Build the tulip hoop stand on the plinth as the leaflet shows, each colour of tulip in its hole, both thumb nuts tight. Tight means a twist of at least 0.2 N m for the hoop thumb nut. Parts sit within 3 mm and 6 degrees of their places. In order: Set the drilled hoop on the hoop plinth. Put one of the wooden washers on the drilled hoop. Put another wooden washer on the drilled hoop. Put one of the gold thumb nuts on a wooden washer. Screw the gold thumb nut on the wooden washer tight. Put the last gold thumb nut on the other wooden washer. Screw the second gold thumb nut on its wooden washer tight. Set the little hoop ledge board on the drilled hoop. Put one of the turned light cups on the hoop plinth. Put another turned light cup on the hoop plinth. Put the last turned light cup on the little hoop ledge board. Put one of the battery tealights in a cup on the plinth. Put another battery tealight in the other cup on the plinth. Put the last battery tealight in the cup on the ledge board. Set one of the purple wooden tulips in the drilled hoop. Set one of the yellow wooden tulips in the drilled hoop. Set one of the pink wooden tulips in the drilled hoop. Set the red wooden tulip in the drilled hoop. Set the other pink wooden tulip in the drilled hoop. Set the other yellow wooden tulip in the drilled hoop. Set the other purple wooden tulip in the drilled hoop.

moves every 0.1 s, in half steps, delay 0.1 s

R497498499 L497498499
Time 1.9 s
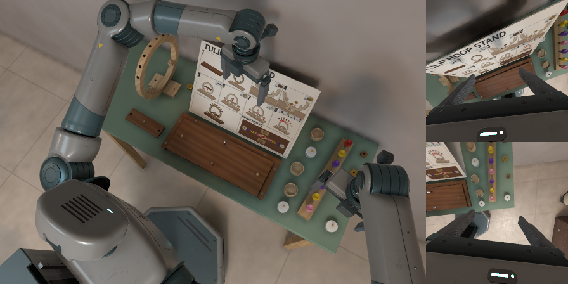C569 R568709280500600500573500431128e552628197 L512714372500600500573500431128e431661392

R497494499 L497494499
R497486499e502488506 L497486499e504490500
R496472500e503474507 L497472499e503478501
R496458500e503458507 L496458500e503462501
R496444500e501450508 L496446500e502452499
R497434499e499446507 L496434500e503444497
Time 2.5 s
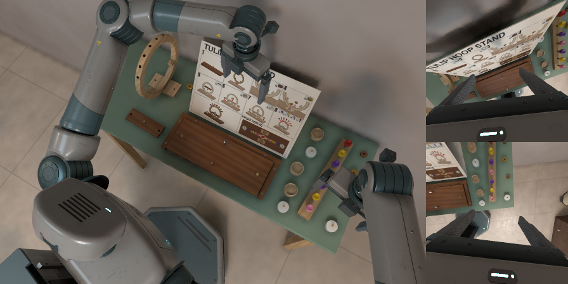C569 R568706280500600500573500431128e552624197 L512711372500600500573500431128e431658392

R498434501e500446506 L497436499e503446497
R498440501e500446506 L497440499e504448498
R498444501e503448507 L497446499e504450500
R497446499e502448506 L498446501e504450500
R496444500e502448506 L497446499e504450500
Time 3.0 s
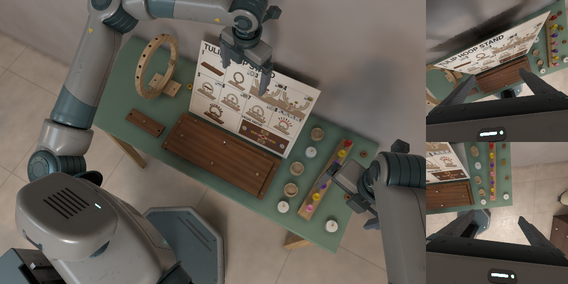C569 R569693280500600500573500431128e551613197 L512698372500600500573500431128e431646392

R496446500e502448506 L496448500e503450501
R496446500e503448507 L496446500e503450501
R497446499e503448507 L496446500e503450501
R497444499e503446507 L497444499e504450500
R497442499e502446506 L497444499e504448500
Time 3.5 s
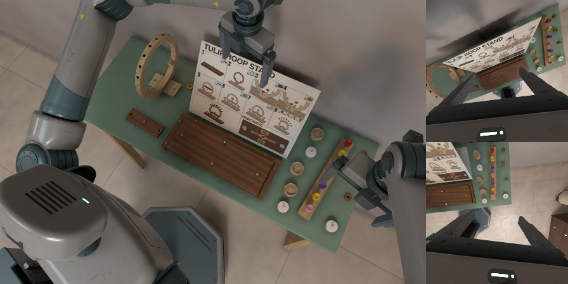C569 R568682280500600500573500431128e551602197 L512687372500600500573500431128e431635392

R497442499e503446507 L497444499e504448500
R496442500e503446507 L496442500e504448498
R496444500e503446507 L496444500e502448499
R496450500e503448507 L496450500e503452501
R497460499e506452508 L497462499e503458503
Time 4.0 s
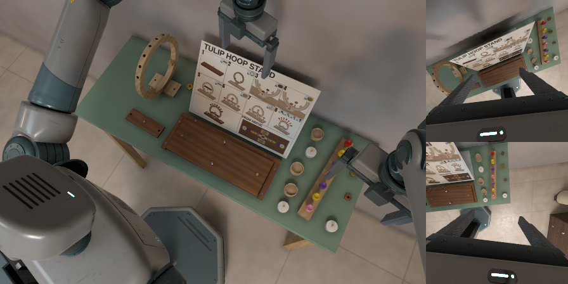C569 R568670280500600500573500431128e551590197 L512675372500600500573500431128e431623392

R497476499e506468508 L497476499
Re506486508
hold
hold
hold
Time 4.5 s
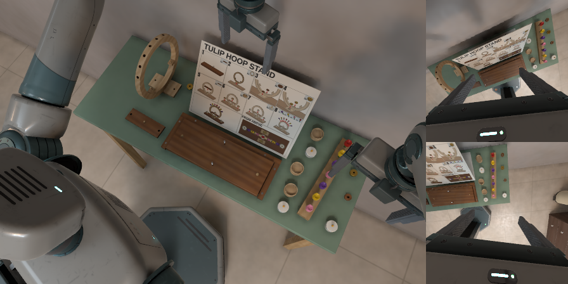C569 R569665280500600500573500431128e552584197 L512671372500600500573500431128e431618392

L496496500
R496496500
B499499502
B496494512
B491485529
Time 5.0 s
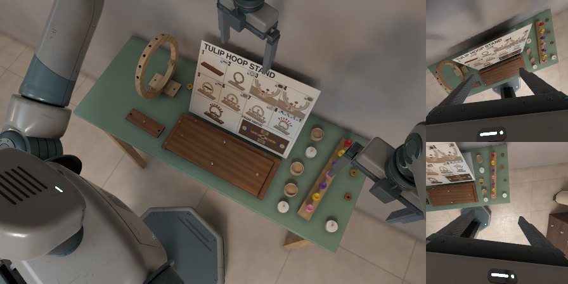C569 R568665281500600500573500432128e552584197 L512671372500600500573500432128e430618392

B486476546
B483469558
B482467562
B483470557
B487477545
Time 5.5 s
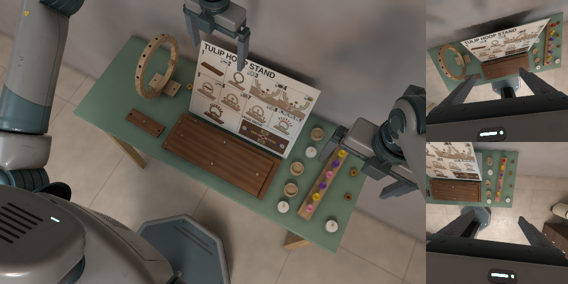C569 R565665291500600500584500446128e563584206 L493670371500600500584500446128e411617378

B492486528
hold
hold
hold
hold
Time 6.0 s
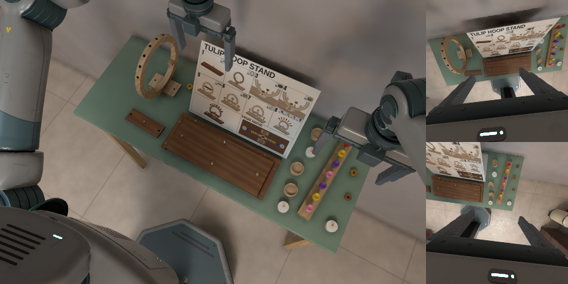C569 R563665297500600500588500452128e568584212 L486671371500600500588500452128e402618370

hold
hold
hold
hold
hold
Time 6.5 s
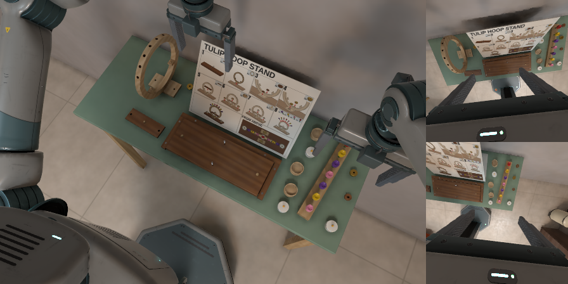C569 R564665296500600500588500452128e568584211 L486670370500600500588500452128e402617370

hold
hold
hold
hold
hold
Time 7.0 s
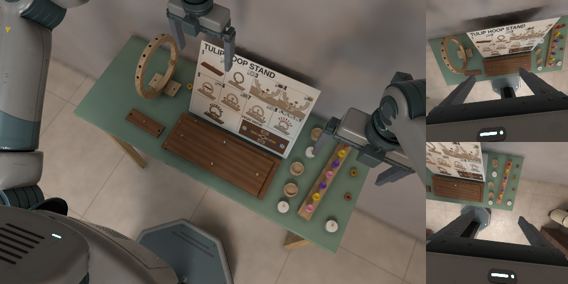C569 R564665296500600500588500452128e568584211 L486670371500600500588500452128e402617370

R500498500502500499500
R504496500504500500500
R510494498508498499500
R514492498510498498500e506506482
R521490498513496499500e505506476
R526490500516496498500e505508470
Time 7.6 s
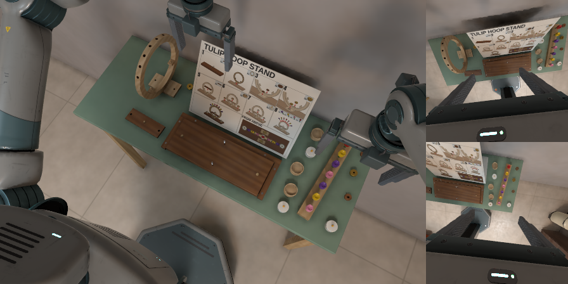C569 R565665296500600504588502452128e569585209 L486671371500600500588500452128e402617370

R530488500519496499500e508514462
R534488499523494497500e510518455
R537486500524494496500e512524452
R541484500526492496500e512528445
R544482501530492494500e513532443
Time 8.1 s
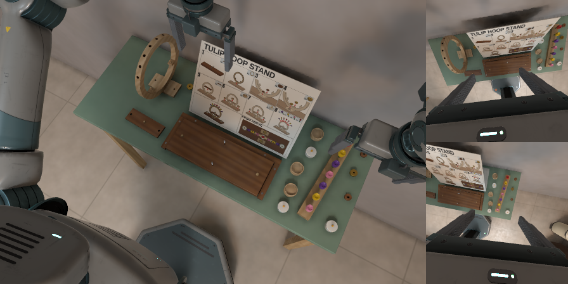C569 R572663296501598517590507456128e570588199 L486670371500600500588500452128e402617370

R546480502532490493500e515538437
R547480504535490490500e516544435
R547478504535488490500e516550435
R548478506539488488500e518558434
R547476509540486488500e518564434
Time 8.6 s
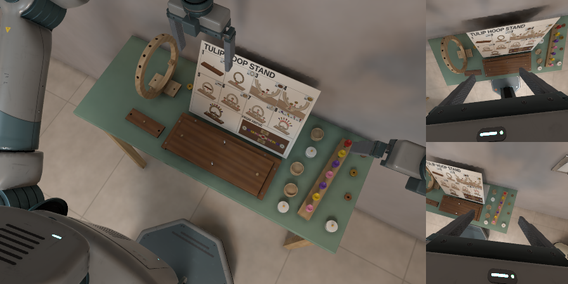C569 R583659297503592540593512465128e573597185 L486670371500600500588500452128e402618370

R546476511541484485500e519572436
R545472514544482480500e519578440
R544468518545478473500e519582447
R544462523546476464500e519582451
R544456527547472450500e516578459
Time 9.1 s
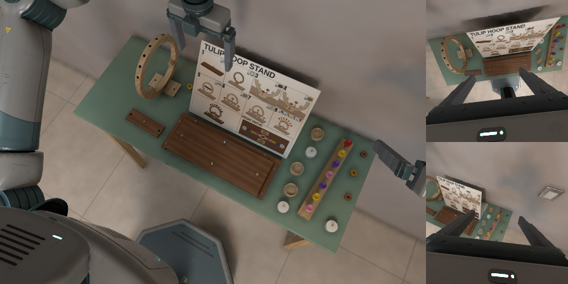C569 R593654300507575566598509481128e577612171 L486670371500600500588500452128e402618370

R543446532547468435500e514576466
R537436532546464418500e513574473
R526424532545464404500e513572479
R511416532545464393500e513568484
R498416527540466386500
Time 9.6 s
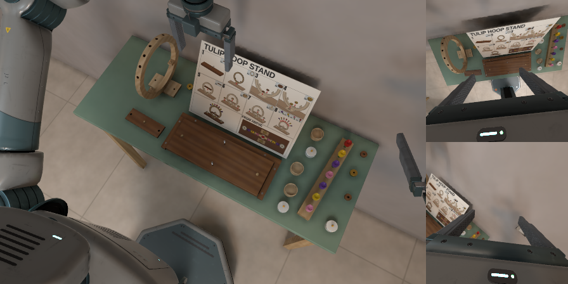C569 R603643306516543589593464501128e580629163 L486670371500600500588500452128e402618370

R489420520533470380500
R483430511526476375500e509548496
R481438506520482371500e508540499
R477442501519486367500e508536503
R471442497519488367500e507534501
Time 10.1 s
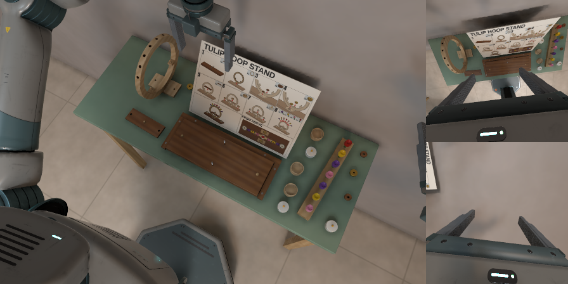C569 R602628311515506599531405501128e581639161 L486671371500600500588500452128e402618370

R461440494524488369500
R447436492531486375500
R430438492536482383500
R412448491539478389500e524558527
R398464488540476393500
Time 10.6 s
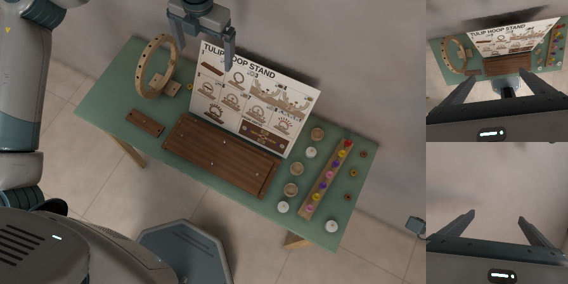C569 R594615310499479598442421482128e583645161 L486670371500600500588500452128e402618370

R384486487539472395500
R380510487537470396500
R380532487535468397500
R383556488531468396500e525538555 Le506502500
R389578487529468397500e524532559
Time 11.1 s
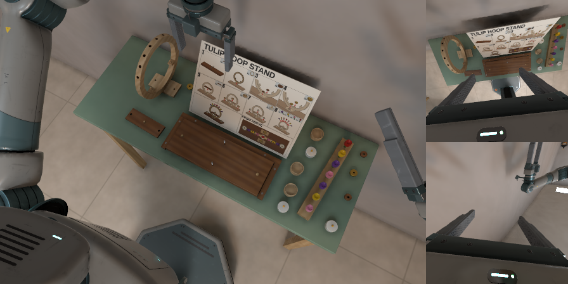C569 R571613308459470586412491454128e587655168 L486670371500600500588500452128e402618370

R395596487526466396500e524520559
R404614488524462395500e524514564 Le506500500
R428622489518462402500e523508562
R448628489515462405500e521506563
R469630487512462409500e520500563
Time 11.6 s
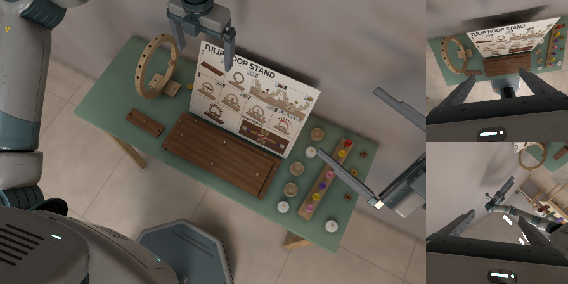C569 R551633306426498568444558440128e592659179 L486671371500600500588500452128e402617370

R486630486508462410500e517492562 Le504504500
R505626485504462414500e515488559
R522620485501464418500e513482557 Le504502500
R539608484498466421500e510480556
R553598482495466424500e509478553
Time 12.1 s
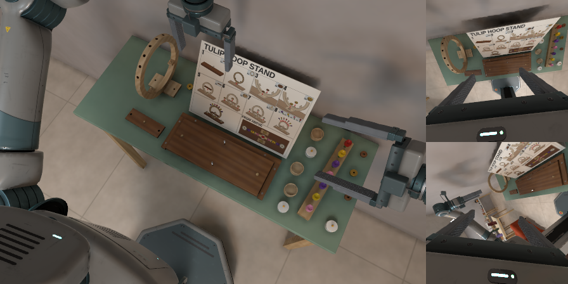C569 R549660303424544547507578438128e595658191 L486670371500600500588500452128e402617370

R563584480492468428500e508478551
R570570480488470434500e506474547
R575556478487474436500e505474543
R577544477485476441500e503472540
R577532477484478446500e502470536
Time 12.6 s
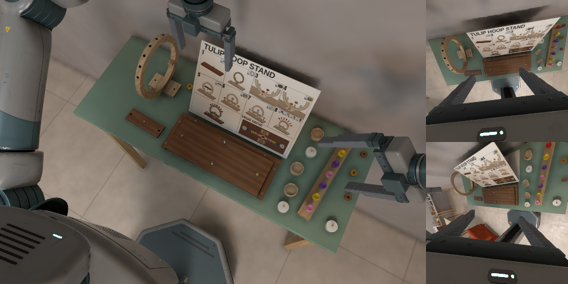C569 R563678299447580528557558442128e597653200 L486670371500600500588500452128e402617370

R575520478484480450500e501470534
R573510478484482455500e500472532
R569502478485486459500e500474530
R561496479485488463500
R554492480486490467500
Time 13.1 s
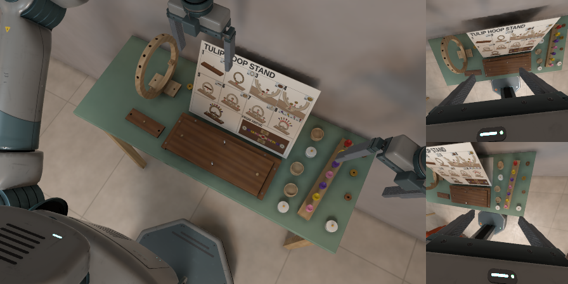C569 R580683295476596513581527448128e597647206 L486670371500600500588500452128e402617370

R547490483486492471500
R539488484488494477500
R531488487490496480500e498480516
R523490488492496486500e498484512
R516490491495498489500
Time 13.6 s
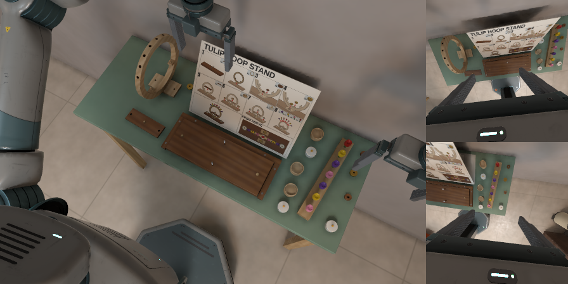C569 R590682291495600502587506451128e597644209 L486670371500600500588500452128e402617370

R508492494
hold
R499496498499500498500
R497498499
hold
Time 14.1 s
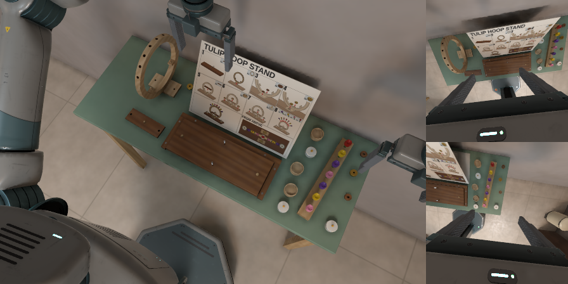C569 R593681290500600500588500452128e596642210 L486670371500600500588500452128e402617370

hold
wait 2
R493496499
hold
hold
R495496498
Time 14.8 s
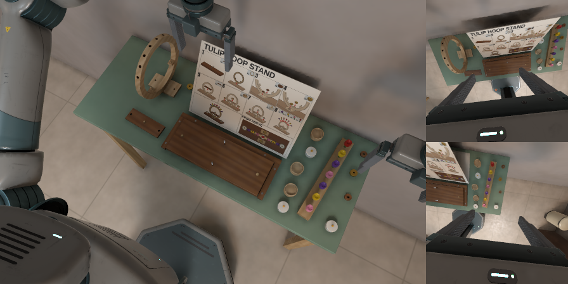C569 R592681290500600500588500452128e596642210 L486670371500600500588500452128e402617370

hold
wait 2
R498508501500500500460 L490504506500500500460
R501524502502500499460 L478512515500500500460
R505552507504500498460 L457526533500500500460
R506580510506500498460 L439540551500500500463
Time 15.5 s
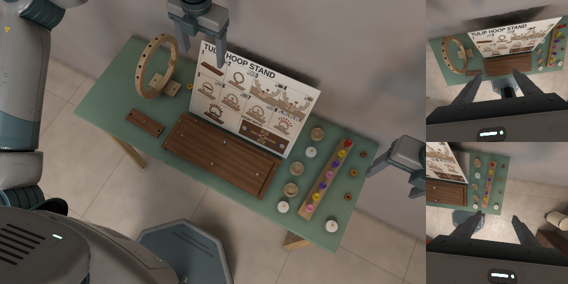C569 R593683290500600500588500452088e596643210 L485672372500600500588500452088e401618370

R510610513507500495460 L418554568
R513630516508500494500 L405564580
R516642517508500494500e503548486 L398568588
R517646519511500495500e502546488 L394570589
R517646519511500495500e501544493 L394570589
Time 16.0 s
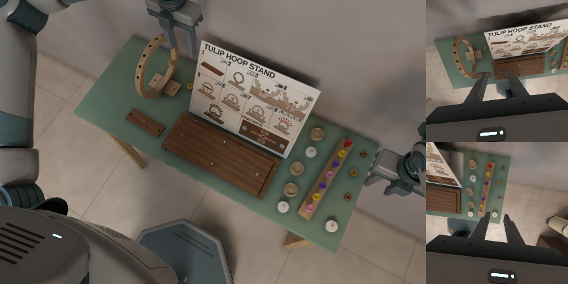C569 R596708294503600505588500452040e597651206 L467684388500600500588500452055e386627375

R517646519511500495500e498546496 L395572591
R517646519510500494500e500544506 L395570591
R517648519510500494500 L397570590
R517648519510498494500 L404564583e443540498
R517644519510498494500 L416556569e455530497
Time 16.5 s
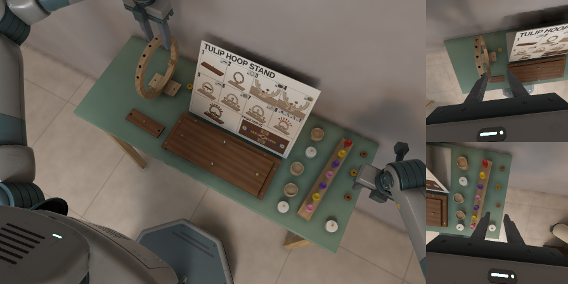C569 R600740298506599511588500452040e597660205 L446699407500600499587500452055e368638376

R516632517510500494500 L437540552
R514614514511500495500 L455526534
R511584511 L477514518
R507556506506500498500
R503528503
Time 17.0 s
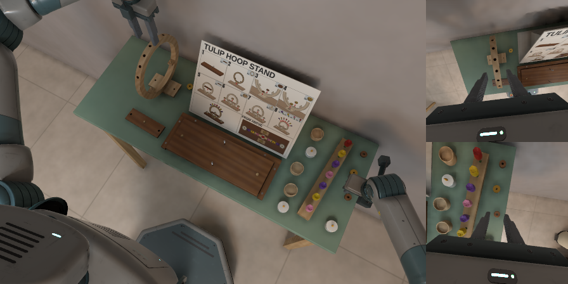C569 R603765301509598517588500452040e597670208 L435707417500600500587500451055e361642375

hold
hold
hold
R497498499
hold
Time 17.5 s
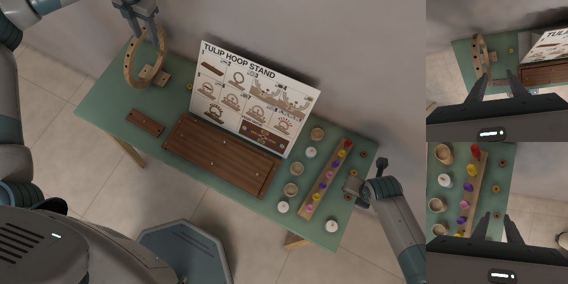C569 R603767302510598518588500452040e597671209 L435707417500600500588500452055e361642375

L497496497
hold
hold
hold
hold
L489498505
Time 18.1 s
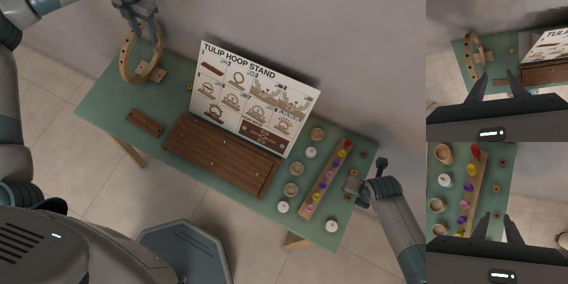C569 R603767302510598518588500452040e597671209 L435707417500600500588500452055e360642375

L478500509
L453504517
L429510523499498498500
L412514534
L412518543
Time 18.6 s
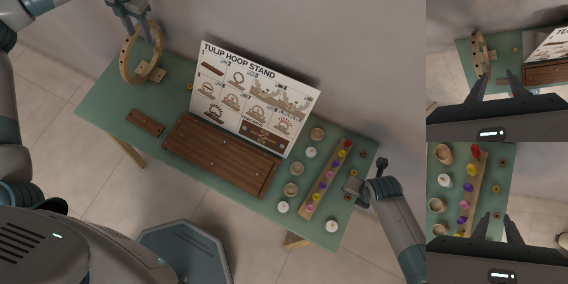C569 R604767302510598518588500452040e597671209 L427708420500600500588500452055e356643374

L440516559
L476518568
L499528556
L507544532503498501500
L502556510
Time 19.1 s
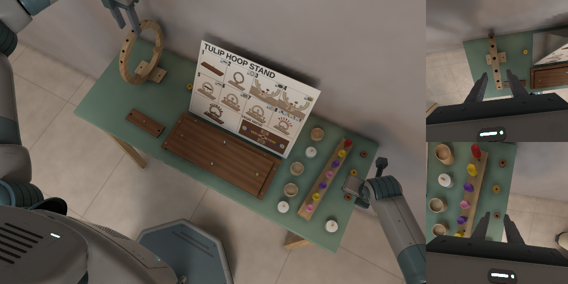C569 R603767302510598518588500452040e597671209 L419712432501600499588499452055e355647374

L498558501e509518505
L497550499e505518502
L499538498
L501522497
L499510498
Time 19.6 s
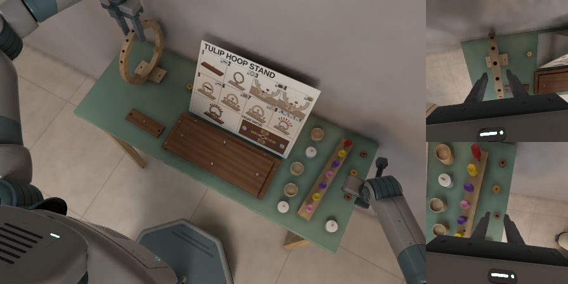C569 R603767302510598518588500452040e597671209 L419723433500600500588500453055e356651375

hold
hold
hold
L499498498500500500460
L499498498500500500460
L499498498500500500463
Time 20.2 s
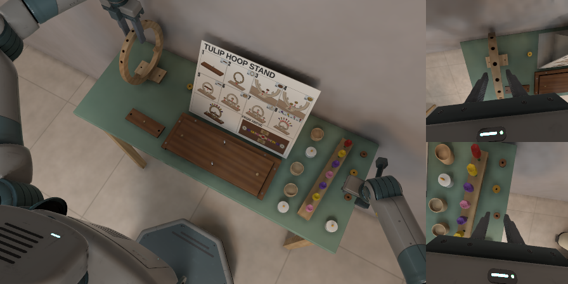C569 R603767302510598518588500452040e597671209 L419724433500600500588500453037e355651375

hold
L499492498
L497480499
L501456493500498500500
L507428484500494500500
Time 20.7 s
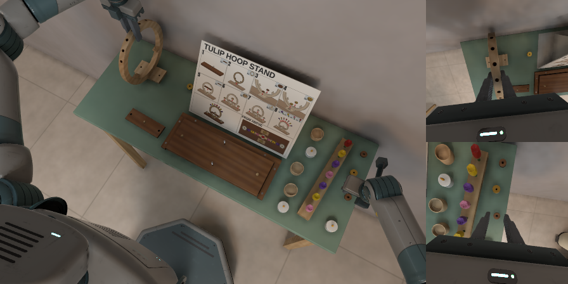C569 R603767302510598518588500452040e597671209 L419723433500600500588500453022e356651375

L521422457500482500500
L543440420500462500500
L560468384500444500500
L571486367499432498500e499486498
L574492359499426498500e509484501
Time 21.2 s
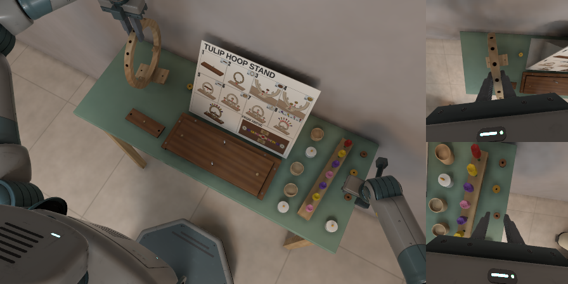C569 R603767302510598518588500452040e597671209 L426712419500600501597501475022e354646374

L574490359497422499500e523478503
L573488357497418499500
L573486357497414499500
L575486357497412499500
L578486358497414499500e567472511
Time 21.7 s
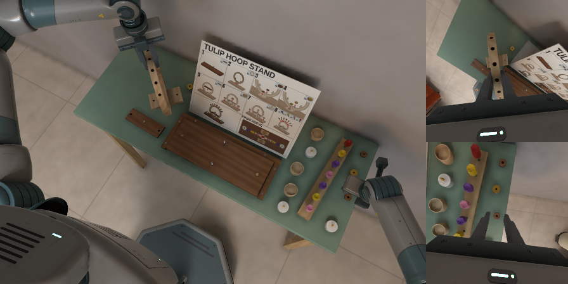C569 R603767302510598518588500452040e597672209 L442710390500600501594500533022e357641374

L582484362497420499500e583468511
L588486368500428500500e600464511
L598486375500440500500e616466508
L606488380500450500500e632468504
L607488391499462498500e631474498
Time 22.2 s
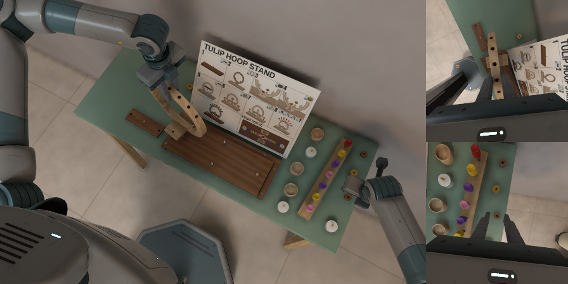C569 R603767302510598518588500452040e597671209 L460707363500600501564500577022e374635376

L599490405499472498500e624478492
L580492426499482498500
L557494449499488498500
L533494471
hold
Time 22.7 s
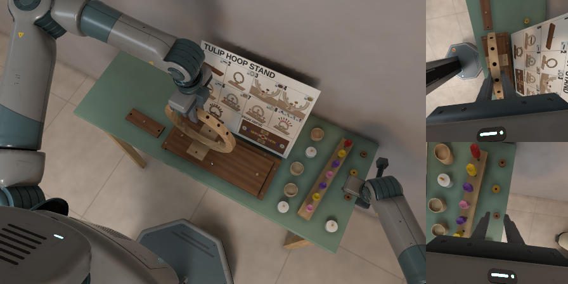C569 R604768302510598518588500452040e597671209 L479706346500600500549500587022e398630375

L502496495
hold
hold
R499508498 L508498492
R499522498 L519498488
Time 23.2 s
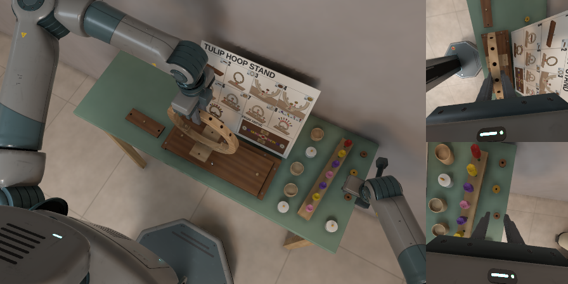C569 R603767302510598518588500452040e597671209 L480706345500600500549500587022e400629374

R499540498 L535498479500498500500
R498550501 L545498473
R498548501 L549500471
R497540499 L543502474500500500500
R497522499 L527506482
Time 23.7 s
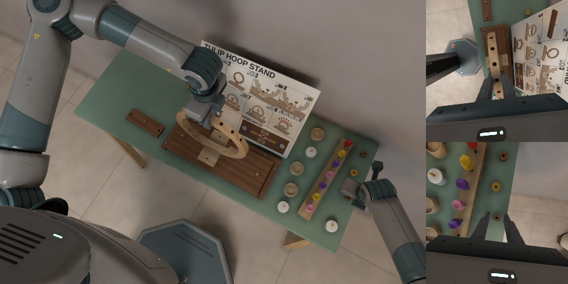C569 R604776302509598518588500452040e596675211 L489706340500600500548500588022e409629373

L511508491
L501508497
L497508499
L497510499
L497514499
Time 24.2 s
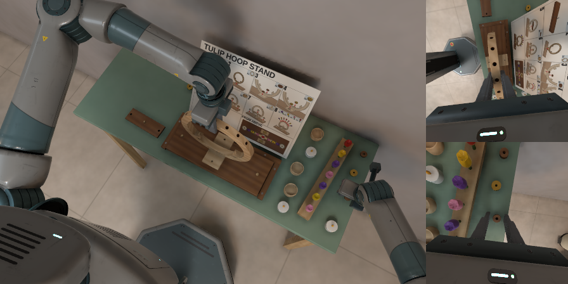C569 R604779302510598518588500452040e596676212 L491709339500600500548500588022e413631372

L497520499
L497526497e507514501
L497528497
L497528497
L497526499
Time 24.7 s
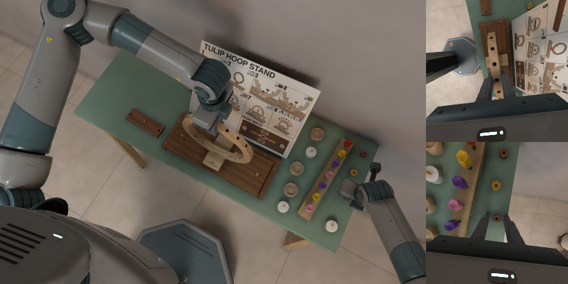C569 R604779302510598518588500452040e596676212 L491714339500600500548500588022e414633372

L497524499
hold
hold
hold
hold
hold
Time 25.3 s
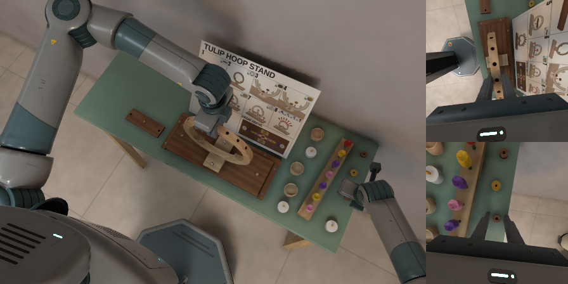C569 R604779302510598518588500452040e596676212 L491718339500600500548500588022e415636373

hold
L496498500
hold
hold
R497498499502500499460 L496498500500500500528
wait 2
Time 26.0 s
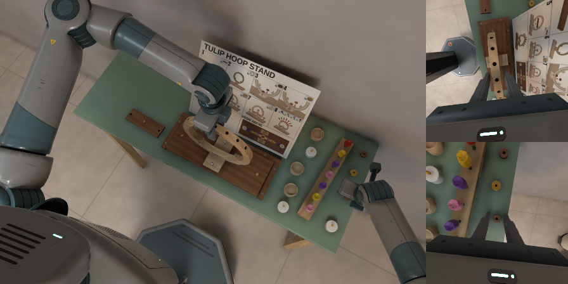C569 R604779302510598518588500452024e596676212 L491718339500600500548500588050e415636373

hold
R497490499 L497492499
R497476499 L497482499
R489452500 L497464499
R473422503 L497448497
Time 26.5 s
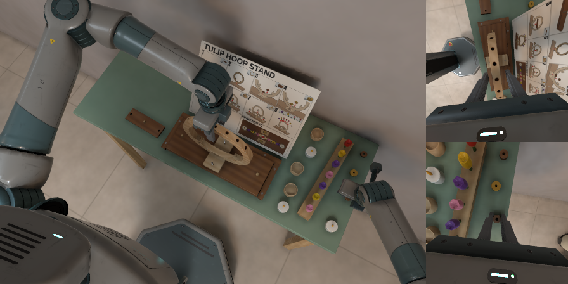C569 R604777302510598519588500452022e596676211 L491717339500600500548500588050e414635373

R443404504 L486442503
R406398508 L469448513
R377402512498500501500e504470520 L438468532
R361406514 L405490552
R352416513 L377510568e370510521
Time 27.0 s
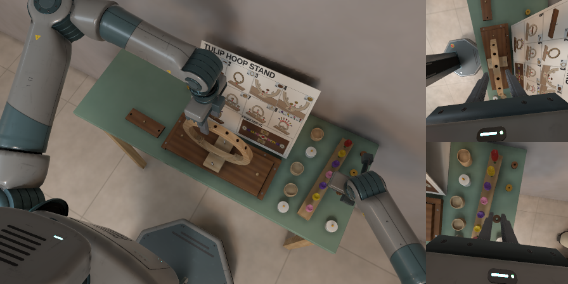C569 R588758303510598519588500452022e597670209 L486707342500600500548500588050e409630373

R345430512 L364520573
R340450510 L362524574
R335470510e492506601 L365528577499502503500
R333492508e484516619 L375540586499504503500
R331510509498500501500 L391556597501508502500
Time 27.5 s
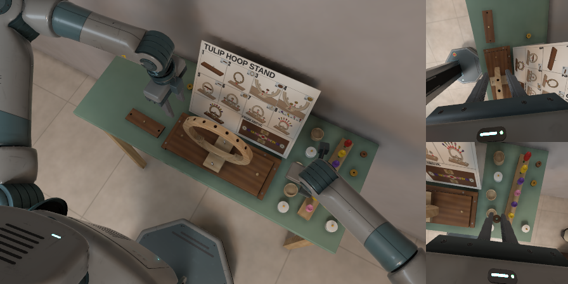C569 R556746306510598519588500452022e597668222 L458712358500600500549500587050e379634376

R333524508 L418574605500510500500
R333530508 L448590610500512500500
R335530514 L477602611501514502500e487558505
R337530524 L502610610503514501500e522554511
R344526541 L520612606503514501500
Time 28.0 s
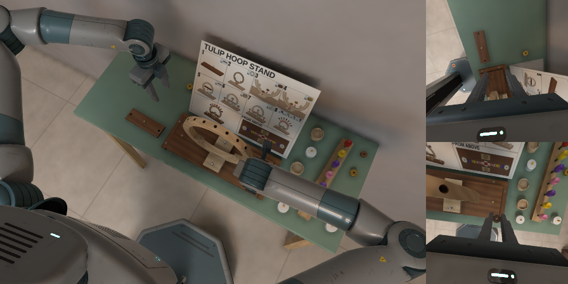C569 R521751309511598518588499452022e589677252 L445729381500600499556501583050e361646376

R349524560501500502500 L534612603502512499500
R364518575 L544612601502510499500
R384514585 L553612597504508498500
R411508578 L558606589
R440504559503500501500 L560596577
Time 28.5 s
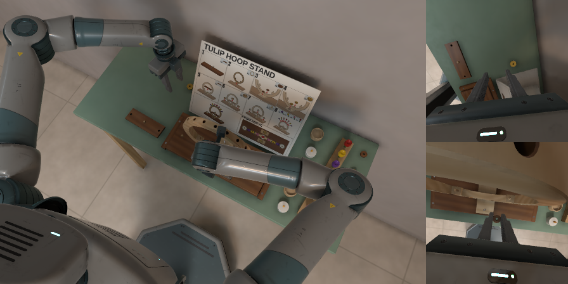C569 R492756323510598517587499452022e567686283 L452754403499600498562502579050e373659378

R465500536 L552576559
L543552541
R495498504 L529530523
hold
hold
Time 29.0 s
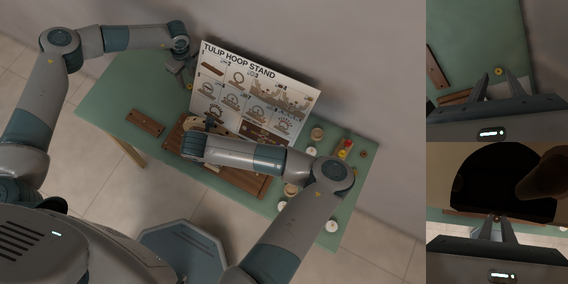C569 R486756330510598518587500451022e559687291 L460767414499600499562501578050e388670378

hold
hold
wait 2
R503498497 L503496497
R505498496 L505496496
hold
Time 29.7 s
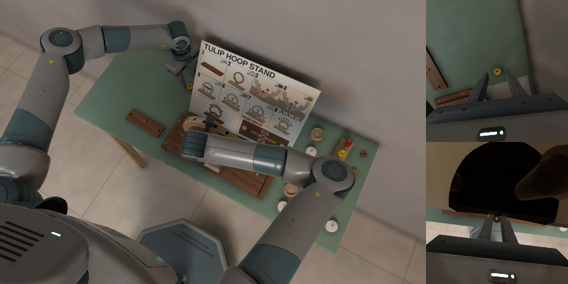C569 R486756330510598518587500452022e559687291 L461768414500600500562500578050e389671378

hold
hold
R501500497
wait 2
R499508498
R499518498
R499530498
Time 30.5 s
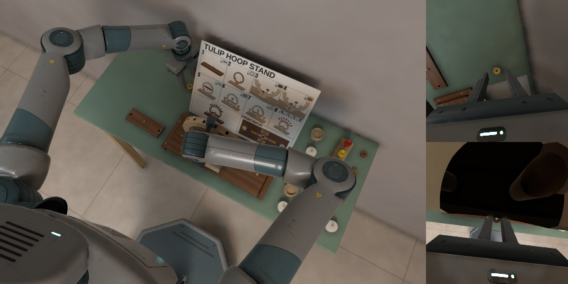C569 R486757330510598518587500452022e560687290 L462768414500600500562500578050e389671378

R499536498
R499534498
R500528500
R499526498
R501528497
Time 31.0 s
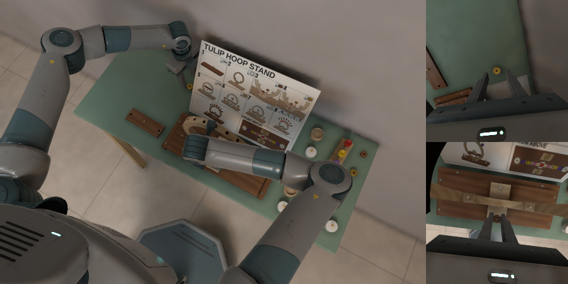C569 R486764330510598518587500452022e559691289 L462768414500600500562500578050e389671378

R501528497
R501526497
R499518498
hold
hold
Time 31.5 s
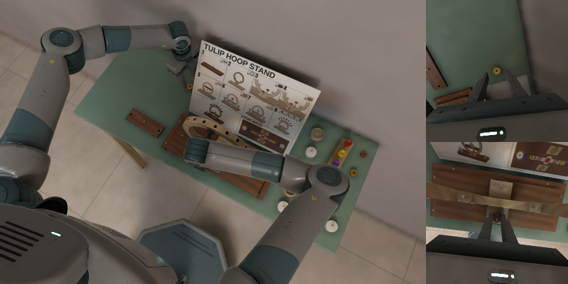C569 R486769330510598518587500451022e558695288 L462768414500600500562500578050e389671378

hold
R501500497500500500519
hold
hold
hold
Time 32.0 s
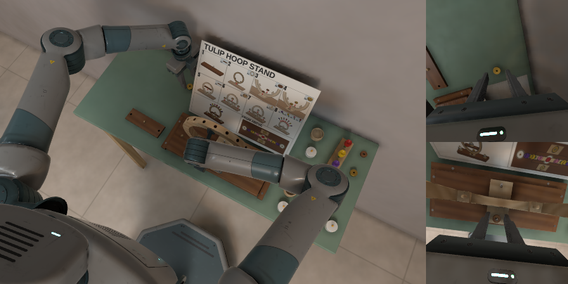C569 R486770330510598518587500452040e558695288 L462768414500600500562500578050e389671378

R501494497
R501484497
R501468497
R501450497
R510440487
R530440462496502502500
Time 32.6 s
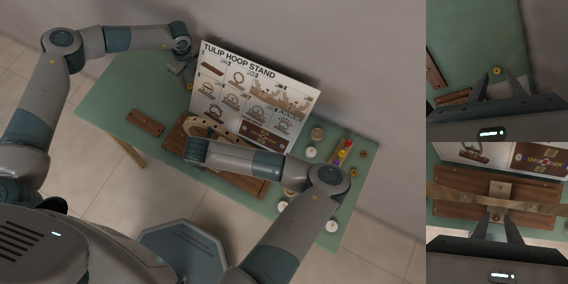C569 R486766330510598518587500452041e559693289 L462768414500600500562500578050e389671378

R556448431494506502500
R580452406492508506500
R596450398492512506500
R610444405492516506500
R618434425493524503500
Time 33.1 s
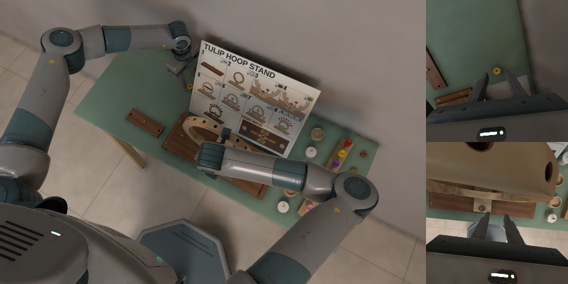C569 R498754317508599515585500448041e572685278 L462768414500600500562500578050e389671378

R624424455494530502500
R627416482496536500500e567424399
R628410506497540499500e554422411
R627406519499542498500
R625406524501544497500
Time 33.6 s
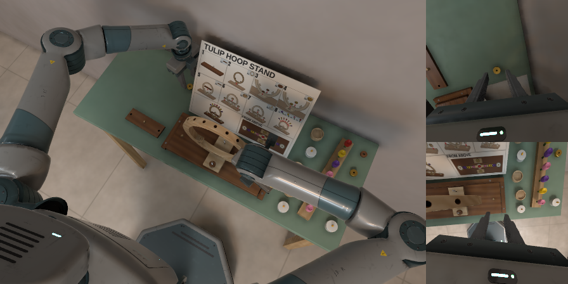C569 R524739308509599510572500431041e588671255 L462767414500600500562500578050e389671378

R625408526503544497500
R631414528503544497500
R636426531503542497500
R642448535503540497500
R644476540504536494500
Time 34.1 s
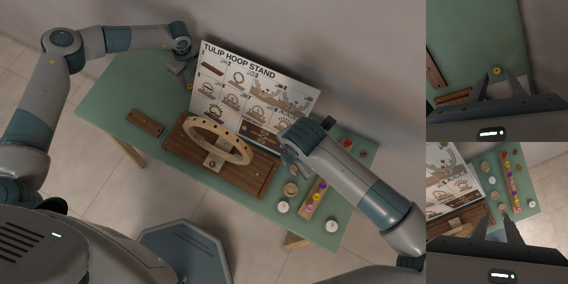C569 R551721314513599507547500412041e594660241 L462767414500600500562500578050e389671378

R643512543504530494500
R637542543502522495500e500516500
R628572542502516495500e496526506 Le506500500
R617590543502512495500
R611602543502508495500
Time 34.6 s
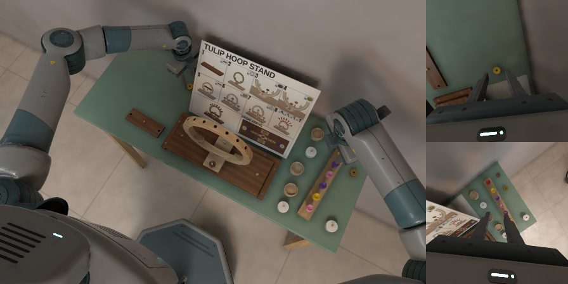C569 R581723323516599505528501404041e595661237 L462768413500600500562500578050e389671378

R604610542502506495500
R602612542500504494500
R601612541500504494500
R602612542
R598608539502504495500
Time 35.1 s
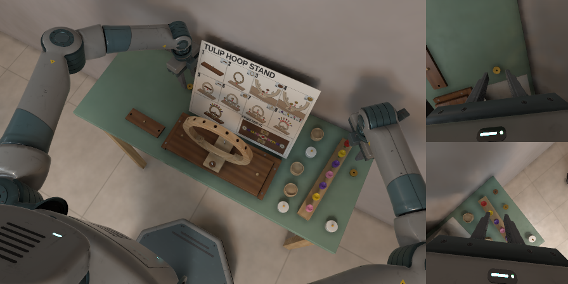C569 R604745332518598504522500403041e593670244 L462767413500600500562500578050e390670378

R589598537
R573582530502502495500
R552560522502502495500
R531538513
R514520507
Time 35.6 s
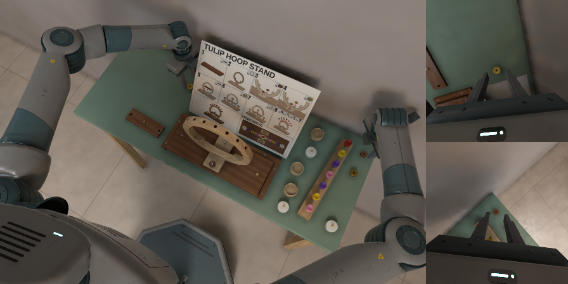C569 R622765339519598504519500402041e587679255 L462768414500600500562500578050e389670378

hold
R498500501
hold
hold
hold
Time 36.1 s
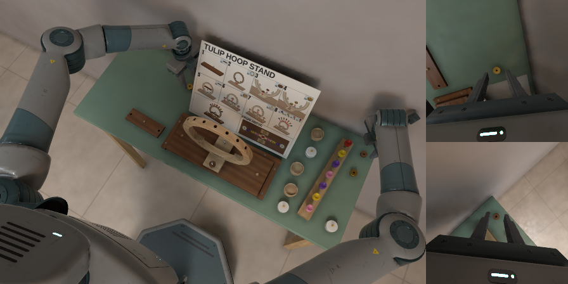C569 R624767340520598504519500402041e586681257 L462767414500600500562500578050e389670378

hold
R496496500
R494496500
hold
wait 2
R497508497
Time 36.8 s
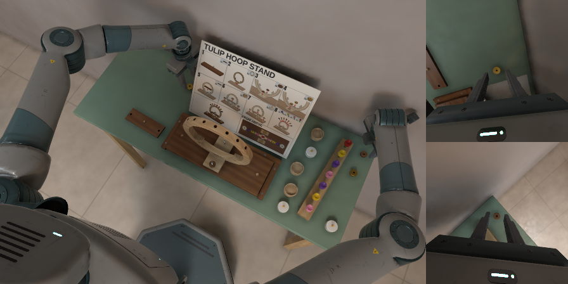C569 R624767340521598504519500402041e586681257 L462767414500600500562500578050e389670378

R497520497
R498540496
R498550496
R498550496
R497540499
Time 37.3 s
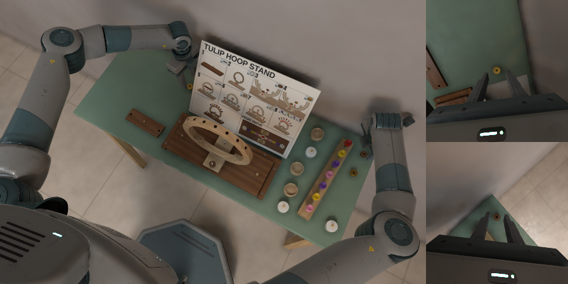C569 R624774340520598504519500402041e585684258 L462767414500600500562500578050e390670378

R498524496
R497510497500500500500
hold
hold
hold
R497496499500500500460
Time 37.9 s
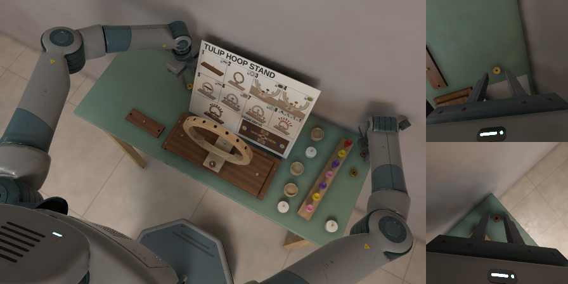C569 R624779340520598504519500402041e583687260 L462767413500600500562500578050e389670378

hold
hold
hold
R497490499
R497478499
R493454499500502500500
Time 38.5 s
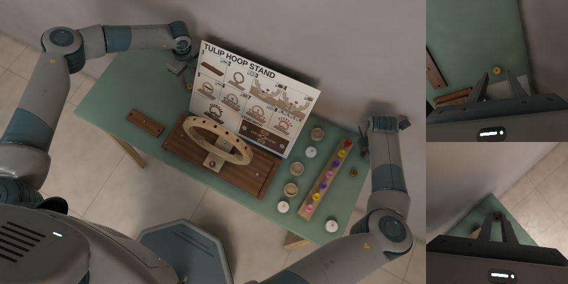C569 R624778340520598504519500402023e583686260 L462767414500600500562500578050e389670378

R482424499502508499500
R458400498504520500500
R429384497507536501500
R404382498508550503500
R390380500510556504500
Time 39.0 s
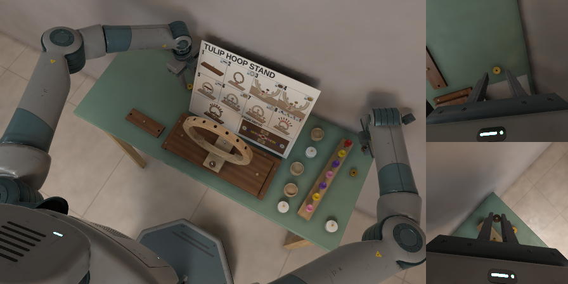C569 R618763340521598504510502401023e587679255 L462767413500600500562500578050e389670378

R381386499510560504500
R370398500509564507500
R359418500508568508500
R347444502506570510500
R339474504503570512500
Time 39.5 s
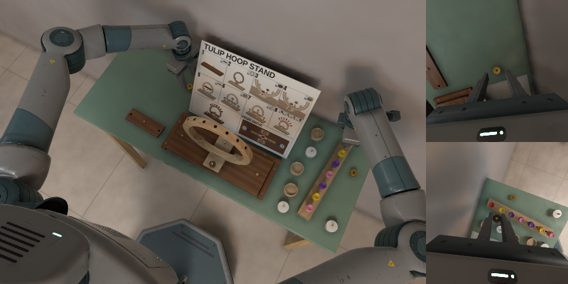C569 R594741340520598503466510406023e589671253 L462767413500600500562500578050e390670378

R333502504500570515500e468518563
R335528503496568517500
R337544504495566515500
R340552505493566514500
R341552507492568512500
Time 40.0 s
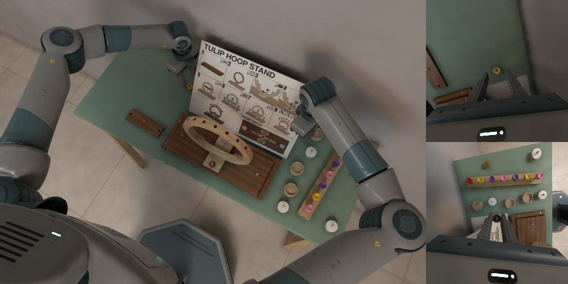C569 R560741342511599496425505434023e583674265 L462767414500600500562500578050e390670378

R340546510491574510500
R338542511492580508500
R337538513491586504500
R337532515490592502500
R345526516489592500500
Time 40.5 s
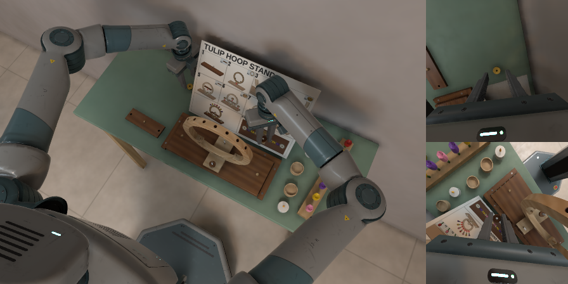C569 R527752344499599487401497483023e570686279 L462768414500600500562500578050e390670378

R357520516488588498500
R386512512490574498500
R417508508492556497500
R451502503495534498500
R477500501497518499500
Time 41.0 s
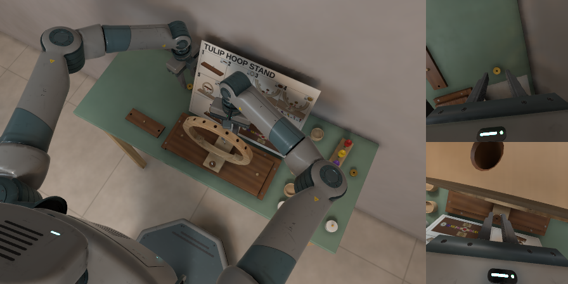C569 R499756348491598482409499541023e555694291 L462768414500600500562500578050e390670378

hold
hold
hold
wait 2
R502498495
R504498494
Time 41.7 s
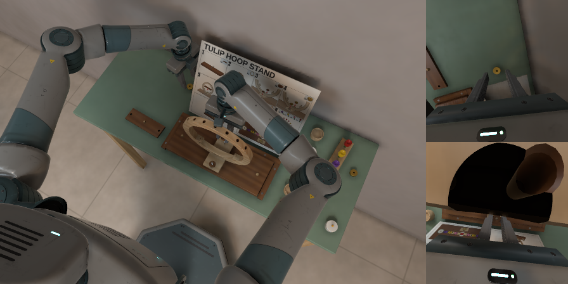C569 R496756348490598481412500548023e553694293 L462768414500600500562500578050e390670378

hold
hold
hold
hold
R499510498 L499508498
R500522500 L499520498500502500500
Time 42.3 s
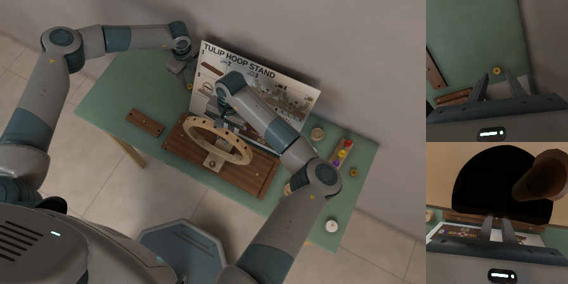C569 R496756348490598481412500548023e554695292 L462768414500600500562500578050e390670378

R500534500503500501500 L498538496
R500538500 L498550496
R499534498 L498550496
R499528498 L499540498
R499526498 L499524498
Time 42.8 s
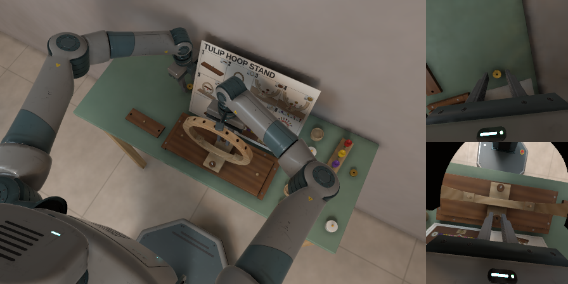C569 R496763348490598482412500548023e553698291 L461776414499600500563501578050e391675378

R499528498
R499528498502500499500
R501524497
R501514497
hold
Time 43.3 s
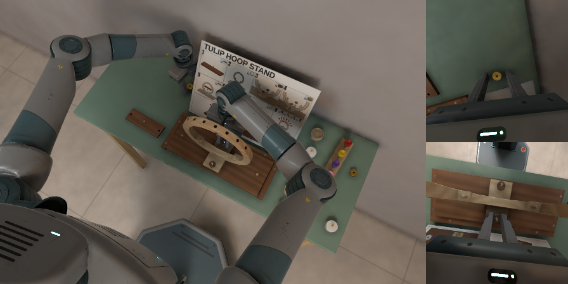C569 R496769348490598483412499548023e552701291 L461779414500600500563500578050e392677377

hold
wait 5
L498488496
L498474496
L499454498
L499442498
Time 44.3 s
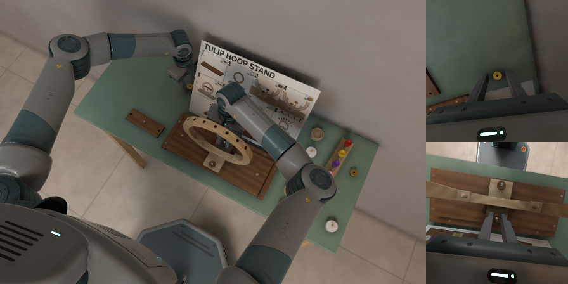C569 R496770348490598483412500548023e552701290 L461777414500600500563500578050e391676377

L499444498
L498456496
L501472497
hold
hold
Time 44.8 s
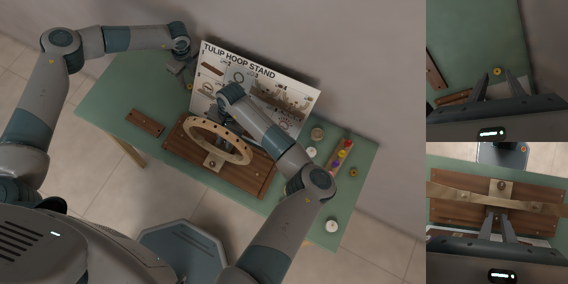C569 R496770348490598483412500548023e552701290 L461768414500600500563500578050e389671378

hold
L500508496
L500522496
L500540496
L501550497499500498500
L503548497
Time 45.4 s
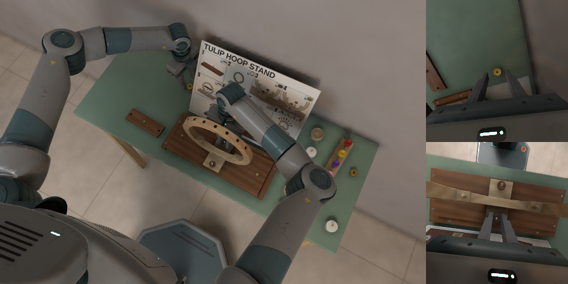C569 R496770348490598483412500548023e552701290 L461771414500600500563500578050e390672378

L501540497
L500524496
hold
hold
hold
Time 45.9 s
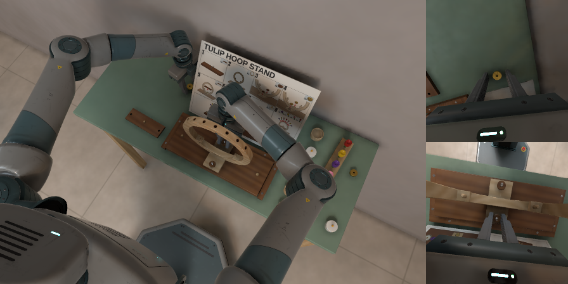C569 R496770348490598483412500548023e552701290 L461779414500600499563500578050e391677377

R499500498500500500518 L499498498500500500460
L499498498500500500460
L501496497500500500460
L501496497500500500475
R501496497 L501494497
R501486497 L499484498
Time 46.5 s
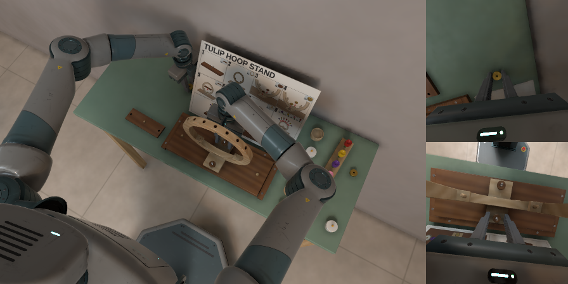C569 R496770348490598483412500548041e552701291 L461779413501600499563500578025e391677377

R501472497 L498470494503496501500
R501454497 L492446482501482502500
R507444495501496502500 L486432460501460502500
R536448487502476504500 L478438436498434501500e457456507
R570462480505456507500 L469458415498414501500
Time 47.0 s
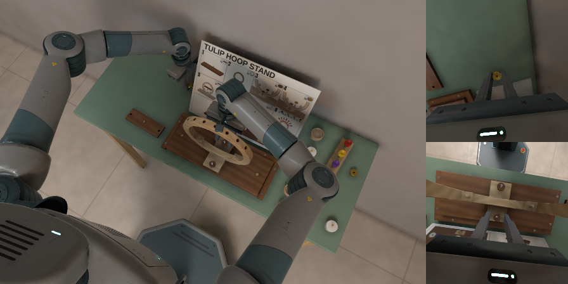C569 R496764348490598483412499548041e553698291 L460772411500600500556500583025e388673378

R605476472506432510500 L471476404498400501500
R629484466510418513500 L477482401498394501500
R642482461511412515500 L493486404497390503500
R647476459512410513500 L512486409497386503500
R649466458513414510500 L542486418497384503500e540498503
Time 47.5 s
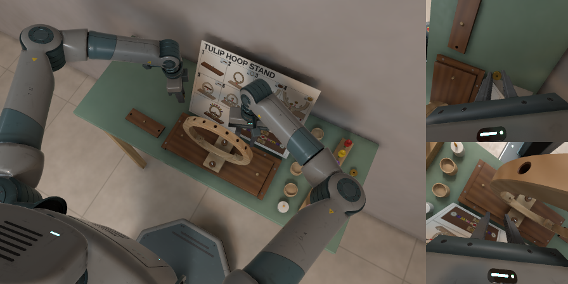C569 R517758343491598484400491503041e567692281 L455766393500600500489500599025e377667378

R649460458514418507500 L567486427499384503500e566500503
R647452459513424505500 L593484438500384504500
R644444460512428504500 L608484442500384504500
R643444458512428504500 L613486445500384504500
R643446458513426501500 L609490444502386504500
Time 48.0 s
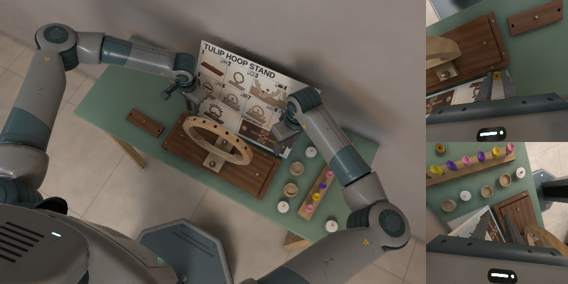C569 R548750335494599489416488446041e583683263 L469763378498600498419500558025e390667379

R646460459513420501500 L600492444502386504500
R648478461513414499500 L590494441503386503500
R645506464511406500500 L580496441503386503500e587512479
R640534468510402498500 L571498441503386503500e584508478
R630560474508398499500 L564498441502388504500
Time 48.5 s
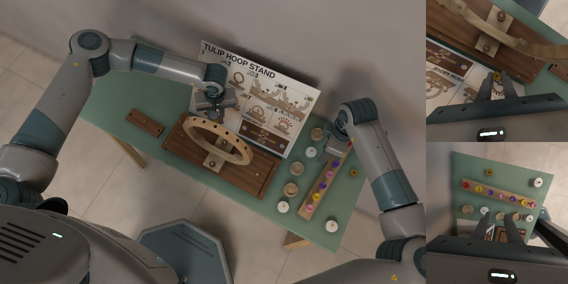C569 R579743327497600496461495408041e592676245 L491762367497600497402497478025e411670375

R622582480507396497500 L555500440502390504500
R607592486506402498500 L543500448502406504500
R589594489505412496500 L531500459502428504500
R564578493503432497500 L518500475501456502500
R543556495503450497500
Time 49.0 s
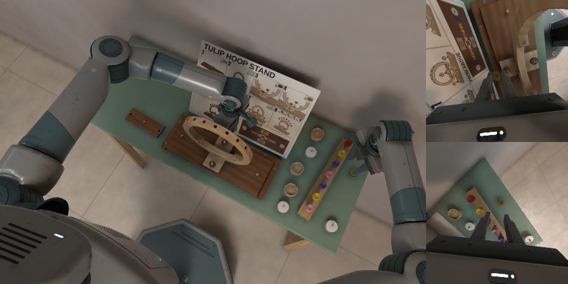C569 R605760323498600499531500405041e592680239 L502762355497600497442495419025e423672371

R523530499503470497500 L498500496500492500500
R510514498
hold
hold
hold
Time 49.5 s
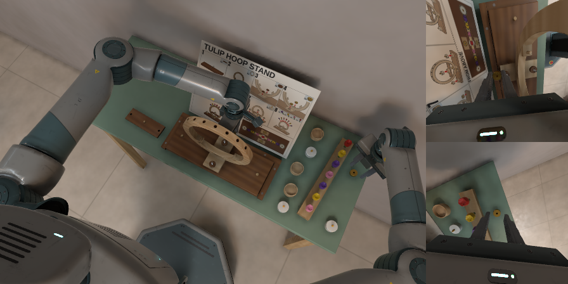C569 R611768322500600500552500415041e591683240 L504762354496600496450495413025e425673371

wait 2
R496496500
R494494500 L496498500
hold
R494496502
L496498500
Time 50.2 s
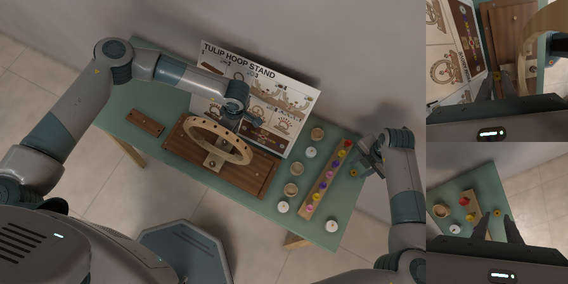C569 R611767322500600500552500415041e591683240 L503762354496600496450495413025e425673371

hold
hold
hold
L488498492
L477496486497498499500
L464496476
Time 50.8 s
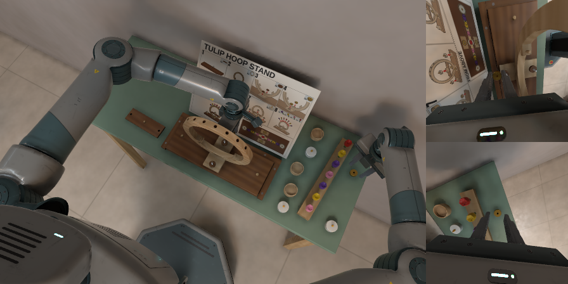C569 R611768322500600501552500415041e591683240 L503762353496600496450495413025e424673371

L458498472495498498500
L466502475
L477508486
L491510493
L497514497
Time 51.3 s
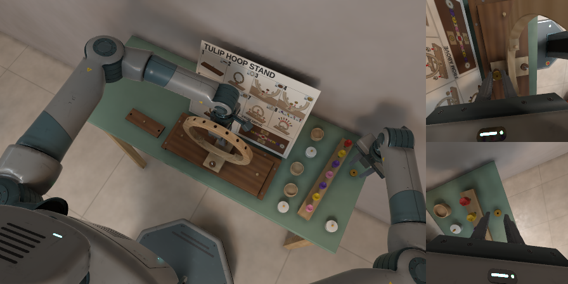C569 R610767322500600501552500415041e591683240 L496763349498600494451493413025e418673373

L497516499
L497518499
L497514499
L497506499
hold
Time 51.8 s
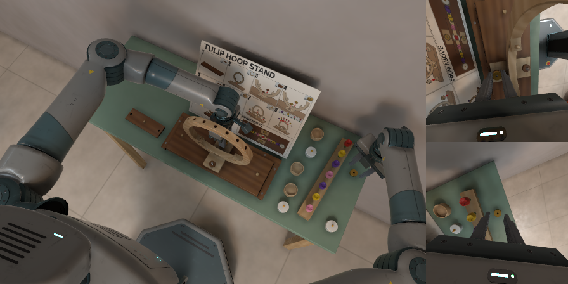C569 R610767322500600500552500415041e591683240 L496767349497600494451493413025e418676373

hold
L498500501498546496504
L498500501498594494500
L498500501497632493500e508488499
L498498501496642491500
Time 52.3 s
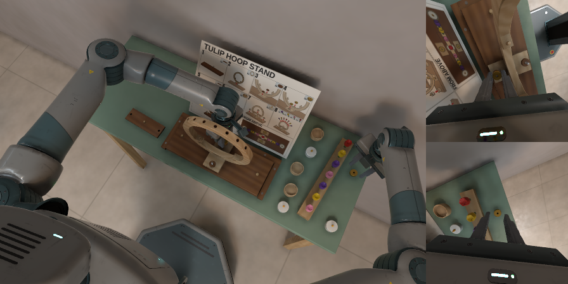C569 R610767322500600501552500415041e591683240 L496767349497600494427494432025e418676372

L498498501496644491500
L498498501498644490500
L498498501498644490500
L497498499498644490500
L497498499496644491500e506490500
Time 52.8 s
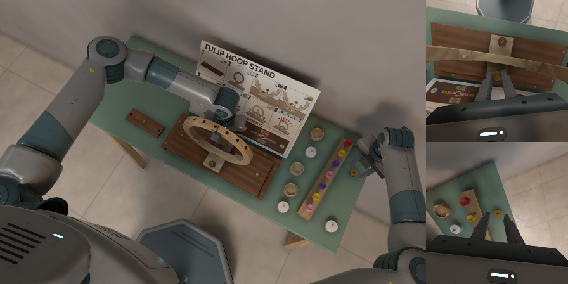C569 R610768322500600500552500415041e591683240 L496767349497600494405499530025e419673373

L497498499496644491500
L497498499495646489500
L497498499495646489500
L497496499494644490500
L496496500494644492500
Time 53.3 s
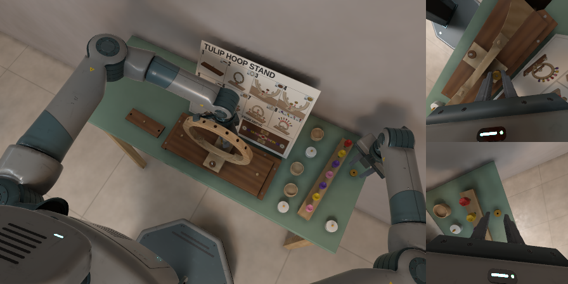C569 R610767322500600501552500415041e591683240 L496767349498600495479505598025e420671373

L496496500495626493500
L496496502498584494500
hold
L496496502500512500500
hold
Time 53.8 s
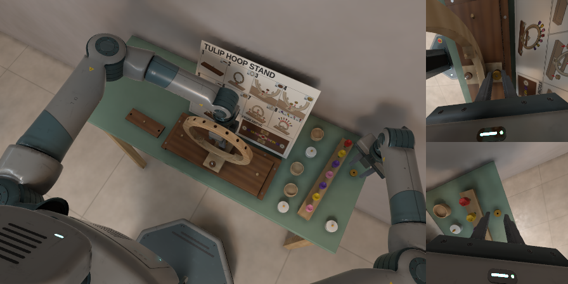C569 R611768322500600501552500415041e591683240 L496767349498600494546506589025e419671373

hold
L497498499502452504510e506500498
L497498499502406506500
L497500499504368509500
L497500499504358509500e507504497
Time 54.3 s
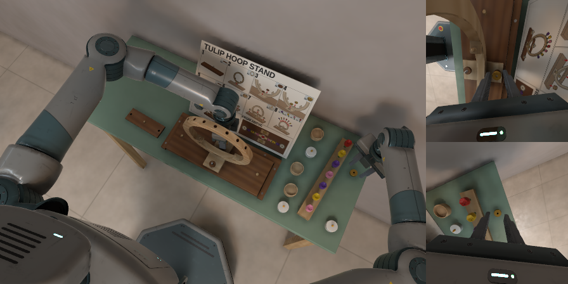C569 R610767322500600501552500415041e591683240 L496767349498600494517506598035e420671373

L497500499504356509500
L497500499504356509500
L497500497504356509500
L497500499505356507500
L497498499505356507500
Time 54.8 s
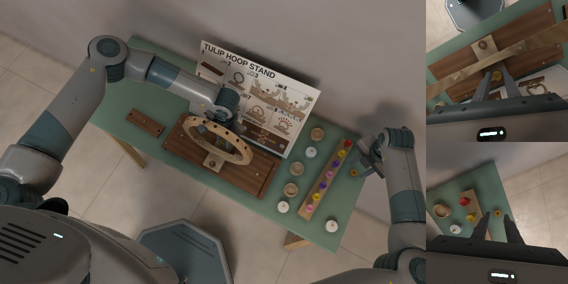C569 R610768322500600500552500415041e591683240 L496767349497600494423501564035e420672372

L497498499506354508500e497508499
L497498499504354509500
L497498499504356509500
L497500499506356508500
L497498499506356508500e499512498
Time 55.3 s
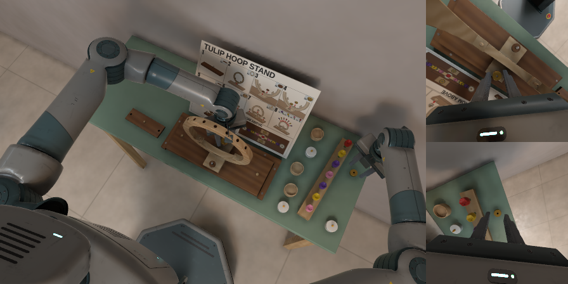C569 R610768322500600501552500415041e591683240 L496767349497600494407495464035e419674372

L497498499505372507500
L497498499502416504500
L497498499501460502500
hold
L497498499
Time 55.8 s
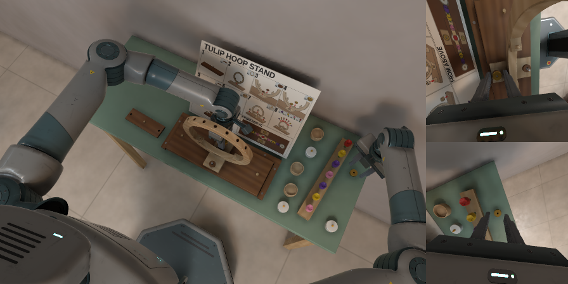C569 R610768322500600500552500415041e591683240 L496767349497600494451493413035e419676372

hold
L497498499500504500485
L497498499499538498500
L497498499498584494500e506490500
L497498499497622493500
L497498499496640491493
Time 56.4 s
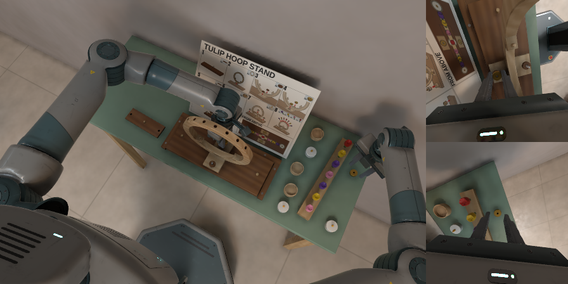C569 R610767322500600501552500415041e591683240 L496767349497600494436494423025e419676372

L497498499496644491504
L497498499496644491500
L497498499496644491500
L497498499497644493500e508490499
L497498499497646493500
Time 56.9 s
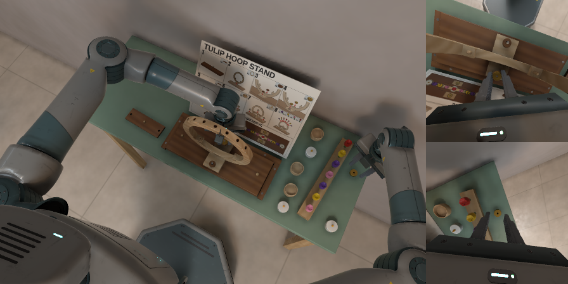C569 R610768322500600500552500415041e591683240 L496767349497600495401498516025e419674372

L497498499494646492500
L497498499494644492500
L497498499494644492500
L497498499494644492500
L497498499494646492500e506492500
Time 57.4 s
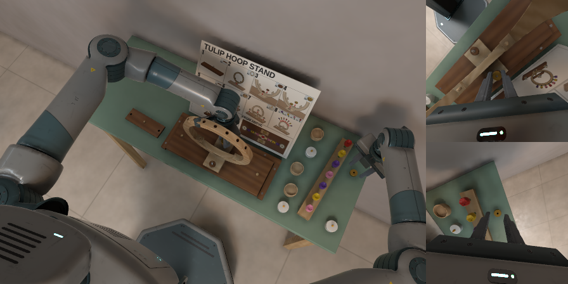C569 R610768322500600500552500415041e591683240 L496767349497600495465503594025e420672372

L497498499494634492500
L497498499496594495500
hold
hold
hold
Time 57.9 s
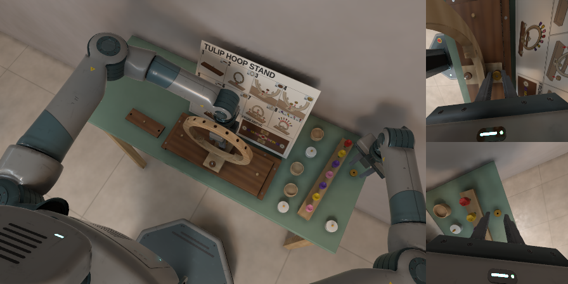C569 R610767322500600501552500415041e591683240 L496767349497600495545505589025e421670373

hold
L497498499499454503510
L497498499502406504500
L497498499503370507500
L497498499503358507500
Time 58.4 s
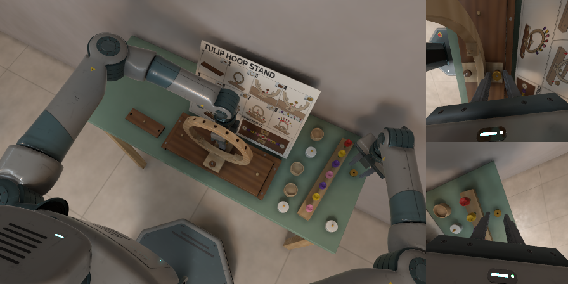C569 R610767322500600501552500415041e591683240 L496767349497600495527506596035e421671373

L497498499503356507500e499510498
L497498499505356507500
L497498499505356507500
L497500499506356508500e501508497
L497498499503356507500
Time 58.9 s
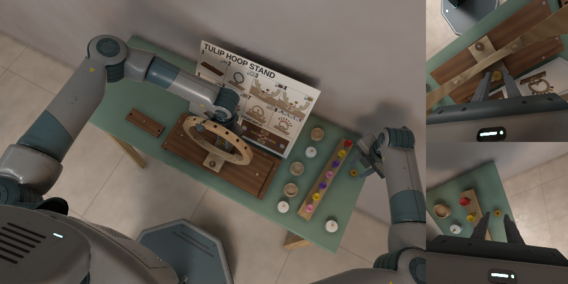C569 R610767322500600501552500415041e591683240 L496767349497600495430502572035e420672372

L497498499503356507500
L497498499503356507500
L497498499506354508500e506508498
L497498499506354508500
L497498499506356508500
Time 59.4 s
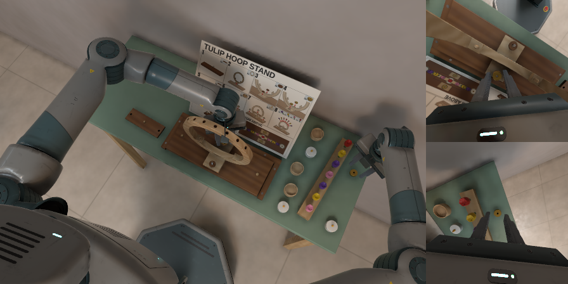C569 R610768322500600500552500415041e591683240 L496767349497600494403496475035e419675372

L497498499503374507500
L497498499502416504500
hold
hold
hold
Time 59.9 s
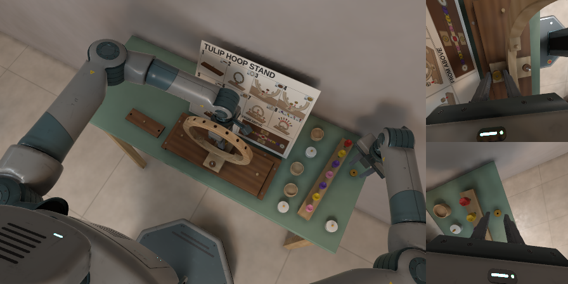C569 R610767322500600501552500415041e591683240 L496767349497600495450494414035e419676372

hold
L497498499499548498485
L497498499498594494500e508490499
L497498499497630493500
L497498499497642493500
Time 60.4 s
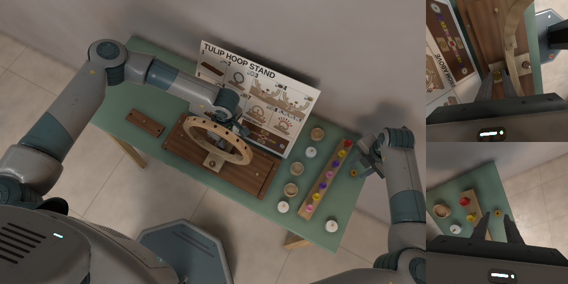C569 R610767322500600500552500415041e591683240 L496767349497600495433494426025e419676372

L497498499497644493493
L497498499495646493504
L497498499494644492500
L497498499494644492500e506490500
L497498499496644491500
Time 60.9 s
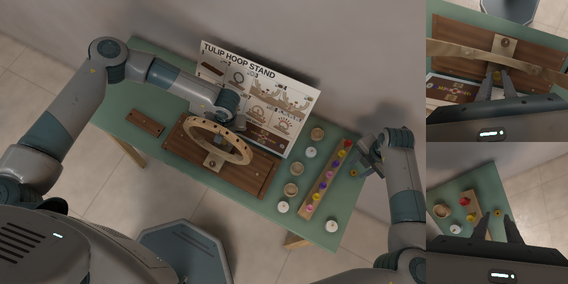C569 R610768322500600500552500415041e591683240 L496767349496600495402498520025e420674372

L497498499496644491500
L497498499494644492500
L497498499494646492500
L497498499494646492500
L497498499494646492500
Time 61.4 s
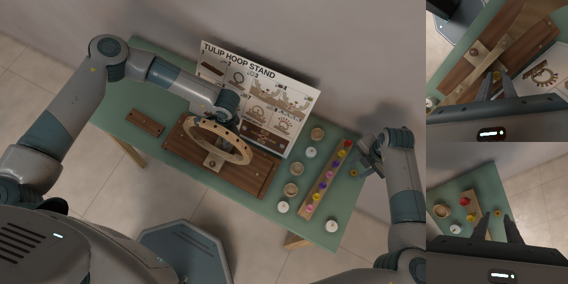C569 R610768322500600500552500415041e591683240 L496767349496600495469503595025e421671372

L497498499494626492500
L497498499496584495500
hold
hold
L497498499498502501500
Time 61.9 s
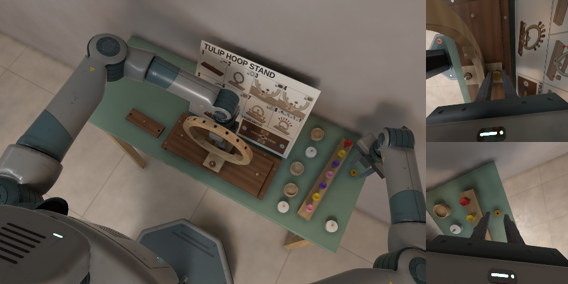C569 R610767322500600501552500415041e591683240 L496767349498600496546505589025e420671373

hold
hold
L497498499499454503510e504500498
L497498499502406506500
L497498499503368507500
L497498499503358507500
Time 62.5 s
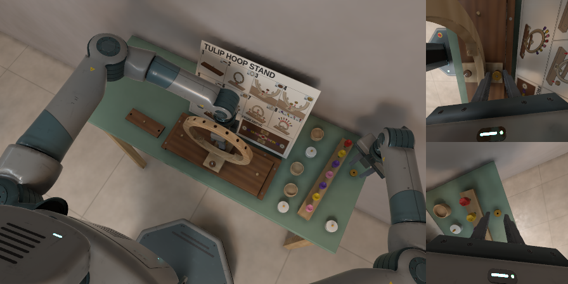C569 R610767322500600501552500415041e591683240 L496767349497600495527506596035e421671372

L497498499503356507500
L497498499505356507500e502504499
L497498499505356507500
L497498499505356507500
L497498499503356507500
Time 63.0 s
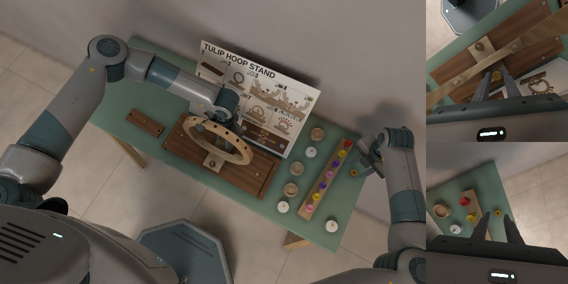C569 R610768322500600500552500415041e591683240 L496768349497600495430502572035e420672372

L497498499503356507500
L497498499504356509500
L497498499506356508500e501510497
L497498499506354508500
L497498499505354507500
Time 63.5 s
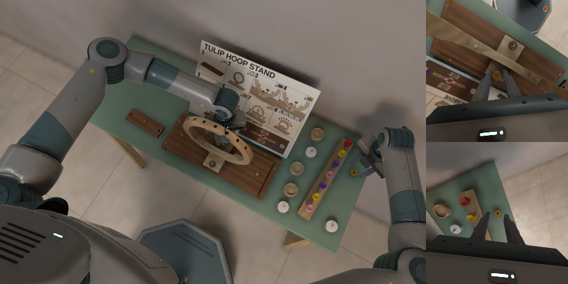C569 R610767322500600501552500415041e591683240 L496767349497600494403496475035e419674372

L497498499503372507500e499510498
L497498499502416504500
hold
hold
hold
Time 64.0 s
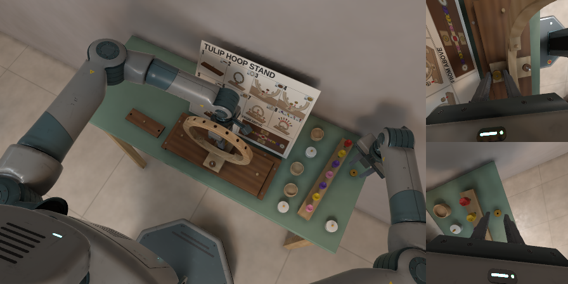C569 R610767322500600500552500415041e591683240 L496767349497600494450494414035e419676372

hold
L497500499499548498485
L497500499498594494500
L497498499497630493500
L497498499497642493500e506492500
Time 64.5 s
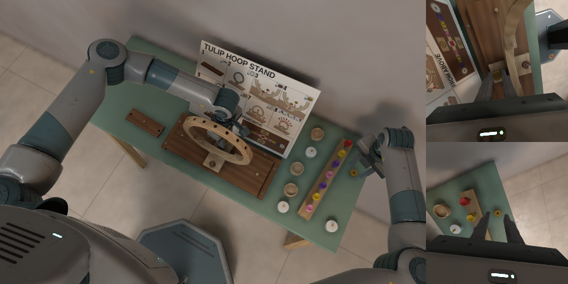C569 R610767322500600501552500415041e591683240 L496767349497600495433494426025e419675372

L497498499497644493500
L497498499495646493493
L497498499495644493504e508490499
L497498499494644492500
L497498499496644491500
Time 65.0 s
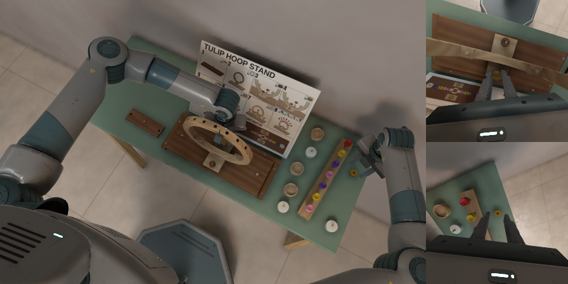C569 R610768322500600500552500415041e591683240 L496767349497600495402498520025e420673372

L497498499496644491500
L497498499496646491500
L497498499494644492500e502496499
L497498499494644492500
L497498499492644492500
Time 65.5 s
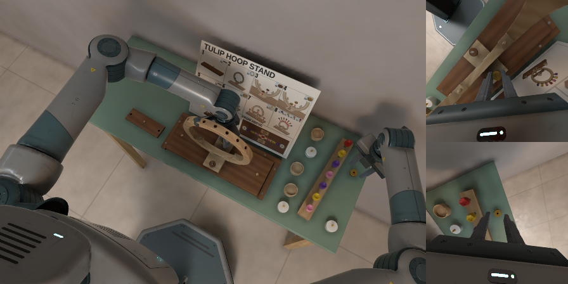C569 R610767322500600501552500415041e591683240 L496767349497600496469503595025e421672372

L497498499493628494500
L497498499494584496500
L497498499497540497500
L497498499497512499500
hold
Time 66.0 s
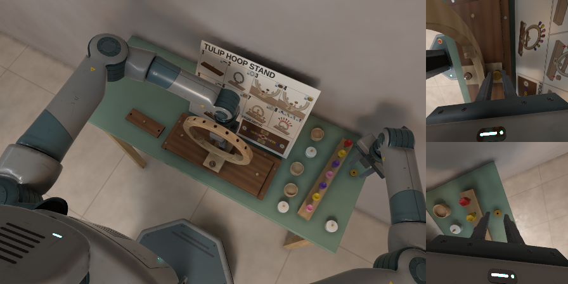C569 R610768322500600500552500415041e591683240 L496767349497600495545506589025e421671372

hold
L497498499501454502510e502502499
L497498499502406506500
L497498499503368507500
L497498499503358507500e502506499
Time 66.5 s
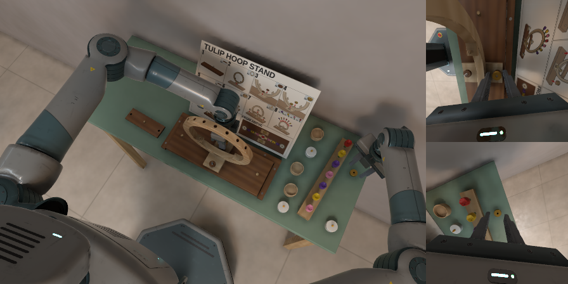C569 R610768322500600500552500415041e591683240 L496767349497600495527506596035e420671372

L497498499505356507500
L497498499505356507500
L497498499505356507500
L497498499503356507500
L497498499503356507500e499510498
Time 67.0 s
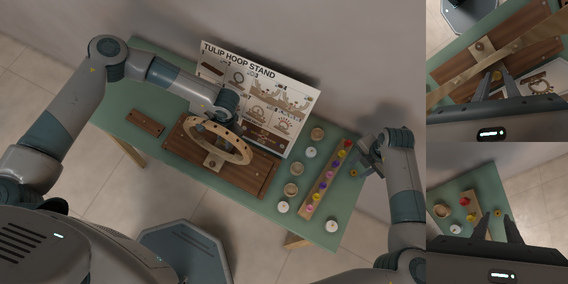C569 R610767322500600501552500415041e591683240 L496767349497600495430502571035e420672372

L497498499503356507500
L497498497506356508500
L497500497506356508500
L497498499506356508500e506506498
L497498499505354507500
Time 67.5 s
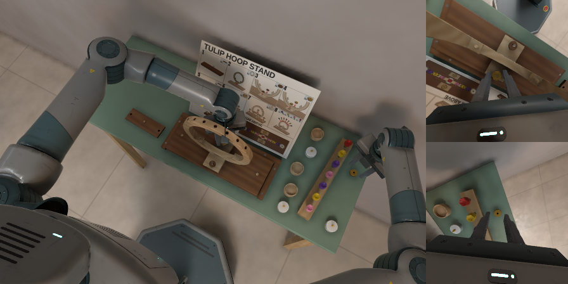C569 R610768322500600500552500415041e591683240 L496767349497600495403496475035e419674372

L498498501503372507500
L497498499502416504500
L497498499501460502500
hold
hold
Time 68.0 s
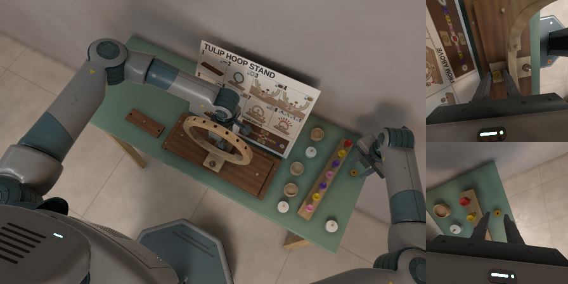C569 R610767322500600500552500415041e591683240 L496767349497600495450494414035e419675372

hold
L497498499499548498485
L497498499498594494500
L497498499497632493500
L497498499494642492500
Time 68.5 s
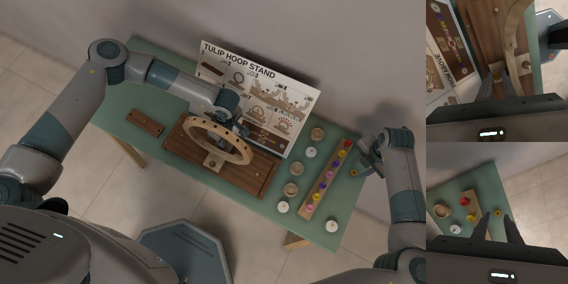C569 R610767322500600500552500415041e591683240 L496767349497600495433494426025e419675372

L497498499495644493494e508490499
L497498499495644493500
L498498501497644493500
L498498501496644491500
L498498501494644492500
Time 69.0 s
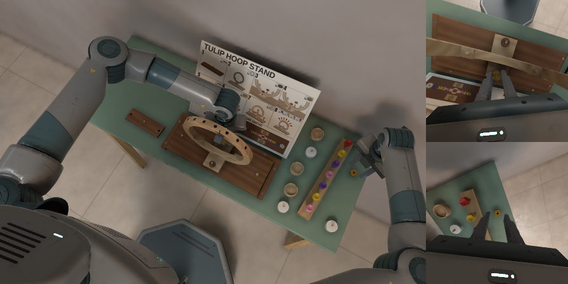C569 R610768322500600500552500415041e591683240 L496767349496600495402497520025e420673372

L498498501494644492500e500492500
R497496499 L497498499494644492500
L497498499494646490500
L497498499494646490500
L497498499494644490500
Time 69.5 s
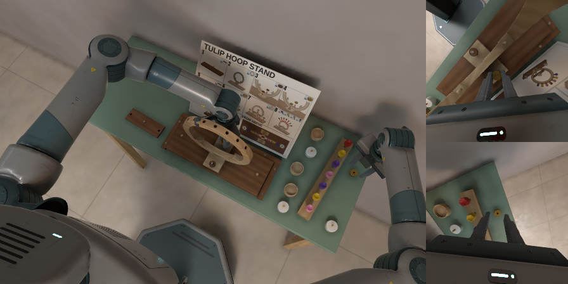C569 R611767322500600501552500415041e591683240 L496768349496600496469503595025e421671372

L497498499495626493500
L497496499496584495500
hold
hold
hold
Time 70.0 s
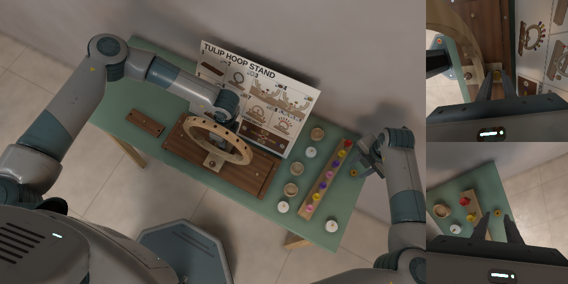C569 R610767322500600500552500415041e591683240 L496768349497600495545505589025e420671372

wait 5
L498494501
hold
hold
L498494501500454504511e510494498
L497494499502406506500
L497498499503370507500
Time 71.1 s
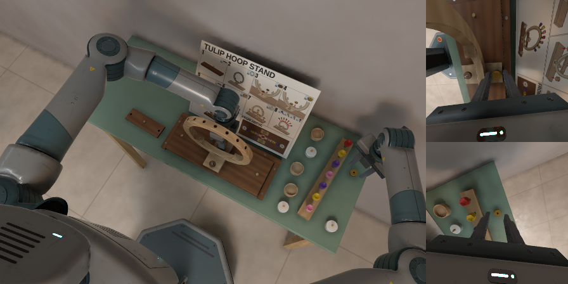C569 R610767322500600500552500415041e591683240 L497767349497600495535506593036e420671372

L497500497503358507500
L497500499503356507500
L497498499505356507500
L497498499506356508500
L497498499506356508500
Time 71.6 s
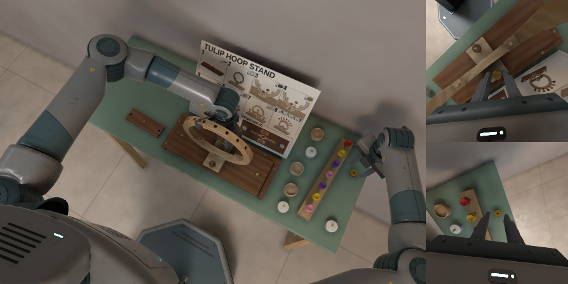C569 R610767322500600500552500415041e591683240 L497767349497600495438502578036e420672372

L497498499505356507500e502504499
L497498499505356507500
L497498499505356507500
L497498499503354507500
L497500497503354507500
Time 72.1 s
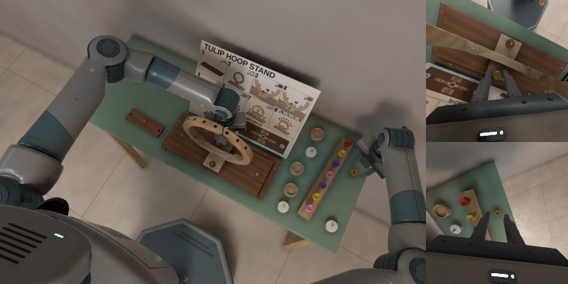C569 R610767322500600500552500415041e591683240 L497767349497600495401496485036e420673373

L497500499503356507500
L497498499505374507500
L497498499504416505500
hold
hold
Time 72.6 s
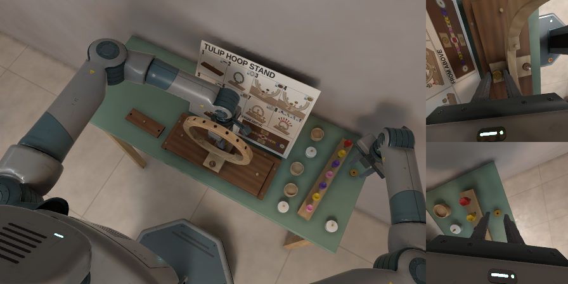C569 R610767322500600501552500415041e591683240 L496767349497600495449494414036e419675372

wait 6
L497500499
hold
hold
hold
L497498499497546497484e508492499
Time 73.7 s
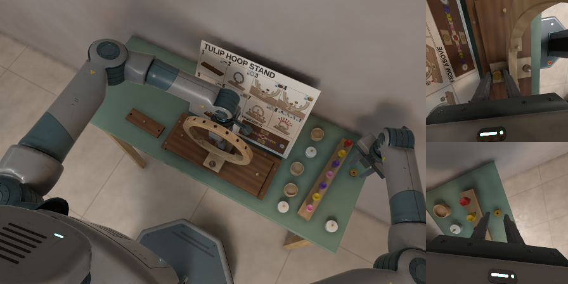C569 R610767322500600500552500415041e591683240 L497767349497600495450494413036e419676372

L497498499496594495500
L497496499495630493500
L496496500497642493500
L496496502496644491500
L496496502496644491494
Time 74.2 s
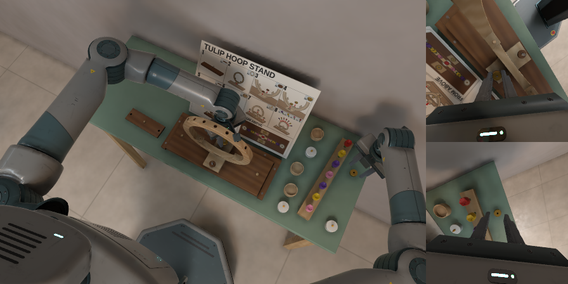C569 R610767322500600501552500415041e591683240 L496768349497600495409495458025e420674372

L496496502494644492500
L497496499497644493500e510488498
L497496499497644493500
L497496499496646491500
L497496499494646492500
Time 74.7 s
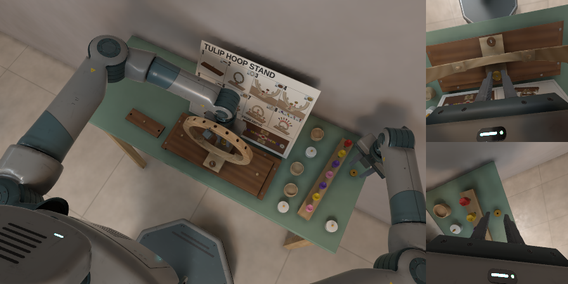C569 R611767322500600501552500415041e591683240 L496767349496600495419500558025e420672372

L497496499494646492500
L497496499494644492500
L497496499494644492500e500496500
L497496499493626494500
L497496499494584496500
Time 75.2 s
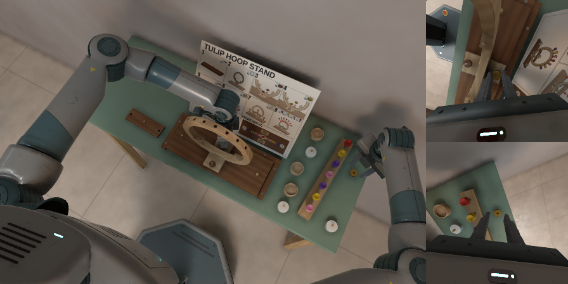C569 R610767322500600500552500415041e591683240 L496767349497600496511504599025e421671372

hold
hold
hold
hold
L497498499501454502510
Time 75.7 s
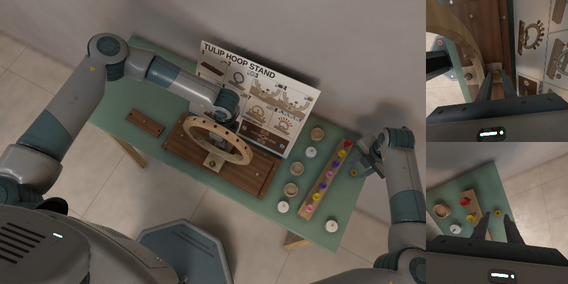C569 R610767322500600500552500415041e591683240 L496767349497600495546506588025e421671372

L497498499502406506500
L496498500503370507500e504504498
L496498500503358507500
L497498499503356507500
L497498499503356507500
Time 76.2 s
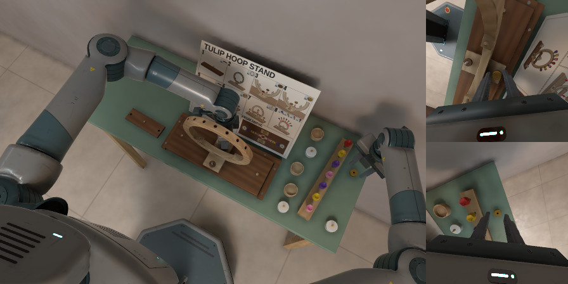C569 R610767322500600500552500415041e591683240 L496767349497600495486505599035e420671372

L497498499506356508500
L497498499506356508500e506504498
L497498499506356508500
L497498499505356507500
L497498499505356507500
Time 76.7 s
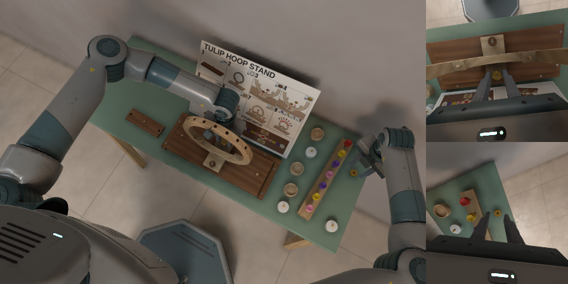C569 R610767322500600500552500415041e591683240 L496767349497600495407499537035e420672372

L497498499505354507500
L497500497503354507500
L497498499503356507500e499512498
L497498499503374507500
L497498499502416506500
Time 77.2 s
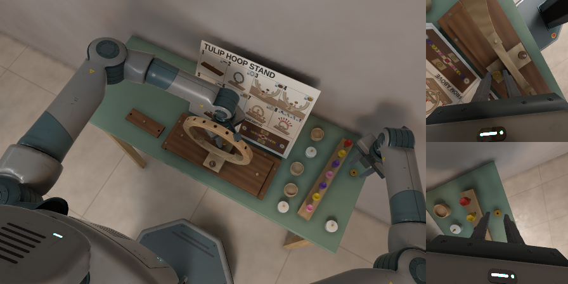C569 R610767322500600501552500415041e591683240 L496767349497600494423494437035e419675372

hold
hold
hold
hold
L497498499498548496485
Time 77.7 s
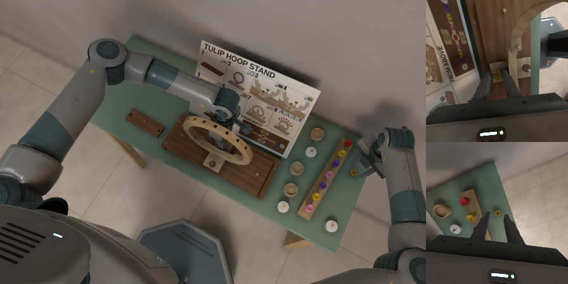C569 R610767322500600500552500415041e591683240 L496767349497600494451494413035e419675372

L497498499498594494500
L497498499497630493500
L497498499497642493500e506488500
L497498499496644491494
L497498499494644492500
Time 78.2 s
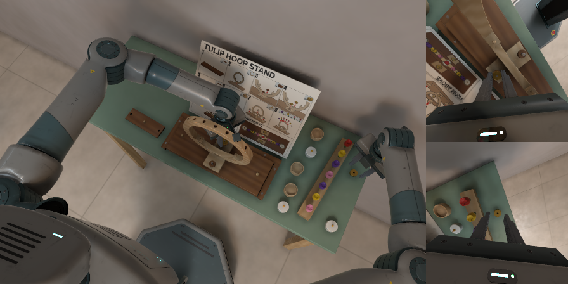C569 R610767322500600500552500415041e591683240 L496767349497600495409495458025e419674372

L497498499494644492500
L497498499497644493500
L497498499496646491500e506490500
L497498499496646491500
L497498499494644492500
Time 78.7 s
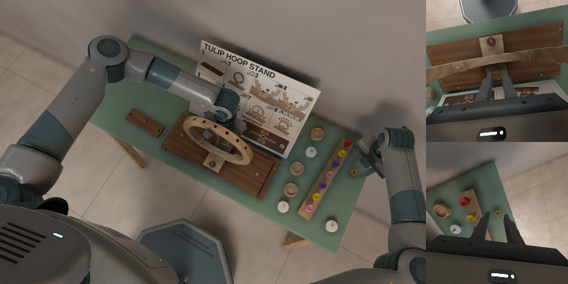C569 R610767322500600500552500415041e591683240 L496767349497600495419500558025e420672372

L497498499494644492500
L497498499494644492500
L497498499494644492500
L497498499495628493500
L497498499496584495500
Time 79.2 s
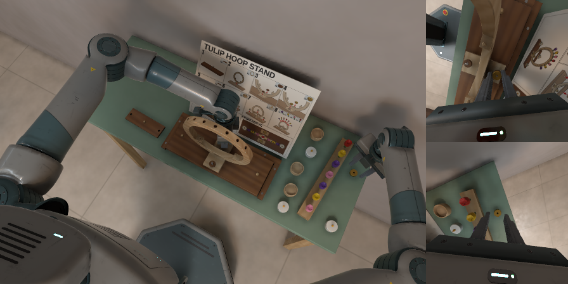C569 R610767322500600501552500415041e591683240 L496767349497600496511505599025e421671372

hold
L497498499497512499500
hold
hold
L497498499500454504510e506498498
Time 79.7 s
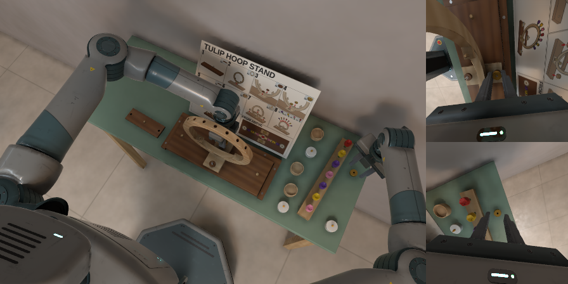C569 R610767322500600501552500415041e591683240 L496767349498600495546505588025e420671373

L497498499500406506500
L497496499503368507500
L497498499503358507500
L497498499505356507500
L496498500505356507500e504506498
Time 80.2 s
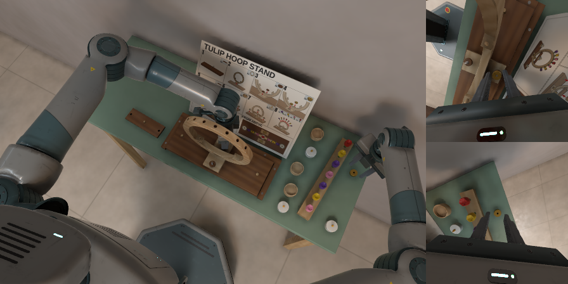C569 R611767322500600500552500415041e591683240 L497767349497600495486505599035e420671372

L497498499505356507500
L497498499505356507500
L497498499503356507500
L497498499504356509500
L497498499504356509500e501510497
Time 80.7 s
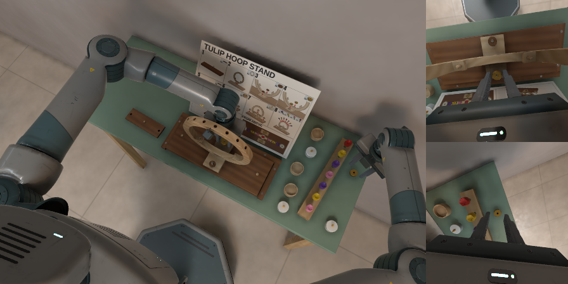C569 R610767322500600500552500415041e591683240 L496767349497600495407500537035e420672373

L497498499506356508500
L497498499505354507500
L497498499505354507500e497512499
L497498499503372507500
L497498499502416506500
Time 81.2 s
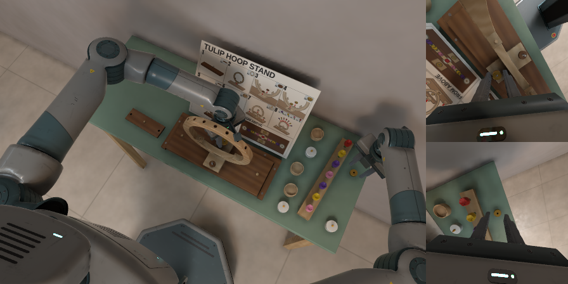C569 R611767322500600501552500415041e591683240 L496767349497600495423495437035e419675372

hold
hold
hold
hold
L497498499498548496485
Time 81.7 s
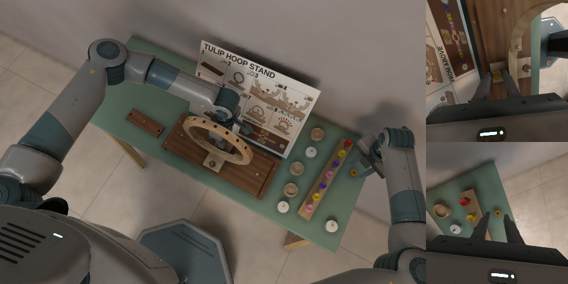C569 R610767322500600500552500415041e591683240 L496767349497600495451494413035e419675372

L497498499498594494500
L497498499497630493500e506490500
L497500499496642491500
L497500499494644492494
L497498499494644492500
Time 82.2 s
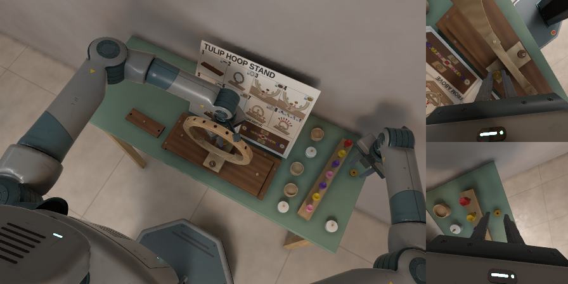C569 R610767322500600501552500415041e591683240 L496767349497600495409495458025e420674372

L497498499497644493500e508490499
L497498499496644491500
L497498499496646491500
L497498499494644492500
L497498499494644492500
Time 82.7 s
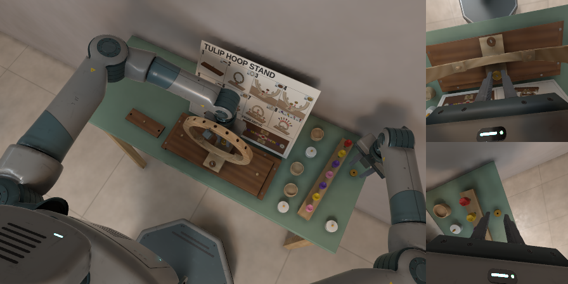C569 R610767322500600500552500415041e591683240 L496767349497600495419500558025e420672372

L497498499494644492500
L497498499494644492500e500496500
L497498499494646492500
L497498499495628493500
L497498499496584495500
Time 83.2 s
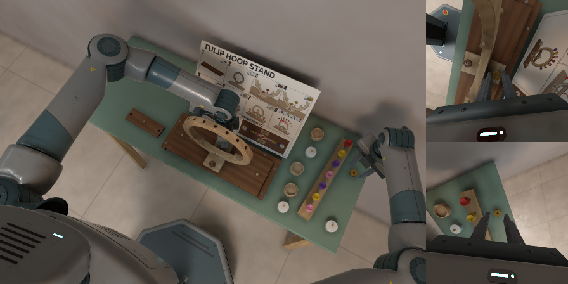C569 R610767322500600501552500415041e591683240 L496768349497600496511504599025e421671372

hold
L497498499497512499500
hold
hold
L497498499499454503511e502502499
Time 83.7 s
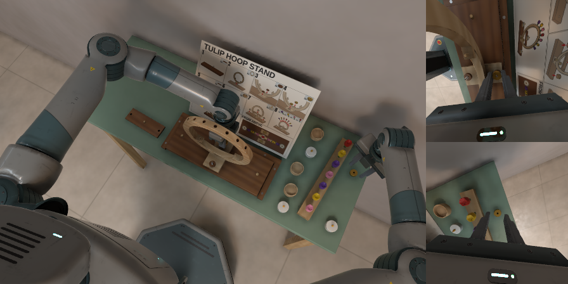C569 R610767322500600500552500415041e591683240 L496768349498600495546505589025e420671372

L497498499500406506500
L497498499503368507500
L497498499503358507500
L496498500505356507500e502504499
L496498500503356507500
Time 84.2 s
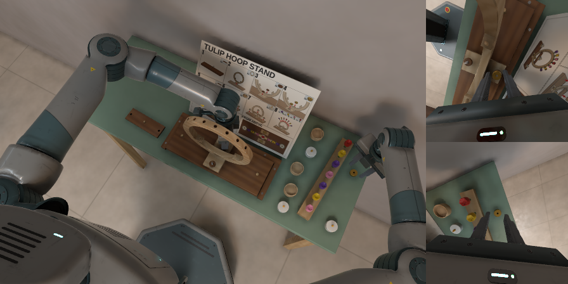C569 R610767322500600500552500415041e591683240 L497768349497600495486505599036e420671372

L497496499505356507500
L497498499503356507500
L497498499506356508500
L497498499504356509500
L497498499505356507500
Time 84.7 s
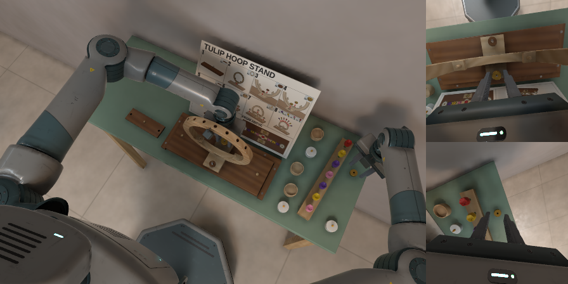C569 R610767322500600501552500415041e591683240 L496767349497600494407499536036e420672373

L497498499505356507500e499510498
L497498499505356507500
L497498499503354507500
L497500499503372507500e506506498
L497500499502416506500
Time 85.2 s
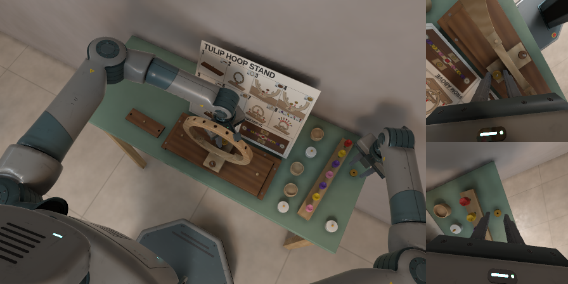C569 R610767322500600501552500415041e591683240 L496767349497600495422495437036e419675372

hold
L497496499500488500500
L497496499
hold
L497498499500504500464
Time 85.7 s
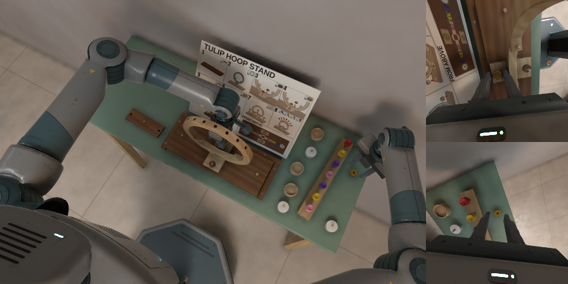C569 R610767322500600501552500415041e591683240 L496767349497600495451494413036e419674372

R497506499 L497498499499540498500
R497518497 L497498499498586494500
R497536497 L497498499497624493500
R497548497 L497498499495640493500
R497550497498500501500 L497498499495646493500
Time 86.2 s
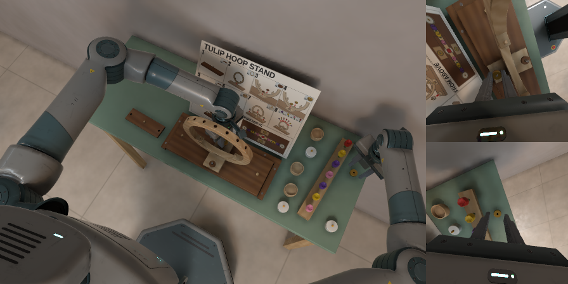C569 R610770322500600500552500415041e591684240 L496767349497600495422495438025e419674373

R497544497 L497498497495648493500
R497526497 L497498497494648492500e508488499
L497498497496648491500
L497498499496648491500
R497498499 L497498499497650493500
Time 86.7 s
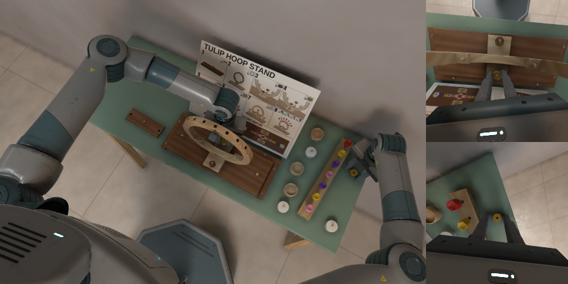C569 R610779322499600499552500415041e589688242 L496767349497600495407500537026e420672373

L498498501497648493500
L498498501494648492500
L497498499494648492500
L497498499494646492500
L497498499495620493500
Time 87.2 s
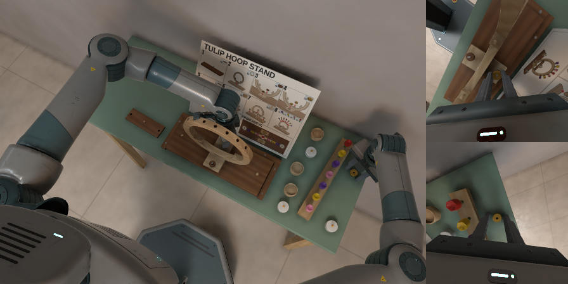C569 R611779322499600500552500415041e589688242 L497767349497600495488504599026e421671372

L497498499496584495500
L497498499497546497500e502498499
L497498499497522499500
hold
hold
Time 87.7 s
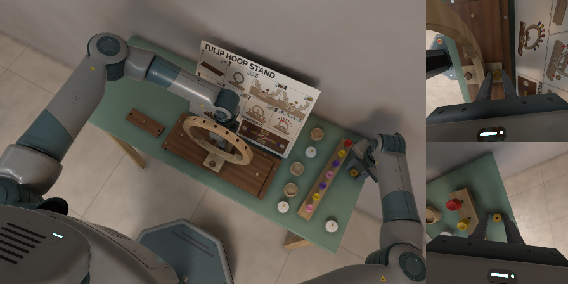C569 R610779322499600500552500415041e589688242 L496767349497600495545505589025e421670372

hold
L497498499498500501510
hold
hold
hold
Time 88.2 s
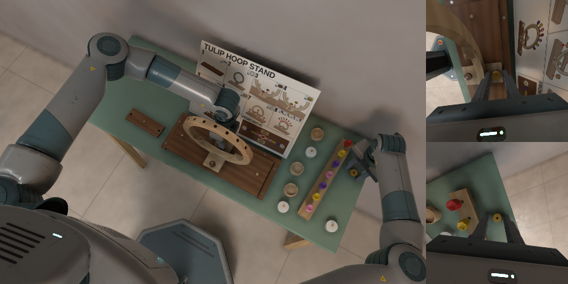C569 R610779322499600500552500415041e589688242 L496767349497600495546506589035e421670372

L497498497499498498500
L497498499502470499500
L497498499503432503500
L497498499502400506500
L497498499502386506500
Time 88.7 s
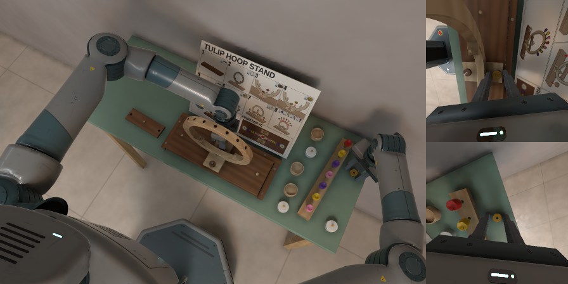C569 R610779322499600500552500415041e589688242 L496767349497600495525506597035e421670372

L496498500502382506500e502504499
L496498500505380507500
L497498499505380507500
L497498499505384507500
L497498499502412506500
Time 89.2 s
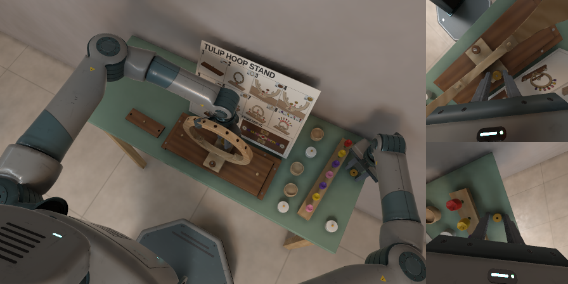C569 R610779322499600500552500415041e589688242 L496767349497600495442503582035e420671372

L497498499501450502500
hold
hold
hold
L497498499500500500465
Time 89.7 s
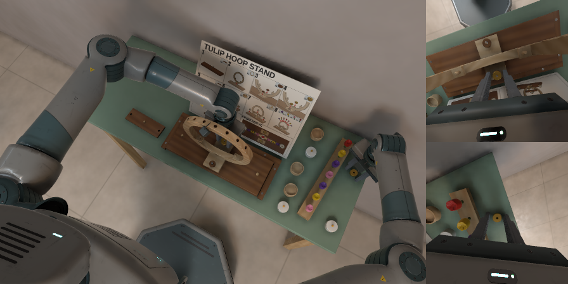C569 R610779322499600500552500415041e589688242 L496767349497600494421501561035e420672372

hold
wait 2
L497498499500502500500
L498498501499528498500
L498500501498562496500
L498500501498590494500
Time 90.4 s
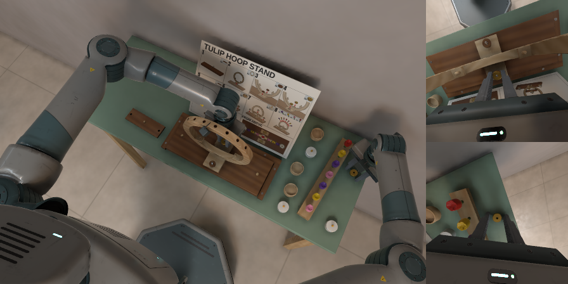C569 R610779322499600500552500415041e589688242 L496767349497600494422501563024e420672372

L497500499498602494500
L497498499498586494500
L497498499498562496500
L497498499498534496500
hold
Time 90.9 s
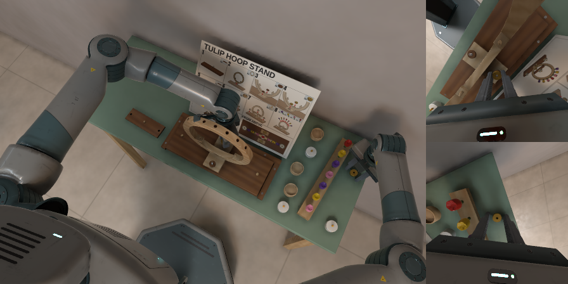C569 R610779322499600500552500415041e589688242 L497767349497600495471504596025e421672372

hold
hold
L496498500497534499500e508494499
L496498500497560497500
L497498499497566497500
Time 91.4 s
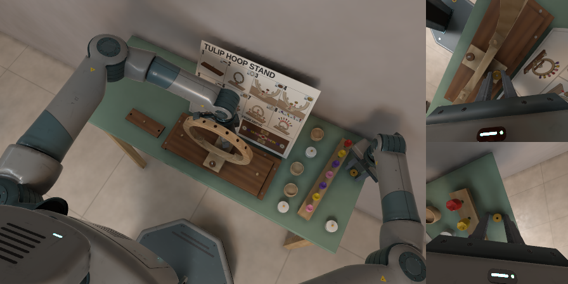C569 R610779322499600500552500415041e589688242 L496767349497600495481504598025e420671372

L497498499498548496500
L497498499499526498500
hold
hold
hold
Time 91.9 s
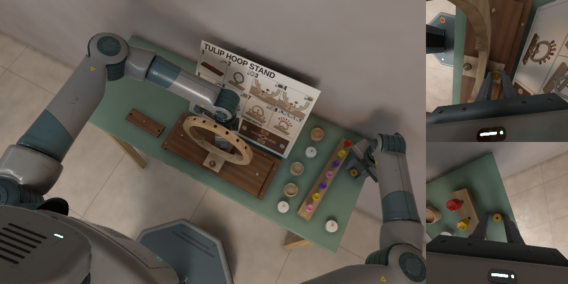C569 R610779322499600500552500415041e589688242 L496767349497600495513505599025e421670372

L497498499497530497500
L497498499497558497500
L497498499497564497500
L497498499497550497500
hold
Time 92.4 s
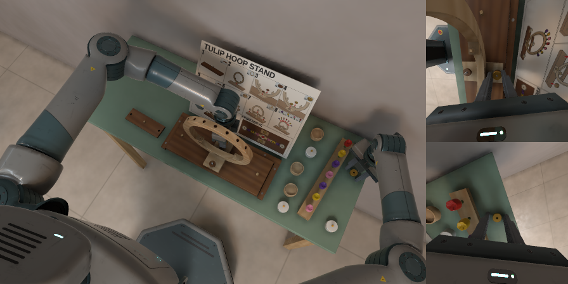C569 R610779322499600500552500415041e589688242 L496767349497600495535506593025e421670372

hold
hold
L497498499500502500500
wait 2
R497498499499500498460 L497498499500502500511
hold
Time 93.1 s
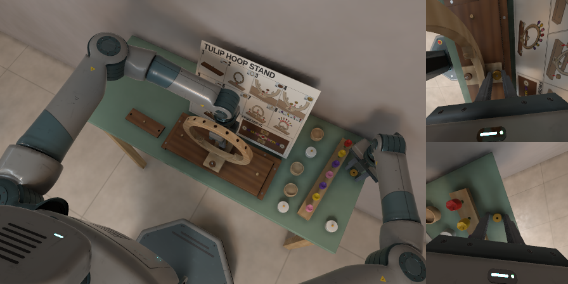C569 R610779322499600500552500415041e589688242 L496767349497600495546506589025e421670372

hold
R497496499
R497490499 L497498499500492500500
R497476499 L497498499500480500500
R491452495502498499500 L497496499501456502500
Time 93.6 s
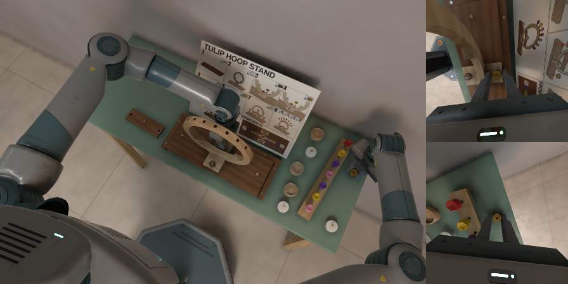C569 R610779322500600499552499415025e589688242 L496767349497600495546506589036e421670372

R482424488502492499500 L497494499502426504500
R458404472502482499500 L497492499502396506500
R430396455500468500500 L497492499503374507500e504498498
R404400440500456500500 L496490500505364507500e502498499
R388404434500450500500 L498488501505362507500e502498499
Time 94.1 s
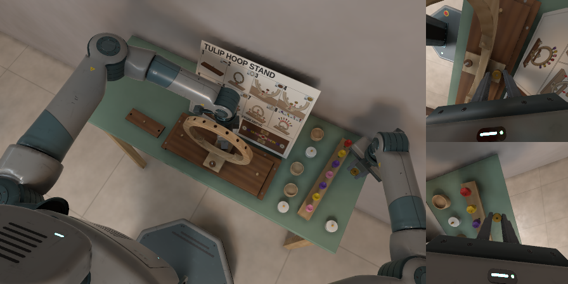C569 R605764318501600501559500419025e593681234 L497767349497600494492505600036e420671373

R376416436500448500500 L494482511503384507500e496498502
R364426443498448501500 L490472528500422506500
R352444455498448501500 L464464549496456506500
R344462467498450501500 L425466564490474508500
R339476476498452501500e497500534 L383474568486480512500
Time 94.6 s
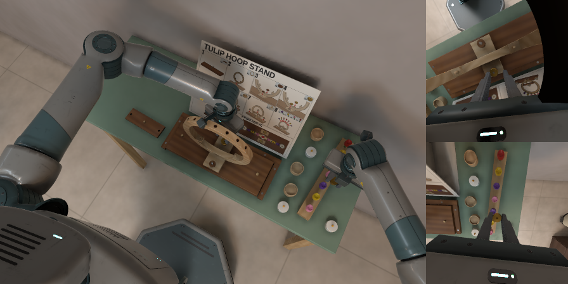C569 R580747306502600502584499446025e596674222 L495762353496600493426502568036e418668374

R335488482498454501500e492506555 L359482567482482514500
R332492485498456501500 L348494556477486518500
R332496487498456501500 L342508541472490520500
R335498488498456501500 L340516527469492524500
R336500490500454500500 L338518521470494521500
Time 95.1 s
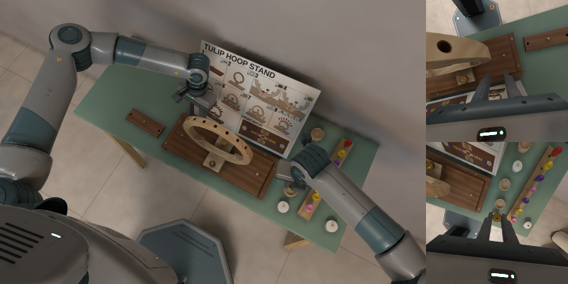C569 R546744303503600503597498477025e594675232 L468760366487597479418502557036e395667378

R337504498499450498500 L337514520475496519500
R336510507499442498500e437530647 L335512520479496517500
R340520521499432498500e420528656 L343508519480498515500
R347530537499424498500 L358508517482498514500
R355544553499416498500 L386506512486498512500e447502492
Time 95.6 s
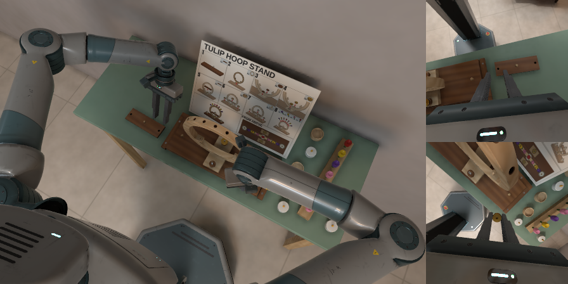C569 R512746303503600503599496515025e584681260 L434763371476589461416501554036e373670378

R368554568498408496500 L419504508491498510500
R383560574500408496500 L451500503494498507500
R403558575500412496500
R427550565501428497500
R451536548502446499500 L499498498
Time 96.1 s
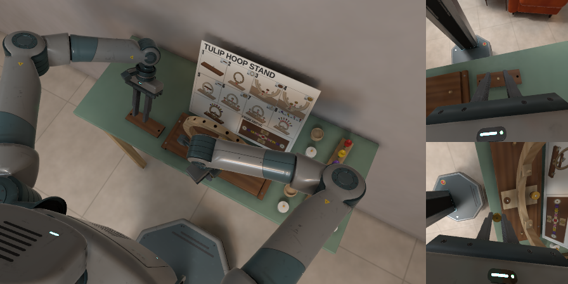C569 R485757317504600503570495571025e562687288 L417764373472584454415500553036e364670376

R474522530502468499500 L501498497
R488510513
hold
hold
hold
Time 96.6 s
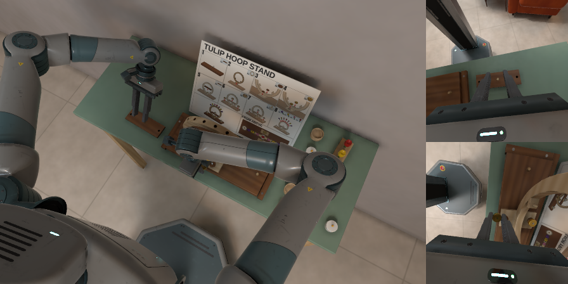C569 R478762324504600505550494587025e555688294 L417764373471584454415500553036e364671376

hold
hold
R503498497
R505498496 L503496497
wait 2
L503498497
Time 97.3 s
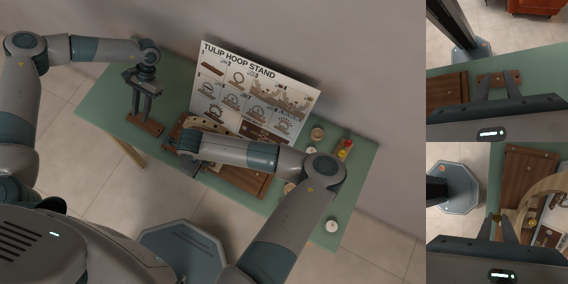C569 R479763324504600505550494586025e555688294 L417764373471584454415500553036e364671376

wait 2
R510498502
R522498511501498502500
R536498520
R542498524
R534500520
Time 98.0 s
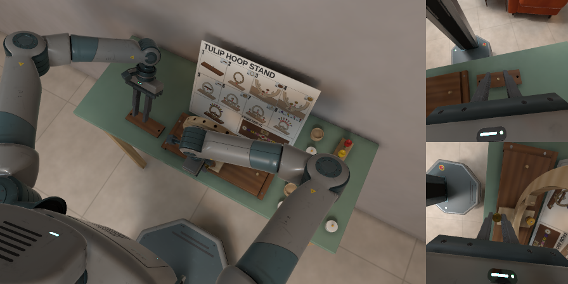C569 R481763326504600505549494587025e557687292 L417764373471584454415500553036e365671376

R520506511503500501500
R508510503
R504514498
R501516497
R501520497
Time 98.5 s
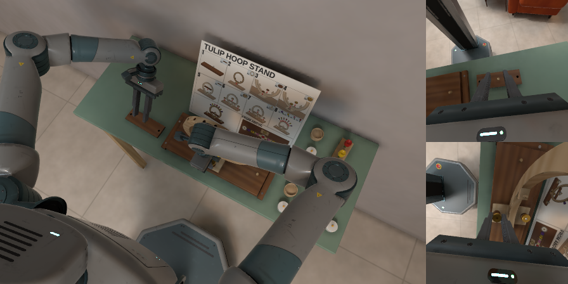C569 R486764329503600506549493587025e560687290 L417764373471584454415500553036e365671376

hold
R500508496
hold
hold
R500500496501548502504
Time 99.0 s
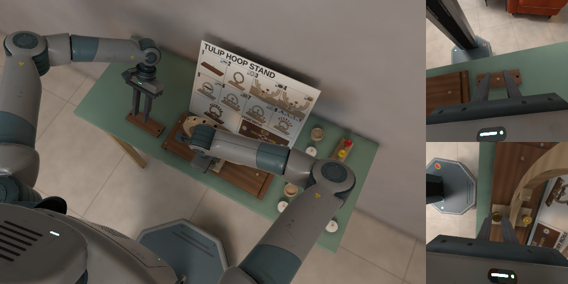C569 R486767329503600506549494587025e560688290 L417764373471584454415500553036e365671376

R500500496502598506500
R500500496505638507500e493560479
R500498496506650508500
R500498496506652508500
R500498496504652509500
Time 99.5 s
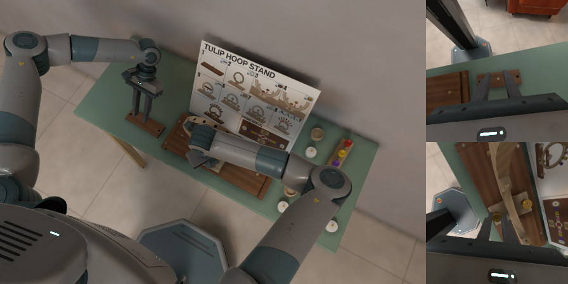C569 R486767329503600506592495540025e559696287 L417764373471584454415500553036e365671376

R501498497504652509500
R501498497504652509500e482568473
R501498497506652508500
R501498497506652510500
R501498497506652510500
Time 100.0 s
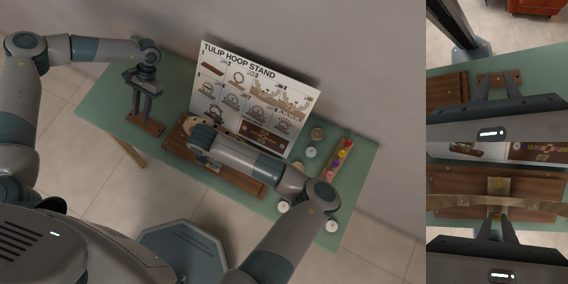C569 R486767329504600505576500435025e555709282 L417764373471584454415500553036e365671376

R501498497506652510500e467570468
R501498497508652508500
R501498497508644508500
R501498497506604504500
hold
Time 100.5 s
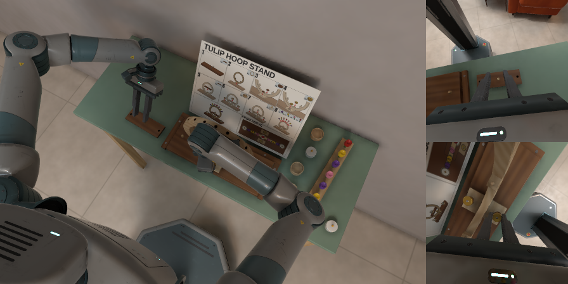C569 R486767329503600505477505403025e548723276 L417764373471584454415500553036e365671376

R500498496503518501500
hold
hold
R501500497499450498510e515480509
R499500498498400494500
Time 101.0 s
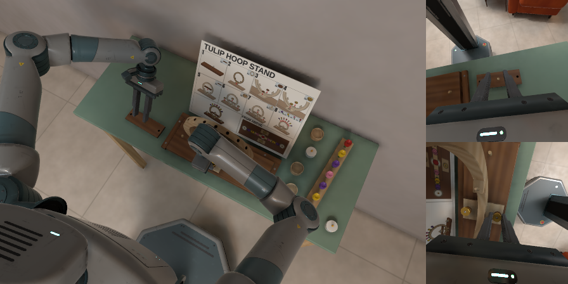C569 R486767329503600505454506412025e547726275 L417764373471584454415500553036e365671376

R501500497497362493500
R501500497497352493500e539432527
R501500497497350493500
R499500498497348493500
R501500497496348491500
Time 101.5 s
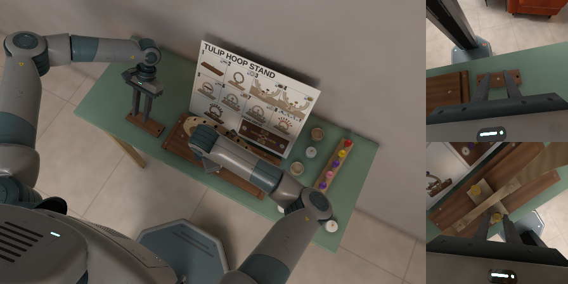C569 R486767329503600506538504408035e553715279 L417764373471584454415500553036e365671376

R501498497494348492500e521436526
R501498497494348492500
R499498498494348492500
R499498498495348493500
R499498498495350493500
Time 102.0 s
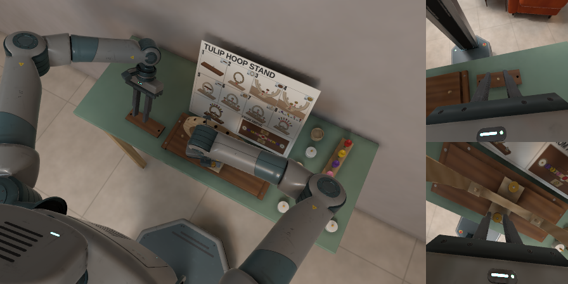C569 R486767329503600506600497494035e558701285 L417764373471584454415500553036e365671376

R501498497494350492500e508444520
R501498497497356493500
R501498497498398494500
R501496497499444498500
hold
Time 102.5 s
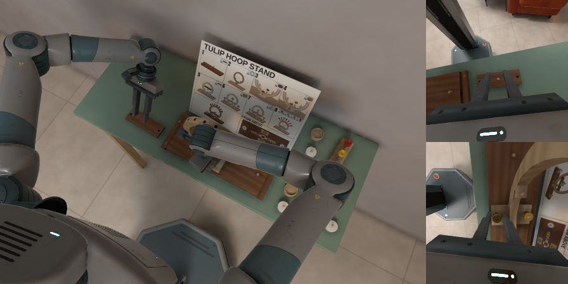C569 R486767329503600506556494583035e560689289 L417764373471584454415500553036e365671376

R501498497500496500500
hold
hold
R501498497501550502485
R501498497502598506500
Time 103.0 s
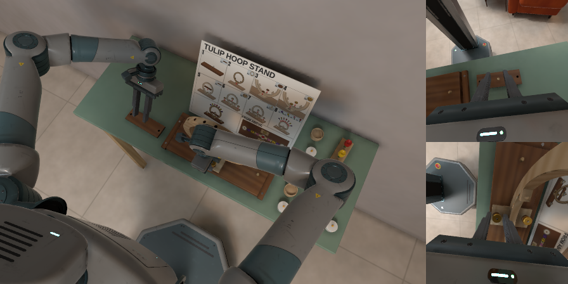C569 R486767329503600506549494587034e560688290 L417764373471584454415500553036e365671376

R501498497505638507500
R501498497505650507500e493562477
R500498496506652508494
R500498496506652508500
R500498496506652508500
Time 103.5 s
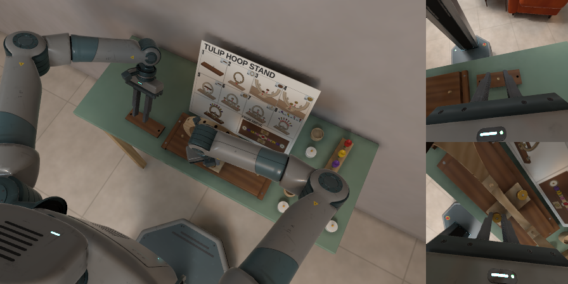C569 R486767329503600506600496507025e559698286 L417764373471584454415500553036e365671376

R500498496504652509500
R500500496504652509500e480568472
R498500496506652510500
R498500496506652510500
R498500496506652510500e467572468
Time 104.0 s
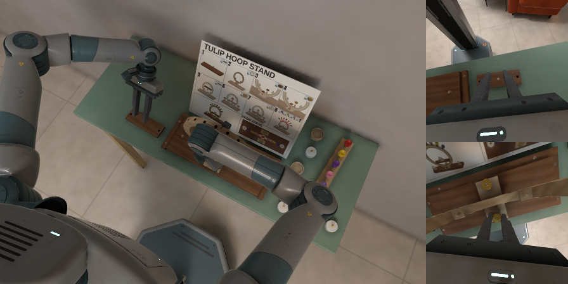C569 R486767329504600505551502414025e555711281 L417764373471584454415500553036e365671376

R499500498506650510500
R499500498508644508500
R499500498507602506500
R499500498505556502500
hold
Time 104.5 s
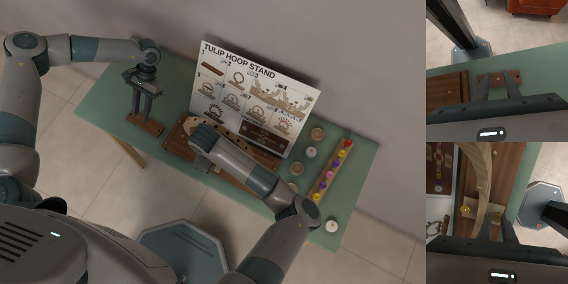C569 R486767329503600505458505410025e548725276 L417764373471584454415500553036e365671376

hold
hold
hold
R499500498499450498510e514482507
R499500498498400496500
R499498498497362493500
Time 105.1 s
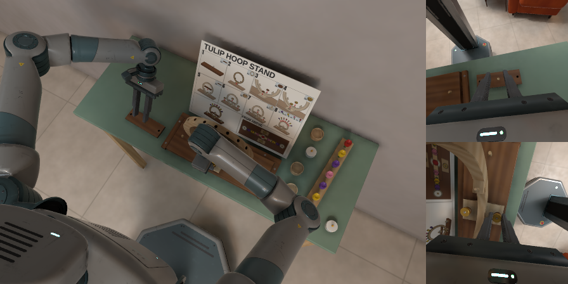C569 R486767329503600505458506409030e547725275 L417764373471584454415500553036e365671376

R501496497497350493500e539430527
R501496497495348493500
R501498497495348493500
R501498497495350493500
R501498497494350492500e520438527
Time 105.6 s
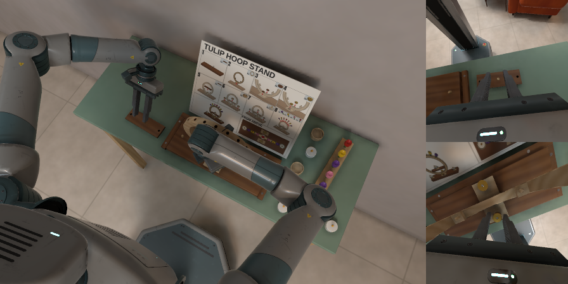C569 R486767329503600505558503419035e555711281 L417764373471584454415500553036e365671376

R501498497494348492500
R501498497494348492500
R501498497495348493500
R501498497495348493500
R501498497495348493500
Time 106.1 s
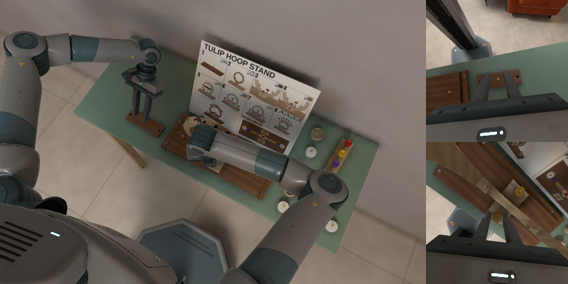C569 R486767329504600505599496516035e559698286 L417764373471584454415500553036e365671376

R501498497495358493500e505452517
R501498497498398494500
R501498497498446496500
hold
R500498496500496500500
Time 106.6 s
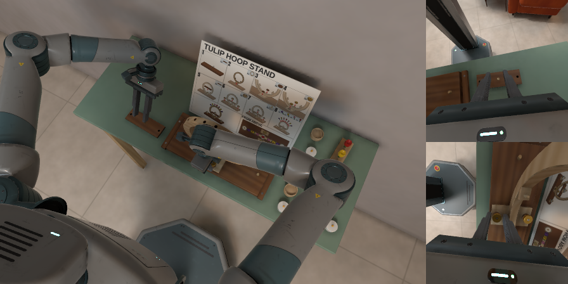C569 R486767329503600505551494586035e560688290 L417764373471584454415500553036e365671376

hold
hold
R499498498502550504485
R499498498502600506500
R501498497505638507500
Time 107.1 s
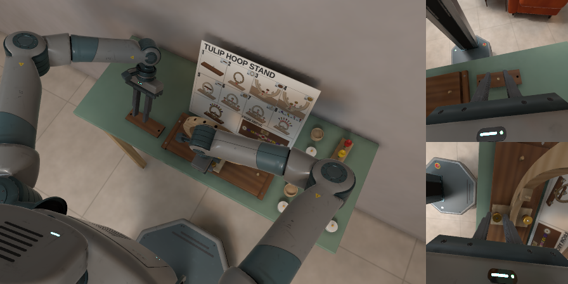C569 R486767329503600505553494584026e560689289 L417764373471584454415500553036e365671376

R501498497506648508500
R501498497506652508494
R501498497506652508500e489564474
R499498498504652509500
R499498498506652508500
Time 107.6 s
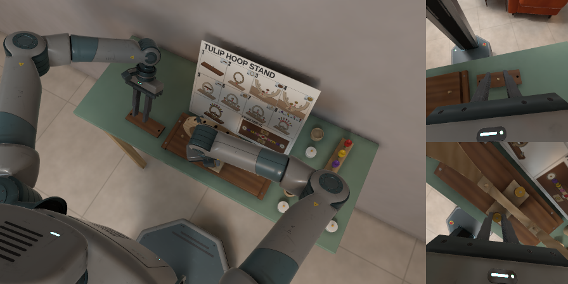C569 R486767329503600505600497496025e559700285 L417764373471584454415500553036e365671376

R499498498506652508500e477566475
R499498498506652508500
R499498498506652510500
R501498497506652510500e469570467
R501500497508652510500
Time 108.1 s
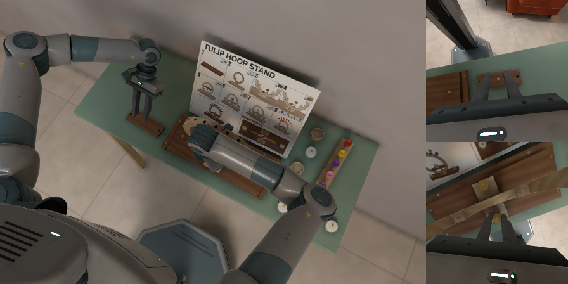C569 R486767329504600505541503409025e554714280 L417764373471584454415500553036e365671376

R501500497508644508500
R501500497506602504500
R501500497503554503500
hold
hold
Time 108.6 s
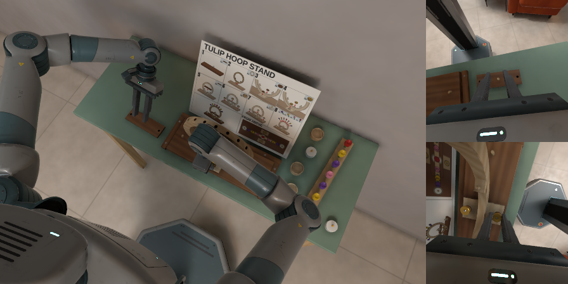C569 R486767329503600505456506411025e547725275 L417764373471584454415500553036e365671376

hold
R501500497498452496510e513480510
R501500497498402494500
R501498497497362493500
R501496497497352493500e539432527
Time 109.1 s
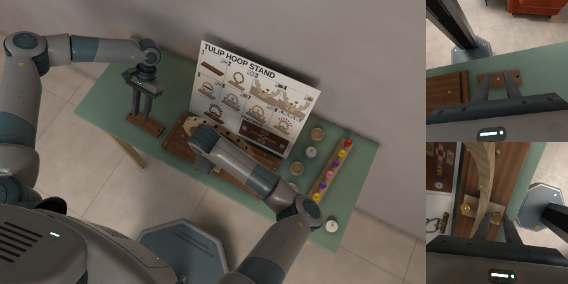C569 R486768329503600505475506403035e549723276 L417764373471584454415500553036e365671376

R498496496495350493500
R498498496495348493500
R501498497495348493500
R501498497494348492500e521438524
R501498497494348492500
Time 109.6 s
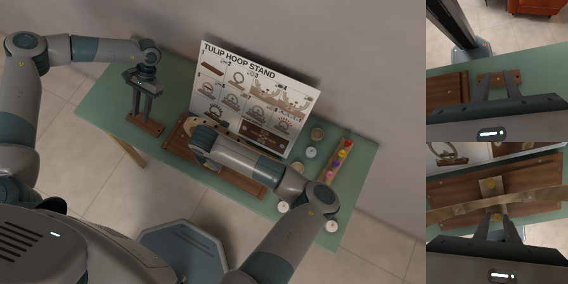C569 R486767329503600506575501433035e556708282 L417764373471584454415500553036e365671376

R501498497494348492500
R501498497495348493500
R501496497495350493500
R501496497495350493500
R501498497497356493500e502448521
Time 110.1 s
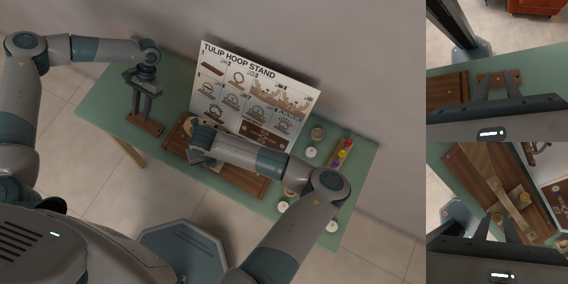C569 R486767329503600505593495537035e559695287 L417764373471584454415500553036e365671376

R501498497498398494500
R501498497498444496500
hold
hold
hold
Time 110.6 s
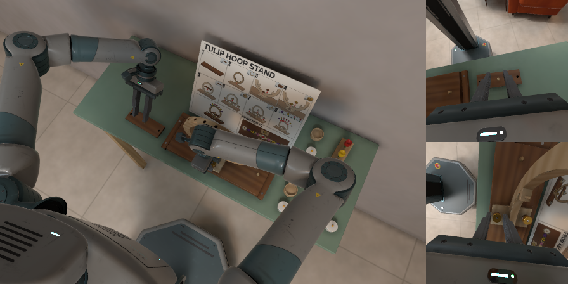C569 R486767329503600505549494587035e560687290 L417764373471584454415500553036e365671376

hold
R500498496502550504485
R500500496502600506500
R500500496506638508500
R501500497506650508500e494564474
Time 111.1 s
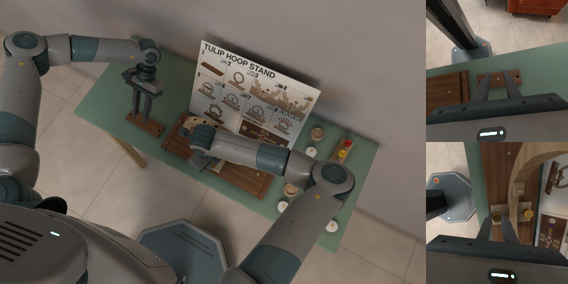C569 R486767329503600505574494567025e560690289 L417764373471584454415500553036e365671376

R501500497506652508500
R501500497504652509493
R501500497504652509504
R501500497504652509500
R501500497506652508500e478570472
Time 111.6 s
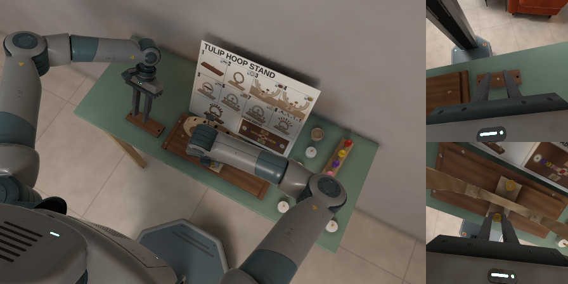C569 R486767329503600505593499464025e558702284 L417764373471584454415500553036e365671376

R501500497506652508500
R501500497506652508500
R501500497506652508500
R501500497506652508500e464572470
R501500497506644508500
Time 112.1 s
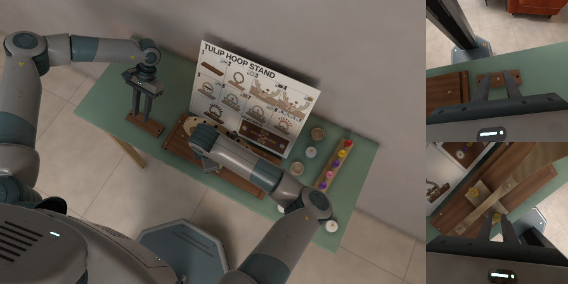C569 R486767329503600504509504401025e553716279 L417764373471584454415500553036e365671376

R501500497505604507500
R501500497503556503500
hold
R501500497502504499500
hold
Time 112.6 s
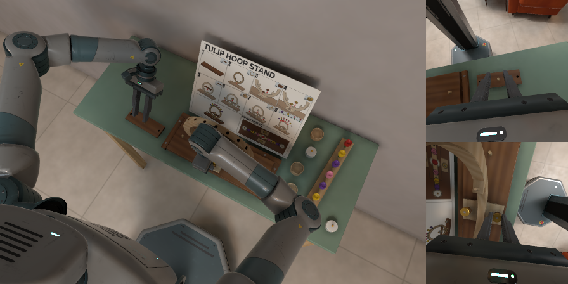C569 R486767329503600505454505411025e548725275 L417764373471584454415500553036e365671376

hold
R501500497501450497510
R501500497500402494500
R501498497499362492500e537436526
R499498498497352493500
R498498496495348493500
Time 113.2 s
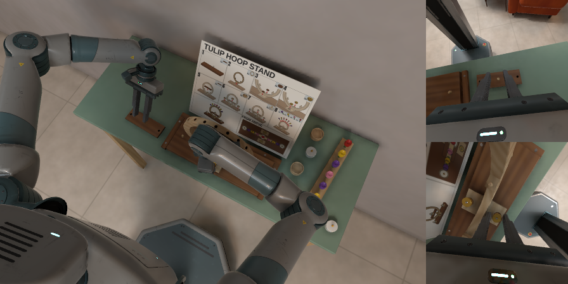C569 R486768329503600506495506400035e552719277 L417764373471584454415500553036e365671376

R501498497494348492500
R501496497494348492500e524436527
R501496497494350492500
R501498497495350493500
R501498497495348493500
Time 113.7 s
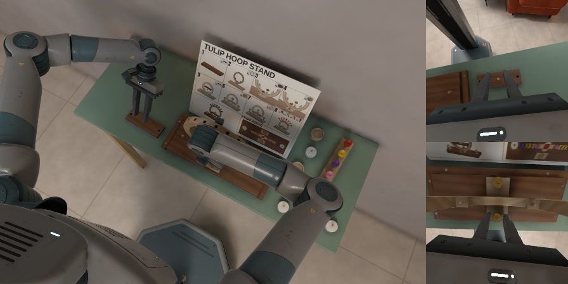C569 R486767329503600505587500451035e557705283 L417764373471584454415500553036e365671376

R501498497495348493500
R501496497494348492500
R501498497496348491500e505446522
R501498497497356493500
R501498497498398494500
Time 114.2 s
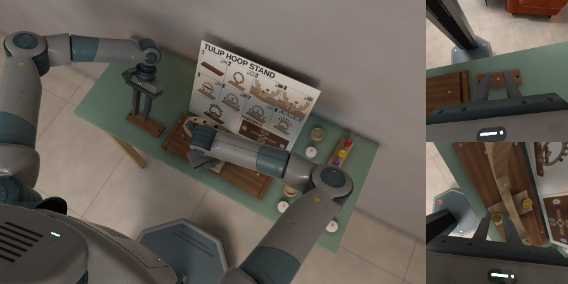C569 R486767329503600505582494556035e560692288 L417764373471584454415500553036e365671376

R501498497498446496500
hold
hold
hold
R501498497502550504485
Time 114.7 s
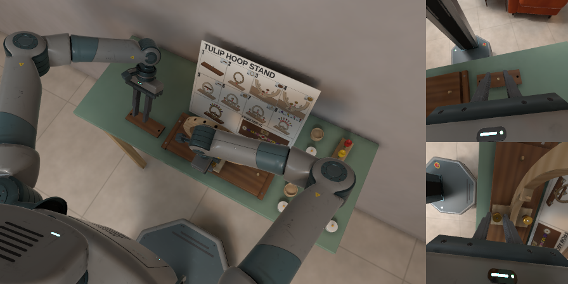C569 R486767329503600506549493587035e560687290 L417764373471584454415500553036e365671376

R501496497503598507500
R501498497504638509500
R501496497504648509500
R501496497505652507493e490562476
R501496497505652507504
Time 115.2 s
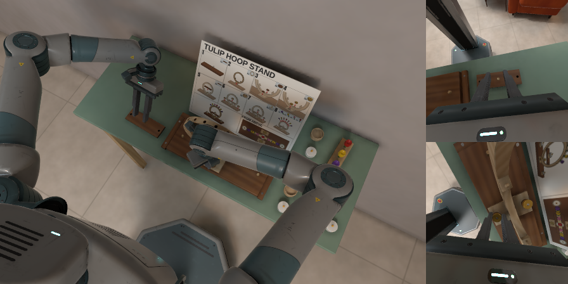C569 R486767329503600505592495539025e560694287 L417764373471584454415500553036e365671376

R501496497506652508500
R501496497506652508500
R501498497506652508500
R501498497506652508500e477566475
R501498497506652508500
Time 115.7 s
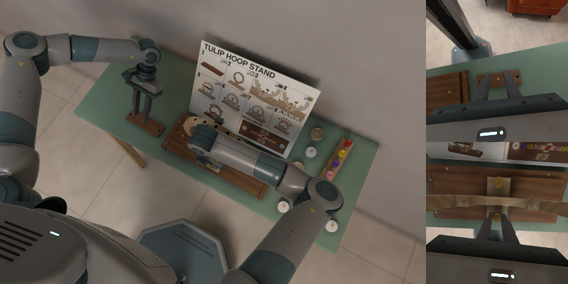C569 R486767329503600505576501435025e556707282 L417764373471584454415500553036e365671376

R501498497506652510500
R501498497506652510500e466570469
R501498497506644508500
R501498497504602505500
R501498497503554503500
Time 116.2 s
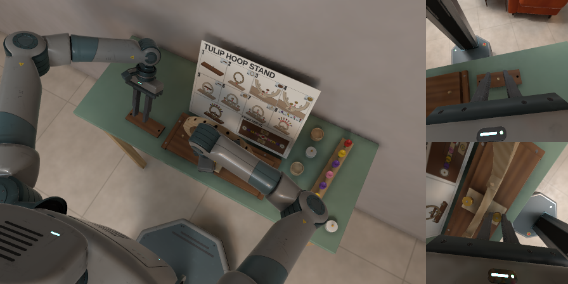C569 R486767329502600505476505403025e550721277 L417764373471584454415500553036e365671376

hold
R501498497502504499500
hold
hold
R501498497500450496510
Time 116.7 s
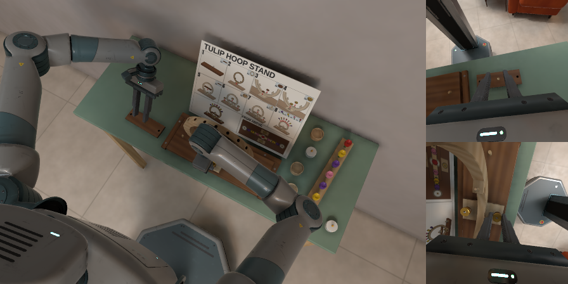C569 R486767329502600505454505411025e548724275 L417764373471584454415500553036e365671376

R501498497500402494500e527456519
R501498497497362493500
R501498497497352493500
R501498497495350493500
R501498497495348493500e527436523
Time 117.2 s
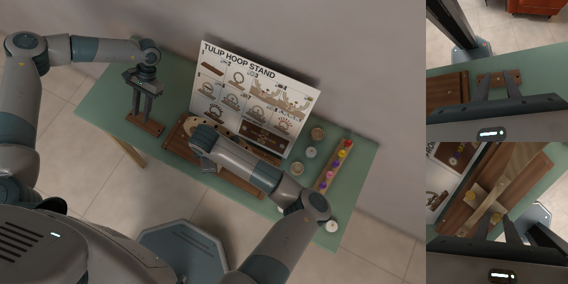C569 R486767329503600505518505402035e553716279 L417764373471584454415500553036e365671376

R501498497494348492500
R499498498495348493500
R501498497495348493500
R501498497495350493500
R501496497497350493500
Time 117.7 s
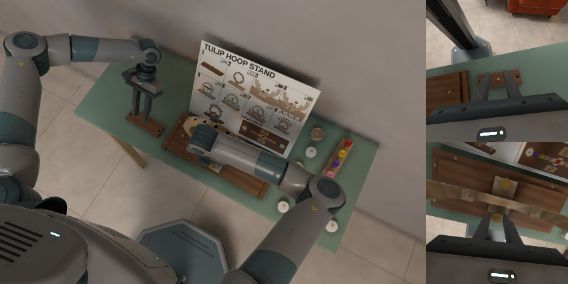C569 R486767329503600505596499472035e558702284 L417764373471584454415500553036e365671376

R500496496497348493500e507446521
R499496498496348491500
R499498498494356492500
R501498497498398494500
R501498497499446498500
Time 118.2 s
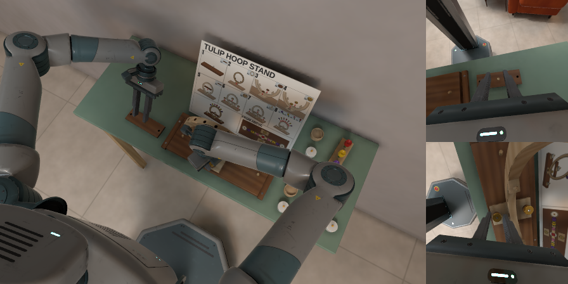C569 R486767329503600505569494573035e560690289 L417764373471584454415500553036e365671376

R502498495500482500500
hold
R501498497
hold
R499498498501526502485
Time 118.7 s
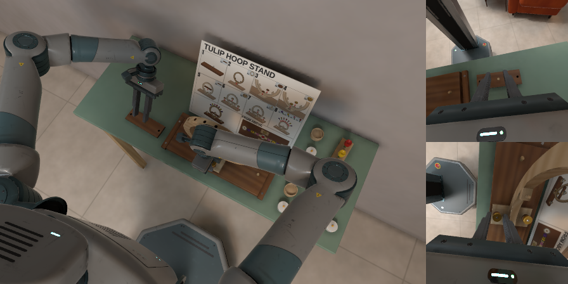C569 R486767329503600505549494587035e560687290 L417764373471584454415500553036e365671376

R499498498502574504500
R501500497502618506500
R501500497505642507500
R501500497506650508493e492562475
R501500497506652508504
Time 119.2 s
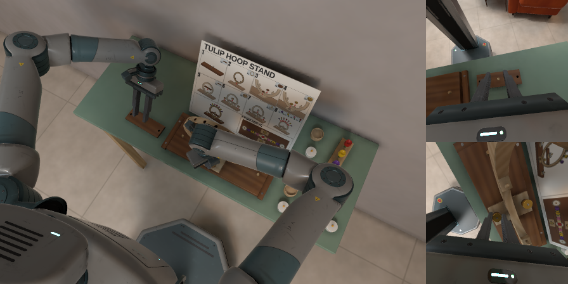C569 R486767329503600505592495539025e560692288 L417764373471584454415500553036e365671376

R499500498506652508500
R501500497506652508500
R499500498506652508500e483566475
R501500497506652508500
R501500497506652508500
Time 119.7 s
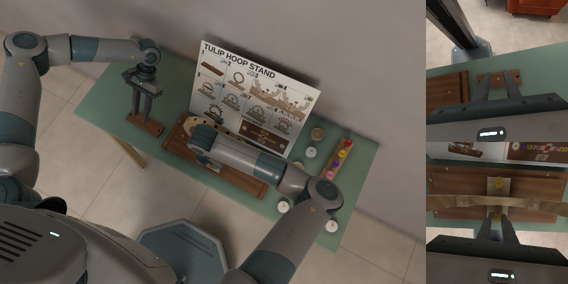C569 R486767329504600505576501435025e557705283 L417764373471584454415500553036e365671376

R501500497506652510500e473568470
R501500497506652510500
R501500497506652510500e462574466
R501500497505624507500
R501500497503578503500
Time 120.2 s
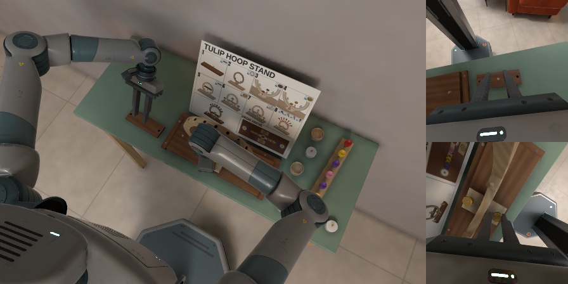C569 R486767329503600505476505403025e551719277 L417764373471584454415500553036e365671376

R501500497503534501500
hold
hold
hold
R501500497501450497510
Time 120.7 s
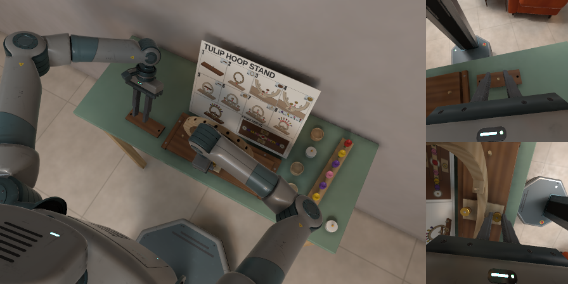C569 R486767329503600505454505412025e548724275 L417764373471584454415500553036e365671376

R501500497500400494500
R501500497497362493500e537436526
R499498498496352491500
R499496498495350493500
R501496497495348493500
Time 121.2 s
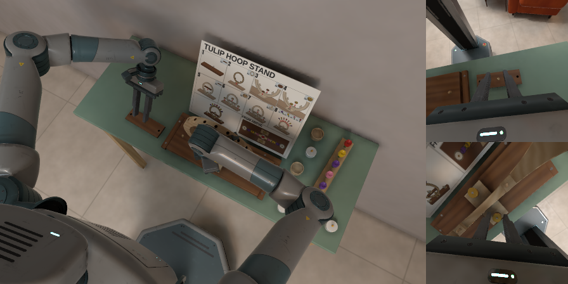C569 R486768329503600505528504404035e553715279 L417764373471584454415500553036e365671376

R501496497495348493500e525436524
R501498497495348493500
R501498497495348493500
R501498497494348492500
R501498497496348491500
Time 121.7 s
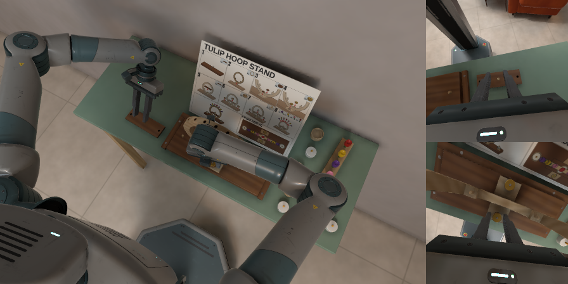C569 R486767329503600505598498483035e558702285 L417764373471584454415500553036e365671376

R499498498497350493500e507446521
R499498498495350493500
R501498497495356493500
R501498497498396494500
hold
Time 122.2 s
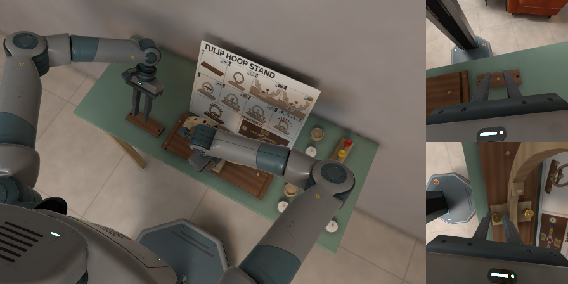C569 R486767329503600505561494579035e560689289 L417764373471584454415500553036e365671376

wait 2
R501498497500500500500
hold
R501498497501526502485
R501498497502574504500
R501498497503618507500
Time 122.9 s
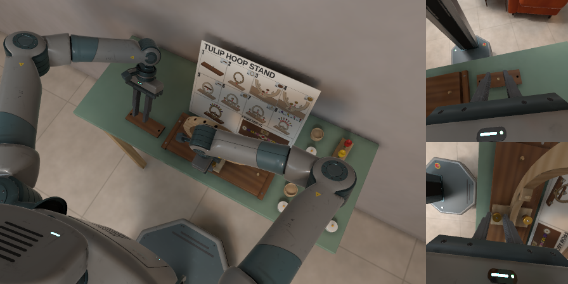C569 R486767329503600506551494586027e560687290 L417764373471584454415500553036e365671376

R501498497505642507500e495558478
R501496497506650508500
R501496497506652508493
R501496497506652508504
R501496497504652509500
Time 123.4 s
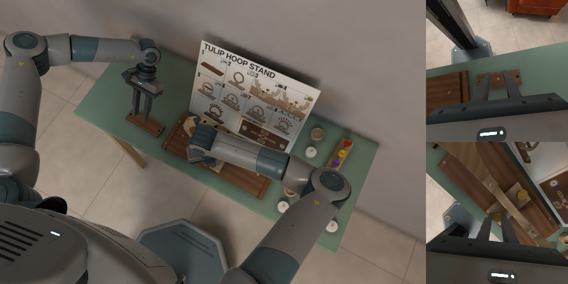C569 R486767329503600505600497507025e559698286 L417764373471584454415500553036e365671376

R501498497504652509500e483564475
R501498497504652509500
R501498497506652508500
R501498497506652508500e471568473
R501498497506652508500
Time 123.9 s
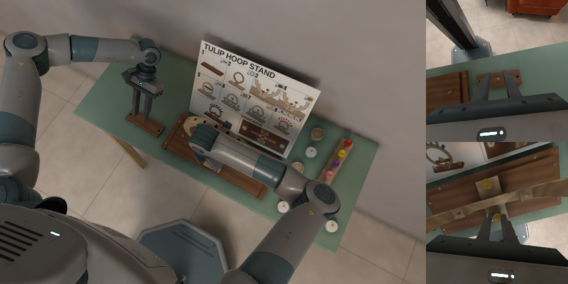C569 R486767329503600505551502414025e555710281 L417764373471584454415500553036e365671376

R501498497506652508500
R501498497505626507500
R501498497506578504500
hold
hold
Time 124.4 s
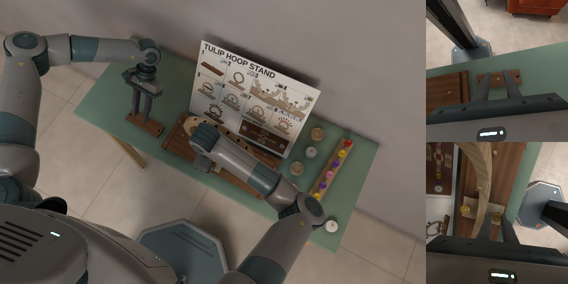C569 R486767329503600504457505410025e549723276 L417764373471584454415500553036e365671376

R499498498502502499500
hold
hold
R499498498499450498510e512480508
R499498498498400494500
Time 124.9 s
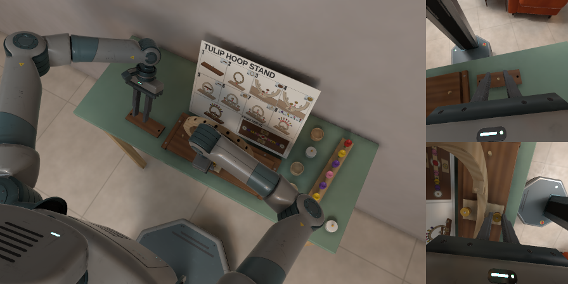C569 R486767329503600505454506412025e549723276 L417764373471584454415500553036e365671376

R501498497497362493500
R501498497497352493500e534434525
R503498497495350493500
R501498497495348493500
R501498497495348493500
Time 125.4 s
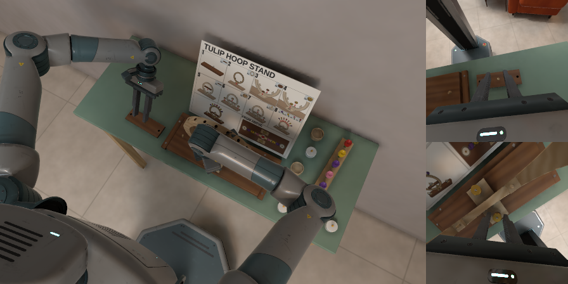C569 R486767329503600505539504408035e555712280 L417764373471584454415500553036e365671376

R501498497495348493500e519438525
R501498497495350493500
R500498496495348493500
R501498497497348493500
R500498496497348493500
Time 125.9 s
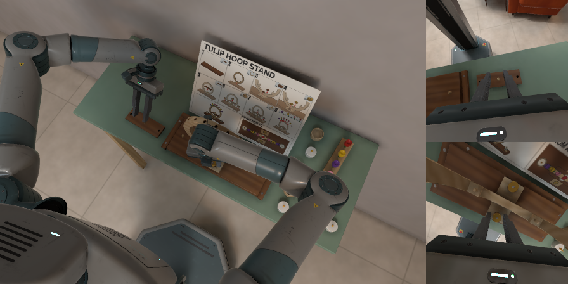C569 R486767329503600505600498493035e559699286 L417764373471584454415500553036e365671376

R499498498496348491500
R499496498494356492500e503454518
R499496498496398495500
R501498497499446498500
R502500495500482500500
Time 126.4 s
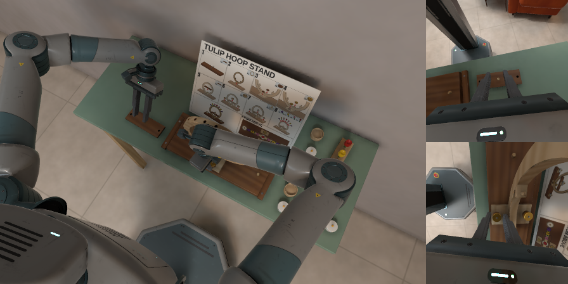C569 R486767329503600505556494583035e560687290 L417764373471584454415500553036e365671376

hold
R501498497
hold
R499498498501528502485
R499498498502574504500
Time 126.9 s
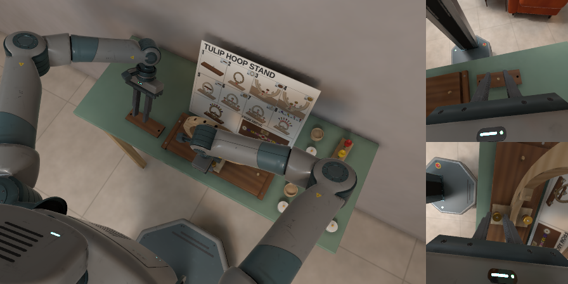C569 R486767329503600505549494587035e560687290 L417764373471584454415500553036e365671376

R501498497504618505500
R501498497505642507500
R501498497505650507500
R499498498506652508494
R500500500506652508500
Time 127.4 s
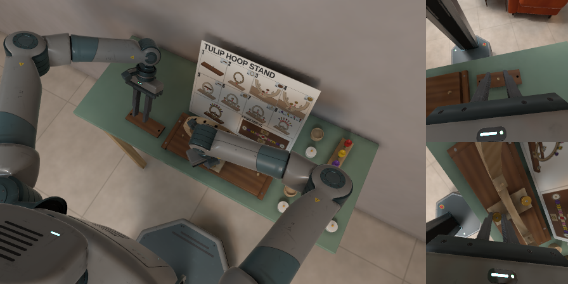C569 R486767329503600505596495529025e559695287 L417764373471584454415500553036e365671376

R500500500506652508500
R499500498506652508500e483566475
R499500498506652508500
R499500498506652510500
R499500498506652510500
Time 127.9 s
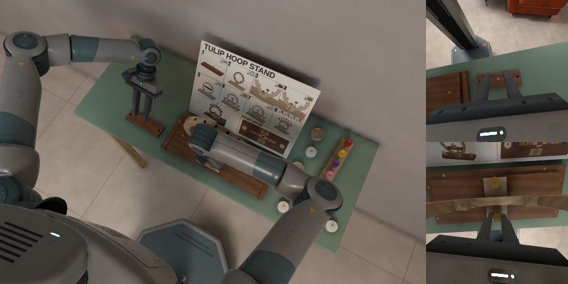C569 R486767329504600505568501427025e556707283 L417764373471584454415500553036e365671376

R499500498506652510500e471570467
R499500498506652508500
R499500498508626508500
R499500498506578504500
hold
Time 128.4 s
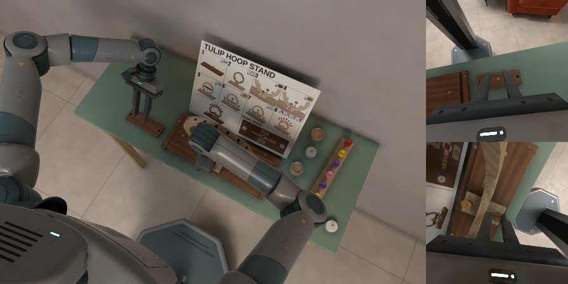C569 R486767329503600504467505406025e550721277 L417764373471584454415500553036e365671376

hold
hold
hold
R499500498499452498510e514482507
R500500500498402496500
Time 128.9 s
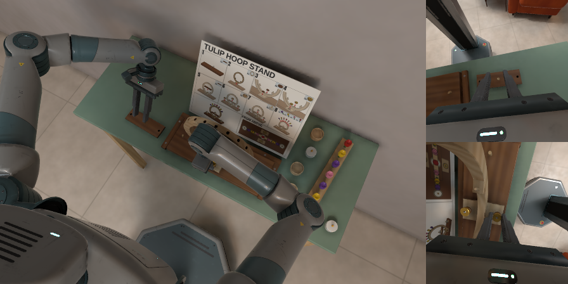C569 R486767329503600505455506411026e549723276 L417764373471584454415500553036e365671376

R502498499497362493500
R502496499497350493500e535432527
R501496497497348493500
R500498496495350493500
R500498496495350493500
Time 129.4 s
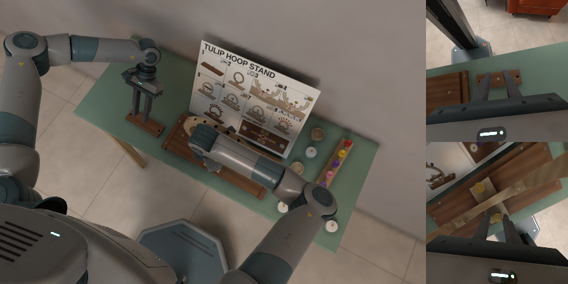C569 R486767329503600506549503413035e555712281 L417764373471584454415500553036e365671376

R501498497495350493500e518438523
R501498497495348493500
R501498497494348492500
R501498497494348492500
R501498497494348492500
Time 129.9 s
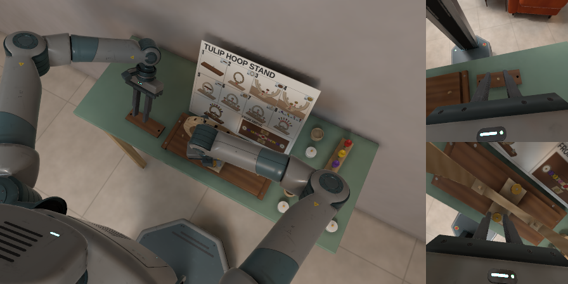C569 R486767329503600505600497504035e559698286 L417764373471584454415500553036e365671376

R501498497495348493500e506448519
R501498497495356493500
R501498497498398496500
R501496497499446498500
R500498496
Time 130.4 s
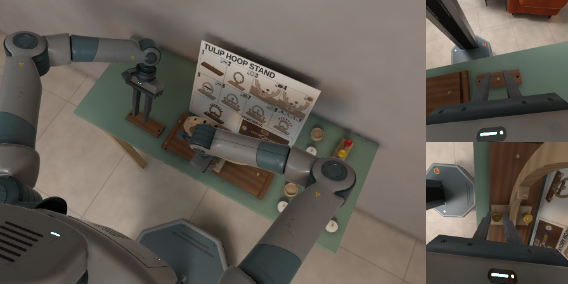C569 R486767329503600505553494585035e560687290 L417764373471584454415500553036e365671376

R499498498500496500500
R499498498
hold
R501498497501526502465 L498504496
R501498497502572504500 L498514496
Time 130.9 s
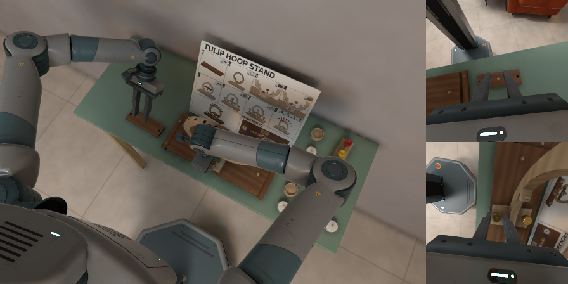C569 R486767329503600505549494587035e560686290 L417764373471584454415500553036e365671376

R501500497504614505500 L498530496
R501500497505638507500 L501544497
R501500497505644507500 L501550497
R501500497506646508500e494562474 L501546497
R501500497506648508500 L501532497
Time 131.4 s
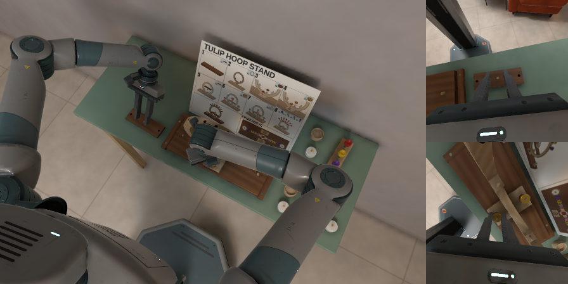C569 R486767329503600505598496522025e560693288 L417772373471584453415500553036e366675376

R500500496506650508500
R500500496505648507500
R501500497503648507500
R501500497503648507500e477566475
R501500497506648508500
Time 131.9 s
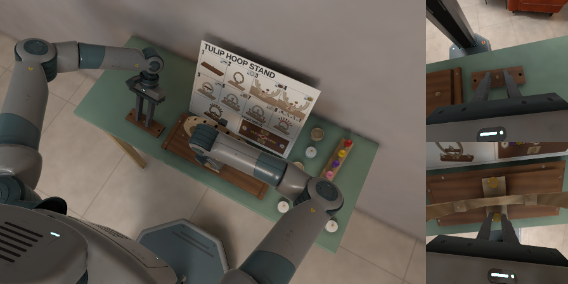C569 R486767329503600505566501425025e557706283 L417775373471584454415500553036e367677376

R501500497506648508500
R499500498508648508500e468568470
R499500498507630506500
R499500498506596504500e487526488
R501500497503556503500e502498499
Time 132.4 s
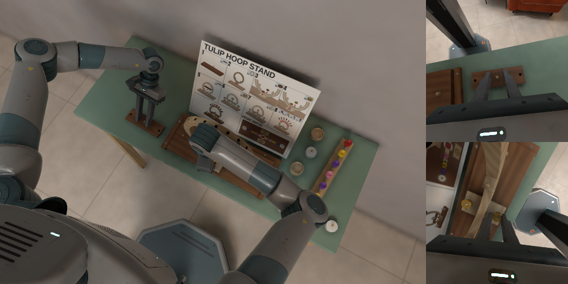C569 R486767329503600505470505405025e551719277 L417775373471584454415500553036e367677376

R501500497503528501500
hold
hold
hold
R501500497502500499510
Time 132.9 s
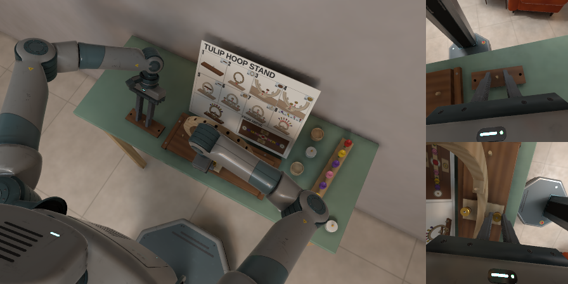C569 R486767329503600505454505411025e551719278 L417775373471584454415500553036e367677376

hold
R499498498502494499500e506490504
R499498498499462498500e527444523
R500496500498424496500e541408537
R502498499498396494500
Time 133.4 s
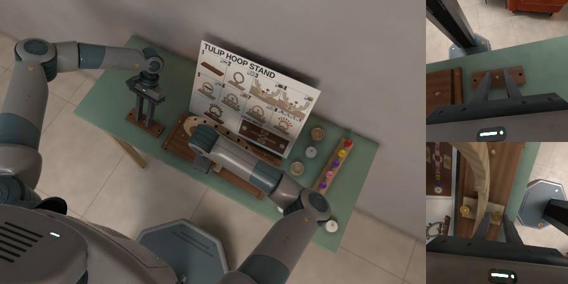C569 R486767329503600505464506407035e552717278 L417775373471584454415500553036e367677376

R503498497496384495500
R500498496496380495500
R500496496496380495500
R500498496496382495500
R501498497496388495500
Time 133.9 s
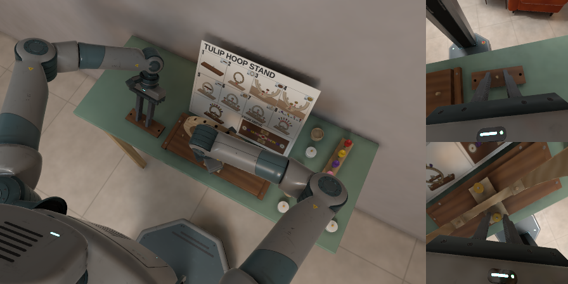C569 R486767329503600506546504411035e558701285 L417775373471584454415500553036e367677376

R501498497497420497500
R501498497499456498500
hold
hold
hold
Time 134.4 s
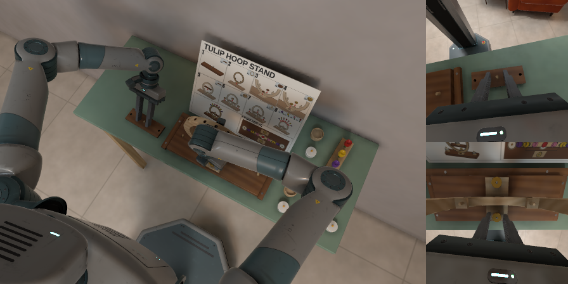C569 R486767329503600505580501439035e560695287 L417775373471584454415500553036e367677376

R499498498500502500465
hold
hold
R501498497
R501498497500506500500
R501498497501534502500
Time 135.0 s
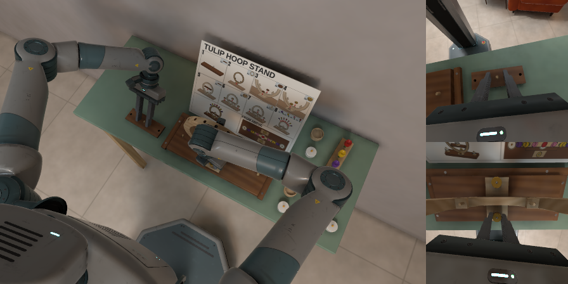C569 R486767329503600505579501439025e560695287 L417775373471584454415500553036e367677376

R501498497502568504500
R501498497504594505500
R501498497504600505500
R501498497504582505500
R499498498502556504500
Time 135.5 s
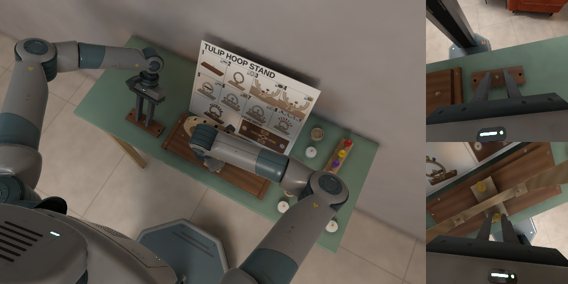C569 R486767329503600505539503408026e559700285 L417775373471584454415500553036e367677376

hold
R501500497503512501500
hold
hold
hold
R501500497503532501500
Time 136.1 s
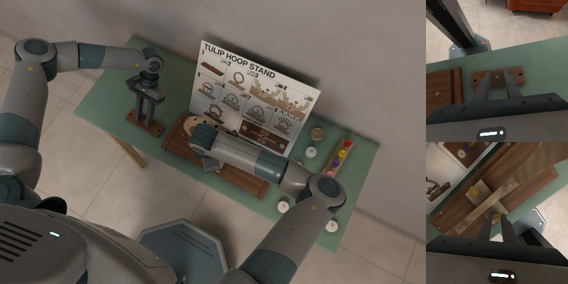C569 R486767329503600505522504403025e558702284 L417775373471584454415500553036e367677376

R501500497503560503500
R499500498504566505500
R499498498503550503500
hold
hold
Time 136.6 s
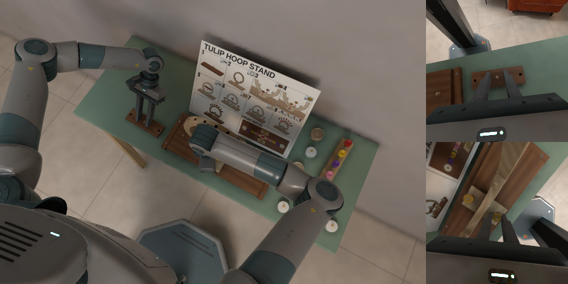C569 R486767329503600505492505400025e557706283 L417775373471584454415500553036e367677376

R501498497501504502500
hold
hold
hold
R501498497503532501500
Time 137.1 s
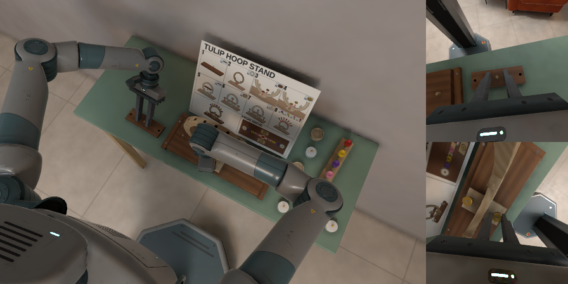C569 R486767329503600504487505401025e557707283 L417775373471584454415500553036e367677376

R501498497503560503500
R499498498503564503500
R499498498503548501500
hold
hold
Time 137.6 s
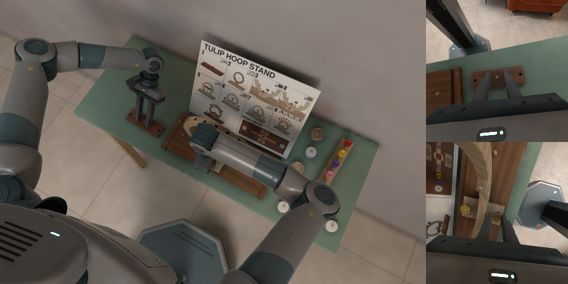C569 R486767329503600504459505409025e556710281 L417775373471584454415500553036e367677376

hold
R501500497503504501500
hold
hold
hold
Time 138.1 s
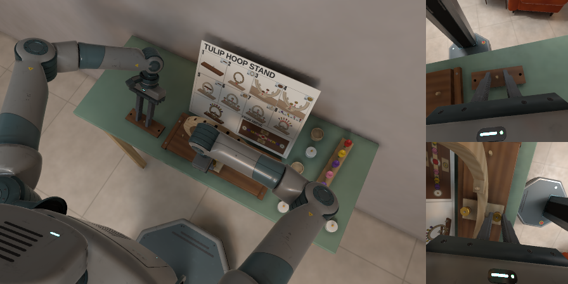C569 R486767329503600504454505411025e555711281 L417775373471584454415500553036e367677376

R501500497502500499511 L501498497500502500464
hold
hold
hold
R501496497500494500500 L499492498
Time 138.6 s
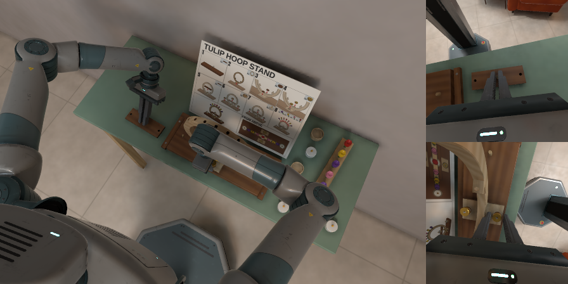C569 R486767329503600505454506411036e555711281 L417775373471584454416500553008e368677376

R501496497499480498500 L499482498
R502494499499454498500 L501464493501502497500
R499494498498422496500 L505442485500508494500
R499492498498392494500 L513434464498526484500
R500490496497370493500 L524438438496550469500
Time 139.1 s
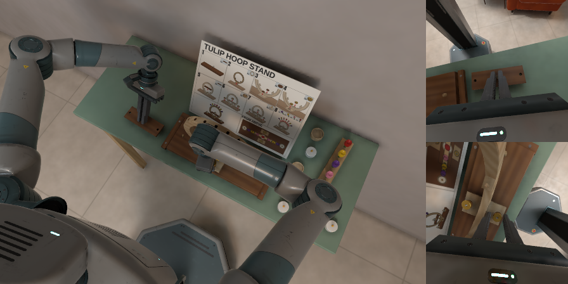C569 R486767329503600505483506402036e556708282 L417769372472585455417502556008e365674376

R500488496497362493500 L534450415495570457500e478474498
R497486493495362493500 L539458402495582452500
R501478482498384494500 L544464397495586452500
R514468462505418496500 L544466397498590453500
R546464444512446497500 L549466400501590456500
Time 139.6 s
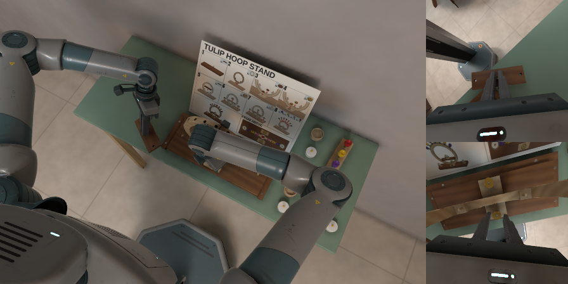C569 R486764328503600506569502428036e560695287 L424760355478592467461523589008e360669376

R587466432521454498500 L557464401505592459500
R622478434526452496500 L567464405511592463500e555490514
R645494442527448493500 L576462410514592466500e580486517
R654508454524446490500 L588460418521592467500e608482516
R658518463523446486500 L599460425526590470500e633484512
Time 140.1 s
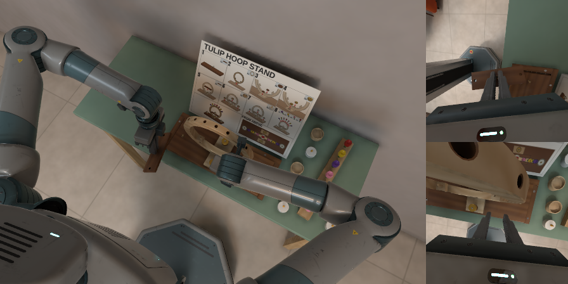C569 R507760316501597523591509459036e579687266 L438753335488598485532518593008e368667377

R658522468524448486500 L611458435532588474500e659476508
R659522471526452485500 L621458442538582478500e684470495
R651520472527460487500 L626458454542580481500e689462481
R639516475528468489500 L629462471546580485500e682456470
R613512479524478490500 L622470491546584492500e657452461
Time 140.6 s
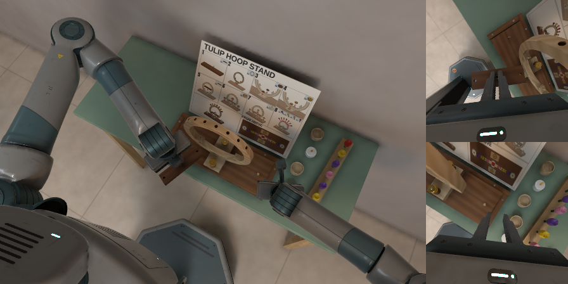C569 R540764309499592540600504494036e595678226 L462744323505599514582488557008e402662378

R581506486518486492500 L611478513547586498500e630448457
R547502494511494495500 L597488536548586506500
R521498498 L584498556547586513500
L571508568544584518500
R499498498502500499500 L558512573541578522500
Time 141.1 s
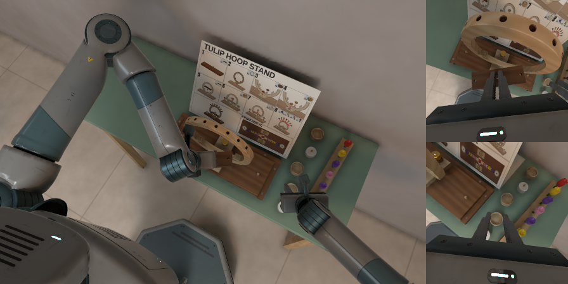C569 R554766307499587550600500502036e596675207 L484742328520590539598482492008e429651370

R497498499 L543512567534564520500
L528510551524548516500
L514506533515528509500
hold
L499500507503504501500
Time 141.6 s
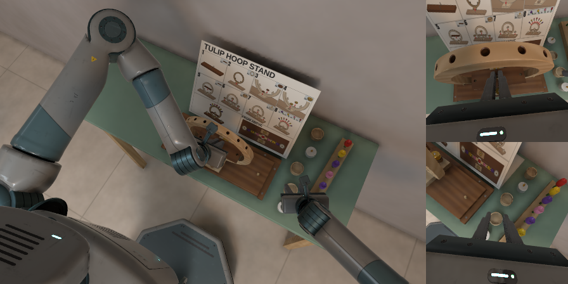C569 R554766307499586550600500502036e596675206 L493744340526584547588499453008e433644367

hold
L497498499
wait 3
R496498500 L496498500
R494498500 L493498499
hold
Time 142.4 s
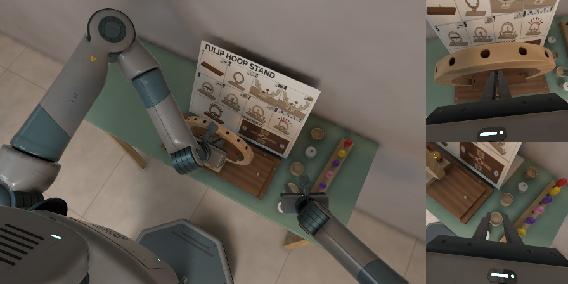C569 R554766307499586550600500502036e596675207 L493744340526584548588500452008e433644367

hold
hold
hold
R498496501500500500528 L498506501504502498500
R498498501 L498512501
R498508501 L498518501504502498500
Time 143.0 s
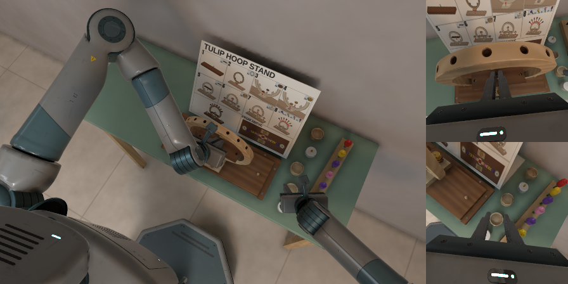C569 R554766307499587550600500502054e596675207 L492744340527584548588500452008e433644367

R497522499 L498520501
R497540499 L497522499502500499500
R497550497 L497520499
R498550496 L497514497
R497540499
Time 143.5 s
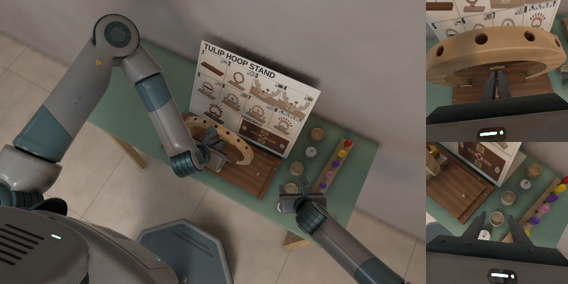C569 R554772307499587550600500502064e595678208 L492749340527583549587500451008e434649367

R497522499
R497510499 L497500499
hold
hold
R497498499500498500460 L497500499500500500520
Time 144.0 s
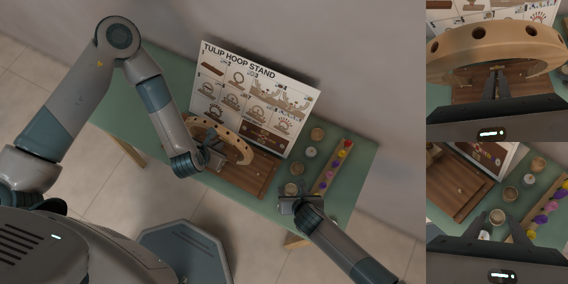C569 R554777307499586550600500502064e595681209 L492750340528582549587500451008e434649367

R497498499500498500460
R497498499500500500460
R497498499499500498490
R497494499499500498490
R498484501500500500490 L497486497
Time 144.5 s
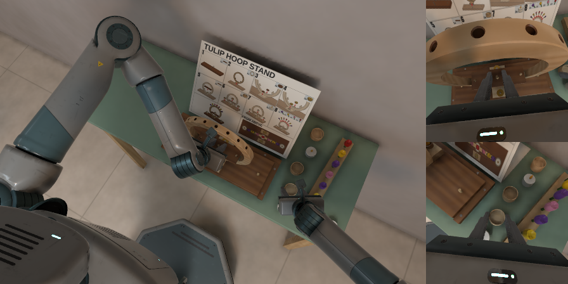C569 R554777307499587550600500503045e595681209 L492750340527583549587500451028e434650367

R496470502 L489476494498500501500e494476500
R482446509 L461470490489496505500e468466511
R461430520502500499500 L427474485479492507500e436464524
R425434544504500498500 L385484483466488512500
R394452563 L353496485457484516500
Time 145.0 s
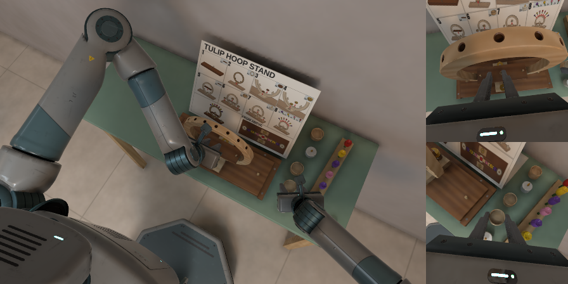C569 R551768309498586551600500503045e596678209 L486746339524586544589499454028e430645369

R383472572500500500500 L338502495455482516500
R390484565498500501500 L334504512458478513500e305486537
R416490548 L341504535467478509500e295488522
R443492530498500501500e483512574 L350504555474476506500e291488506
R469494515 L359502573484478504500e293494490
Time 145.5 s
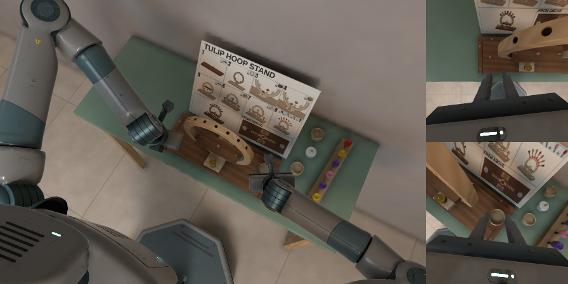C569 R530764322499586550600500503045e593685232 L453746341511597520594496467028e394641378

L365502586490476502500e295498474
R496498500 L367504592492478501500e306502459
L367504592492478501500e300530444
L366502585490478502500e302562430
L360502581491478504500e315576418
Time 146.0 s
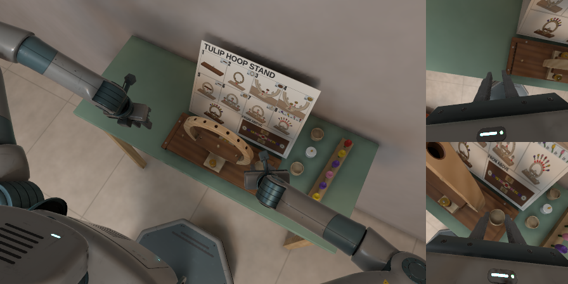C569 R527763324498587550600500503045e592685237 L425747360508599513598494483028e350641372

L354502577488480507500
L355502573488480507500
L368502563486482508500
L385500552488484507500
L414500538490490508500
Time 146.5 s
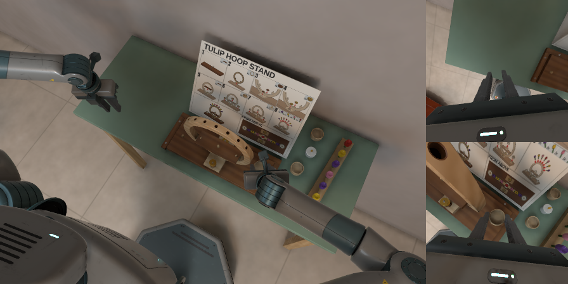C569 R527763324498587550600500503045e592685237 L395748376503600504600497498028e317653354

L439498525494494507500
L469498513
L486498503
hold
hold
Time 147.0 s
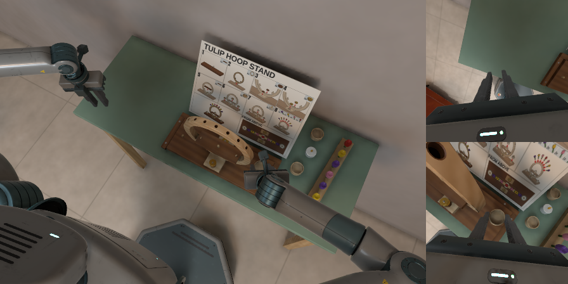C569 R527763324498587550600500503045e592685237 L385748380500600500600500502028e311654349

hold
hold
hold
R503500497 L503498497
hold
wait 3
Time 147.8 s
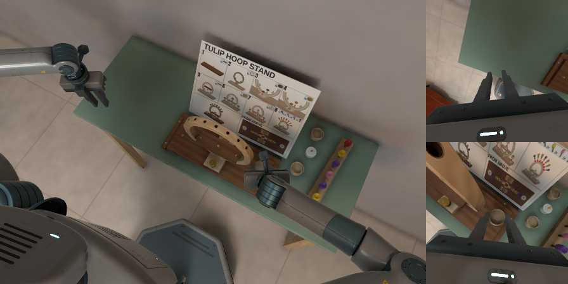C569 R528763324498587550600500503045e592685237 L386748380500600500600500502028e311654349

R497506493
R495514487
R492524482501500497500 L501496497
R492528482
R493528483
R496522491
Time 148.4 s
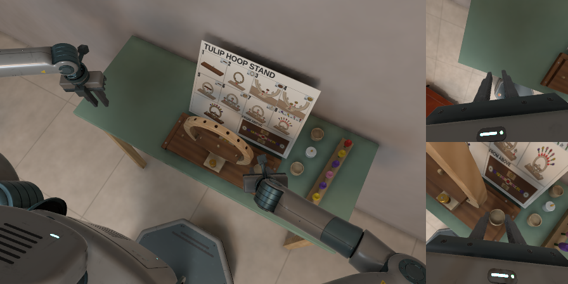C569 R527767322499587550600499503045e591688236 L386748380500600500600500502028e311654349

R498518496
R499516498
R499512498
hold
hold
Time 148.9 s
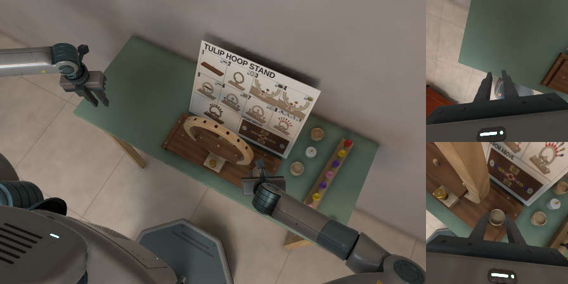C569 R526771321499586550600499503045e590691235 L386748380500600500600500502028e311654349

R501500497
hold
hold
R501500497500502500517
hold
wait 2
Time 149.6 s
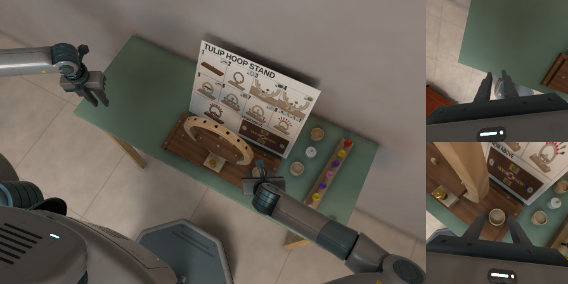C569 R526771321500587550600499502062e590691235 L386748380500600500600500502028e311654349

R498492496
R500482494
R503466492
R510452492500502500500
R532452500502514499500
R572466511504532500500
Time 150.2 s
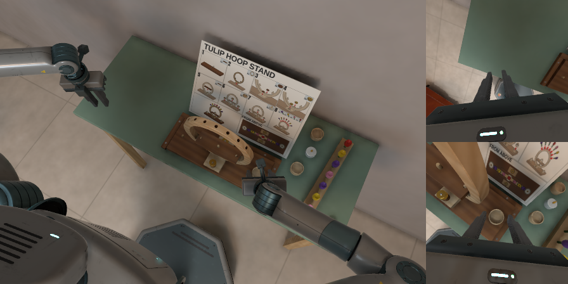C569 R526767320500586550600499502062e591688235 L386748380500600500600500502028e311654349

R609480522503548501500
R635482524498556501500e510472483
R637490522496556502500
R622506519497550499500
R594522513500540500500
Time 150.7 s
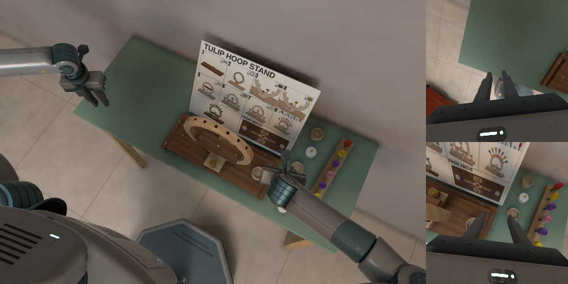C569 R548762324515586548596500471062e593683230 L386748380500600500600500502028e311654349

R567524509501528497500
R539518506502518499500
hold
hold
hold
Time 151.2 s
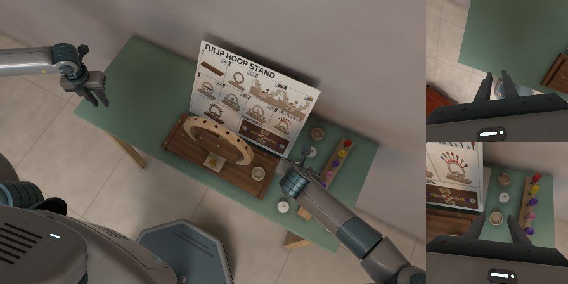C569 R562766326524587544588500452062e593685230 L386748380500600500600500502028e311654349

hold
R499510498
R499522498
R499540498
R499550498
R499550498
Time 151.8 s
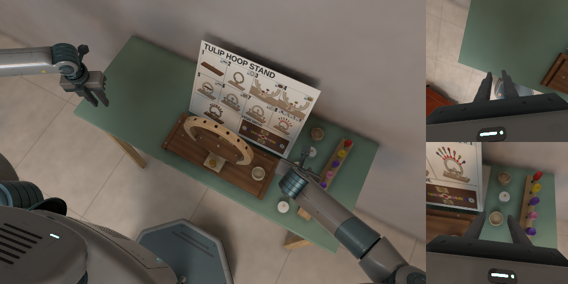C569 R561769327524586544588500452062e592687230 L386748380500600500600500502028e311654349

R500540500500498500500
R499524498
hold
R499502498
hold
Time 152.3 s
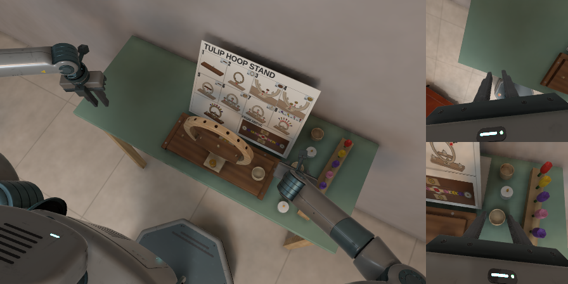C569 R561777327524587544588500452062e591691231 L386748380500600500600500502028e311654349

hold
R499498498500500500460
R499498498500500500460
R499498498500500500460
R501498497500500500490
R501492497500500500490
R501480497500500500490
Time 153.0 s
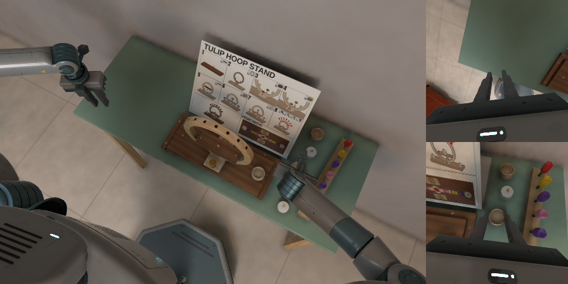C569 R561777327524587544588500453045e591691231 L386748380500600500600500502028e311654349

R493460494500502500500
R481436484500504500500
R454428463496508502500
R422438437494514502500
R397454417492518501500e491508536
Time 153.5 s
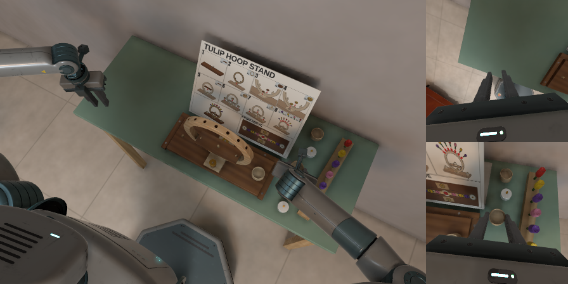C569 R558768324525587543587500451045e592687230 L386748380500600500600500502028e311654349

R382464408492522501500
R374470414492522501500
R366476426494522500500
R355482447496522502500e431556641
R350490471500522500500e409532683
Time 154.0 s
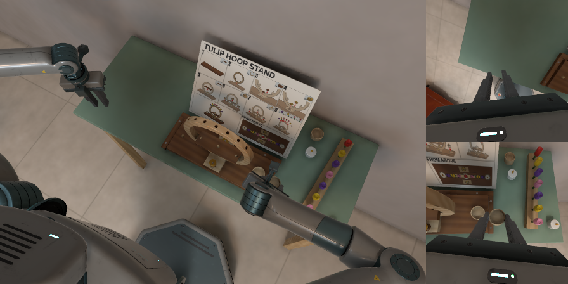C569 R535760308529589535579498439045e588693241 L386748380500600500600500502028e311654349

R347496496504522500500e386502711
R348504519506520500500e364474721
R348508537508518499500e345458711
R352510546510516498500e333442692 L501498497
R353512548511516500500e318432668
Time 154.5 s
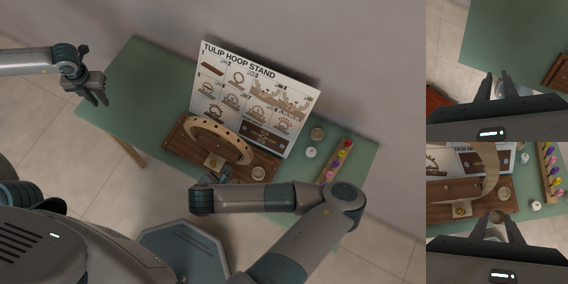C569 R503760308534588533569500428045e564695283 L386748380500600500600500502028e311654349

R356514549512514502500e311418645
R359512558512514502500e306408621
R366512568509514501500e325426589
R380508586507516501500
R398506605503514501500
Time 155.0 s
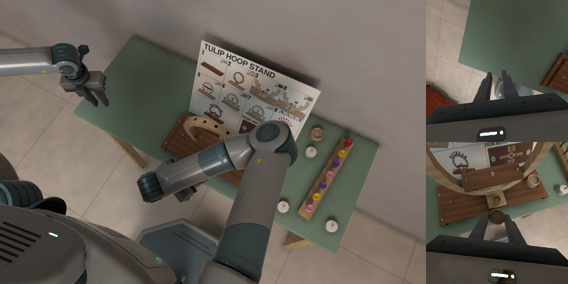C569 R473763320539584536561506421045e524679314 L386748380500600500600500502028e311654349

R425502622499512503500
R452498636494508502500e456498509
R480496636492506501500e474502504
R501494627490504502500e484504502
R511494601492502501500
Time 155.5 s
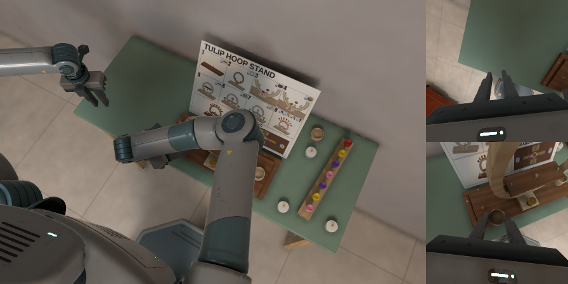C569 R457764346543585530553504415045e507677318 L386748380500600500600500502028e311654349

R515492574494500500500
R511494543
hold
R504498505
hold
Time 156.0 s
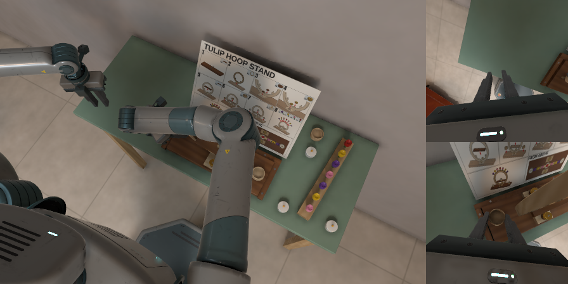C569 R459763361543587525552499414045e506676319 L386748380500600500600500502028e311654349

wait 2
R501498497
hold
R500502494
R496508491
R493518483
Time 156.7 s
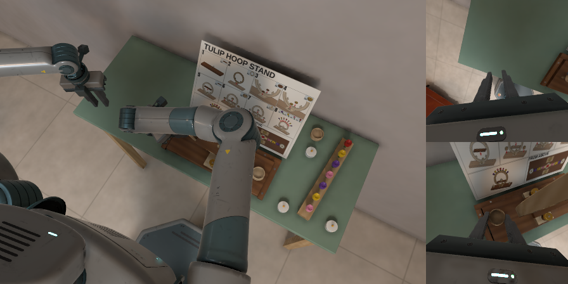C569 R459764361543587526552500415045e506676318 L386748380500600500600500502028e311654349

R492526480
R492528480
R497524486
R499518492
R501516497500502500500
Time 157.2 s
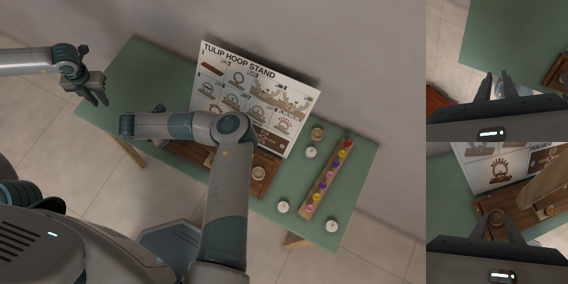C569 R457769358543587526552499415045e505679318 L386748380500600500600500502028e311654349

R501514497
hold
hold
hold
R501498497500500500517
hold
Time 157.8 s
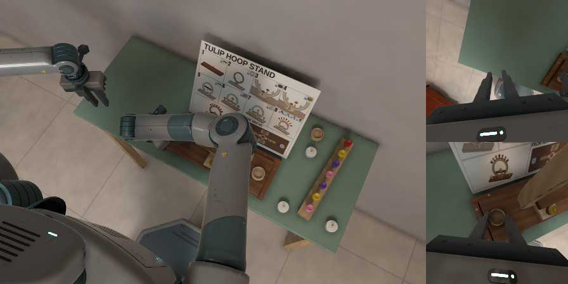C569 R457771358543586525551499414045e504681318 L386748380500600500600500502028e311654349

hold
R501498497
R501496497
R498486496
R498472494
R498456486499498503500
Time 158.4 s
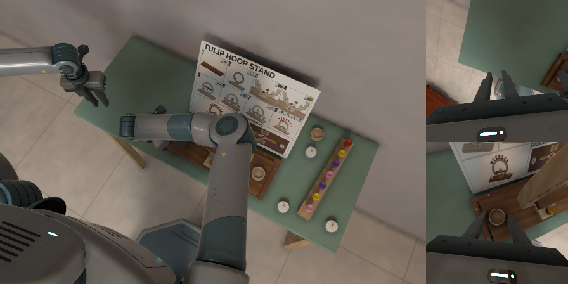C569 R457770358543586525551499414062e504681318 L386748380500600500600500502028e311654349

R502448469495494504500
R517458432488486507500
R535474397480476510500
R556488369477470512500
R569490357476466514500
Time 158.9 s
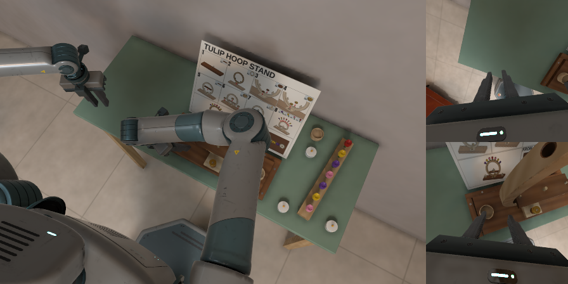C569 R460763346537590523559496420062e512675317 L386748380500600500600500502028e311654349

R584488364478468515500
R600486376482468514500
R620484398487472512500
R635482418493476509500
R646480433499480507500
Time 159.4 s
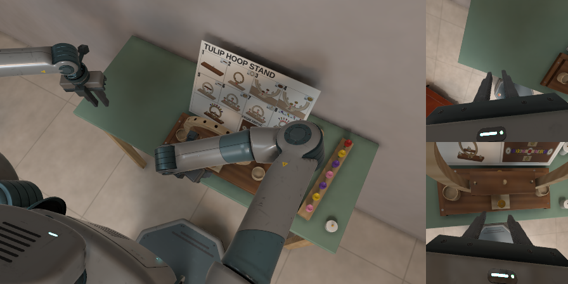C569 R480760321523595519577494436062e542671307 L386748380500600500600500502028e311654349

R649478441500482506500
R650478445502482506500
R651478446502482506500
R651478446504482505500
R652478448503482503500
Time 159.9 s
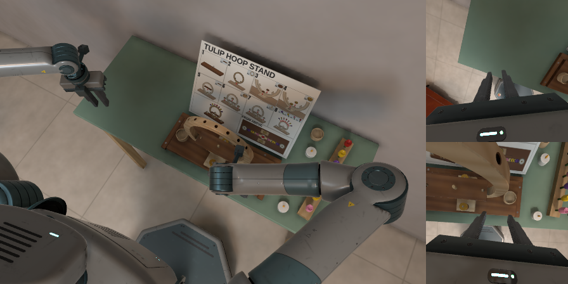C569 R511756310515596523585499448062e575662279 L386748380500600500600500502028e311654349

R650478449505482502500e597452294
R650478455506482504500e574460286
R652482470508482503500e555486283 Le504494505
R654488491510480502500
R649498525513480499500
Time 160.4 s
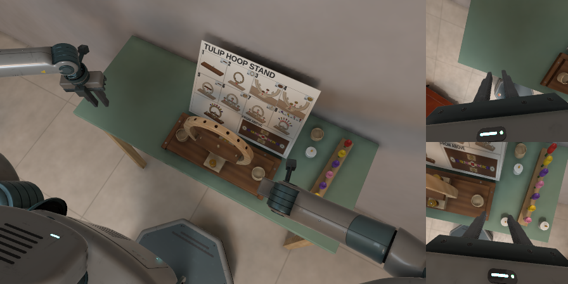C569 R543752301509595529592504460062e595654235 L386748380500600500600500502028e311654349

R638510562514480497500
R615520600515482494500
R593528626517484493500e496506558 L498500501
R569532642518486491500
R555536648518488491500
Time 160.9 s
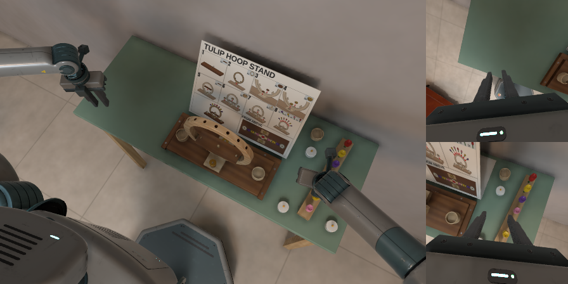C569 R569755318506592539596505473062e597655220 L386748380500600500600500502028e311653349

R547536651518488491500
R543536651518488491500e476532614
R539534642518490491500e473532607
R534528624516492491500
R524522594510494494500
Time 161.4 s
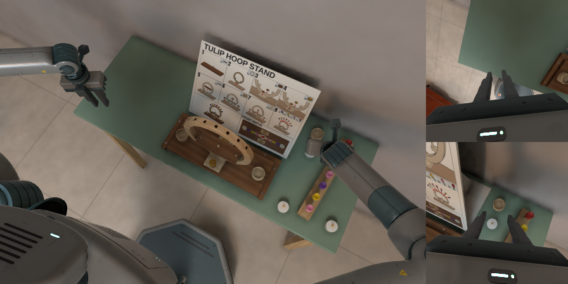C569 R580763349507586550598502482062e594660242 L386748380500600500600500502028e311653349

R515514563507496495500
R505506533
R499502513504498498500
hold
hold
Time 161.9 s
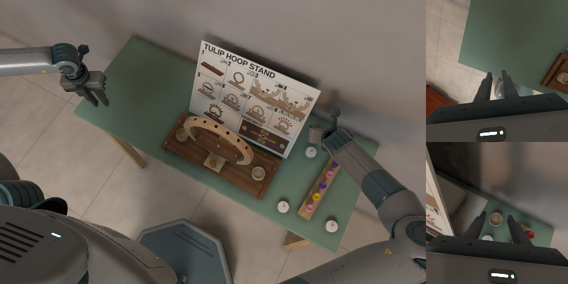C569 R583766360508584553599500485062e590663252 L386748380500600500600500502028e311654349

hold
hold
R499510498
R498524496
R498542496
R499552498
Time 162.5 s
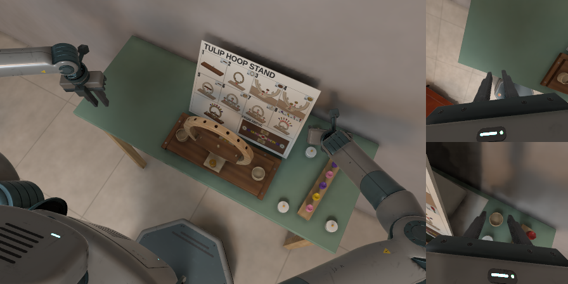C569 R583768360508584554599500485062e590664253 L386748380500600500600500502028e311654349

R499550498
R499540498
R500524496
hold
hold
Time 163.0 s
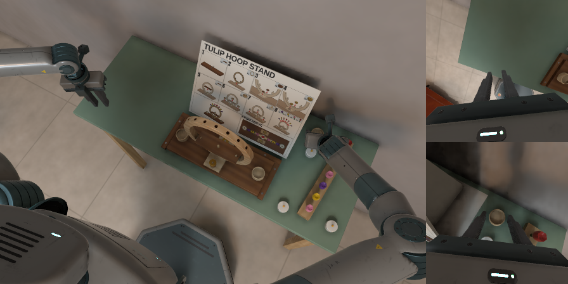C569 R583777360508584554599500485062e589671254 L386748380500600500600500502028e311654349

hold
R499498498500502500460
R499498498500502500460
R499498498500500500460
R499498498500500500490
R499496498500500500490
R499486498500500500490
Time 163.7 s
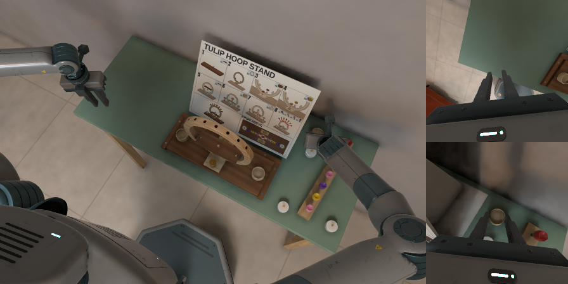C569 R583777360508584554599500484045e589671254 L386748380500600500600500502028e311654349

R498470496
R494442481497500499500
R484422461492500501500e513436479
R469414424484500502500
R452422390474500504500
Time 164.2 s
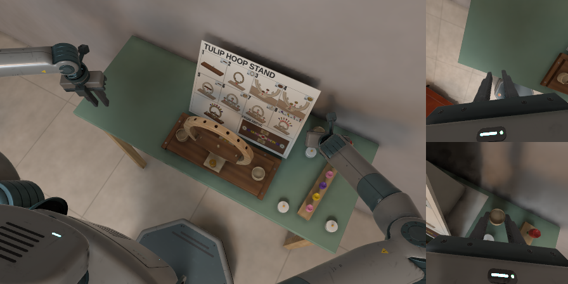C569 R582770357509585553599500484045e590666251 L386748380500600500600500502028e311654349

R442430364468500507500
R436432355466502506500e518450434
R432432355464502506500
R426432357466502506500
R413436367467502505500
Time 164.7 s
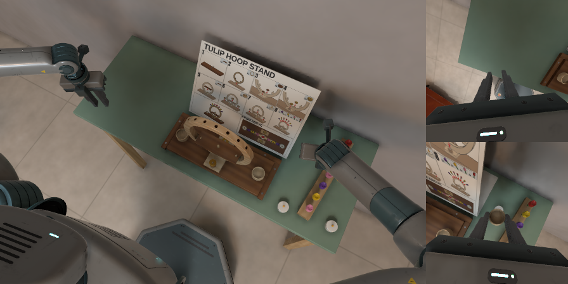C569 R570754332507593535599499483045e595652238 L386748380500600500600500502028e311653349

R396440383472504505500
R375446407476508504500e490460528
R361454430480510504500e479462565
R348466457486514503500e469468599
R343476480494514500500e460478624
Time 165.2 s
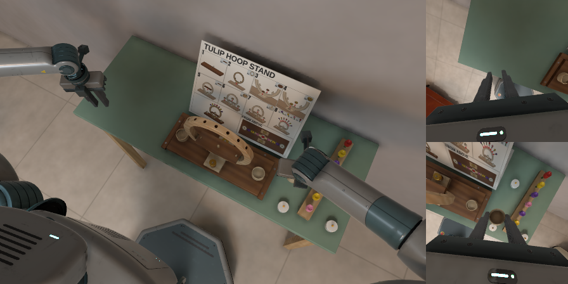C569 R548742310505598517598499479045e594644236 L386748380500600500600500502028e311653349

R337484498498516501500e444488648
R337488513503516501500e426496662
R341492529508516499500e410502669
R348496545516518496500e394510669
R366504575527518491500e379522662
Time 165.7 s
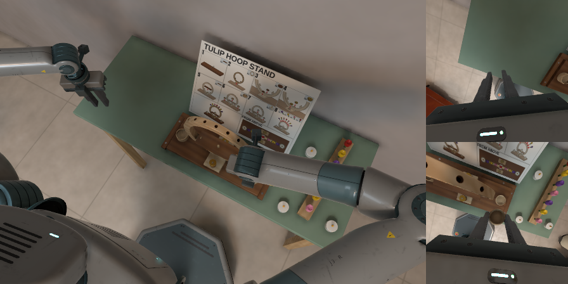C569 R515738310508599515595498468045e582641267 L386748380500600500600500502028e311653349

R388510600538520487500
R419514618545520484500
R449514618549518482500
R474510595541512485500
R491506567530506490500
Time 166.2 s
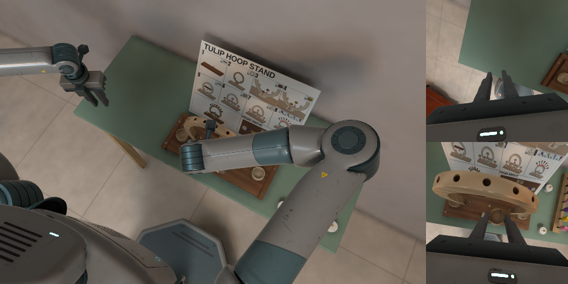C569 R493740330521591536589498454045e557647297 L386748380500600500600500502028e311654349

R499502535517504495500
hold
R503500503504500498500
hold
hold
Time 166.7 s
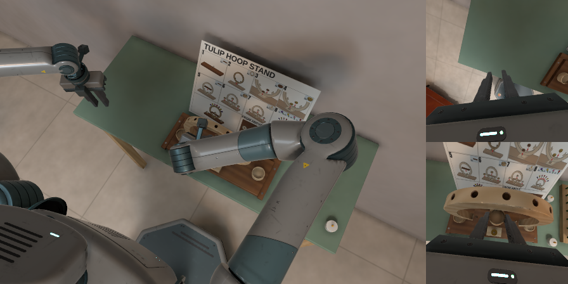C569 R491741339526584548587501451045e551651302 L386748380500600500600500502028e311654349

hold
R503512497
R504524494
R504532494
R502530495500498500500
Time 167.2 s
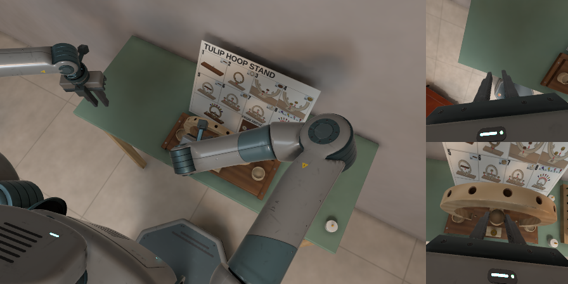C569 R492744339526584548587500451045e551652302 L386748380500600500600500502028e311654349

R501526497
R501524497
R501516497
hold
hold
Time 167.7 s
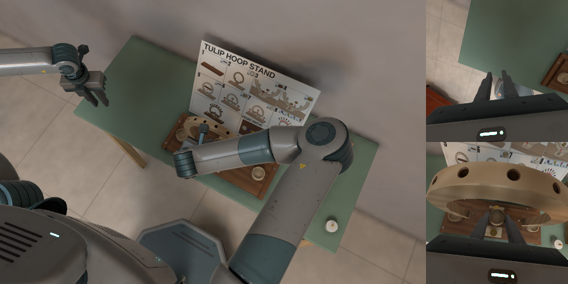C569 R492749339526584548588500452045e551657302 L386748380500600500600500502028e311654349

hold
R501500497500500500518
hold
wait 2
R498490496
R498480494
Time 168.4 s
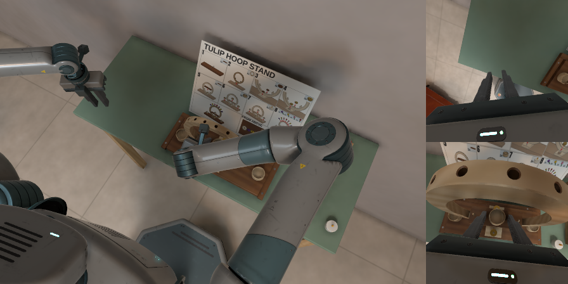C569 R492750339526584548588500452063e551657302 L386748380500600500600500502028e311654349

R499464487501502502500
R502452478497504503500
R512458450491514510500
R528478415482528518500e549482462
R546500380474544526500
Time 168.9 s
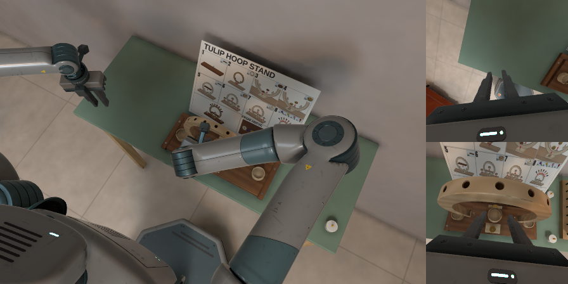C569 R492742334525586544586502448063e553653301 L386748380500600500600500502028e311654349

R561514360469556530500
R579528366474568526500
R601542387484578519500
R620554414494584511500e591552391
R634562436502586504500e583552388
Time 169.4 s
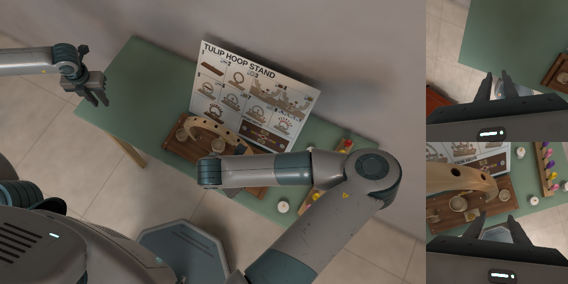C569 R508747309522596519554504416063e571657285 L386748380500600500600500502028e311653349

R639562445503582497500e572540392
R641560442500574494500
R634552443494562492500
R621544442492552490500
R597534451492540492500
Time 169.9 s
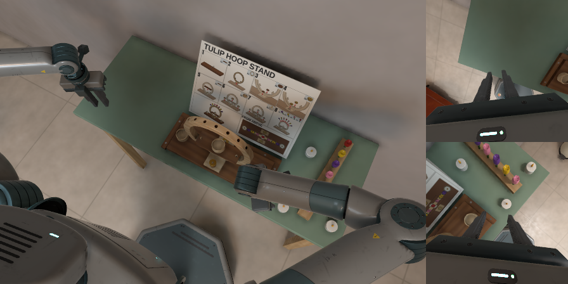C569 R536760297531595504502503400063e586666261 L386748380500600500600500502028e311653349

R567524464495528493500
R541514479496518495500
R519506488
hold
hold
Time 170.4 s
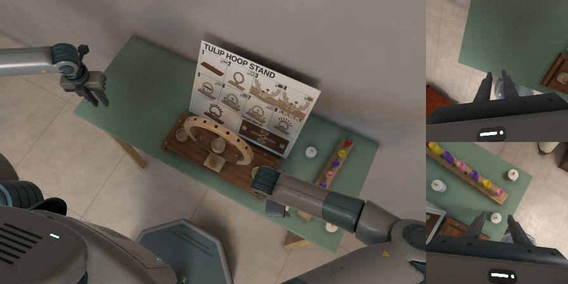C569 R548764292534594494485499401063e590668252 L386748380500600500600500502028e311653349

hold
R499510498
R499522498
R501540497502498499500
R501552497e496526506
R501550497
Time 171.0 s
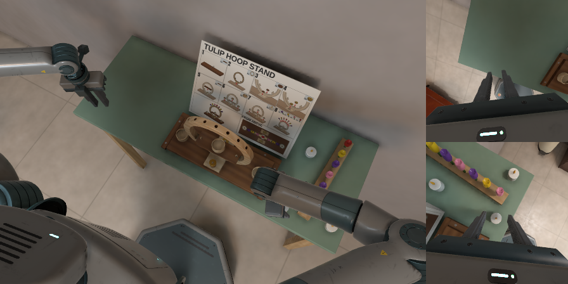C569 R548767292534594494485500401063e590670252 L386748380500600500600500502028e311653349

R499542498
R499524498
R499512498
hold
R499500498501500502500
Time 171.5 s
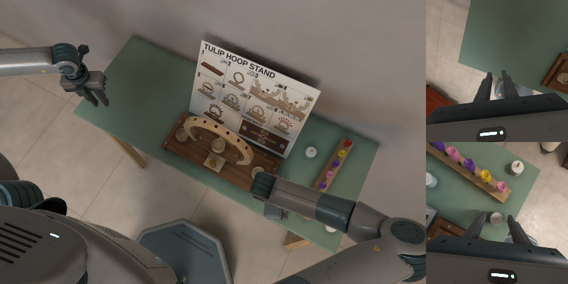C569 R548775292535594495485500401063e589675253 L386748380500600500600500502028e311653349

hold
hold
hold
R501498497500500500460
R501498497500500500460
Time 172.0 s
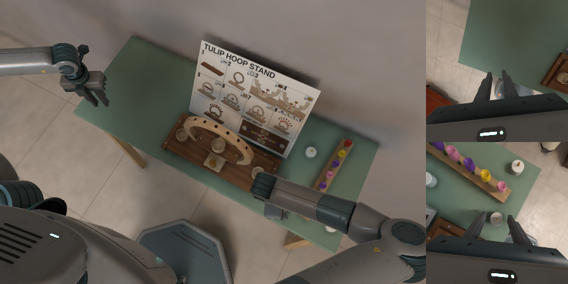C569 R548776292534594495485500401063e589675253 L386748380500600500600500502028e311653349

R501498497500500500460
R499500498500500500464
hold
hold
R501492497
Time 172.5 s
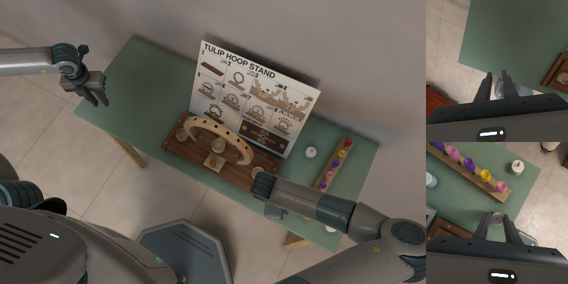C569 R548775292534594495485500401037e589675253 L386748380500600500600500502028e311653349

R501480497
R490458502502500499500
R472434510504500498500
R439426525507498497500
R402436540512496497500e456486594
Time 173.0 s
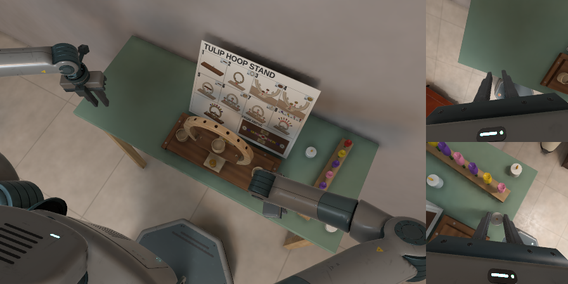C569 R546768293534594497486502401037e589672253 L386748380500600500600500502028e311653349

R370454547512494497500
R351468548510490498500
R344478542504486498500
R342482537500482500500
R341486533498482501500e370522631
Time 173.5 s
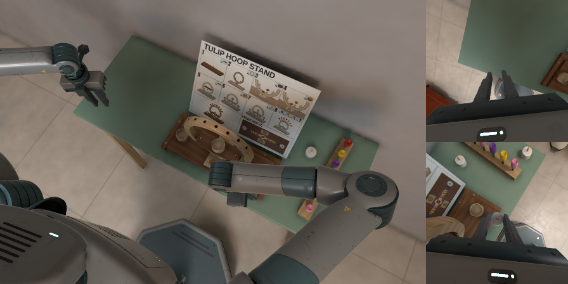C569 R518760303536593505492508401037e575673278 L386748380500600500600500502028e311653349

R340486531498480501500e358486632
R341486533496480502500e345476622
R341486535496478500500e349480606
R344490542494478500500e350498583
R351492557496474502500
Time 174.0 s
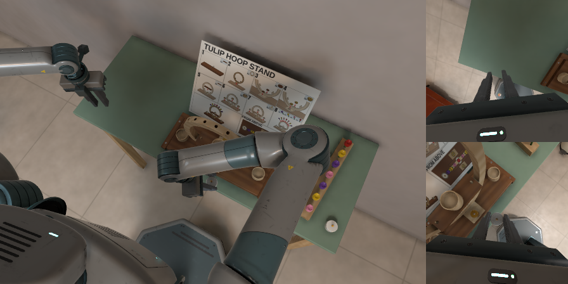C569 R484757310536593507507505400037e545672305 L386748380500600500600500502028e311653349

R367496581496470502500
R387500605497464503500
R417506629497460503500
R449510649499458503500e450498514
R478514652499460503500e473504507
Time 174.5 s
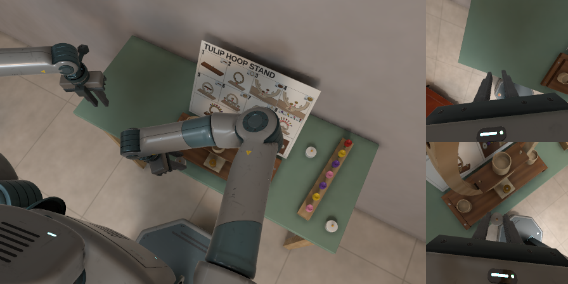C569 R459757331533594511530501405037e519671316 L386748380500600500600500502028e311653349

R499516643501464502500e486504503
R509514617503470501500e488504503
R512508586502478499500
R511504552502486499500
hold
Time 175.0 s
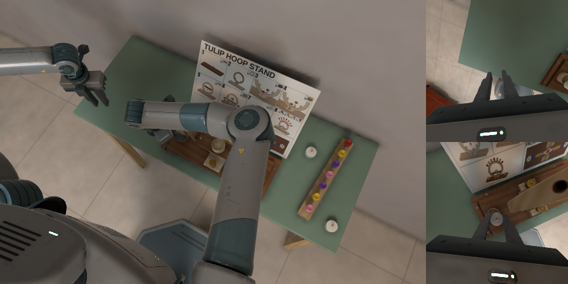C569 R458760356530594517550499414037e514672318 L386748380500600500600500502028e311653349

hold
R504498500
hold
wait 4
R503498497
hold
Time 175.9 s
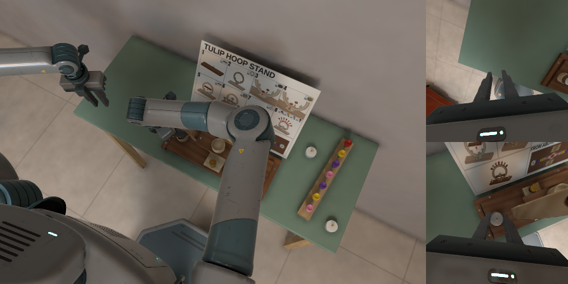C569 R458761359529594518552500415037e514671318 L386748380500600500600500502028e311653349

hold
hold
R499506498
R499514498
R499520498501500502500
R501520497
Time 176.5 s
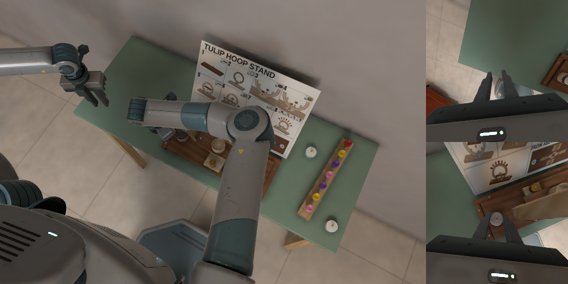C569 R458762359530594518552500414037e514672318 L386748380500600500600500502028e311653349

R501520497
R500520496
hold
R499506498
hold
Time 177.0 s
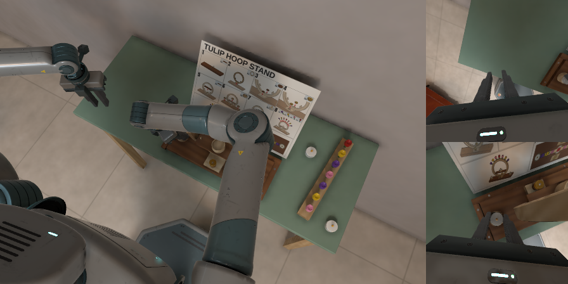C569 R458766359529594518552501414037e514675317 L386748380500600500600500502028e311653349

hold
hold
R501498497500500500518
hold
hold
hold
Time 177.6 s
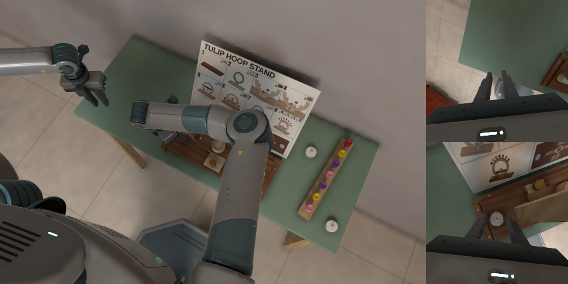C569 R458767359529594518552500415055e514675317 L386748380500600500600500502028e311653349

R500490496
R500478496
R497462477496494502500
R492450449492484506500
R491444411487472512500
R490442376483460516500
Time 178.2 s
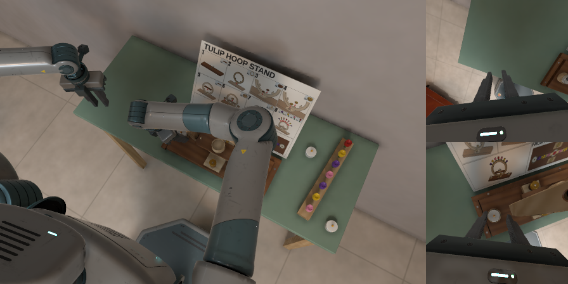C569 R457761354526595517556499417055e516672317 L386748380500600500600500502028e311653349

R509442358482456518500
R537446355481454517500
R577452371484462513500
R610460394487470510500
R634466417492480506500
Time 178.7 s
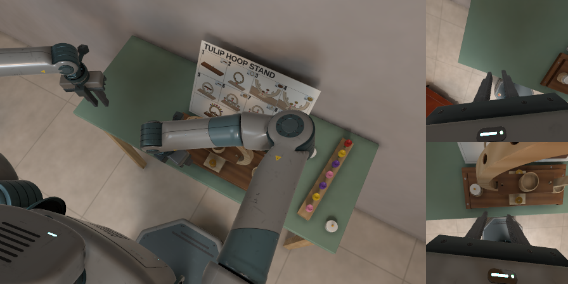C569 R464749327511599512578499438055e536665311 L386748380500600500600500502028e311653349

R648470428493484505500
R652472433495486504500
R653474437494486502500
R653474437494486502500
R652474437496486502500e619462343
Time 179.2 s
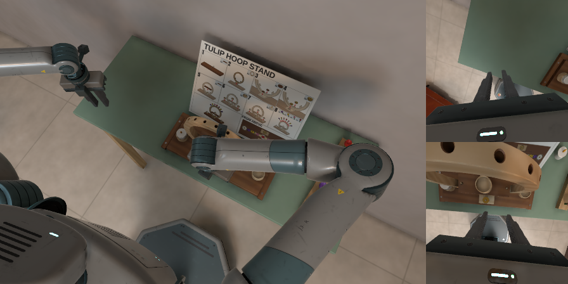C569 R494743313506599510586500448055e568659288 L386748380500600500600500502028e311653349

R652474437496486502500
R652478437498486501500
R653488437500486500500
R653500437503484501500
R652514437506482500500
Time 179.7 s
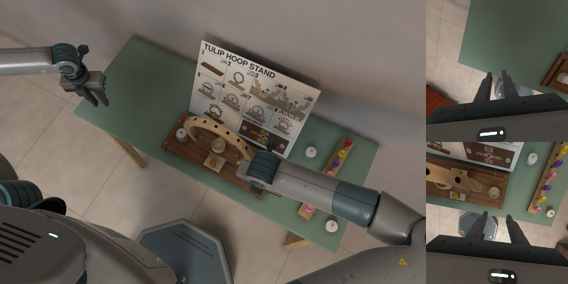C569 R526739300503600509591501458055e591653251 L386748380500600500600500502028e311653349

R650528438510482498500e530516306
R646542440514482497500
R643554443517482493500
R639564445518480492500
R636574446520480492500
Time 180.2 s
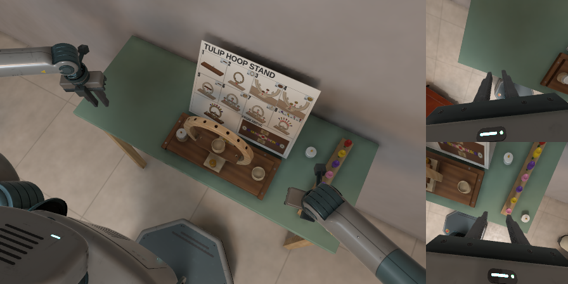C569 R557747288502598518595503470055e597657209 L386748380500600500600500502028e311654349

R626576450522480491500
R615572453520482492500
R592558462516486491500
R568542472512490493500
R541524483
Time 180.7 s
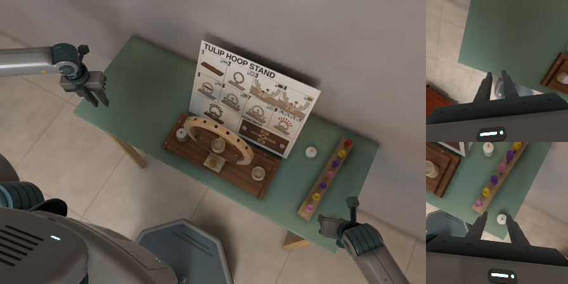C569 R582762279504595531599501483055e593663182 L386748380500600500600500502028e311654349

hold
R505502496502500499500
hold
R499498498
hold
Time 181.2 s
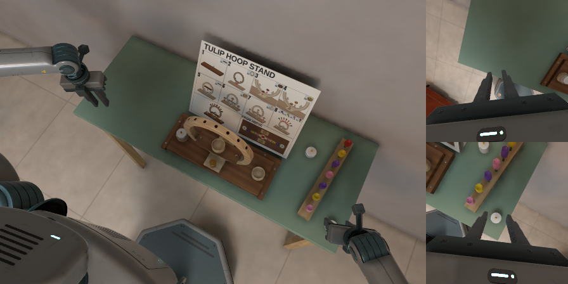C569 R586764277505594534599500485055e592663179 L386748380500600500600500502028e311654349

hold
hold
R498498501
R496498502
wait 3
R497510499e505496511
R499522498
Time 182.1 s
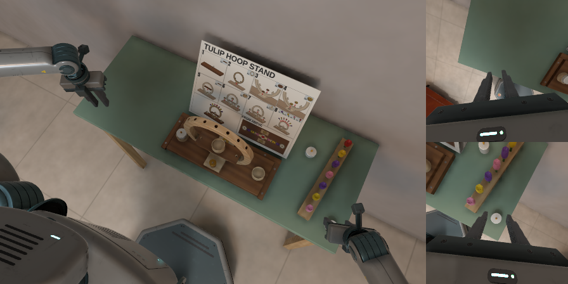C569 R585764278505594534599500485055e592663179 L386748380500600500600500502028e311654349

R499540498
R499552498
R499550498
R499540498
R499524498
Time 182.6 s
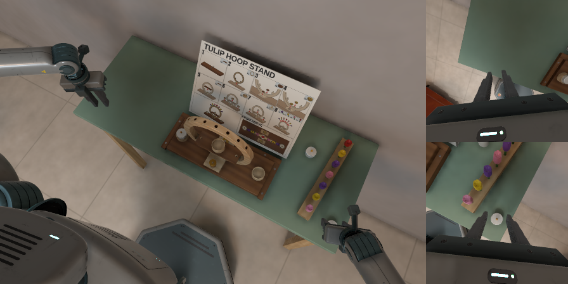C569 R585772278505594534599501485055e593664183 L386748380500600500600500502028e311653349

hold
hold
R499498498
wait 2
R499498498502500499460
R499498498502500499460
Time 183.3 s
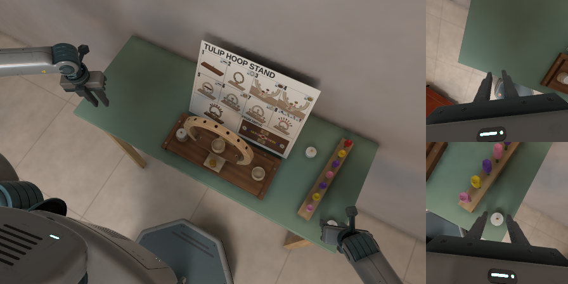C569 R585776278505594534599500485055e593665184 L386748380500600500600500502028e311653349

R499498498500500500460
R499498498500500500490
R500492500500500500490
R499480498500500500490
R490460498
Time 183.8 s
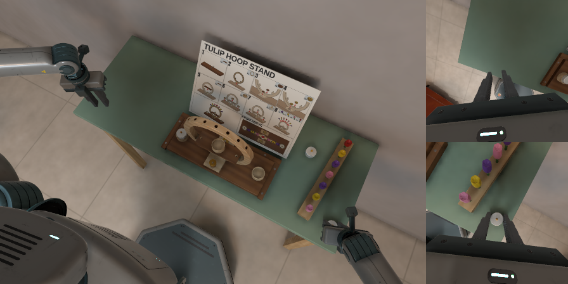C569 R585775277505594534599500485036e593665184 L386748380500600500600500502028e311653349

R474438495497498499500
R442432489493496499500
R403442486488492498500
R372458494488488498500e514494544
R358468517492486501500
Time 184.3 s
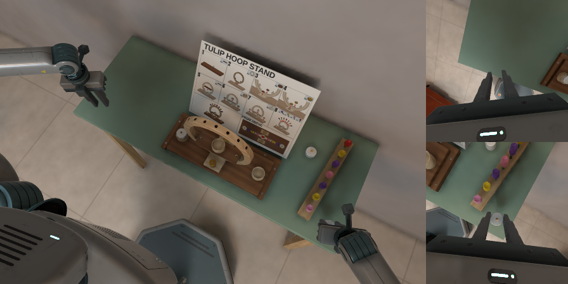C569 R578765276505595531599499487036e592663181 L386748380500600500600500502028e311653349

R365470551496488502500
R379474584503488503500
R393480607508490503500
R401486621510490502500e510514665
R404494624510492502500e497516672
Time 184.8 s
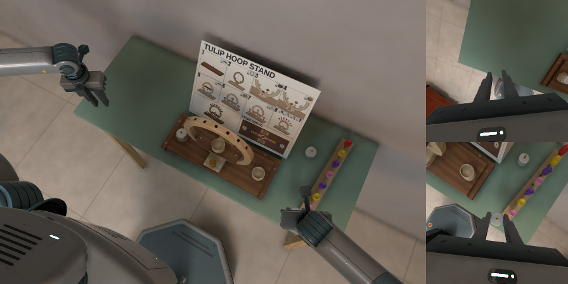C569 R551759288502595530600499495036e597664204 L386748380500600500600500502028e311653349

R406502623507492501500e484516677
R412508616504494500500
R420508604503494501500
R435508583
R455506558502496499500
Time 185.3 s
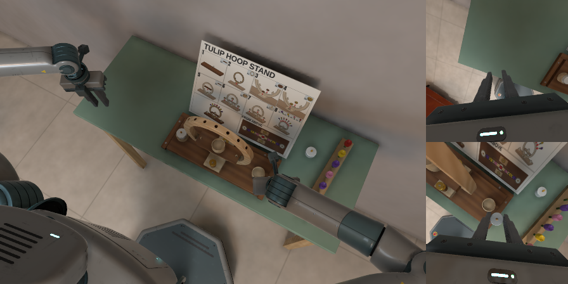C569 R532759313500594534600500501036e594668240 L386748380500600500600500502028e311653349

R472502533
R486500514
hold
hold
hold
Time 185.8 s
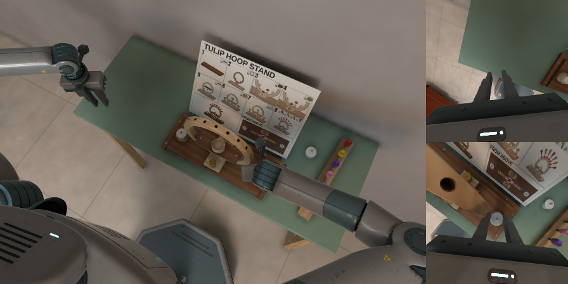C569 R526760322500594534600499502036e590670250 L386748380500600500600500502028e311653349

hold
hold
R503498497
hold
R503500497
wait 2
R501508497501500502500
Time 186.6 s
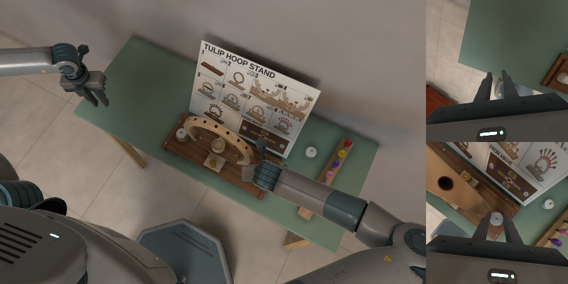C569 R526761322500594534600500502036e591670250 L386748380500600500600500502028e311653349

R501516497
R501522497
R501522497
R499522498
R499520498
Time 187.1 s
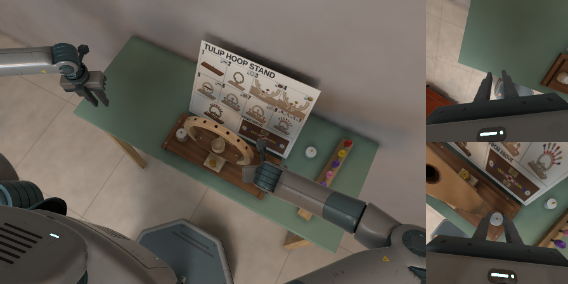C569 R526764322499594534600500502036e590672250 L386748380500600500600500502028e311653349

R498514496
R500508496
hold
hold
R501500497500500500518
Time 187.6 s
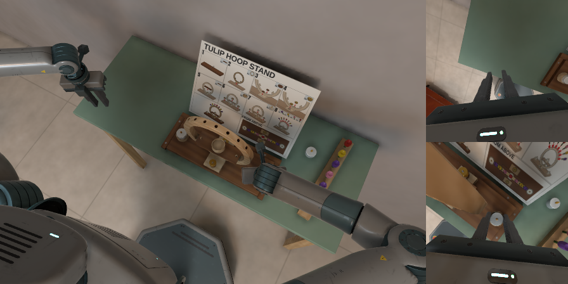C569 R526767322499594535600500502036e590674250 L386748380500600500600500502028e311653349

hold
hold
hold
R499496498
R500486496
R503472492500504500500
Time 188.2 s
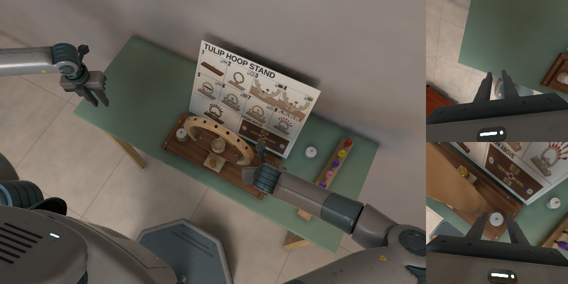C569 R526767321499594534600500502054e590674250 L386748380500600500600500502028e311653349

R519452479499516498500e508468488
R543440467498530496500
R584448478496542500500
R620468498494548502500
R644488525497548503500
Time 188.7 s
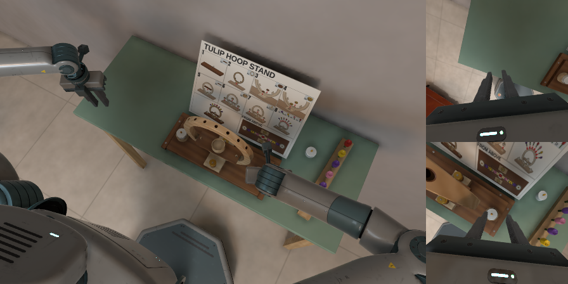C569 R532758318505594533599499489054e592669245 L386748380500600500600500502028e311653349

R651504541501546502500
R645514563512538497500
R633522581522532491500e499516498
R613528590529522486500
R590530588532516483500
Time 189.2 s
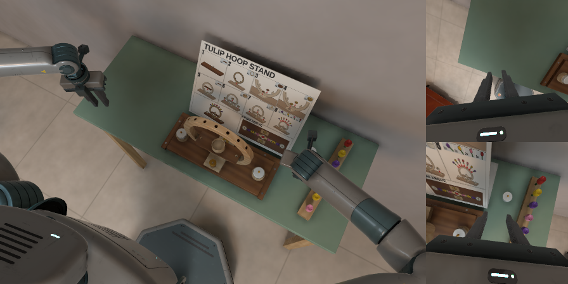C569 R562759328514593534591501459054e595667237 L386748380500600500600500502028e311654349

R562524572526508485500
R540518549521504489500
R520506527
hold
R499498503504500498500
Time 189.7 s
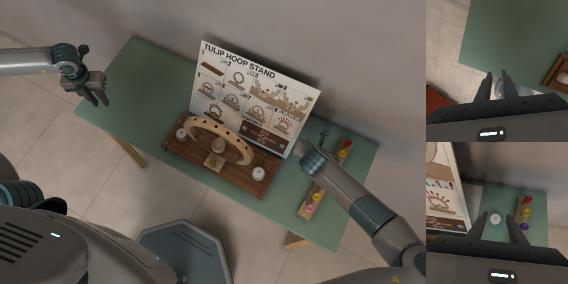C569 R576764342525585547588501452054e593673239 L386748380500600500600500502028e311654349

hold
hold
hold
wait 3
R497498499
hold
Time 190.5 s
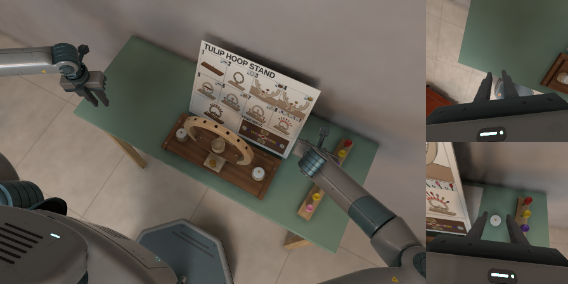C569 R576764342526584548588501452054e593674239 L386748380500600500600500502028e311654349

hold
hold
R501510497
R501522497
R501540497499500498500
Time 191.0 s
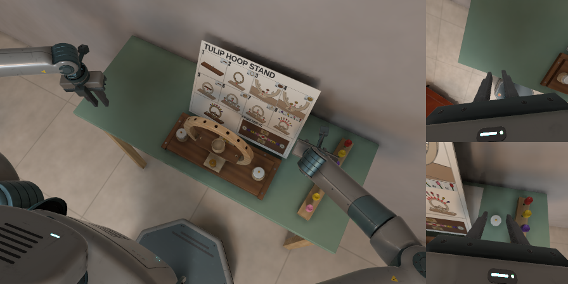C569 R576765342526584548588501452054e593674240 L386748380500600500600500502028e311654349

R500550500
R500548500
R499540498
R502522499
hold
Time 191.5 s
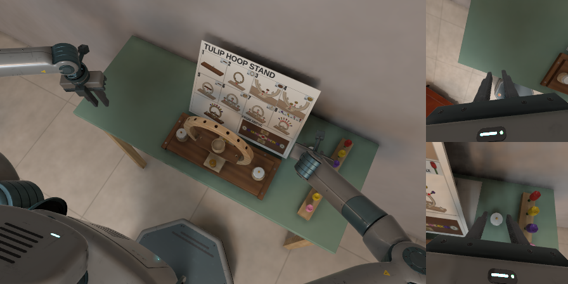C569 R576774343526584548588500452054e592680242 L386748380500600500600500502028e311654349

hold
R499498498
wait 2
R499498498500500500460
R501498497500500500460
R501498497500500500460
R501498497500500500490
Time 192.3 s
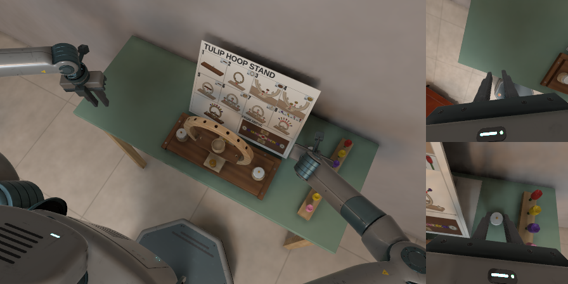C569 R576775343526584548588500452037e591681242 L386748380500600500600500502028e311654349

R499492498500500500490
R499482498500500500490
R494460492
R486436482496500502500
R464424459492500506500e512450487
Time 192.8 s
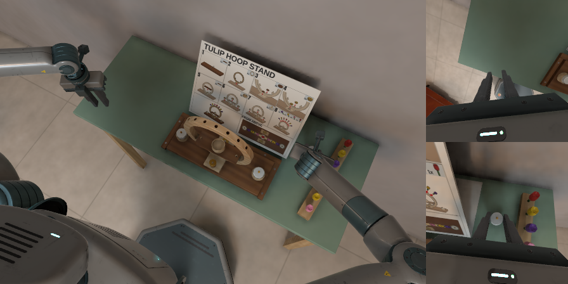C569 R575771342526584548588500452037e592679241 L386748380500600500600500502028e311654349

R437426431482500509500e512446487
R413438404477500512500e511450485
R401444391473500513500e508458488
R395446387472500516500e504464494
R390446392472500516500e500466506
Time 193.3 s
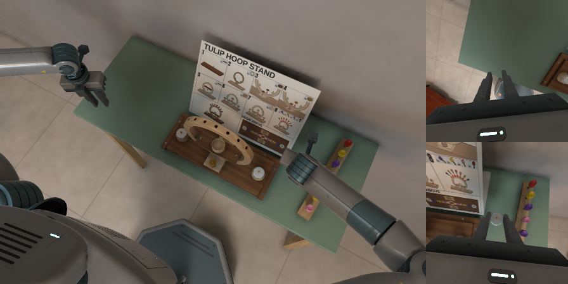C569 R561757327520591537588500452037e594669237 L386748380500600500600500502028e311654349

R382448404474500515500e495470526
R372448416477500512500e490472550
R365450439480500510500e479476580
R357452462486500508500e465480610
R354456487489500505500
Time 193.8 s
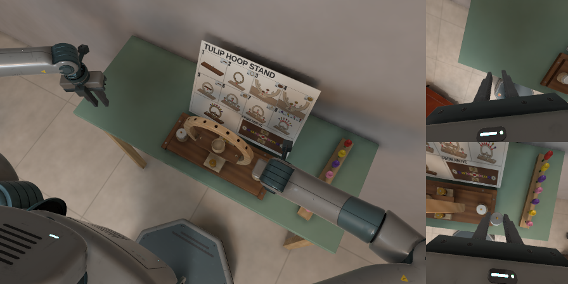C569 R535746309512597522588500452037e594663242 L386748380500600500600500502028e311653349

R350460510494500502500
R354462528500500500500
R355466542504500498500
R368472563513500495500e389490652
R388482590523500488500e381494638
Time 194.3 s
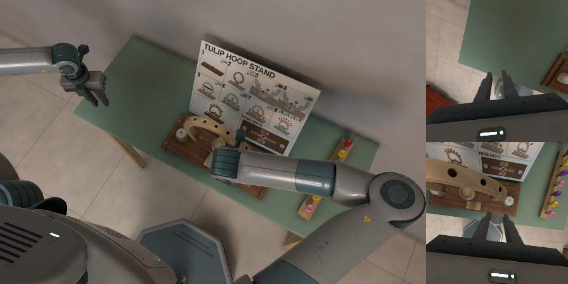C569 R504738314512597520588499452037e579661274 L386748380500600500600500502028e311654349

R420492611536498483500
R455502616541498479500
R485506601540498481500
R503506575533500484500
R510504546522500491500
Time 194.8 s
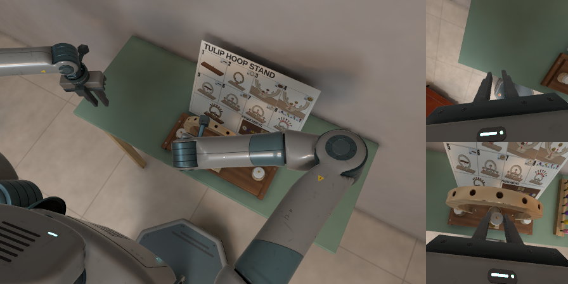C569 R491738336524588541588499452037e558661297 L386748380500600500600500502028e311653349

R507502521
hold
hold
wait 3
R503498497
R505498496
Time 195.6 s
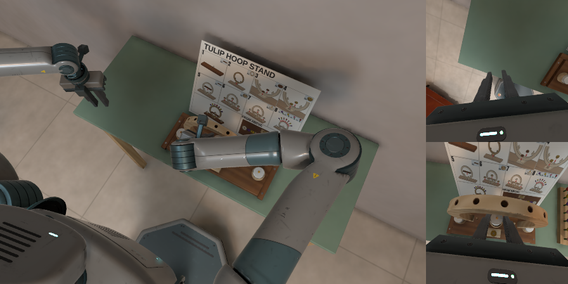C569 R492738340526584548588500452037e556662298 L386748380500600500600500502028e311653349

hold
hold
hold
hold
R498508496
R498516494
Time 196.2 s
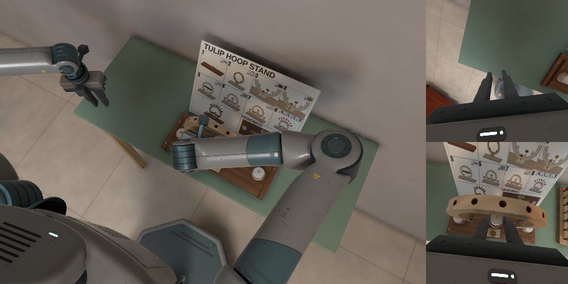C569 R493738340526584548588500452037e557662298 L386748380500600500600500502028e311653349

R498522494
R498522496
R499520498
R499520498
hold
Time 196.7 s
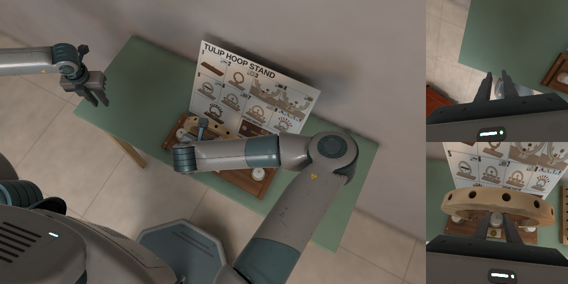C569 R492743340526584547588500452037e556665298 L386748380500600500600500502028e311653349

R500508496
hold
hold
R501498497500500500518
hold
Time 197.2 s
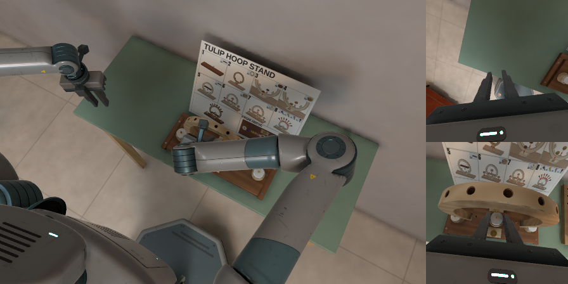C569 R492744340526584548588500452037e556667298 L386748380500600500600500502028e311653349

R501498497
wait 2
R500486496
R500478489498500501500
R504476462490502508500
R510486429479506517500
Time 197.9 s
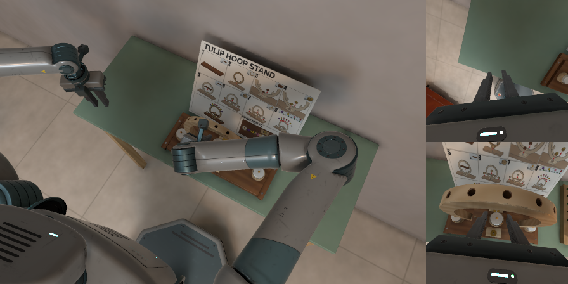C569 R492743340526584547588500452055e556666298 L386748380500600500600500502028e311653349

R522504391466510527500
R535520364456512535500
R559530359451514540500
R584530372453516539500
R611526407460518534500
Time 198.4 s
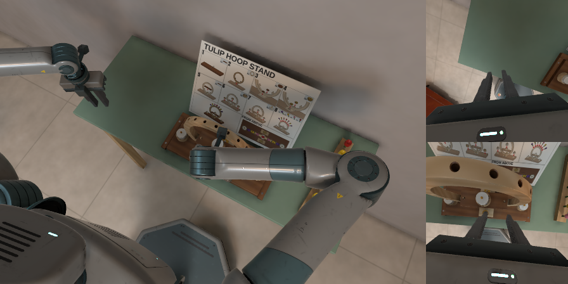C569 R497744319511596525584504446055e571666284 L386748380500600500600500502028e311653349

R632520441468518528500
R644516467475518523500e576486343
R649516479478516520500
R649516488478514520500
R648518493474514521500
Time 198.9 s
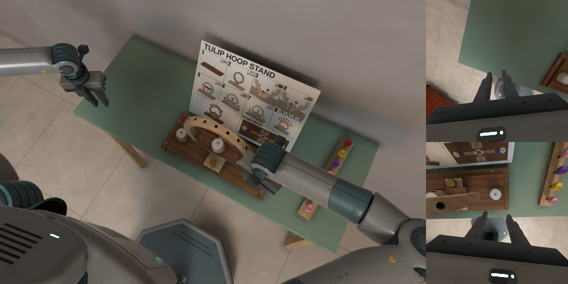C569 R524749306492600502575507435055e591666249 L386748380500600500600500502028e311653349

R647522495471512523500
R646524498468510526500
R637526502466508527500
R630524505466506527500
R618522508467504524500
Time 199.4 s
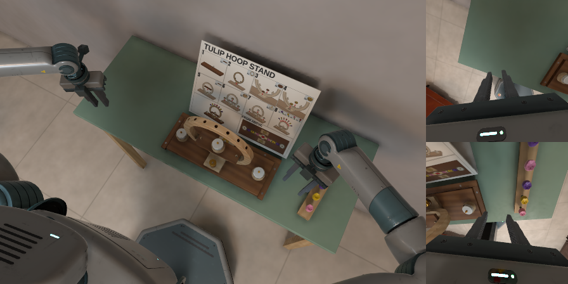C569 R555753305473595482568505427055e594668238 L386748380500600500600500502028e311653349

R609522507469502524500
R585518506473502520500
R560512503479500513500
R533506502487500505500
hold
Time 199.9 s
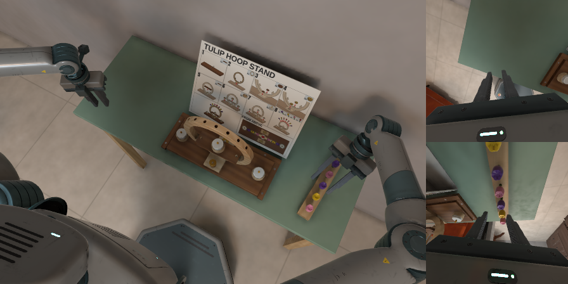C569 R576758307456582464565502424055e589675252 L386748380500600500600500502028e311653349

hold
hold
hold
hold
hold
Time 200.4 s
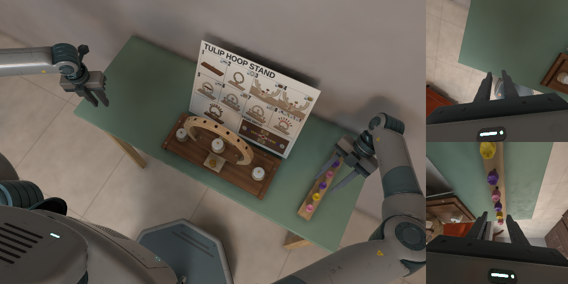C569 R578758307456581461566500425055e588676255 L386748380500600500600500502028e311653349

hold
hold
R497498497
hold
hold
R499498498
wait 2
R501508497
R501522497501500502500
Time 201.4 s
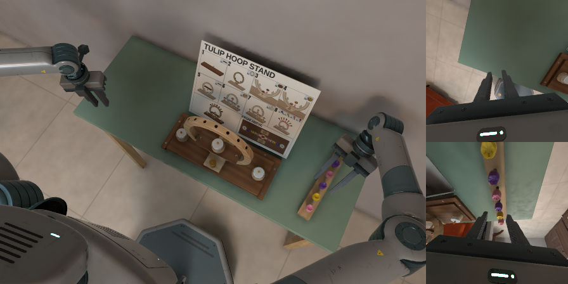C569 R578758307456581461566499425055e588676255 L386748380500600500600500502028e311653349

R501540497
R501550497e485526521
R498550496
R500540496
R500524496
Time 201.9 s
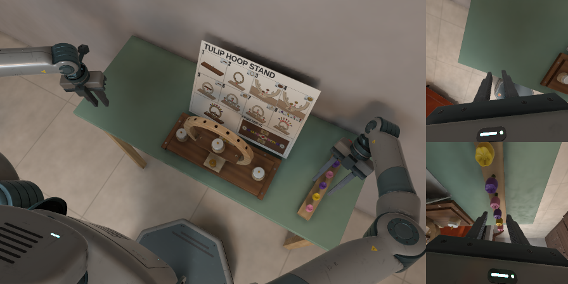C569 R578766307455581461566500425055e586679257 L386748380500600500600500502028e311653349

hold
hold
hold
hold
R499498498501500502460
R499498498501500502460
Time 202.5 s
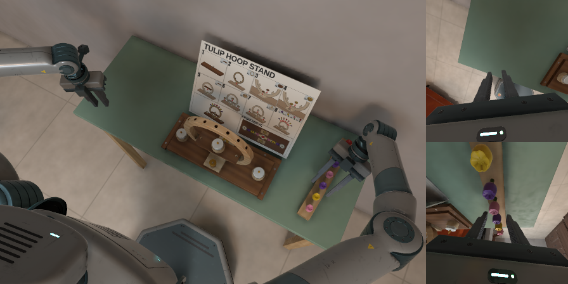C569 R578769307456581461566500425055e586681257 L386748380500600500600500502028e311653349

R499498498500500500463
hold
R499492498
R499480498
R493454499
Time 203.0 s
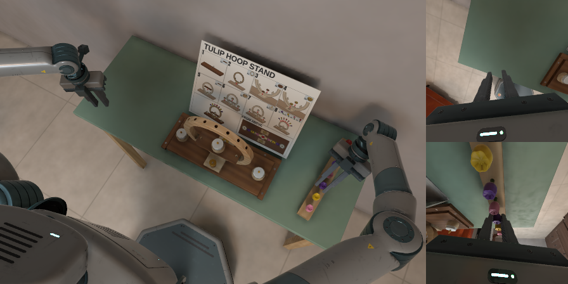C569 R578769307456581461566500425022e585681258 L386748380500600500600500502028e311653349

R483426501497504499500
R456406503490512498500
R419398508482524494500
R386402512475532491500e503452512
R370404515472536490500
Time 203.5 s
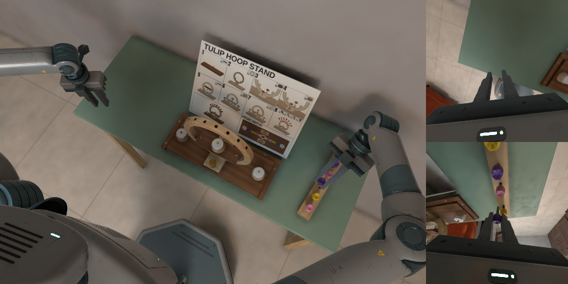C569 R572755308455580461561496421022e588674254 L386748380500600500600500502028e311653349

R363408515473534487500
R362410511477532486500
R360414508482528483500
R359416504488526481500e491448525
R358420502496522480500e487440531 Le503504503
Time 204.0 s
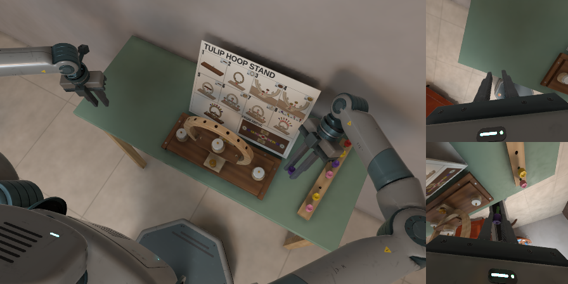C569 R544736311454578458540475412022e588664257 L386748380500600500600500502028e311653349

R359424500502518478500e481436538
R358426498507514475500e476432542
R358428496509512475500e465428556
R360428495511512474500e455424564
R360430495511512474500e442418574
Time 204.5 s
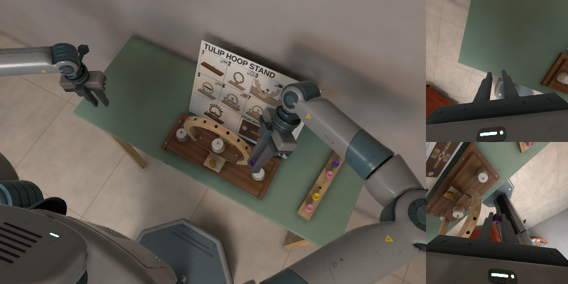C569 R515720312464586464523471407022e584649265 L386748380500600500600500502028e311653349

R360428495512512476500e427408580
R360428495512512476500
R361428499513512475500
R361432503513514473500
R364442521513518469500e347394591
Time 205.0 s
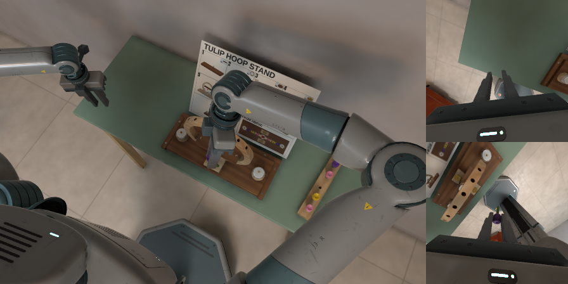C569 R485706312479594474510475404022e569629281 L386748380500600500600500502028e311654349

R370462547513526462500e319398592
R391490582513534458500e309420587
R422522610512540456500e315458581
R460548629511542459500e337496572
R492568638510540461500
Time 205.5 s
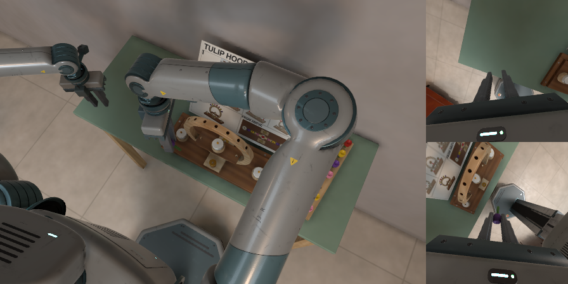C569 R460699324503598483485483403022e533610300 L385748380500600500600500502028e311653349

R511572632510538466500
R517570621511534469500
R516556597509526475500
R511542569508518482500
R510524541506510489500
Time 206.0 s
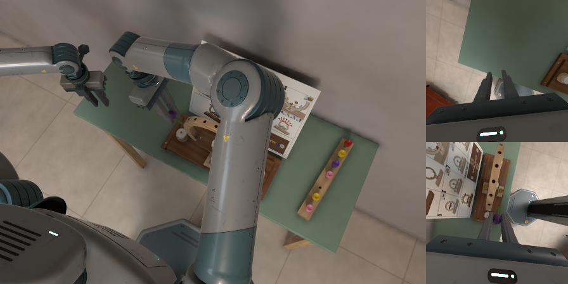C569 R459713350522596484456495410022e508618312 L386748380500600500600500502028e311654349

R508512518
hold
hold
hold
hold
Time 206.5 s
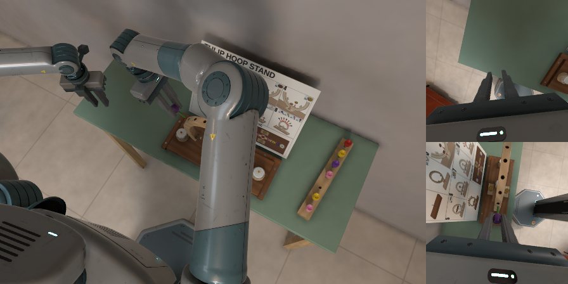C569 R460717356526595485452500412022e504621314 L386748380500600500600500502028e311654349

R505504496
R510508494499502498500
R516510491
R516510491
R518510491
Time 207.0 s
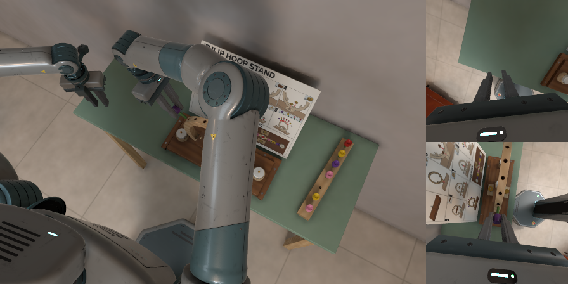C569 R462718355527595485452500412022e504622314 L386748380500600500600500502028e311654349

R519512488
R521512487
R518512486
R511508491
hold
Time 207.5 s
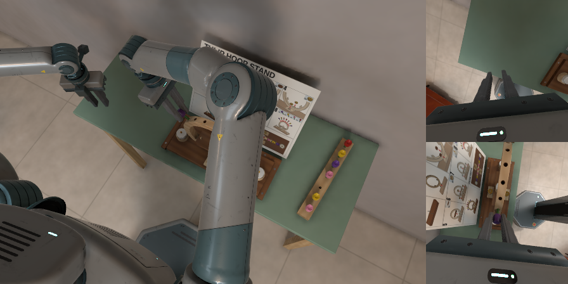C569 R465721354527595485452500412022e508623314 L386748380500600500600500502028e311654349

hold
hold
R500498496500500500515
hold
hold
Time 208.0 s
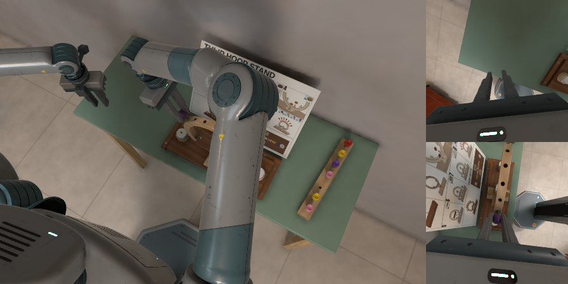C569 R466721353527595485452500412036e508623314 L386748380500600500600500502028e311654349

R501498497
R497492499
R491484504
R482470508501498502500
R476456510
R498446501500496504500
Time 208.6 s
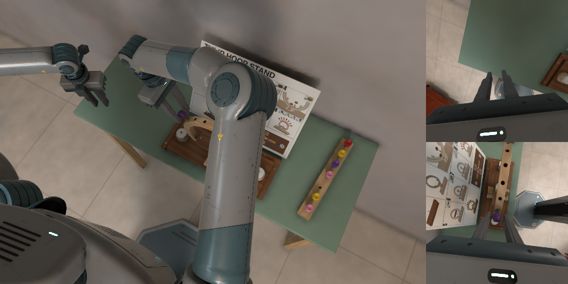C569 R464719354527595485452500412037e507622314 L386748380500600500600500502028e311654349

R542442481498490512500e558464474
R590442461496486517500
R622440445496482521500
R635442438495480524500
R637452435495478526500
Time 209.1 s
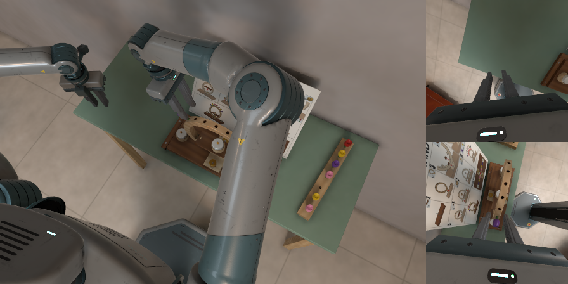C569 R474708351520597485459495409037e521615307 L386748380500600500600500502028e311654349

R637470433495476526500e665504408
R638496430495474526500e659524404
R636524431497474525500e650542401
R632552432497474525500e640564403
R624574434499474524500e624578408
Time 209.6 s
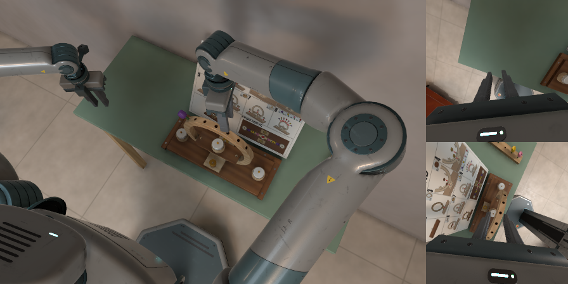C569 R502703337504599486477487403037e557615287 L386748380500600500600500502028e311654349

R617590437500474522500
R609598438502474521500
R607600439502474521500
R609600438503474523500
R610598435504474524500e567584399
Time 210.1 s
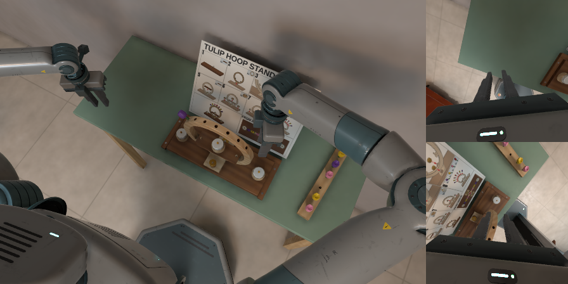C569 R527722324490599486499486401037e581633266 L386748380500600500600500502028e311654349

R610596435504474526500
R611592433504474526500
R611590433505476528500
R613588432505476528500
R607584434507476527500
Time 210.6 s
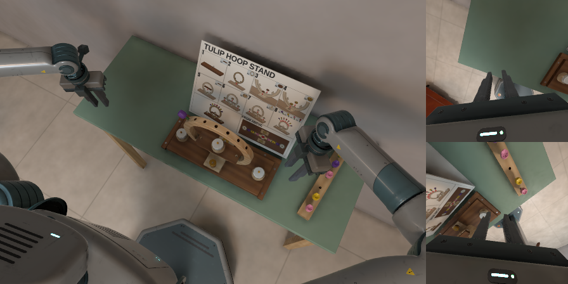C569 R550742311474595485520490402037e593651244 L386748380500600500600500502028e311654349

R598576438506478526500e512556450
R578560448505482522500
R556542462504488516500
R533524476504492509500
hold
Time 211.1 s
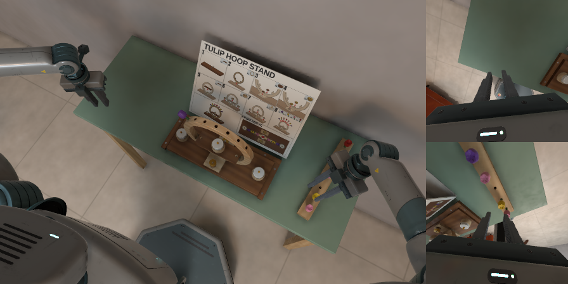C569 R569757299459590484535499406037e596662232 L386748380500600500600500502028e311653349

R505502496500498500500
hold
hold
hold
R499510498
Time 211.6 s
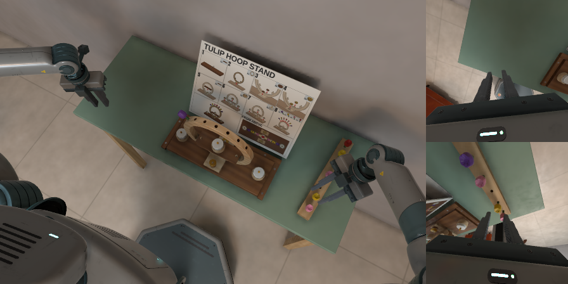C569 R571759298458589483536500407037e596663231 L386748380500600500600500502028e311653349

R499522498
R499540498
R499550498
R499550498
R499540498
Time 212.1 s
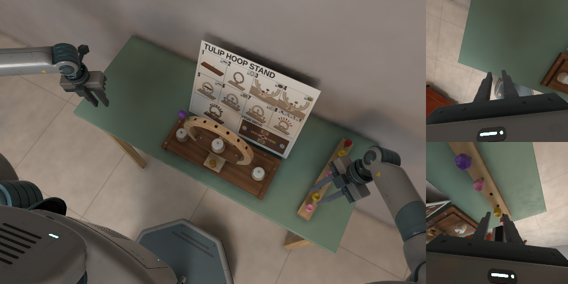C569 R571764298458589483536500407037e595666233 L386748380500600500600500502028e311653349

R499524498
hold
hold
hold
R499498498502500499463
hold
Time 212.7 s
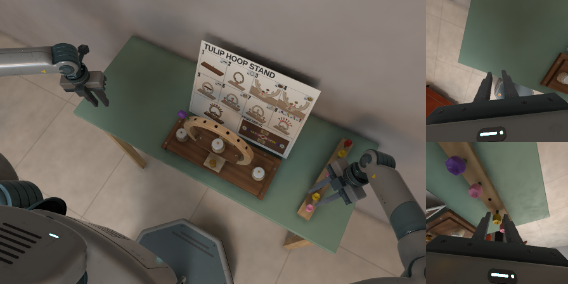C569 R571770298458589483536500407037e595669234 L386748380500600500600500502028e311653349

hold
hold
R499496498
R499486498
R497472499
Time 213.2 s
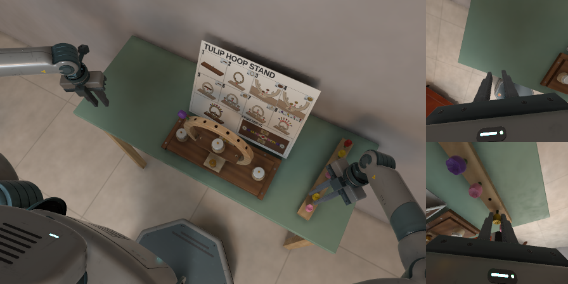C569 R571770298458589484536500407022e595669234 L386748380500600500600500502028e311653349

R492444501499500498500
R481418506498500496500e504456494
R454400515501502491500e504442498 Le506498504
R427396523501504487500e503440507
R404398531502506484500e496438521 Le504500505
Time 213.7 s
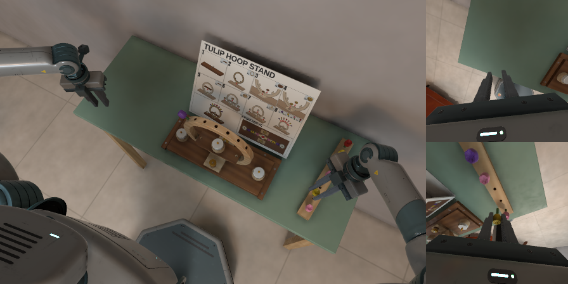C569 R567756300461591485536499407022e596663232 L386748380500600500600500502028e311653349

R393398535502508484500
R390400537501510482500
R387404536499514483500
R384406535498518484500e475434571
R382408534497522486500e469432578
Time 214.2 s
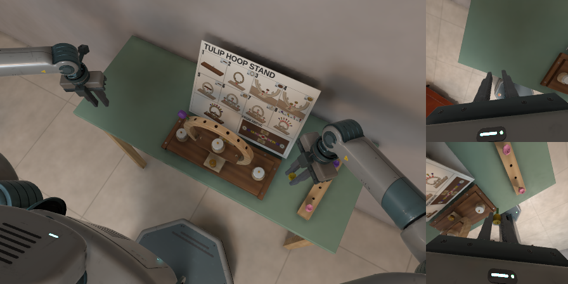C569 R545735308473595488528496404022e594649238 L386748380500600500600500502028e311653349

R378410531495524487500e459428588
R376412530495528489500e452426589
R376416530494530490500
R376416530494532490500
R374416530494534490500
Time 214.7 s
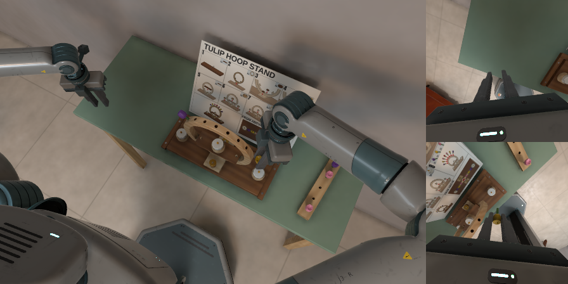C569 R519717315480597489509490401022e586634256 L386748380500600500600500502028e311654349

R374418530493534488500e413418594
R374422535495534487500e400414593
R375430543496534484500e385416595
R377448557499536481500e371430601
R381468573499536477500e353440604
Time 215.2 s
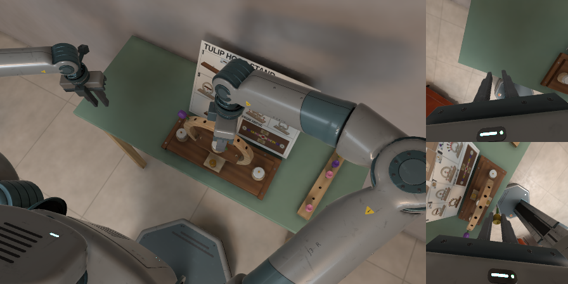C569 R493701324488599488483486402022e567616276 L386748380500600500600500502028e311654349

R392496590502536473500
R406518602505534470500
R427536601509528468500
R449544590510522472500
R469540567509514479500
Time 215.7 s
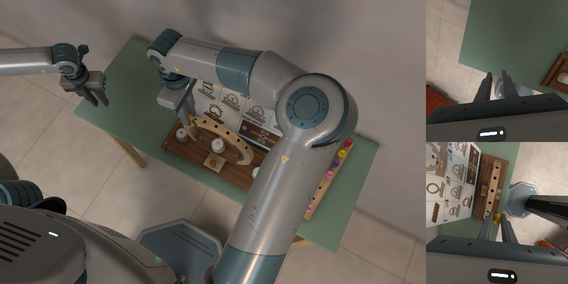C569 R472702343506599490458493410022e534608298 L386748380500600500600500502028e311654349

R484530545507510486500
hold
R499506509503502497500
hold
hold
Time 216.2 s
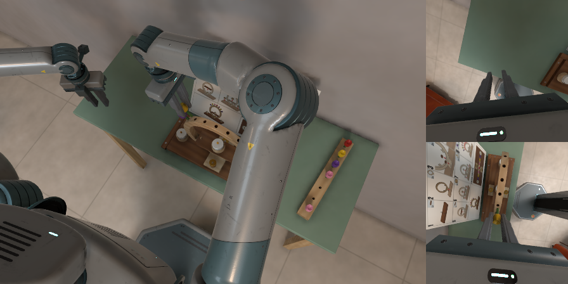C569 R469707352514599493452500412022e521610305 L386748380500600500600500502028e311654349

hold
R507506495
R511512491
R515514489
R515514489
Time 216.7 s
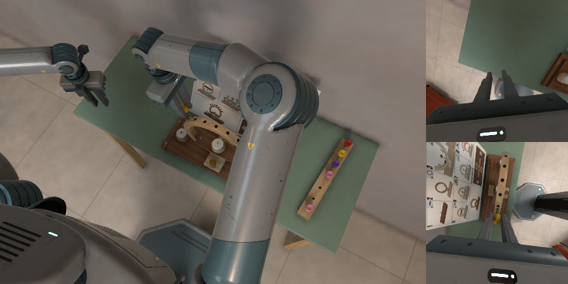C569 R469708351514599493452500412022e521611305 L386748380500600500600500502028e311654349

R513516490
R513518490
R513520490
R513518490e505506502
R510512492
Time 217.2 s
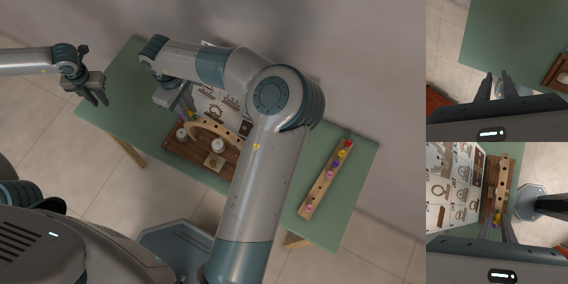C569 R472712350514599493452500412022e524612305 L386748380500600500600500502028e311654349

hold
hold
hold
R501500497500500500515
hold
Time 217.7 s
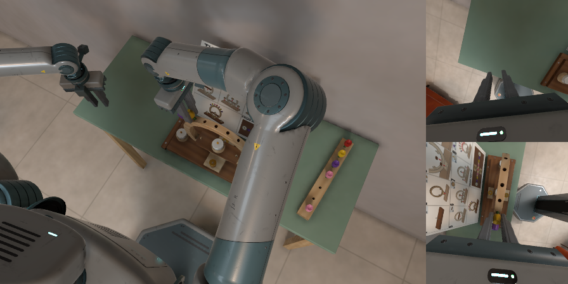C569 R473713349514599493452500412023e524612305 L386748380500600500600500502028e311653349

hold
R500498496
R497492497
R494480500
R488464503
R486448503
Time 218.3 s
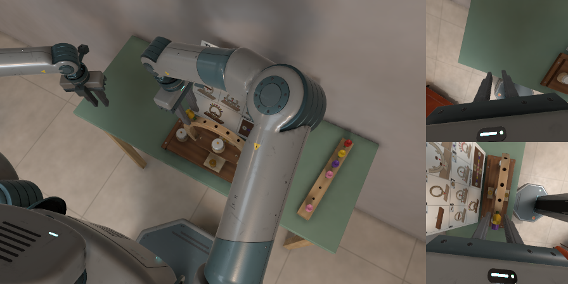C569 R473713349514599492452500412037e524612305 L386748380500600500600500502028e311653349

R509442490501500502500
R550444464
R591454438502500506500
R621460420502500506500e620464414
R631476414504500509500e633476402
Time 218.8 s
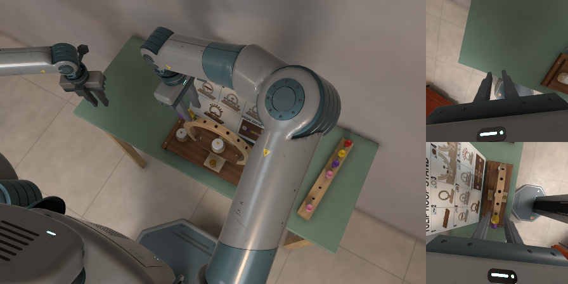C569 R477702346513599493452500412037e531606299 L385748380500600500600500502028e311653349

R632496411504500509500e635494397
R627528415505500513500e637522398
R619560421508500514500
R613584427509500516500
R605598431509500516500
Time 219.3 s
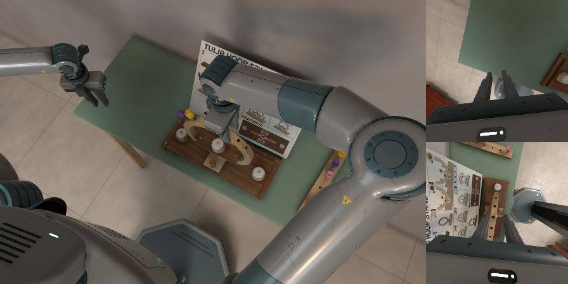C569 R504703329505600498452500412037e560605276 L386748380500600500600500502028e311654349

R602604432508500518500e612588400
R600606433509500518500
R602604432509500518500
R601602430509500516500e594622366
R605598429509500516500e578622360
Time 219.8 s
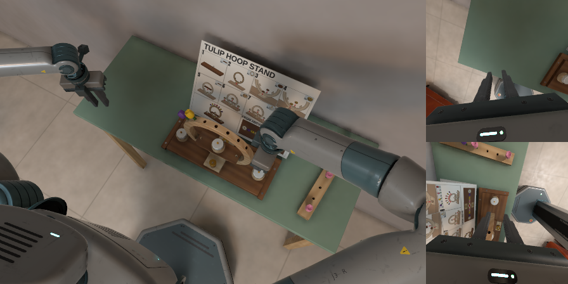C569 R526725315492600505452500412037e584623254 L386748380500600500600500502028e311654349

R607598430509500516500e563622353
R611594428509500516500e545610347
R610592426508500514500
R607584430507502512500
R599574435506502510500
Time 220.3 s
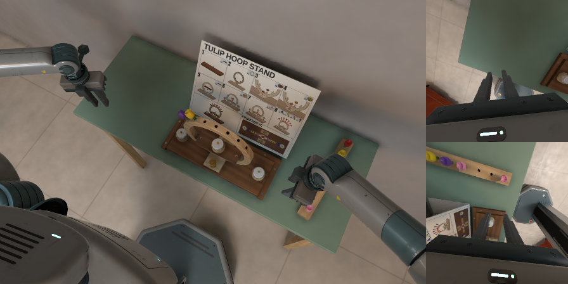C569 R549746301479597511453500412037e597648222 L386748380500600500600500502028e311654349

R582560447506500508500
R559542460505500507500
R536524477
hold
R505502496
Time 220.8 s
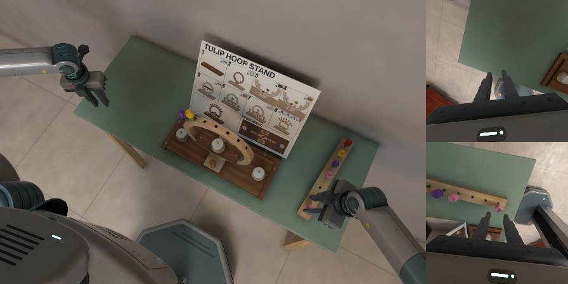C569 R565758290473595514453500412037e597657205 L386748380500600500600500502028e311654349

hold
hold
R497510499
R497522499
R497540499
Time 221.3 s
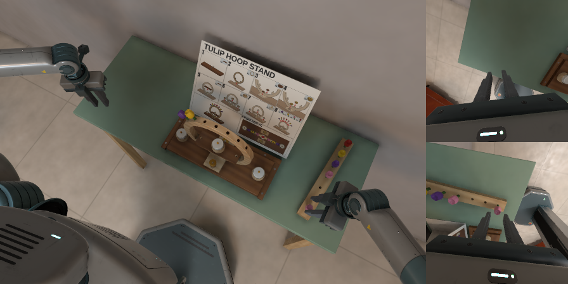C569 R566759290473595515452500412037e597657204 L386748380500600500600500502028e311654349

R497550497e500528515
R497548497e501526517
R497540497
R497524499
hold
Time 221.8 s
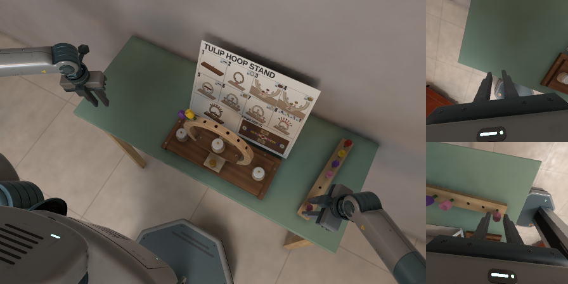C569 R565768290473595514452500412037e597662207 L386748380500600500600500502028e311654349

hold
hold
R499500498500500500463
hold
hold
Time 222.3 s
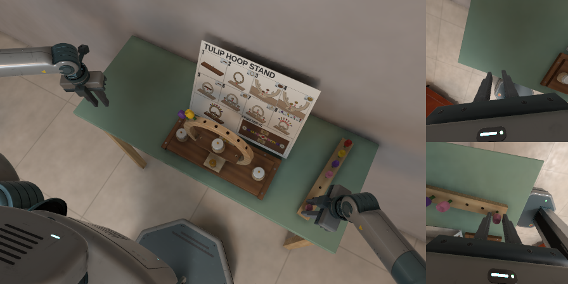C569 R565770290473595515452500412023e597662208 L386748380500600500600500502028e311654349

hold
R499496498
R499486498
R497468499
R489438505
R474414515499500498500
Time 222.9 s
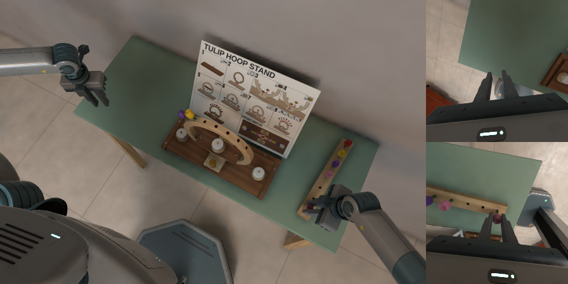C569 R565767290473595515452500412022e597662207 L386748380500600500600500502028e311654349

R445404535498500494500
R416406554495500493500e502460573
R396408567494500492500e500450604
R389410572494500492500e493446624
R388406570494500492500e484440630
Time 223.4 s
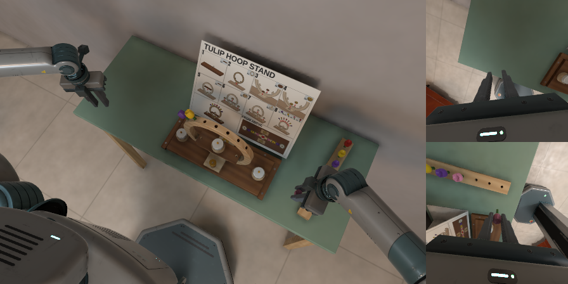C569 R551748299477597513452500412022e598655215 L386748380500600500600500502028e311654349

R391400567496500491500e474434632
R396394562496500491500e469428623
R402386562497500493500e458422619
R407382558495500493500e451416611
R410378559495500493500e444414605
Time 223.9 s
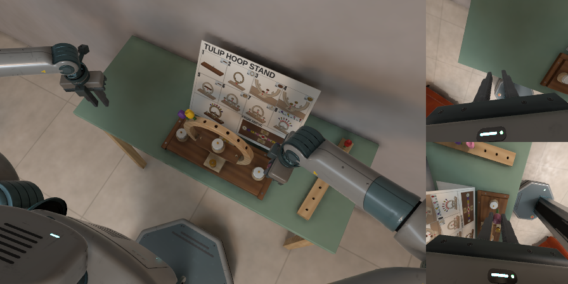C569 R529726314484598509452501412022e592640241 L386748380500600500600500502028e311654349

R409378557495500493500e435414600
R407382558497500493500e426412598
R398396562496500491500
R389414567495500489500
R379442574494500490500
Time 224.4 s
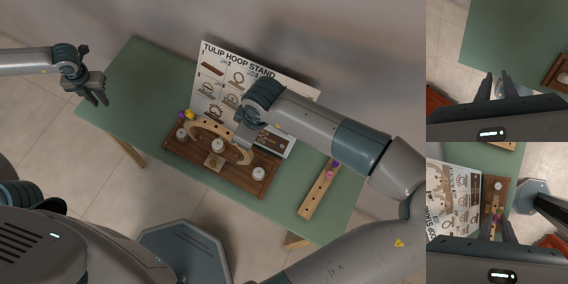C569 R509702327490599506452500412022e578621263 L386748380500600500600500502028e311654349

R373470576493500488500e371462629
R378498572495500489500e372480620
R393514561496500491500e382494603
R421520545499500492500
R449518530
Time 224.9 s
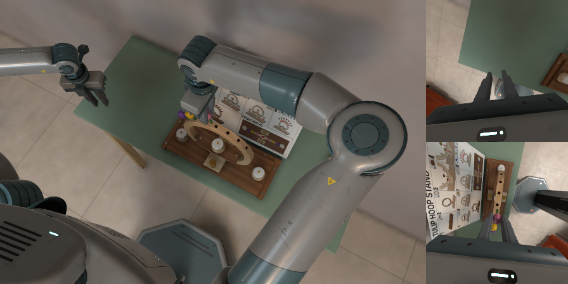C569 R484699343499600500452499412022e553613289 L386748380500600500600500502028e311654349

R475512513
R493504503500500500500
R499500498
hold
hold
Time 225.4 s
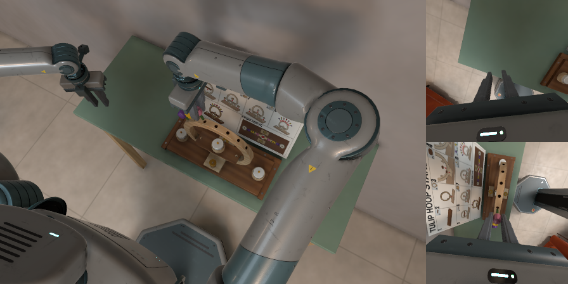C569 R479701346500600500452500412022e545614295 L386748380500600500600500502028e311654349

R503506497
R505514496499498503500
R507518495
R507518495
R508518492
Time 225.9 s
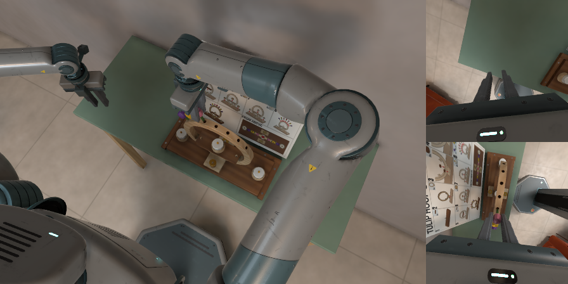C569 R480703346499600499452499412022e546616295 L386748380500600500600500502028e311654349

R508522492
R508524492
R506522493
hold
R503506497
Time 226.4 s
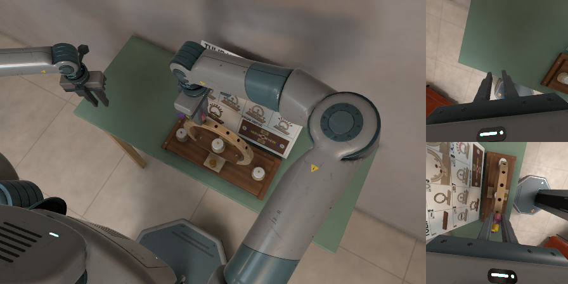C569 R481708345499600499453499412022e547618296 L386748380500600500600500502028e311654349

hold
hold
R501500497500500500515
hold
hold
hold
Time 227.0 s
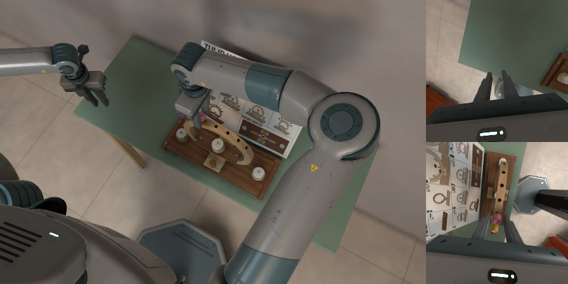C569 R481708345499600499452499412037e547619296 L386748380500600500600500502028e311654349

R500490496
R497478497
R498462501
R503448501500498500500
R530454500500492500500
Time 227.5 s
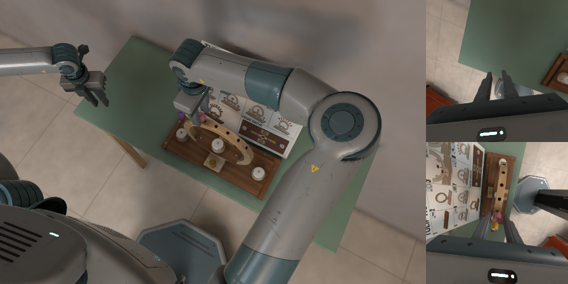C569 R481705345499600499452499412037e547617295 L386748380500600500600500502028e311654349

R574476496500482500500e546500466
R620504492502474499500
R650522490502468499500
R660536488500466500500
R660546488500464500500
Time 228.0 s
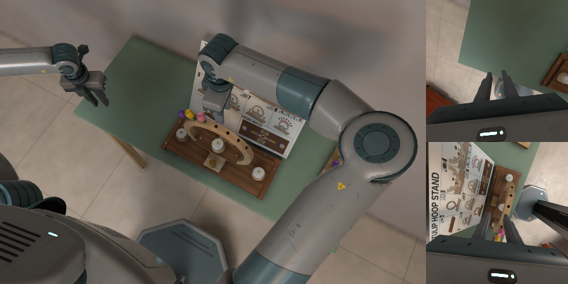C569 R500703345499600500467500406037e558618287 L386748380500600500600500502028e311654349

R655558488500466500500e580558437
R649568488502466499500e571558441
R647576489501468497500e561560444
R644582488501468497500e555566449
R645586490499470498500e547564452
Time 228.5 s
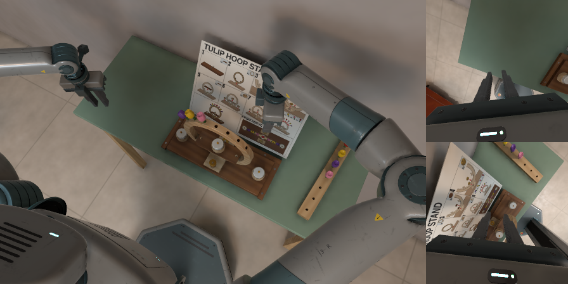C569 R532716343499600500491500400037e576630273 L386748380500600500600500502028e311654349

R644586493500470500500
R644586497502472499500
R643584500502472499500
R644582503501472497500
R645582505501474497500
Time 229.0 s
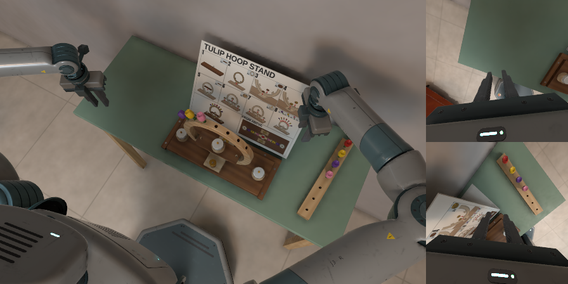C569 R562734342499600499513500401037e584644263 L386748380500600500600500502028e311654349

R645580510501474497500
R645580511504476498500
R638576515504478498500
R626570513504480498500
R602556512501484497500
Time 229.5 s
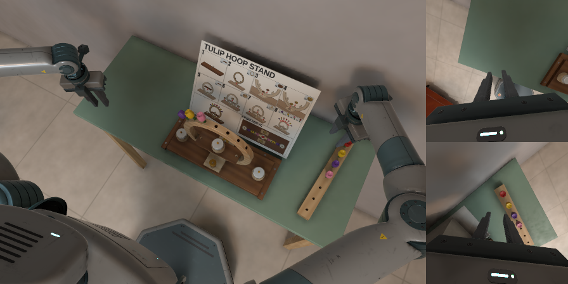C569 R593752345499600500530500405037e586658263 L386748380500600500600500502028e311654349

R573538509501488497500
R544520508
R519508505
hold
hold
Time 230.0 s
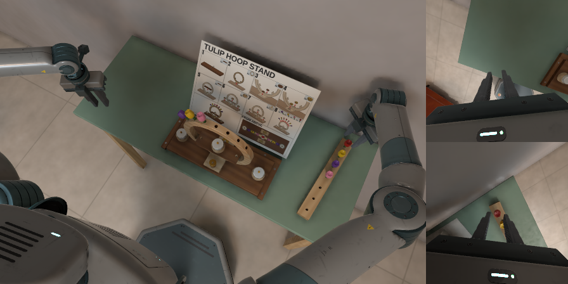C569 R606759346499600500536500407037e583666268 L386748380500600500600500502028e311654349

hold
R501510497
R501522497
R500540496e488524513
R498550496e485526517
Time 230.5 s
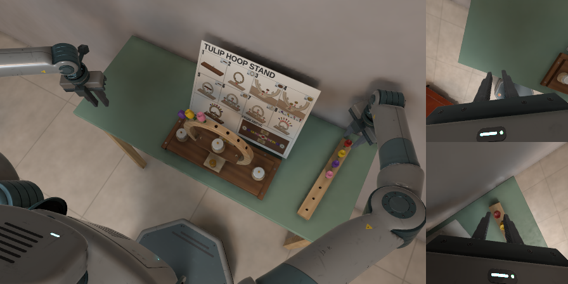C569 R606761346500600500536500407037e582667268 L386748380500600500600500502028e311654349

R498548496e485528517
R497540497
R498524496501500497500
hold
hold
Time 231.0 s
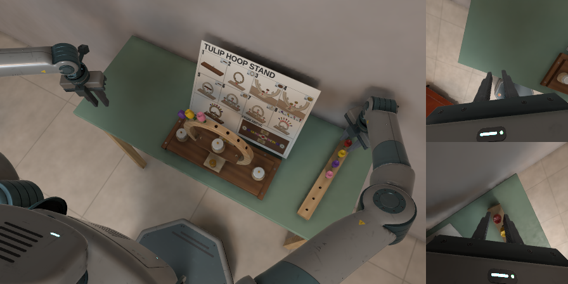C569 R605770346500600500537500407037e581671270 L386748380500600500600500502028e311653349

R501498497
hold
hold
R499498498500500500463
hold
hold
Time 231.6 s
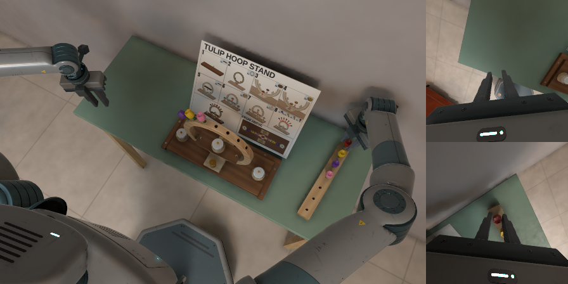C569 R606770346501600500537500407023e581671270 L386748380500600500600500502028e311653349

hold
R500492496
R500482496
R494458496
R485432495500502500500
R459414495501506502500
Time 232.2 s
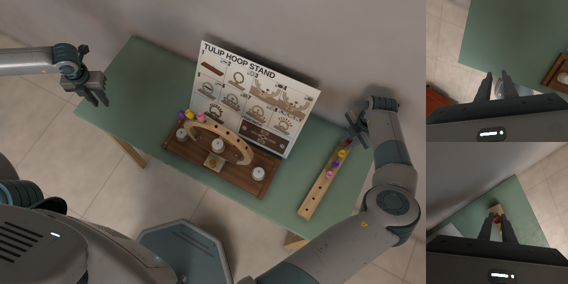C569 R605766346501600500536500407022e582670269 L386748380500600500600500502028e311653349

R421412492499514503500
R390418489499520503500
R369422487498524501500
R365422487498526501500e501438493
R364420485499526503500e496438502
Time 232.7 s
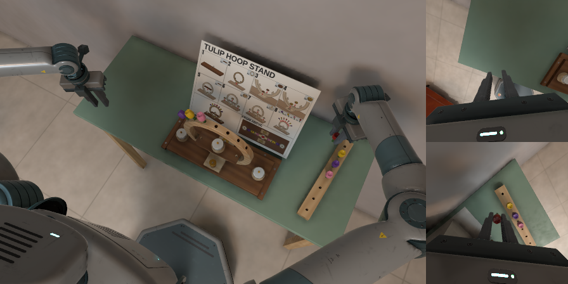C569 R587749345501600500525500403022e586657263 L386748380500600500600500502028e311653349

R368414483499526503500
R371410482499524503500
R374404483499524503500
R378402481499524503500
R380398482499526503500
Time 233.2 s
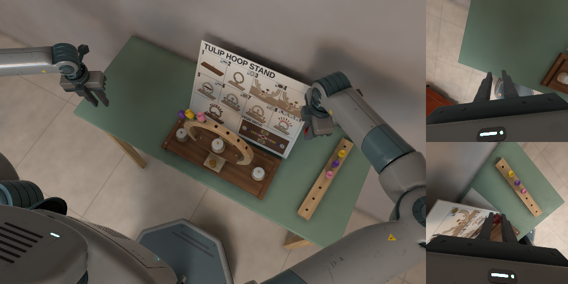C569 R560731342501600500507500400022e585644263 L386748380500600500600500502028e311654349

R382398482498526501500
R378400483498526501500e465430530
R375406485498528501500e457430537
R369414487499530503500e450432542
R364426489499532503500
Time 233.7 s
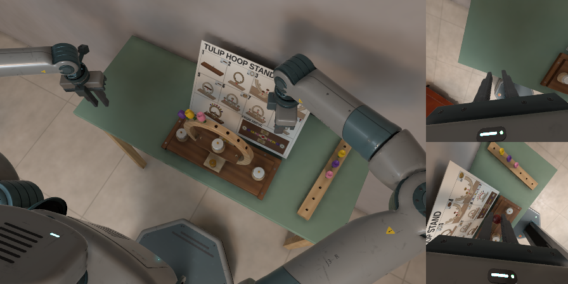C569 R534710339501600500488500401022e579629267 L386748380500600500600500502028e311654349

R360440491501534502500
R354454493500536500500
R360466495500536500500e422454567
R369478498498534501500e423462564
R396488500499528503500e434474551
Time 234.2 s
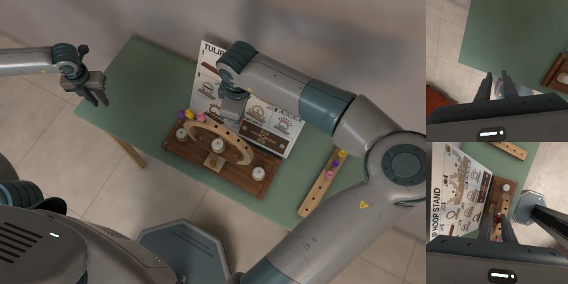C569 R504699338501600499463500407022e565617279 L386748380500600500600500502028e311654349

R426496498501520502500
R458498498501512502500
R480498498
hold
hold
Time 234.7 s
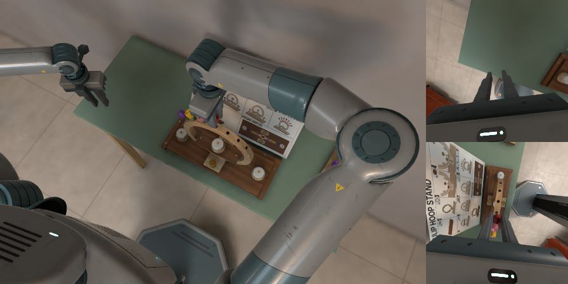C569 R492699339501600499452499412022e555613286 L386748380500600500600500502028e311654349

hold
R502504499502500499500
R502512499503500497500
R504516498
R503518497504500498500
R503520497502500499500
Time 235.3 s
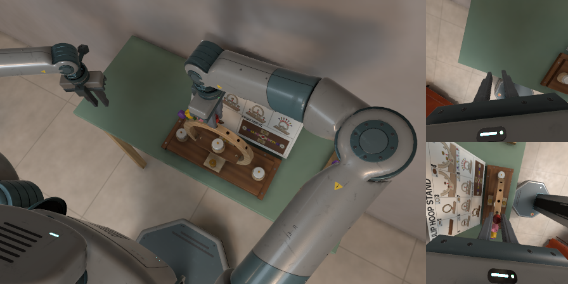C569 R491700339502600500452501412022e555613287 L386748380500600500600500502028e311654349

R501522497
R501522497
R501520497
R500514496
hold
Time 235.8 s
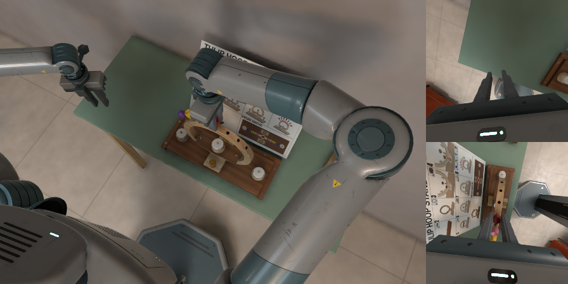C569 R492705339502600501452502412022e555616288 L386748380500600500600500502028e311654349

hold
R501498497
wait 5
R503498497
hold
hold
R500498496500500500515
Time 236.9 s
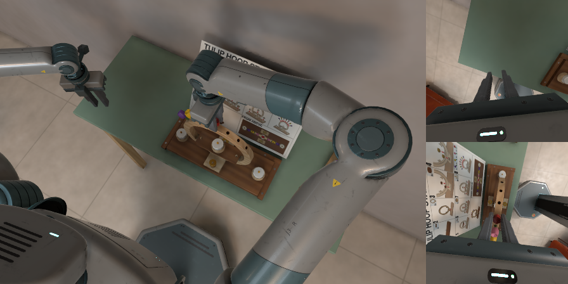C569 R492706339502600501452502412022e556616288 L386748380500600500600500502028e311654349

hold
hold
hold
R501492497
R501482497
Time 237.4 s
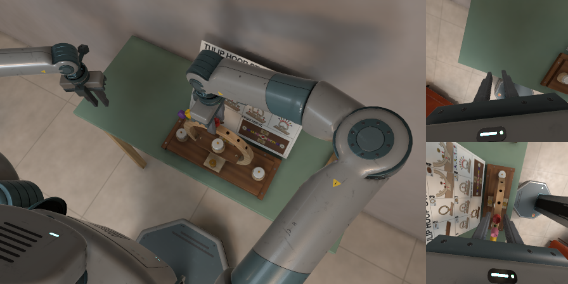C569 R492706339502600501452501412037e555616288 L386748380500600500600500502028e311654349

R503464497
R505450496
R524460490500494500500
R556492483500488500500e538504467
R591530473500480500500e565528454
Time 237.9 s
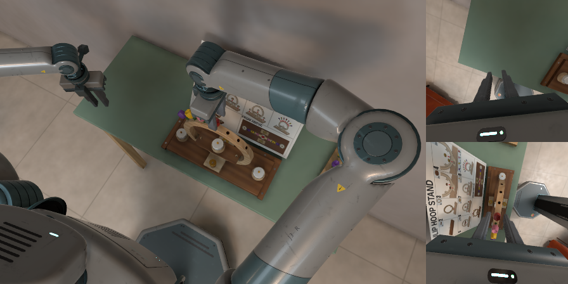C569 R494699339502600501454502411037e556613286 L386748380500600500600500502028e311654349

R617556469500476500500e582548442
R628570464500472500500e586560436
R633574465500472500500e584564431
R631576466500472500500e575564430
R629576466500472500500
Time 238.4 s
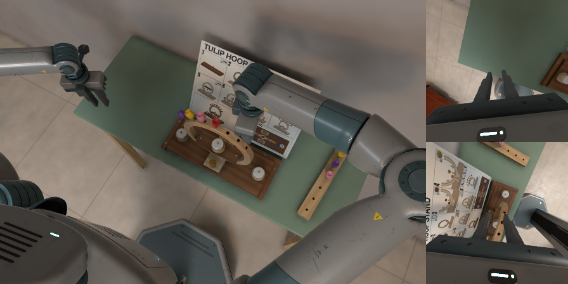C569 R518711333501600501471501404037e572622273 L386748380500600500600500502028e311653349

R629578466500472500500
R629580466500472500500
R630582468500474500500e548562433
R628584469499474498500e539554438
R626584470499474498500
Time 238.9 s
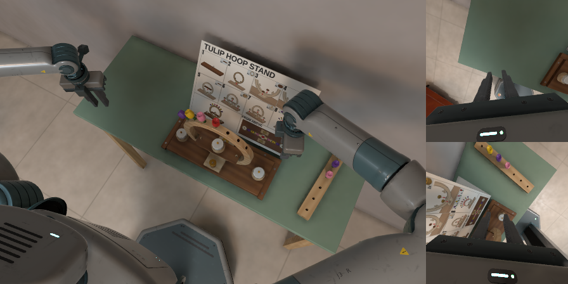C569 R545728326500600501491501400037e586636257 L386748380500600500600500502028e311654349

R624586470500474500500
R625588472500474500500
R623590473500474500500
R617586474499476498500
R603578477501480497500e510542476
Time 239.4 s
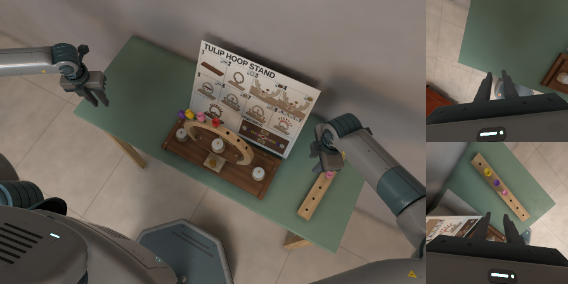C569 R571747321499600500510500400037e593648245 L386748380500600500600500502028e311654349

R583562481501484497500
R557544487502488499500
R536524492
R516510496
hold
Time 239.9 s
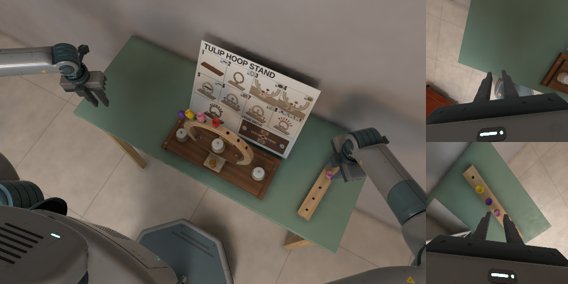C569 R586758318500600500520500402037e594655240 L386748380500600500600500502028e311654349

hold
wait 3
R497498499
hold
hold
hold
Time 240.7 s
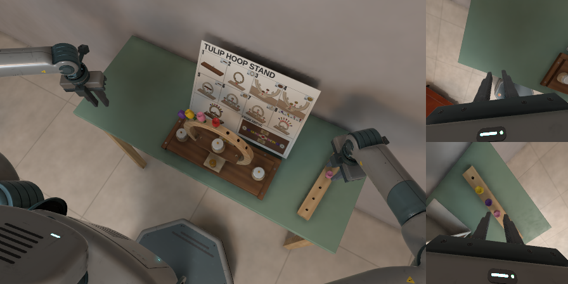C569 R586759318500600501520500402037e594655240 L386748380500600500600500502028e311654349

R499510498
R499524498
R498542496
R499550498500498500500
R498550496
R498542496
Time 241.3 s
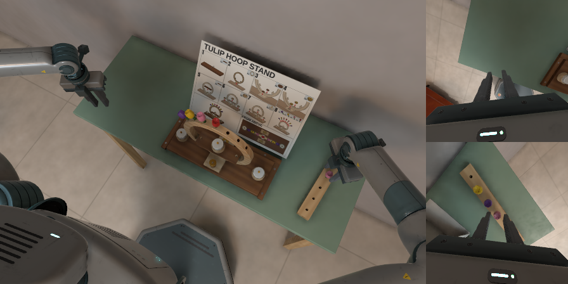C569 R586764318500600500520500402037e594658242 L386748380500600500600500502028e311654349

R498526496
hold
hold
hold
R499498498500500500463
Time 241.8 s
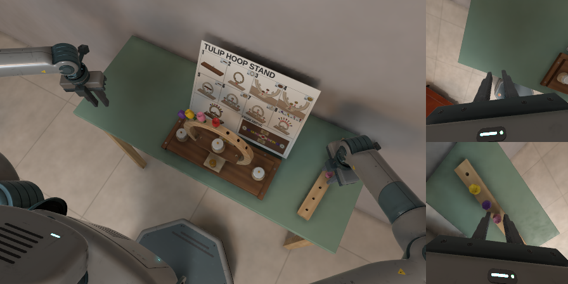C569 R586770318500600500521500402037e594661243 L386748380500600500600500502028e311654349

hold
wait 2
R501496497
R501484497
R497468499500502500500
R486438502500504500500e501466497 Le503500503
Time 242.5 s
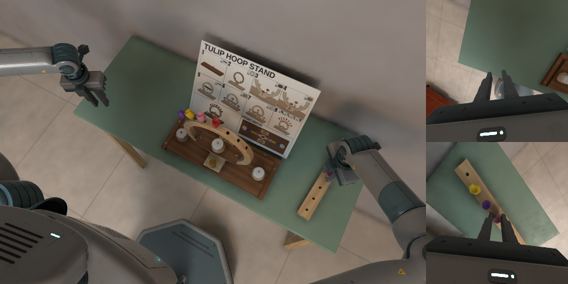C569 R586770318500600500521500402022e594661243 L386748380500600500600500502028e311654349

R467414505501508502500e501454493
R430400509502516506500e499448498
R398400514504524509500e497452503
R373402518503530514500e492456518
R365402519503532514500e491458521
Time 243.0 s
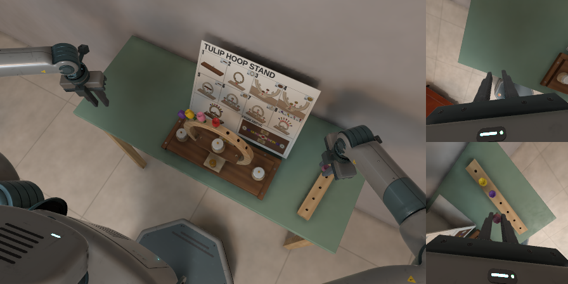C569 R576753319498600502512502401022e594652241 L386748380500600500600500502028e311653349

R367396518504532516500e488454524
R372390514503530514500e488452522
R376384514503528514500e483444527
R378382514502526514500e480442530
R376384514502528516500e474438537
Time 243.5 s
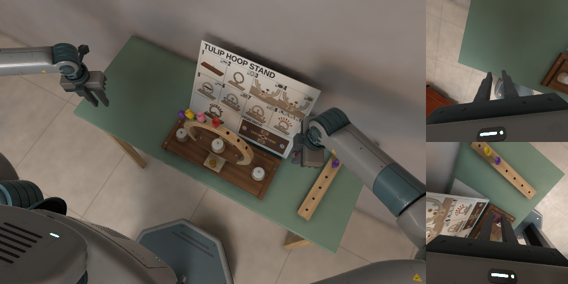C569 R549731324490599507489505401022e592642245 L386748380500600500600500502028e311653349

R373390518501528517500
R366398521501532517500
R363410524501532519500
R366426527501532519500e460458560
R379442526501530519500e462464555
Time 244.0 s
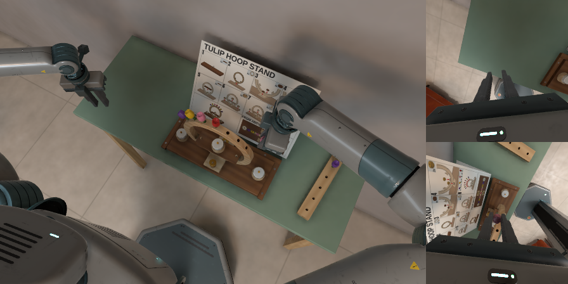C569 R522709328481598511467504406022e586629254 L386748380500600500600500502028e311653349

R405460522500524515500e469474545
R434474514500516511500e480484530
R466486506501508508500
hold
R497498497501502502500
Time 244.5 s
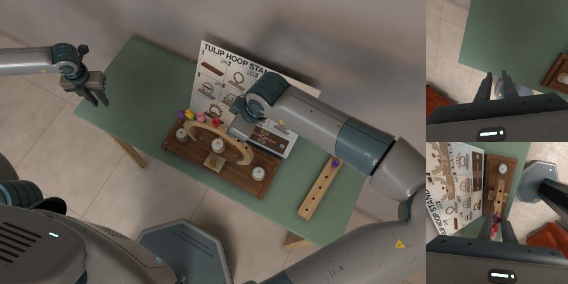C569 R503701333474595514452500412022e579623263 L386748380500600500600500502028e311653349

hold
hold
R501498497
hold
hold
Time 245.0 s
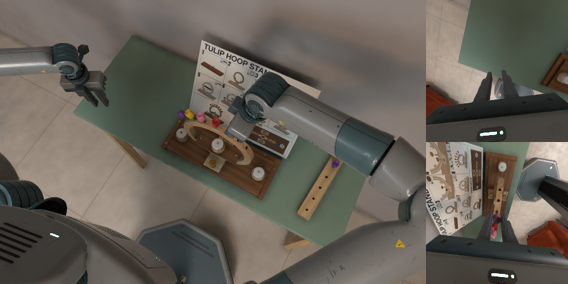C569 R502701333473595515452500412022e579623263 L386748380500600500600500502028e311653349

R505498496
hold
hold
hold
R499506498
R496512500500498500500
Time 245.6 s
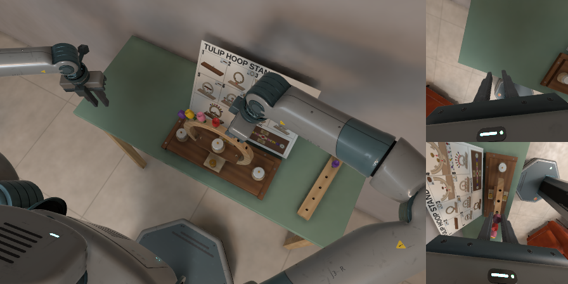C569 R503701333473595515452500412022e579623262 L386748380500600500600500502028e311653349

R494518500
R494518500
R494520500
R494522500502500499500
R494522500
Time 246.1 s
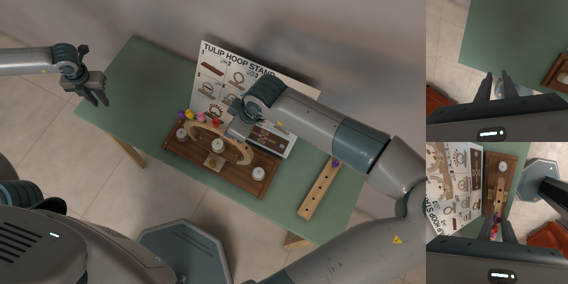C569 R502704334473595514452500412022e579625264 L386748380500600500600500502028e311653349

R496520500
R497514499
hold
hold
hold
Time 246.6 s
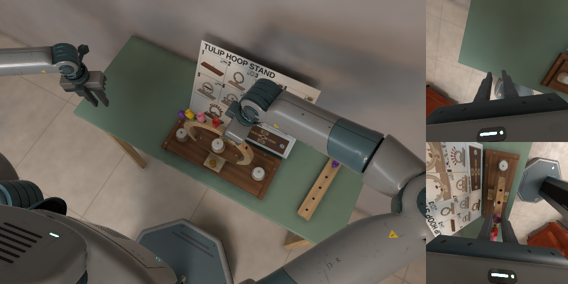C569 R501708334474595515452501412022e579627266 L386748380500600500600500502028e311653349

R501500497500500500515
hold
hold
hold
R502492495
R506480493
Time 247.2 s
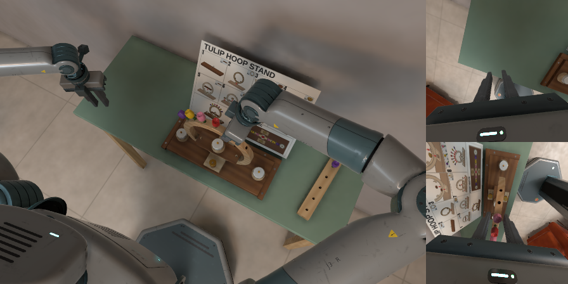C569 R501708334474595515452501412037e579627266 L386748380500600500600500502028e311653349

R513464490
R523450488500498500500
R549464486501494497500e514490466
R582498488502486495500e527514456
R617536491502480490500e536536451
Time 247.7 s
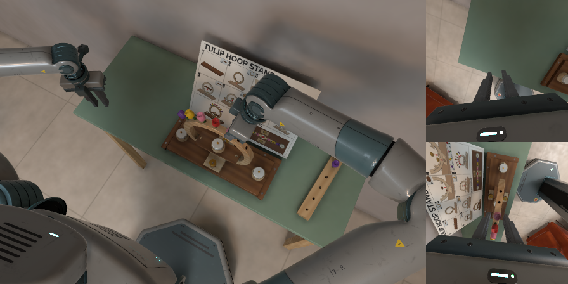C569 R504701333474595515453501412037e580624262 L386748380500600500600500502028e311653349

R638560493502474488500e538552452
R647574495500470485500e533556460
R646582498499468483500e527558471
R643588501499468483500e520554481
R640592505499468481500
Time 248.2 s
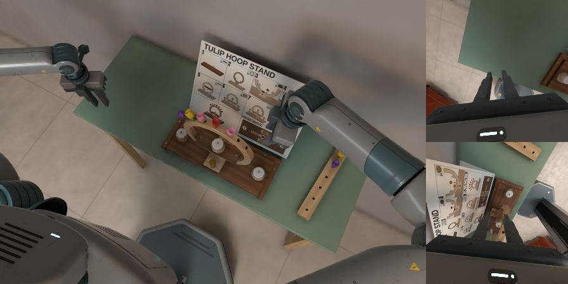C569 R531713332479597511471505404037e588634252 L386748380500600500600500502028e311653349

R639594507499468481500
R638596510497468482500
R638596510498468484500
R638596510498470484500
R639594507498472484500e497546523
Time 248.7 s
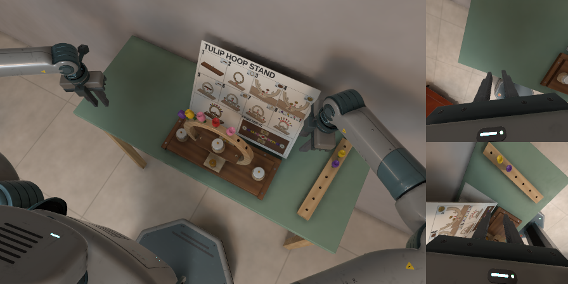C569 R561733334488599506495505400037e590645250 L386748380500600500600500502028e311653349

R639592507496472484500
R633586508497474486500
R622580506497478488500
R600566506498484490500
R573546504499488492500
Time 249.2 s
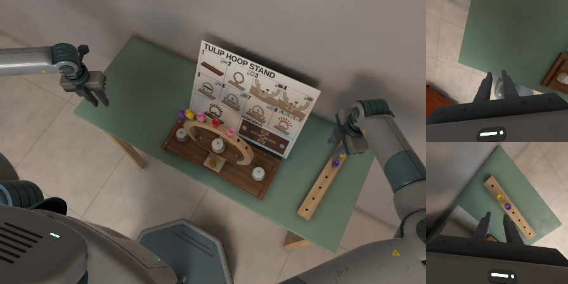C569 R589752336496600501515501401037e590656254 L386748380500600500600500502028e311653349

R545526503
hold
hold
hold
hold
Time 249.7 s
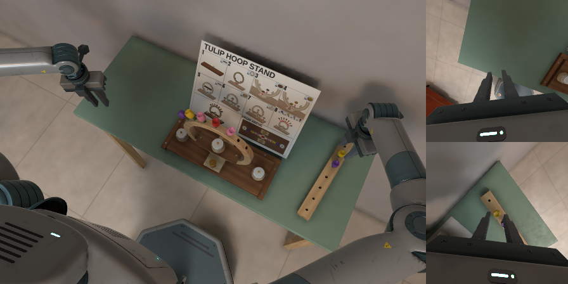C569 R599759336499600500520500402037e588660257 L386748380500600500600500502028e311653349

hold
hold
R497500499
hold
hold
R497498499
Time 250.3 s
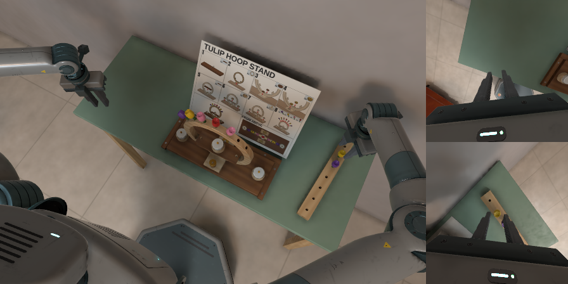C569 R599759337500600500520500402037e588660257 L386748380500600500600500502028e311653349

hold
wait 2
R501508497
R501522497
R500540496
R500550496
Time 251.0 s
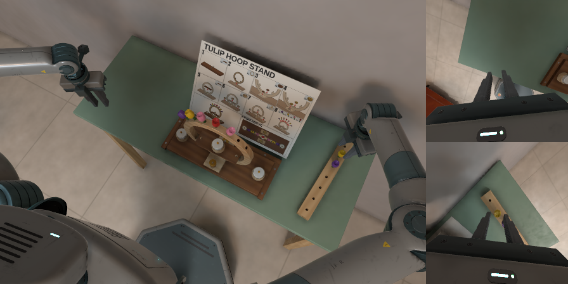C569 R599760337500600500520500402037e588661258 L386748380500600500600500502028e311653349

R503550497
R502540495
R501524497
hold
hold
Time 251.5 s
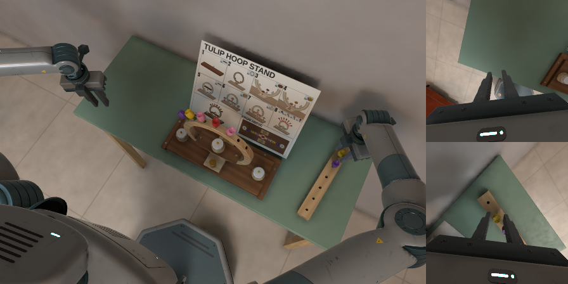C569 R599769336500600500520500402037e587667259 L386748380500600500600500502028e311653349

hold
R499498498500500500463
hold
hold
hold
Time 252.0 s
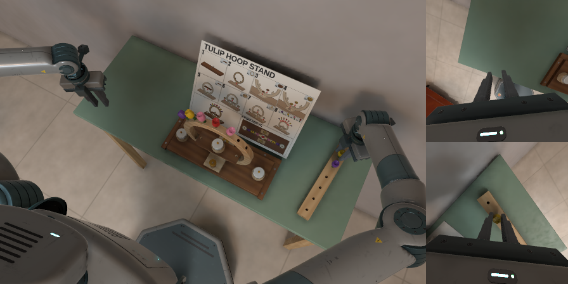C569 R599770337500600500520500402022e587667259 L386748380500600500600500502028e311653349

R498496496
R498486496
R498470496
R488442496503502501500
R471420497504506505500
R429410495508516514500e516448470 Le503500503
R391414493509524522500
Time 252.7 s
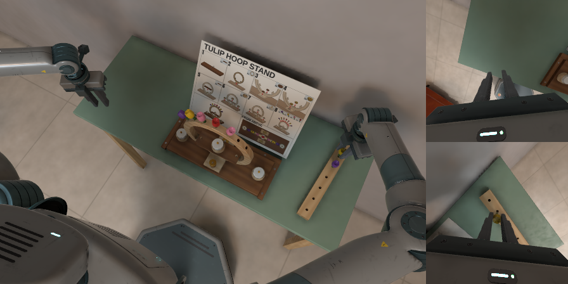C569 R597762337499600501519501402022e589662257 L386748380500600500600500502028e311653349

R364420489510530528500
R354420487509530533500
R352416483509532533500
R356412481509532533500
R359408478507532532500e510470461
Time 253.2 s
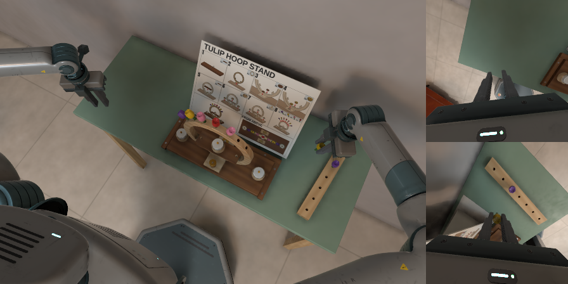C569 R571745335483598510498510401022e592654247 L386748380500600500600500502028e311653349

R363404477505532533500e507468469
R362402475501532534500
R363404477501532534500
R361406477501530534500
R362408479501528534500
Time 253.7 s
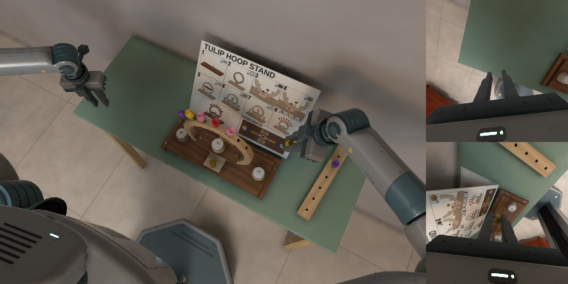C569 R542726331466592520473510404022e594647239 L386748380500600500600500502028e311653349

R371416480500526532500e497476497
R385426483500522530500
R413444488499516524500
R440462492499510518500
R468478496
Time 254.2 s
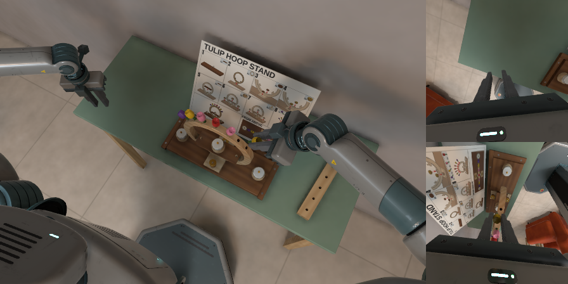C569 R517709327452583528454503411022e594642237 L386748380500600500600500502028e311653349

R485490495
hold
hold
hold
hold
hold
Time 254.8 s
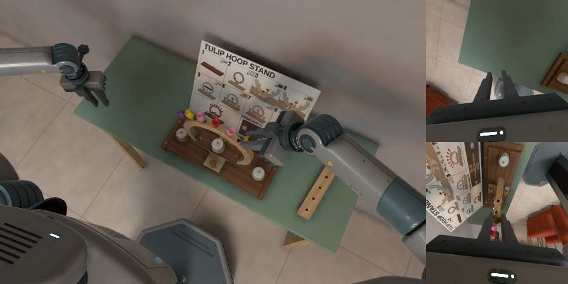C569 R513707327449581528452500412022e594642237 L386748380500600500600500502028e311653349

R501500497
R503500497
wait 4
R496502500
R491506504501502502500
R489510505
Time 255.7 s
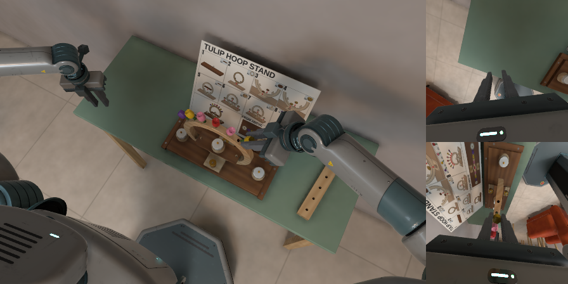C569 R513707327449581528452500412022e594642237 L386748380500600500600500502028e311653349

R489512505
R489516505
R487518505
R487518505
R489516505
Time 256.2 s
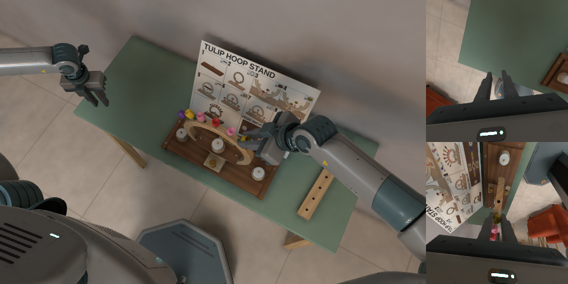C569 R511710329448581529452500412022e593643240 L386748380500600500600500502028e311653349

R492510501
R496504500502500499500
hold
hold
hold
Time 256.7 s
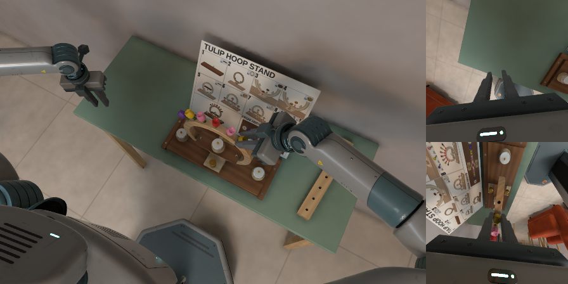C569 R509712329449581529452501412022e593644242 L386748380500600500600500502028e311653349

hold
R499500498500500500515
hold
hold
hold
R502496495
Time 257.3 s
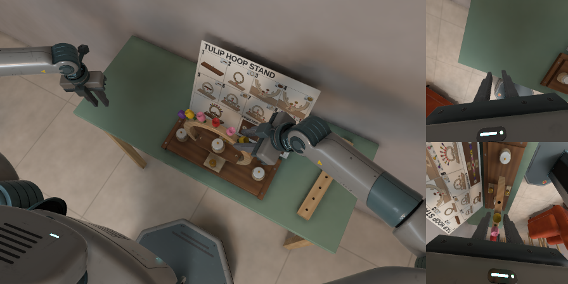C569 R509712330449581529452501412037e593644242 L386748380500600500600500502028e311653349

R508488492
R515478489
R524464486
R538462482499500498500
R563490485494500492500e506490472
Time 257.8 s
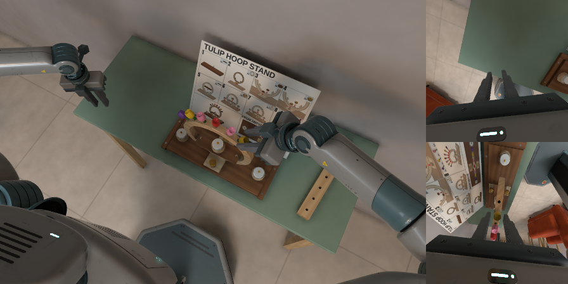C569 R512709328449581529452501412037e594643239 L386748380500600500600500502028e311653349

R589528491491500484500e504500483
R612566495487500479500e502510495
R627586498486500476500e503518501
R636592498484500472500e501516508 Le503504501
R637592497485500469500e498514516
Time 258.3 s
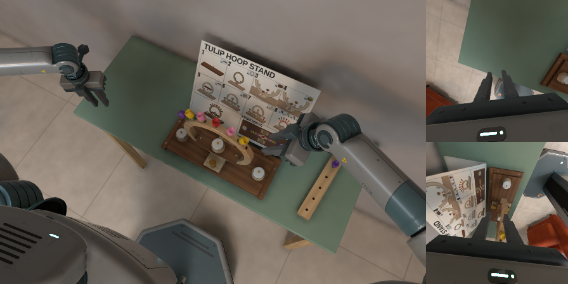C569 R532718327459588523452500412037e595644235 L386748380500600500600500502028e311653349

R637594497485500469500e497516523
R636592498485500469500
R636592498486500471500
R638592499485500469500
R638592499485502469500
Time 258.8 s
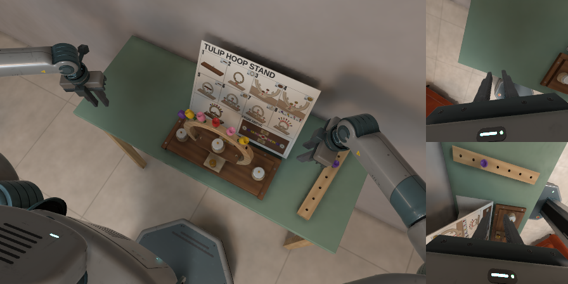C569 R561737327477597512452500412037e594648238 L386748380500600500600500502028e311653349

R636590498485502469500e488528550
R623582499487500473500e488528548
R608570499488500477500e487526547
R582552499492500482500e488518539
R556534499495500487500e491516530
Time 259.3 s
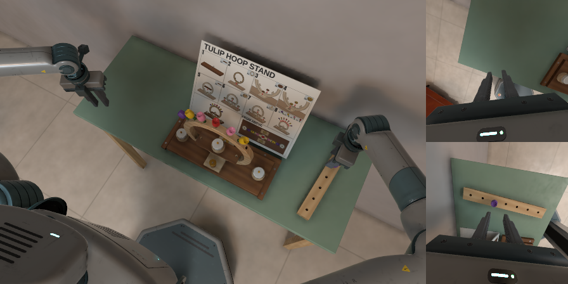C569 R587755327495600502452499412037e593654246 L386748380500600500600500502028e311653349

R530516499
R513506499
hold
R499500498501500497500
R499498498
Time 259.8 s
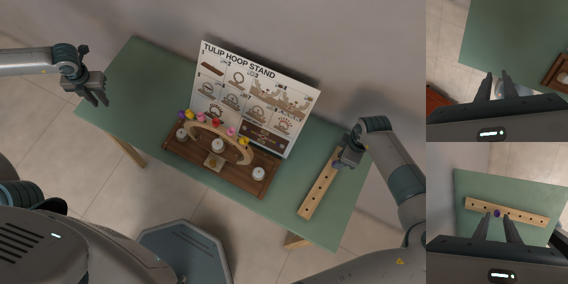C569 R592759327499600500452500412037e592656249 L386748380500600500600500502028e311654349

hold
hold
hold
R499510498
R499524498
R499542498498500501500
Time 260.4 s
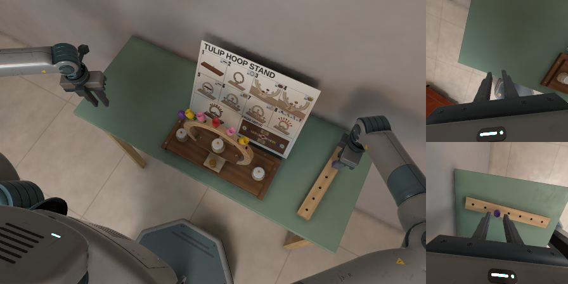C569 R592759327500600501452501412037e592655249 L386748380500600500600500502028e311654349

R499552498
R499550498
R499542498
R499524498
hold
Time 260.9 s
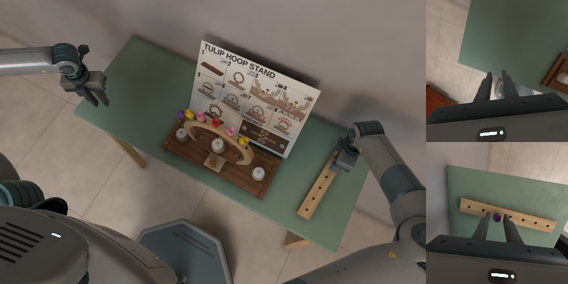C569 R592768327500600499452499412037e591661252 L386748380500600500600500502028e311654349

R499502498
hold
hold
hold
R499498498500500500463
hold
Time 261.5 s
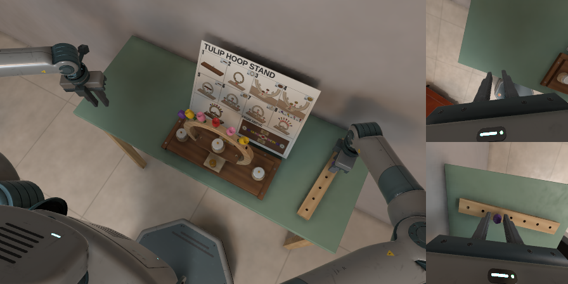C569 R592770327500600500452500412037e590662252 L386748380500600500600500502028e311654349

hold
hold
R501492497
R501482497
R497460497501500502500
R486434497503500503500
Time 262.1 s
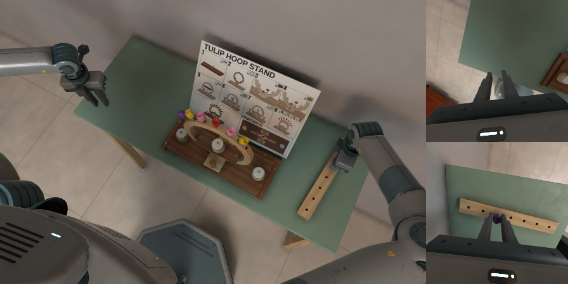C569 R592769327500600500452500412022e591662252 L386748380500600500600500502028e311654349

R459414495507500512500
R421408492513500525500e516466450
R388410490520500537500e519476436
R368414490523500545500e519486430
R360416491526500548500e517498430
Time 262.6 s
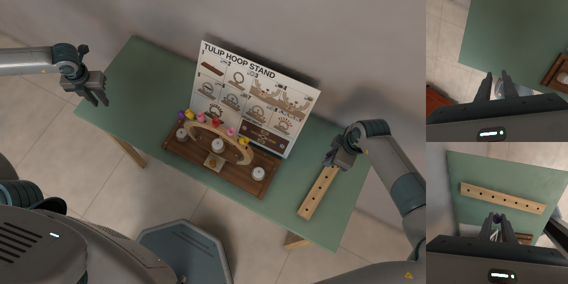C569 R579752327486599508452500412022e593655243 L386748380500600500600500502028e311653349

R357416490525500550500e515510431
R357412490525498550500e513514432
R357412490525498550500e510518440
R357410490528500551500e507520448
R359410489528500551500
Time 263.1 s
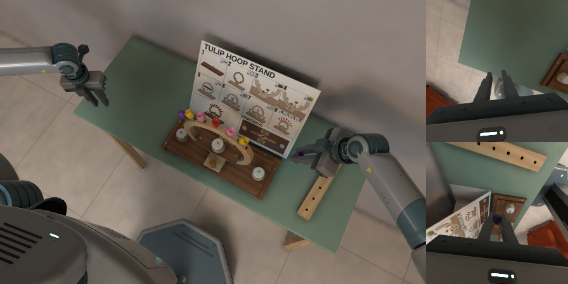C569 R550734325455586525452500412022e597655228 L386748380500600500600500502028e311653349

R367414488526500548500
R381422489522500543500
R406438491516500534500
R432454493513500525500
R459472495509498516500
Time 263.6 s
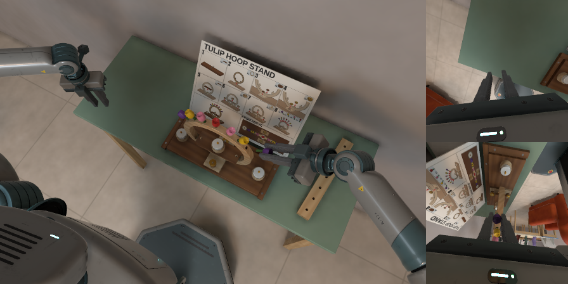C569 R525718323432564537452500412022e597659219 L386748380500600500600500502028e311653349

hold
hold
R497498497501500502500
hold
hold
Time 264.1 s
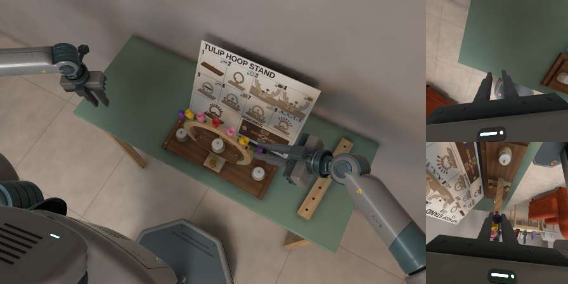C569 R521716323429559538453500412022e597661218 L386748380500600500600500502028e311653349

hold
hold
R499498498
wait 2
R494502502502502499500
R489506505504504498500
R485510506
R485510506
R485512506
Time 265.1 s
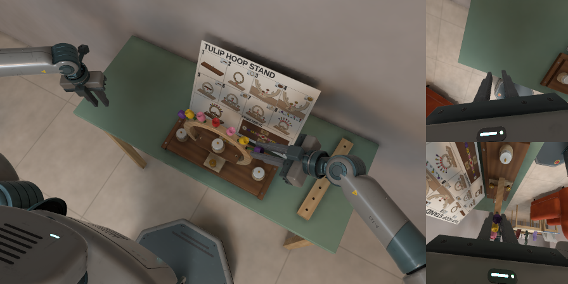C569 R519717324430559541451501413022e597661218 L386748380500600500600500502028e311653349

R483512507
R482512508
R483512507
R489508505
hold
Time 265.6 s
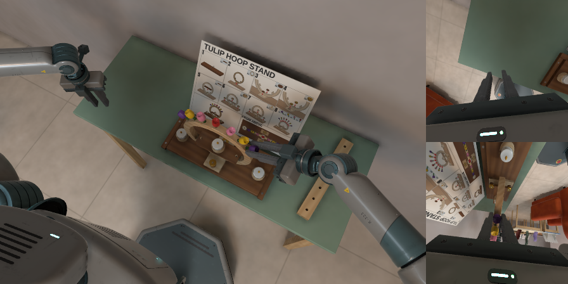C569 R516720326430559541451502413022e597663222 L386748380500600500600500502028e311653349

hold
R497500499499502498515
hold
hold
R499498498500500500500
R502496495
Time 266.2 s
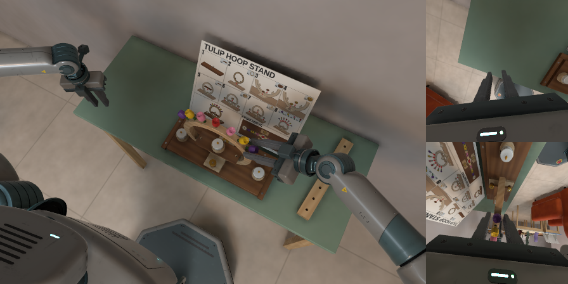C569 R515720326430559541450501413037e597662223 L386748380500600500600500502028e311653349

R511490491e501490493
R520482485e501492482
R534474477501498497500e503484471
R549476467502494490500e501488461
R570510449507478465500e504478462
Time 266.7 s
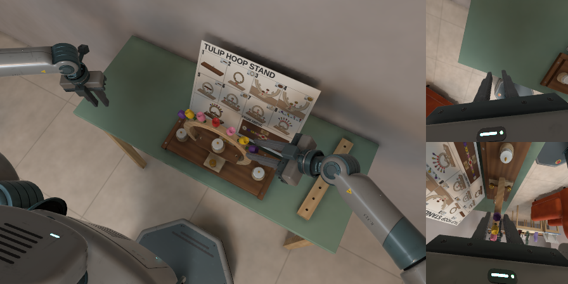C569 R518718325430559541451502413037e597661220 L386748380500600500600500502028e311653349

R587546434510462440500
R602580421510444418500
R612594415506434411500
R617598411501424409500e499478509
R620594409494420412500e499478518
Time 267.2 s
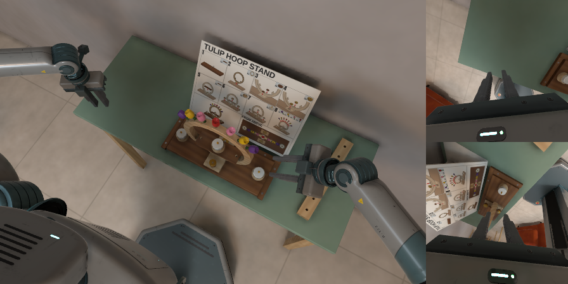C569 R536727311450582528482522404037e598656213 L386748380500600500600500502028e311653349

R614586414486420419500
R604576422482428430500
R581556439481442447500
R556538457485460463500
R529520475489478479500
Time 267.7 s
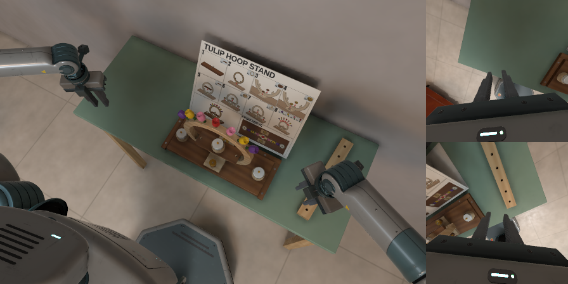C569 R558745295491599505543508410037e597654216 L386748380500600500600500502028e311654349

R513508488
hold
hold
hold
hold
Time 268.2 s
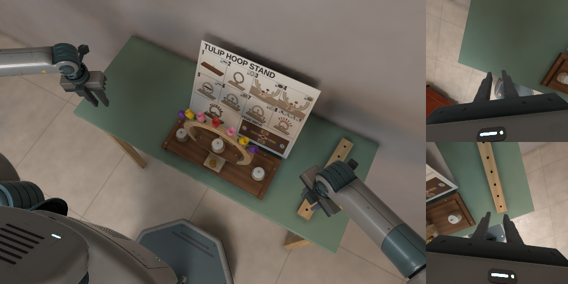C569 R562748292500600500552500414037e597654219 L386748380500600500600500502028e311654349

R499500498
hold
hold
hold
hold
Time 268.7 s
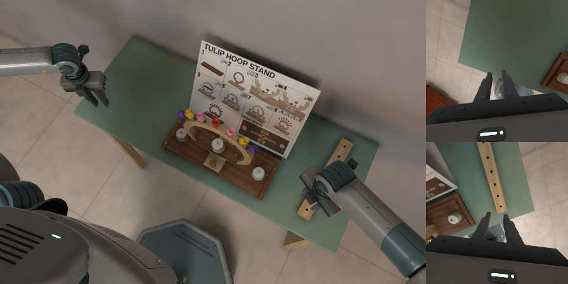C569 R562748292500600500551500414037e597654219 L386748380500600500600500502028e311654349

hold
hold
hold
hold
hold
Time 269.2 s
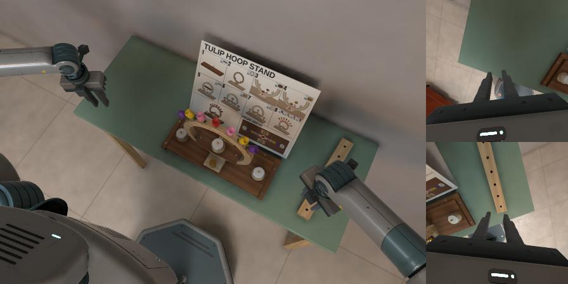C569 R562748292500600500551500414037e597654219 L386748380500600500600500502028e311654349

done
